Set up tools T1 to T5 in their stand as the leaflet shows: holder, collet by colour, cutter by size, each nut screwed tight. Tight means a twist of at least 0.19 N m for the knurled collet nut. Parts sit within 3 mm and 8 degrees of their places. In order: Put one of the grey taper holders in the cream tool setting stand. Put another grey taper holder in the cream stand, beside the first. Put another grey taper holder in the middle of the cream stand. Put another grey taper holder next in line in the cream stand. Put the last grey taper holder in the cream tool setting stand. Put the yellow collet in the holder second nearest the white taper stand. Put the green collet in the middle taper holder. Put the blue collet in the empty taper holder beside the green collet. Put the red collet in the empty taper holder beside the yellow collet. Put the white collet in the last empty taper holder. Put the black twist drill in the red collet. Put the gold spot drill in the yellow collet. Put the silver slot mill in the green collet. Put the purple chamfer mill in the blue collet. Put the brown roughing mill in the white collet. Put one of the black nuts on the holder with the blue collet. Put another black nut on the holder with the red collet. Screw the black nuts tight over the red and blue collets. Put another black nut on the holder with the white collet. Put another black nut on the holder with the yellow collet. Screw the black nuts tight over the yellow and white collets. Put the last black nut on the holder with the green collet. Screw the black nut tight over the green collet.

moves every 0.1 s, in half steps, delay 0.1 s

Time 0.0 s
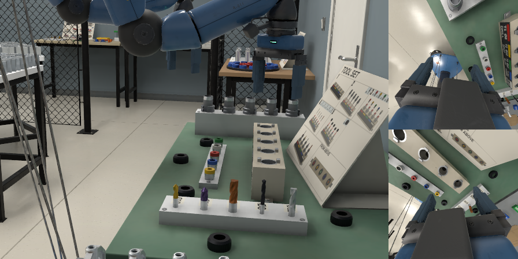C515 R546548510500600500571500429094e472514494 L491547607500600500571500430094e416502582

hold
B501501497
B504503490
L500500500 B508505479
B512507469
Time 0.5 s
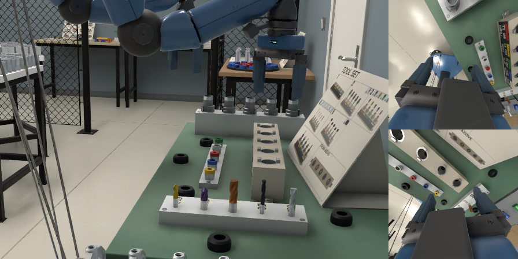C515 R546548506500600500569500427094e472514494 L494547605500600500569500427094e419502583

B516510460
R501500502 B520512451
B523514443
B526515436
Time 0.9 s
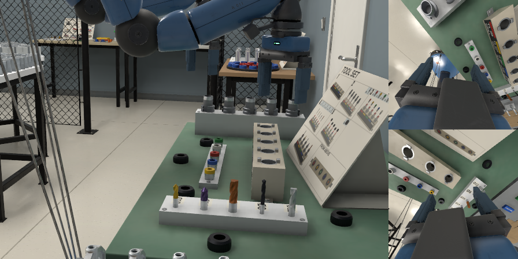C515 R546548493500600500557500418094e471514491 L510547599500600500557500418094e432502587

B528516431
B530517426
B531517423
B532517422
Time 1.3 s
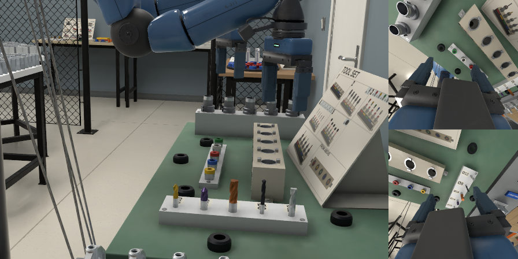C515 R543547472500600500537500407094e469514487 L531547584500600500538500407094e452502590

B532518422
B531518423
B529517426
B528516431
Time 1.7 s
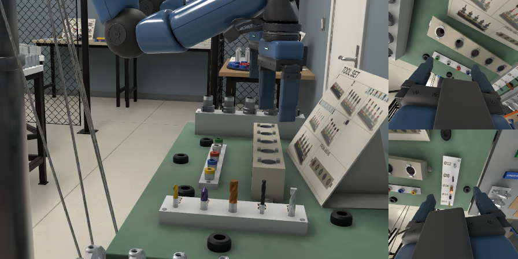C515 R534548452500600500515500401094e466514484 L549548563500600500515500401094e473502587

B526515436
B523513442
B520511450
B516510458
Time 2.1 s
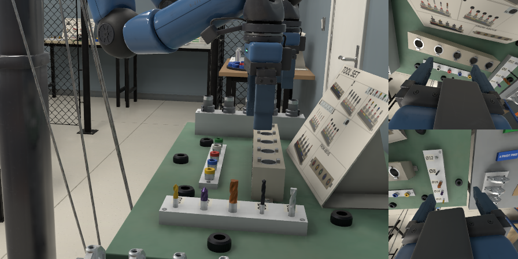C515 R525548438500600500497500400094e463514482 L559548545500600500497500400094e489502582

B512508468
B508506478
B505503488
hold
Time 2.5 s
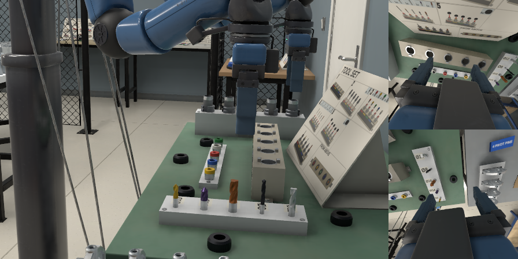C515 R520548433500600500489500401094e462514482 L562548537500600500489500401094e495502580

hold
hold
hold
hold
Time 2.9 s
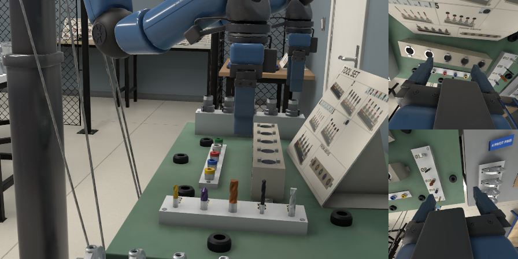C515 R520548433500600500489500401094e462514482 L562547537500600500489500401094e495502580

L501502514500502500500
L499504531500506500461
L501510556500510500500
L504514579500510500500
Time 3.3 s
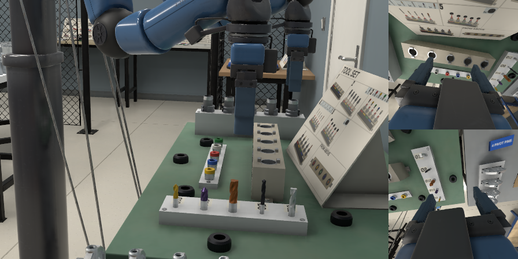C515 R520548433500600500489500401094e462514482 L562549544500600500485500401094e493504583

L505516593500512500500
L507516599500512500500
L508518601500512500500
L512518600500512500500
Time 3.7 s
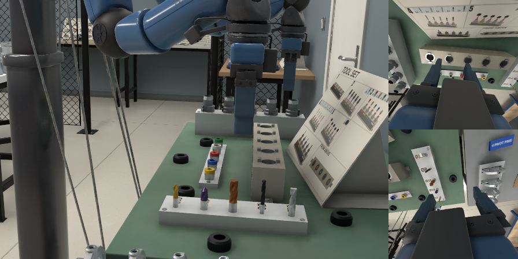C515 R520548433500600500489500401094e462514482 L563552565500600499476499403055e490509593

L514518598503512500500
L518518598503512500500
L521518598500512500500
L523518597500512500500
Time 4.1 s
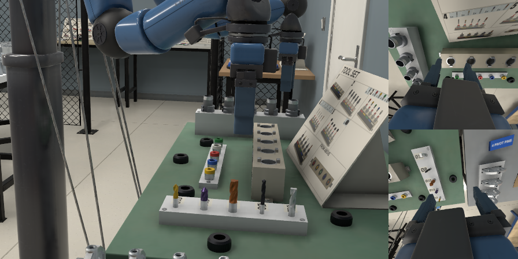C515 R520548433500600500489500401094e462514482 L568557587500600499467499406055e490510602

L524518598502512499500
L528518597502512499500
L530520593500512500500
L532518592502512499500
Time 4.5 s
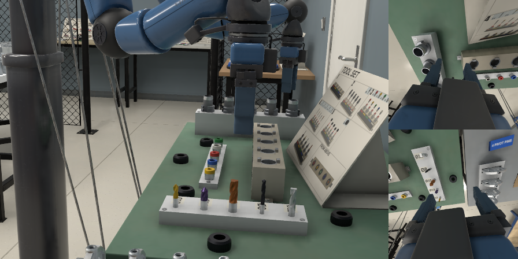C515 R520548433500600500489500401094e462514482 L574561608500600499458499409055e494508609

L534518588502512499500
L531518578502510499500
L523514555502508499500
L514510534500506500500
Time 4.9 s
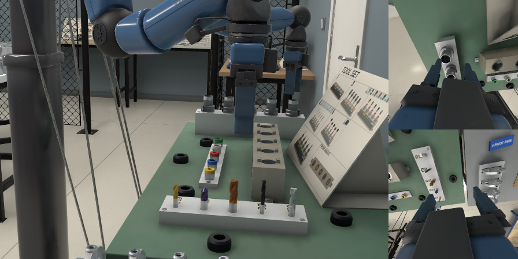C515 R520548433500600500489500401094e462514482 L580565625500600500451500413055e501503615

L507506515500504500500
hold
L499498498
hold
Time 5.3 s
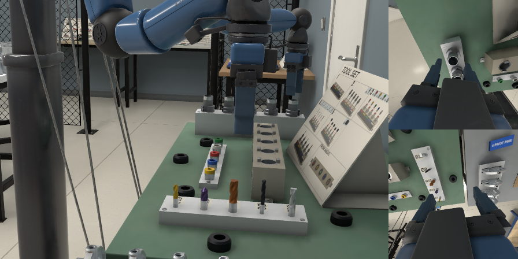C515 R520548433500600500489500401094e462514482 L581566627500600500450500414055e502502616

L500500500
L501506502
L501514502
L500524500
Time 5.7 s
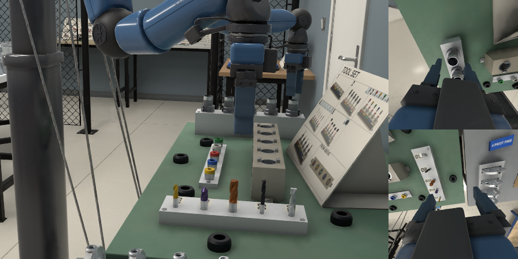C515 R520548433500600500489500401094e462514482 L581568627500600500450500414055e502502616

L500530500
L500532500
L498532501502500499460
L498526501502500499460
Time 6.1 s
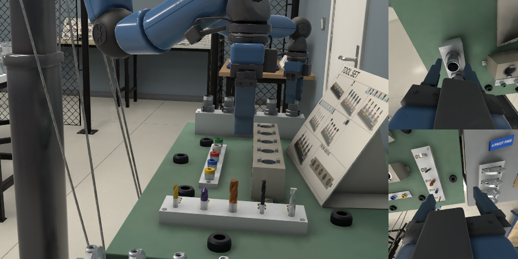C515 R520548433500600500489500401094e462514482 L581575627500600500450500414055e503502616

L500516500500500500460
L500506500500500500460
L500502500500500500468
hold
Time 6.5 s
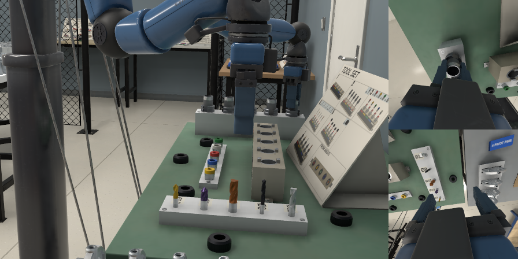C515 R520548433500600500489500401094e462514482 L581577627500600500450500414031e504501617

hold
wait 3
L500486500
L500466500
L502432499500498500500
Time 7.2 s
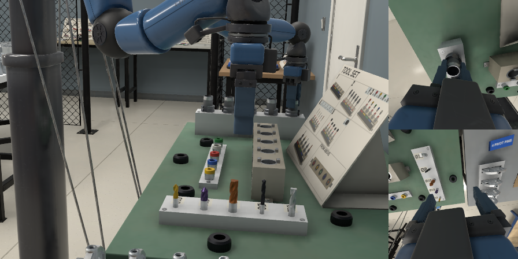C515 R520548433500600500489500401094e462514482 L581575627500600500450500414031e503502616

L499408498500496500500
L498412497500492500500
L495426491500490500500
L491442472500490500500
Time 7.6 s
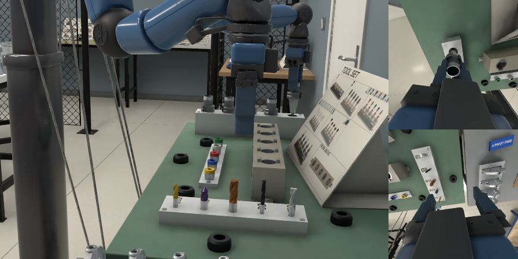C515 R520548433500600500489500401094e462514482 L581558627500600500454500411031e502503616

L486456450500490500500
L479468422500490500500
L470478401500488500500
L467486394500488500500
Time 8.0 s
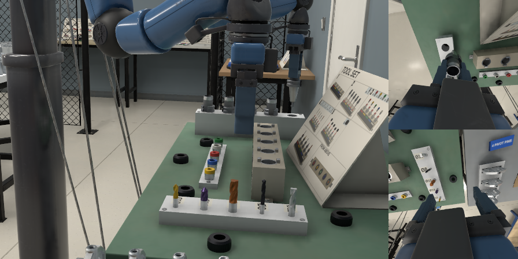C515 R520548433500600500489500401094e462514482 L577550613500600500461500408031e498506610

L466492392500490500500
L467498394499490498500
L467502396500490500500
L468502395500490500500
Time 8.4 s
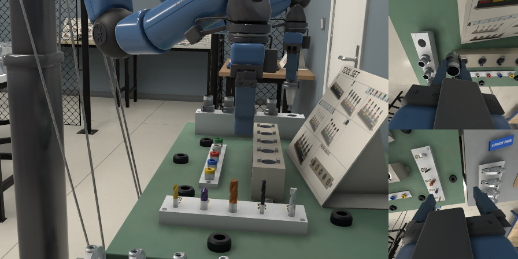C515 R520548433500600500489500401094e462514482 L570550590500600500469501405031e492508601

L467502394498488501500
L467500394498488501500
L467500394500490500500
L468500395499490498500
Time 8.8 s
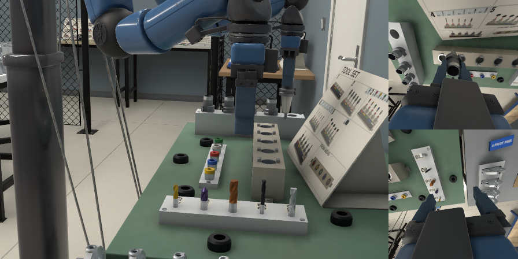C515 R520548433500600500489500401094e462514482 L563551566499600501477500403031e490509592

L468502395499490498500
L468502395500490500500
L468502395500490500500
L468500395497488500500
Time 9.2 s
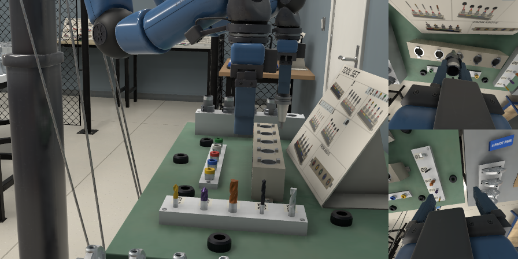C515 R520548433500600500489500401094e462514482 L556552543500600501485501401031e489506583

L468502395497488500500
L467502394500490500500
L468502395500490500500
L469502400500490500500
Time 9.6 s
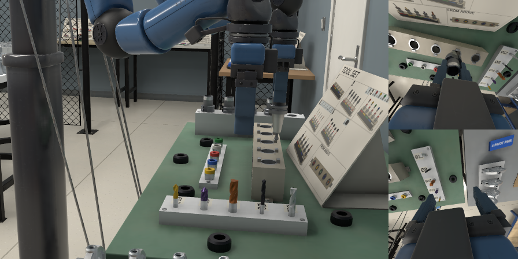C515 R520548433500600500489500401094e462514482 L549554519500600501493501400031e490501571

L471502408499490498500
L478502431499492498500
L488502459498494501500
L495500484
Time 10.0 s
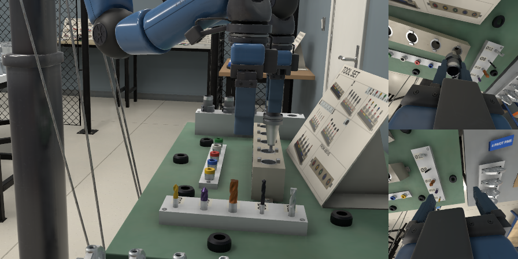C515 R520548433500600500489500401094e462514482 L543555501500600501500501400031e491494561

hold
hold
hold
hold
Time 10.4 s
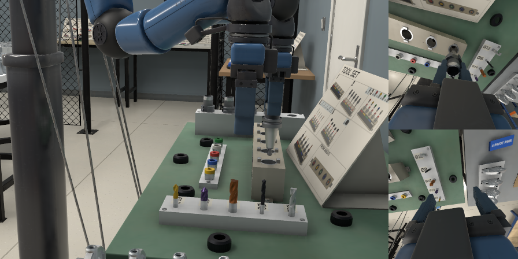C515 R520548433500600500489500401094e462514482 L543556501499600500501500400031e491494561

hold
L499494498
hold
hold
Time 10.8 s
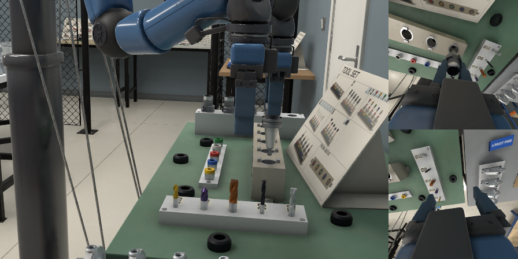C515 R520548433500600500489500401094e462514482 L543556500499600500501500400031e491494561

hold
L498504501
L497516500500500497500
L497528500
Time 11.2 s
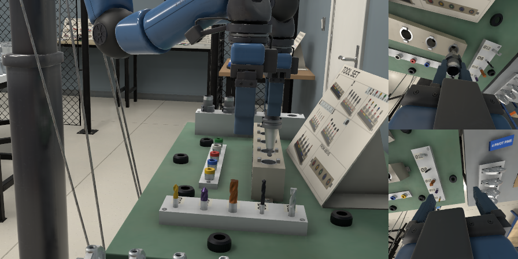C515 R520548433500600500489500401094e462514482 L543558500500600500501500400031e490494561

L500538500
L501546502
L500550500
L498548501
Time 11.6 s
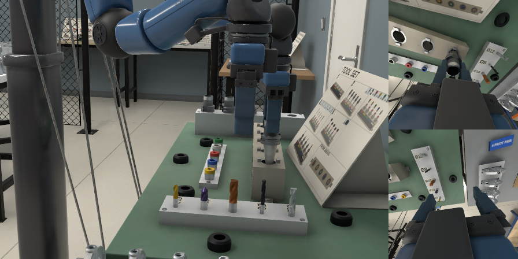C515 R520548433500600500489500401094e462514482 L543569500500600500501500400031e492492559

L498542501
L500530500
L500520500
L500508500
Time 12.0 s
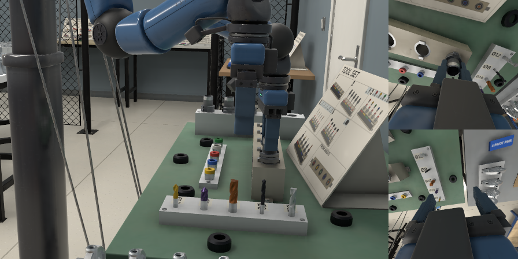C515 R520548433500600500489500401094e462514482 L543577500500600500501500400031e494488556

hold
hold
L500496500
hold
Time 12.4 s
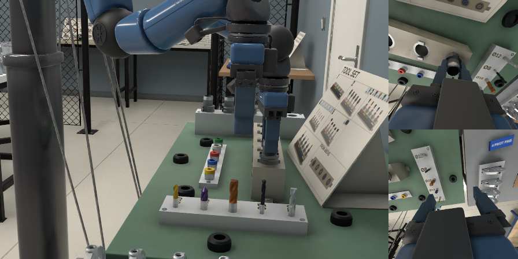C515 R520548433500600500489500401094e462514482 L543577500500600500501500400031e494488556

hold
hold
L500500500500500500510
L500500500500500500509
hold
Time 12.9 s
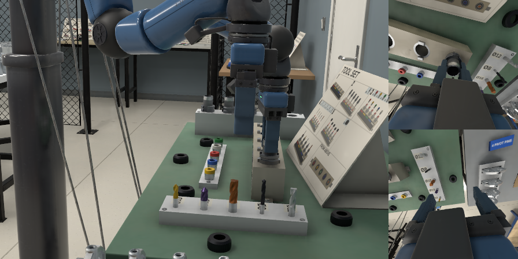C515 R520548433500600500489500401094e462514482 L543577500500600500501500400031e494487556

hold
hold
hold
L498494501500500500515
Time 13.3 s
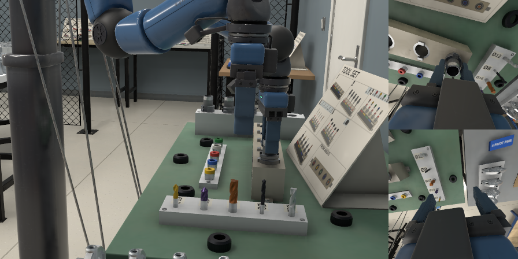C515 R520548433500600500489500401094e462514482 L543577500500600500501500400040e494487556

L498480501
L498466501
L498452504500496500500
L500444513500492500500
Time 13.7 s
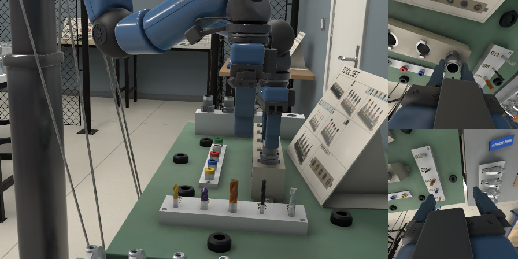C515 R520548433500600500489500401094e462514482 L543571500501600500501500400055e491492559

L505450532500486500500
L509462557501482502500
L513474584501480502500
L516484602500480500500
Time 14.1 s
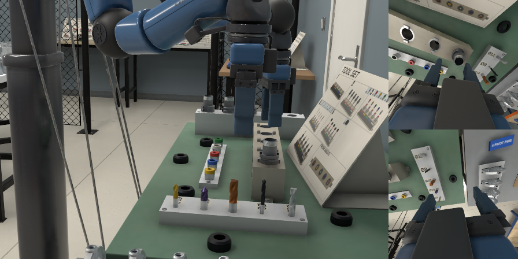C515 R520548433500600500489500401094e462514482 L544561509500600500513500401055e488501569

L518494610500480500500
L517500612501480502500
L517502612501480502500
L518504610501480502500
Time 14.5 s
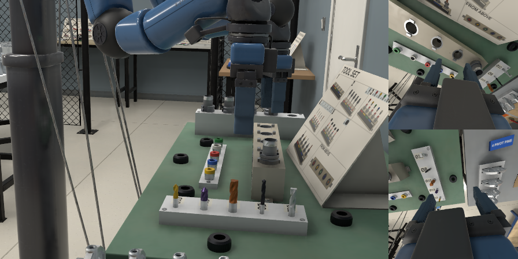C515 R520548433500600500489500401094e462514482 L548560533500600499527499404055e484509583

L517506609503480500500
L517506609502480499500
L518506610500480500500
L517504609500480500500
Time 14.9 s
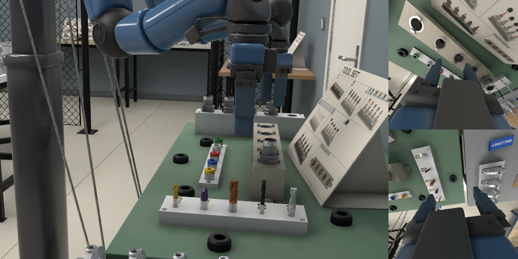C515 R520548433500600500489500401094e462514482 L552561557500600500542500409055e481513594

L517504609502480499500
L517506609503480500500
L519506608501480502500
L519506608500480500500
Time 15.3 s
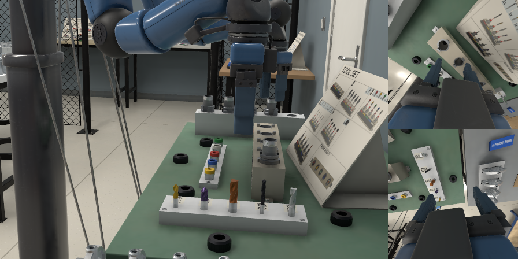C515 R520548433500600500489500401094e462514482 L556562581500600500555500417055e479514602

L516504607502480499500
L516504607502480499500
L517506609502480499500
L519506608503480500500
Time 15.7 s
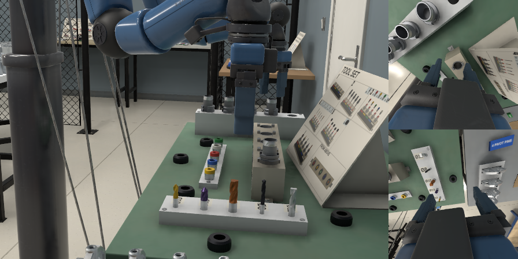C515 R520548433500600500489500401094e462514482 L560563605500600499568499426055e481514609

L516508602501480502500
L515508587500482500500
L510508561502486499500
L504504535502492499500
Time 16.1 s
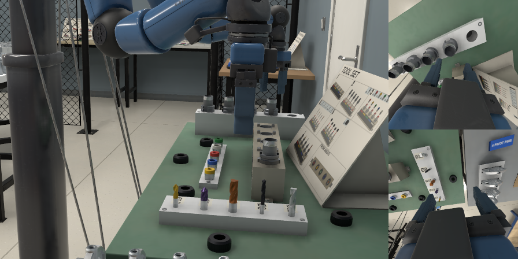C515 R520548433500600500489500401094e462514482 L563565626500600500577500437055e484512615

L501500514
hold
hold
hold
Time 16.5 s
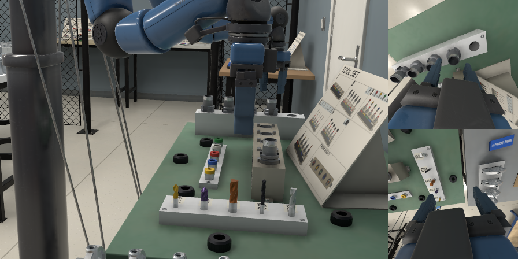C515 R520548433500600500489500401094e462514482 L563565629500600500579500438055e485512615

hold
hold
L501502502
hold
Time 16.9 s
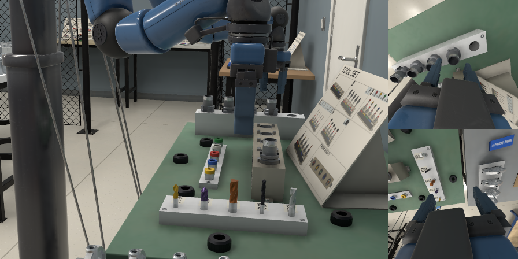C515 R520548433500600500489500401094e462514482 L564566629500600500579500438055e485512615

hold
L500506500
L502514499500498500500
L502524499
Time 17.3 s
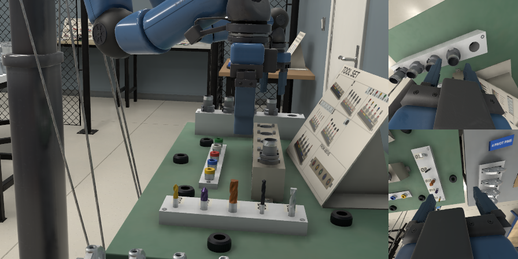C515 R520548433500600500489500401094e462514482 L564567629500600500579500439055e485512615

L500530500
L498534501
L500534500500500500460
L500526500500500500460
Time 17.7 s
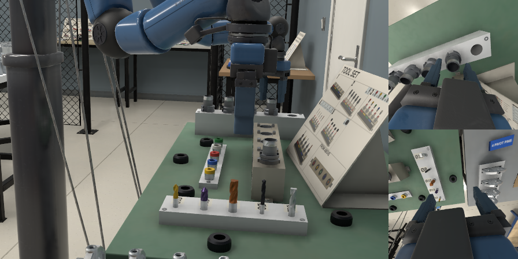C515 R520548433500600500489500401094e462514482 L564575629500600500579500439055e485512615

L500516500500500500460
L500508500500500500460
L500502500500500500468
hold
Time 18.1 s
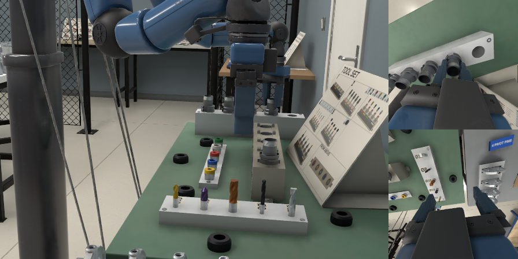C515 R520548433500600500489500401094e462514482 L564577629500600500579500439031e486512616

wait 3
L500486500
L500466500500502500500
L500434500500506500500
L499412498500512500500
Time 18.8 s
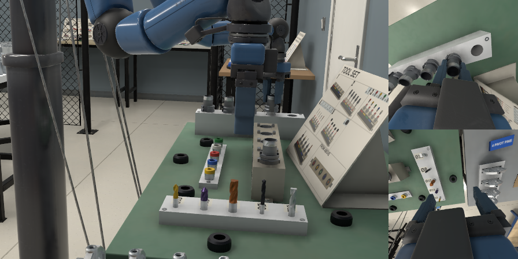C515 R520548433500600500489500401094e462514482 L564570629499600500578500437031e485512615

L499412498502522499500
L499424493500530500500
L496438475500534500500
L494452454500536500500
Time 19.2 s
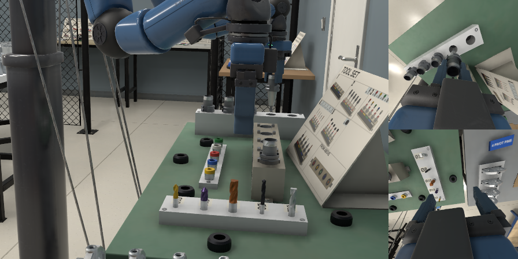C515 R520548433500600500489500401094e462514482 L563554627500600500564500423031e486512615

L490468429500536500500
L485478410500536500500
L480488401500536500500
L480494401500534500500
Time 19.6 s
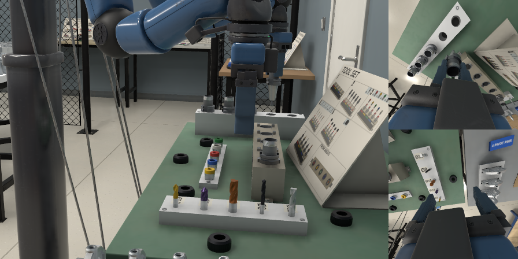C515 R520548433500600500489500401094e462514482 L561550608500600501540501408031e484513609

L482498402499534498500
L483502401497536500500
L483502401498536501500
L483502401500534500500
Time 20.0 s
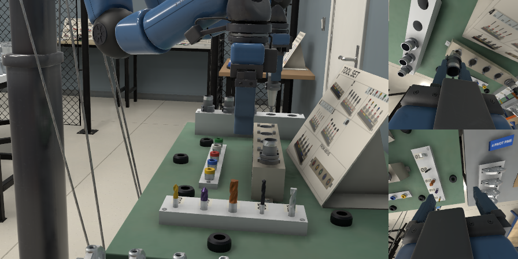C515 R520548433500600500489500401094e462514482 L557550587500600500514500401031e481514602

L483502401500534500500
L482502400500536500500
L482500400499536498500
L482502402500536500500
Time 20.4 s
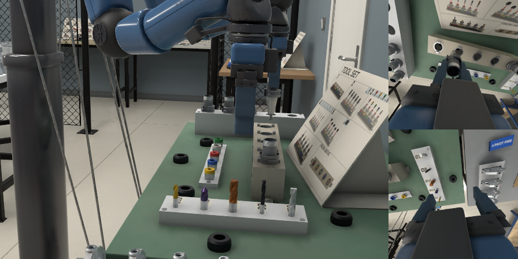C515 R520548433500600500489500401094e462514482 L553552564500600501486501401031e481513595

L483502404498534501500
L483502404498534501500
L483502401499536498500
L483502401499536498500
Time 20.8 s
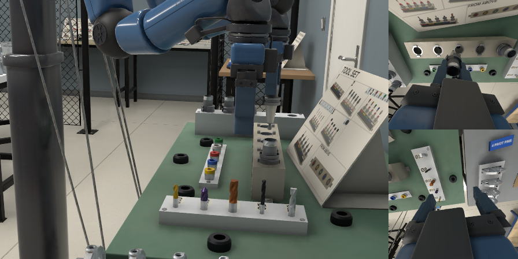C515 R520548433500600500489500401094e462514482 L549553543500600501460501408031e484510586

L483504404500534500500
L485504413500534500500
L489504435498528501500
L493502459497518500500
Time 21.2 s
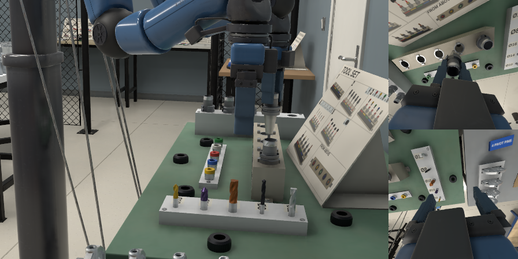C515 R520548433500600500489500401094e462514482 L546555524500600501439500421031e486505576

L496500482499508498500
hold
hold
hold
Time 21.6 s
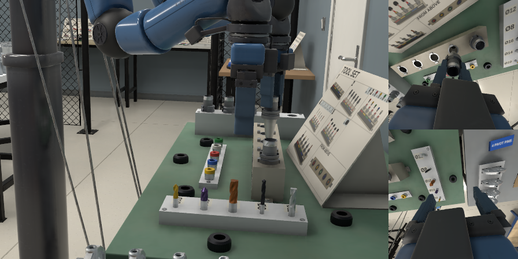C515 R520548433500600500489500401094e462514482 L546556522500600500436500423031e486505575

hold
hold
L498504501
L498516501
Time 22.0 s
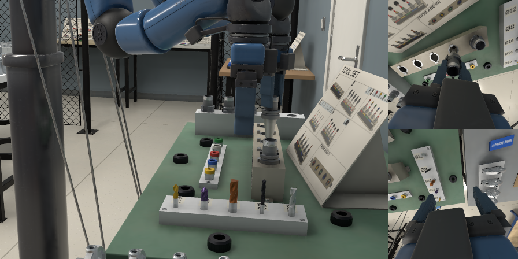C515 R520548433500600500489500401094e462514482 L546556522500600500436500423031e486505575

L498528501
L500538500
L500548500500502500500
L498550501
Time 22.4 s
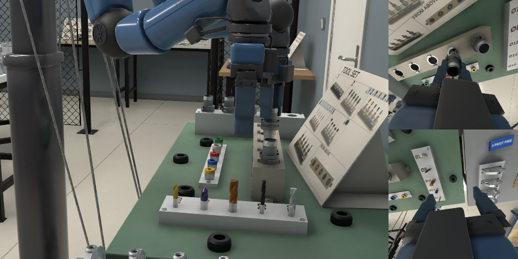C515 R520548433500600500489500401094e462514482 L546566522500600500436500423031e486505575

L498548501
L497542500
L499530498
L500518500
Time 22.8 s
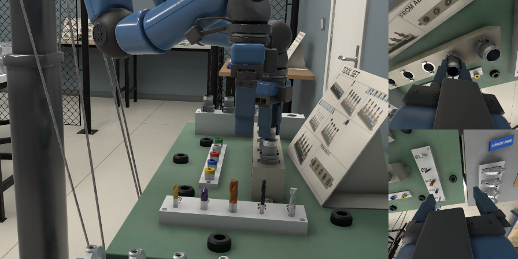C515 R520548433500600500489500401094e462514482 L546576522500600500435500424031e487504575

L498508501
hold
hold
L500496500
hold
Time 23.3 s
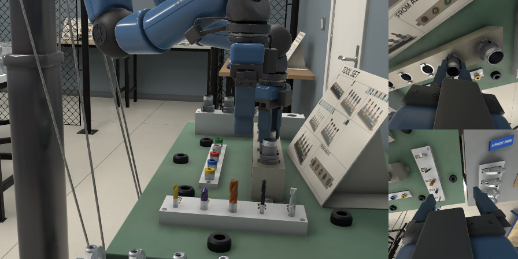C515 R520548433500600500489500401094e462514482 L546577522500600500435500424031e487504574

hold
hold
L500500500500500500510
L500500500500500500509
hold
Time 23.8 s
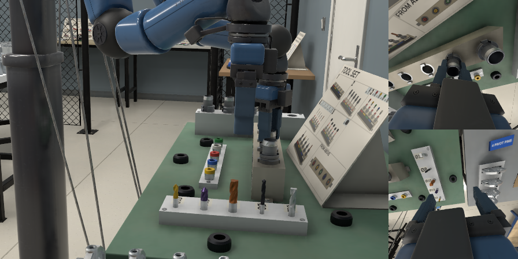C515 R520548433500600500489500401094e462514482 L546577522500600500435500424031e487504574

hold
hold
hold
L498498501500500500515
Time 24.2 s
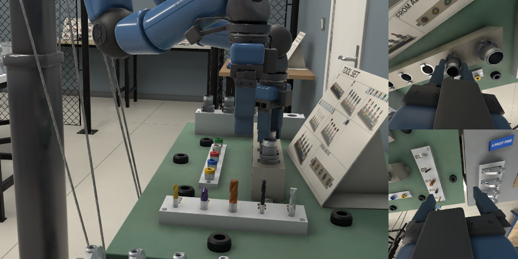C515 R520548433500600500489500401094e462514482 L546577521500600500435500424040e487504574

L498488501
L498478501
L498460501
L500446503
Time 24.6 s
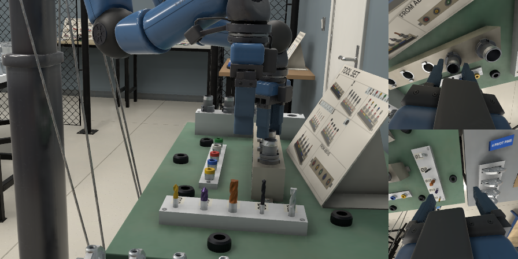C515 R520548433500600500489500401094e462514482 L545572522500600500435500424055e486505575

L500444516500504500500
L499454534501508502500
L500468561501510502500
L503476584500510500500
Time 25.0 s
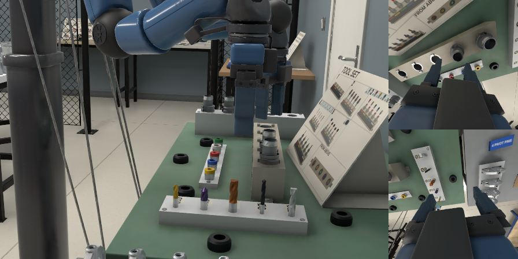C515 R520548433500600500489500401094e462514482 L546562529500600500432500427055e484508580

L500486600500510500500
L501496604501510502500
L499502605501510502500
L501504604500510500500
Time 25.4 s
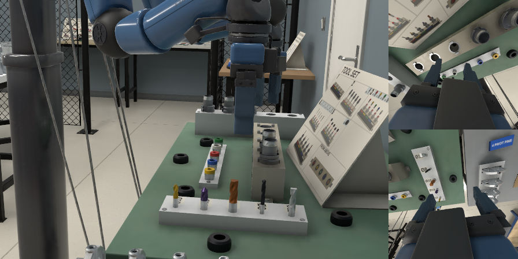C515 R520548433500600500489500401094e462514482 L546560551500600500426500432055e478513592

L501506604502510499500
L501506604503510500500
L501506604501510502500
L501506604500510500500
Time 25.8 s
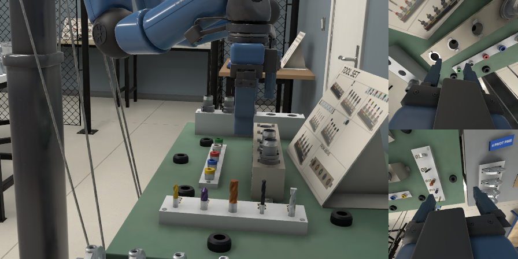C515 R520548433500600500489500401094e462514482 L546561574500600500421500438055e472517601

L501506604502510499500
L501506604502508499500
L501506604500508500500
L501506604501510502500
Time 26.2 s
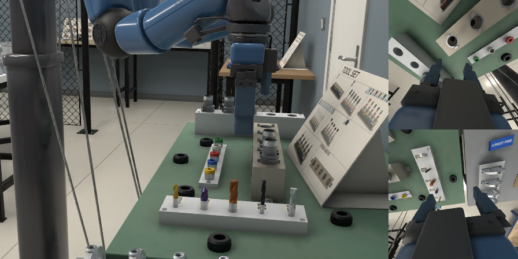C515 R520548433500600500489500401094e462514482 L546562598500600499417500444055e468518607

L501506604503510500500
L501508604502510499500
L501508598502510499500
L502508593503510500500
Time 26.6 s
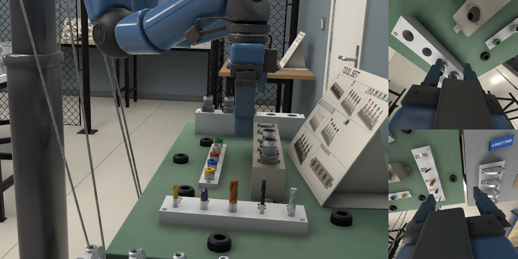C515 R520548433500600500489500401094e462514482 L546564620500600499413500451055e468518611

L502508570503508500500
L502508544
L502506522500502500500
hold
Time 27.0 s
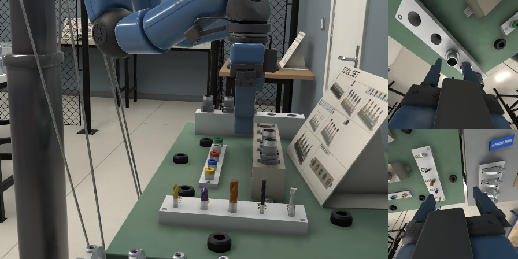C515 R520548433500600500489500401094e462514482 L547566631500600500411500455055e469518614

hold
hold
hold
L498506501
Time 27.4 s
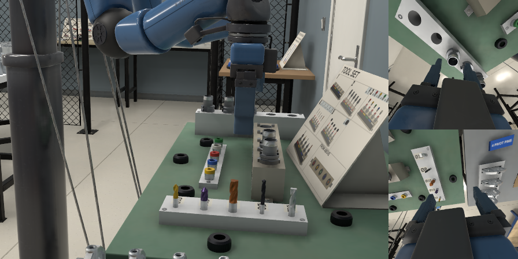C515 R520548433500600500489500401094e462514482 L547566631500600500411500455055e469517614

L500514503
L498524501
L500530500
L500534500
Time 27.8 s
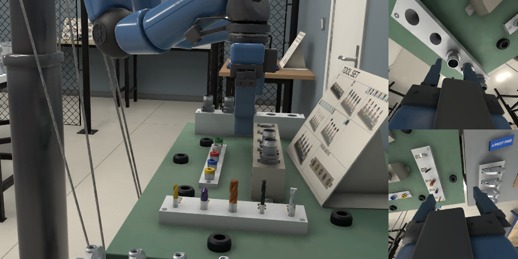C515 R520548433500600500489500401094e462514482 L546571632500600500411500455055e469518614

L500532500502500499460
L500526500502500499460
L500518500500500500460
L500508500
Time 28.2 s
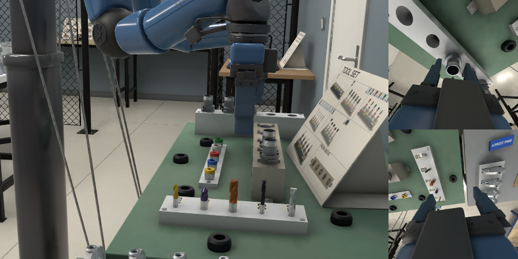C515 R520548433500600500489500401094e462514482 L547577632500600500411500455054e469518614

hold
L498500501500500500460
L500498500
hold
hold
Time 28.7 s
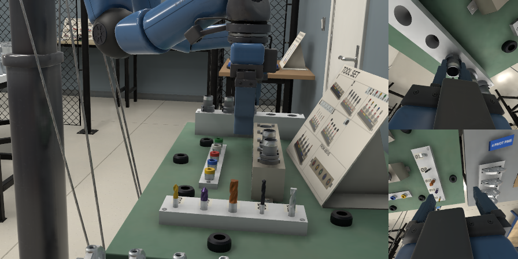C515 R520548433500600500489500401094e462514482 L547577631500600500411500455031e469518614

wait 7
L500482500
L500464500
L500438500500496500500
L500414500500490500500
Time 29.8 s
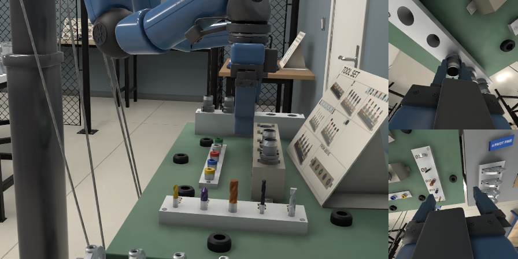C515 R520548433500600500489500401094e462514482 L547572632500600500411500454031e469518614

L499414498500482500500
L498430494500474500500
L500448480500470500500
L503464462500470500500
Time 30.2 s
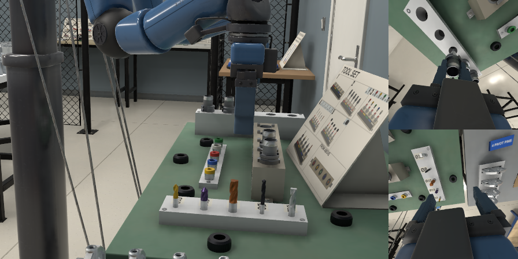C515 R520548433500600500489500401094e462514482 L546556631500600500419500441031e471517614

L504478433500470500500
L501488410500468500500
L501494398500468500500
L500498393500468500500
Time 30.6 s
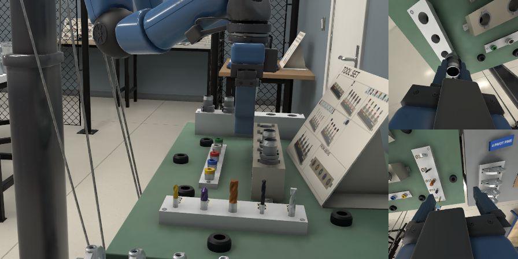C515 R520548433500600500489500401094e462514482 L547553615500600500436500423031e471517610

L500498393499470498500
L501498395499470498500
L504500395500468500500
L504500395500468500500
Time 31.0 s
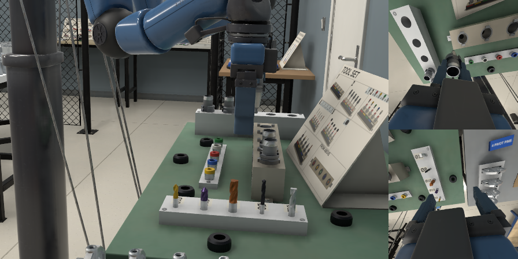C515 R520548433500600500489500401094e462514482 L547553591500600501456501410031e472517604

L501500395497470500500
L501498392497470500500
L501498392500468500500
L503500394500468500500
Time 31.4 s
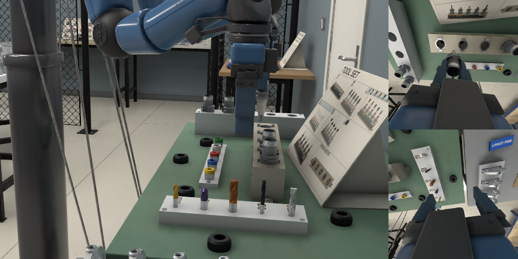C515 R520548433500600500489500401094e462514482 L548554568500600500479500402031e477514596

L502502399499470498500
L501502410499470498500
L501502433499476498500
L501502459500484500500
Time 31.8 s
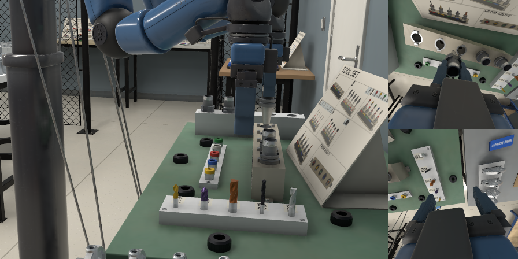C515 R520548433500600500489500401094e462514482 L548555547500600501502501400031e482511588

L501500482498492501500
hold
hold
hold
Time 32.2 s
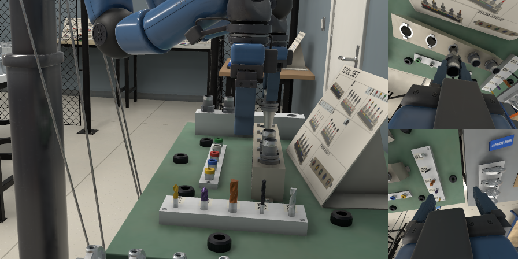C515 R520548433500600500489500401094e462514482 L548556543499600500507500400031e483510587

L498504501
L497514500
L497528500
L500540500
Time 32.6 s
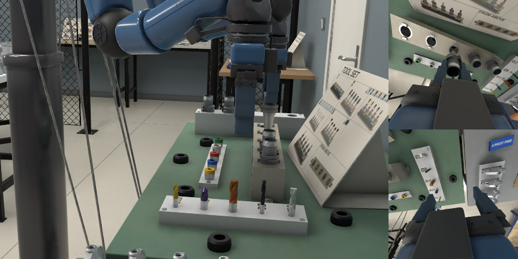C515 R520548433500600500489500401094e462514482 L548559543500600500507500400031e482511587

L498548501
L498550501500500497500
L498548501
L498542501500500500500
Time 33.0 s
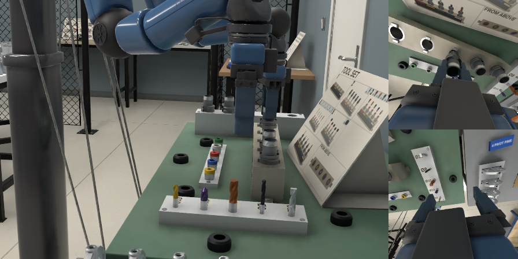C515 R520548433500600500489500401094e462514482 L548570543500600500507500400031e481511587

L500530500
L500518500
L498508501
hold
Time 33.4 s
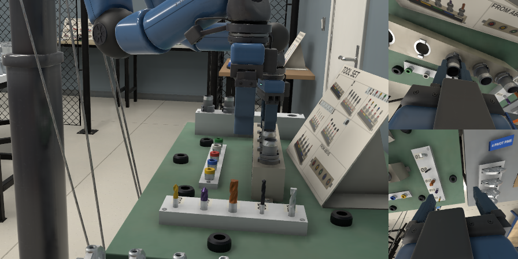C515 R520548433500600500489500401094e462514482 L548577543500600500507500400031e482511587

hold
L498500501500500500510
L498500501500500500509
hold
hold
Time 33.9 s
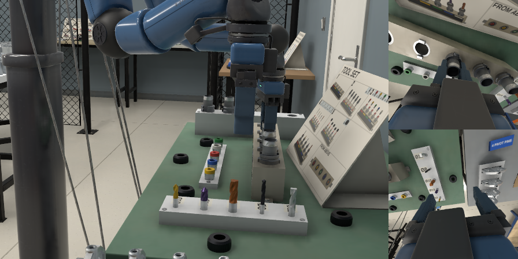C515 R520548433500600500489500401094e462514482 L548577543500600500507500400031e482511587

hold
hold
L500496500500500500515
L500484500
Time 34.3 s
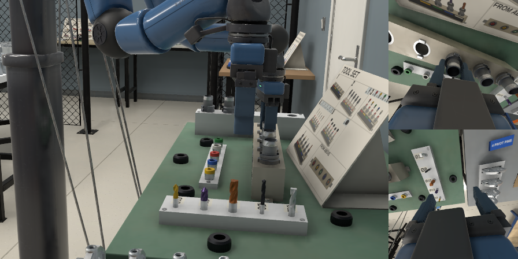C515 R520548433500600500489500401094e462514482 L548577543500600500507500400040e482511587

L500468500
L498452501
L498440507
L496444524500504500500
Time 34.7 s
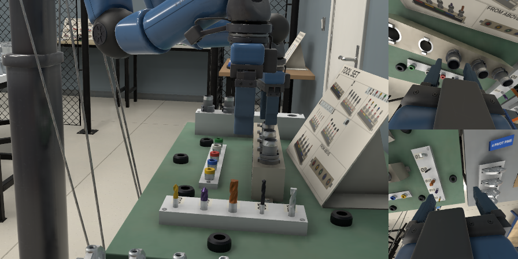C515 R520548433500600500489500401094e462514482 L548567544500600500507500400055e481511588

L491456543500506500500
L485470571500506500500
L480482595501506502500
L478494604501506502500
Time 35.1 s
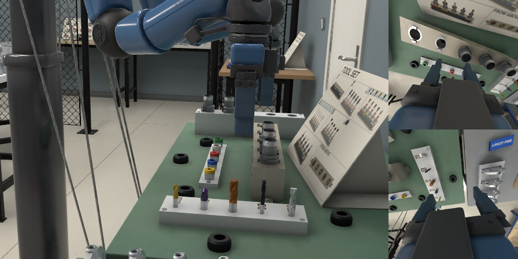C515 R520548433500600500489500401094e462514482 L545560558500600500502500400055e475515595

L477502607500506500500
L476506608500506500500
L477508607503506500500
L477508607503506500500
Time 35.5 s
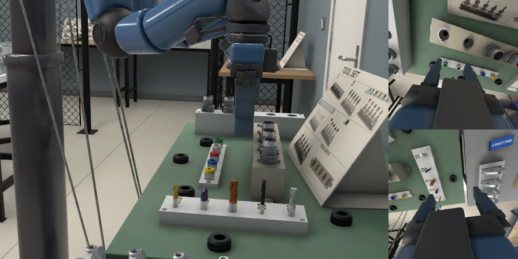C515 R520548433500600500489500401094e462514482 L540561582500600500498500400055e465518604

L477508607
L477508607500506500500
L477508610
L477508610503506500500
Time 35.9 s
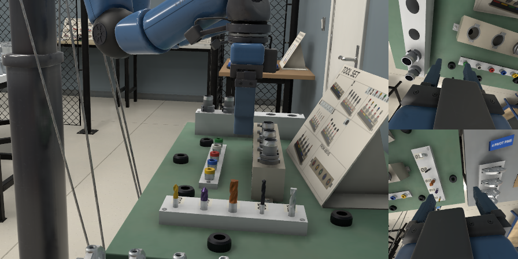C515 R520548433500600500489500401094e462514482 L535562605500600499494499400055e456520609

L477510607503506500500
L479512603503506500500
L482512593502506499500
L486510570
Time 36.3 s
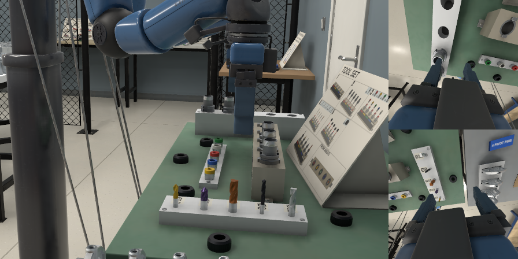C515 R520548433500600500489500401094e462514482 L530564628501600499489499401055e453520610

L492510545503504500500
L496506521
L499502506
hold
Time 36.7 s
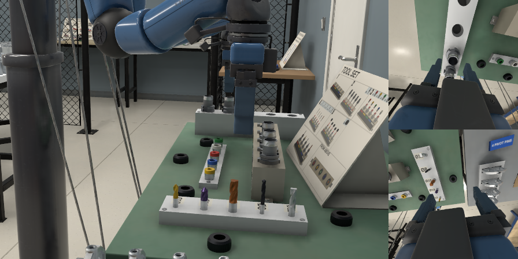C515 R520548433500600500489500401094e462514482 L529566634500600500487500401055e453520610

hold
L501506502
L501514502
L501524502
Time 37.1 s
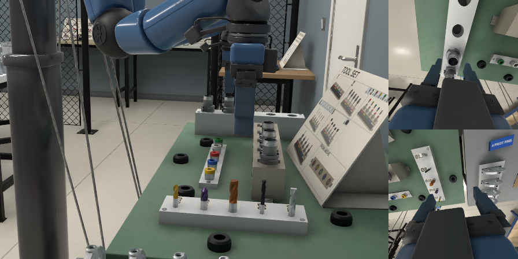C515 R520548433500600500489500401094e462514482 L529567634500600500487500401055e453520610

L500532500
L499534498
L500532500500500500460
L500524500500500500460
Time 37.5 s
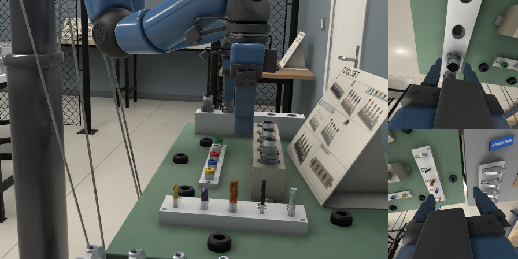C515 R520548433500600500489500401094e462514482 L529575634500600500487500401055e453520610

L500516500500500500460
L500510500
L500502500500500500460
L500498500500500500469
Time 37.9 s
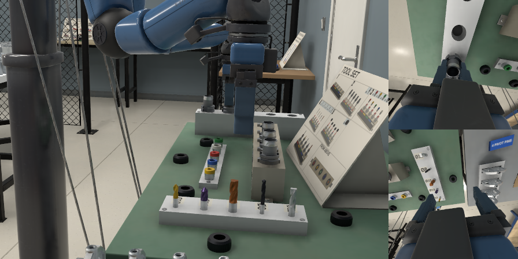C515 R520548433500600500489500401094e462514482 L529577634500600500487500401031e453520610

hold
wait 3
L500486500
L500468500
L500440500
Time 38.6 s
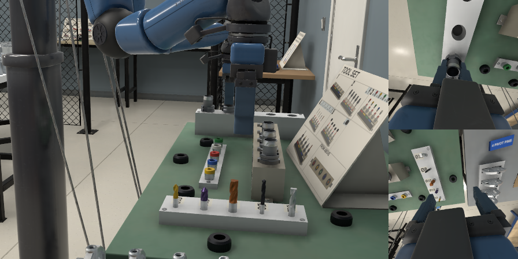C515 R520548433500600500489500401094e462514482 L529574634500600500487500401031e453520610

L500418500500502500500
L500420500500506500500
L500434497500508500500
L504452486500510500500
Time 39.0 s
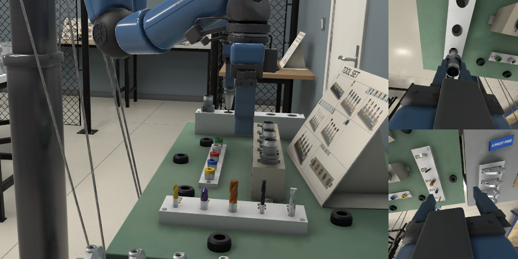C515 R520548433500600500489500401094e462514482 L529558633500600500484500401031e455520611

L509468470500510500500
L517480444500510500500
L525488422499510498500
L528494409499510498500
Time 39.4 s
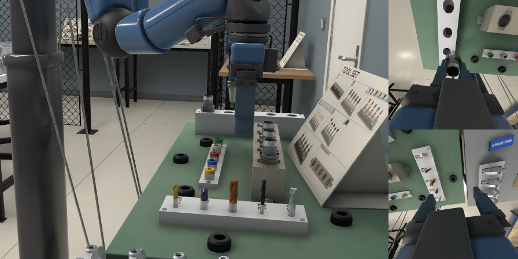C515 R520548433500600500489500401094e462514482 L533554622500600500476500403031e458520610

L528496404500510500500
L529496401500510500500
L532496401498510501500
L530496402497510500500
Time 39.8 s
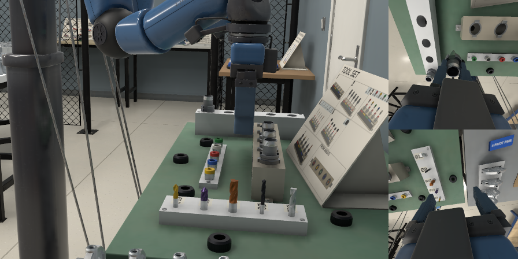C515 R520548433500600500489500401094e462514482 L540554600500600501469500405031e464519608

L530496402499510498500
L530498402499510498500
L530498402500510500500
L528498406500510500500
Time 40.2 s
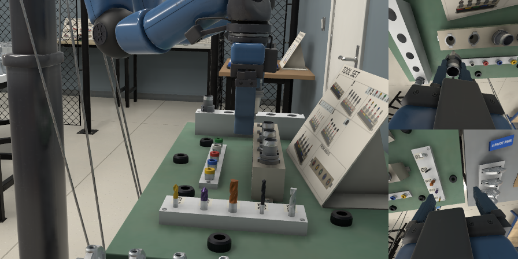C515 R520548433500600500489500401094e462514482 L546554579500600501461501408031e473516602

L527500415499510498500
L520502438497508500500
L510502464
L503500485500502500500
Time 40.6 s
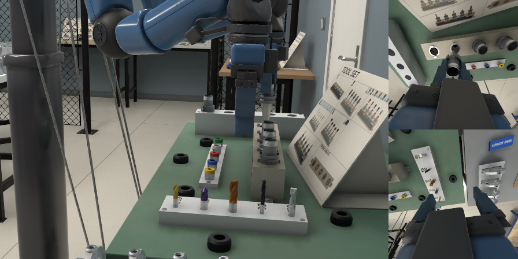C515 R520548433500600500489500401094e462514482 L551556565500600500456500410031e479514596

hold
hold
hold
L500496500
hold
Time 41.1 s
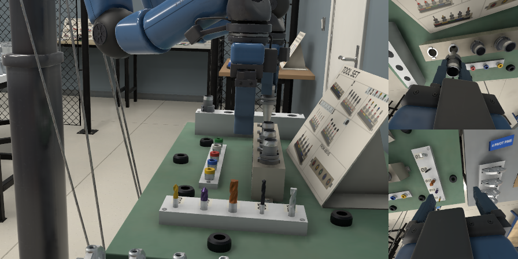C515 R520548433500600500489500401094e462514482 L551556565500600500456500410031e479514596

L500500500
L500508500
L499522498
L499534498
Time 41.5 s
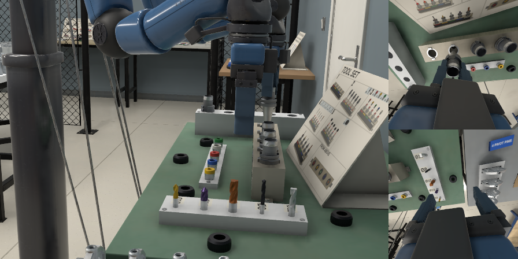C515 R520548433500600500489500401094e462514482 L551559564500600500456500410031e479514596

L498544501
L500550500
L498550501
L497546500
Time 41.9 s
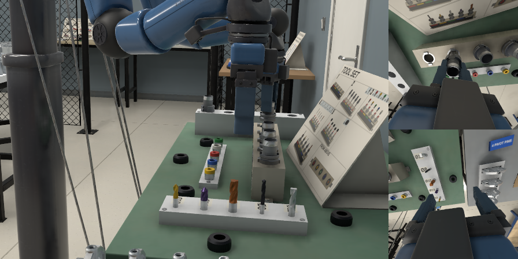C515 R520548433500600500489500401094e462514482 L551570564500600500456500410031e478514596

L497536500
L500524500
L500512500
hold
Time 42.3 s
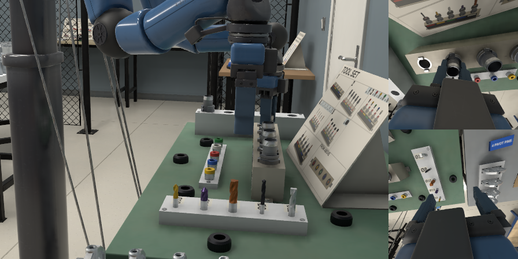C515 R520548433500600500489500401094e462514482 L551577564500600500456500410031e478514596

hold
L498502501500500500510
L498502501500500500509
hold
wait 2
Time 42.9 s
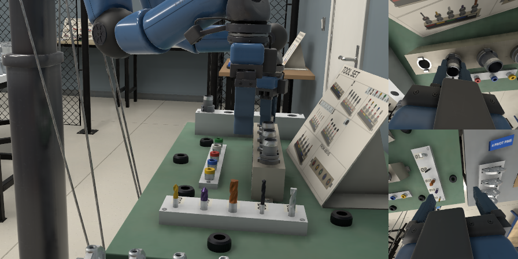C515 R520548433500600500489500401094e462514482 L551577564500600500456500410040e478514596

hold
L500490500499500498515
L500476500
L498458501500498500500
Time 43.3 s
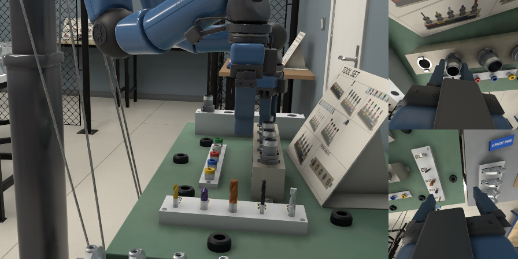C515 R520548433500600500489500401094e462514482 L551575564501600500456500410046e477514597

L497442502500494500500
L493438513500486500500
L484448531501476502500
L472464552501468502500
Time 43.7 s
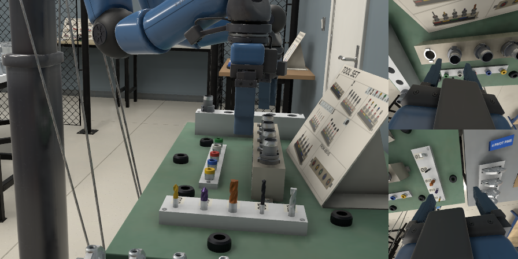C515 R520548433500600500489500401094e462514482 L549563568500600500466500406055e476515598

L458480576500466500500
L449492591500466500500
L446500596500466500500
L446506596500466500500
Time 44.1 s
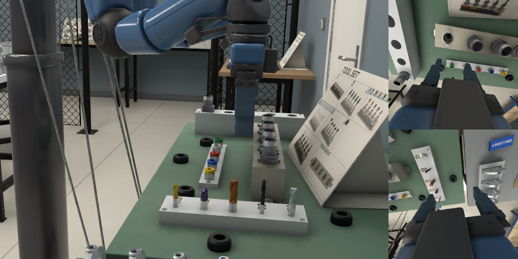C515 R520548433500600500489500401094e462514482 L539560586501600500491500400055e463519606

L444508597501466502500
L446508596501466502500
L447510598501466502500
L447510598501466502500
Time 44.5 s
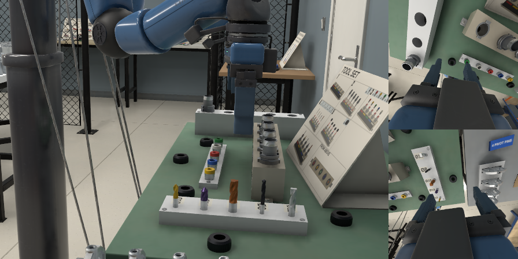C515 R520548433500600500489500401094e462514482 L527562608500600499517499401055e449520609

L447510598501466502500
L447510595503466500500
L449512591503466500500
L458512576502470499500
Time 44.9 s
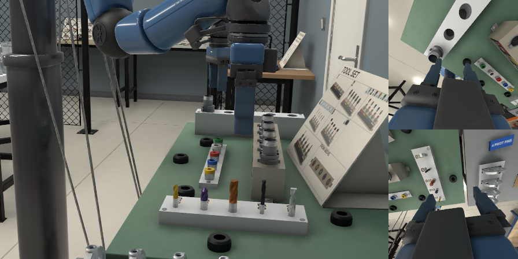C515 R520548433500600500489500401094e462514482 L516564628500600500542499409055e440520607

L471512551500478500500
L485510530501488502500
hold
L500502503503498500500
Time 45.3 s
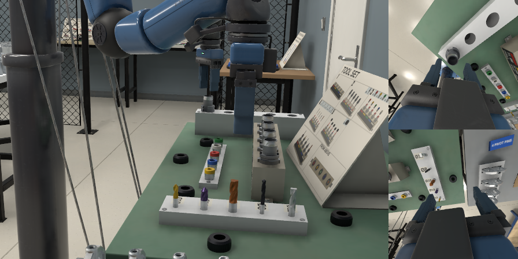C515 R520548433500600500489500401094e462514482 L512566636500600499551499414055e439519605

L500500500
L500498500500500500500
L500502500
L500510500
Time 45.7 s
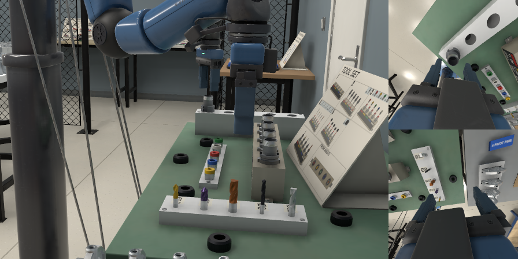C515 R520548433500600500489500401094e462514482 L512566636500600500552500415055e439519605

L500520500
L500528500
L500532500
L500534500
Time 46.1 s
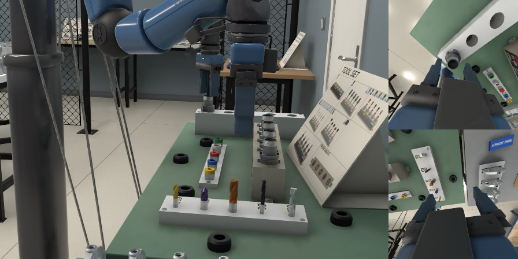C515 R520548433500600500489500401094e462514482 L512572636500600500552500415055e438519605

L498530501500500500460
L498522501500500500460
L500512500500500500460
hold
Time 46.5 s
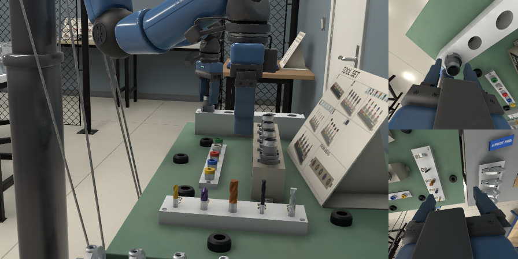C515 R520548433500600500489500401094e462514482 L512577636500600500552500415041e438519605

L500500500500500500460
hold
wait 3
L500482500
L500462500
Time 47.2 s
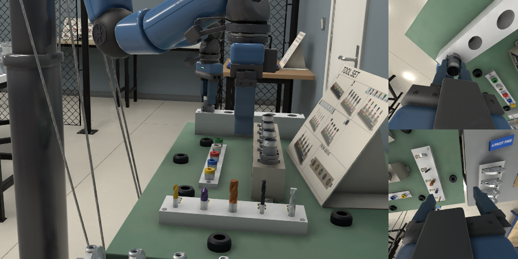C515 R520548433500600500489500401094e462514482 L512577636500600500552500415031e438519605

L500438500500506500500
L500420500500514500500
L502424499502524499500
L502440496500532500500
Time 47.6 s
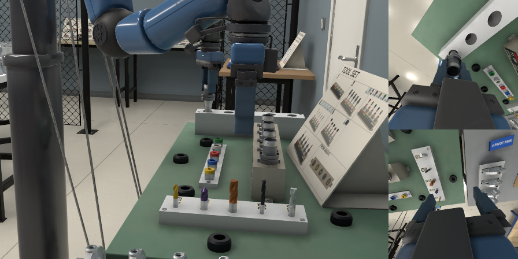C515 R520548433500600500489500401094e462514482 L512563636500600500545500411031e440519605

L513460484500536500500
L528476471500538500500
L540486453500538500500
L550492440499536498500
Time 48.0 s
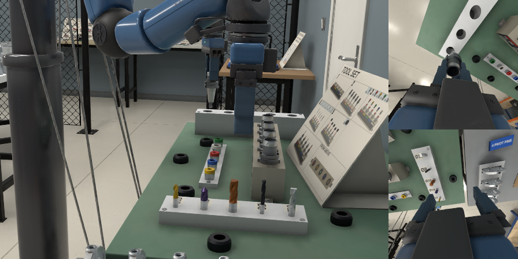C515 R520548433500600500489500401094e462514482 L516556631500600500519500402031e444520608

L553494435499536498500
L555494434500536500500
L555492434500536500500
L553492435499536498500
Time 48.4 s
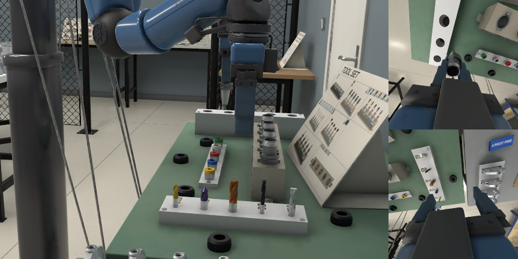C515 R520548433500600500489500401094e462514482 L528555617500600501491501400031e453520609

L553494435499536498500
L555494434500536500500
L555492434500536500500
L553492435499536498500
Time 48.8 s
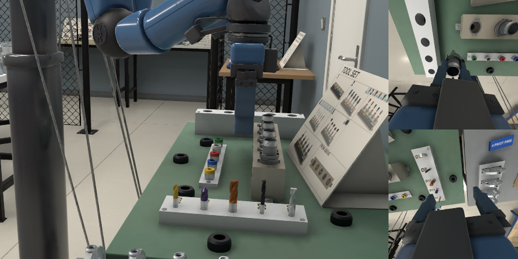C515 R520548433500600500489500401094e462514482 L540555602500600501464501407031e465518607

L553494435499536498500
L551498439500536500500
L538502455498528501500
L523504471499520498500
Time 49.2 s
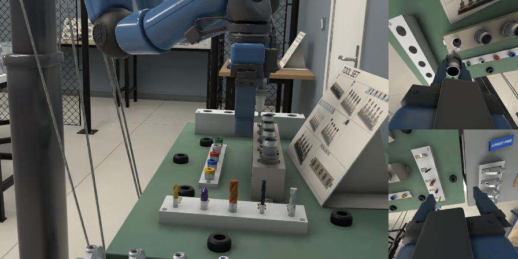C515 R520548433500600500489500401094e462514482 L551555588500600501440500420031e476515603

L510502487499510498500
hold
hold
hold
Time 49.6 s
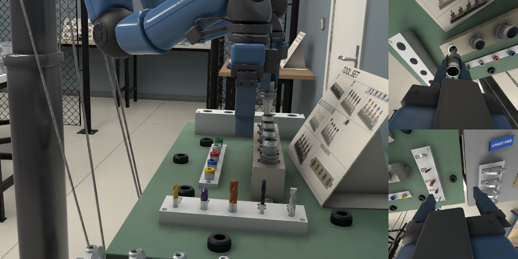C515 R520548433500600500489500401094e462514482 L554556586500600500435500424031e477515603

hold
hold
hold
hold
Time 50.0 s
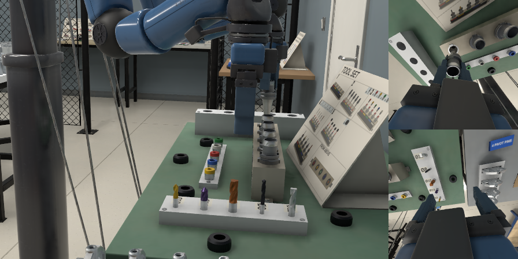C515 R520548433500600500489500401094e462514482 L554556586500600500435500424031e477515603

hold
L497506500
L497516500
L498528501
L500538500
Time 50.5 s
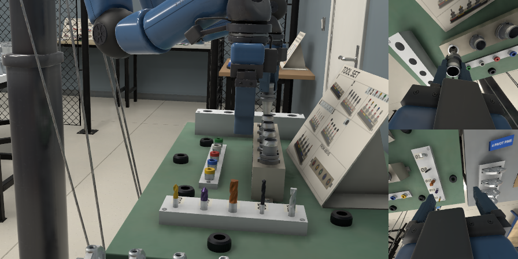C515 R520548433500600500489500401094e462514482 L553559586500600500435500424031e476515603

L500548500
L500550500
L497548500
L497542500
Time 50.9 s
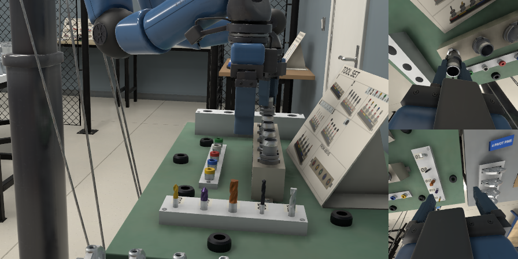C515 R520548433500600500489500401094e462514482 L554571586500600500435500424031e475516603

L500530500
L500518500
hold
hold
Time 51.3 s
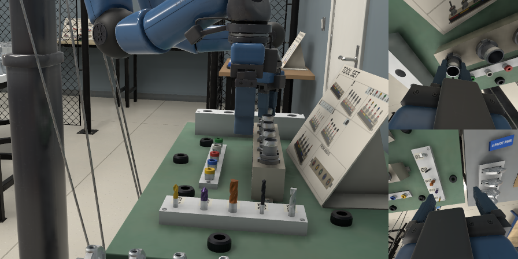C515 R520548433500600500489500401094e462514482 L554577586500600500435500424031e475516603

L497502500500502500510
L497502500500502500509
L498502501500500500500
hold
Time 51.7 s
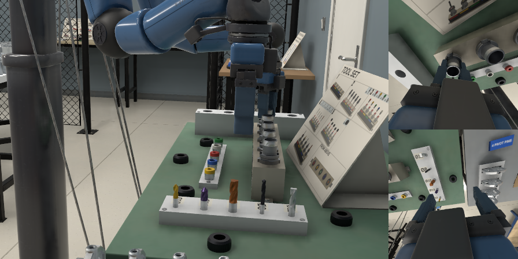C515 R520548433500600500489500401094e462514482 L553577586500600500435500424031e475516603

hold
hold
R500500503 L500496500500500500522
R498506514499500498500 L499484498
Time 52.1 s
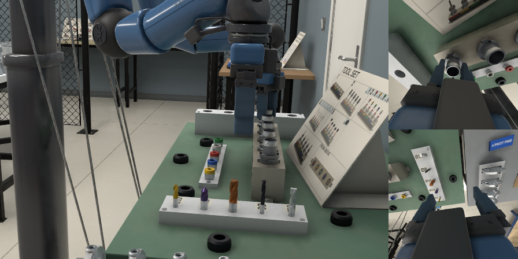C515 R520548433500600500489500401094e462514482 L553577586500600500435500424040e475516603

R495514529499500498460 L500468500
R492526555500500500460 L498456501500498500500
R491536579501500502460 L495450507500496500500
R489542593501502502460 L483456521500492500500
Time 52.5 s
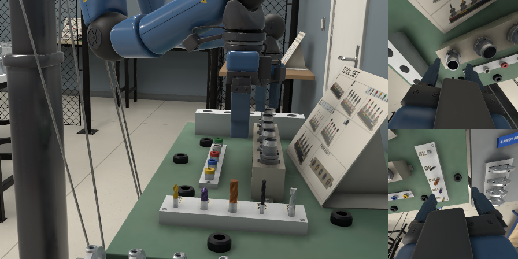C515 R519553445500600500489500401073e456517489 L553568586500600500436500423062e475516603

R487544597500502500472 L471466541500488500500
R486546598 L453478563500486500500
R486546598 L439488578500484500500
R487546597 L433498586501484502500
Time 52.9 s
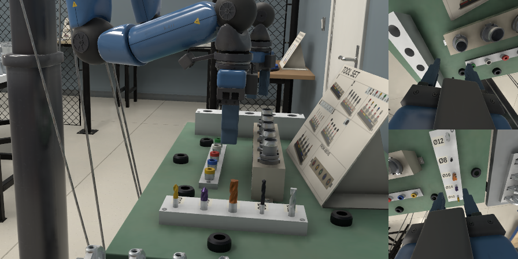C515 R516564466500600499488499401045e444520499 L544563599501600500444500417062e465519607

R487546597 L433504589501486502500
R487548597 L434508588500486500500
R490548597 L434508588500484500500
R490548597 L436508586501484502500
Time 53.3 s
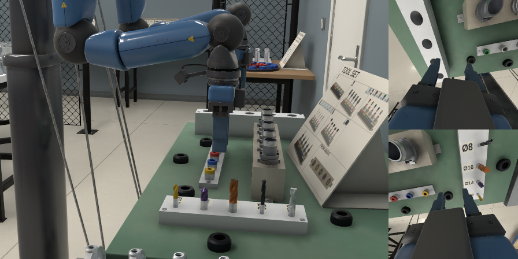C515 R513574488500600499488499401045e435520502 L529564618501600499454500411062e450520609

R489548596 L442508579501486502500
R488548591 L457506559501490502500
R490546584502502499500 L473504537501492502500
R494536561 L488502517
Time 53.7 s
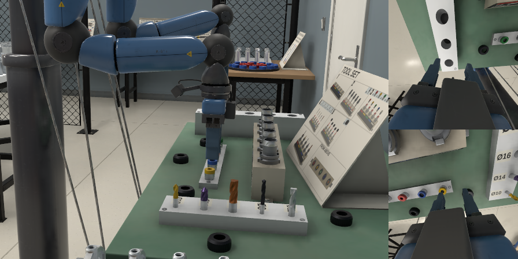C515 R511585508500600499488499401045e431520501 L519565631500600499462499407062e444520608

R497522535503500500500 L497502505
R500510516
R499504506
hold
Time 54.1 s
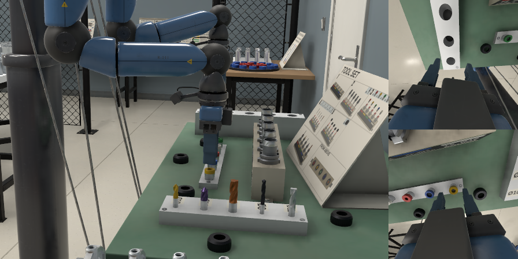C515 R510588513500600500488500401045e432520501 L519565632500600500463500407062e444520607

hold
R500506500
R499514498
R500522497
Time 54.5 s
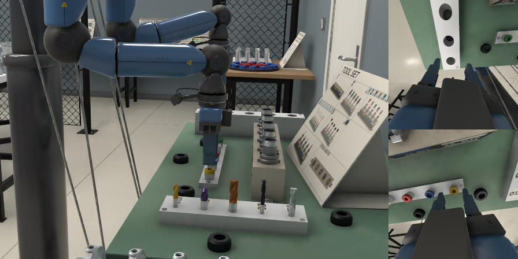C515 R510590513500600500488500401045e432520501 L519565632500600500463500407062e444520607

R500526500500500500460
R500522500500500500460
R500516500500500500460
R500508500
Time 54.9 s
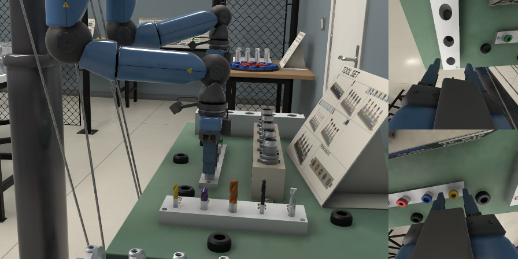C515 R510595513500600500488500401031e433520501 L519565632500600500463500407062e444520608

R500502500499500498469
hold
hold
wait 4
R500486500
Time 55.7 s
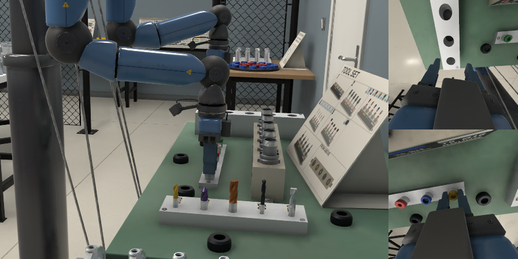C515 R510595513500600500488500401024e433520501 L519565632500600500463500407062e444520608

R501468502
R506450508
R514436517
R527430535
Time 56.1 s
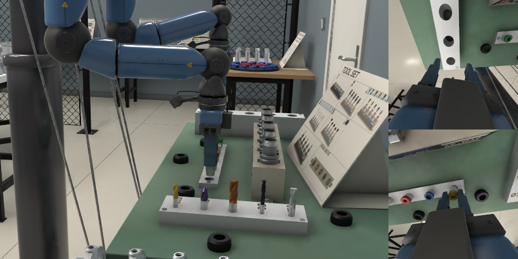C515 R511587514500600500487500401024e433520501 L519565632500600500463500407062e444520608

R542432553501500502500
R552440566
R557450572
R561458577
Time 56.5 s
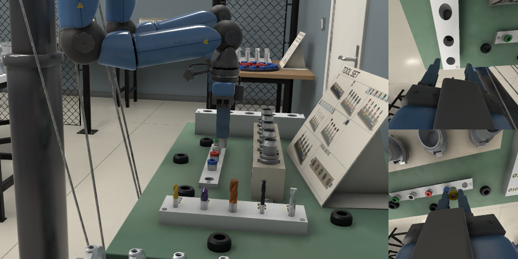C515 R521573526500600500487500401024e446519505 L519565632500600500463500407062e444520608

R560462580
R560464580
R560466580
R563470580
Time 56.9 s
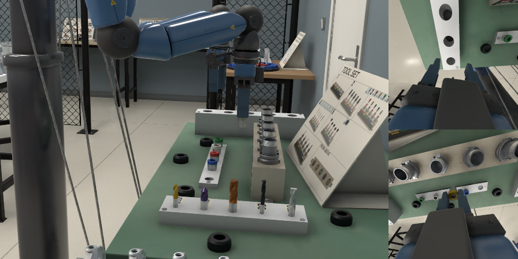C515 R534565543500600500487500401024e464515514 L519565632500600500463500407062e444520608

R563474580
R558482574
R548490564
R531500542
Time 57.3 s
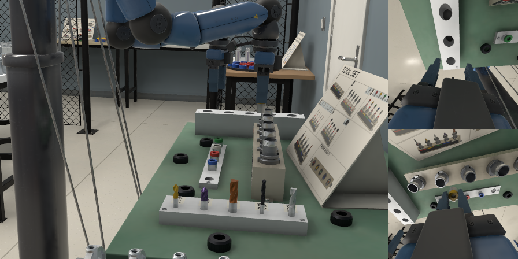C515 R548560560499600500487500401024e479507524 L519565632500600500463500407062e444520607

R515508519
R504508505
R500502500
hold
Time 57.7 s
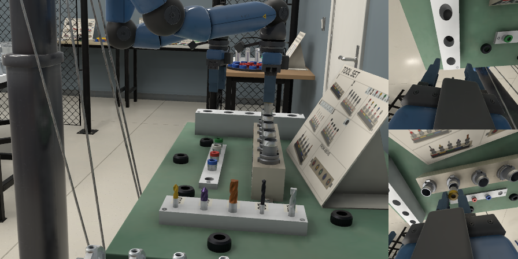C515 R551561565500600500487500401024e481505526 L519565632500600500463500407062e444520608

hold
R502508499
R502520499
R500530497
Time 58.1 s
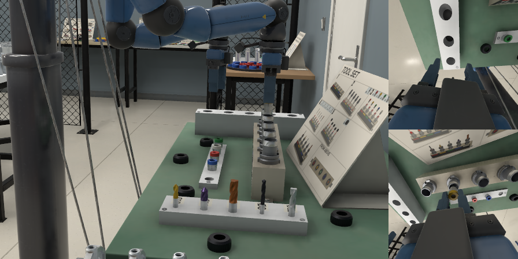C515 R551563564500600500487500401024e481505526 L519565632500600500463500407062e444520607

R499534498
R500530500
R500522500
R500510500
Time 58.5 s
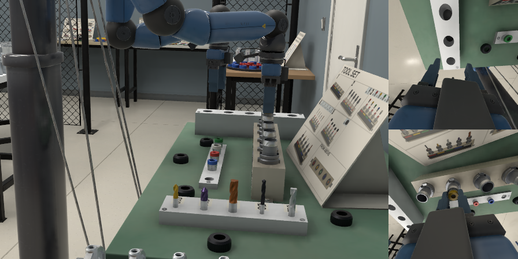C515 R551570564500600500487500401024e481505526 L519565632500600500463500407062e444520608

R500502500
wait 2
R500502500500500500510
R500502500500500500509
hold
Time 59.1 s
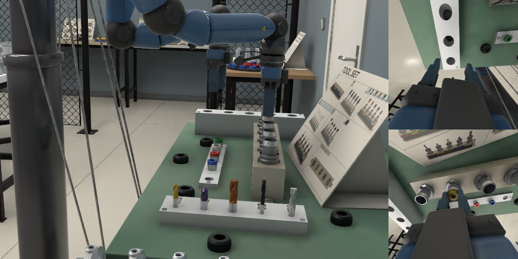C515 R551571564500600500487500401024e481505526 L519565632500600500463500407062e444520608

hold
hold
hold
R499490498500500500512
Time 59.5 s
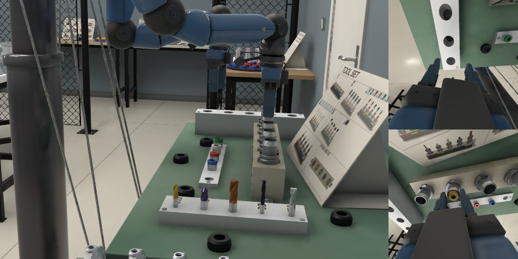C515 R551571564500600500487500401033e481505526 L519565632500600500463500407062e444520608

R499476498
R495468504
R488466507
R471476515
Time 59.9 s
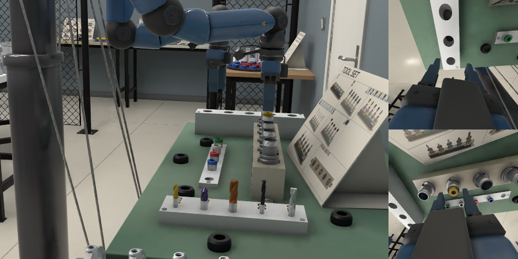C515 R550565565500600500487500401045e480506526 L519565632500600500463500407062e444520608

R448492528
R430510540
R416526546
R415540547
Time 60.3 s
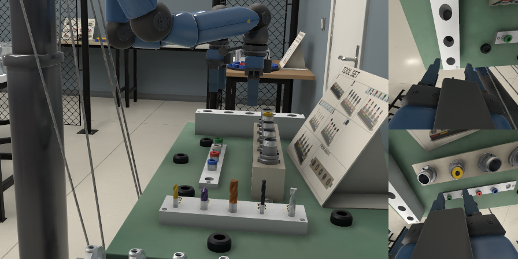C515 R536566573500600500488500401045e471510526 L519565632500600500463500407062e444520608

R418554544500500500500
R434566536
R453574527
R471568515
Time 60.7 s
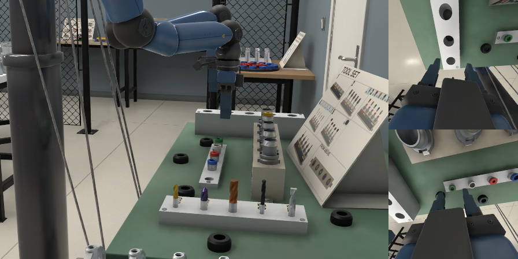C515 R521580581500600499487499401045e463513527 L519565632500600500463500407062e444520608

R487550506
R495530504
hold
hold
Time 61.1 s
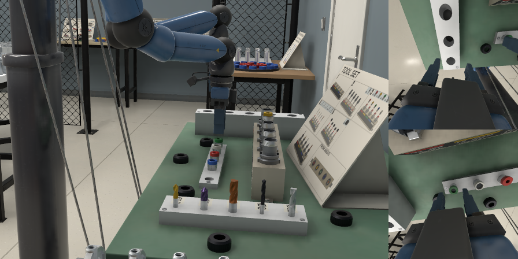C515 R519588582500600500487500401045e463512528 L519565632500600500463500407062e444520608

hold
hold
R500506497
R500514497
R499522498
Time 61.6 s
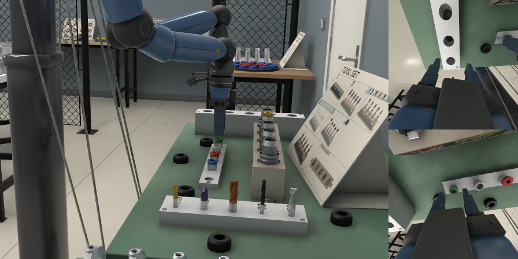C515 R519589582500600500487500401045e463512528 L519565632500600500463500407062e444520607

R498526501500500500460
R498524501500500500460
R500516500500500500460
R500508500
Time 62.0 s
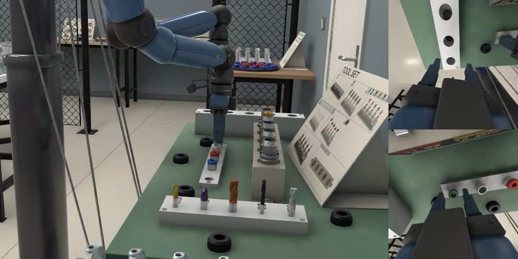C515 R519594582500600500487500401044e464512529 L519565632500600500463500407062e444520608

R500502500502500499463
hold
hold
hold
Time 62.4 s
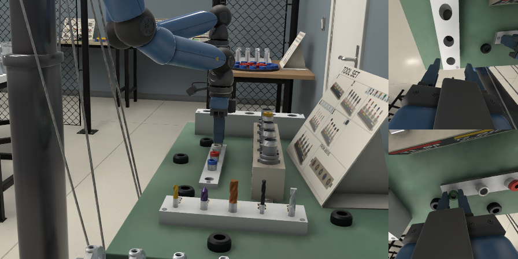C515 R519595582500600500487500401024e464512528 L519565632500600500463500407062e444520608

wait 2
R500486500
R502470499
R503446495
R507426489
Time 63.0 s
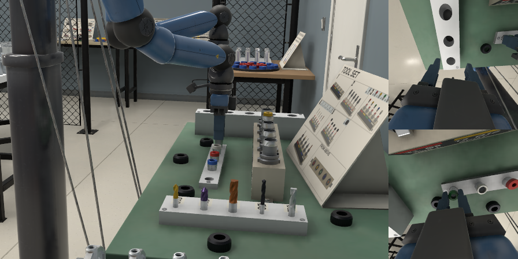C515 R519590582500600500487501401024e463513527 L519565632500600500463500407062e444520608

R515420478
R527422463
R540430448498500501500
R549440439
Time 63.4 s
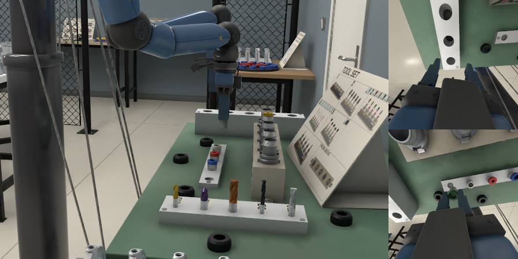C515 R524573575500600501488501401024e463514523 L519565632500600500463500407062e444520608

R554454429
R557464424
R557472424
R557478424
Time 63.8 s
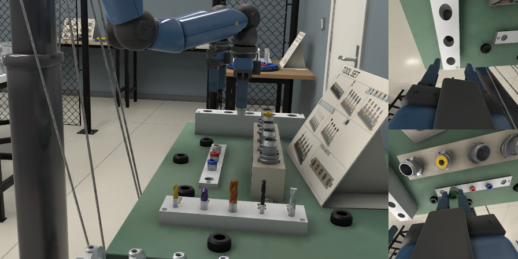C515 R536564560500600501488501401024e468513519 L519565632500600500463500407062e444520608

R554484427
R547490437
R532498457
R517504476
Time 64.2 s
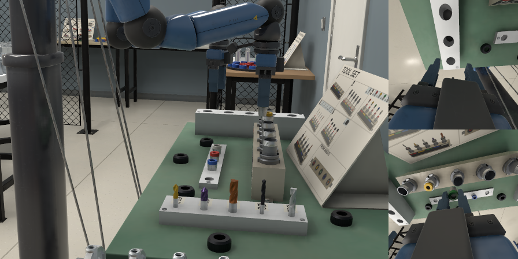C515 R547561545500600500488500401024e473511516 L519565632500600500463500407062e444520607

R507504489
R502500499
hold
hold
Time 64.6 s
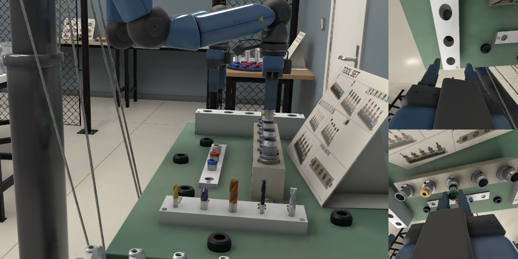C515 R548562543500600500488500401024e474511515 L519565632500600500463500407062e444520608

R498508501
R497520500
R497530500
R500534500
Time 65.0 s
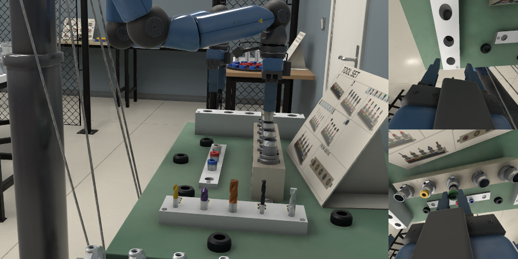C515 R548565543500600500488500401024e473511515 L519565632500600500463500407062e444520608

R500530500
R500522500
R500512500
hold
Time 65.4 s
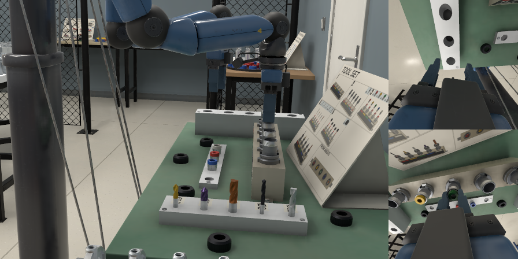C515 R548571543500600500488500401024e473511515 L519565632500600500463500407062e444520608

hold
R500500500500500500510
R500500500500500500509
hold
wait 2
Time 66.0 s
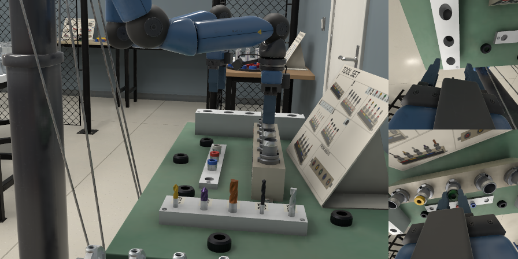C515 R548571543500600500488500401033e473511515 L519565632500600500463500407062e444520608

hold
R498492501500500500512
R498478501
R496468498
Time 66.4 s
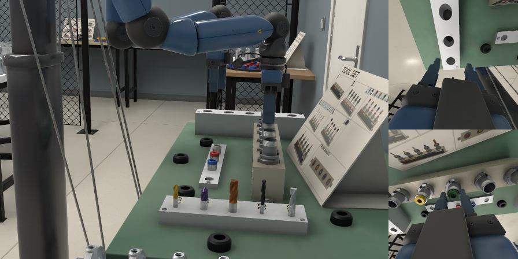C515 R548569543500600500488500401033e473512515 L519565632500600500463500407062e444520608

R488466494
R467476488
R443494479
R421512471
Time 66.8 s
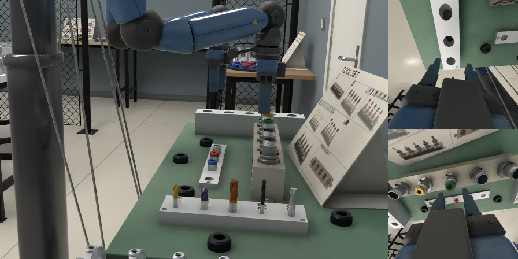C515 R541564541500600500488500401045e466514513 L519566632500600500463500407062e444520608

R409528465
R406542465
R413554467
R426564474
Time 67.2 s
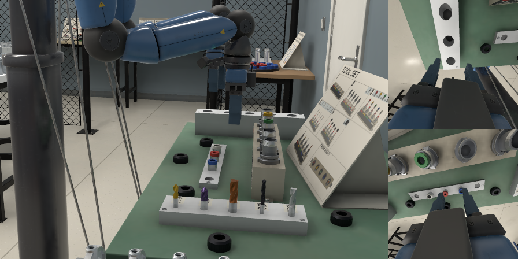C515 R521573533500600500488500401045e446519505 L518565632500600500463500407062e444520608

R445572479
R464568487
R482552494
R496530498
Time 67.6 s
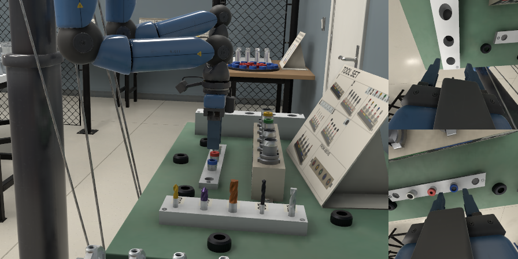C515 R512587530500600500488500401045e438520502 L519565632500600500463500407062e444520608

hold
R500500500
hold
hold
R500506500
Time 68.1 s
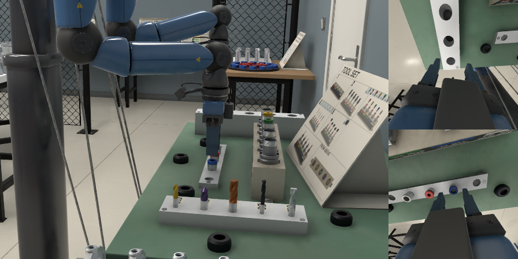C515 R512588530500600500488500401045e438520502 L519565632500600500463500407062e444520608

R498514501
R498522501
R500526500500500500460
R500522500500500500460
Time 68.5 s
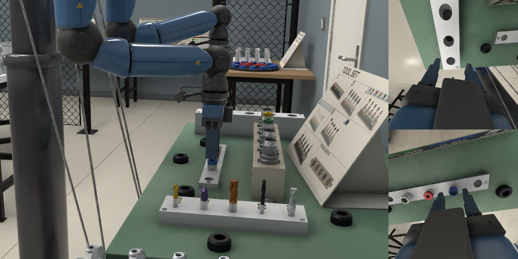C515 R512592530500600500488500401045e438520502 L519565632500600500463500407062e444520608

R500516500500500500460
R500508500
R500502500500500500462
hold
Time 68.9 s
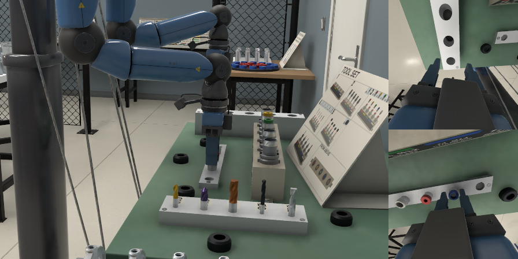C515 R512595530500600500488500401025e439520503 L519565632500600500463500407062e444520608

hold
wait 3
R500488500
R500472500
R503446498
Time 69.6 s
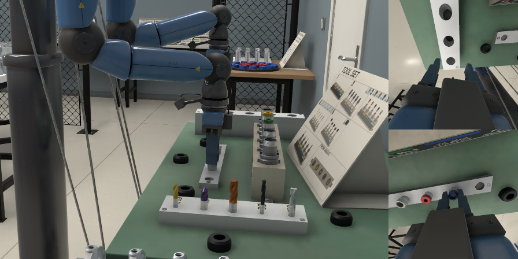C515 R512593530500600500488500401024e438520502 L519565632500600500463500407062e444520608

R508426497
R522416495500500500500
R537414492
R556422487
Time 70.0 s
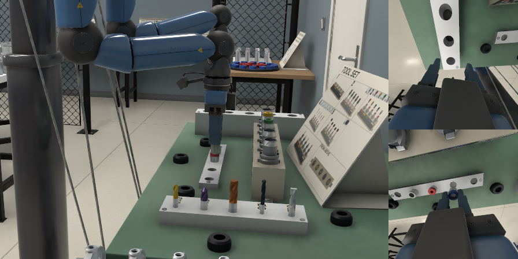C515 R516577529500600500488500401024e441520503 L519565632500600500463500407062e444520608

R570436483
R581450480
R585462479
R582474481
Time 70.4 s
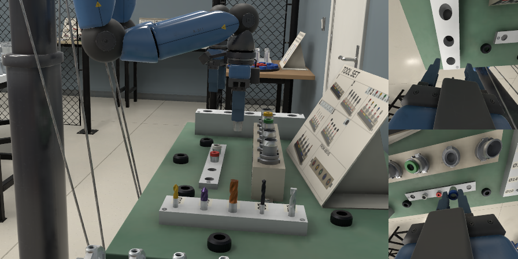C515 R531564525500600500488500401024e457518507 L519565632500600500463500407062e444520608

R570482483
R547494488
R523502494
R509504498
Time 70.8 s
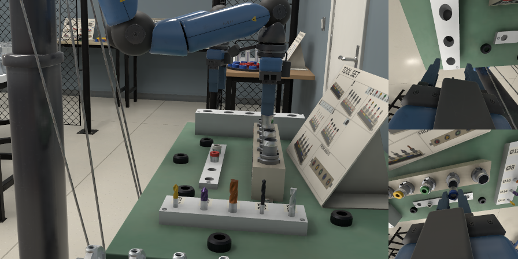C515 R545561522499600500488500401024e467515508 L519565632500600500463500407062e444520607

R502500499
hold
hold
R500510500
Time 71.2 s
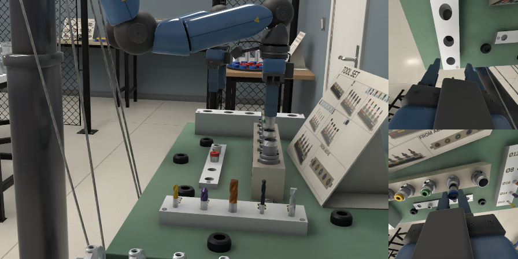C515 R545561522500600500488500401024e467515507 L519565632500600500463500407062e444520607

R500520500
R498528501
R498534501
R500532500
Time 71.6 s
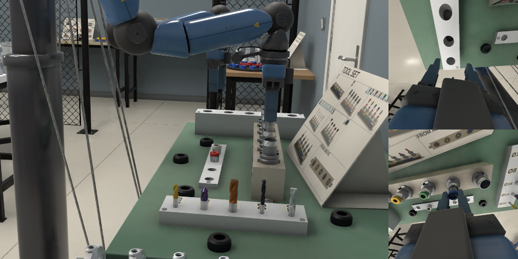C515 R545567522500600500488500401024e467515507 L519565632500600500463500407062e444520608

R500522500
R500510500
hold
hold
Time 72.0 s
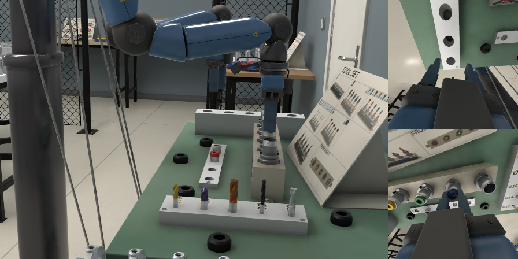C515 R545571522500600500488500401024e467515507 L519565632500600500463500407062e444520608

R500502500500500500510
R500502500500500500509
hold
hold
hold
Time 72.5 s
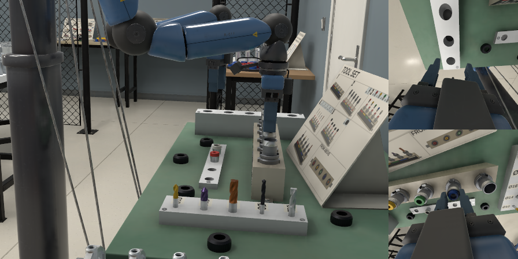C515 R545571522500600500488500401034e467515507 L519565632500600500463500407062e444520608

hold
R499490498500500500511
R499476498
R495466504
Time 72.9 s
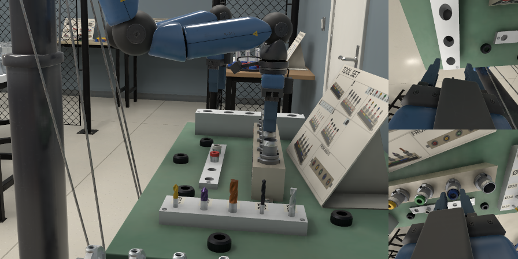C515 R545569522500600500488500401033e467515507 L519565632500600500463500407062e444520608

R489466511
R471478525
R451494541
R431512554
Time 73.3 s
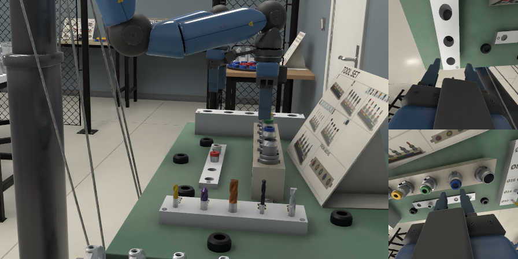C515 R539564527500600500488500401045e462516508 L519565632500600500463500407062e444520608

R423526563
R421540565
R424552562
R437564552
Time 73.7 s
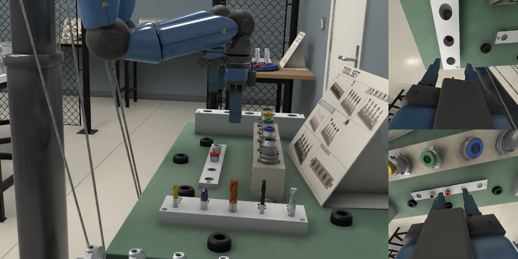C515 R522572541500600499488499401045e450519508 L518565632500600500463500407062e444520608

R453574540
R469568525
R484552512
R495530504
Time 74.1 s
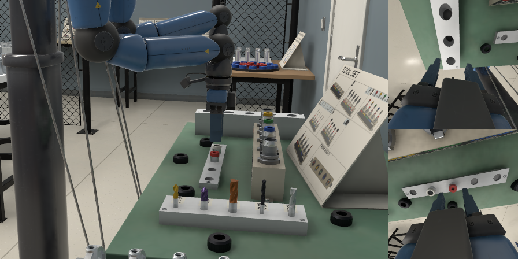C515 R514587547500600499488499401045e446519507 L519565632500600500463500407062e444520608

R500510500
hold
R500500500
hold
R500504500
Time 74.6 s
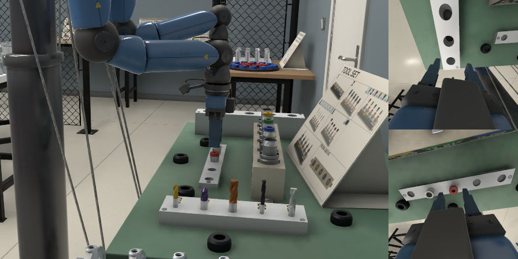C515 R514588547500600500488500401045e446519507 L519565632500600500463500407062e444520607

R500510500
R500516500
R500524500
R500526500500500500460
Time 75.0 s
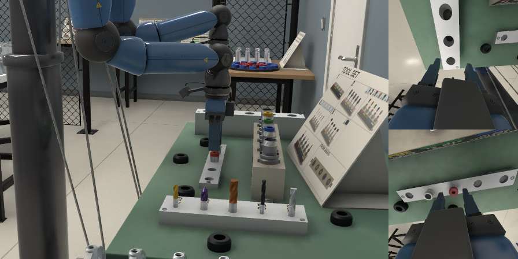C515 R514592547500600500488500401045e447519508 L519565632500600500463500407062e444520608

R500520500500500500460
R499512498502500499460
R499506498502500499465
hold
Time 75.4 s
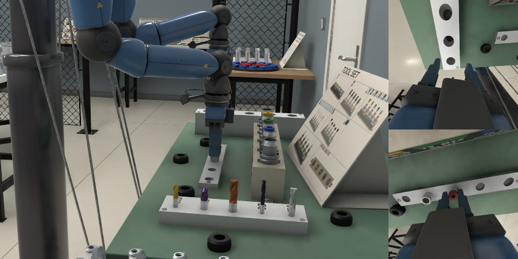C515 R514595547500600501488501401025e447519508 L519565632500600500463500407062e444520608

hold
hold
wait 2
R500488500
R500470500
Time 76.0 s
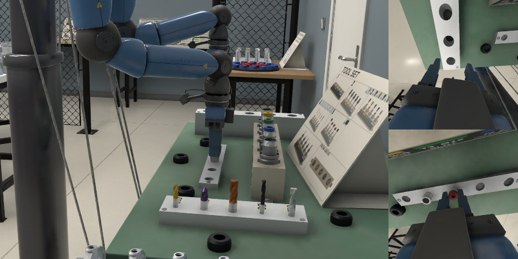C515 R514594547500600501488501401024e447519507 L519565632500600500463500407062e444520608

R505446506
R514430514
R531424529
R545428544
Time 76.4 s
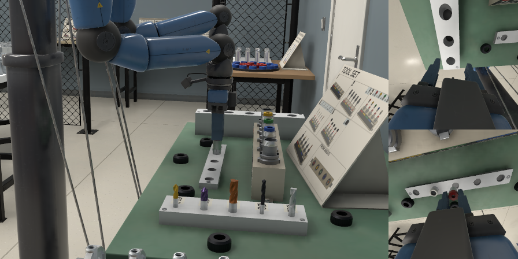C515 R518580550501600501487501401024e449519509 L518565632500600500463500407062e444520608

R556438558
R564448564
R569456568
R570462570
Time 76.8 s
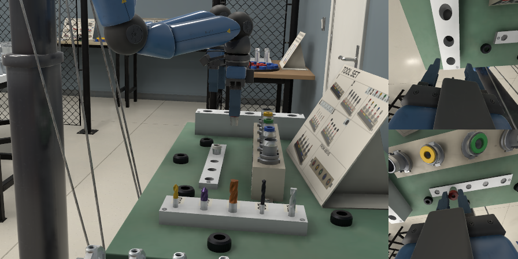C515 R532568564500600500488500401024e465514520 L519565632500600500463500407062e444520608

R570466570
R571470571
R566476568
R558482561
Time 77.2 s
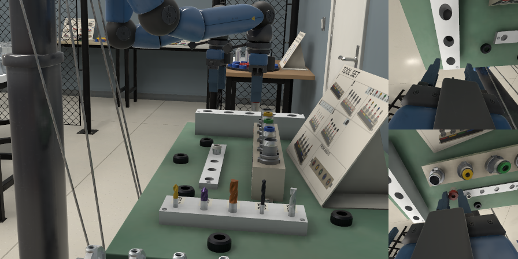C515 R547562579500600500488500401024e482502533 L519565632500600500463500407062e444520607

R541492542
R523500523
R509502508
hold
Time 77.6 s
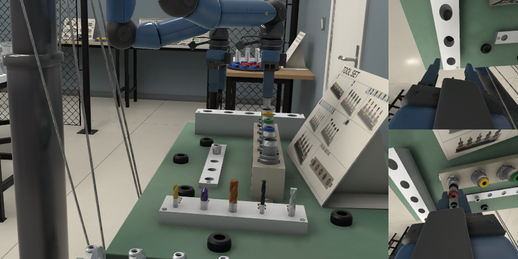C515 R553562586500600500488500401024e489494539 L519566632500600500463500407062e444520608

hold
hold
R502508499
R503520498498500501500
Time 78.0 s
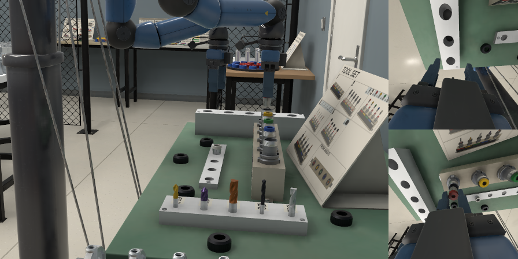C515 R553562586500600501488501401024e489494539 L519565632500600500463500407062e444520607

R500530497
R500534500
R499530498
R499520498
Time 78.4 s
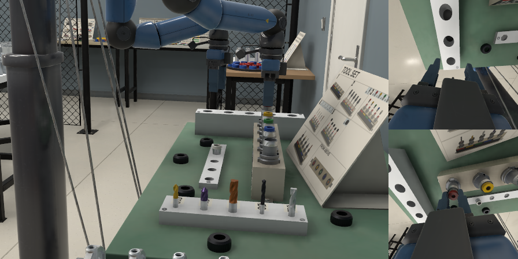C515 R554569585500600500488500401024e491492540 L519565632500600500463500407062e444520608

R500510500
hold
hold
hold
R499502498500500500510
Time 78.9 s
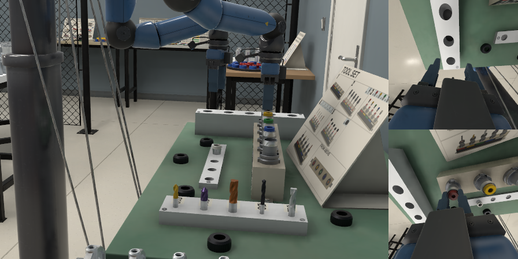C515 R554570585500600500488500401024e491491540 L519565632500600500463500407062e444520607

R499502498499500498509
hold
R500502500500500500500
R500502500
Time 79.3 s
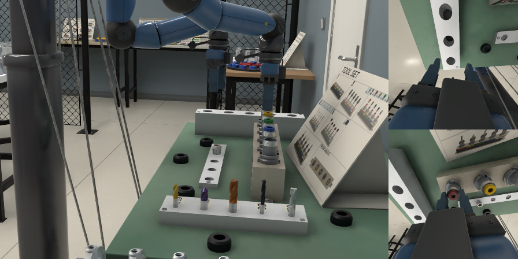C515 R553571585500600500488500401033e490492540 L519565632500600500463500407062e444520608

hold
R500492500500500500512
R500480500
R496470498
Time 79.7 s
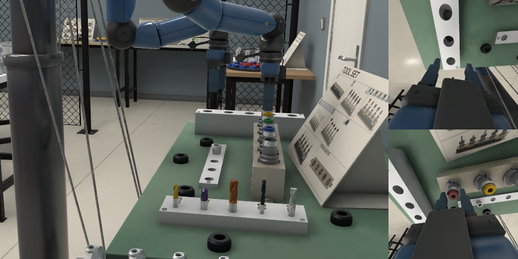C515 R554569585500600500488500401033e490492540 L519565632500600500463500407062e444520608

R491464495
R481470489
R468482482
R449502471
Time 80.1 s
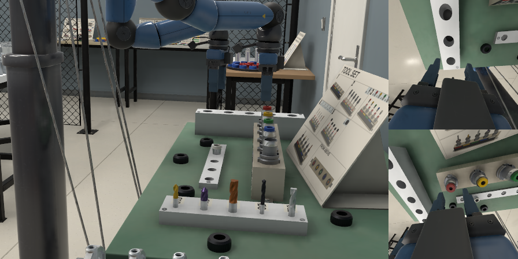C515 R550563583500600500488500401045e485499536 L519565632500600500463500407062e444520608

R435522462
R425536457
R423544457
R424550458
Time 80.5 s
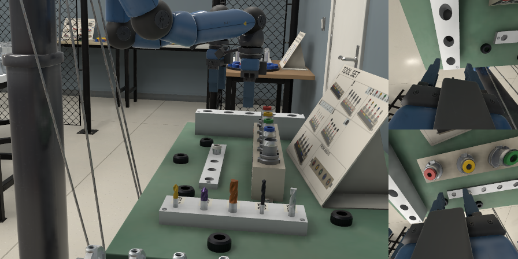C515 R534569574500600500488500401045e470510526 L519565632500600500463500407062e444520608

R427554459
R435558462
R444562468
R460554478
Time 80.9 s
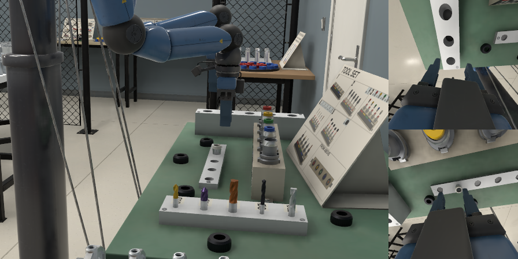C515 R520582566500600500488500401045e457517517 L519565632500600500463500407062e444520608

R479540489
R493524495
hold
R500500500
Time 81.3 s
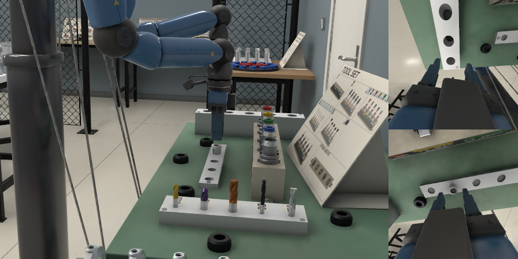C515 R517588564500600500488500401045e455517516 L519565632500600500463500407062e444520608

hold
hold
R500506500
R500514500
R500522500
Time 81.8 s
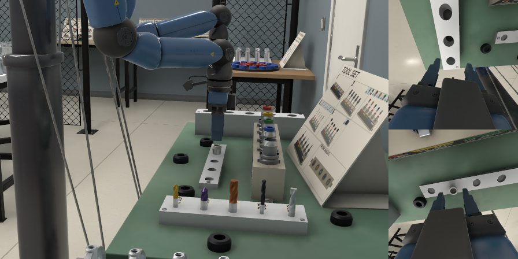C515 R517589564500600500488500401045e455517516 L519565632500600500463500407062e444520608

R500526500500500500460
R498522501500500500460
R498516501500500500460
R499508498500500500462
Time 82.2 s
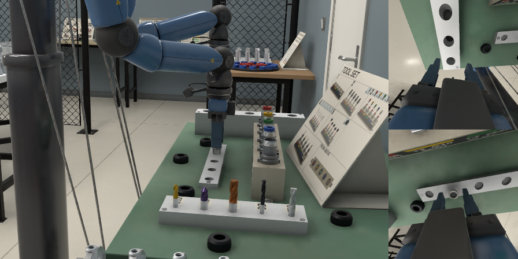C515 R517594565500600500488500401032e456517517 L519565632500600500463500407062e444520608

hold
hold
hold
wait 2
R500488500
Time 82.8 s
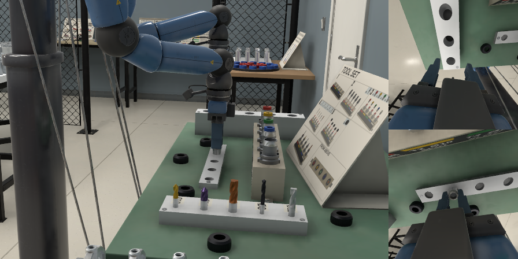C515 R517595565500600500488500401024e456517517 L519565632500600500463500407062e444520608

R500470497
R504444492
R506424482
R516420462
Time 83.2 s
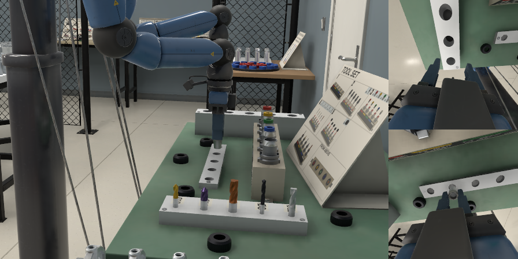C515 R517583563500600500488500401024e454518514 L519565632500600500463500407062e444520608

R524426440
R532436424
R536448413
R538460406
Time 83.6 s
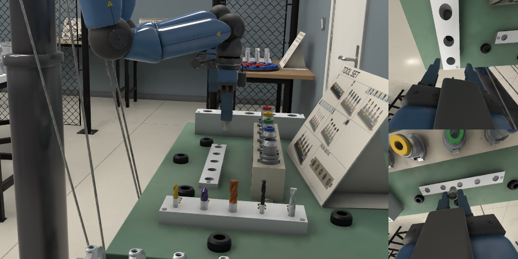C515 R524569547500600500488501401024e453518510 L519565632500600500463500407062e444520608

R538466403
R540472402
R542478401
R542482398
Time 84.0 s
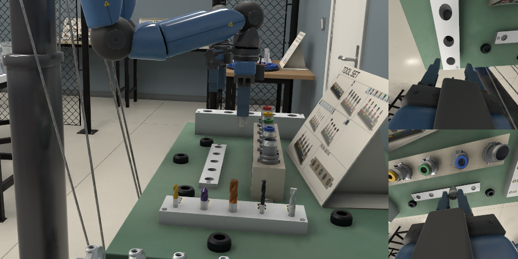C515 R532563526500600500488500401024e456518507 L519565632500600500463500407062e444520608

R542486398
R538490403
R536492413
R524500437
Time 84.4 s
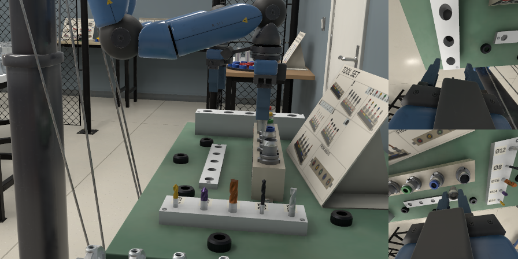C515 R541561505500600500488500401024e462516503 L519565632500600500463500407062e444520608

R516504465
R506504485
hold
hold
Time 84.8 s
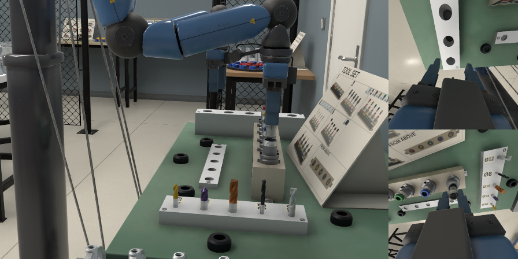C515 R543562500500600500488500401024e464516502 L519565632500600500463500407062e444520607

R500508500
R502520499
R499530498
R500534500
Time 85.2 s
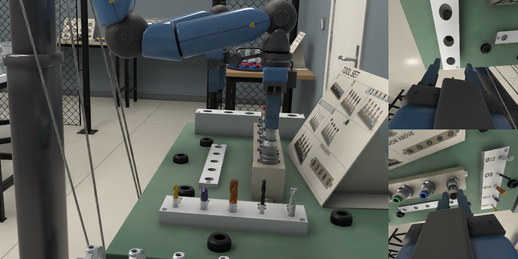C515 R543566500500600500488500401024e463516502 L519565632500600500463500407062e444520608

R500530500
R498522501
R498512501
hold
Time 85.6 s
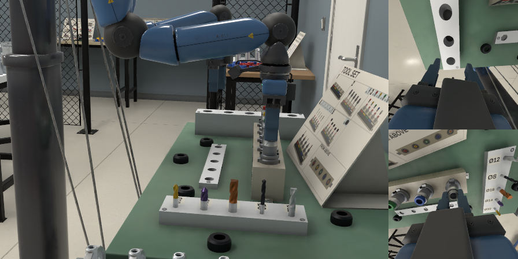C515 R543570500500600500488500401024e463516502 L519565632500600500463500407062e444520608

hold
hold
R500500500500500500500
hold
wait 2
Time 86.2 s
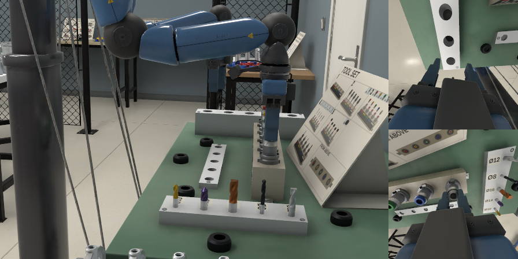C515 R543570500500600500488500401024e463516502 L519565632500600500463500407062e444520608

R500500500500500500510
R500500500500500500509
hold
hold
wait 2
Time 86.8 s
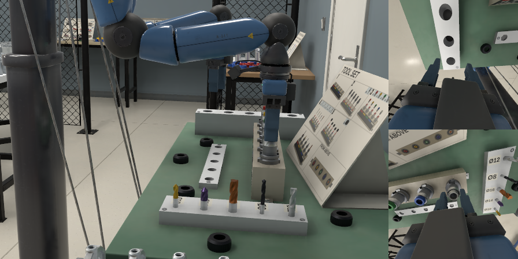C515 R543570500500600500488500401033e463516502 L519565632500600500463500407062e444520608

R500496500500500500507
R500486500
R498476497
R497472490
R494478477
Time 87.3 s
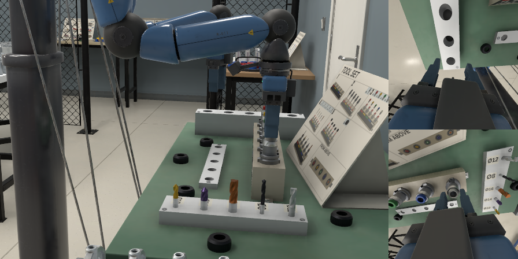C515 R543567500500600500488500401040e463516501 L519565632500600500463500407062e444520608

R490488452
R484502428
R482512412
R480520404
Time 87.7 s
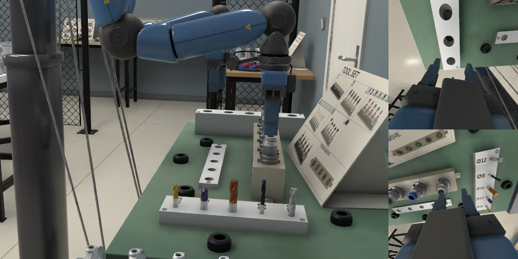C515 R540565488500600500488500401040e461517498 L519565632500600500463500407062e444520608

R482526402
R481528405
R481528411
R485526426
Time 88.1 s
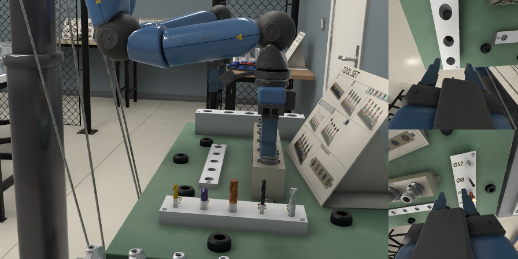C515 R536571466500600500488500401040e460516493 L519565632500600500463500407062e444520607

R490522449
R495514474
R498506491
hold
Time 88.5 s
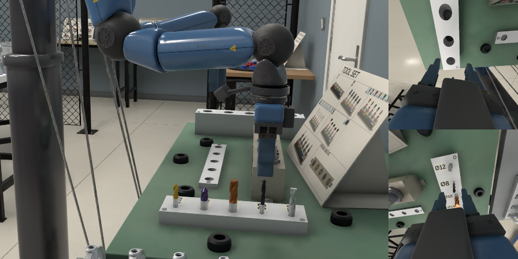C515 R534576457500600500488500401040e461516491 L519565632500600500463500407062e444520608

R500500500500500500500
hold
R500502500
R500510500
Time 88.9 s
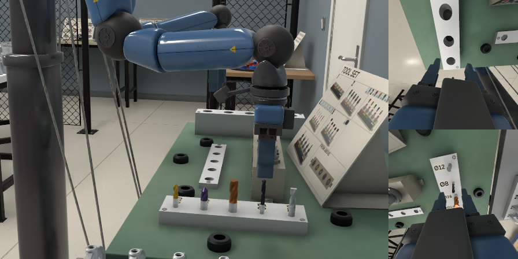C515 R534576457500600500488500401040e461516491 L519565632500600500463500407062e444520608

R499524498
R499538498
R500546500
R500550500
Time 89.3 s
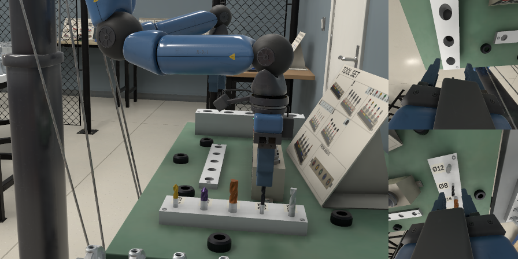C515 R533582456500600500488500401040e462516490 L519565632500600500463500407062e444520608

R500544500500500500460
R500532500
R500520500
R498510501
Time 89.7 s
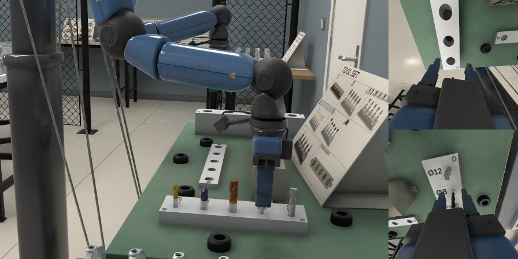C515 R534591456500600500488500401028e463515490 L519565632500600500463500407062e444520608

hold
hold
R500500500
hold
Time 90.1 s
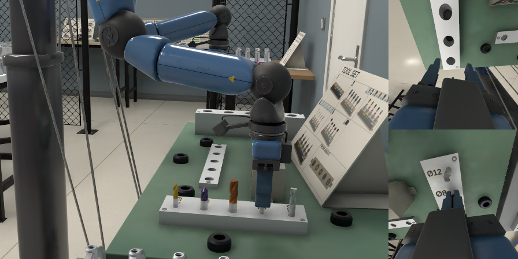C515 R534592457500600500488500401007e463515490 L519565632500600500463500407062e444520608

hold
R500486500
R500468500
R500442503
R502422509
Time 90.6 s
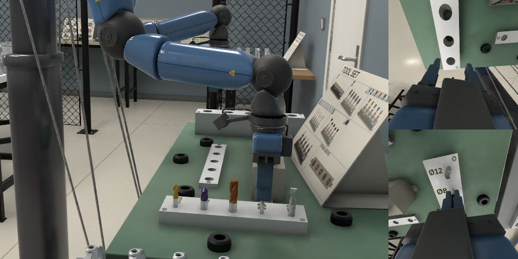C515 R534585457500600500488500401007e462516491 L519565632500600500463500407062e444520608

R504416525
R506418543
R510428564
R512438580
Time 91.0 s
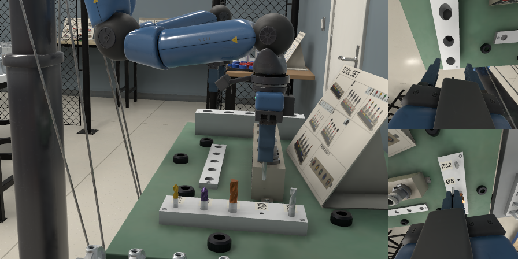C515 R535567466500600500488500401007e460517493 L519565632500600500463500407062e444520608

R513450591
R516458597
R516468602
R515474603
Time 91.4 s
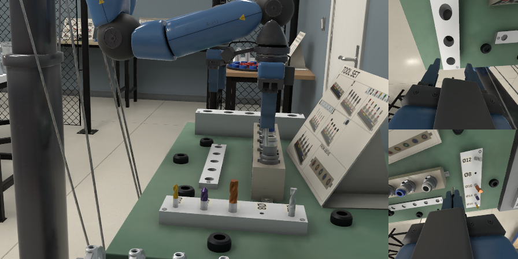C515 R538558486500600499488499401007e461517498 L519565632500600500463500407062e444520608

R515478603
R516482604
R516486604
R516490604
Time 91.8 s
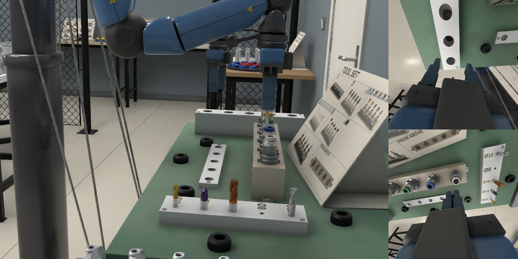C515 R541554509500600499488499401007e465516504 L519565632500600500463500407062e444520608

R516492604
R516492604
R516492604
R516494604
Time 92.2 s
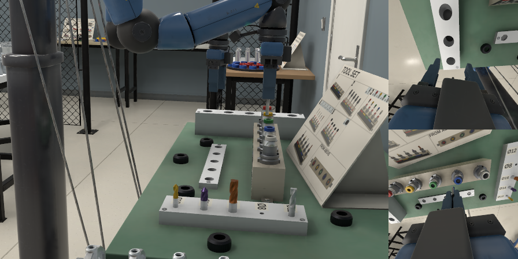C515 R545552532500600500488500401007e471513511 L519565632500600500463500407062e444520608

R516496604
R515496603
R515498603
R515500603
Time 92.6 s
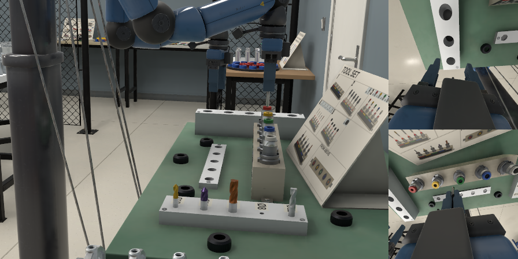C515 R549552555500600500488499401007e478508522 L519565632500600500463500407062e444520608

R516502604
R515504603
R514508596
R512514583
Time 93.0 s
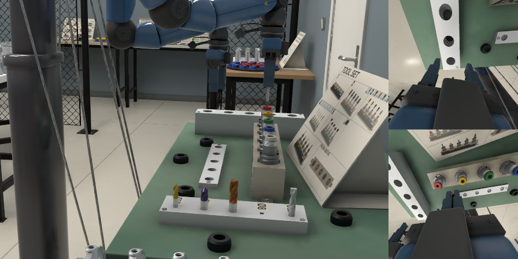C515 R552553578500600499488499401007e486499534 L519565632500600500463500407062e444520607

R508518555
R505518526
R502510509
R500502500
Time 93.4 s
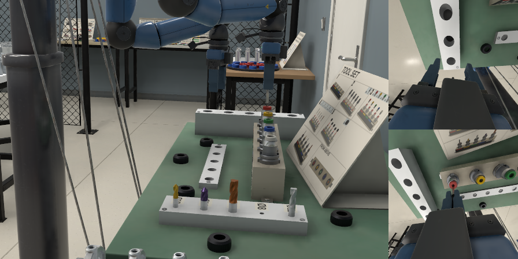C515 R553557586500600500488500401007e488494539 L519565632500600500463500407062e444520608

hold
hold
R500500500
R500504500
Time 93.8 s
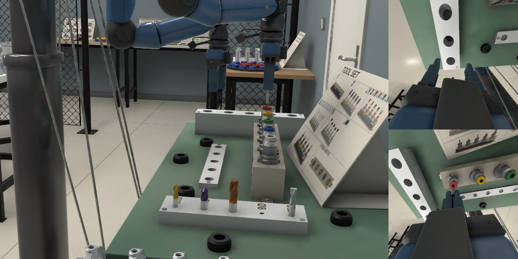C515 R553557586500600500488500401007e488494539 L519565632500600500463500407062e444520607

R502508499
R502510499
R500510497
R500510497
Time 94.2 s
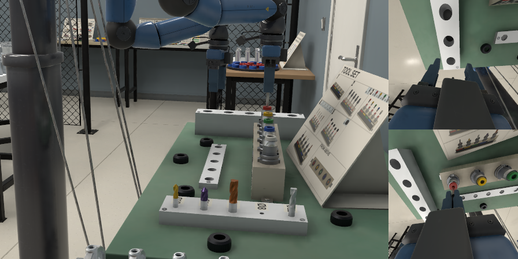C515 R553559585500600500488500401007e489494539 L519565632500600500463500407062e444520608

R500512500
R500510500
R500510500
R500510500
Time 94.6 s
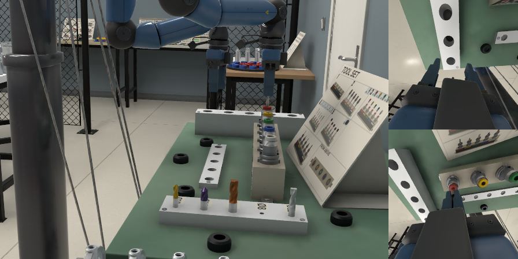C515 R554561585500600500488500401007e489494539 L519565632500600500463500407062e444520608

R500510500
R500510500
R500510500
R500510500
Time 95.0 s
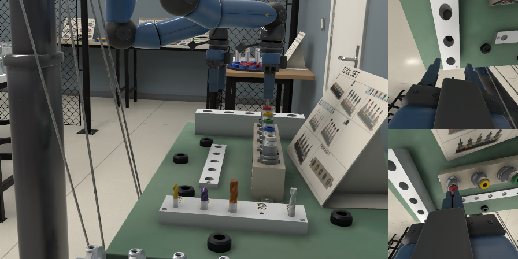C515 R554564585500600500488500401007e489493539 L519565632500600500463500407062e444520608

R500510500
R500510500
R497510500
R497510500
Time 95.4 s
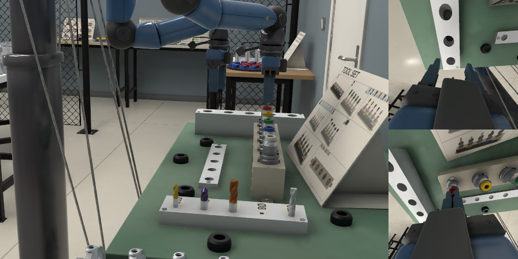C515 R554566585500600500488500401007e490493540 L519565632500600500463500407062e444520608

R500510500
R500506500
hold
hold
R499502498500500500510
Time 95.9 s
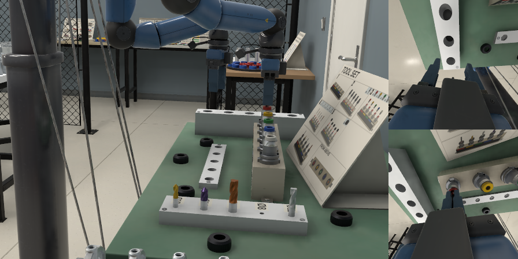C515 R554567585500600500488500401007e490493540 L519565632500600500463500407062e444520608

R499502498500500500509
hold
hold
hold
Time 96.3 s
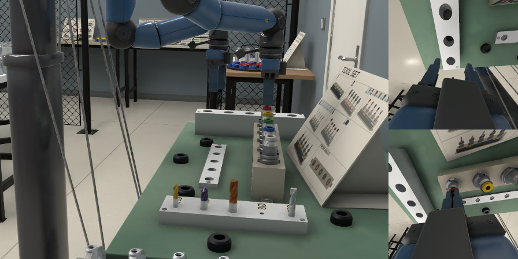C515 R553568585500600500488500401016e490493540 L519565632500600500463500407062e444520608

hold
R501492502500500500524
R501478502
R500458500
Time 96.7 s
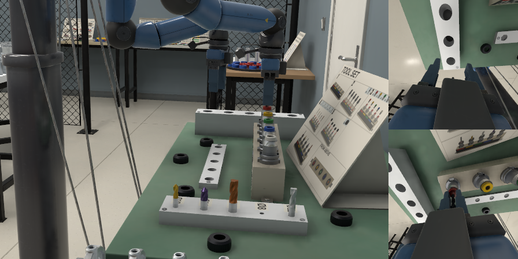C515 R554566585500600500488500401016e489493540 L519565632500600500463500407062e444520608

R499436498
R499430498
R496442495
R491462482
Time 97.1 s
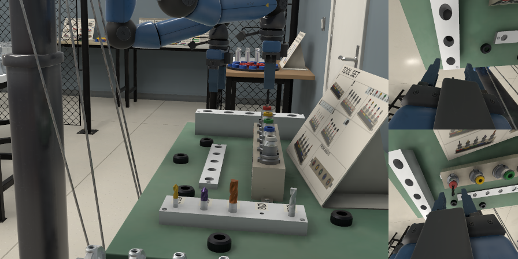C515 R553552585500600500488500401040e488495538 L519565632500600500463500407062e444520608

R481478459
R469490438
R458502418
R454514406
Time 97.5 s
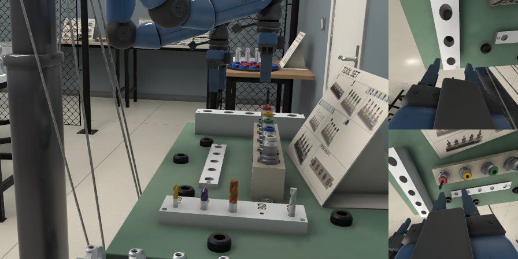C515 R547549572500600500488500401040e480504530 L519566632500600500463500407062e444520608

R452520403
R453524405
R454526406
R453526405
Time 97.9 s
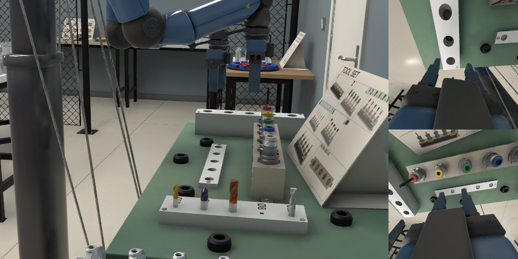C515 R537554551500600501488501401040e467514517 L519565632500600500463500407062e444520607

R454526406
R453528408
R451528406
R454526406
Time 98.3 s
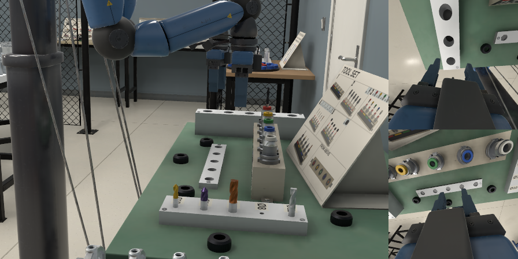C515 R526560530500600501488501401040e452519507 L519565632500600500463500407062e444520608

R454526406
R454526406
R454526406
R455526408
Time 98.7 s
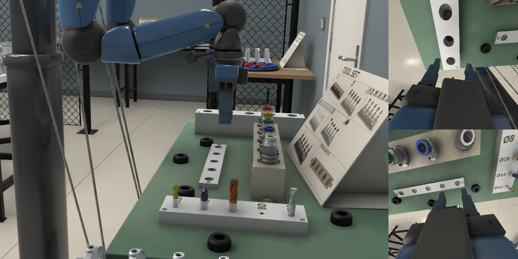C515 R516566510500600501488501401040e437520502 L519565632500600500463500407062e444520608

R454528406
R454528406
R454528406
R454528406
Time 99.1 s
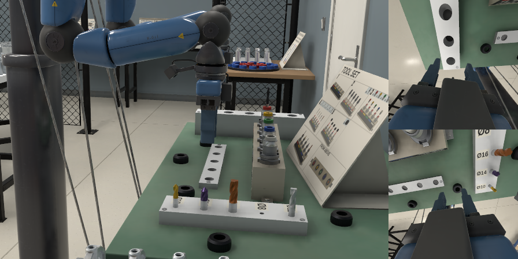C515 R505572489500600501488501401040e427519504 L519565632500600500463500407062e444520608

R454528406
R455528408
R459528413
R465526426
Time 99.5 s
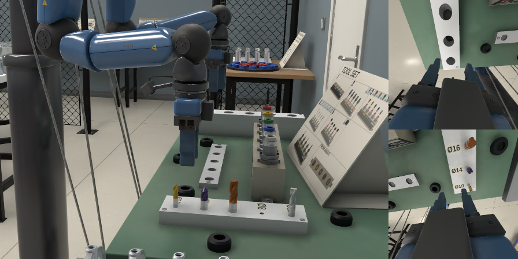C515 R495578469500600501488501401040e426519508 L519565632500600500463500407062e444520608

R476520447
R488512469
hold
hold
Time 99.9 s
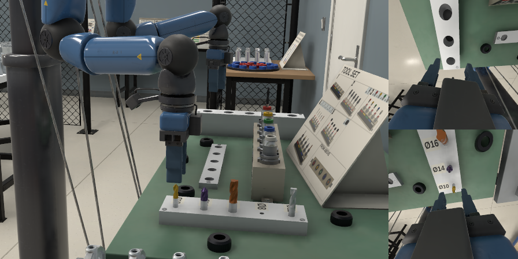C515 R492581462500600501488501401040e427519509 L519565632500600500463500407062e444520608

hold
hold
R500506500
R499514498
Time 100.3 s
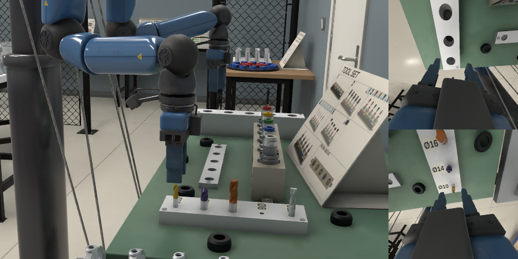C515 R492582462500600500488500401040e427519509 L519565632500600500463500407062e444520608

R499524498
R500530500
R500532500
R500530500500500500460
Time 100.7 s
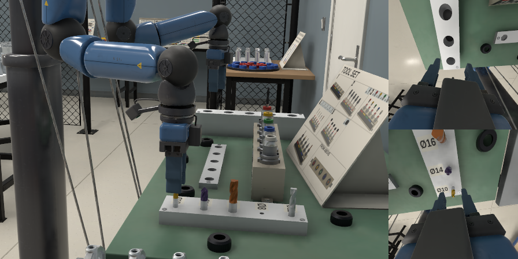C515 R492588462500600500488500401040e428519509 L519565632500600500463500407062e444520608

R500524500
R500516500
R500508500
hold
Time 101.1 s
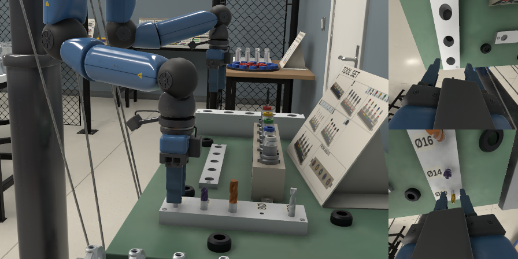C515 R492592462500600500488500401019e429519508 L519565632500600500463500407062e444520608

hold
hold
hold
R500486500
R500468500
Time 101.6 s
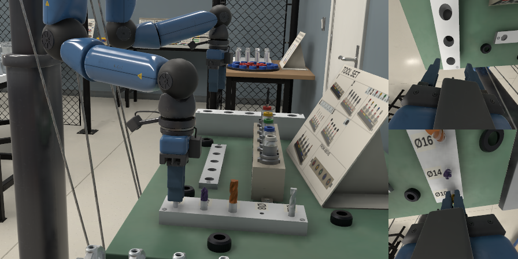C515 R492592462500600500488500401009e428519508 L519565632500600500463500407062e444520608

R500446503
R503428508
R513424523
R524426540
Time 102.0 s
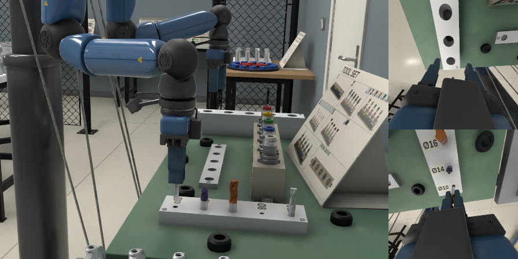C515 R493578463500600500487500401009e427519509 L519565632500600500463500407062e444520608

R533434558
R541442572
R546454581
R548462584
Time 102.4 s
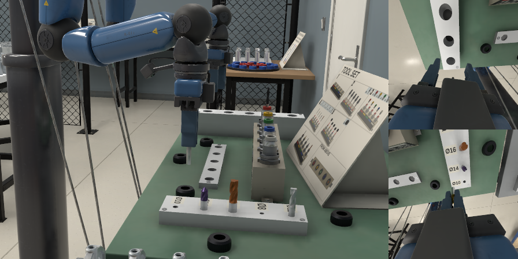C515 R500565476500600499488499401009e428519505 L519565632500600500463500407062e444520608

R551470587
R552474589
R551478590
R552482592
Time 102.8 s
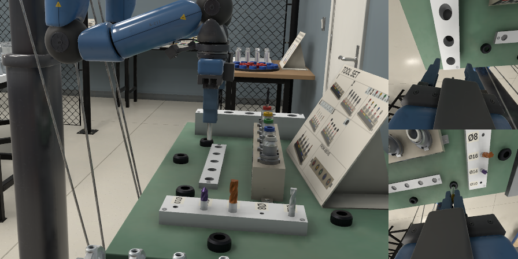C515 R511558495500600499488499401009e436520502 L519565632500600500463500407062e444520608

R552486592
R552488592
R553488593
R553488593
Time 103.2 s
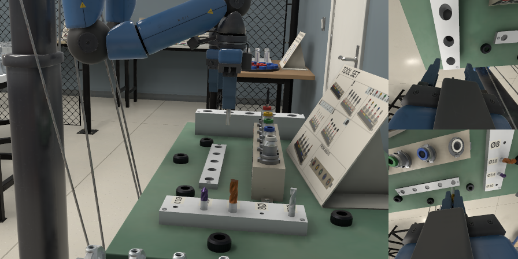C515 R522555515500600499488499401009e449519504 L519565632500600500463500407062e444520608

R553490593
R553492593
R553492593
R552494592
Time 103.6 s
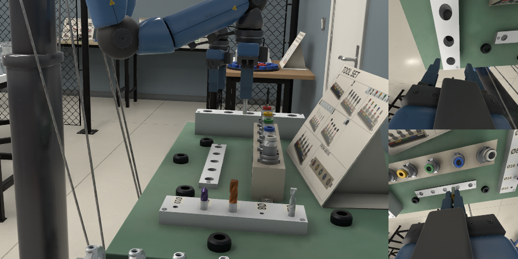C515 R534553535500600500488500401009e463516512 L519565632500600500463500407062e444520607

R552496592
R553500590
R548506584
R541512572
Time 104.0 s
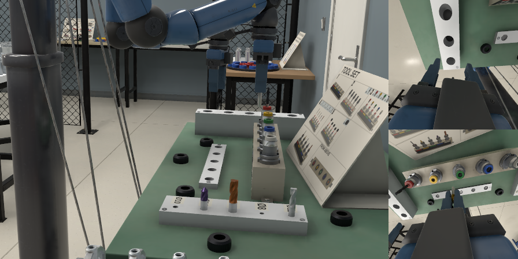C515 R545553555499600500488499401009e477508522 L519565632500600500463500407062e444520607

R527516547
R514516524
R505510509
hold
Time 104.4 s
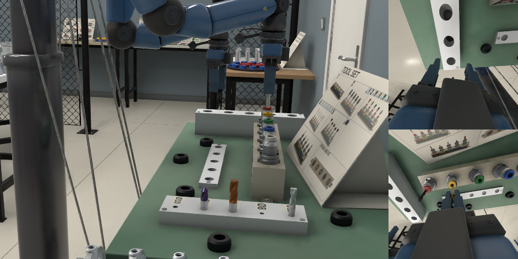C515 R551556564500600500488500401009e481505526 L519566632500600500463500407062e444520608

R499500498
hold
hold
R500504500
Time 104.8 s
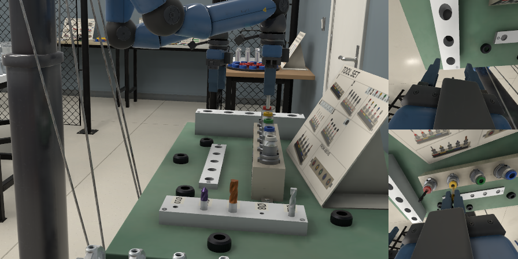C515 R551557564500600500488500401009e481505526 L519565632500600500463500407062e444520607

R500510500
R500510500
R502510499
R502510499
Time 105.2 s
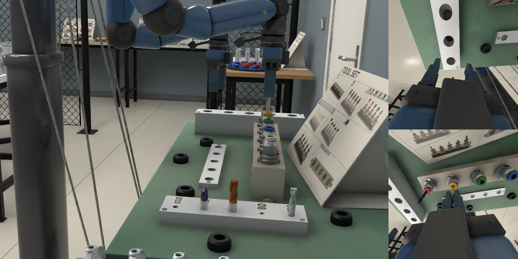C515 R551558564500600500488500401009e481505526 L519565632500600500463500407062e444520608

R500510500
R500510500
R500512500
R500510500
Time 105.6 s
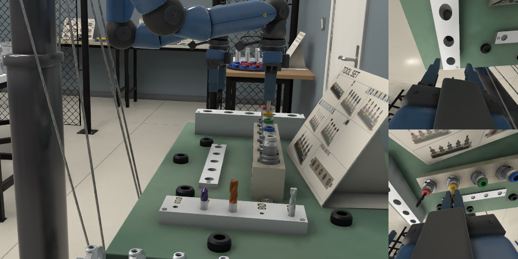C515 R551561564500600500488500401009e481505526 L519565632500600500463500407062e444520608

R498510501
R498510501
R500510500
R500510500
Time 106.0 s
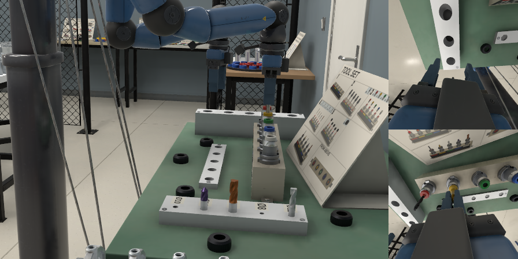C515 R551564564500600500488500401009e481505526 L519565632500600500463500407062e444520608

R499510498
R499510498
R500510500
R500510500
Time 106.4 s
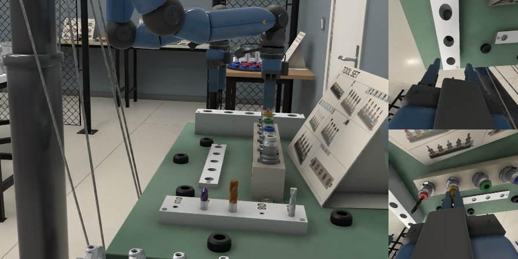C515 R551566564500600500488500401009e481505526 L519565632500600500463500407062e444520608

R500510500
hold
hold
R500500500500500500510
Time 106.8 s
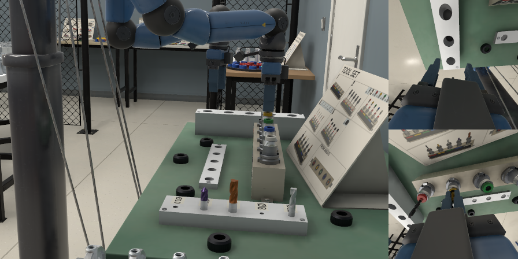C515 R551568564500600500488500401009e481505526 L519565632500600500463500407062e444520608

R500500500500500500509
hold
hold
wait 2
R500498500500500500522
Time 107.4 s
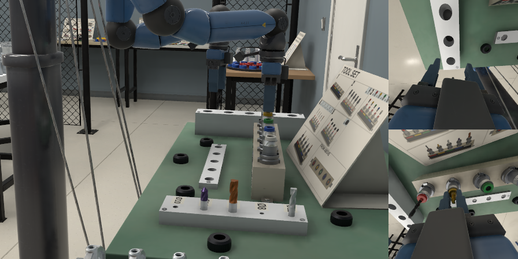C515 R551568564500600500488500401018e481505526 L519565632500600500463500407062e444520608

R500484500
R500468500
R499454498
R499446496
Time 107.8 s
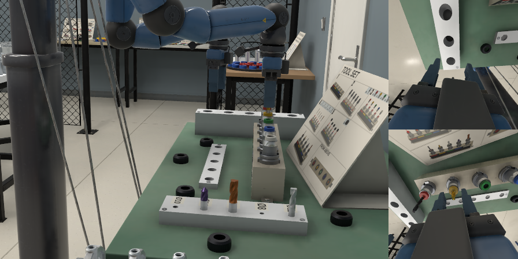C515 R551562564500600500488500401040e481505526 L519565632500600500463500407062e444520608

R499454483
R497468464
R496482434
R497492408
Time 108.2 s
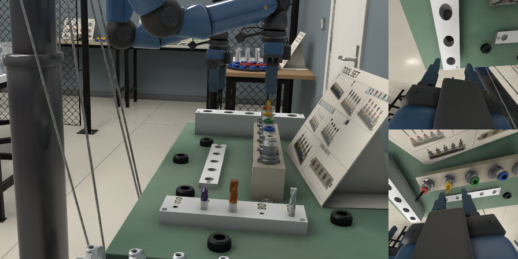C515 R551554556500600500488500401040e479507522 L519566632500600500463500407062e444520608

R497502396
R497510393
R497514393
R497516393
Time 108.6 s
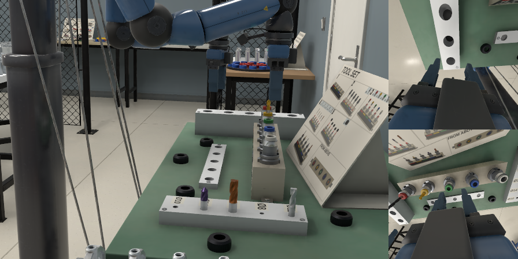C515 R550555532500600501488501401040e474511512 L519565632500600500463500407062e444520607

R495518394
R497520396
R498522394
R497524393
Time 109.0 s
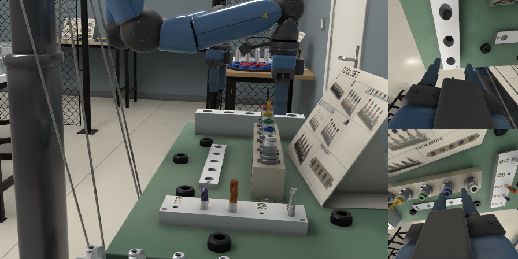C515 R549560509500600501488501401040e471514504 L519565632500600500463500407062e444520608

R497524396
R497524396
R497524396
R497526396
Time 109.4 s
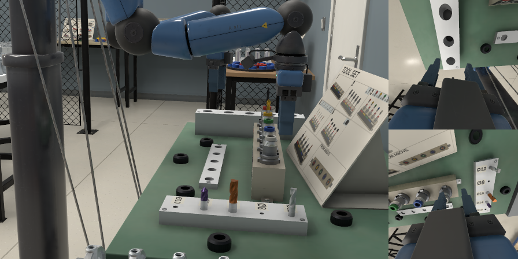C515 R548566486500600501488501401040e470514497 L519565632500600500463500407062e444520607

R498530397
R498532397
R498536404
R499538414
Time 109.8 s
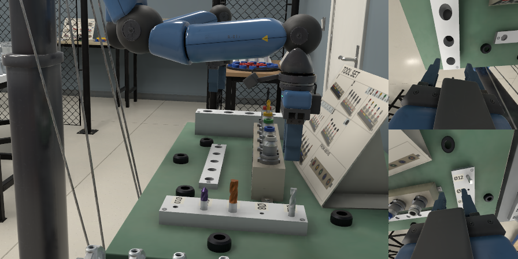C515 R548573463500600501488501401040e473512489 L519565632500600500463500407062e444520608

R498536443
R501528472
R500514490
hold
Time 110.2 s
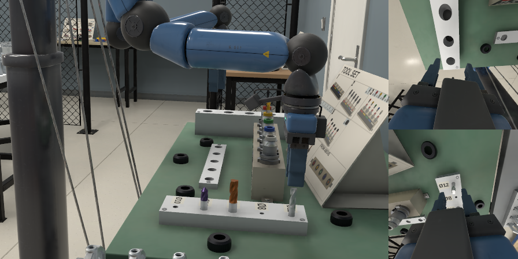C515 R548579455500600500488500401040e475510486 L519565632500600500463500407062e444520607

hold
hold
R501508502
R500518500
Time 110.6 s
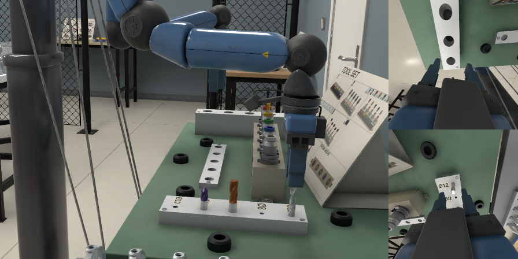C515 R548580455500600500488500401040e475510486 L519565632500600500463500407062e444520608

R500526500
R500534500
R498538501
R498538501499500498460
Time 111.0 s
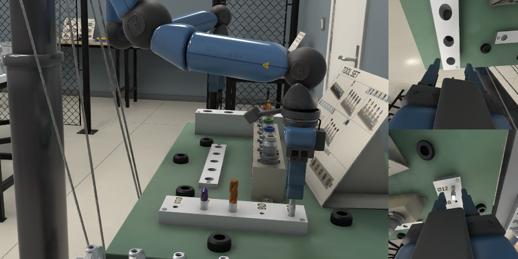C515 R547587455500600500488500401040e476509485 L519565632500600500463500407062e444520608

R500528500
R500518500
R500508500
hold
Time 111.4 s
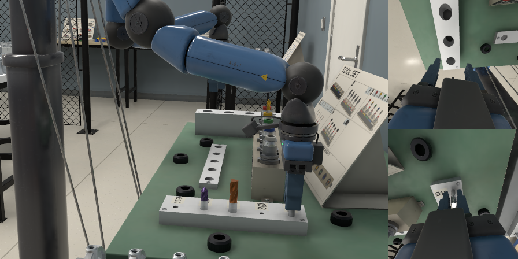C515 R547592455500600500488500401012e477509485 L519565632500600500463500407062e444520608

R500500500
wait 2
R500486500
R500466500
R500436503
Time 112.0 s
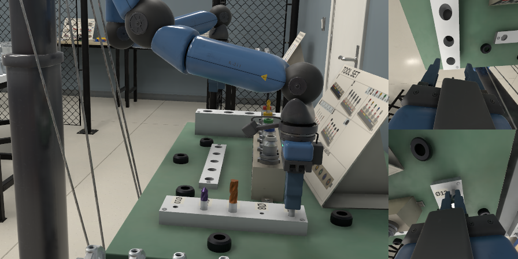C515 R547590455501600500488500401011e476510485 L519565632500600500463500407062e444520608

R500412510
R498404527
R500408546
R499420567
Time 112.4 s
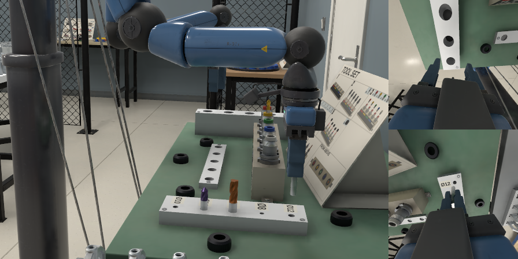C515 R547571459501600499488499401011e472512489 L519565632500600500463500407062e444520608

R502432583
R500448594
R501460601
R499470605
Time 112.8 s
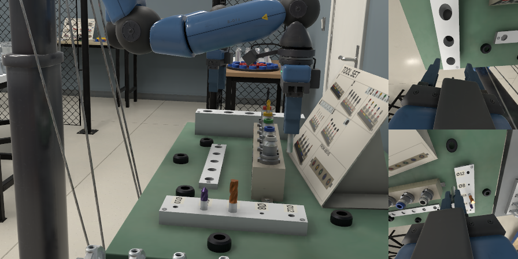C515 R548557477501600499488499401011e470513496 L519565632500600500463500407062e444520608

R499478608
R500486610
R500490610
R500494610
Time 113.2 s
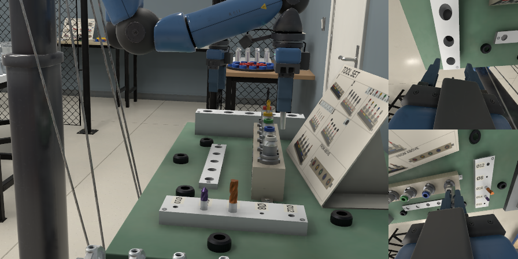C515 R548553501500600499488499401011e470514503 L519565632500600500463500407062e444520608

R500498610
R500500610
R501502608
R502508603
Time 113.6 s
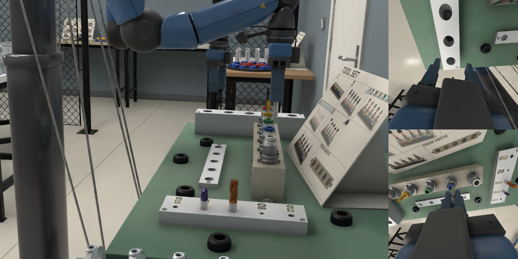C515 R548553525500600499488499401011e472512510 L519565632500600500463500407062e444520608

R501512591
R498516562
R500516533
R499510511
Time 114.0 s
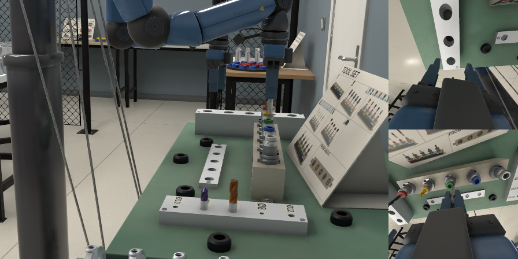C515 R548556542500600499488499401011e474511516 L519566632500600500463500407062e444520608

R500502503
hold
hold
R500500500
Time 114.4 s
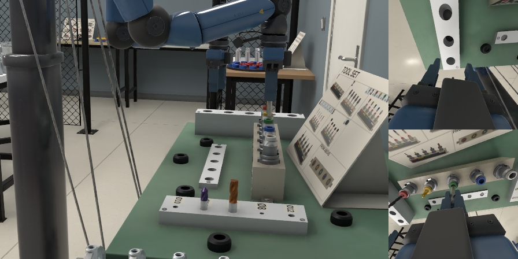C515 R548557543500600500488500401011e474511516 L519565632500600500463500407062e444520607

R500504500
R499508498
R499510498
R500512500
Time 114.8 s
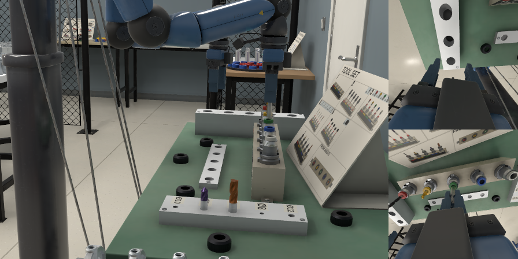C515 R548558543500600500488500401011e474511516 L519565632500600500463500407062e444520608

R500510500
R500510500
R500510500
R500510500
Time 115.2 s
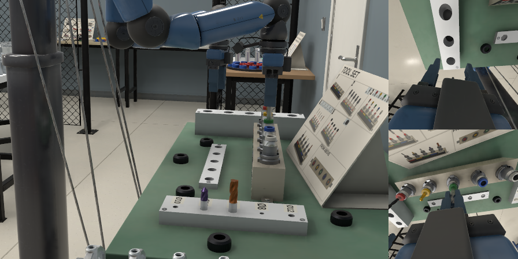C515 R548561543500600500488500401011e474511516 L519565632500600500463500407062e444520608

R500510500
R500510500
R500510500
R497510500
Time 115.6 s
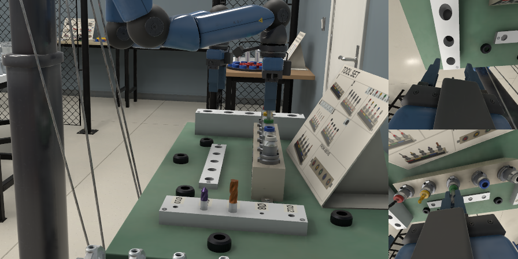C515 R548563543500600500488500401011e473511515 L519565632500600500463500407062e444520608

R497510500
R500510500
R500510500
R500510500
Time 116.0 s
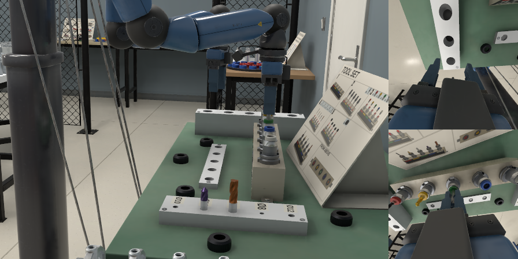C515 R548566543500600500488500401011e473511515 L519565632500600500463500407062e444520608

R500510500
R500510500
hold
hold
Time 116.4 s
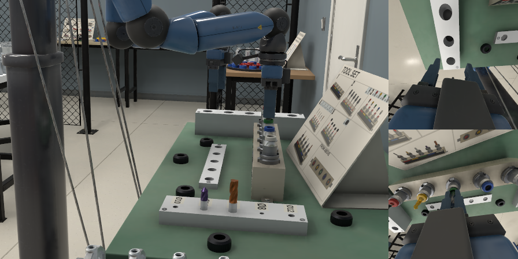C515 R548568543500600500488500401011e473511515 L519565632500600500463500407062e444520608

hold
R500502500501500502510
R500502500501500502509
hold
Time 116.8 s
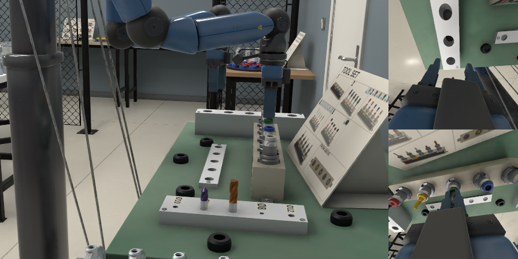C515 R548568543500600500488500401013e473511515 L519565632500600500463500407062e444520607

hold
hold
hold
R500490500500500500520
R500476500
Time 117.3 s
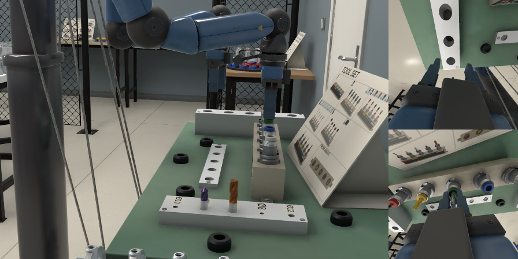C515 R548568543500600500488500401020e473511515 L519565632500600500463500407062e444520608

R500458500
R500442500
R496442495
R489458483
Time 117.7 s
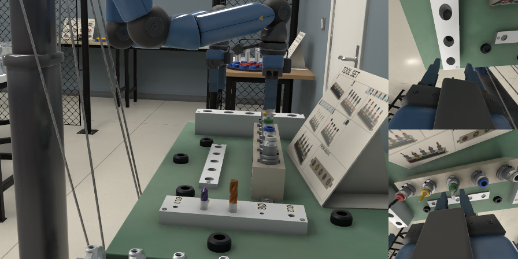C515 R548557543500600500488500401040e474511515 L519565632500600500463500407062e444520608

R479478460
R467492432
R456504412
R452512403
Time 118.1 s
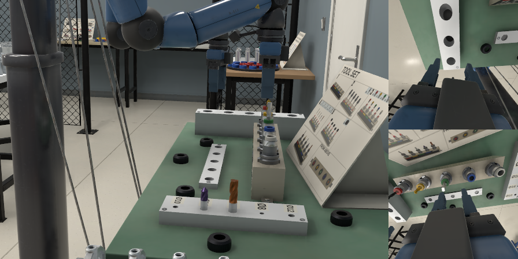C515 R543553532500600500488500401040e466515510 L519566632500600500463500407062e444520608

R450520402
R450524404
R450528404
R452528403
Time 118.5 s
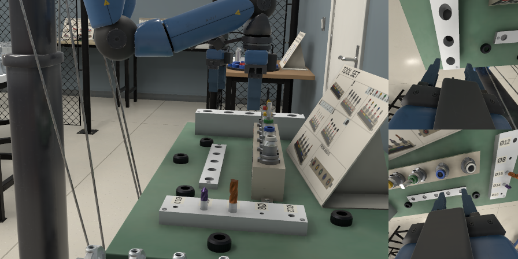C515 R531558510500600501488501401040e453519503 L519565632500600500463500407062e444520607

R453530405
R453532405
R452532403
R452532403
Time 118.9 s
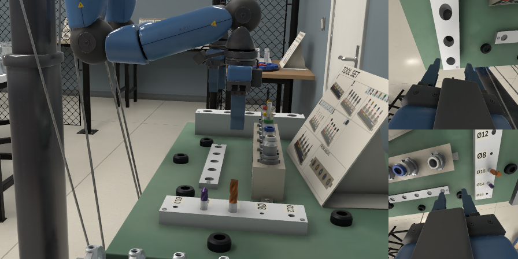C515 R521564489500600501488501401040e442520501 L519565632500600500463500407062e444520608

R453536405
R454538406
R457542414
R464546429
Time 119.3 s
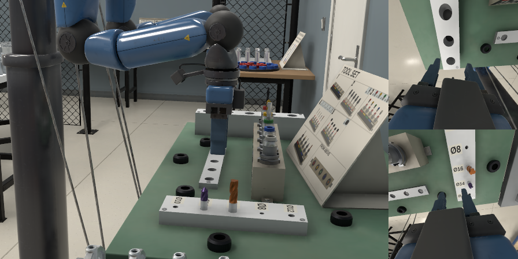C515 R510572469500600501488501401040e438520502 L519565632500600500463500407062e444520608

R477544452
R490536477
R498522494
R500508500
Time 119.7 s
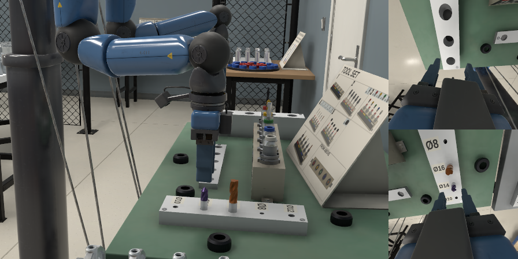C515 R506581460500600501488501401040e438520502 L519565632500600500463500407062e444520608

R500502500
hold
hold
R500506500
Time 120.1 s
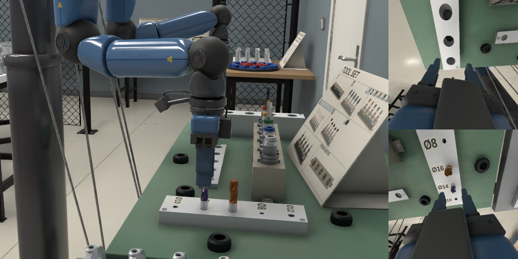C515 R506582460500600500488500401040e438520502 L519565632500600500463500407062e444520608

R500514500
R500522500
R500528500
R500530500
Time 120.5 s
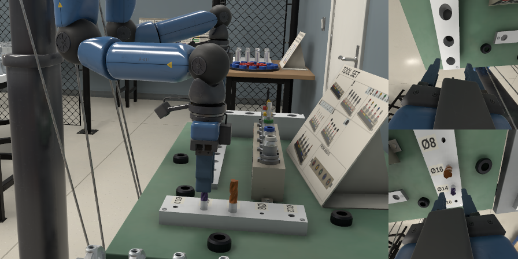C515 R506586460500600500488500401040e438520501 L519565632500600500463500407062e444520608

R500528500499500498460
R500522500
R500516500500500500500
R500508500
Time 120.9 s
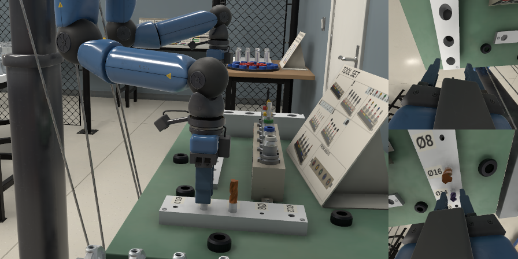C515 R506592460500600500488500401018e438520501 L519565632500600500463500407062e444520608

R500502500
hold
hold
R500486500
R500468500
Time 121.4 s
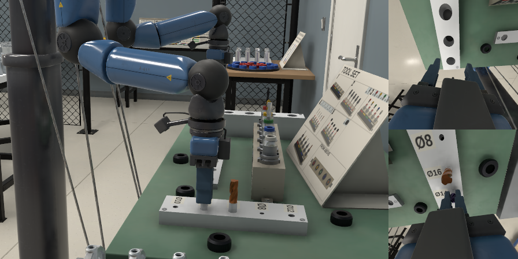C515 R506592460500600500488500401013e438520501 L519565632500600500463500407062e444520608

R501440502
R503418508
R512410521
R523414535
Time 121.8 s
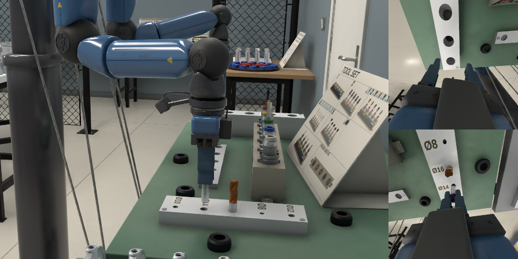C515 R507577461500600500488500401013e437520502 L519565632500600500463500407062e444520608

R535424554
R543434568
R551448577
R554460585
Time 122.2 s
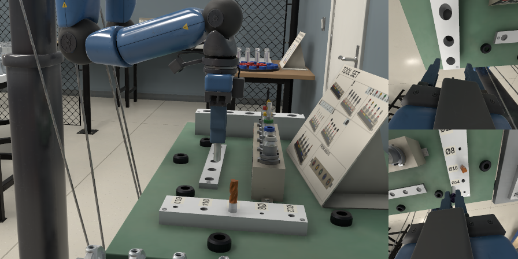C515 R515561474500600499488499401013e442520500 L519565632500600500463500407062e444520608

R557470588
R557476588
R558482589
R558488589
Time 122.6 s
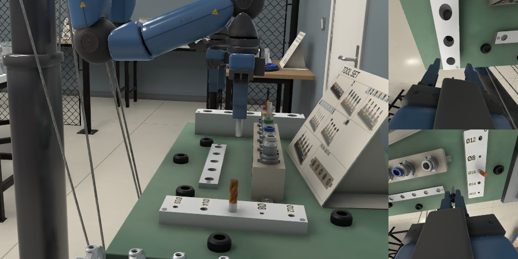C515 R527555493500600499488499401013e452519501 L519565632500600500463500407062e444520608

R559492591
R558494589
R553500583
R545506574
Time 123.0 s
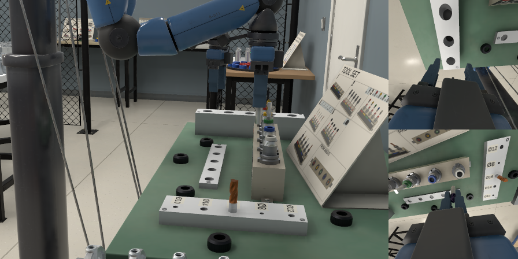C515 R539554512500600499488499401013e464516505 L519565632500600500463500407062e444520607

R532512551
R517514528
R506510511
hold
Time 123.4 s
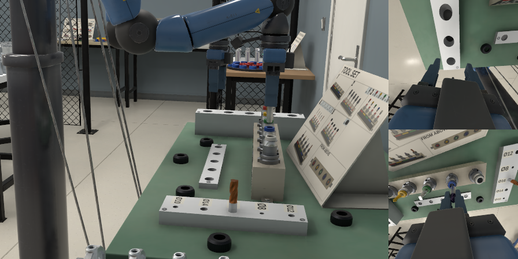C515 R545556522500600500488500401013e468514508 L519566632500600500463500407062e444520608

hold
hold
hold
R500504500
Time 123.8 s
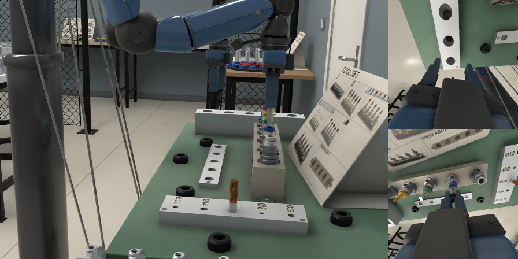C515 R545557522500600500488500401013e468514508 L519565632500600500463500407062e444520607

R500508500
R500510500
R500510500
R498510501
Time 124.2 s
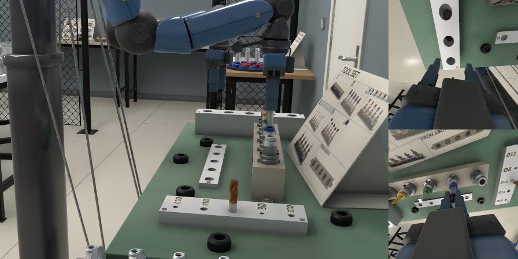C515 R545559522500600500488500401013e468514508 L519565632500600500463500407062e444520608

R498510501
R500510500
R500510500
R499510498
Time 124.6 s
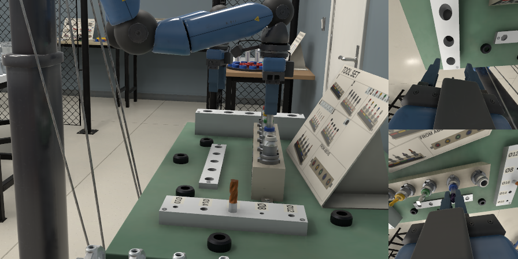C515 R545561522500600500488500401013e468515508 L519565632500600500463500407062e444520608

R499510498
R500510500
R500510500
R500510500
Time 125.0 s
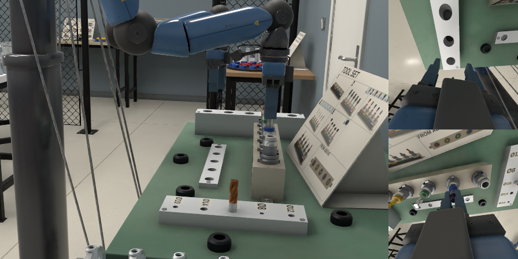C515 R545564522500600500488500401013e467515507 L519565632500600500463500407062e444520608

R500510500
R500510500
R500510500
R498510501
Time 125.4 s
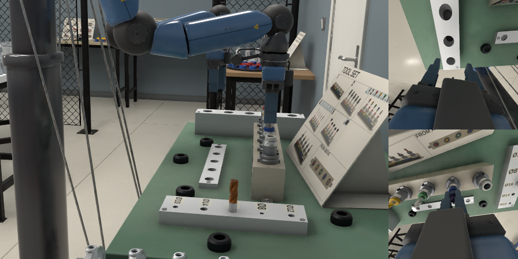C515 R545566522500600500488500401013e467515507 L519565632500600500463500407062e444520608

R498510501
hold
hold
R500502500500500500510
R500502500500500500509
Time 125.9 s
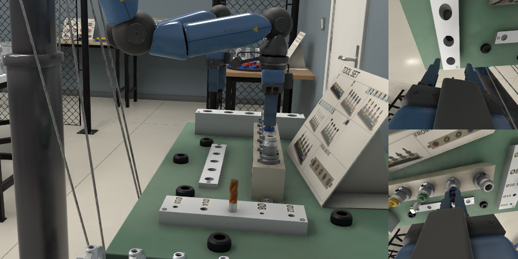C515 R545568522500600500488500401013e467515507 L519565632500600500463500407062e444520607

hold
hold
R500496500500500500518
R500484500
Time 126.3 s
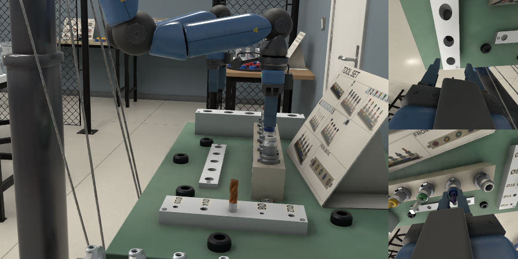C515 R545568522500600500488500401022e467515507 L519565632500600500463500407062e444520608

R500470500
R500456500
R499452496
R494462487
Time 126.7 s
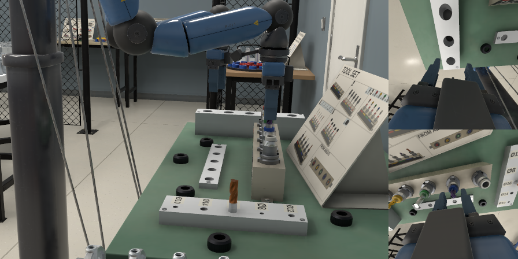C515 R545560522500600500488500401040e468514507 L519565632500600500463500407062e444520608

R489478473
R479496448
R471508424
R463518412
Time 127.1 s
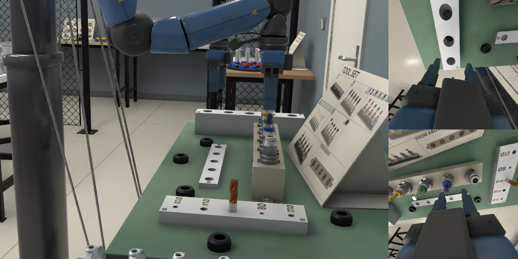C515 R542557513500600500488500401040e463516504 L519566632500600500463500407062e444520608

R461522409
R464526409
R465530410
R464532409
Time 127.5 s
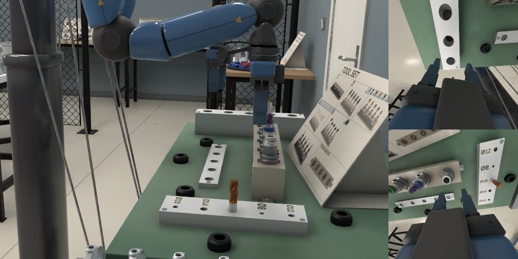C515 R534562493500600500488500401040e455518500 L519565632500600500463500407062e444520607

R465532410
R463534412
R463534412
R466536415
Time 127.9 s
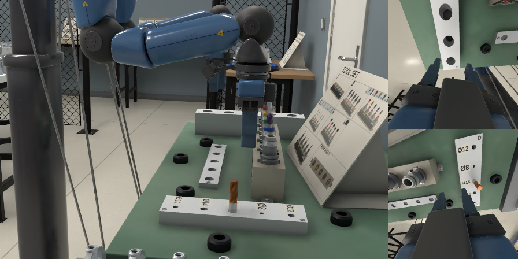C515 R526570473500600500488500401040e450519497 L519565632500600500463500407062e444520608

R472534425
R480528449
R491518472
R496508488
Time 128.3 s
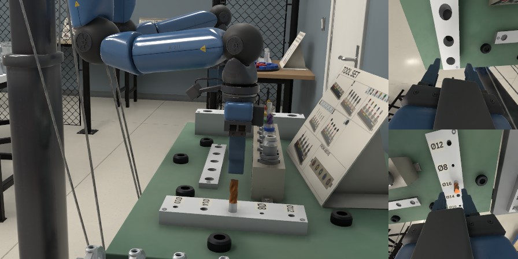C515 R520576459500600500488500401040e449519496 L519565632500600500463500407062e444520608

hold
hold
R501502502
R500508500
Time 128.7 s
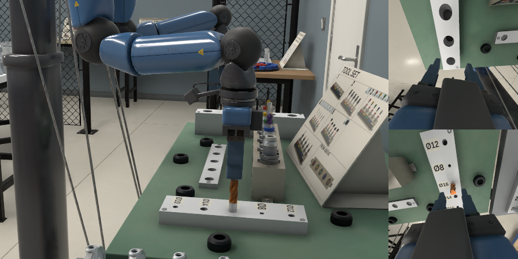C515 R520577458500600500488500401040e449519496 L519565632500600500463500407062e444520608

R500518500
R500530500
R500540500
R500544500
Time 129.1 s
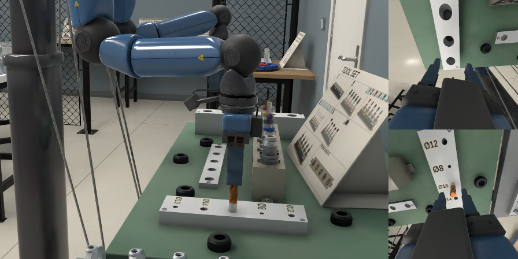C515 R520582458500600500488500401040e449519496 L519565632500600500463500407062e444520608

R500542500500500500460
R500534500
R498524501
hold
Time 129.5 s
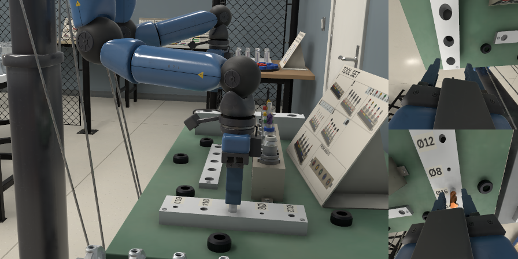C515 R520591458500600500488500401038e450519495 L519565632500600500463500407062e444520608

R500502500
hold
hold
R500486500
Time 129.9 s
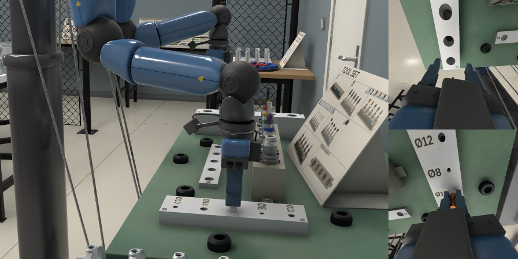C515 R520592458500600500488500401016e450519495 L519565632500600500463500407062e444520608

R500470500
R501446502
R503428508
R512420521
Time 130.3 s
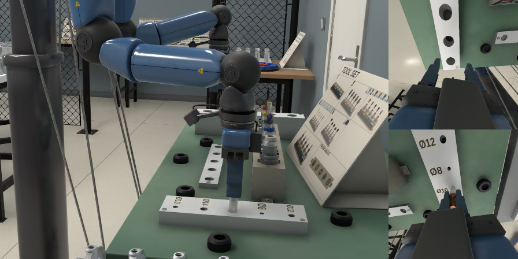C515 R520583459500600500488500401016e449519496 L519565632500600500463500407062e444520608

R518424536
R531432555
R539440569
R543450578
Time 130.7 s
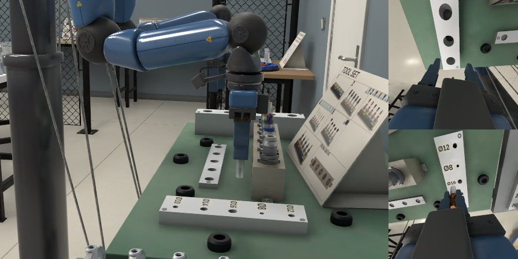C515 R525567468500600499488499401016e452519497 L519565632500600500463500407062e444520608

R544458582
R547464585
R545472587
R543478581
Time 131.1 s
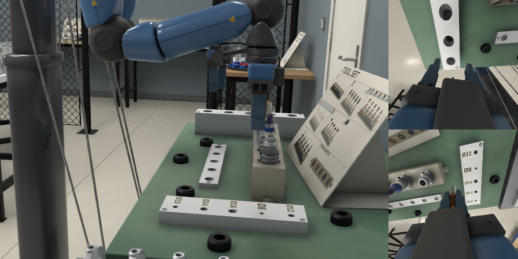C515 R535559486500600499488499401016e459517499 L519565632500600500463500407062e444520608

R539484571
R528494549
R515502526
R506502511
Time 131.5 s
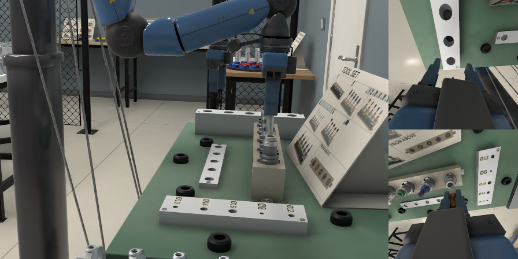C515 R542556500500600499488499401016e465516501 L519566632500600500463500407062e444520608

hold
hold
hold
hold
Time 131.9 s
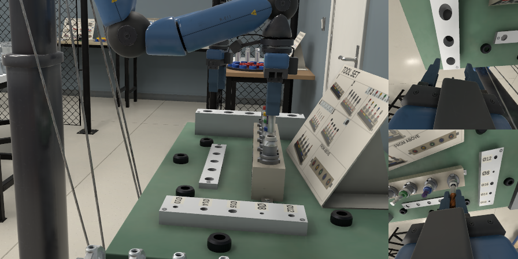C515 R543557500500600500488500401016e465516502 L519565632500600500463500407062e444520607

R500504500
R500508500
R499510498
R499510498
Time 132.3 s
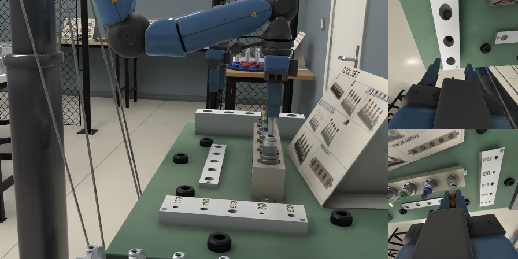C515 R543558500500600500488500401016e465516502 L519565632500600500463500407062e444520608

R500510500
R500510500
R498510501
R498510501
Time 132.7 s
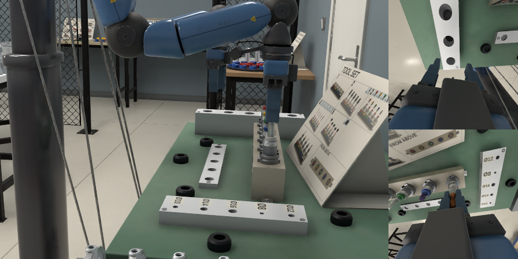C515 R543561500500600500488500401016e464516502 L519565632500600500463500407062e444520608

R500510500
R500510500
R500510500
R500510500
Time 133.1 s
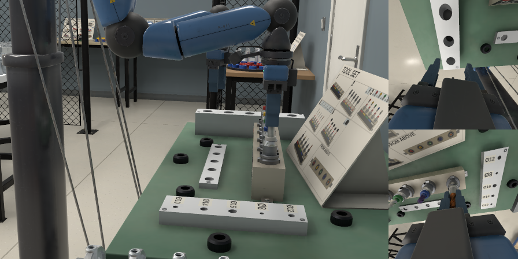C515 R543563500500600500488500401016e464516502 L519565632500600500463500407062e444520608

R500510500
R497510500
R497508500
R500508500
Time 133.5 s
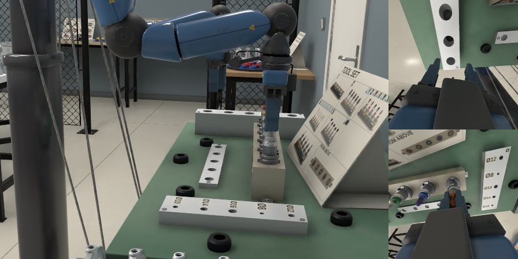C515 R543566500500600500488500401016e463516502 L519565632500600500463500407062e444520608

R500510500
R500510500
hold
hold
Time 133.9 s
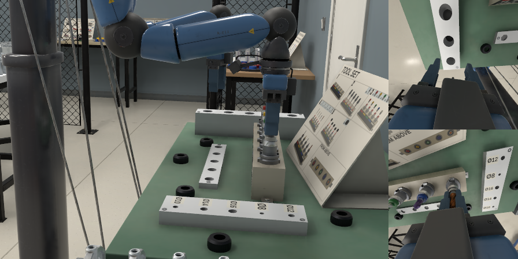C515 R543568500500600500488500401016e463516502 L519565632500600500463500407062e444520608

R500502500500500500510
R500502500500500500509
hold
hold
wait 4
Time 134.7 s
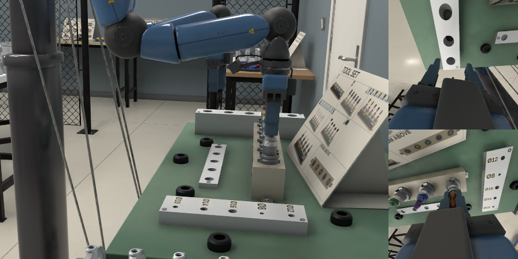C515 R543568500500600500488500401025e463516502 L519565632500600500463500407062e444520608

R500498500500500500538 L500500497500496500500
R498484501 L497508487502478499500
R498468501 L493518475502456499500
R500448500500496500500 L488530459500432500500
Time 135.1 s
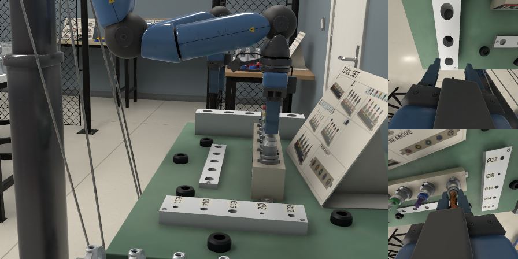C515 R543565500500600500488500401039e463516502 L518567629500600501479501402062e442520607

R499432498500488500500 L485540443500414500500
R496440498500476500500 L484542438500408500500
R489456499500464500500 L484542438499406498500
R468474495499458498500 L484544438499404498500
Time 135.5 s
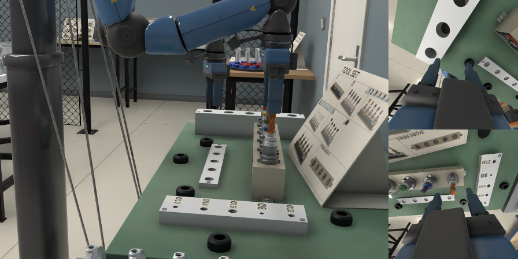C515 R542552500501600500505500400063e465516502 L515577616500600501546501411062e435519608

R447490491499456496500 L484544438499406498500
R424506488500456497500 L486544440499406498500
R409518488500456503500 L484544441499406498500
R402530486498456504500 L486540450497418500500
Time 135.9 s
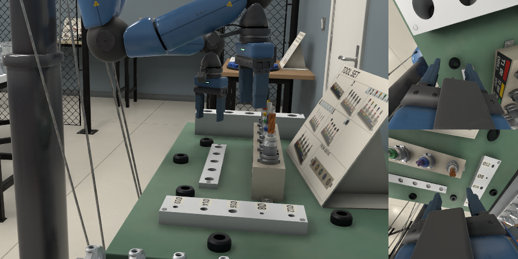C515 R526553498502600500538499408063e449519501 L512587603500600501593500463062e433519611

R404542484500454503500 L490532465497436500500
R410554487500454503500 L497520480500460500500
R420566489500454503500 L498508491500484500500
R431578490500454500500
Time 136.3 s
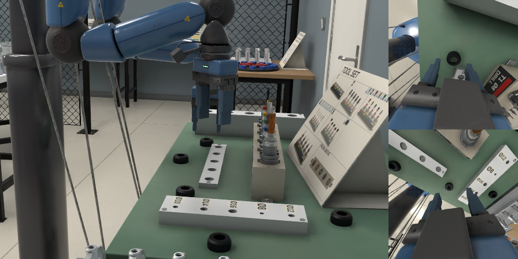C515 R506564495500600500568500427063e428519503 L510592598500600501600500495062e433519612

R444588491500454500500
R459592494500454500500
R475592497500454500500
R489576499500460500500
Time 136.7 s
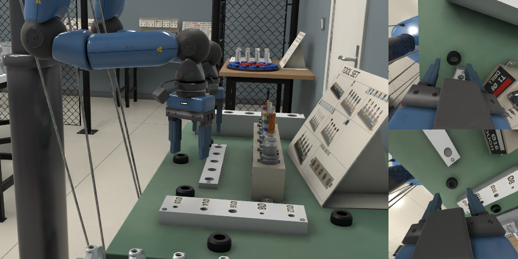C515 R497584494500600501589500455063e418518505 L510592598500600500600500495062e433519612

R496552498499470498500
R499526498499482498500
R498508501
hold
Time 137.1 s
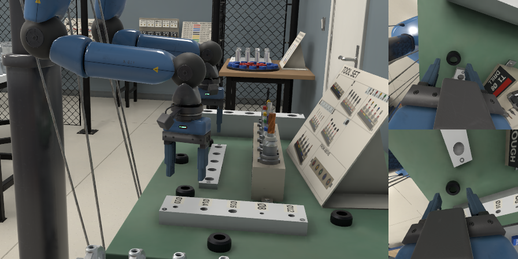C515 R496592493500600500595500469063e418518505 L510592598500600500600500495062e433519612

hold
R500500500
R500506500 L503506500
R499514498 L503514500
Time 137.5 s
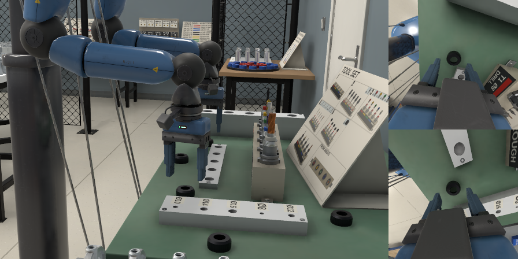C515 R496592493500600500595500469063e418518505 L510592598500600500600500495062e433519612

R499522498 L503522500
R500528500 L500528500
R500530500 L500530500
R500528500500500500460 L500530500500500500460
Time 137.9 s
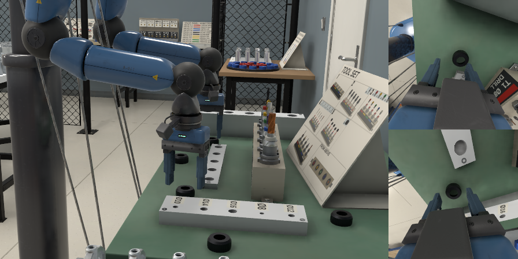C515 R496598493500600500595500469063e420518505 L511598598500600500600500495062e435519612

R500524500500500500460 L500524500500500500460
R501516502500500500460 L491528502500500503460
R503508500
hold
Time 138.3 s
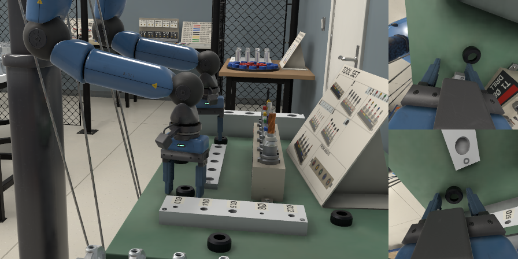C515 R495602493501600500595500469050e421518504 L513599597506600501600494494050e435519612

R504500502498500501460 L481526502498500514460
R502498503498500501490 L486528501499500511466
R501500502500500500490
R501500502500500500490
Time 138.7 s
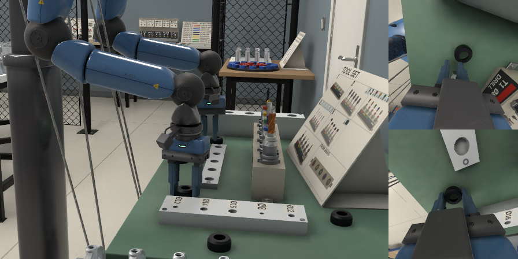C515 R496602493500600500595500469041e421518504 L513598597504600502600496494004e435519612

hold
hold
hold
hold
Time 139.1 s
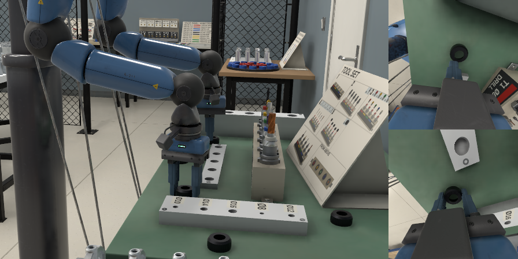C515 R496602493500600500595500469041e421518504 L513598597503600502600497494000e435519612

L481506502
L482486504496498508540
L501468504495498504540
L506462508497500502540
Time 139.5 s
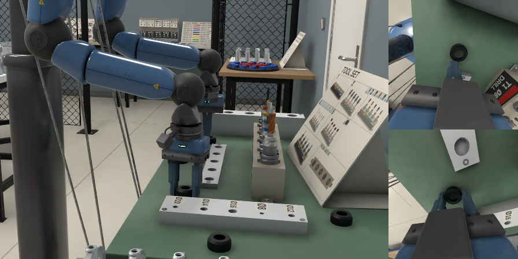C515 R496602493500600500595500469041e421519504 L511595598500600500600500495000e434519612

L515470522498498501540
L522480534500498500540
L519494528500498500539
L511506517
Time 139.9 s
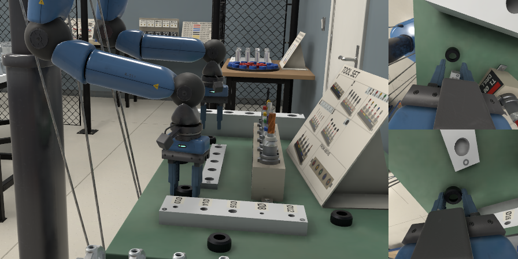C515 R496602493500600500595500469041e421519504 L515591604500600500600500496052e436519610

L505508509
hold
hold
hold
L492506499
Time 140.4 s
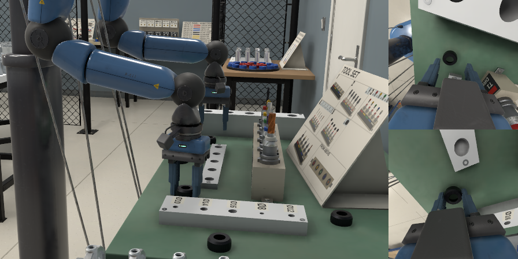C515 R496602493500600500595500469041e421518504 L515592605500600500600500496062e437519610

L487516500
L489532499502500499500
L492542499502500499460
L496538501500500500460
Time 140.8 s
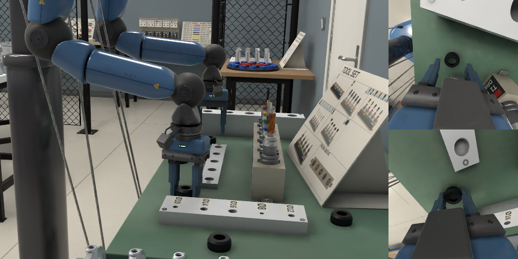C515 R496602493500600500595500469041e421518504 L513597605500600500600500497062e436519610

L500528500500500500460
L500514500
L500504500500500500460
L500500500500500500460
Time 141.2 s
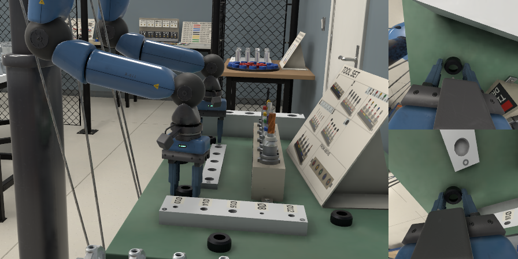C515 R496602493500600500595500469041e421518504 L513602605500600500600500497041e437519610

L500500500500500500490
L500500500500500500490
L500500500500500500490
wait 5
R500484500 L500486500
R501466502500494500500 L500468500500498500500
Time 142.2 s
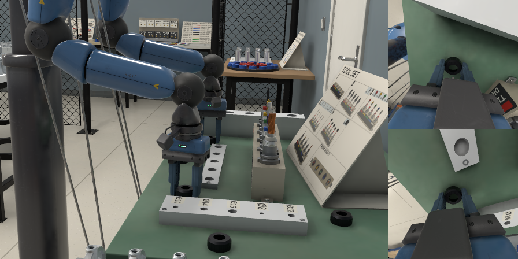C515 R496601493500600500595500469041e420518504 L513601605500600500600500497040e436519610

R509440505500478500500 L503444500500488500500
R523420513501460502500 L507424499500476500500
R539412520501446502500 L513410500500466500500
R554414529500438500500 L522404498500460500500
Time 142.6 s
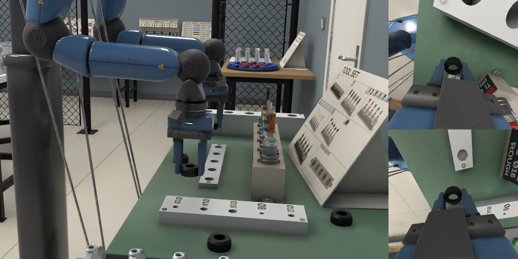C515 R501585496500600500600500496041e422519503 L514585605501600500599499513040e435519610

R564422536500434500500 L535406496500458503500
R569430540501434502500 L545412495500458503500
R575434543501434502500 L557416491500458500500
R577438543500436500500 L564424485500458500500
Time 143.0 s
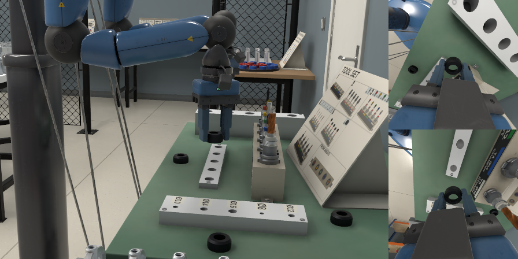C515 R516569505500600500589501545041e437520502 L524565603500600500590500544040e445520609

R579442545500436500500 L574434477500458500500
R580446546502436499500 L578446469500460500500
R580452546502434499500 L581458457499460498500
R579460545500434500500 L580468450499458498500
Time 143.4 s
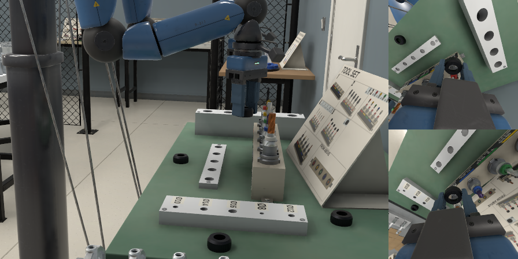C515 R533557515500600500556500583041e457518505 L541553596500600500572500570040e465518607

R565478538500436500500 L568480447500458500500
R548496528502438499500 L553488451500460500500
R528512516502450499500 L532498467500470500500
R512518509502464499500 L515506483499480498500
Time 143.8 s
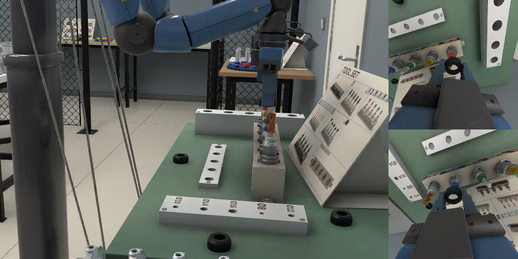C515 R545556521500600500514500599041e468514508 L553551586499600501549500587040e478515603

R501512504500482500500 L502506493499488498500
R498502501 L499500498
hold
hold
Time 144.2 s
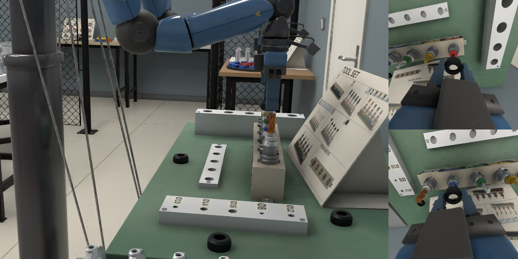C515 R545557522500600500506500600041e468514508 L553551586500600500544500590040e478515602

R502504499 L502506499
R503512498502500499500 L502514499500502500500
R502518499 L499526498
R500524500 L499538498
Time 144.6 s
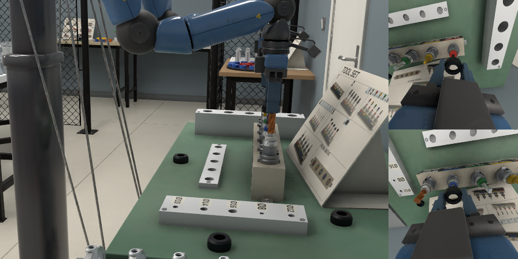C515 R546560521500600500506500600041e468514507 L554555585500600500545500589040e478515603

R500530500 L500546500
R498532501 L498548501
R498530501 L498544501
R500526500 L500540500
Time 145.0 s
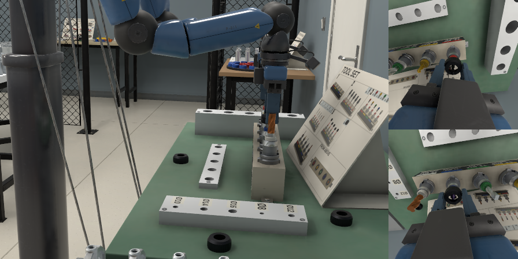C515 R546567522500600500506500600041e467515507 L554565585500600500545500589040e476515603

R500520500 L500530500
R500514500 L497520500
R500508500 L500510500
R499504498 L500506500
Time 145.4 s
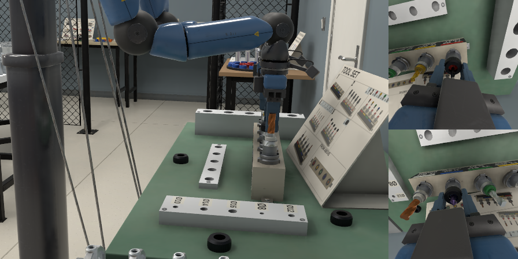C515 R546571522500600500506500600041e467515507 L554570585500600500545500589040e476516603

R500502500
hold
hold
R500502500500550500500 L500504500500550500500
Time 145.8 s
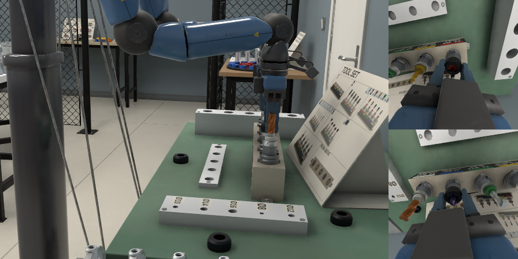C515 R546571522500600500506500600041e467515507 L554570585500600500545500589040e476516603

R500502500500598500500 L500504500500598500500
R500502500500614500500 L500504500500614500500
R498502501500618500500 L500504500500618500500
R500502503500618500500 L500504500500618500500
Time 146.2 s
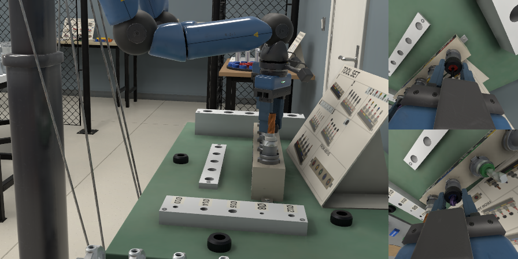C515 R546571521500600500577500564041e467515507 L554570585500600500596500529040e476516603

R500502503500616500500 L500504500500618500500
R501502502500616500500 L500504500500618500500
R502502503500618500500 L501504502500618500500
R502502503500618500500 L503504500500618500500
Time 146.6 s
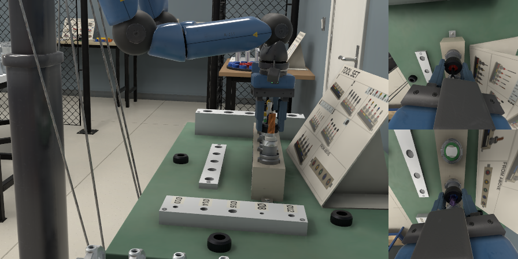C515 R545571521500600500598500481041e467515507 L553571585500600500583500444040e476516603

R502502503502616499500 L503504500500616500500
R504502502502618499500 L503504500500618500500
R505502503500618500500 L503504500500618500500
R507502502500618500500 L503504500500618500500
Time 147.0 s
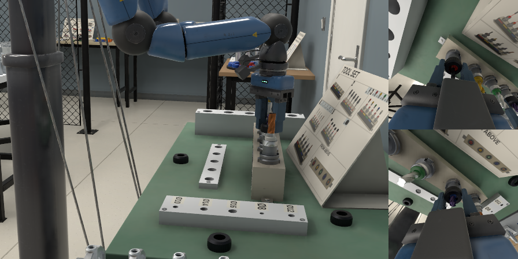C515 R545571521500600499547500412041e467515507 L553571586500600500509500400040e476516603

R506502501502618499500 L503504498500618500500
R506502501500616497500 L503504498500618500500
R506502501500616497500 L503504498500618500500
R507502499502618499500 L503504498500618500500
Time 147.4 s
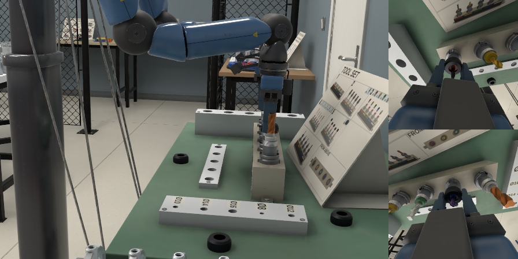C515 R545571522500600500461500408041e467515507 L553571586500600500428500430040e476516603

R506502498502618499500 L503504498500618500500
R506502498499618498500 L503504498500618500500
R506502498499618498500 L500504497500618500500
R505502496499618498500 L500504497500618500500
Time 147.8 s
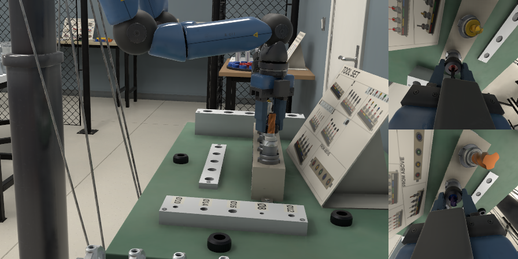C515 R545571522499600500404499472041e467515508 L554571586500600500401500512040e476516603

R505502496499618498500 L500504497500618500500
R503502495499616498500 L500504497500618500500
R502502496499618498500 L500504497500618500500
R502502496499618498500 L500504497500618500500
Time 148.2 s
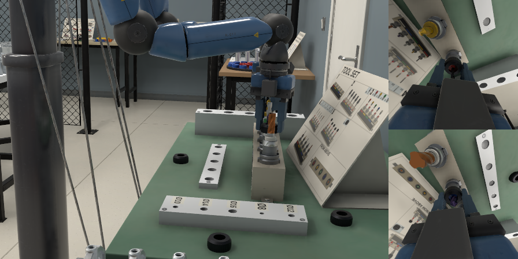C515 R546571522500600500418500557041e467515507 L554571586500600500447500585040e476516603

R502502496500610500510 L499504498500610500510
R500502497500574500508 L499504498500574500509
R500502497499534498500 L499504498500534500500
L499504498500512500500
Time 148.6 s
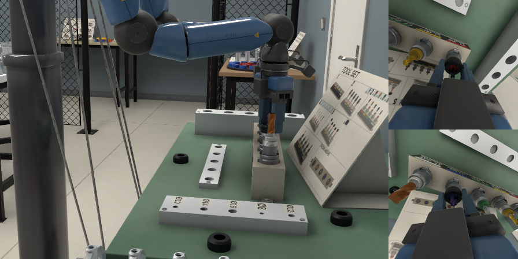C515 R546571522500600500462500592041e467515507 L554571586500600500500500600046e476516603

hold
R500500500500500500500
hold
hold
hold
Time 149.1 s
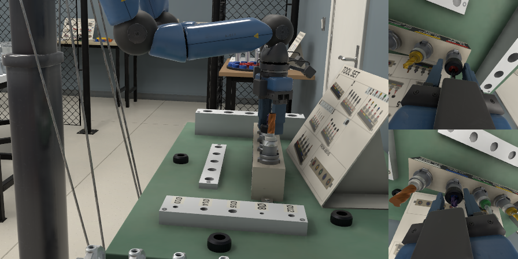C515 R546572521500600500462500593049e467515507 L554571585500600500502500600049e476516603

hold
R500500500500452500500 L500500500500450500500
R499500498500402500500 L500500500500402500500
R499500498500386500500 L500500500500386500500
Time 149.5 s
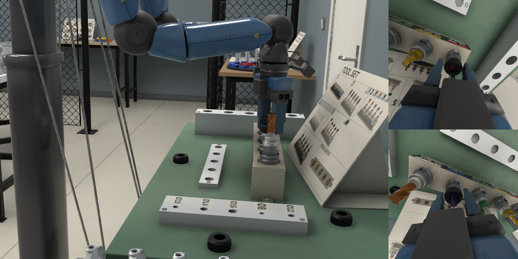C515 R546572522500600500440500580049e467515507 L554571585500600500476500597049e476516603

R500500500500384500500 L500498500500384500500
R500498500500384500500 L500498500500384500500
R498498501500384500500 L500500500500384500500
R498500501500384500500 L500500500500384500500
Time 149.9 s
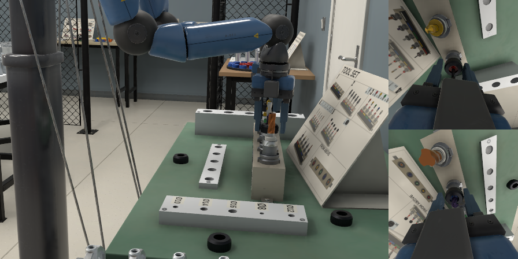C515 R546571521500600500400500505049e467515507 L554571585500600500410500543049e476516603

R500500500500384500500 L499500498500384500500
R499500498500384500500 L499500498500384500500
R499500498500384500500 L500500500500384500500
R500500500500384500500 L500500500500384500500
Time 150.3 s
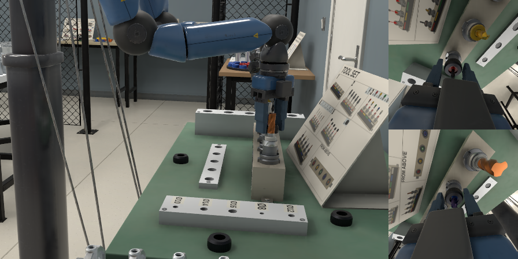C515 R546572521500600500433500425049e467515507 L554571585500600500410500457049e475516603

R500498500500384500500 L500498500500384500500
R498498501500384500500 L500498500500384500500
R498500501500384500500 L500500500500384500500
R500500500500384500500 L498500501500384500500
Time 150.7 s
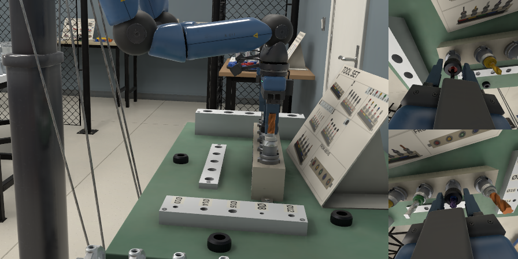C515 R546571522500600500516500401049e467515507 L554571585500600500476500403049e476516603

R500500500500384500500 L500500500500384500500
R500500500500384500500 L500500500500384500500
R500500500500384500500 L500498500499384498500
R500498500499384498500 L500498500499384498500
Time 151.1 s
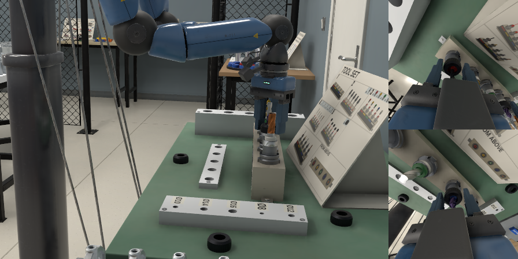C515 R546572522500600500587500450049e467515507 L554571585500600500560500420049e476516603

R497498500499384498500 L498500501500384500500
R497500500500384500500 L498500501500384500500
R500500500500384500500 L500500500500384500500
R500500500500384500500 L500500500500384500500
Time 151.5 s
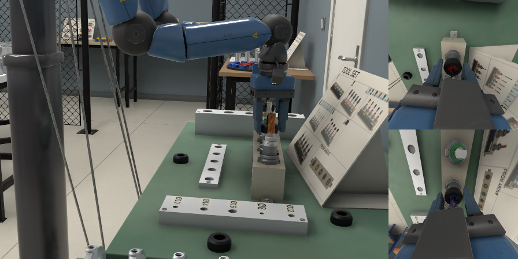C515 R545572521500600500593500536049e467515507 L554571586500600500600500497049e476516603

R500500500500384500500 L500500500500384500500
R500500500500384500500 L500498500500384500500
R500498500500392500460 L500498500500392500460
R500498500500428500460 L499500498500428500460
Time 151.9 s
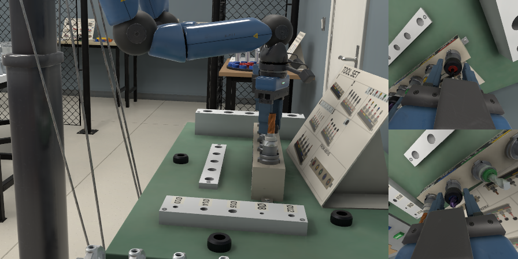C515 R545572521500600500532500595049e467515507 L554571586500600500566500575049e476516603

R500500500500468500460 L499500498500468500460
R498500501500490500500 L500500500500490500500
R498500501500498500460
R500500500500500500490 L500500500500500500490
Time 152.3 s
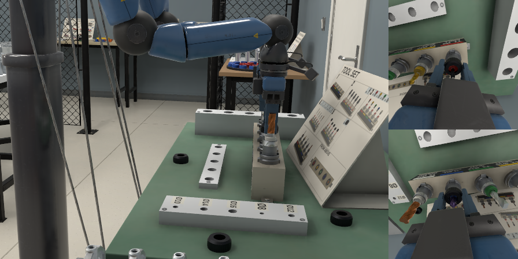C515 R545572522500600500508500600041e467515507 L554571585499600500546500589040e476516603

R499500498500500500490 L500500500500500500490
R499500498500500500490 L500500500500500500490
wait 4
R500500500500550500500 L500500500500548500500
R500500500500598500500 L500500500500598500500
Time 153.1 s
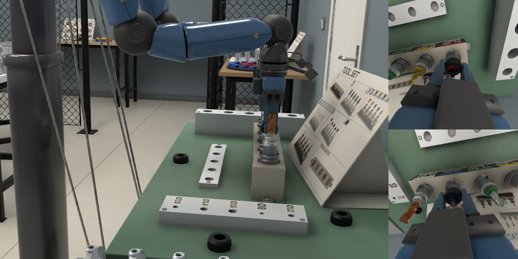C515 R545572522500600500513500599041e467515507 L554571585499600500550500586040e476516603

R500500500500614500500 L500500500500616500500
R500500500500616500500 L500500500500616500500
R500500500499618498500 L500500500500616500500
R500500500499616498500 L500500500500618500500
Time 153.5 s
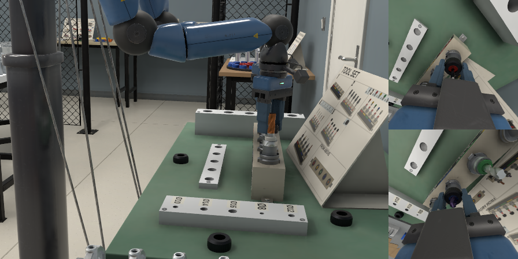C515 R545572521500600500584500554041e467515507 L554571585500600500599500517040e476516603

R500500500500616500500 L500500500500618500500
R500500500500616500500 L502500499500616500500
R500500500500616500500 L502500499500616500500
R500500500500618500500 L503500500500616500500
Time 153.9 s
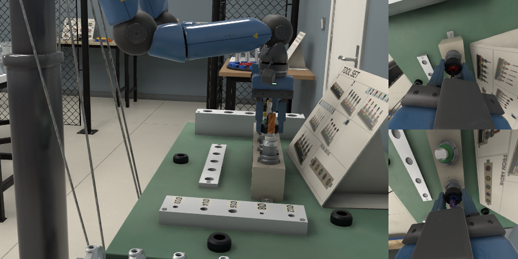C515 R545572521500600500595500469041e467515507 L553571585500600501575500434040e476516603

R500500500500618500500 L503500500500616500500
R500500500500616500500 L502500499500618500500
R500500500500616500500 L502500499498618501500
R500500500500616500500 L502500499498616501500
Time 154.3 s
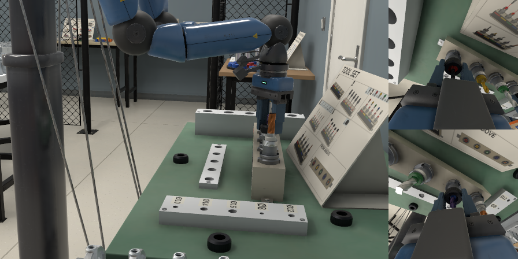C515 R545572522500600500535500406041e467515507 L553571586500600500496500400040e476516603

R500500500500616500500 L502500499499616498500
R500500500500618500500 L502500499499616498500
R502500499500618500500 L500500497500616500500
R502500499500616500500 L500500497500616500500
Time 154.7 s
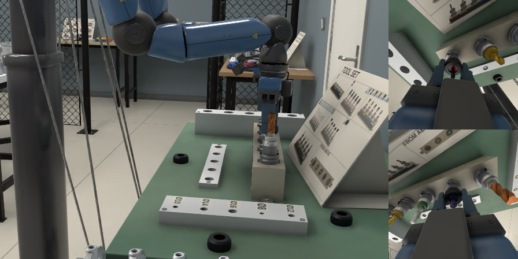C515 R545572522500600500449500414041e467515507 L554572586500600500420500440040e475516603

R502500499500616500500 L500500497498618501500
R502500499500616500500 L500500497498618501500
R500500500500616500500 L500500497500616500500
R499500498500618500500 L500500497500616500500
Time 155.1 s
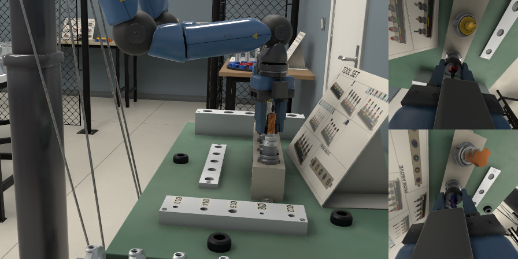C515 R545572522500600500401500485041e467515507 L554572586500600500403500525040e476516603

R499500498500618500500 L500500497500618500500
R499500498500616500500 L499500498500618500500
R499500498500616500500 L499500498500616500500
R499500498500610500510 L499500498500608500510
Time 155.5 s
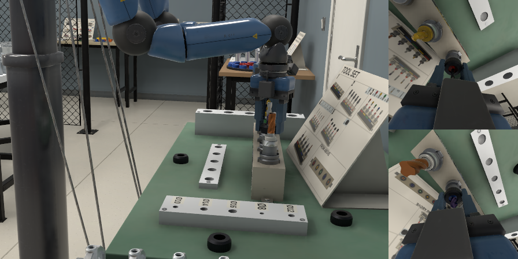C515 R545572522500600500426500568041e467515507 L554572586500600500458500591040e476516603

R499500498500574500508 L499500498500574500509
R499500498500532500500 L499500498500534500500
R500498500500510500500 L499500498500510500500
R500498500
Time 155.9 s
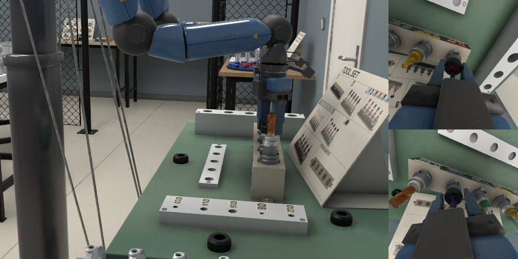C515 R545572521500600500464500593051e467515507 L554572585500600500503500600049e476516603

hold
hold
hold
hold
R500500500500450500500 L500498500500450500500
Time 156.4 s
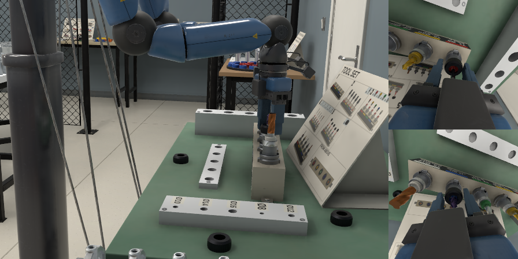C515 R545572522500600500464500593049e467515507 L554572585500600500503500600049e476516603

R500500500500400500500 L500498500500402500500
R500500500500386500500 L500498500500386500500
R500498500500386500500 L500500500500384500500
R500498500500384500500 L500500500500382500500
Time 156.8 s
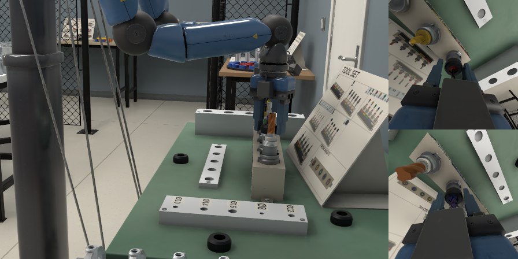C515 R545572522500600500408500539049e467515507 L554572585500600500430500571049e476516603

R500500500500382500500 L500500500500384500500
R498500501500382500500 L500500500500384500500
R497500500500384500500 L500500500500384500500
R500500500500384500500 L498498501500384500500
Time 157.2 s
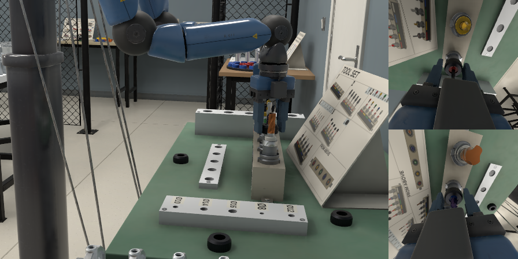C515 R545572522500600500412500452049e466515507 L554572585500600499400500490049e476516603

R500500500500384500500 L497498500500384500500
R500498500500384500500 L500500500500382500500
R500498500498384501500 L500500500500382500500
R500500500498384501500 L500500500500384500500
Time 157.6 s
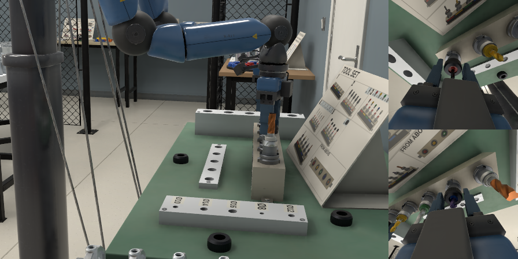C515 R545572522500600500482500402049e467515507 L554572585501600500446500416049e475516603

R500500500500384500500 L500500500498384501500
R500500500500382500500 L500500500498384501500
R500500500500384500500 L500498500500384500500
R500498500500384500500 L500498500500384500500
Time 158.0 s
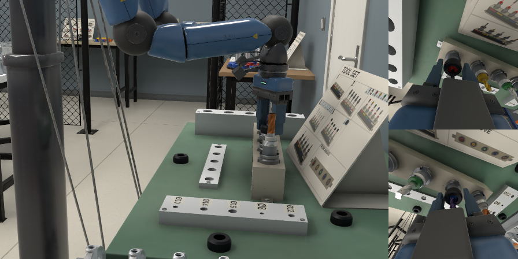C515 R545572522500600500565500424049e467515507 L554572585500600500531500405049e476516603

R499498498500384500500 L500500500500384500500
R499500498500384500500 L500500500500384500500
R500500500500384500500 L499498498500384500500
R500500500500384500500 L499498498500384500500
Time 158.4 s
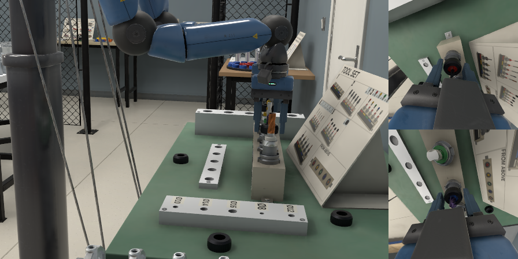C515 R545572521500600500600500503049e467515507 L554572585500600500593500464049e476516603

R498500501500384500500 L500500500500384500500
R498500501500384500500 L498500501500384500500
R500498500500384500500 L498500501500384500500
R500498500500384500500 L500500500500384500500
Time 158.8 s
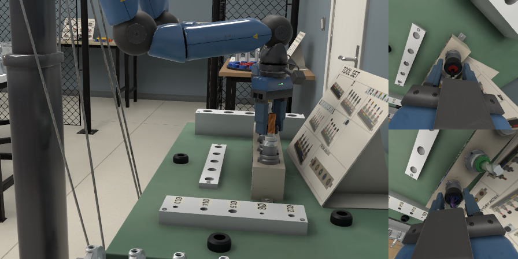C515 R545572521500600500561500579049e467515507 L554572585500600500587500550049e476516603

R500500500500390500460 L500498500500390500460
R500500500500426500460 L500498500500428500460
R500498500500468500460 L500500500500468500460
R500498500500490500460
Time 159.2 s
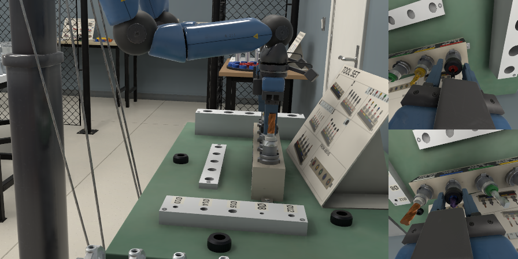C515 R545572521500600500509500600041e467515507 L554572585500600500547500588047e476516603

R500498500502498499490 L500500500500498500460
R500498500502500499490 L499500498500500500490
R500500500500500500490 L499500498502500499490
L500500500500500500490
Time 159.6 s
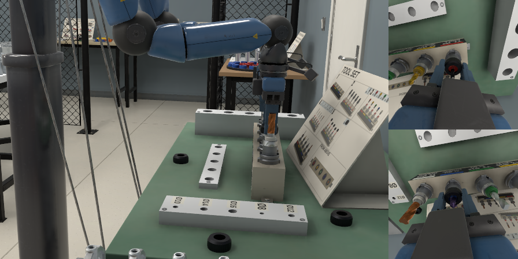C515 R545572521500600500508500600041e467515507 L554572585500600500546500589040e476516603

L500500500
hold
hold
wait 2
R500500500502550499500 L500500500500550500500
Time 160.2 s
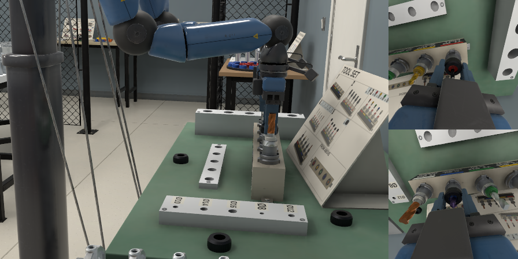C515 R545572521500600500508500600041e467515507 L554572585499600500546500589040e476516603

R500500500502600499500 L500500500500600500500
R500500500500616500500 L500500500500614500500
R500500500500616500500 L500500500500614500500
R500500500500616500500 L500500500500618500500
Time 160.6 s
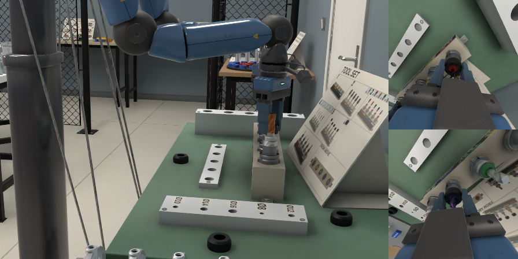C515 R545572521500600500578500563041e467515507 L554572585500600500596500528040e476516603

R500500500499616498500 L500500500500618500500
R500500500499616498500 L500500500500616500500
R500500500500616500500 L502500499500616500500
R500500500500616500500 L502500499500616500500
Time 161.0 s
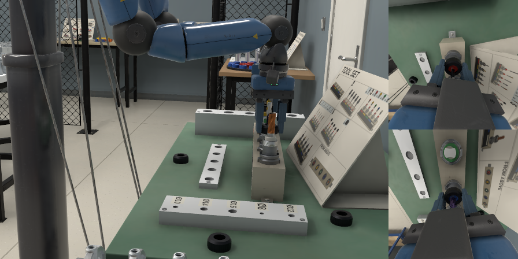C515 R545572521500600500598500479041e467515507 L553572585500600501582500443040e476516603

R500500500500618500500 L502500499500616500500
R500500500500618500500 L502500499498618501500
R501500502500616500500 L502500499498618501500
R501500502500616500500 L502500499499616498500
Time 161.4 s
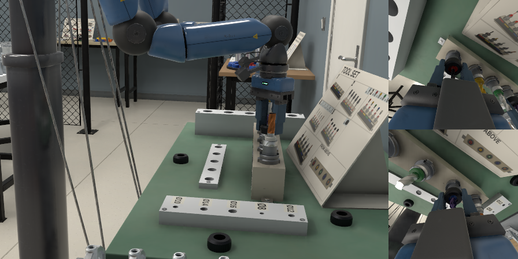C515 R545572522500600500545500411041e467515507 L553572586500600500507501400040e476516603

R500500500500616500500 L502500499499616498500
R500500500500616500500 L502500499498616501500
R500500500500618500500 L502500499498616501500
R500500500500618500500 L500500497500618500500
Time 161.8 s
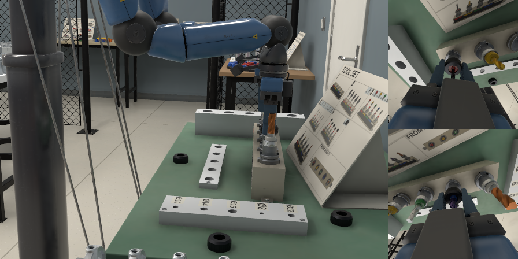C515 R545572522500600500459500409041e467515507 L554572586500600500427500432040e476516603

R500500500500616500500 L500500497500618500500
R502500499500616500500 L500500497498616501500
R502500499500616500500 L500500497498616501500
R500500500500616500500 L500500497500616500500
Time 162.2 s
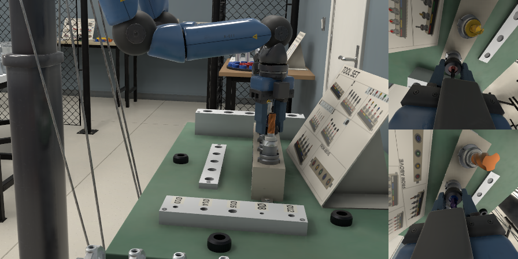C515 R545572522500600500403500474041e467515507 L554572586500600500401500514040e476516603

R500500500500618500500 L500500497500618500500
R499500498500616500500 L500500497498616501500
R499500498500616500500 L499500498498616501500
R499500498500618500500 L499500498500618500500
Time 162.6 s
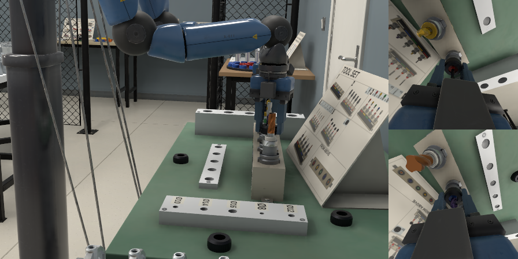C515 R545572522500600500419500559041e467515507 L554572586499600500448500586040e476516603

R499500498500610500510 L499500498500610500510
R499498498500572500508 L499500498500572500509
R499498498500532500500 L499500498500532500500
R500500500500510500500 L499500498500510500500
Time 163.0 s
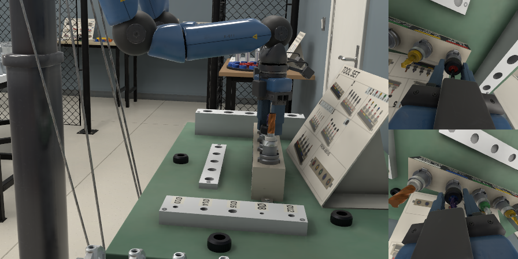C515 R545572521500600500463500593051e466515507 L554572585500600500502500600050e476516603

R500500500
R500498500500500500500 L500498500500500500500
hold
hold
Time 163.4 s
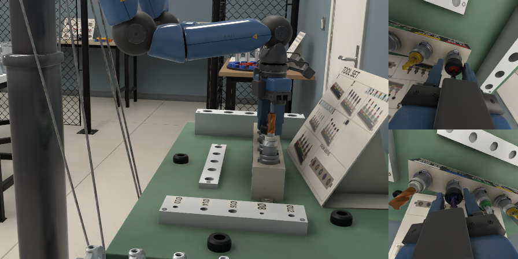C515 R545572521500600500464500593049e467515507 L554572585500600500503500600049e476516603

hold
R500502500500454500500 L500500500500454500500
R500502500500408500500 L500502500500408500500
R500502500500392500500 L500502500500392500500
R500502500500392500500 L498502501500392500500
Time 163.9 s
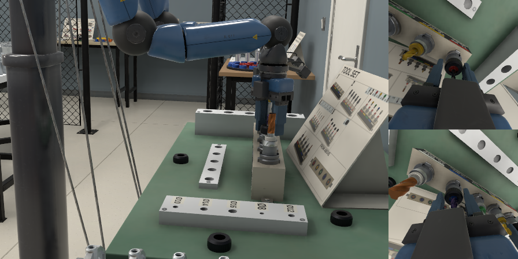C515 R545572521500600500427500569049e467515507 L554572585500600500460500591049e476516603

R498502501500392500500 L498502501500392500500
R498502501500390500500 L500502500500392500500
R500502500500390500500 L500502500500392500500
R500502500500392500500 L500500500500390500500
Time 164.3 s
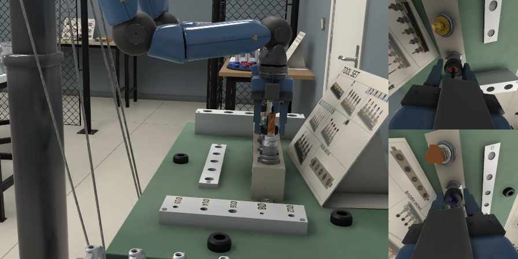C515 R545573522500600500400500492049e466515507 L554573585500600499405500532049e476516603

R500502500500392500500 L500500500500390500500
R500502500500392500500 L500502500500392500500
R500502500498392501500 L500502500500392500500
R500502500498392501500 L500502500500392500500
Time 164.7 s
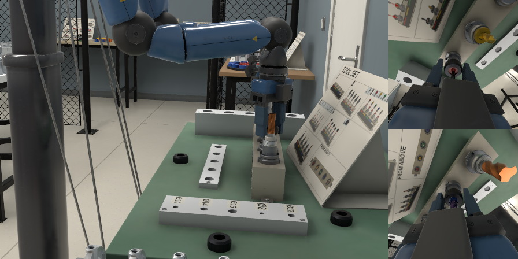C515 R545574522500600500438500421049e467515507 L554573585500600500413500451049e475516603

R500502500500392500500 L500502500500392500500
R499502498500390500500 L499502498500390500500
R499502498500390500500 L499500498500392500500
R500502500500392500500 L498500501500392500500
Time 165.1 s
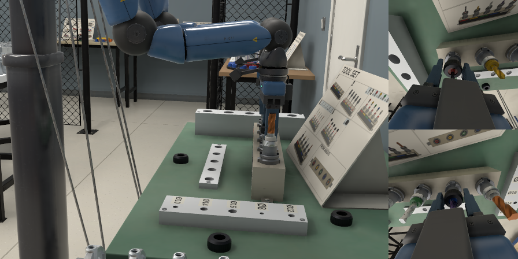C515 R545574521500600500517500401049e467515507 L554574585501600500477500403049e475516603

R500502500500392500500 L498502501500390500500
R500502500500392500500 L500502500500392500500
R500502500500392500500 L500502500500392500500
R498502501500392500500 L500500500500392500500
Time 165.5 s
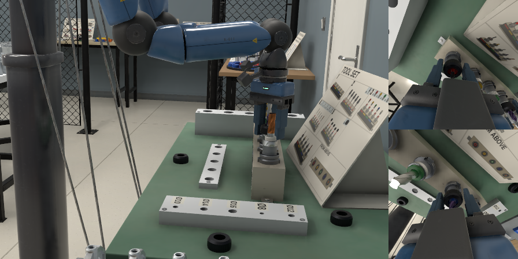C515 R545575521500600500584500446049e467515507 L554574585500600501556500417049e476516603

R498502501500390500500 L500500500500392500500
R500502500500398500460 L500500500500398500460
R500500500500432500460 L500500500499432498460
R500500500500468500460 L500500500499468498460
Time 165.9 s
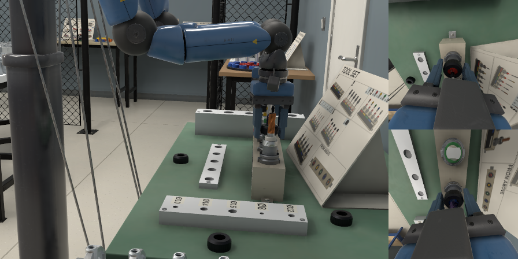C515 R545575521500600500598500520049e467515507 L554574585500600500598500480049e476516603

L500500500500490500500
R500500500500498500460
R500500500500500500490 L500500500500500500460
R500500500500500500490
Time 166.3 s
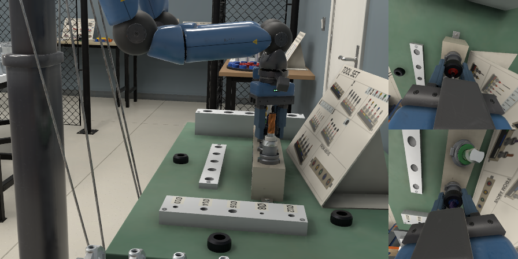C515 R545576521500600500596500528041e467515507 L554574585500600500599500488041e476516603

R500500500500500500490
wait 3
R500500500500546500500 L500500500500546500500
R500500500500592500500 L500500500500592500500
R500500500500606500500 L500500500500606500500
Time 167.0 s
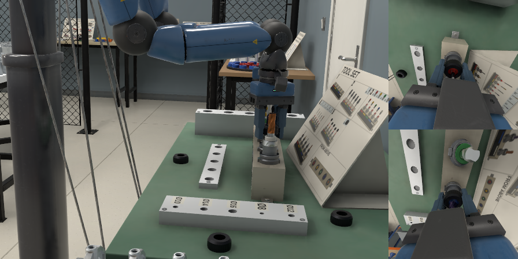C515 R545576521500600500600500504041e467515507 L554574585500600500594500465041e475516603

R500500500500606500500 L502500499500606500500
R500500500500606500500 L502500499500606500500
R500500500500608500500 L502500499500608500500
R500500500500608500500 L502500499500608500500
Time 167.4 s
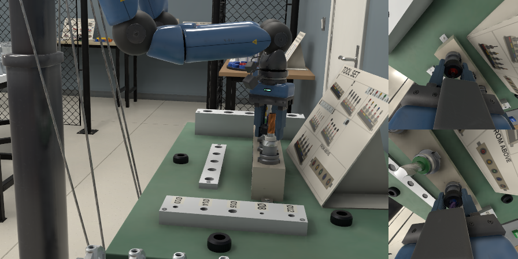C515 R545576522500600500572500430041e467515507 L553575586500600500539500408041e475516603

R500500500500606500500 L502500499500606500500
R500500500500606500500 L502500499500606500500
R500500500500608500500 L502500499500608500500
R500500500500608500500 L502500499500608500500
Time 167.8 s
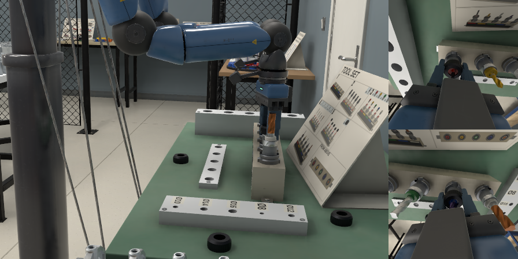C515 R545576522500600500498500400041e467515507 L553575586500600500459500409041e475516603

R500500500500606500500 L502500499500606500500
R500500500500608500500 L502500499500608500500
R500500500500608500500 L500500497500608500500
R500500500500608500500 L500500497500608500500
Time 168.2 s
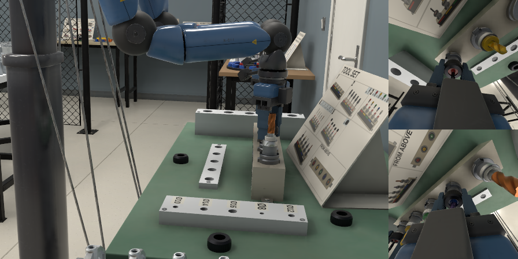C515 R545576522500600500425500434041e467515507 L554575586500600500405500468041e476516603

R500500500500606500500 L500500497500606500500
R500500500500606500500 L500500497500608500500
R500500497500608500500 L500500497500610500500
R500500497500610500500 L502500499498610501500
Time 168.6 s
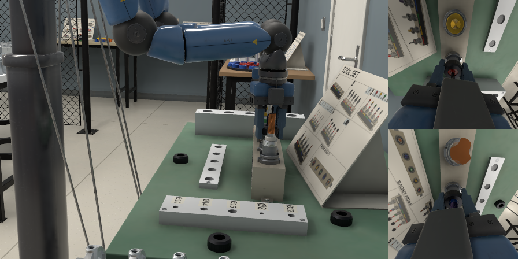C515 R545576522500600500400500507040e467515507 L554575586500600500411500546040e476516603

R500500500500604500500 L502500499498604501500
R500500500502566499500 L502500499500566500500
hold
hold
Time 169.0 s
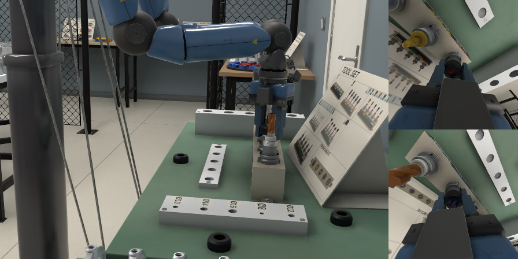C515 R545576522500600500421500561040e467515507 L554575586499600500451499587040e476516603

hold
L502500499499530498500
L502500499499554498500
L502500499500540500500
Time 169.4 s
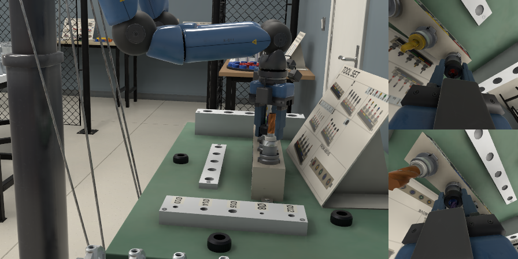C515 R545576522500600500421500561040e467515507 L554575586500600500464500593041e476516603

hold
hold
R500500500500504500510 L500500497500504500510
R500500500500504500509 L500500497500504500509
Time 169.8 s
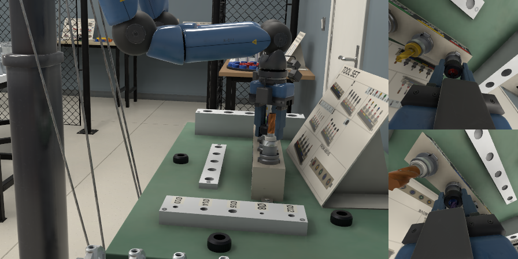C515 R545576522500600500421500561040e467515507 L554575586500600500475500597041e476516603

hold
hold
hold
R500500500
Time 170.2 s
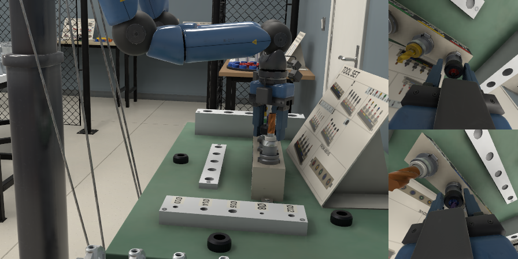C515 R545576521500600500422500562049e467515507 L554575585500600500477500597050e476516603

R500498500500502500513 L498496501500500500512
R500482500 L498484501
R500464500500498500500 L498468501500498500500
R500438500500494500500 L500442500500494500500
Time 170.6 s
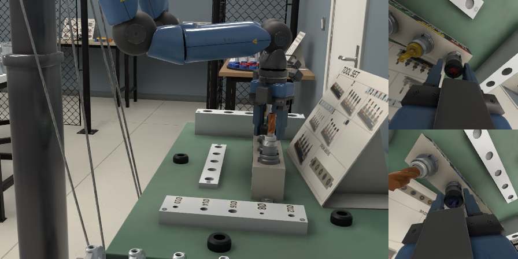C515 R545573522500600500422500563061e467515507 L554572585500600500477500597052e476516603

R499418498500490500500 L500418500500486500500
R498420494498478501500 L500410500500470500500
R494436487498466501500 L497416500500454500500
R487452467500460500500 L491436495498446497500
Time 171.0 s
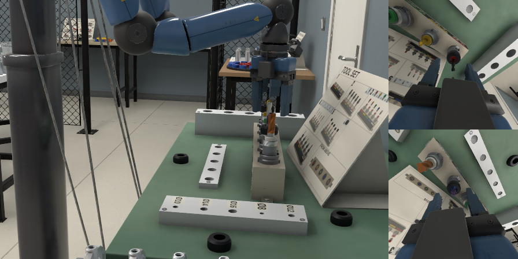C515 R545557521500600500414500552062e468514507 L554555585500600500460500592062e478515602

R477466442500458500500 L480460488496444495500
R468482418500458500500 L460486478498444497500
R463494402499460498500 L440506469497442500500
R459504397499460498500 L423526464501444504500
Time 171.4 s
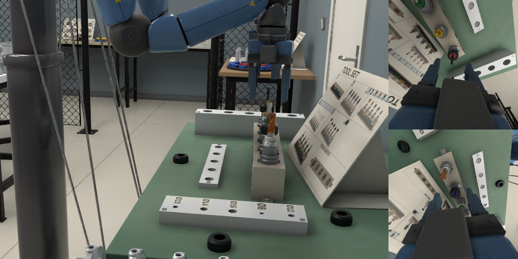C515 R540551506501600500403501522062e462517502 L547548582504600499426504567062e471517603

R458510395498458501500 L415542460502444509500
R459516397500458503500 L417552459499442506500
R462522397500458503500 L421556461500442503500
R462526397498458501500 L422558462498444501500
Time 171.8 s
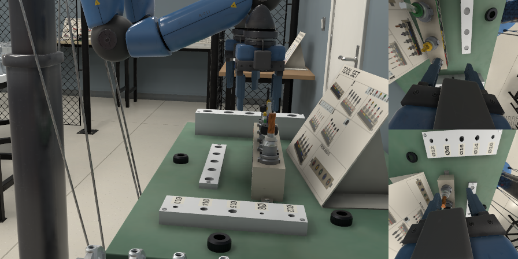C515 R531553483501600501400501491062e455518498 L529558573500600500404500529062e457520605

R461528399497458500500 L422560462498444501500
R460532401497458500500 L422560462500444500500
R463538402498458501500 L422560462500444500500
R466548405498458501500 L425562463498442501500
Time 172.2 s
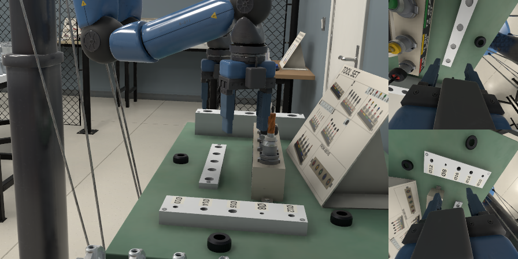C515 R522560461500600501409501459062e452518494 L512571565500600501401500486062e446520611

R468556408497458500500 L427566463498442501500
R470568417497460500500 L433566466497444500500
R474578429498460501500 L441562470497446500500
R481588446498458501500 L460548481498456501500
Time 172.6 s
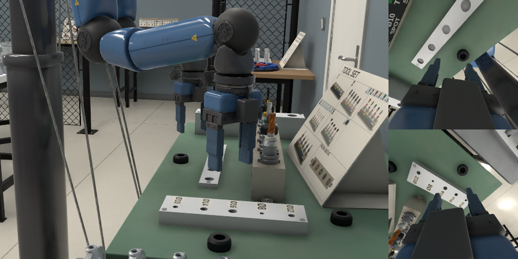C515 R515574442500600501426501433062e452518490 L496585557501600500416500446062e442519617

R486588463497460500500 L480532490500470500500
R492570481499468498500 L493516495500484500500
R499546493499476498500
R502522499497488500500 L500500500498500501500
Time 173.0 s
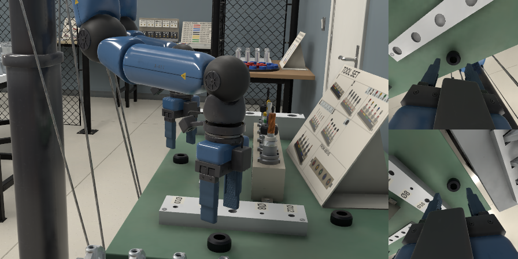C515 R512590435500600501447501415062e454517487 L492592555501600500428501430062e443519617

R500506500
R498500501500500500500
hold
hold
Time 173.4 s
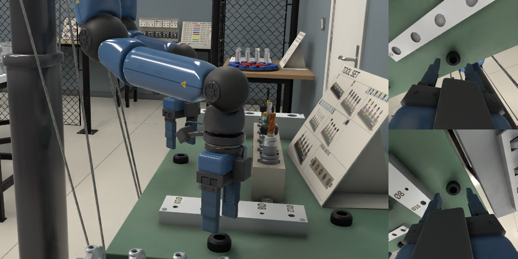C515 R512592435500600500450500414062e454517487 L492592555500600500428500431062e443519617

R500506500 L500506500
R500514500 L500514500
R500522500 L500522500
R500528500 L500528500
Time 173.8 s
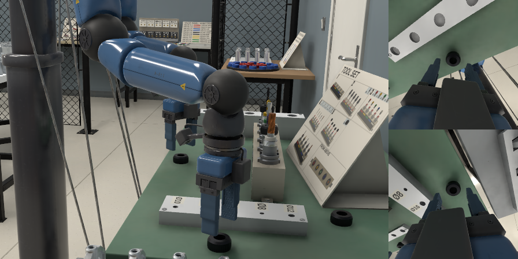C515 R512594435500600500450500414062e454517487 L492594555500600500428500431062e443519616

R500530500 L500530500
R500530500500500500460 L500530500500500500460
R500524500500500500460 L500524500500500500460
R500516500499500498460 L500516500500500500460
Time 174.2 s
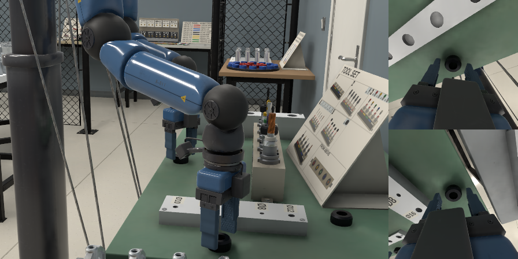C515 R512601435500600500450500414060e456516485 L492601555500600500428500431062e444520615

R500506500499500498460
R498502501500500500460 L498502501500500500460
L500500500500500500460
hold
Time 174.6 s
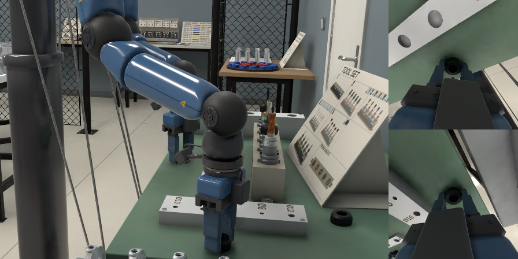C515 R512602435500600500450500414041e456516485 L492602555500600500428500431040e444520615

L500500500
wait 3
R498486501500498500500 L500486500500498500500
R500468503500492500500 L503470500500492500500
R504442505500468500500 L515450503500470500500
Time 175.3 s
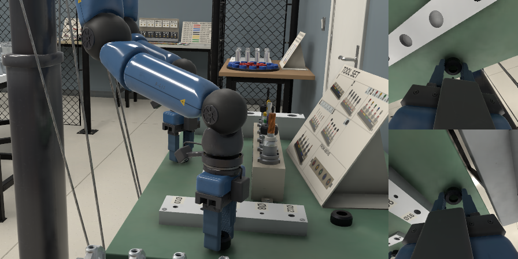C515 R512599435500600500452500412041e455517486 L492599555500600500430500429040e444520615

R506422513500440500500 L529436505500444500500
R510414525500420500500 L543434507500424500500
R517416535501408502500 L552440508502414499500
R522424547501404502500 L559444510502408499500
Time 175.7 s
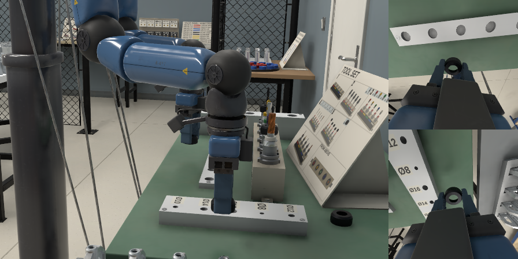C515 R514581440500600500506500400041e452518490 L501585556500600500476500403040e445520613

R528430555500404500500 L561446510500406500500
R530438563500402500500 L561448510500408500500
R532444569501402502500 L561448510500408500500
R534450572501404502500 L561450510500408500500
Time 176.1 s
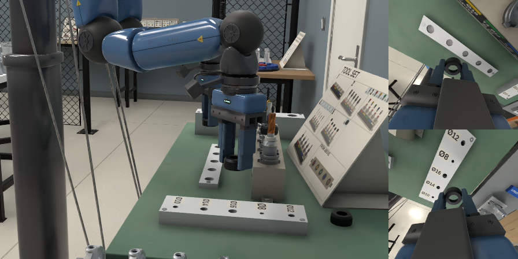C515 R521567454500600500572500431041e452518493 L515573559500600500546500411040e451520607

R535454577500404500500 L561450510502408499500
R536462578502404499500 L563450509502406499500
R536466578503404500500 L564452510500406500500
R538468580501404502500 L567454511500408500500
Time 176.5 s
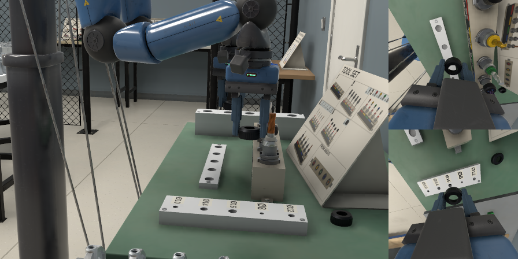C515 R529558471500600500600500497041e455518496 L529563561500600500593500463040e461519602

R539472581500404500500 L567456511500408500500
R539476581502404499500 L569460510500408500500
R539478581502404499500 L567466511500408500500
R536484578500404500500 L559482510502408499500
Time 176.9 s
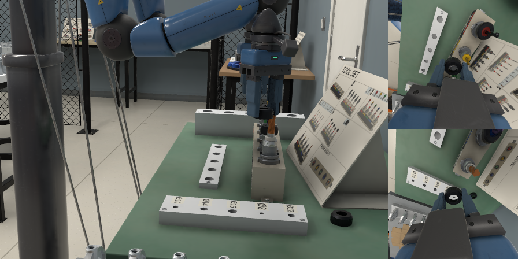C515 R537553489500600500576500565041e461517499 L544554563500600500595501533040e474515597

R531492572500408500500 L545500508502410499500
R520500548503428500500 L527514505500428500500
R510508525503450500500 L511518501500450500500
R505506509502474499500 L503512500500476497500
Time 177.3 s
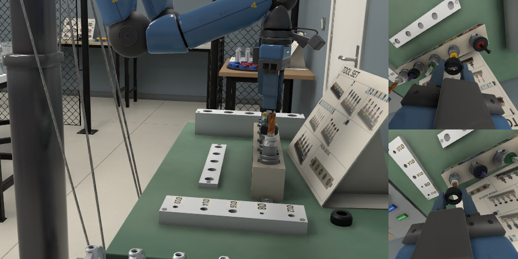C515 R543553500500600500529500596041e466515501 L551556564499600500563500577040e479514596

hold
L499498498500500500500
hold
hold
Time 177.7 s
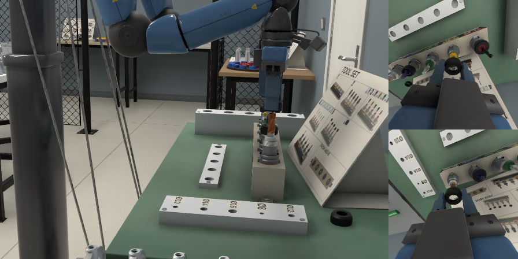C515 R543553500500600500526500597041e466515501 L551557564500600500561500579040e479514596

R498506501498500501500 L501504502
R498514501 L501510502
R498526501 L500520500
R497534500 L499526498
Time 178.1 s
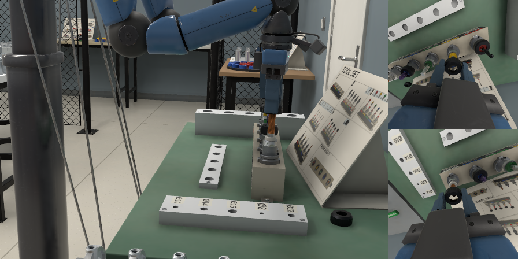C515 R543556500499600500526500597041e465516502 L551559564500600500561500579040e479514596

R499540498 L499530498
R500542500 L498532501
R500542500 L498532501
R500538500 L500530500
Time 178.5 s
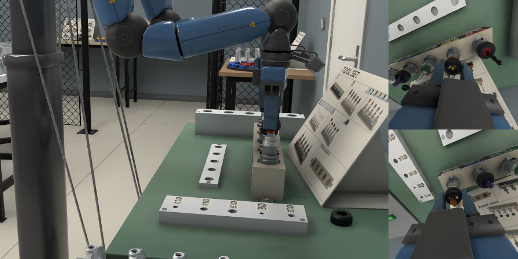C515 R543566500499600500526500597041e464516502 L551567564500600500561500579040e478514596

R498528501 L500522500
R498518501 L500514500
R500510500 L498508501
R499506498 L498504501
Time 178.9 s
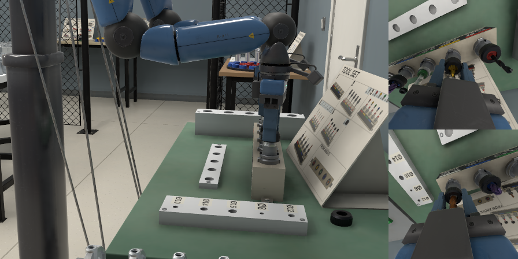C515 R543571500500600500526500597041e463516502 L551570564500600500561500579040e478514596

L500504500
hold
hold
R500504500500548500500 L500504500500548500500
R500504500500598500500 L500504500500598500500
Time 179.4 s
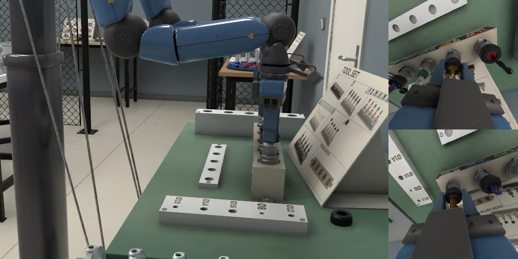C515 R543571500500600500530500595041e463516502 L551570564500600500565500576040e478514596

R500504500500616500500 L500504500500616500500
R500504500500618500500 L500504500500618500500
R499504498500618500500 L501504502500618500500
R499504498500618500500 L501504502500618500500
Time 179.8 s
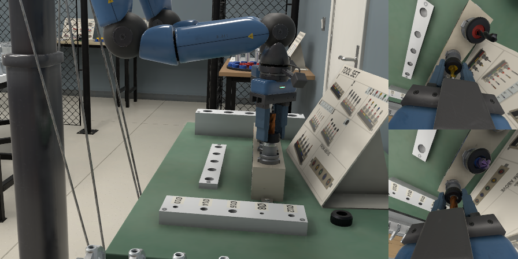C515 R543571500500600500592500538041e463516502 L551571564500600500600500499040e478514596

R498504501500618500500 L501504502500616500500
R498504501500618500500 L501504502500616500500
R498504501501616502500 L501504502500618500500
R498506501501618502500 L501504502500618500500
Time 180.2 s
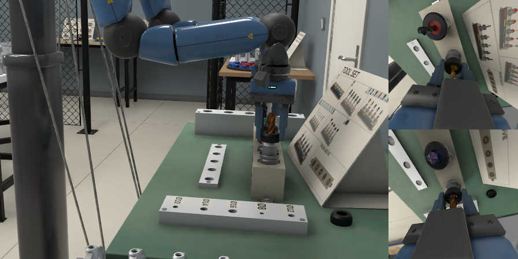C515 R543571500500600500588500452041e463516502 L551571564500600500563500422040e478514596

R497504500500618500500 L503504500500618500500
R497504500500618500500 L502504499500618500500
R498506501501618502500 L502504499500618500500
R498506501501618502500 L500504500502618499500
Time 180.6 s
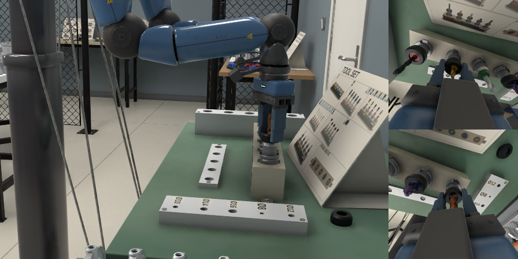C515 R543571500501600500518500402041e463516502 L551571564500600500479500402040e478514596

R498504501500618500500 L500504500502618499500
R498504501500618500500 L500504500500618500500
R498504501501618502500 L500504500500618500500
R498504501501618502500 L500504500500618500500
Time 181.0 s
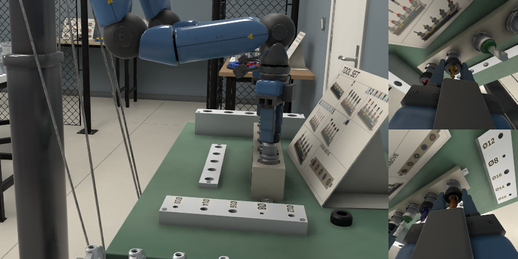C515 R543571500500600500435500424041e463516502 L551571564500600500411500455040e478514597

R498504501500616500500 L500504500500618500500
R498504501500618500500 L500504500500618500500
R498504501500618500500 L500504500500618500500
R498504501500618500500 L500504500500618500500
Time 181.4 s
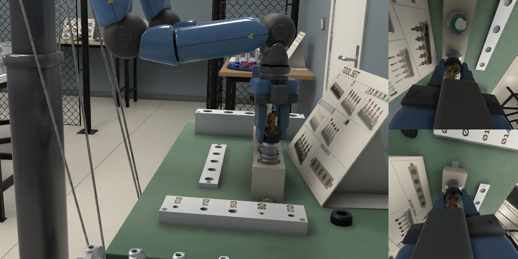C515 R543571500500600500400500503041e463516502 L551571564500600500409500541040e478514596

R498504501500618500500 L500504500500618500500
R498504501500618500500 L500504500500618500500
R498504501500618500500 L500504500500618500500
R498506501500610500510 L500504500500610500510
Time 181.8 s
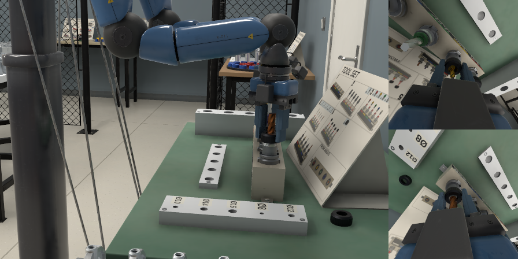C515 R543571500500600500439500579041e463516502 L551571564500600500475500597040e478514596

R500506500500574500508 L500504500500574500500
R500506500500534500500 L500504500500534500500
R500504500500512500500 L500504500500512500500
hold
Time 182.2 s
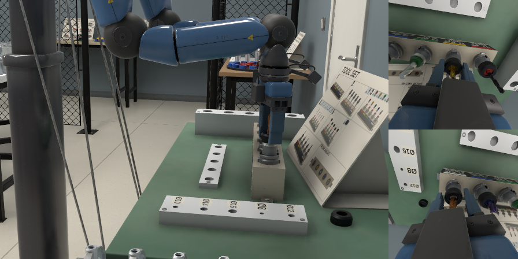C515 R542572500500600500481500598049e463516502 L551571564500600500520500598050e478514596

L500498500
hold
hold
hold
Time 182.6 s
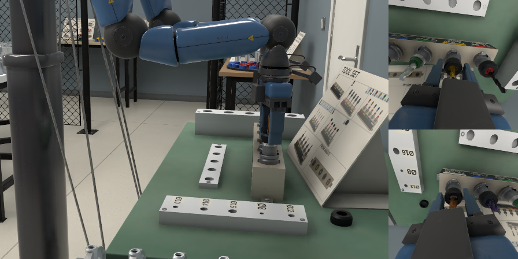C515 R542572500500600500481500598049e463516502 L551571564500600500521500598050e478514596

hold
R500500500500450500500 L500500500500452500500
R500498500500402500500 L500500500500402500500
R500498500500386500500 L500500500500384500500
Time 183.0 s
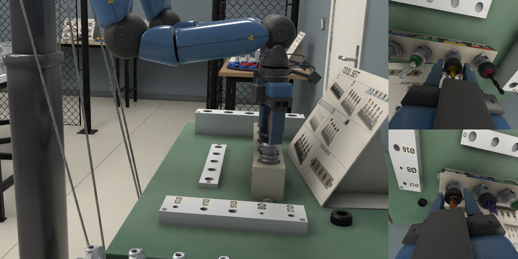C515 R543572500500600500456500590049e463516502 L551571564500600500495500600050e478514596

R500500500500384500500 L500500500500384500500
R500500500500384500500 L500500500500384500500
R500500500500384500500 L500500500500384500500
R500500500500384500500 L500500500500384500500
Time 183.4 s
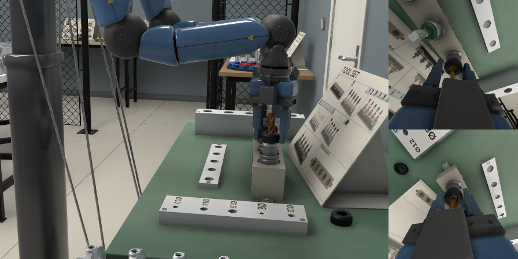C515 R543572500500600500403500524049e463516502 L551571564500600500420500560050e478514596

R500500500500384500500 L500500500500384500500
R500500500500384500500 L499498498500384500500
R500500500500384500500 L499498498500384500500
R500498500501384502500 L500500500500384500500
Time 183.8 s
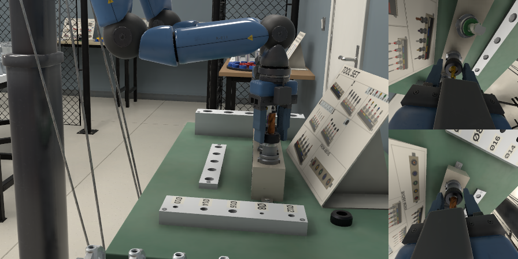C515 R543572500500600500420500440049e463516502 L551571564500600500403500475050e478514596

R498498501501382502500 L500500500500382500500
R500500500500384500500 L500500500500384500500
R500500500500384500500 L500500500500384500500
R500500500500384500500 L500500500500384500500
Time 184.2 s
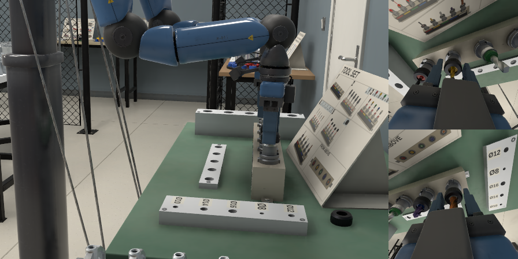C515 R543572500500600500497500400049e463516502 L551571564501600500458500409050e478514596

R500500500500384500500 L500498500500384500500
R499500498500384500500 L500498500500384500500
R500498500500384500500 L500500500500384500500
R500498500500384500500 L500500500500384500500
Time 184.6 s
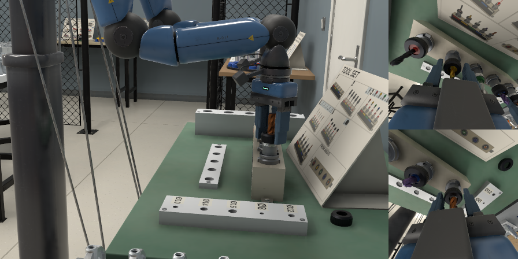C515 R543572500500600500575500434049e463516501 L551571564500600501544500410050e478514596

R500500500500384500500 L500500500500384500500
R500500500500384500500 L498500501500384500500
R500500500500384500500 L498500501500384500500
R500500500500384500500 L500500500499384498500
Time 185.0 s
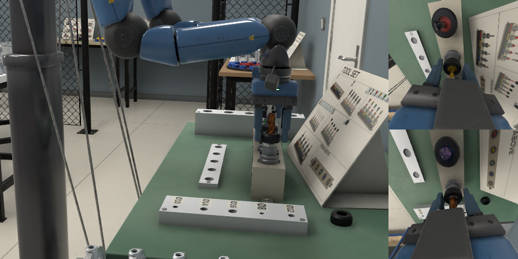C515 R543572500499600500599501517049e463516502 L551571564500600501597500478050e478514596

R500500500500384500500 L500498500499384498500
R500498500500384500500 L499498498500384500500
R498498501500392500460 L499500498500390500460
R500500500502428499460 L500500500500428500460
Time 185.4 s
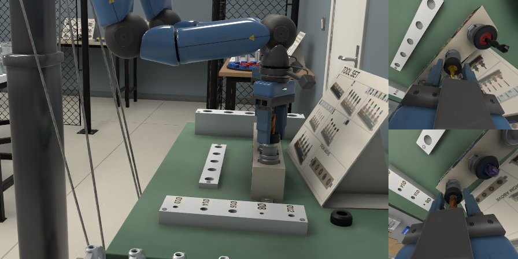C515 R543571500499600500550501587049e463516502 L551571564500600500579500561050e478514596

R499500498502466499460 L500500500500468500460
R499500498500490500500 L500500500500490500460
L500500500500498500490
R500500500500500500460 L500500500500500500490
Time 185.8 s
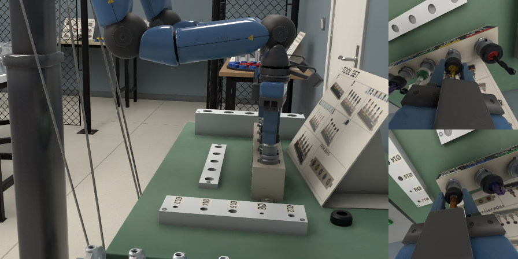C515 R543572500500600500527500596041e463516502 L551571564500600500562500579040e478514596

L500500500500500500490
hold
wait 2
R500500500500550500500 L500500500500550500500
R500500500500600500500 L500500500500600500500
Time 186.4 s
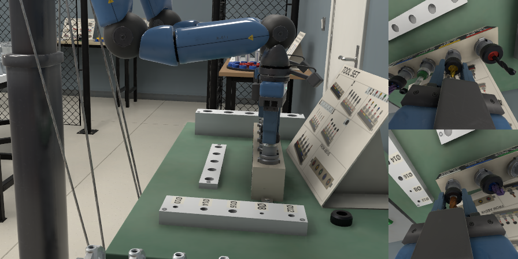C515 R543572500500600500532500595041e463516502 L551571564500600500566500575040e478514596

R500500500500614500500 L500500500500614500500
R500500500500616500500 L501500502500616500500
R500500500500616500500 L501500502500616500500
R500500500500616500500 L503500500500616500500
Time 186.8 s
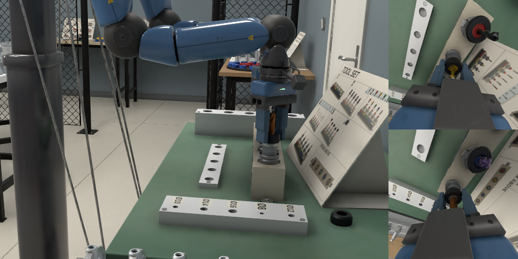C515 R543572500500600500593500536041e463516502 L551571564500600500600500498040e478514596

R500500500500616500500 L503500500500616500500
R500500500500618500500 L503500500499618498500
R500500500500616500500 L503500500499616498500
R500500500500616500500 L504500499499616498500
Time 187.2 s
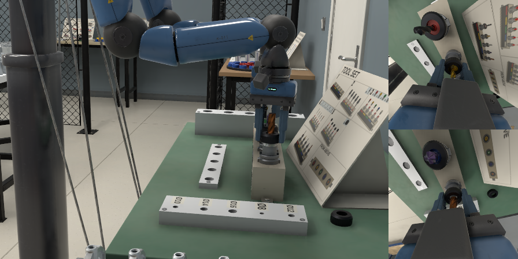C515 R543572500500600500587500451041e463516501 L551571564499600500561500421040e478514596

R501500502500618500500 L504500499499616498500
R503500500500616500500 L504500499499616498500
R503500500500616500500 L504500499499616498500
R502500499500618500500 L506500498499618498500
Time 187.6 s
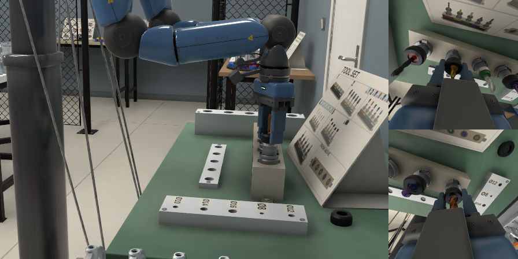C515 R542572500500600500517500401041e463516502 L551571564499600500478500403040e478514596

R502500499500616500500 L505500496499618498500
R502500499500616500500 L505500496499616498500
R502500499500616500500 L503500498499616498500
R502500499500616500500 L503500498499616498500
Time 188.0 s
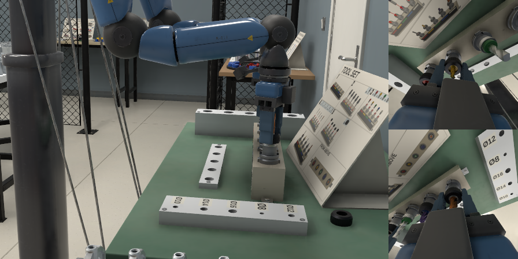C515 R543572500500600500434500425041e463516502 L551572565499600500410500456040e478514596

R502500499500616500500 L503500498499616498500
R502500499500618500500 L502500496499618498500
R500500497500618500500 L502500496500618500500
R500500497500616500500 L502500496500616500500
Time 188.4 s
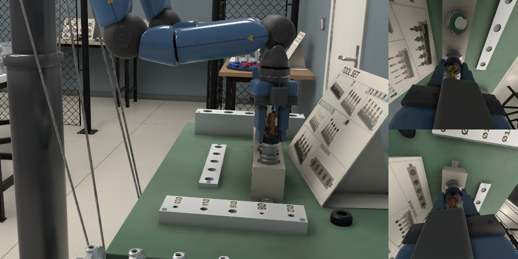C515 R543572500500600500400500505041e463516502 L551572565500600500410500543040e478514596

R500500497500616500500 L500500497498616501500
R500500497500616500500 L500500497498616501500
R500500497498616501500 L500500497500616500500
R500500497498610501510 L499500498500610500510
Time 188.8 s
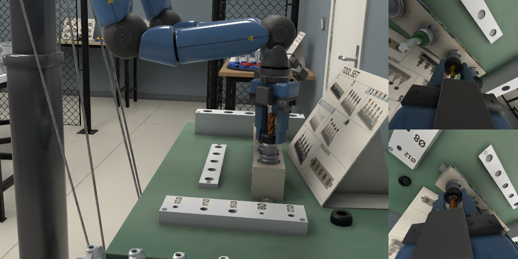C515 R543572500500600500440500580041e463516501 L551572564500600500476500597040e478514596

R499500498499574498508 L499500498500574500509
R499500498499532498500 L499500498500532500500
R500500497500510500500 L499500498500510500500
hold
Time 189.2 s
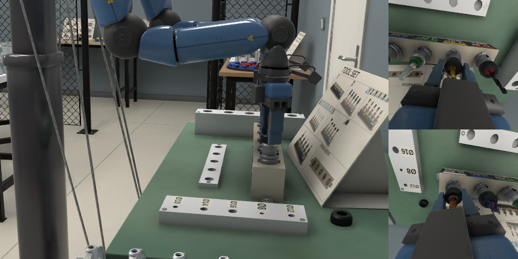C515 R543572500500600500482500598049e463516501 L551572564500600500521500598049e478514596

hold
R498500501
hold
hold
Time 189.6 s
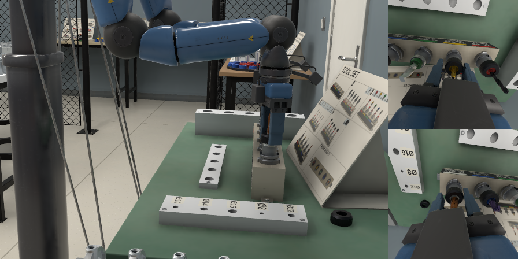C515 R543572500500600500483500598049e463516501 L551572564500600500522500598049e478514596

hold
hold
R500500500500452500500 L500498500500452500500
R500500500500402500500 L500498500500402500500
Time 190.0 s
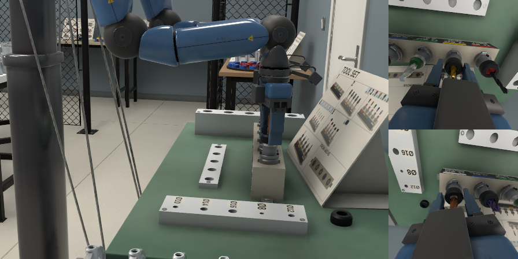C515 R543572500500600500468500595049e463516501 L551572564500600500507500600049e478514596

R500498500500384500500 L500500500500384500500
R500498500500384500500 L500500500500384500500
R500500500500384500500 L500500500500384500500
R500500500500384500500 L500498500500384500500
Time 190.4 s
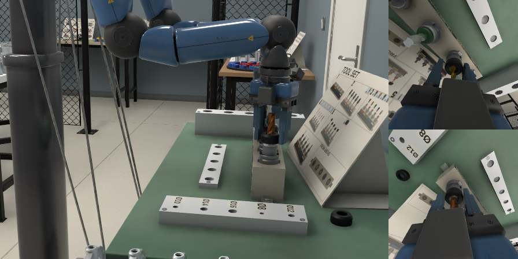C515 R543572500500600500406500535049e463516501 L551572564500600500427500569049e478514596

R498498501500384500500 L500500500500384500500
R498498501500382500500 L498500501500384500500
R500500500500384500500 L498500501500384500500
R500500500500384500500 L500498500500382500500
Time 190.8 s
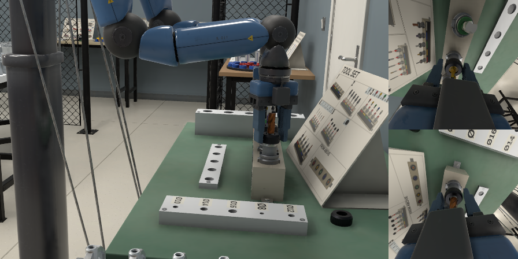C515 R543572500500600500414500450049e463516502 L551572564500600500401500487049e478514596

R500500500500384500500 L500500500500384500500
R500500500500384500500 L500500500500384500500
R500500500500384500500 L500500500500384500500
R500498500500384500500 L500498500500384500500
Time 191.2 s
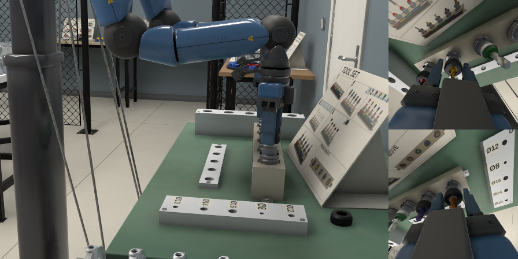C515 R543572500500600500484500401049e463516501 L551572564500600500448500415049e478514596

R500498500500384500500 L500498500500384500500
R500500500500384500500 L500500500500384500500
R497500500500382500500 L500500500500384500500
R497500500500384500500 L500500500500384500500
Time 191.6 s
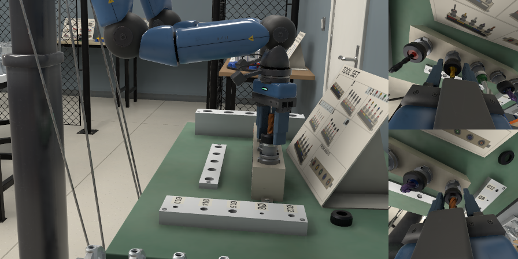C515 R543572500500600501567500426049e463516501 L551572564500600500534500406049e478514596

R500500500500384500500 L497500500500384500500
R500500500500384500500 L497498500500384500500
R500498500500384500500 L500498500500384500500
R500498500499384498500 L500500500500384500500
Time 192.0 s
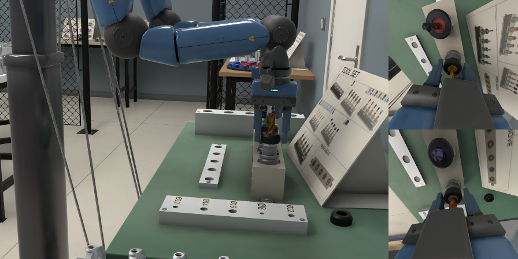C515 R543572500499600500600501505049e463516501 L551572564500600500594500467049e478514596

R500500500499384498500 L500500500500384500500
R498500501500384500500 L500500500500382500500
R500500500500384500500 L500500500500382500500
R500500500500390500460 L500500500500390500460
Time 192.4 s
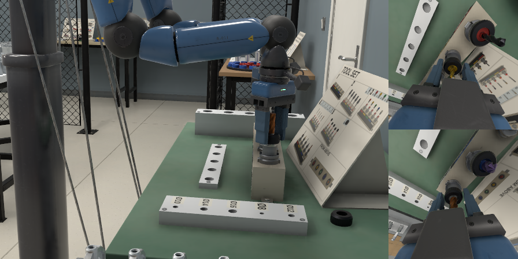C515 R543572500500600500559500581049e463516502 L551572564499600500585501553049e478514596

R500500500500428500460 L500498500500428500460
R500498500500468500460 L500498500500468500460
R500498500500490500500
R500498500500498500490 L498500501502498499490
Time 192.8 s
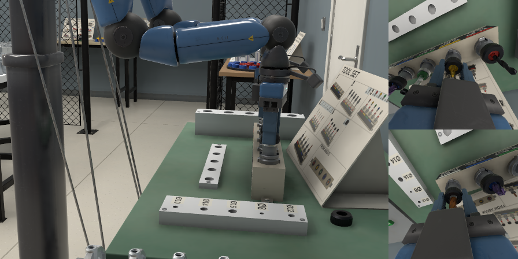C515 R543572500500600500528500596041e463516502 L551572564499600500562501578040e478514596

R500498500500500500490 L498500501502500499490
R500498500500500500490 L500500500500500500490
hold
hold
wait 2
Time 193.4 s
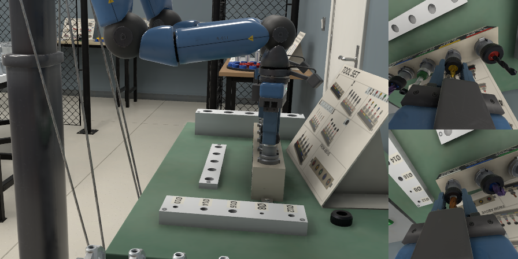C515 R543572500500600500527500596041e463516502 L551572564500600500562500578040e478514596

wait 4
R500496500
hold
hold
R500496500500548500500 L500500500500550500500
R500496500500598500500 L500500500500598500500
R500496500500616500500 L500500500500614500500
R500496500500616500500 L501500502500616500500
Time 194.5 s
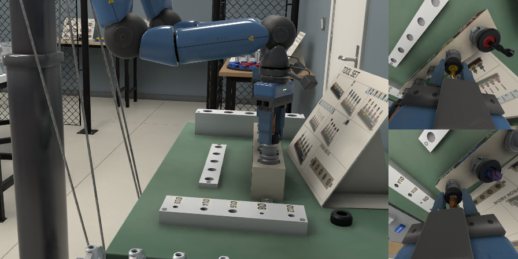C515 R543572500500600500576500565041e463516502 L551572564499600500595500531040e478514596

R500496500500616500500 L501500502499618498500
R500496500500616500500 L501500502499618498500
R500498500500616500500 L503500500500616500500
R500498500500618500500 L504500502500616500500
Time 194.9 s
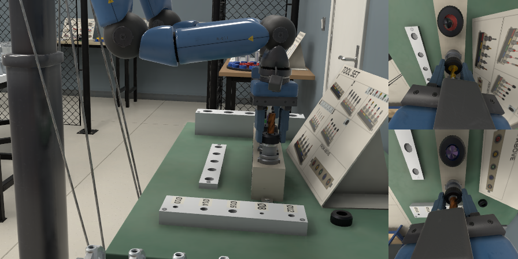C515 R543572500500600500598500482041e463516501 L551572564499600500584501445040e478514596

R500496500500618500500 L504500502499616498500
R503496500500616500500 L504500502499616498500
R503496500500616500500 L504500499499616498500
R503496500500616500500 L504500499499618498500
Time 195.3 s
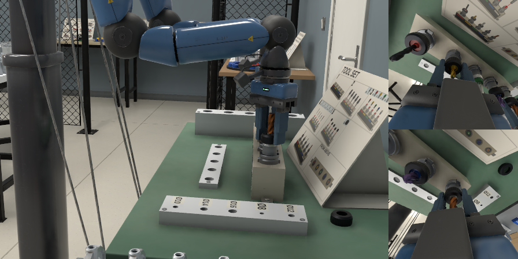C515 R543572500500600501547501412041e463516501 L551572564499600500511500401040e478514596

R502496499500616500500 L504500499499618498500
R502498499499616498500 L506500498499616498500
R502498499499616498500 L505500496499616498500
R502496499500616500500 L505500496498616497500
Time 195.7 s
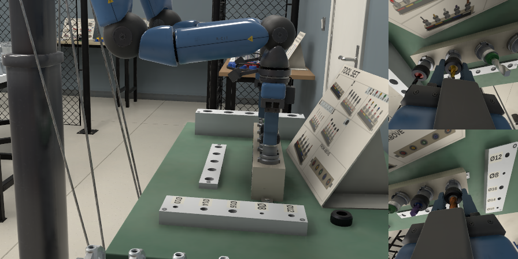C515 R543572500500600500462500408041e463516502 L551572565499600501429500429040e478514596

R502496499500616500500 L503500498499616498500
R502498499500618500500 L503500498499618498500
R500498497499618498500 L503500498499618498500
R500498497499616498500 L502500496497616500500
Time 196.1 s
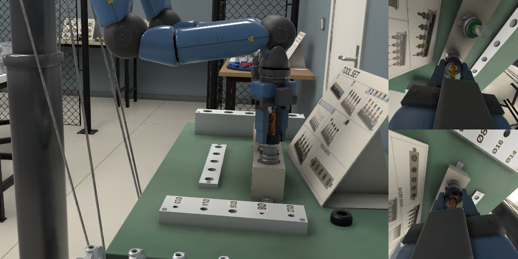C515 R543572500500600500404500472041e463516502 L551572565500600500401500510040e478514596

R500498497500616500500 L502500496499616498500
R500498497500616500500 L500500497499618498500
R500498497498616501500 L500500497500618500500
R500498497498618501500 L500500497500616500500
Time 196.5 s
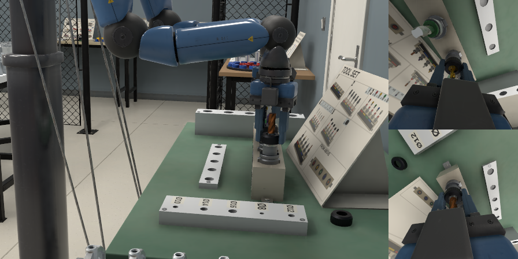C515 R543572500500600500417500556041e463516501 L551572564500600500446500584040e478514596

R499498498499618498500 L500500497500616500500
R499498498499610498510 L499500498499610498510
R499498498500572500508 L499500498499574498509
R499496498500532500500 L500500500500532500500
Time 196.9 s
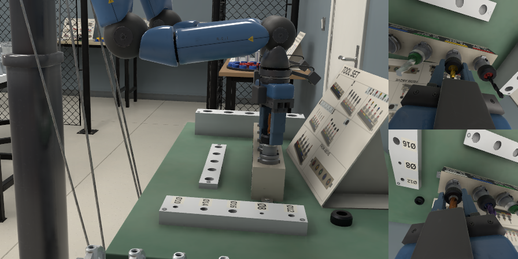C515 R543572500500600500478500598041e463516501 L551572564500600500517500598040e478514596

L500500500500510500500
R497500500498502501500
hold
hold
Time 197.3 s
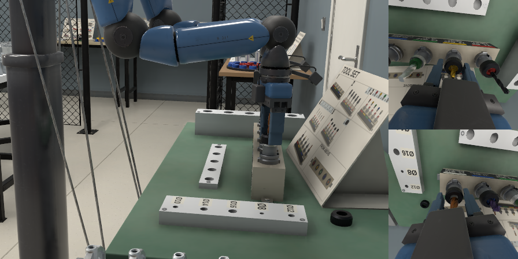C515 R543572500500600500483500599049e463516501 L551572564500600500522500598049e478514596

hold
hold
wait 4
R500502500
hold
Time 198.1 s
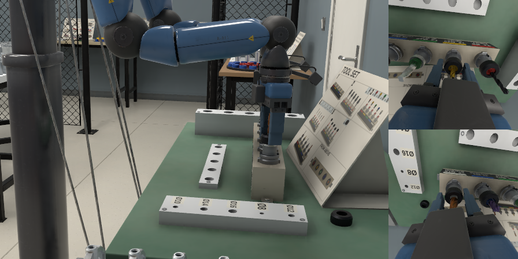C515 R543572500499600500483500598049e463516502 L551572564500600500522500598049e478514596

hold
hold
R498500501500454500500 L500500500500454500500
R498500501500408500500 L500502500500408500500
R499502498502392499500 L500502500500394500500
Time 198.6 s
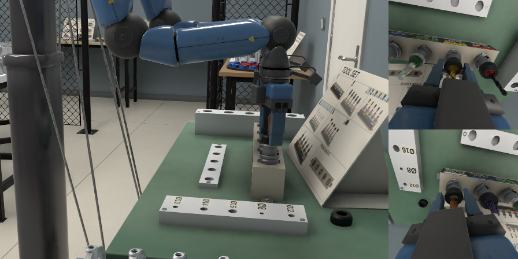C515 R543572500500600500460500591049e463516502 L551572564500600500498500600049e478514596

R499502498502392499500 L498502501500392500500
R500502500500392500500 L497502500500390500500
R501502502500390500500 L499502498500390500500
R500502500500392500500 L500502500500392500500
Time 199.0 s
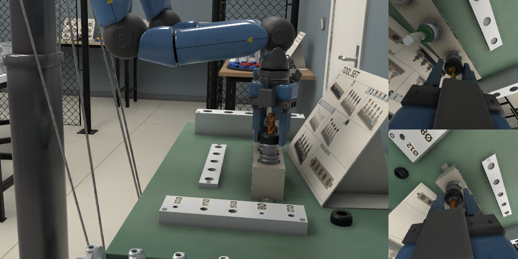C515 R543573500500600500405500532049e463516501 L551573564500600499425500566049e478514596

R500502500500392500500 L500502500500392500500
R498502501500390500500 L500502500501392502500
R498502501500390500500 L500502500501390502500
R500502500500392500500 L500502500500390500500
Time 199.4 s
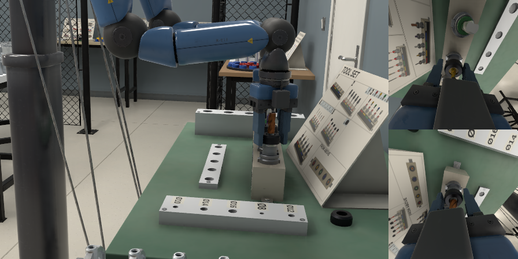C515 R543574500500600500413500451049e463516501 L551573564500600500401500489049e478514596

R500502500500392500500 L500502500500392500500
R500502500500392500500 L500502500500392500500
R500502500500392500500 L500502500500392500500
R500502500500392500500 L498502501500392500500
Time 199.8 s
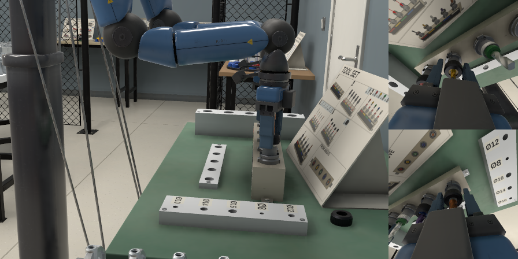C515 R543574500500600500477500403049e463516501 L551574564500600500441500419049e478514596

R500502500500390500500 L498502501500390500500
R500502500500390500500 L500502500500390500500
R500502500500392500500 L500502500500392500500
R499502498500392500500 L500502500500392500500
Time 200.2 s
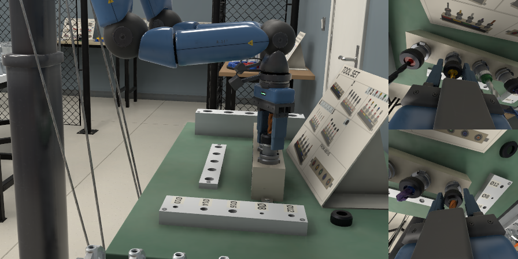C515 R543575500500600500556500417049e463516501 L551575564500600500521500402049e478514596

R497502500500390500500 L500502500500392500500
R498502501500392500500 L500502500500392500500
R500502500500398500460 L500502500500398500460
R500500500500432500460 L500500500500432500460
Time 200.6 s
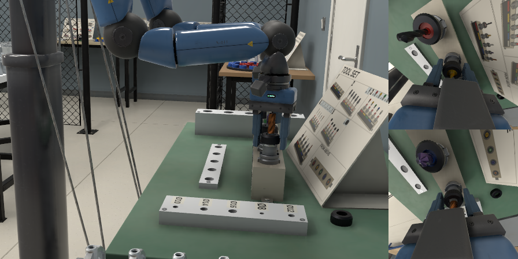C515 R543575500500600500599501485049e463516501 L551575564500600500586500448049e478514596

R500500500500470500460 L500498500500468500460
R500500500500490500460
R500500500500498500490 L502500499500498497490
R500500500500500500490 L502500499502500499490
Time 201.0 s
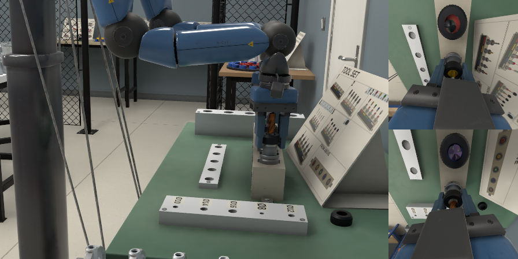C515 R543575500499600500600501509040e463516501 L551575564500600500595500470041e478514596

R500500500500500500490 L502500499500500500490
hold
hold
hold
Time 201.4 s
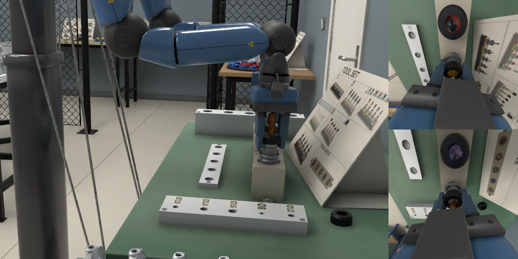C515 R543575500499600500600501509040e463516501 L551575564500600500595500470040e478514596

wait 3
R500500500500546500500 L502500499500546500500
R500500500500592500500 L502500499500592500500
R500500500500606500500 L502500499500608500500
R500500500500606500500 L502500499500610500500
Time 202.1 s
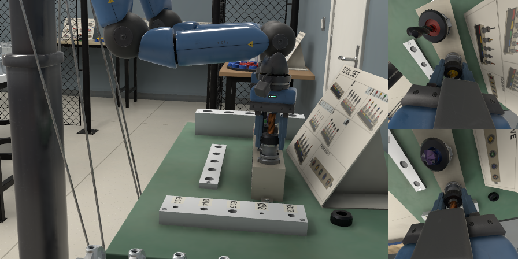C515 R543575500499600500590501456040e463516501 L551575564500600500567500426040e478514596

R500500500500606500500 L502500499500610500500
R502500499500608500500 L502500499500608500500
R502500499500608500500 L502500499500608500500
R502500499500606500500 L502500499500608500500
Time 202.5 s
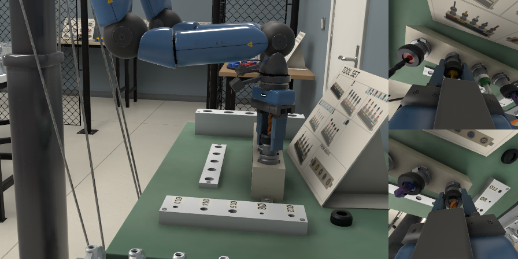C515 R543576500500600501529501404040e463516501 L551575564500600500490500400040e478514596

R502500499500608500500 L502500499502608499500
R502500499500608500500 L500500500502608499500
R500500497500606500500 L500500500500606500500
R499500498500610500500 L503500500500608500500
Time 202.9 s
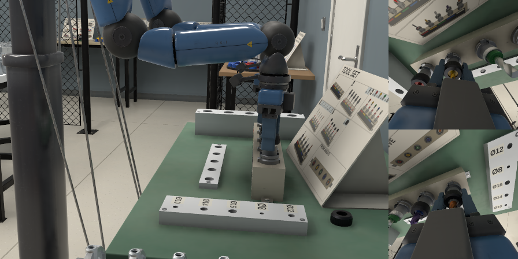C515 R543575500500600500451500413041e463516502 L551576564499600500421499439040e478514596

R499500498500612500500 L503500500500608497500
R499500498500610500490 L503500500500606497500
R500502497498608501490 L503500500499606498500
R499502498501608502490 L503500500499608498500
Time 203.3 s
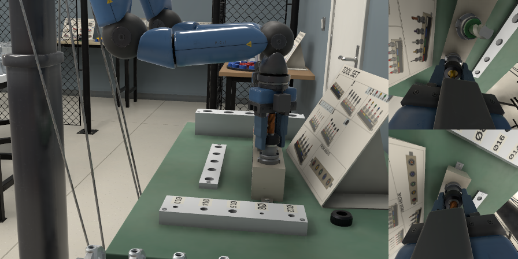C515 R543575500500600500403500476040e463516502 L551576564500600500401500516040e478514596

R500502500500610500490 L503500500502608499500
R500502500500612500500 L503500500500608497500
R500502500500610500500 L503500500499610498500
R502500499500604500490 L503500500500602500500
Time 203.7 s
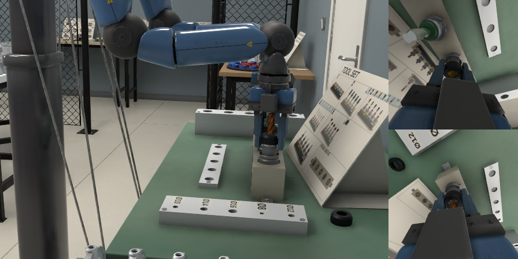C515 R542576500500600500416500555041e463516502 L551576564500600500444500583039e478514596

R502500499500564500490 L502500499500564500490
R502500499500524500490 L502500499500524500490
R502500499500506500490 L502500499500506500490
R502500499500504500490 L500500497500502500490
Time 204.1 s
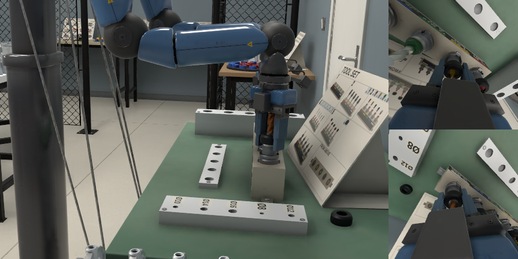C515 R542576500500600500434500576041e463516502 L551576564500600500469500595041e478514596

R502500499500502500490 L500500497500502500490
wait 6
R502500499500502500510 L500500497500502500510
R502500499500502500509 L500500497500502500509
hold
hold
hold
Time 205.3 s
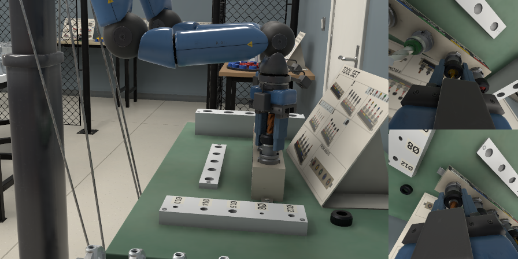C515 R543576500500600500435500576051e463516501 L551576564500600500469500595043e478514596

hold
R498492501500500500512 L498492501500500500512
R498476501 L498478501
R498458501500494500500 L498458501500494500500
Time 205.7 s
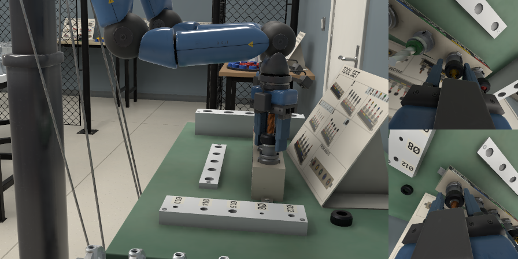C515 R543574500500600500435500576050e463516501 L551574564500600500469500595050e478514596

R500442500500484500500 L500432500500486500500
R500434500500458500500 L500422500500466500500
R500432500500426500500 L498428501500442500500
R502436499500406500500 L489442509500426500500
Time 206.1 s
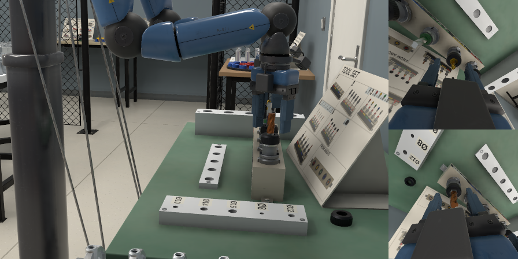C515 R543561500500600500419500559062e464516502 L551560564501600500452500587062e479514596

R505444496500398500500 L478458517501420502500
R513458484500396500500 L462476533500418503500
R526472469500396500500 L447490552500418500500
R538484457498396501500 L438504567500418500500
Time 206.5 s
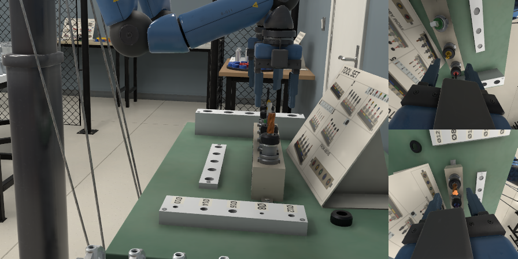C515 R545551497501600500401501485062e469514500 L545552570500600500410500544062e472517600

R543494451498394501500 L438514577500420500500
R543502448500394500500 L443520583501420502500
R546506448500396500500 L451524587501418502500
R546510448500396500500 L461524587500418500500
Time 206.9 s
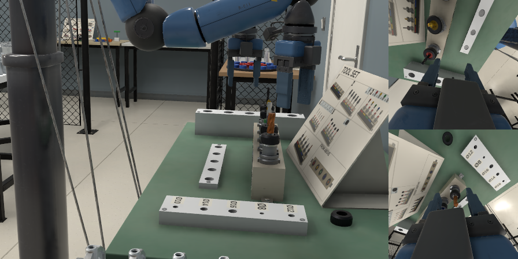C515 R554550487500600500442501418062e479510496 L532555587500600500401500483062e456520607

R546512448500396500500 L470524585500420500500
R544514450499396498500 L480520572501432502500
R544516450499396498500 L488512550501448502500
R543520448499394498500 L494506528501468502500
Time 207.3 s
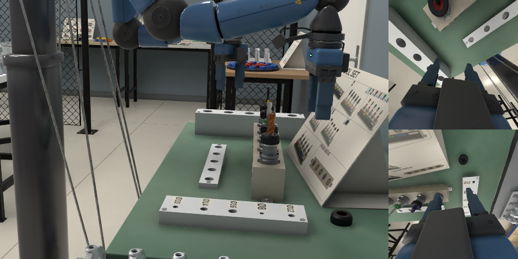C515 R564553475500600501518501402062e488503491 L526560604500600499426500433062e448520609

R543526451500394500500 L499502508502488499500
R536534459500410500500 L500500500
R525538470499432498500
R515540483499458498500
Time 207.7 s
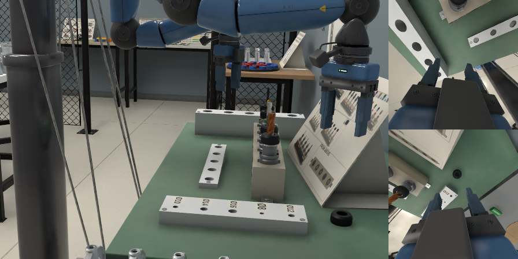C515 R573560465499600501578501438062e497495486 L526560606501600500432500426062e448520609

R506536495
R500526500
R500512500500500497500
hold
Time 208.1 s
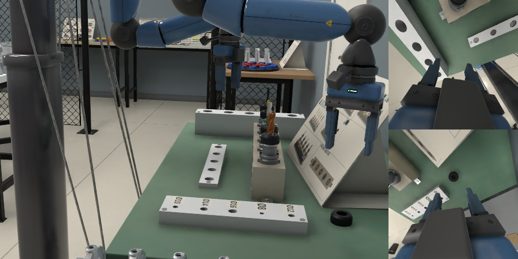C515 R574567464499600500586501448062e499494485 L526560606501600500432500426062e448520609

hold
hold
R498502501 L500504500
R498514501e501514502 L500514500e503514500
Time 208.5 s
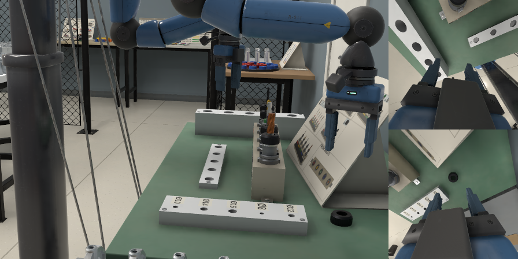C515 R574567464500600501586500448062e498494485 L526561606501600500432501426062e448520609

R500530500e501530502 L498530501e503532500
R500542500e503540500 L498542501e500542500
R500550500e503538500 L500550500e500542500
R500546500e503538500 L500546500e500540500
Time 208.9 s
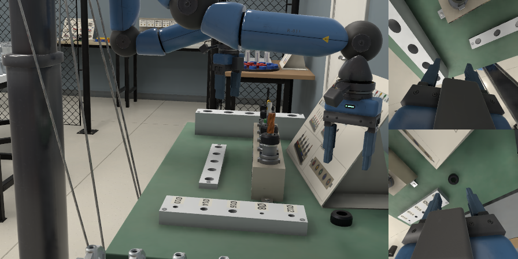C515 R574576464500600501586500448062e499502485 L526570606500600500432500426062e447528609

R500540500e503538500 L500542500e500540500
R500536500e501538502 L500538500e502540499
R498538501e500540500 L497536500e502540499
R500538500e500540500 L500536500e502540499
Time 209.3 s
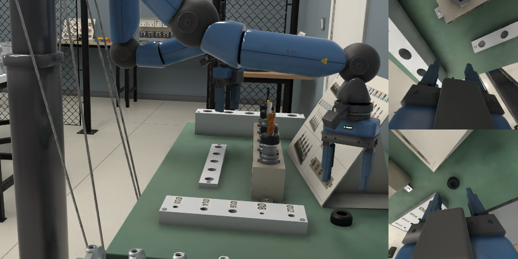C515 R574585464500600501586500448062e499510485 L526579606500600500432500426062e447537609

R500538500e500540500 L500538500e503540500
R500532500e498542501 L500532500e503540500
R500518500e497536502 L500518500e504532499
hold
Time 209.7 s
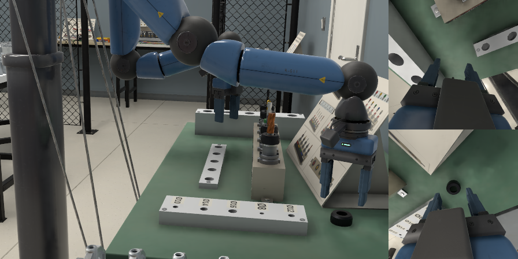C515 R574592464500600501586500448062e498519485 L526585606500600500432500426062e448545609

hold
hold
hold
hold
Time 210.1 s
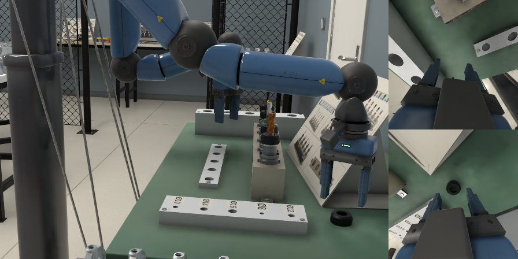C515 R574592464500600500586500448062e498519485 L526585606501600500432500426062e448545609

R500508500498500501500
R500514500
R500522500
R500530500
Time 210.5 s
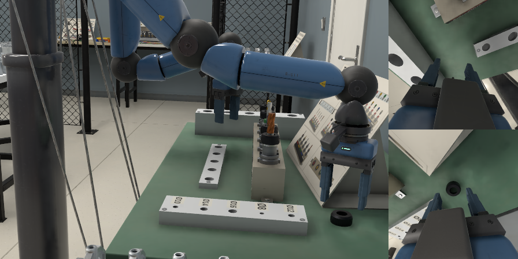C515 R574595464499600500586500448062e500518485 L526585606501600500432500426062e448545609

R500532500
R500530500500500500460
R500524500500500500460
R498516501500500500460
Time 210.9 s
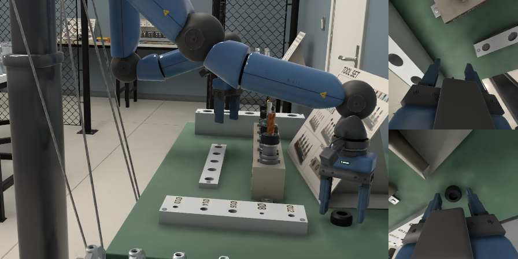C515 R574601464499600500586501448061e503515484 L526585606501600500432500426062e448545609

R500506500
R500502500499500498460
R500500500499500498490
R498500501500500500490
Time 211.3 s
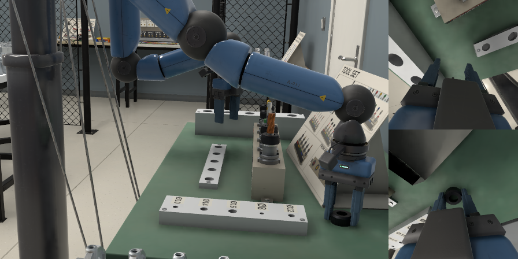C515 R574602464500600499586500448041e503515484 L526585606501600500432500426062e448545609

R500500500500500500490
hold
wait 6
R502502499
hold
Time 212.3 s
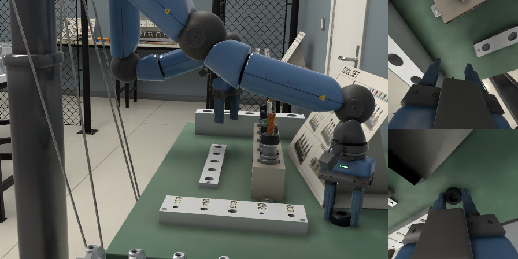C515 R574602464500600499586500448041e503514484 L526585606501600500432500426062e448545609

hold
hold
R500498500e500496500 L500496500
R500484500e500482500 L500484500e500482500
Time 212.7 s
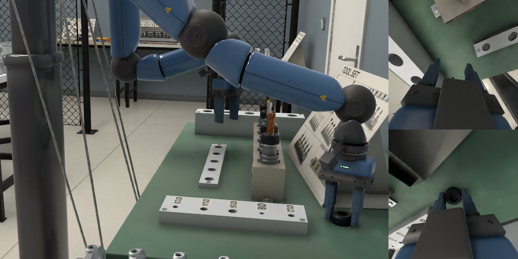C515 R575602464500600499586500448041e503514484 L526585606501600500432500426062e448545609

R498466501e500466500 L500466500e500466500
R498452501e497460500 L498454501e503458500
R497446500e494464499 L497448500e503458500
R499448498e494464499 L497450500e503458500
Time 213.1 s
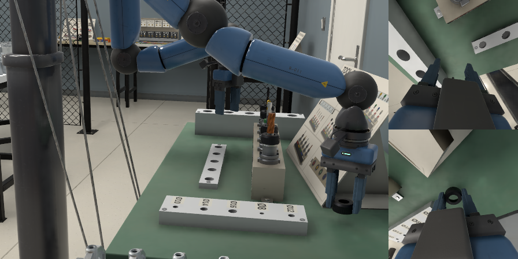C515 R575593464500600499586500448041e502506484 L526576606501600500432500426062e448536609

R500458500e502458499 L500458500e503458500
R500472500e509450498 L500472500e500460500
Re508468497
hold
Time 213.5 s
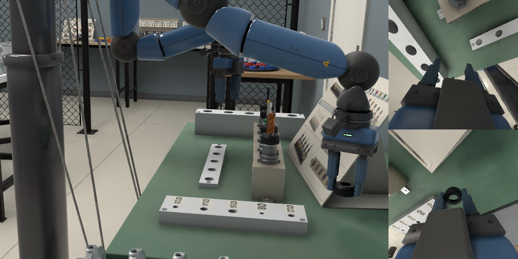C515 R575586464500600499586500448041e503497484 L526569606501600500432500426062e447529609

R498500501
hold
L500498500
R500494500
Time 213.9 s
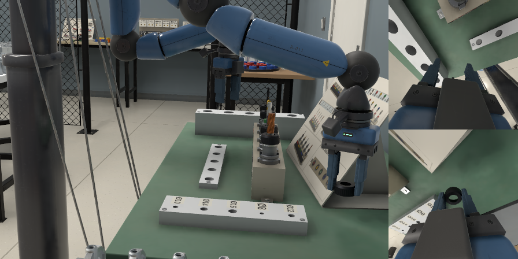C515 R575586464500600499586500448041e503498484 L526569606501600500432500426062e447529609

R500482500
R500464500
R500438500
R498414501
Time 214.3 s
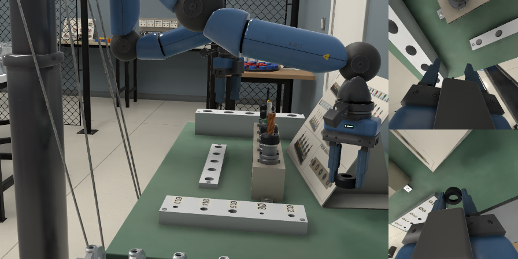C515 R575579464500600499586500448041e499502485 L526569606501600500432500426062e448529609

R498402501501498502500
R498404504501494502500
R498416514501478502500
R497432528501460502500
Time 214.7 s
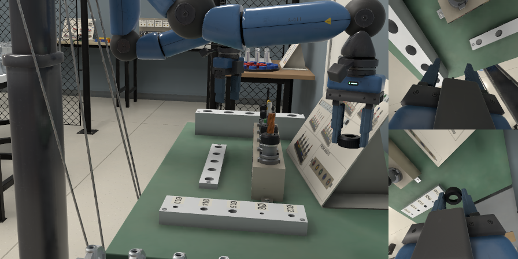C515 R574558465500600500589500455041e497504486 L526569606501600500432500426062e448529609

R494450551500444500500
R490464571500432500500
R487480590501428502500
R480492600501428502500
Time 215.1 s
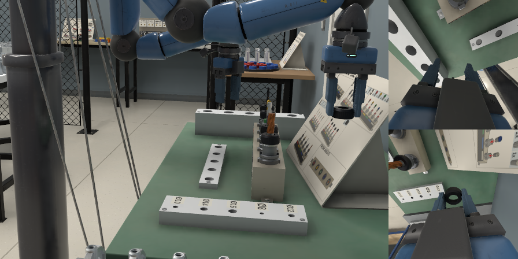C515 R572550480500600500600500502041e495507493 L526569606501600500432500426062e448529609

R476500603500430500500
R474504602500430500500
R470504600501430502500
R467504600501430502500
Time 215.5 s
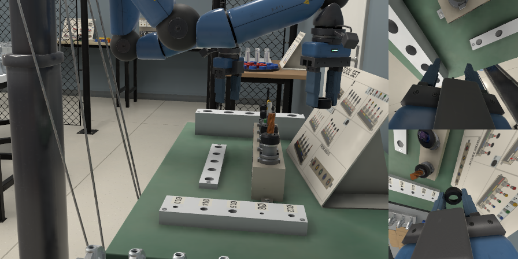C515 R567551503500600499584501554041e490512502 L526569606501600500432500426062e448529609

R464506600501428502500
R458508599501428502500
R456506596502430499500
R455506594502430499500
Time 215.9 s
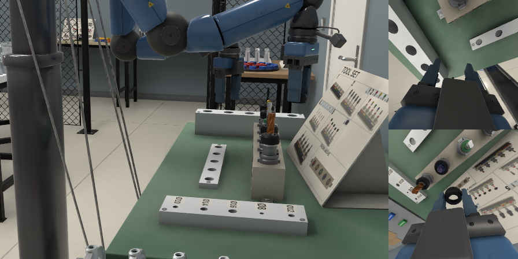C515 R558552525500600499543501590041e483516511 L526569606501600500432500426062e448529609

R453508588501430502500
R457510577501434502500
R468510556500448500500
R480506533500464500500
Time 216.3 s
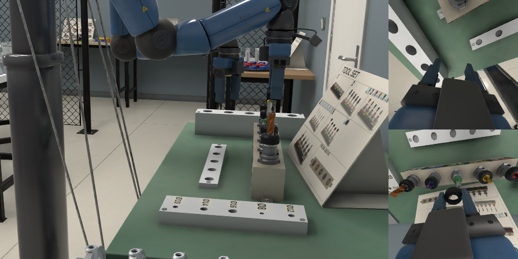C515 R549554541500600499496501600041e477518516 L526569606501600500432500426062e448529609

R491504512501482502500
hold
hold
R500498500
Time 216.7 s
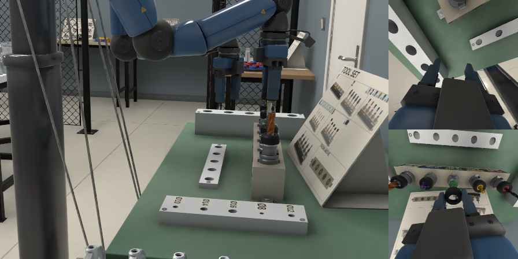C515 R548555543499600500488500599041e476519517 L526569606501600500432500426062e448529609

hold
hold
R498498501
R498498501
R498498501
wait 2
R500506500
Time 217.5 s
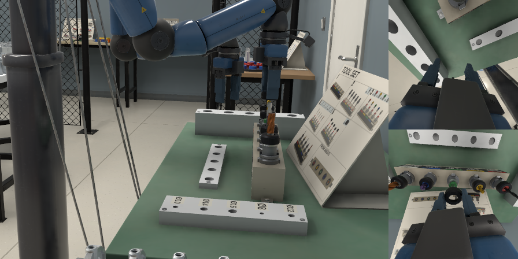C515 R548555543499600500489500599041e476519517 L526569606501600500432500426062e448529609

R500512500502500499500
R500522500
R499530498
R500536500
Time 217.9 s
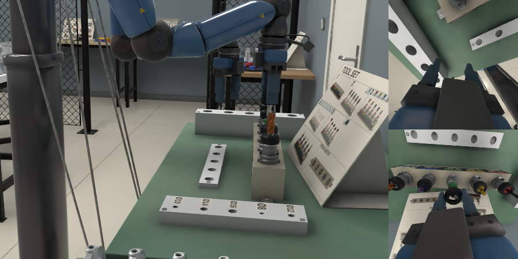C515 R548560543500600500489500599041e475519516 L526569606501600500432500426062e448529609

R500538500
R500536500
R500532500
R500524500
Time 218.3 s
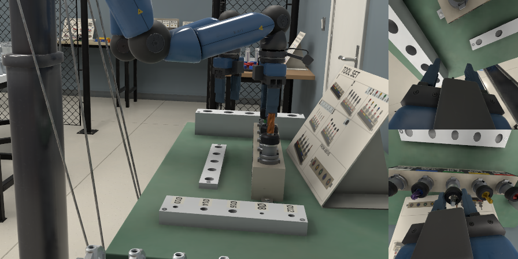C515 R548568543500600500489500599041e474520516 L526569606501600500432500426062e448529609

R499516498
R499510498
R500506500
hold
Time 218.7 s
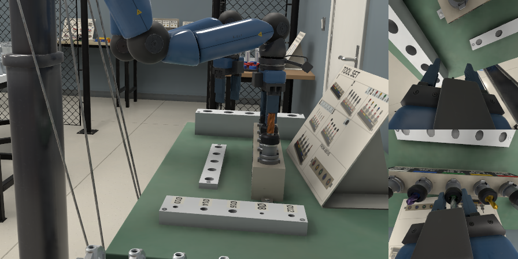C515 R548571543500600500489500599041e473520515 L526569606501600500432500426062e448529609

hold
R500500500500548500500
R500500500500598500500
R500500500500616500500
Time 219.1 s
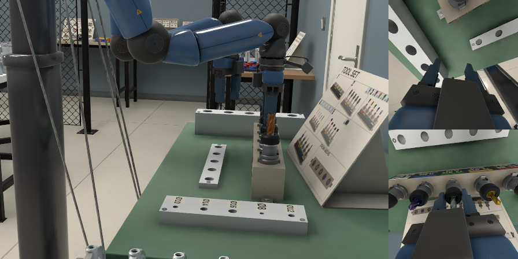C515 R548571543500600500525500597040e474520515 L526569606501600500432500426062e448529609

R500500500500616500500
R498500501500616500500
R498500501500618500500
R500500500500616500500
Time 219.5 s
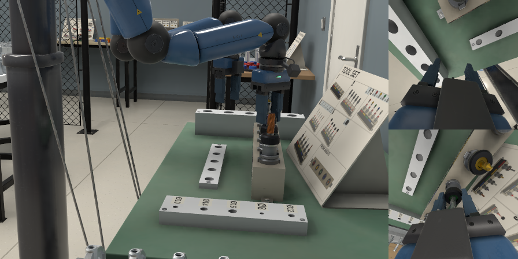C515 R548571543500600500591500541040e473520515 L526569606501600500432500426062e448529609

R500500500500616500500
R500500500500616500500
R500500500500616500500
R500500500500616500500
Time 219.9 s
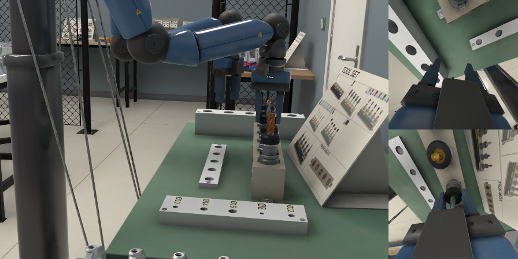C515 R548571543500600500590500456040e473520515 L526569606501600500432500426062e448529609

R500500500500618500500
R500500500500616500500
R500500500500616500500
R500500500500618500500
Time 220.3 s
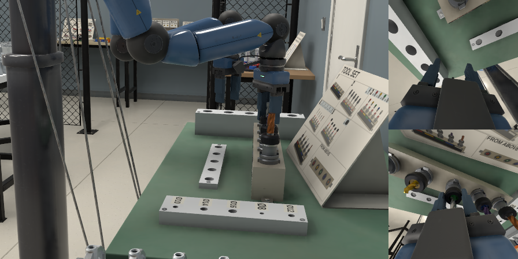C515 R548571543500600500522500402040e473520515 L526569606501600500432500426062e448529609

R500500500500616500500
R500500500500616500500
R500500500500616500500
R500500500500616500500
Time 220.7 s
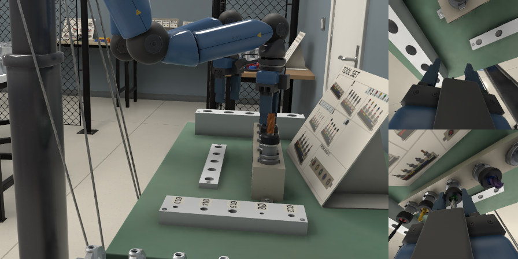C515 R548571543500600500438500421040e473520515 L526569606501600500432500426062e448529609

R500500500500618500500
R500500500500618500500
R500500500500616500500
R500500500500616500500
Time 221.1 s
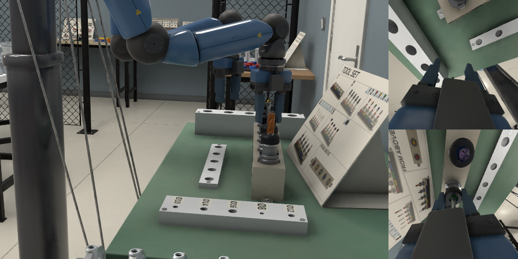C515 R548571543500600500400500499040e473520515 L526569606501600500432500426062e448529609

R500500500500616500500
R500500500500616500500
R500500500500610500510
R500500500500574500509
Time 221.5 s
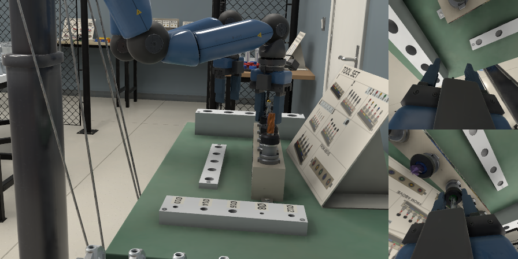C515 R548571543500600500434500576040e473520515 L526569606501600500432500426062e448529609

R500500500500534500500
hold
hold
hold
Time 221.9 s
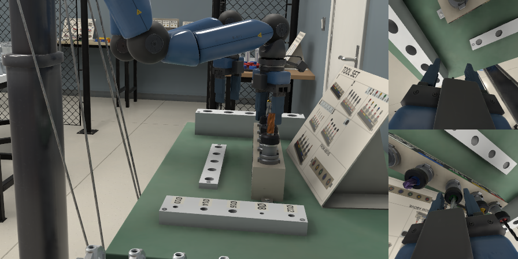C515 R548571543500600500446500584049e473520515 L526569606501600500432500426062e448529609

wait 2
R498500501500452500500
R498500501500402500500
R500500500500384500500
R500500500500384500500
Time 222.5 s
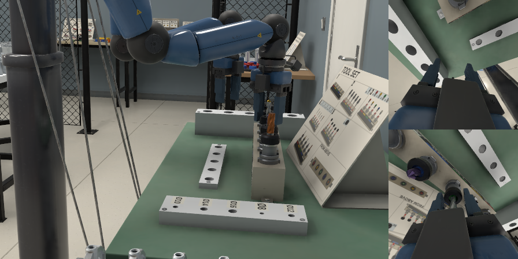C515 R548571543500600500414500550049e473520516 L526569606501600500432500426062e448529609

R500500500500384500500
R500498500500384500500
R500498500500384500500
R500500500501384502500
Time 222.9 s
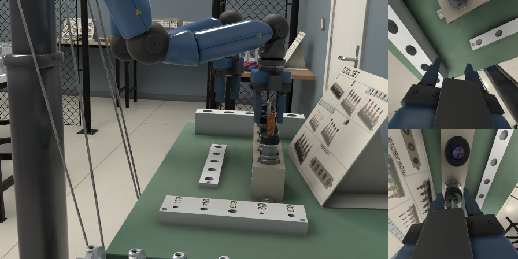C515 R548571543501600500406500465049e473520515 L526569606501600500432500426062e448529609

R500500500501384502500
R500498500500384500500
R500500500500384500500
R497500500500384500500
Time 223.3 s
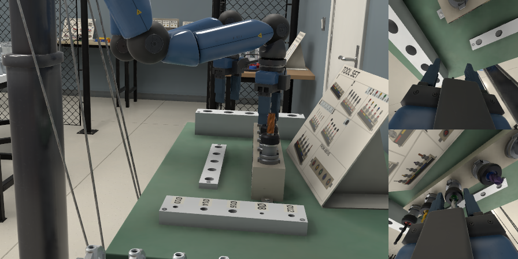C515 R548571543500600500468500405049e473520515 L526569606501600500432500426062e448529609

R500500500500384500500
R500500500500384500500
R500498500500384500500
R499498498500384500500
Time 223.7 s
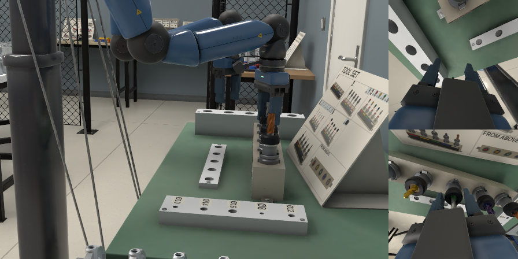C515 R548571543500600500553500415049e473520515 L526569606501600500432500426062e448529609

R500500500500384500500
R500500500500384500500
R500500500500384500500
R500500500500384500500
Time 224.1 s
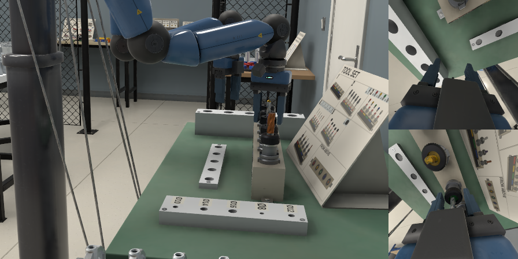C515 R548571543499600500599501488049e474520516 L526569606501600500432500426062e448529609

R500500500500384500500
R498498501500384500500
R498498501502386499500
R500500500502384499500
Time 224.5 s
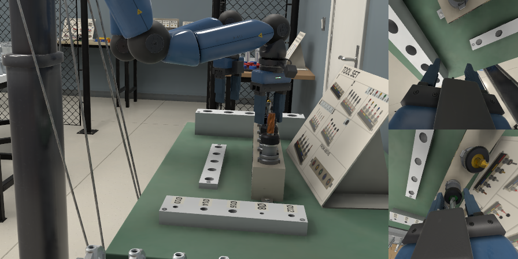C515 R548571543499600500572501569049e473520516 L526569606501600500432500426062e448529609

R499500498500384500500
R500500500500392500460
R500500500500428500460
R500500500500468500460
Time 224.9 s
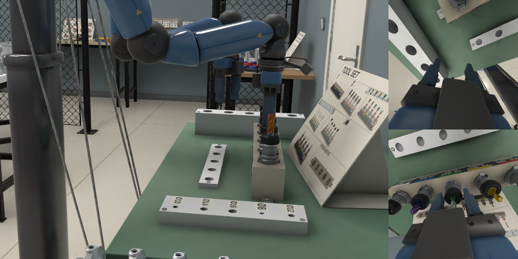C515 R548571543500600500499500600049e473520516 L526569606501600500432500426062e448529609

R500498500500490500500
hold
R500498500500500500490
R500498500500500500490
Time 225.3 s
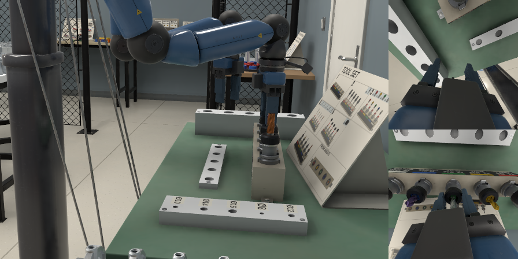C515 R548571543500600500490500600041e473520515 L526569606501600500432500426062e448529609

R500498500500500500490
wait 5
R498498501499548498500
R498498501499598498500
R500500500500616500500
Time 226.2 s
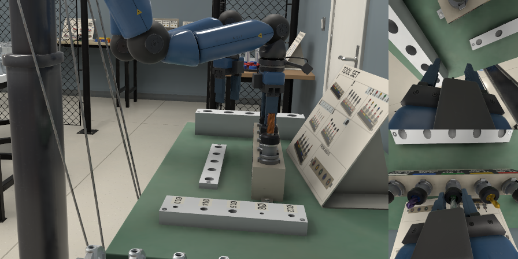C515 R548571543500600500516500599041e473520515 L526569606501600500432500426062e448529609

R500500500500616500500
R500500500500616500500
R498498501500616500500
R498498501500616500500
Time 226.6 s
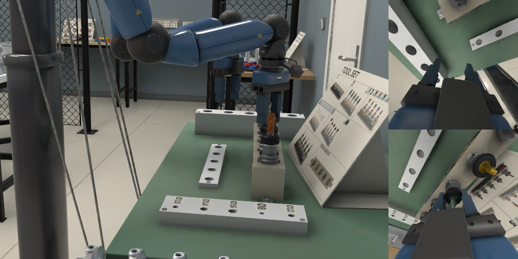C515 R548571543500600500587500550041e473520515 L526569606501600500432500426062e448529609

R498498501500616500500
R500498500500616500500
R500498500500618500500
R500498500500618500500
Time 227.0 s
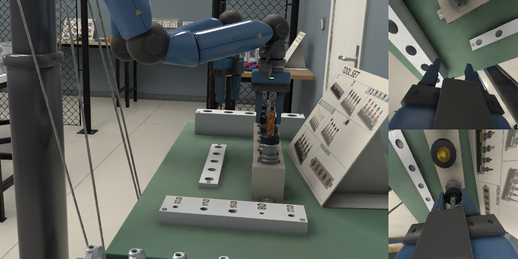C515 R548571543500600500593500464041e473520515 L526569606501600500432500426062e448529609

R500498503500616500500
R500498503500616500500
R500498500500616500500
R500500500500616500500
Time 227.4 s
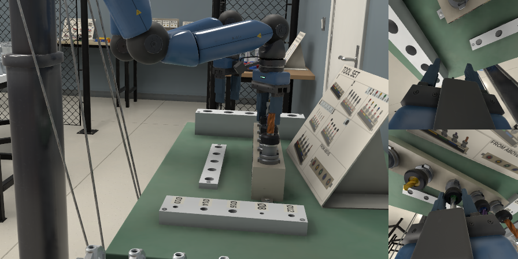C515 R548571543500600500531500405041e473520515 L526569606501600500432500426062e448529609

R500498500500616500500
R500498500500616500500
R500498500500618500500
R500498500500618500500
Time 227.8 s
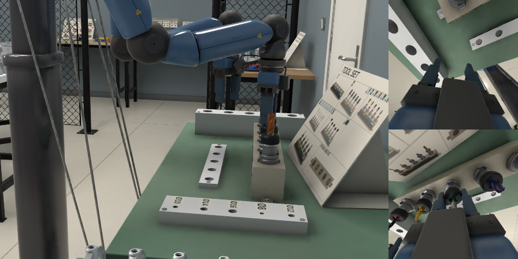C515 R548571543500600500446500416041e473520515 L526569606501600500432500426062e447529609

R500498500502616499500
R500498500500616500500
R501498502500616500500
R498498501500618500500
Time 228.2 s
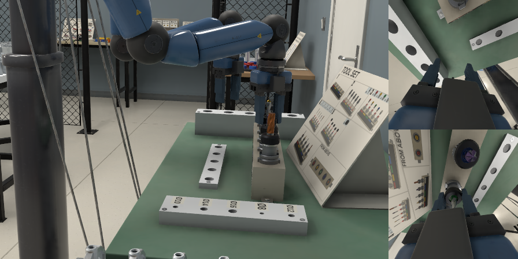C515 R548572543500600500401500489041e473520516 L526569606501600500432500426062e448529609

R498498501502618499500
R498498501500616500500
R498498501500608500510
R498498501500574500508
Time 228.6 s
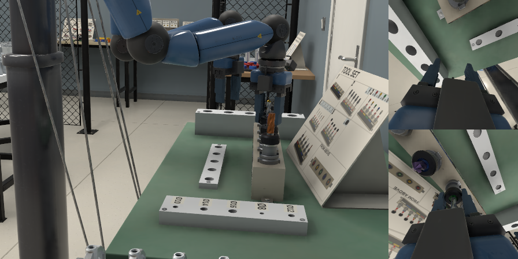C515 R548572543500600500429500570041e473520515 L526569606501600500432500426062e448529609

R498498501500534500500
hold
hold
R500500500
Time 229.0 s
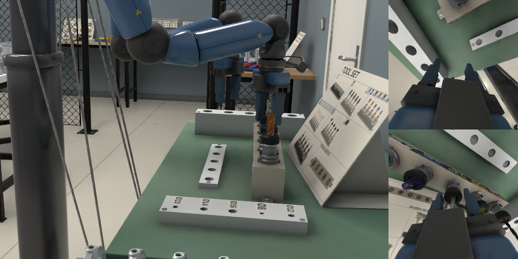C515 R548571543500600500448500585049e473520515 L526569606501600500432500426062e448529609

hold
hold
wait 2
R500500500500452500500
R500500500500402500500
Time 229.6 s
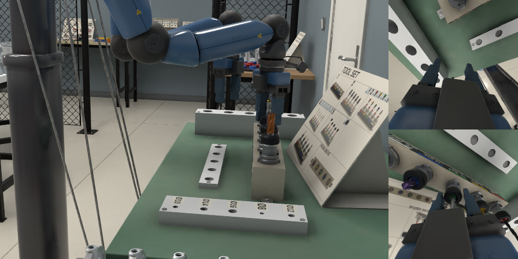C515 R548571543500600500444500583049e473520515 L526569606501600500432500426062e447529609

R500500500500384500500
R500500500500384500500
R499500498500384500500
R499498498500384500500
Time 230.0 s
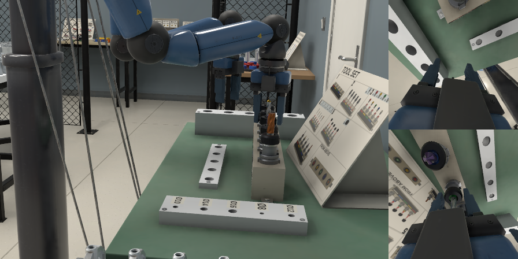C515 R548572543500600500401500510049e473520515 L526569606501600500432500426062e448529609

R500498500500384500500
R500500500500384500500
R498500501500384500500
R498500501500384500500
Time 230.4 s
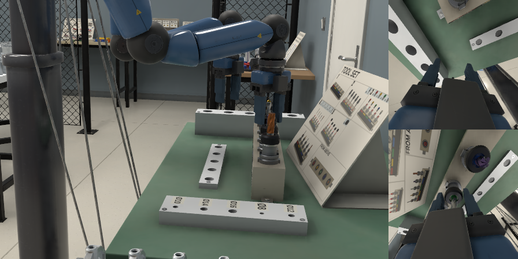C515 R548572543500600500429500429049e473520515 L526569606501600500432500426062e448529609

R500498500500384500500
R500498500500384500500
R500500500500382500500
R500500500500384500500
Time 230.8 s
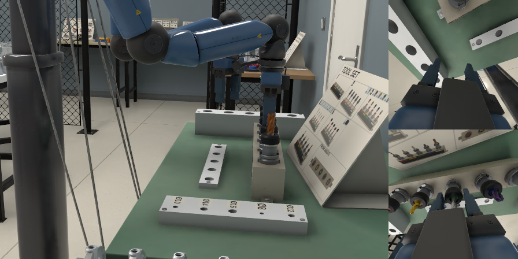C515 R548571543500600500511500401049e473520515 L526569606501600500432500426062e448529609

R500500500500384500500
R500498500500384500500
R500498500500384500500
R500500500500384500500
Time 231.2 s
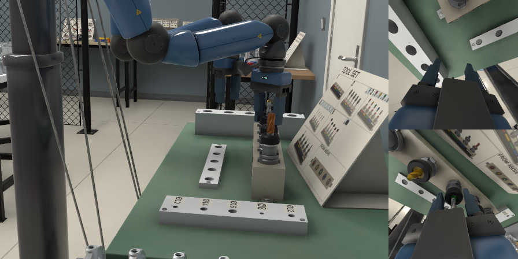C515 R548571543500600501584500446049e473520515 L526569606501600500432500426062e448529609

R499500498500384500500
R499500498499384498500
R500500500499382498500
R500500500500384500500
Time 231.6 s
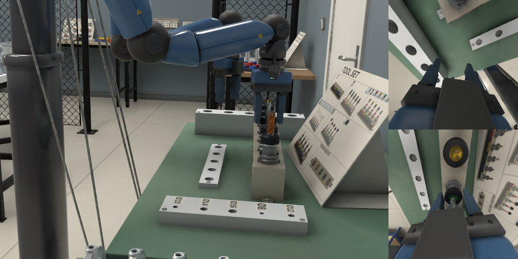C515 R548572543500600500595500531049e473520515 L526569606501600500432500426062e448529609

R500498500500384500500
R500500500500384500500
R498500501500384500500
R500498500500392500460
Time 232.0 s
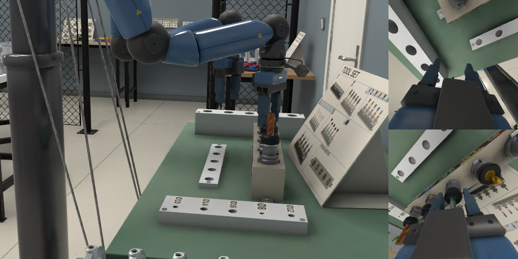C515 R548572543500600500536500593049e473520515 L526569606501600500432500426062e448529609

R500500500500428500460
R500500500500466500460
hold
R498500501500498500490
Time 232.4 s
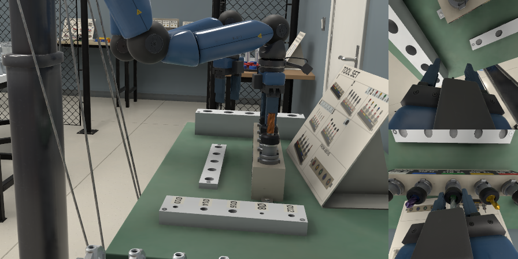C515 R548572543500600500490500600041e473520515 L526569606501600500432500426062e448529609

R498498501500500500490
R498498501500500500490
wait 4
R498500501500550500500
R498500501500600500500
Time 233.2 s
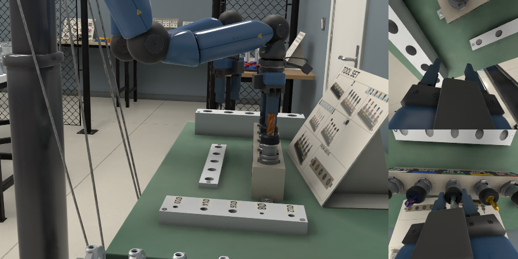C515 R548572543500600500505500600041e473520515 L526569606501600500432500426062e448529609

R498500501500616500500
R498500501500616500500
R498500501500616500500
R498500501500616500500
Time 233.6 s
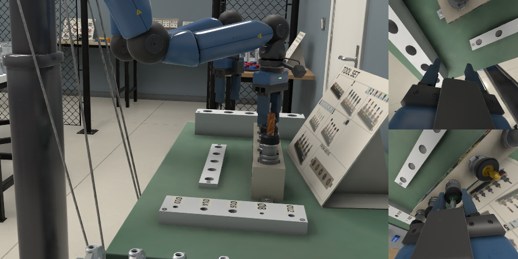C515 R548572543500600500580500560041e473520515 L526569606501600500432500426062e448529609

R498500501500618500500
R498500501500618500500
R498500501500616500500
R498500501500616500500
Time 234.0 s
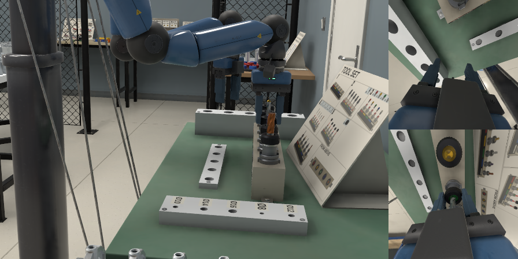C515 R548572543500600500597500475041e473520515 L526569606501600500432500426062e448529609

R500500500500616500500
R501500502501618502500
R501500502500616500500
R498500501500616500500
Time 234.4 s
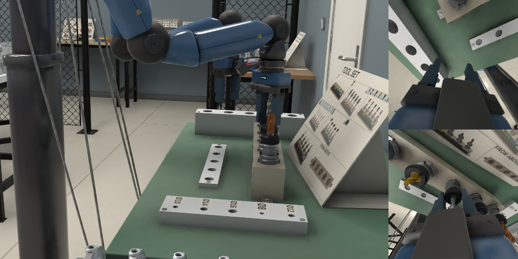C515 R548572543500600500541500409041e473520516 L526569606501600500432501426062e447529609

R500500500502616499500
R500500500500616500500
R501500502500618500500
R500500500500618500500
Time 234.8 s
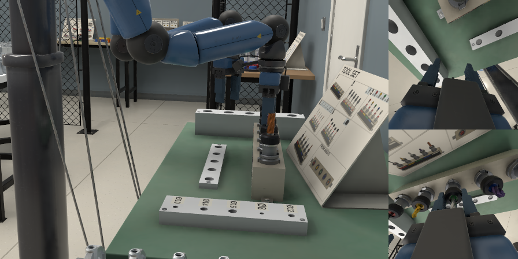C515 R548572543500600500455500411041e473520515 L526569606501600500432500426062e447529609

R500500500500616500500
R500500500500616500500
R500500500500616500500
R500500500500618500500
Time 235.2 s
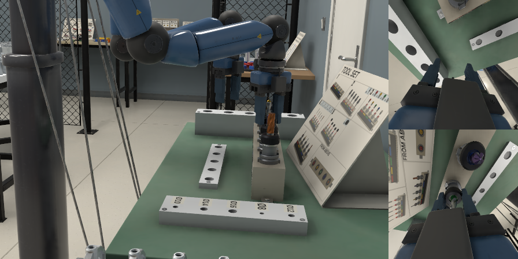C515 R548572543500600500402500478041e473520515 L526569606501600500432500426062e448529609

R500498500500618500500
R500498500500616500500
R500498500500616500500
R500498500500608500510
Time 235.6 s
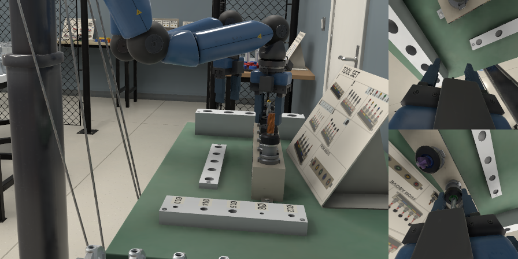C515 R548572543500600500422500562041e473520515 L526569606501600500432500426062e448529609

R498498501500572500508
R498498501500534500500
hold
R498498501500502500500
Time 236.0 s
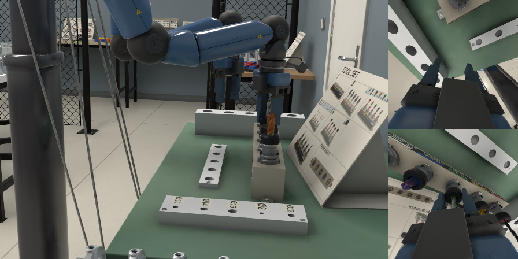C515 R548572543500600500448500585049e473520515 L526569606501600500432500426062e448529609

R500500500
hold
hold
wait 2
R499500498500454500500
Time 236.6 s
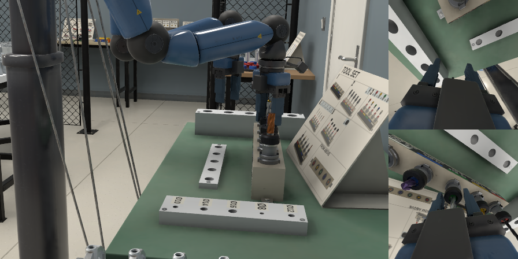C515 R548572543500600500448500585049e473520515 L526569606501600500432500426062e448529609

R497502500500408500500
R498502501500392500500
R500502500500392500500
R502502499500392500500
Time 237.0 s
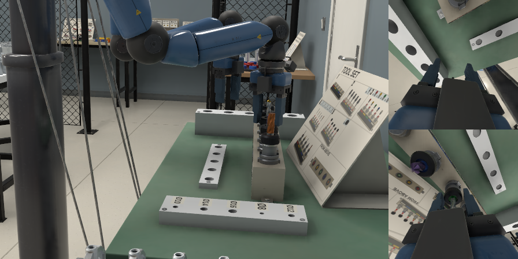C515 R548572543500600500407500536049e473520515 L526569606501600500432500426062e448529609

R500502500500392500500
R500502500500392500500
R500502500500390500500
R500502500500390500500
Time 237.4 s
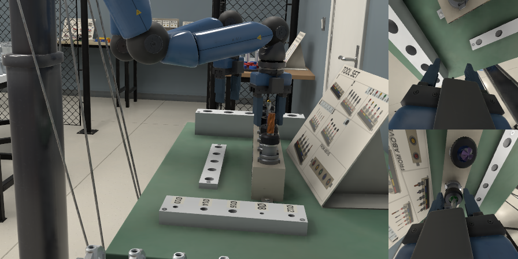C515 R548573543500600500411500455049e473520515 L526569606501600500432500426062e448529609

R500502500500392500500
R500502500500392500500
R500502500500392500500
R498502501500392500500
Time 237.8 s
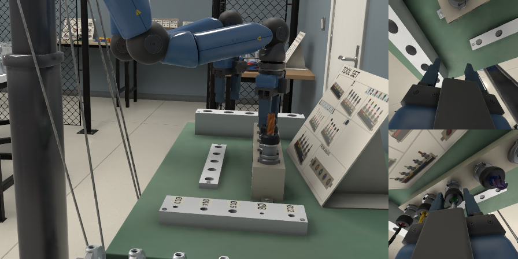C515 R548573543500600500473500404049e473520515 L526569606501600500432500426062e448529609

R498502501500390500500
R500502500500390500500
R500502500500392500500
R500502500500392500500
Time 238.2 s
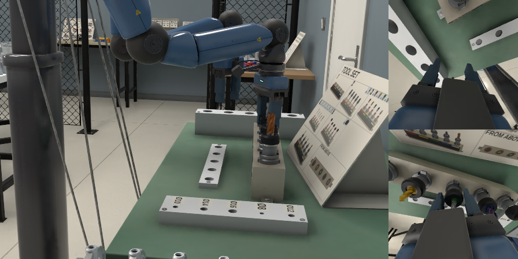C515 R548574543500600500553500415049e473520515 L526569606501600500432500426062e448529609

R500502500500392500500
R500502500500392500500
R499502498500392500500
R499502498499392498500
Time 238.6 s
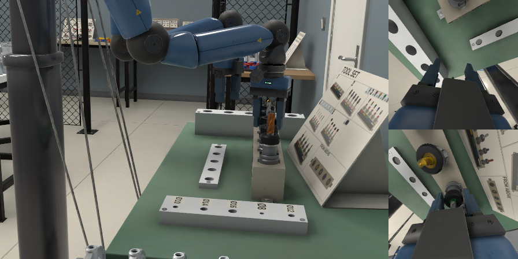C515 R548575543500600500598500482049e473520515 L526569606501600500432500426062e448529609

R500502500499398498460
R500502500500432500460
R500500500500468500460
R500500500500490500460
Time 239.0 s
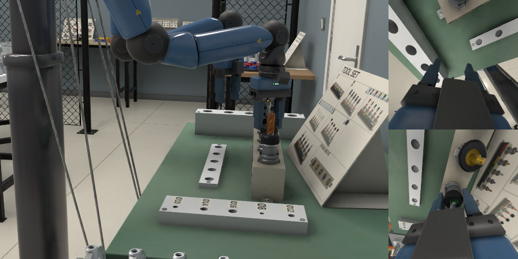C515 R548575543500600500591500542040e473520515 L526569606501600500432500426062e448529609

R500500500500498500500
hold
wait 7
R500500500500546500500
R500500500500592500500
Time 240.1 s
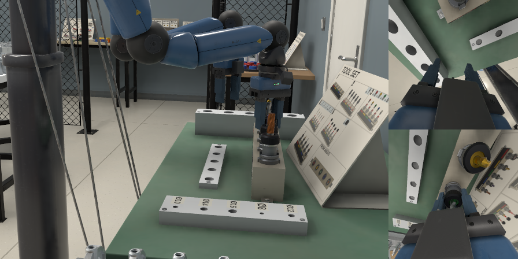C515 R548575543500600500592500540040e473520515 L526569606501600500432500426062e448529609

R500500500500606500500
R500500500500606500500
R500500500500606500500
R500500500500606500500
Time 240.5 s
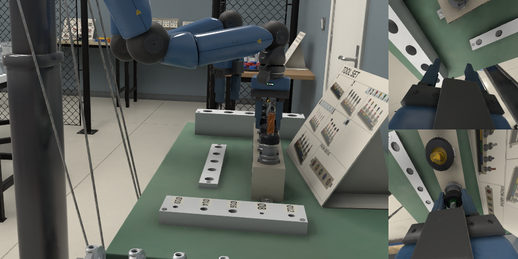C515 R548575543500600500592500462040e473520515 L526569606501600500432500426062e448529609

R500500500500608500500
R500500500500608500500
R500500500500608500500
R500500500500608500500
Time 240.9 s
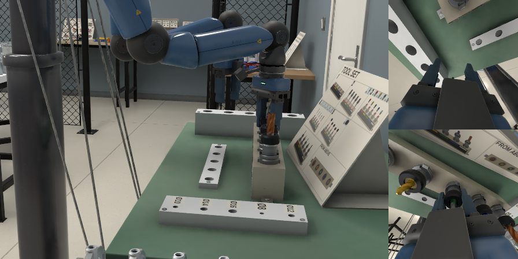C515 R548575543500600500535500406040e473520515 L526569606501600500432500426062e448529609

R500500500500608500500
R500500500500606500500
R500502500500606500500
R500502500500608500500
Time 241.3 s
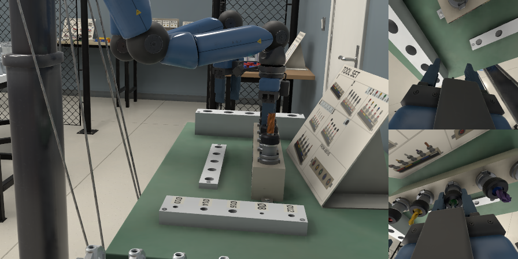C515 R548575543500600500456500410040e473520515 L526569606501600500432500426062e448529609

R500502500500608500500
R500502500500606500500
R500502500500608500500
R500502500500610500500
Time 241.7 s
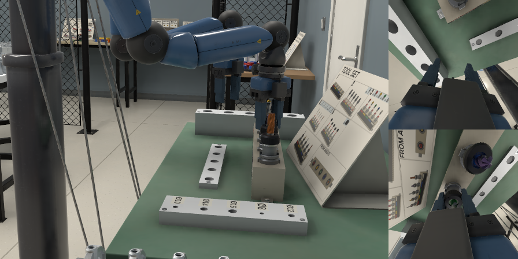C515 R548575543500600500405500470040e473520515 L526569606501600500432501426062e447529609

R500502500500612500500
R501502502500606500500
R500502500500570500500
R500502500499528498500
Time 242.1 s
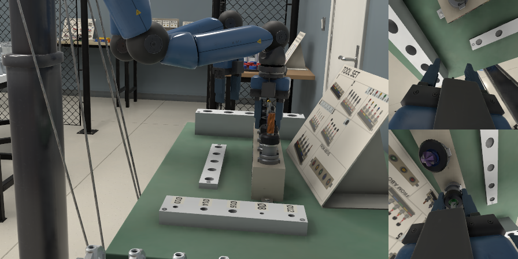C515 R548575543500600500409500541041e473520515 L526569606501600500432500426062e448529609

hold
hold
R500502500500530500500
R500502500500554500500
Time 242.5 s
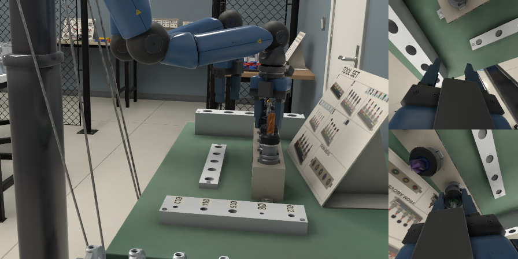C515 R548575543500600500413500550041e473520515 L526569606501600500432501426062e448529609

R500502500500540500500
hold
R500502500500508500500
hold
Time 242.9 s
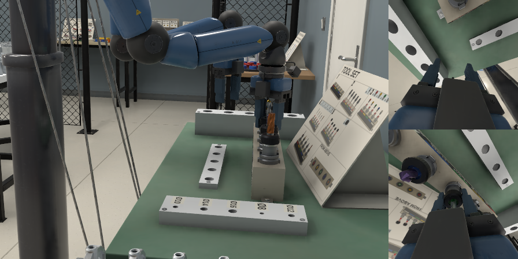C515 R548575543500600500426500567041e473520515 L526569606501600500432500426062e448529609

R500502500500504500510
R500502500500504500509
hold
hold
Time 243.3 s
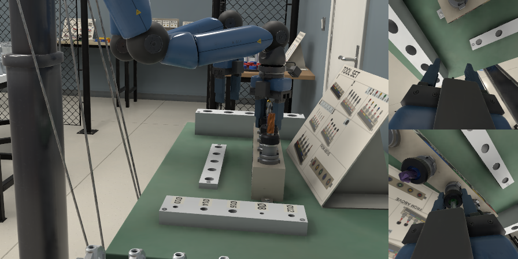C515 R548575543500600500427500568047e473520515 L526569606501600500432501426062e448529609

R500498500500500500511
R500484500
R499468498
R499442498
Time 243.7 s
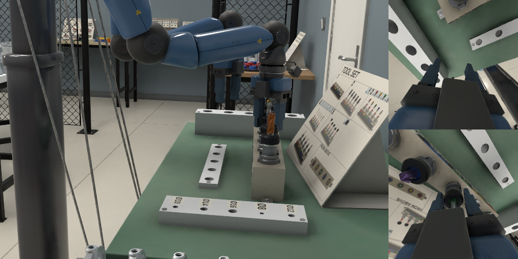C515 R548573543500600500427500568059e473520515 L526569606501600500432500426062e448529609

R500422500
R501420502
R498432501500500497500
R488452497502500496500
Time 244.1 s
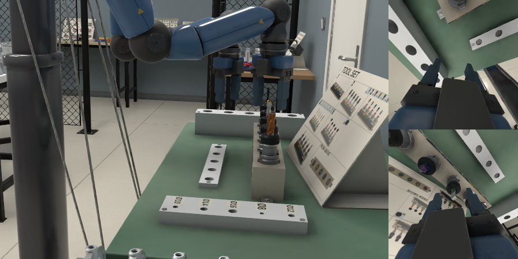C515 R548558543501600500427500568062e475519516 L526569606501600500432500426062e448529609

R474472493502500493500
R452490484504500492500
R429502477504500492500
R412514473
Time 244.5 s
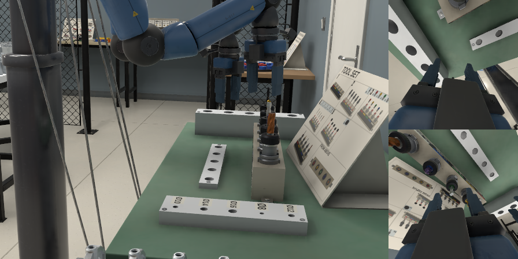C515 R540552541507600503427503568062e464524512 L526569606500600500432500426062e448529609

R405524473
R408528473
R419526475497500505500
R441520480498500507500
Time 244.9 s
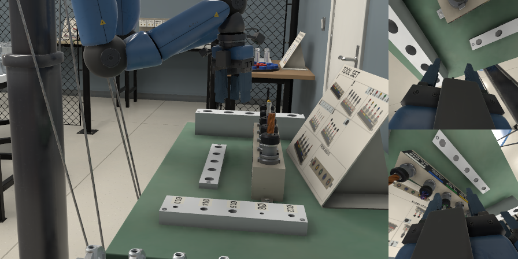C515 R520557535508600503427504568062e445529505 L526569606501600500432500426062e448529609

R463514488499500506500
R482508494
hold
hold
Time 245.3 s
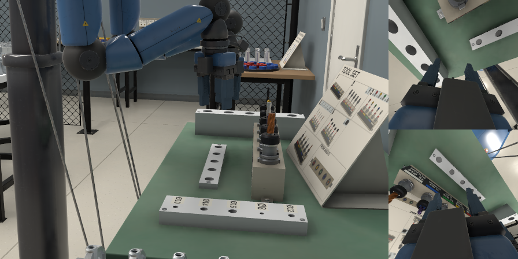C515 R513560532505600502427502568062e440529503 L526569606501600500432500426062e448529609

hold
hold
hold
hold
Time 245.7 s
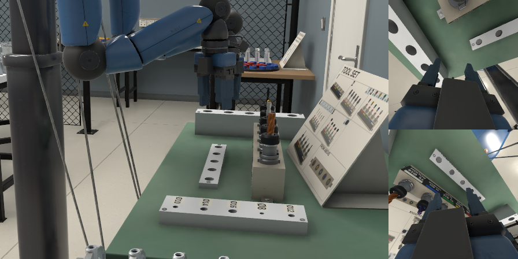C515 R513560532505600502427502568062e441529503 L526569606501600500432500426062e448529609

hold
hold
hold
hold
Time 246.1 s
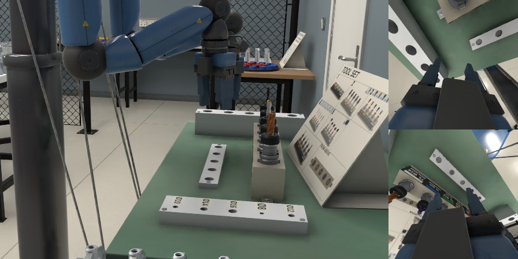C515 R513560532505600502427502568062e441529503 L526569606501600500432500426062e448529609

done
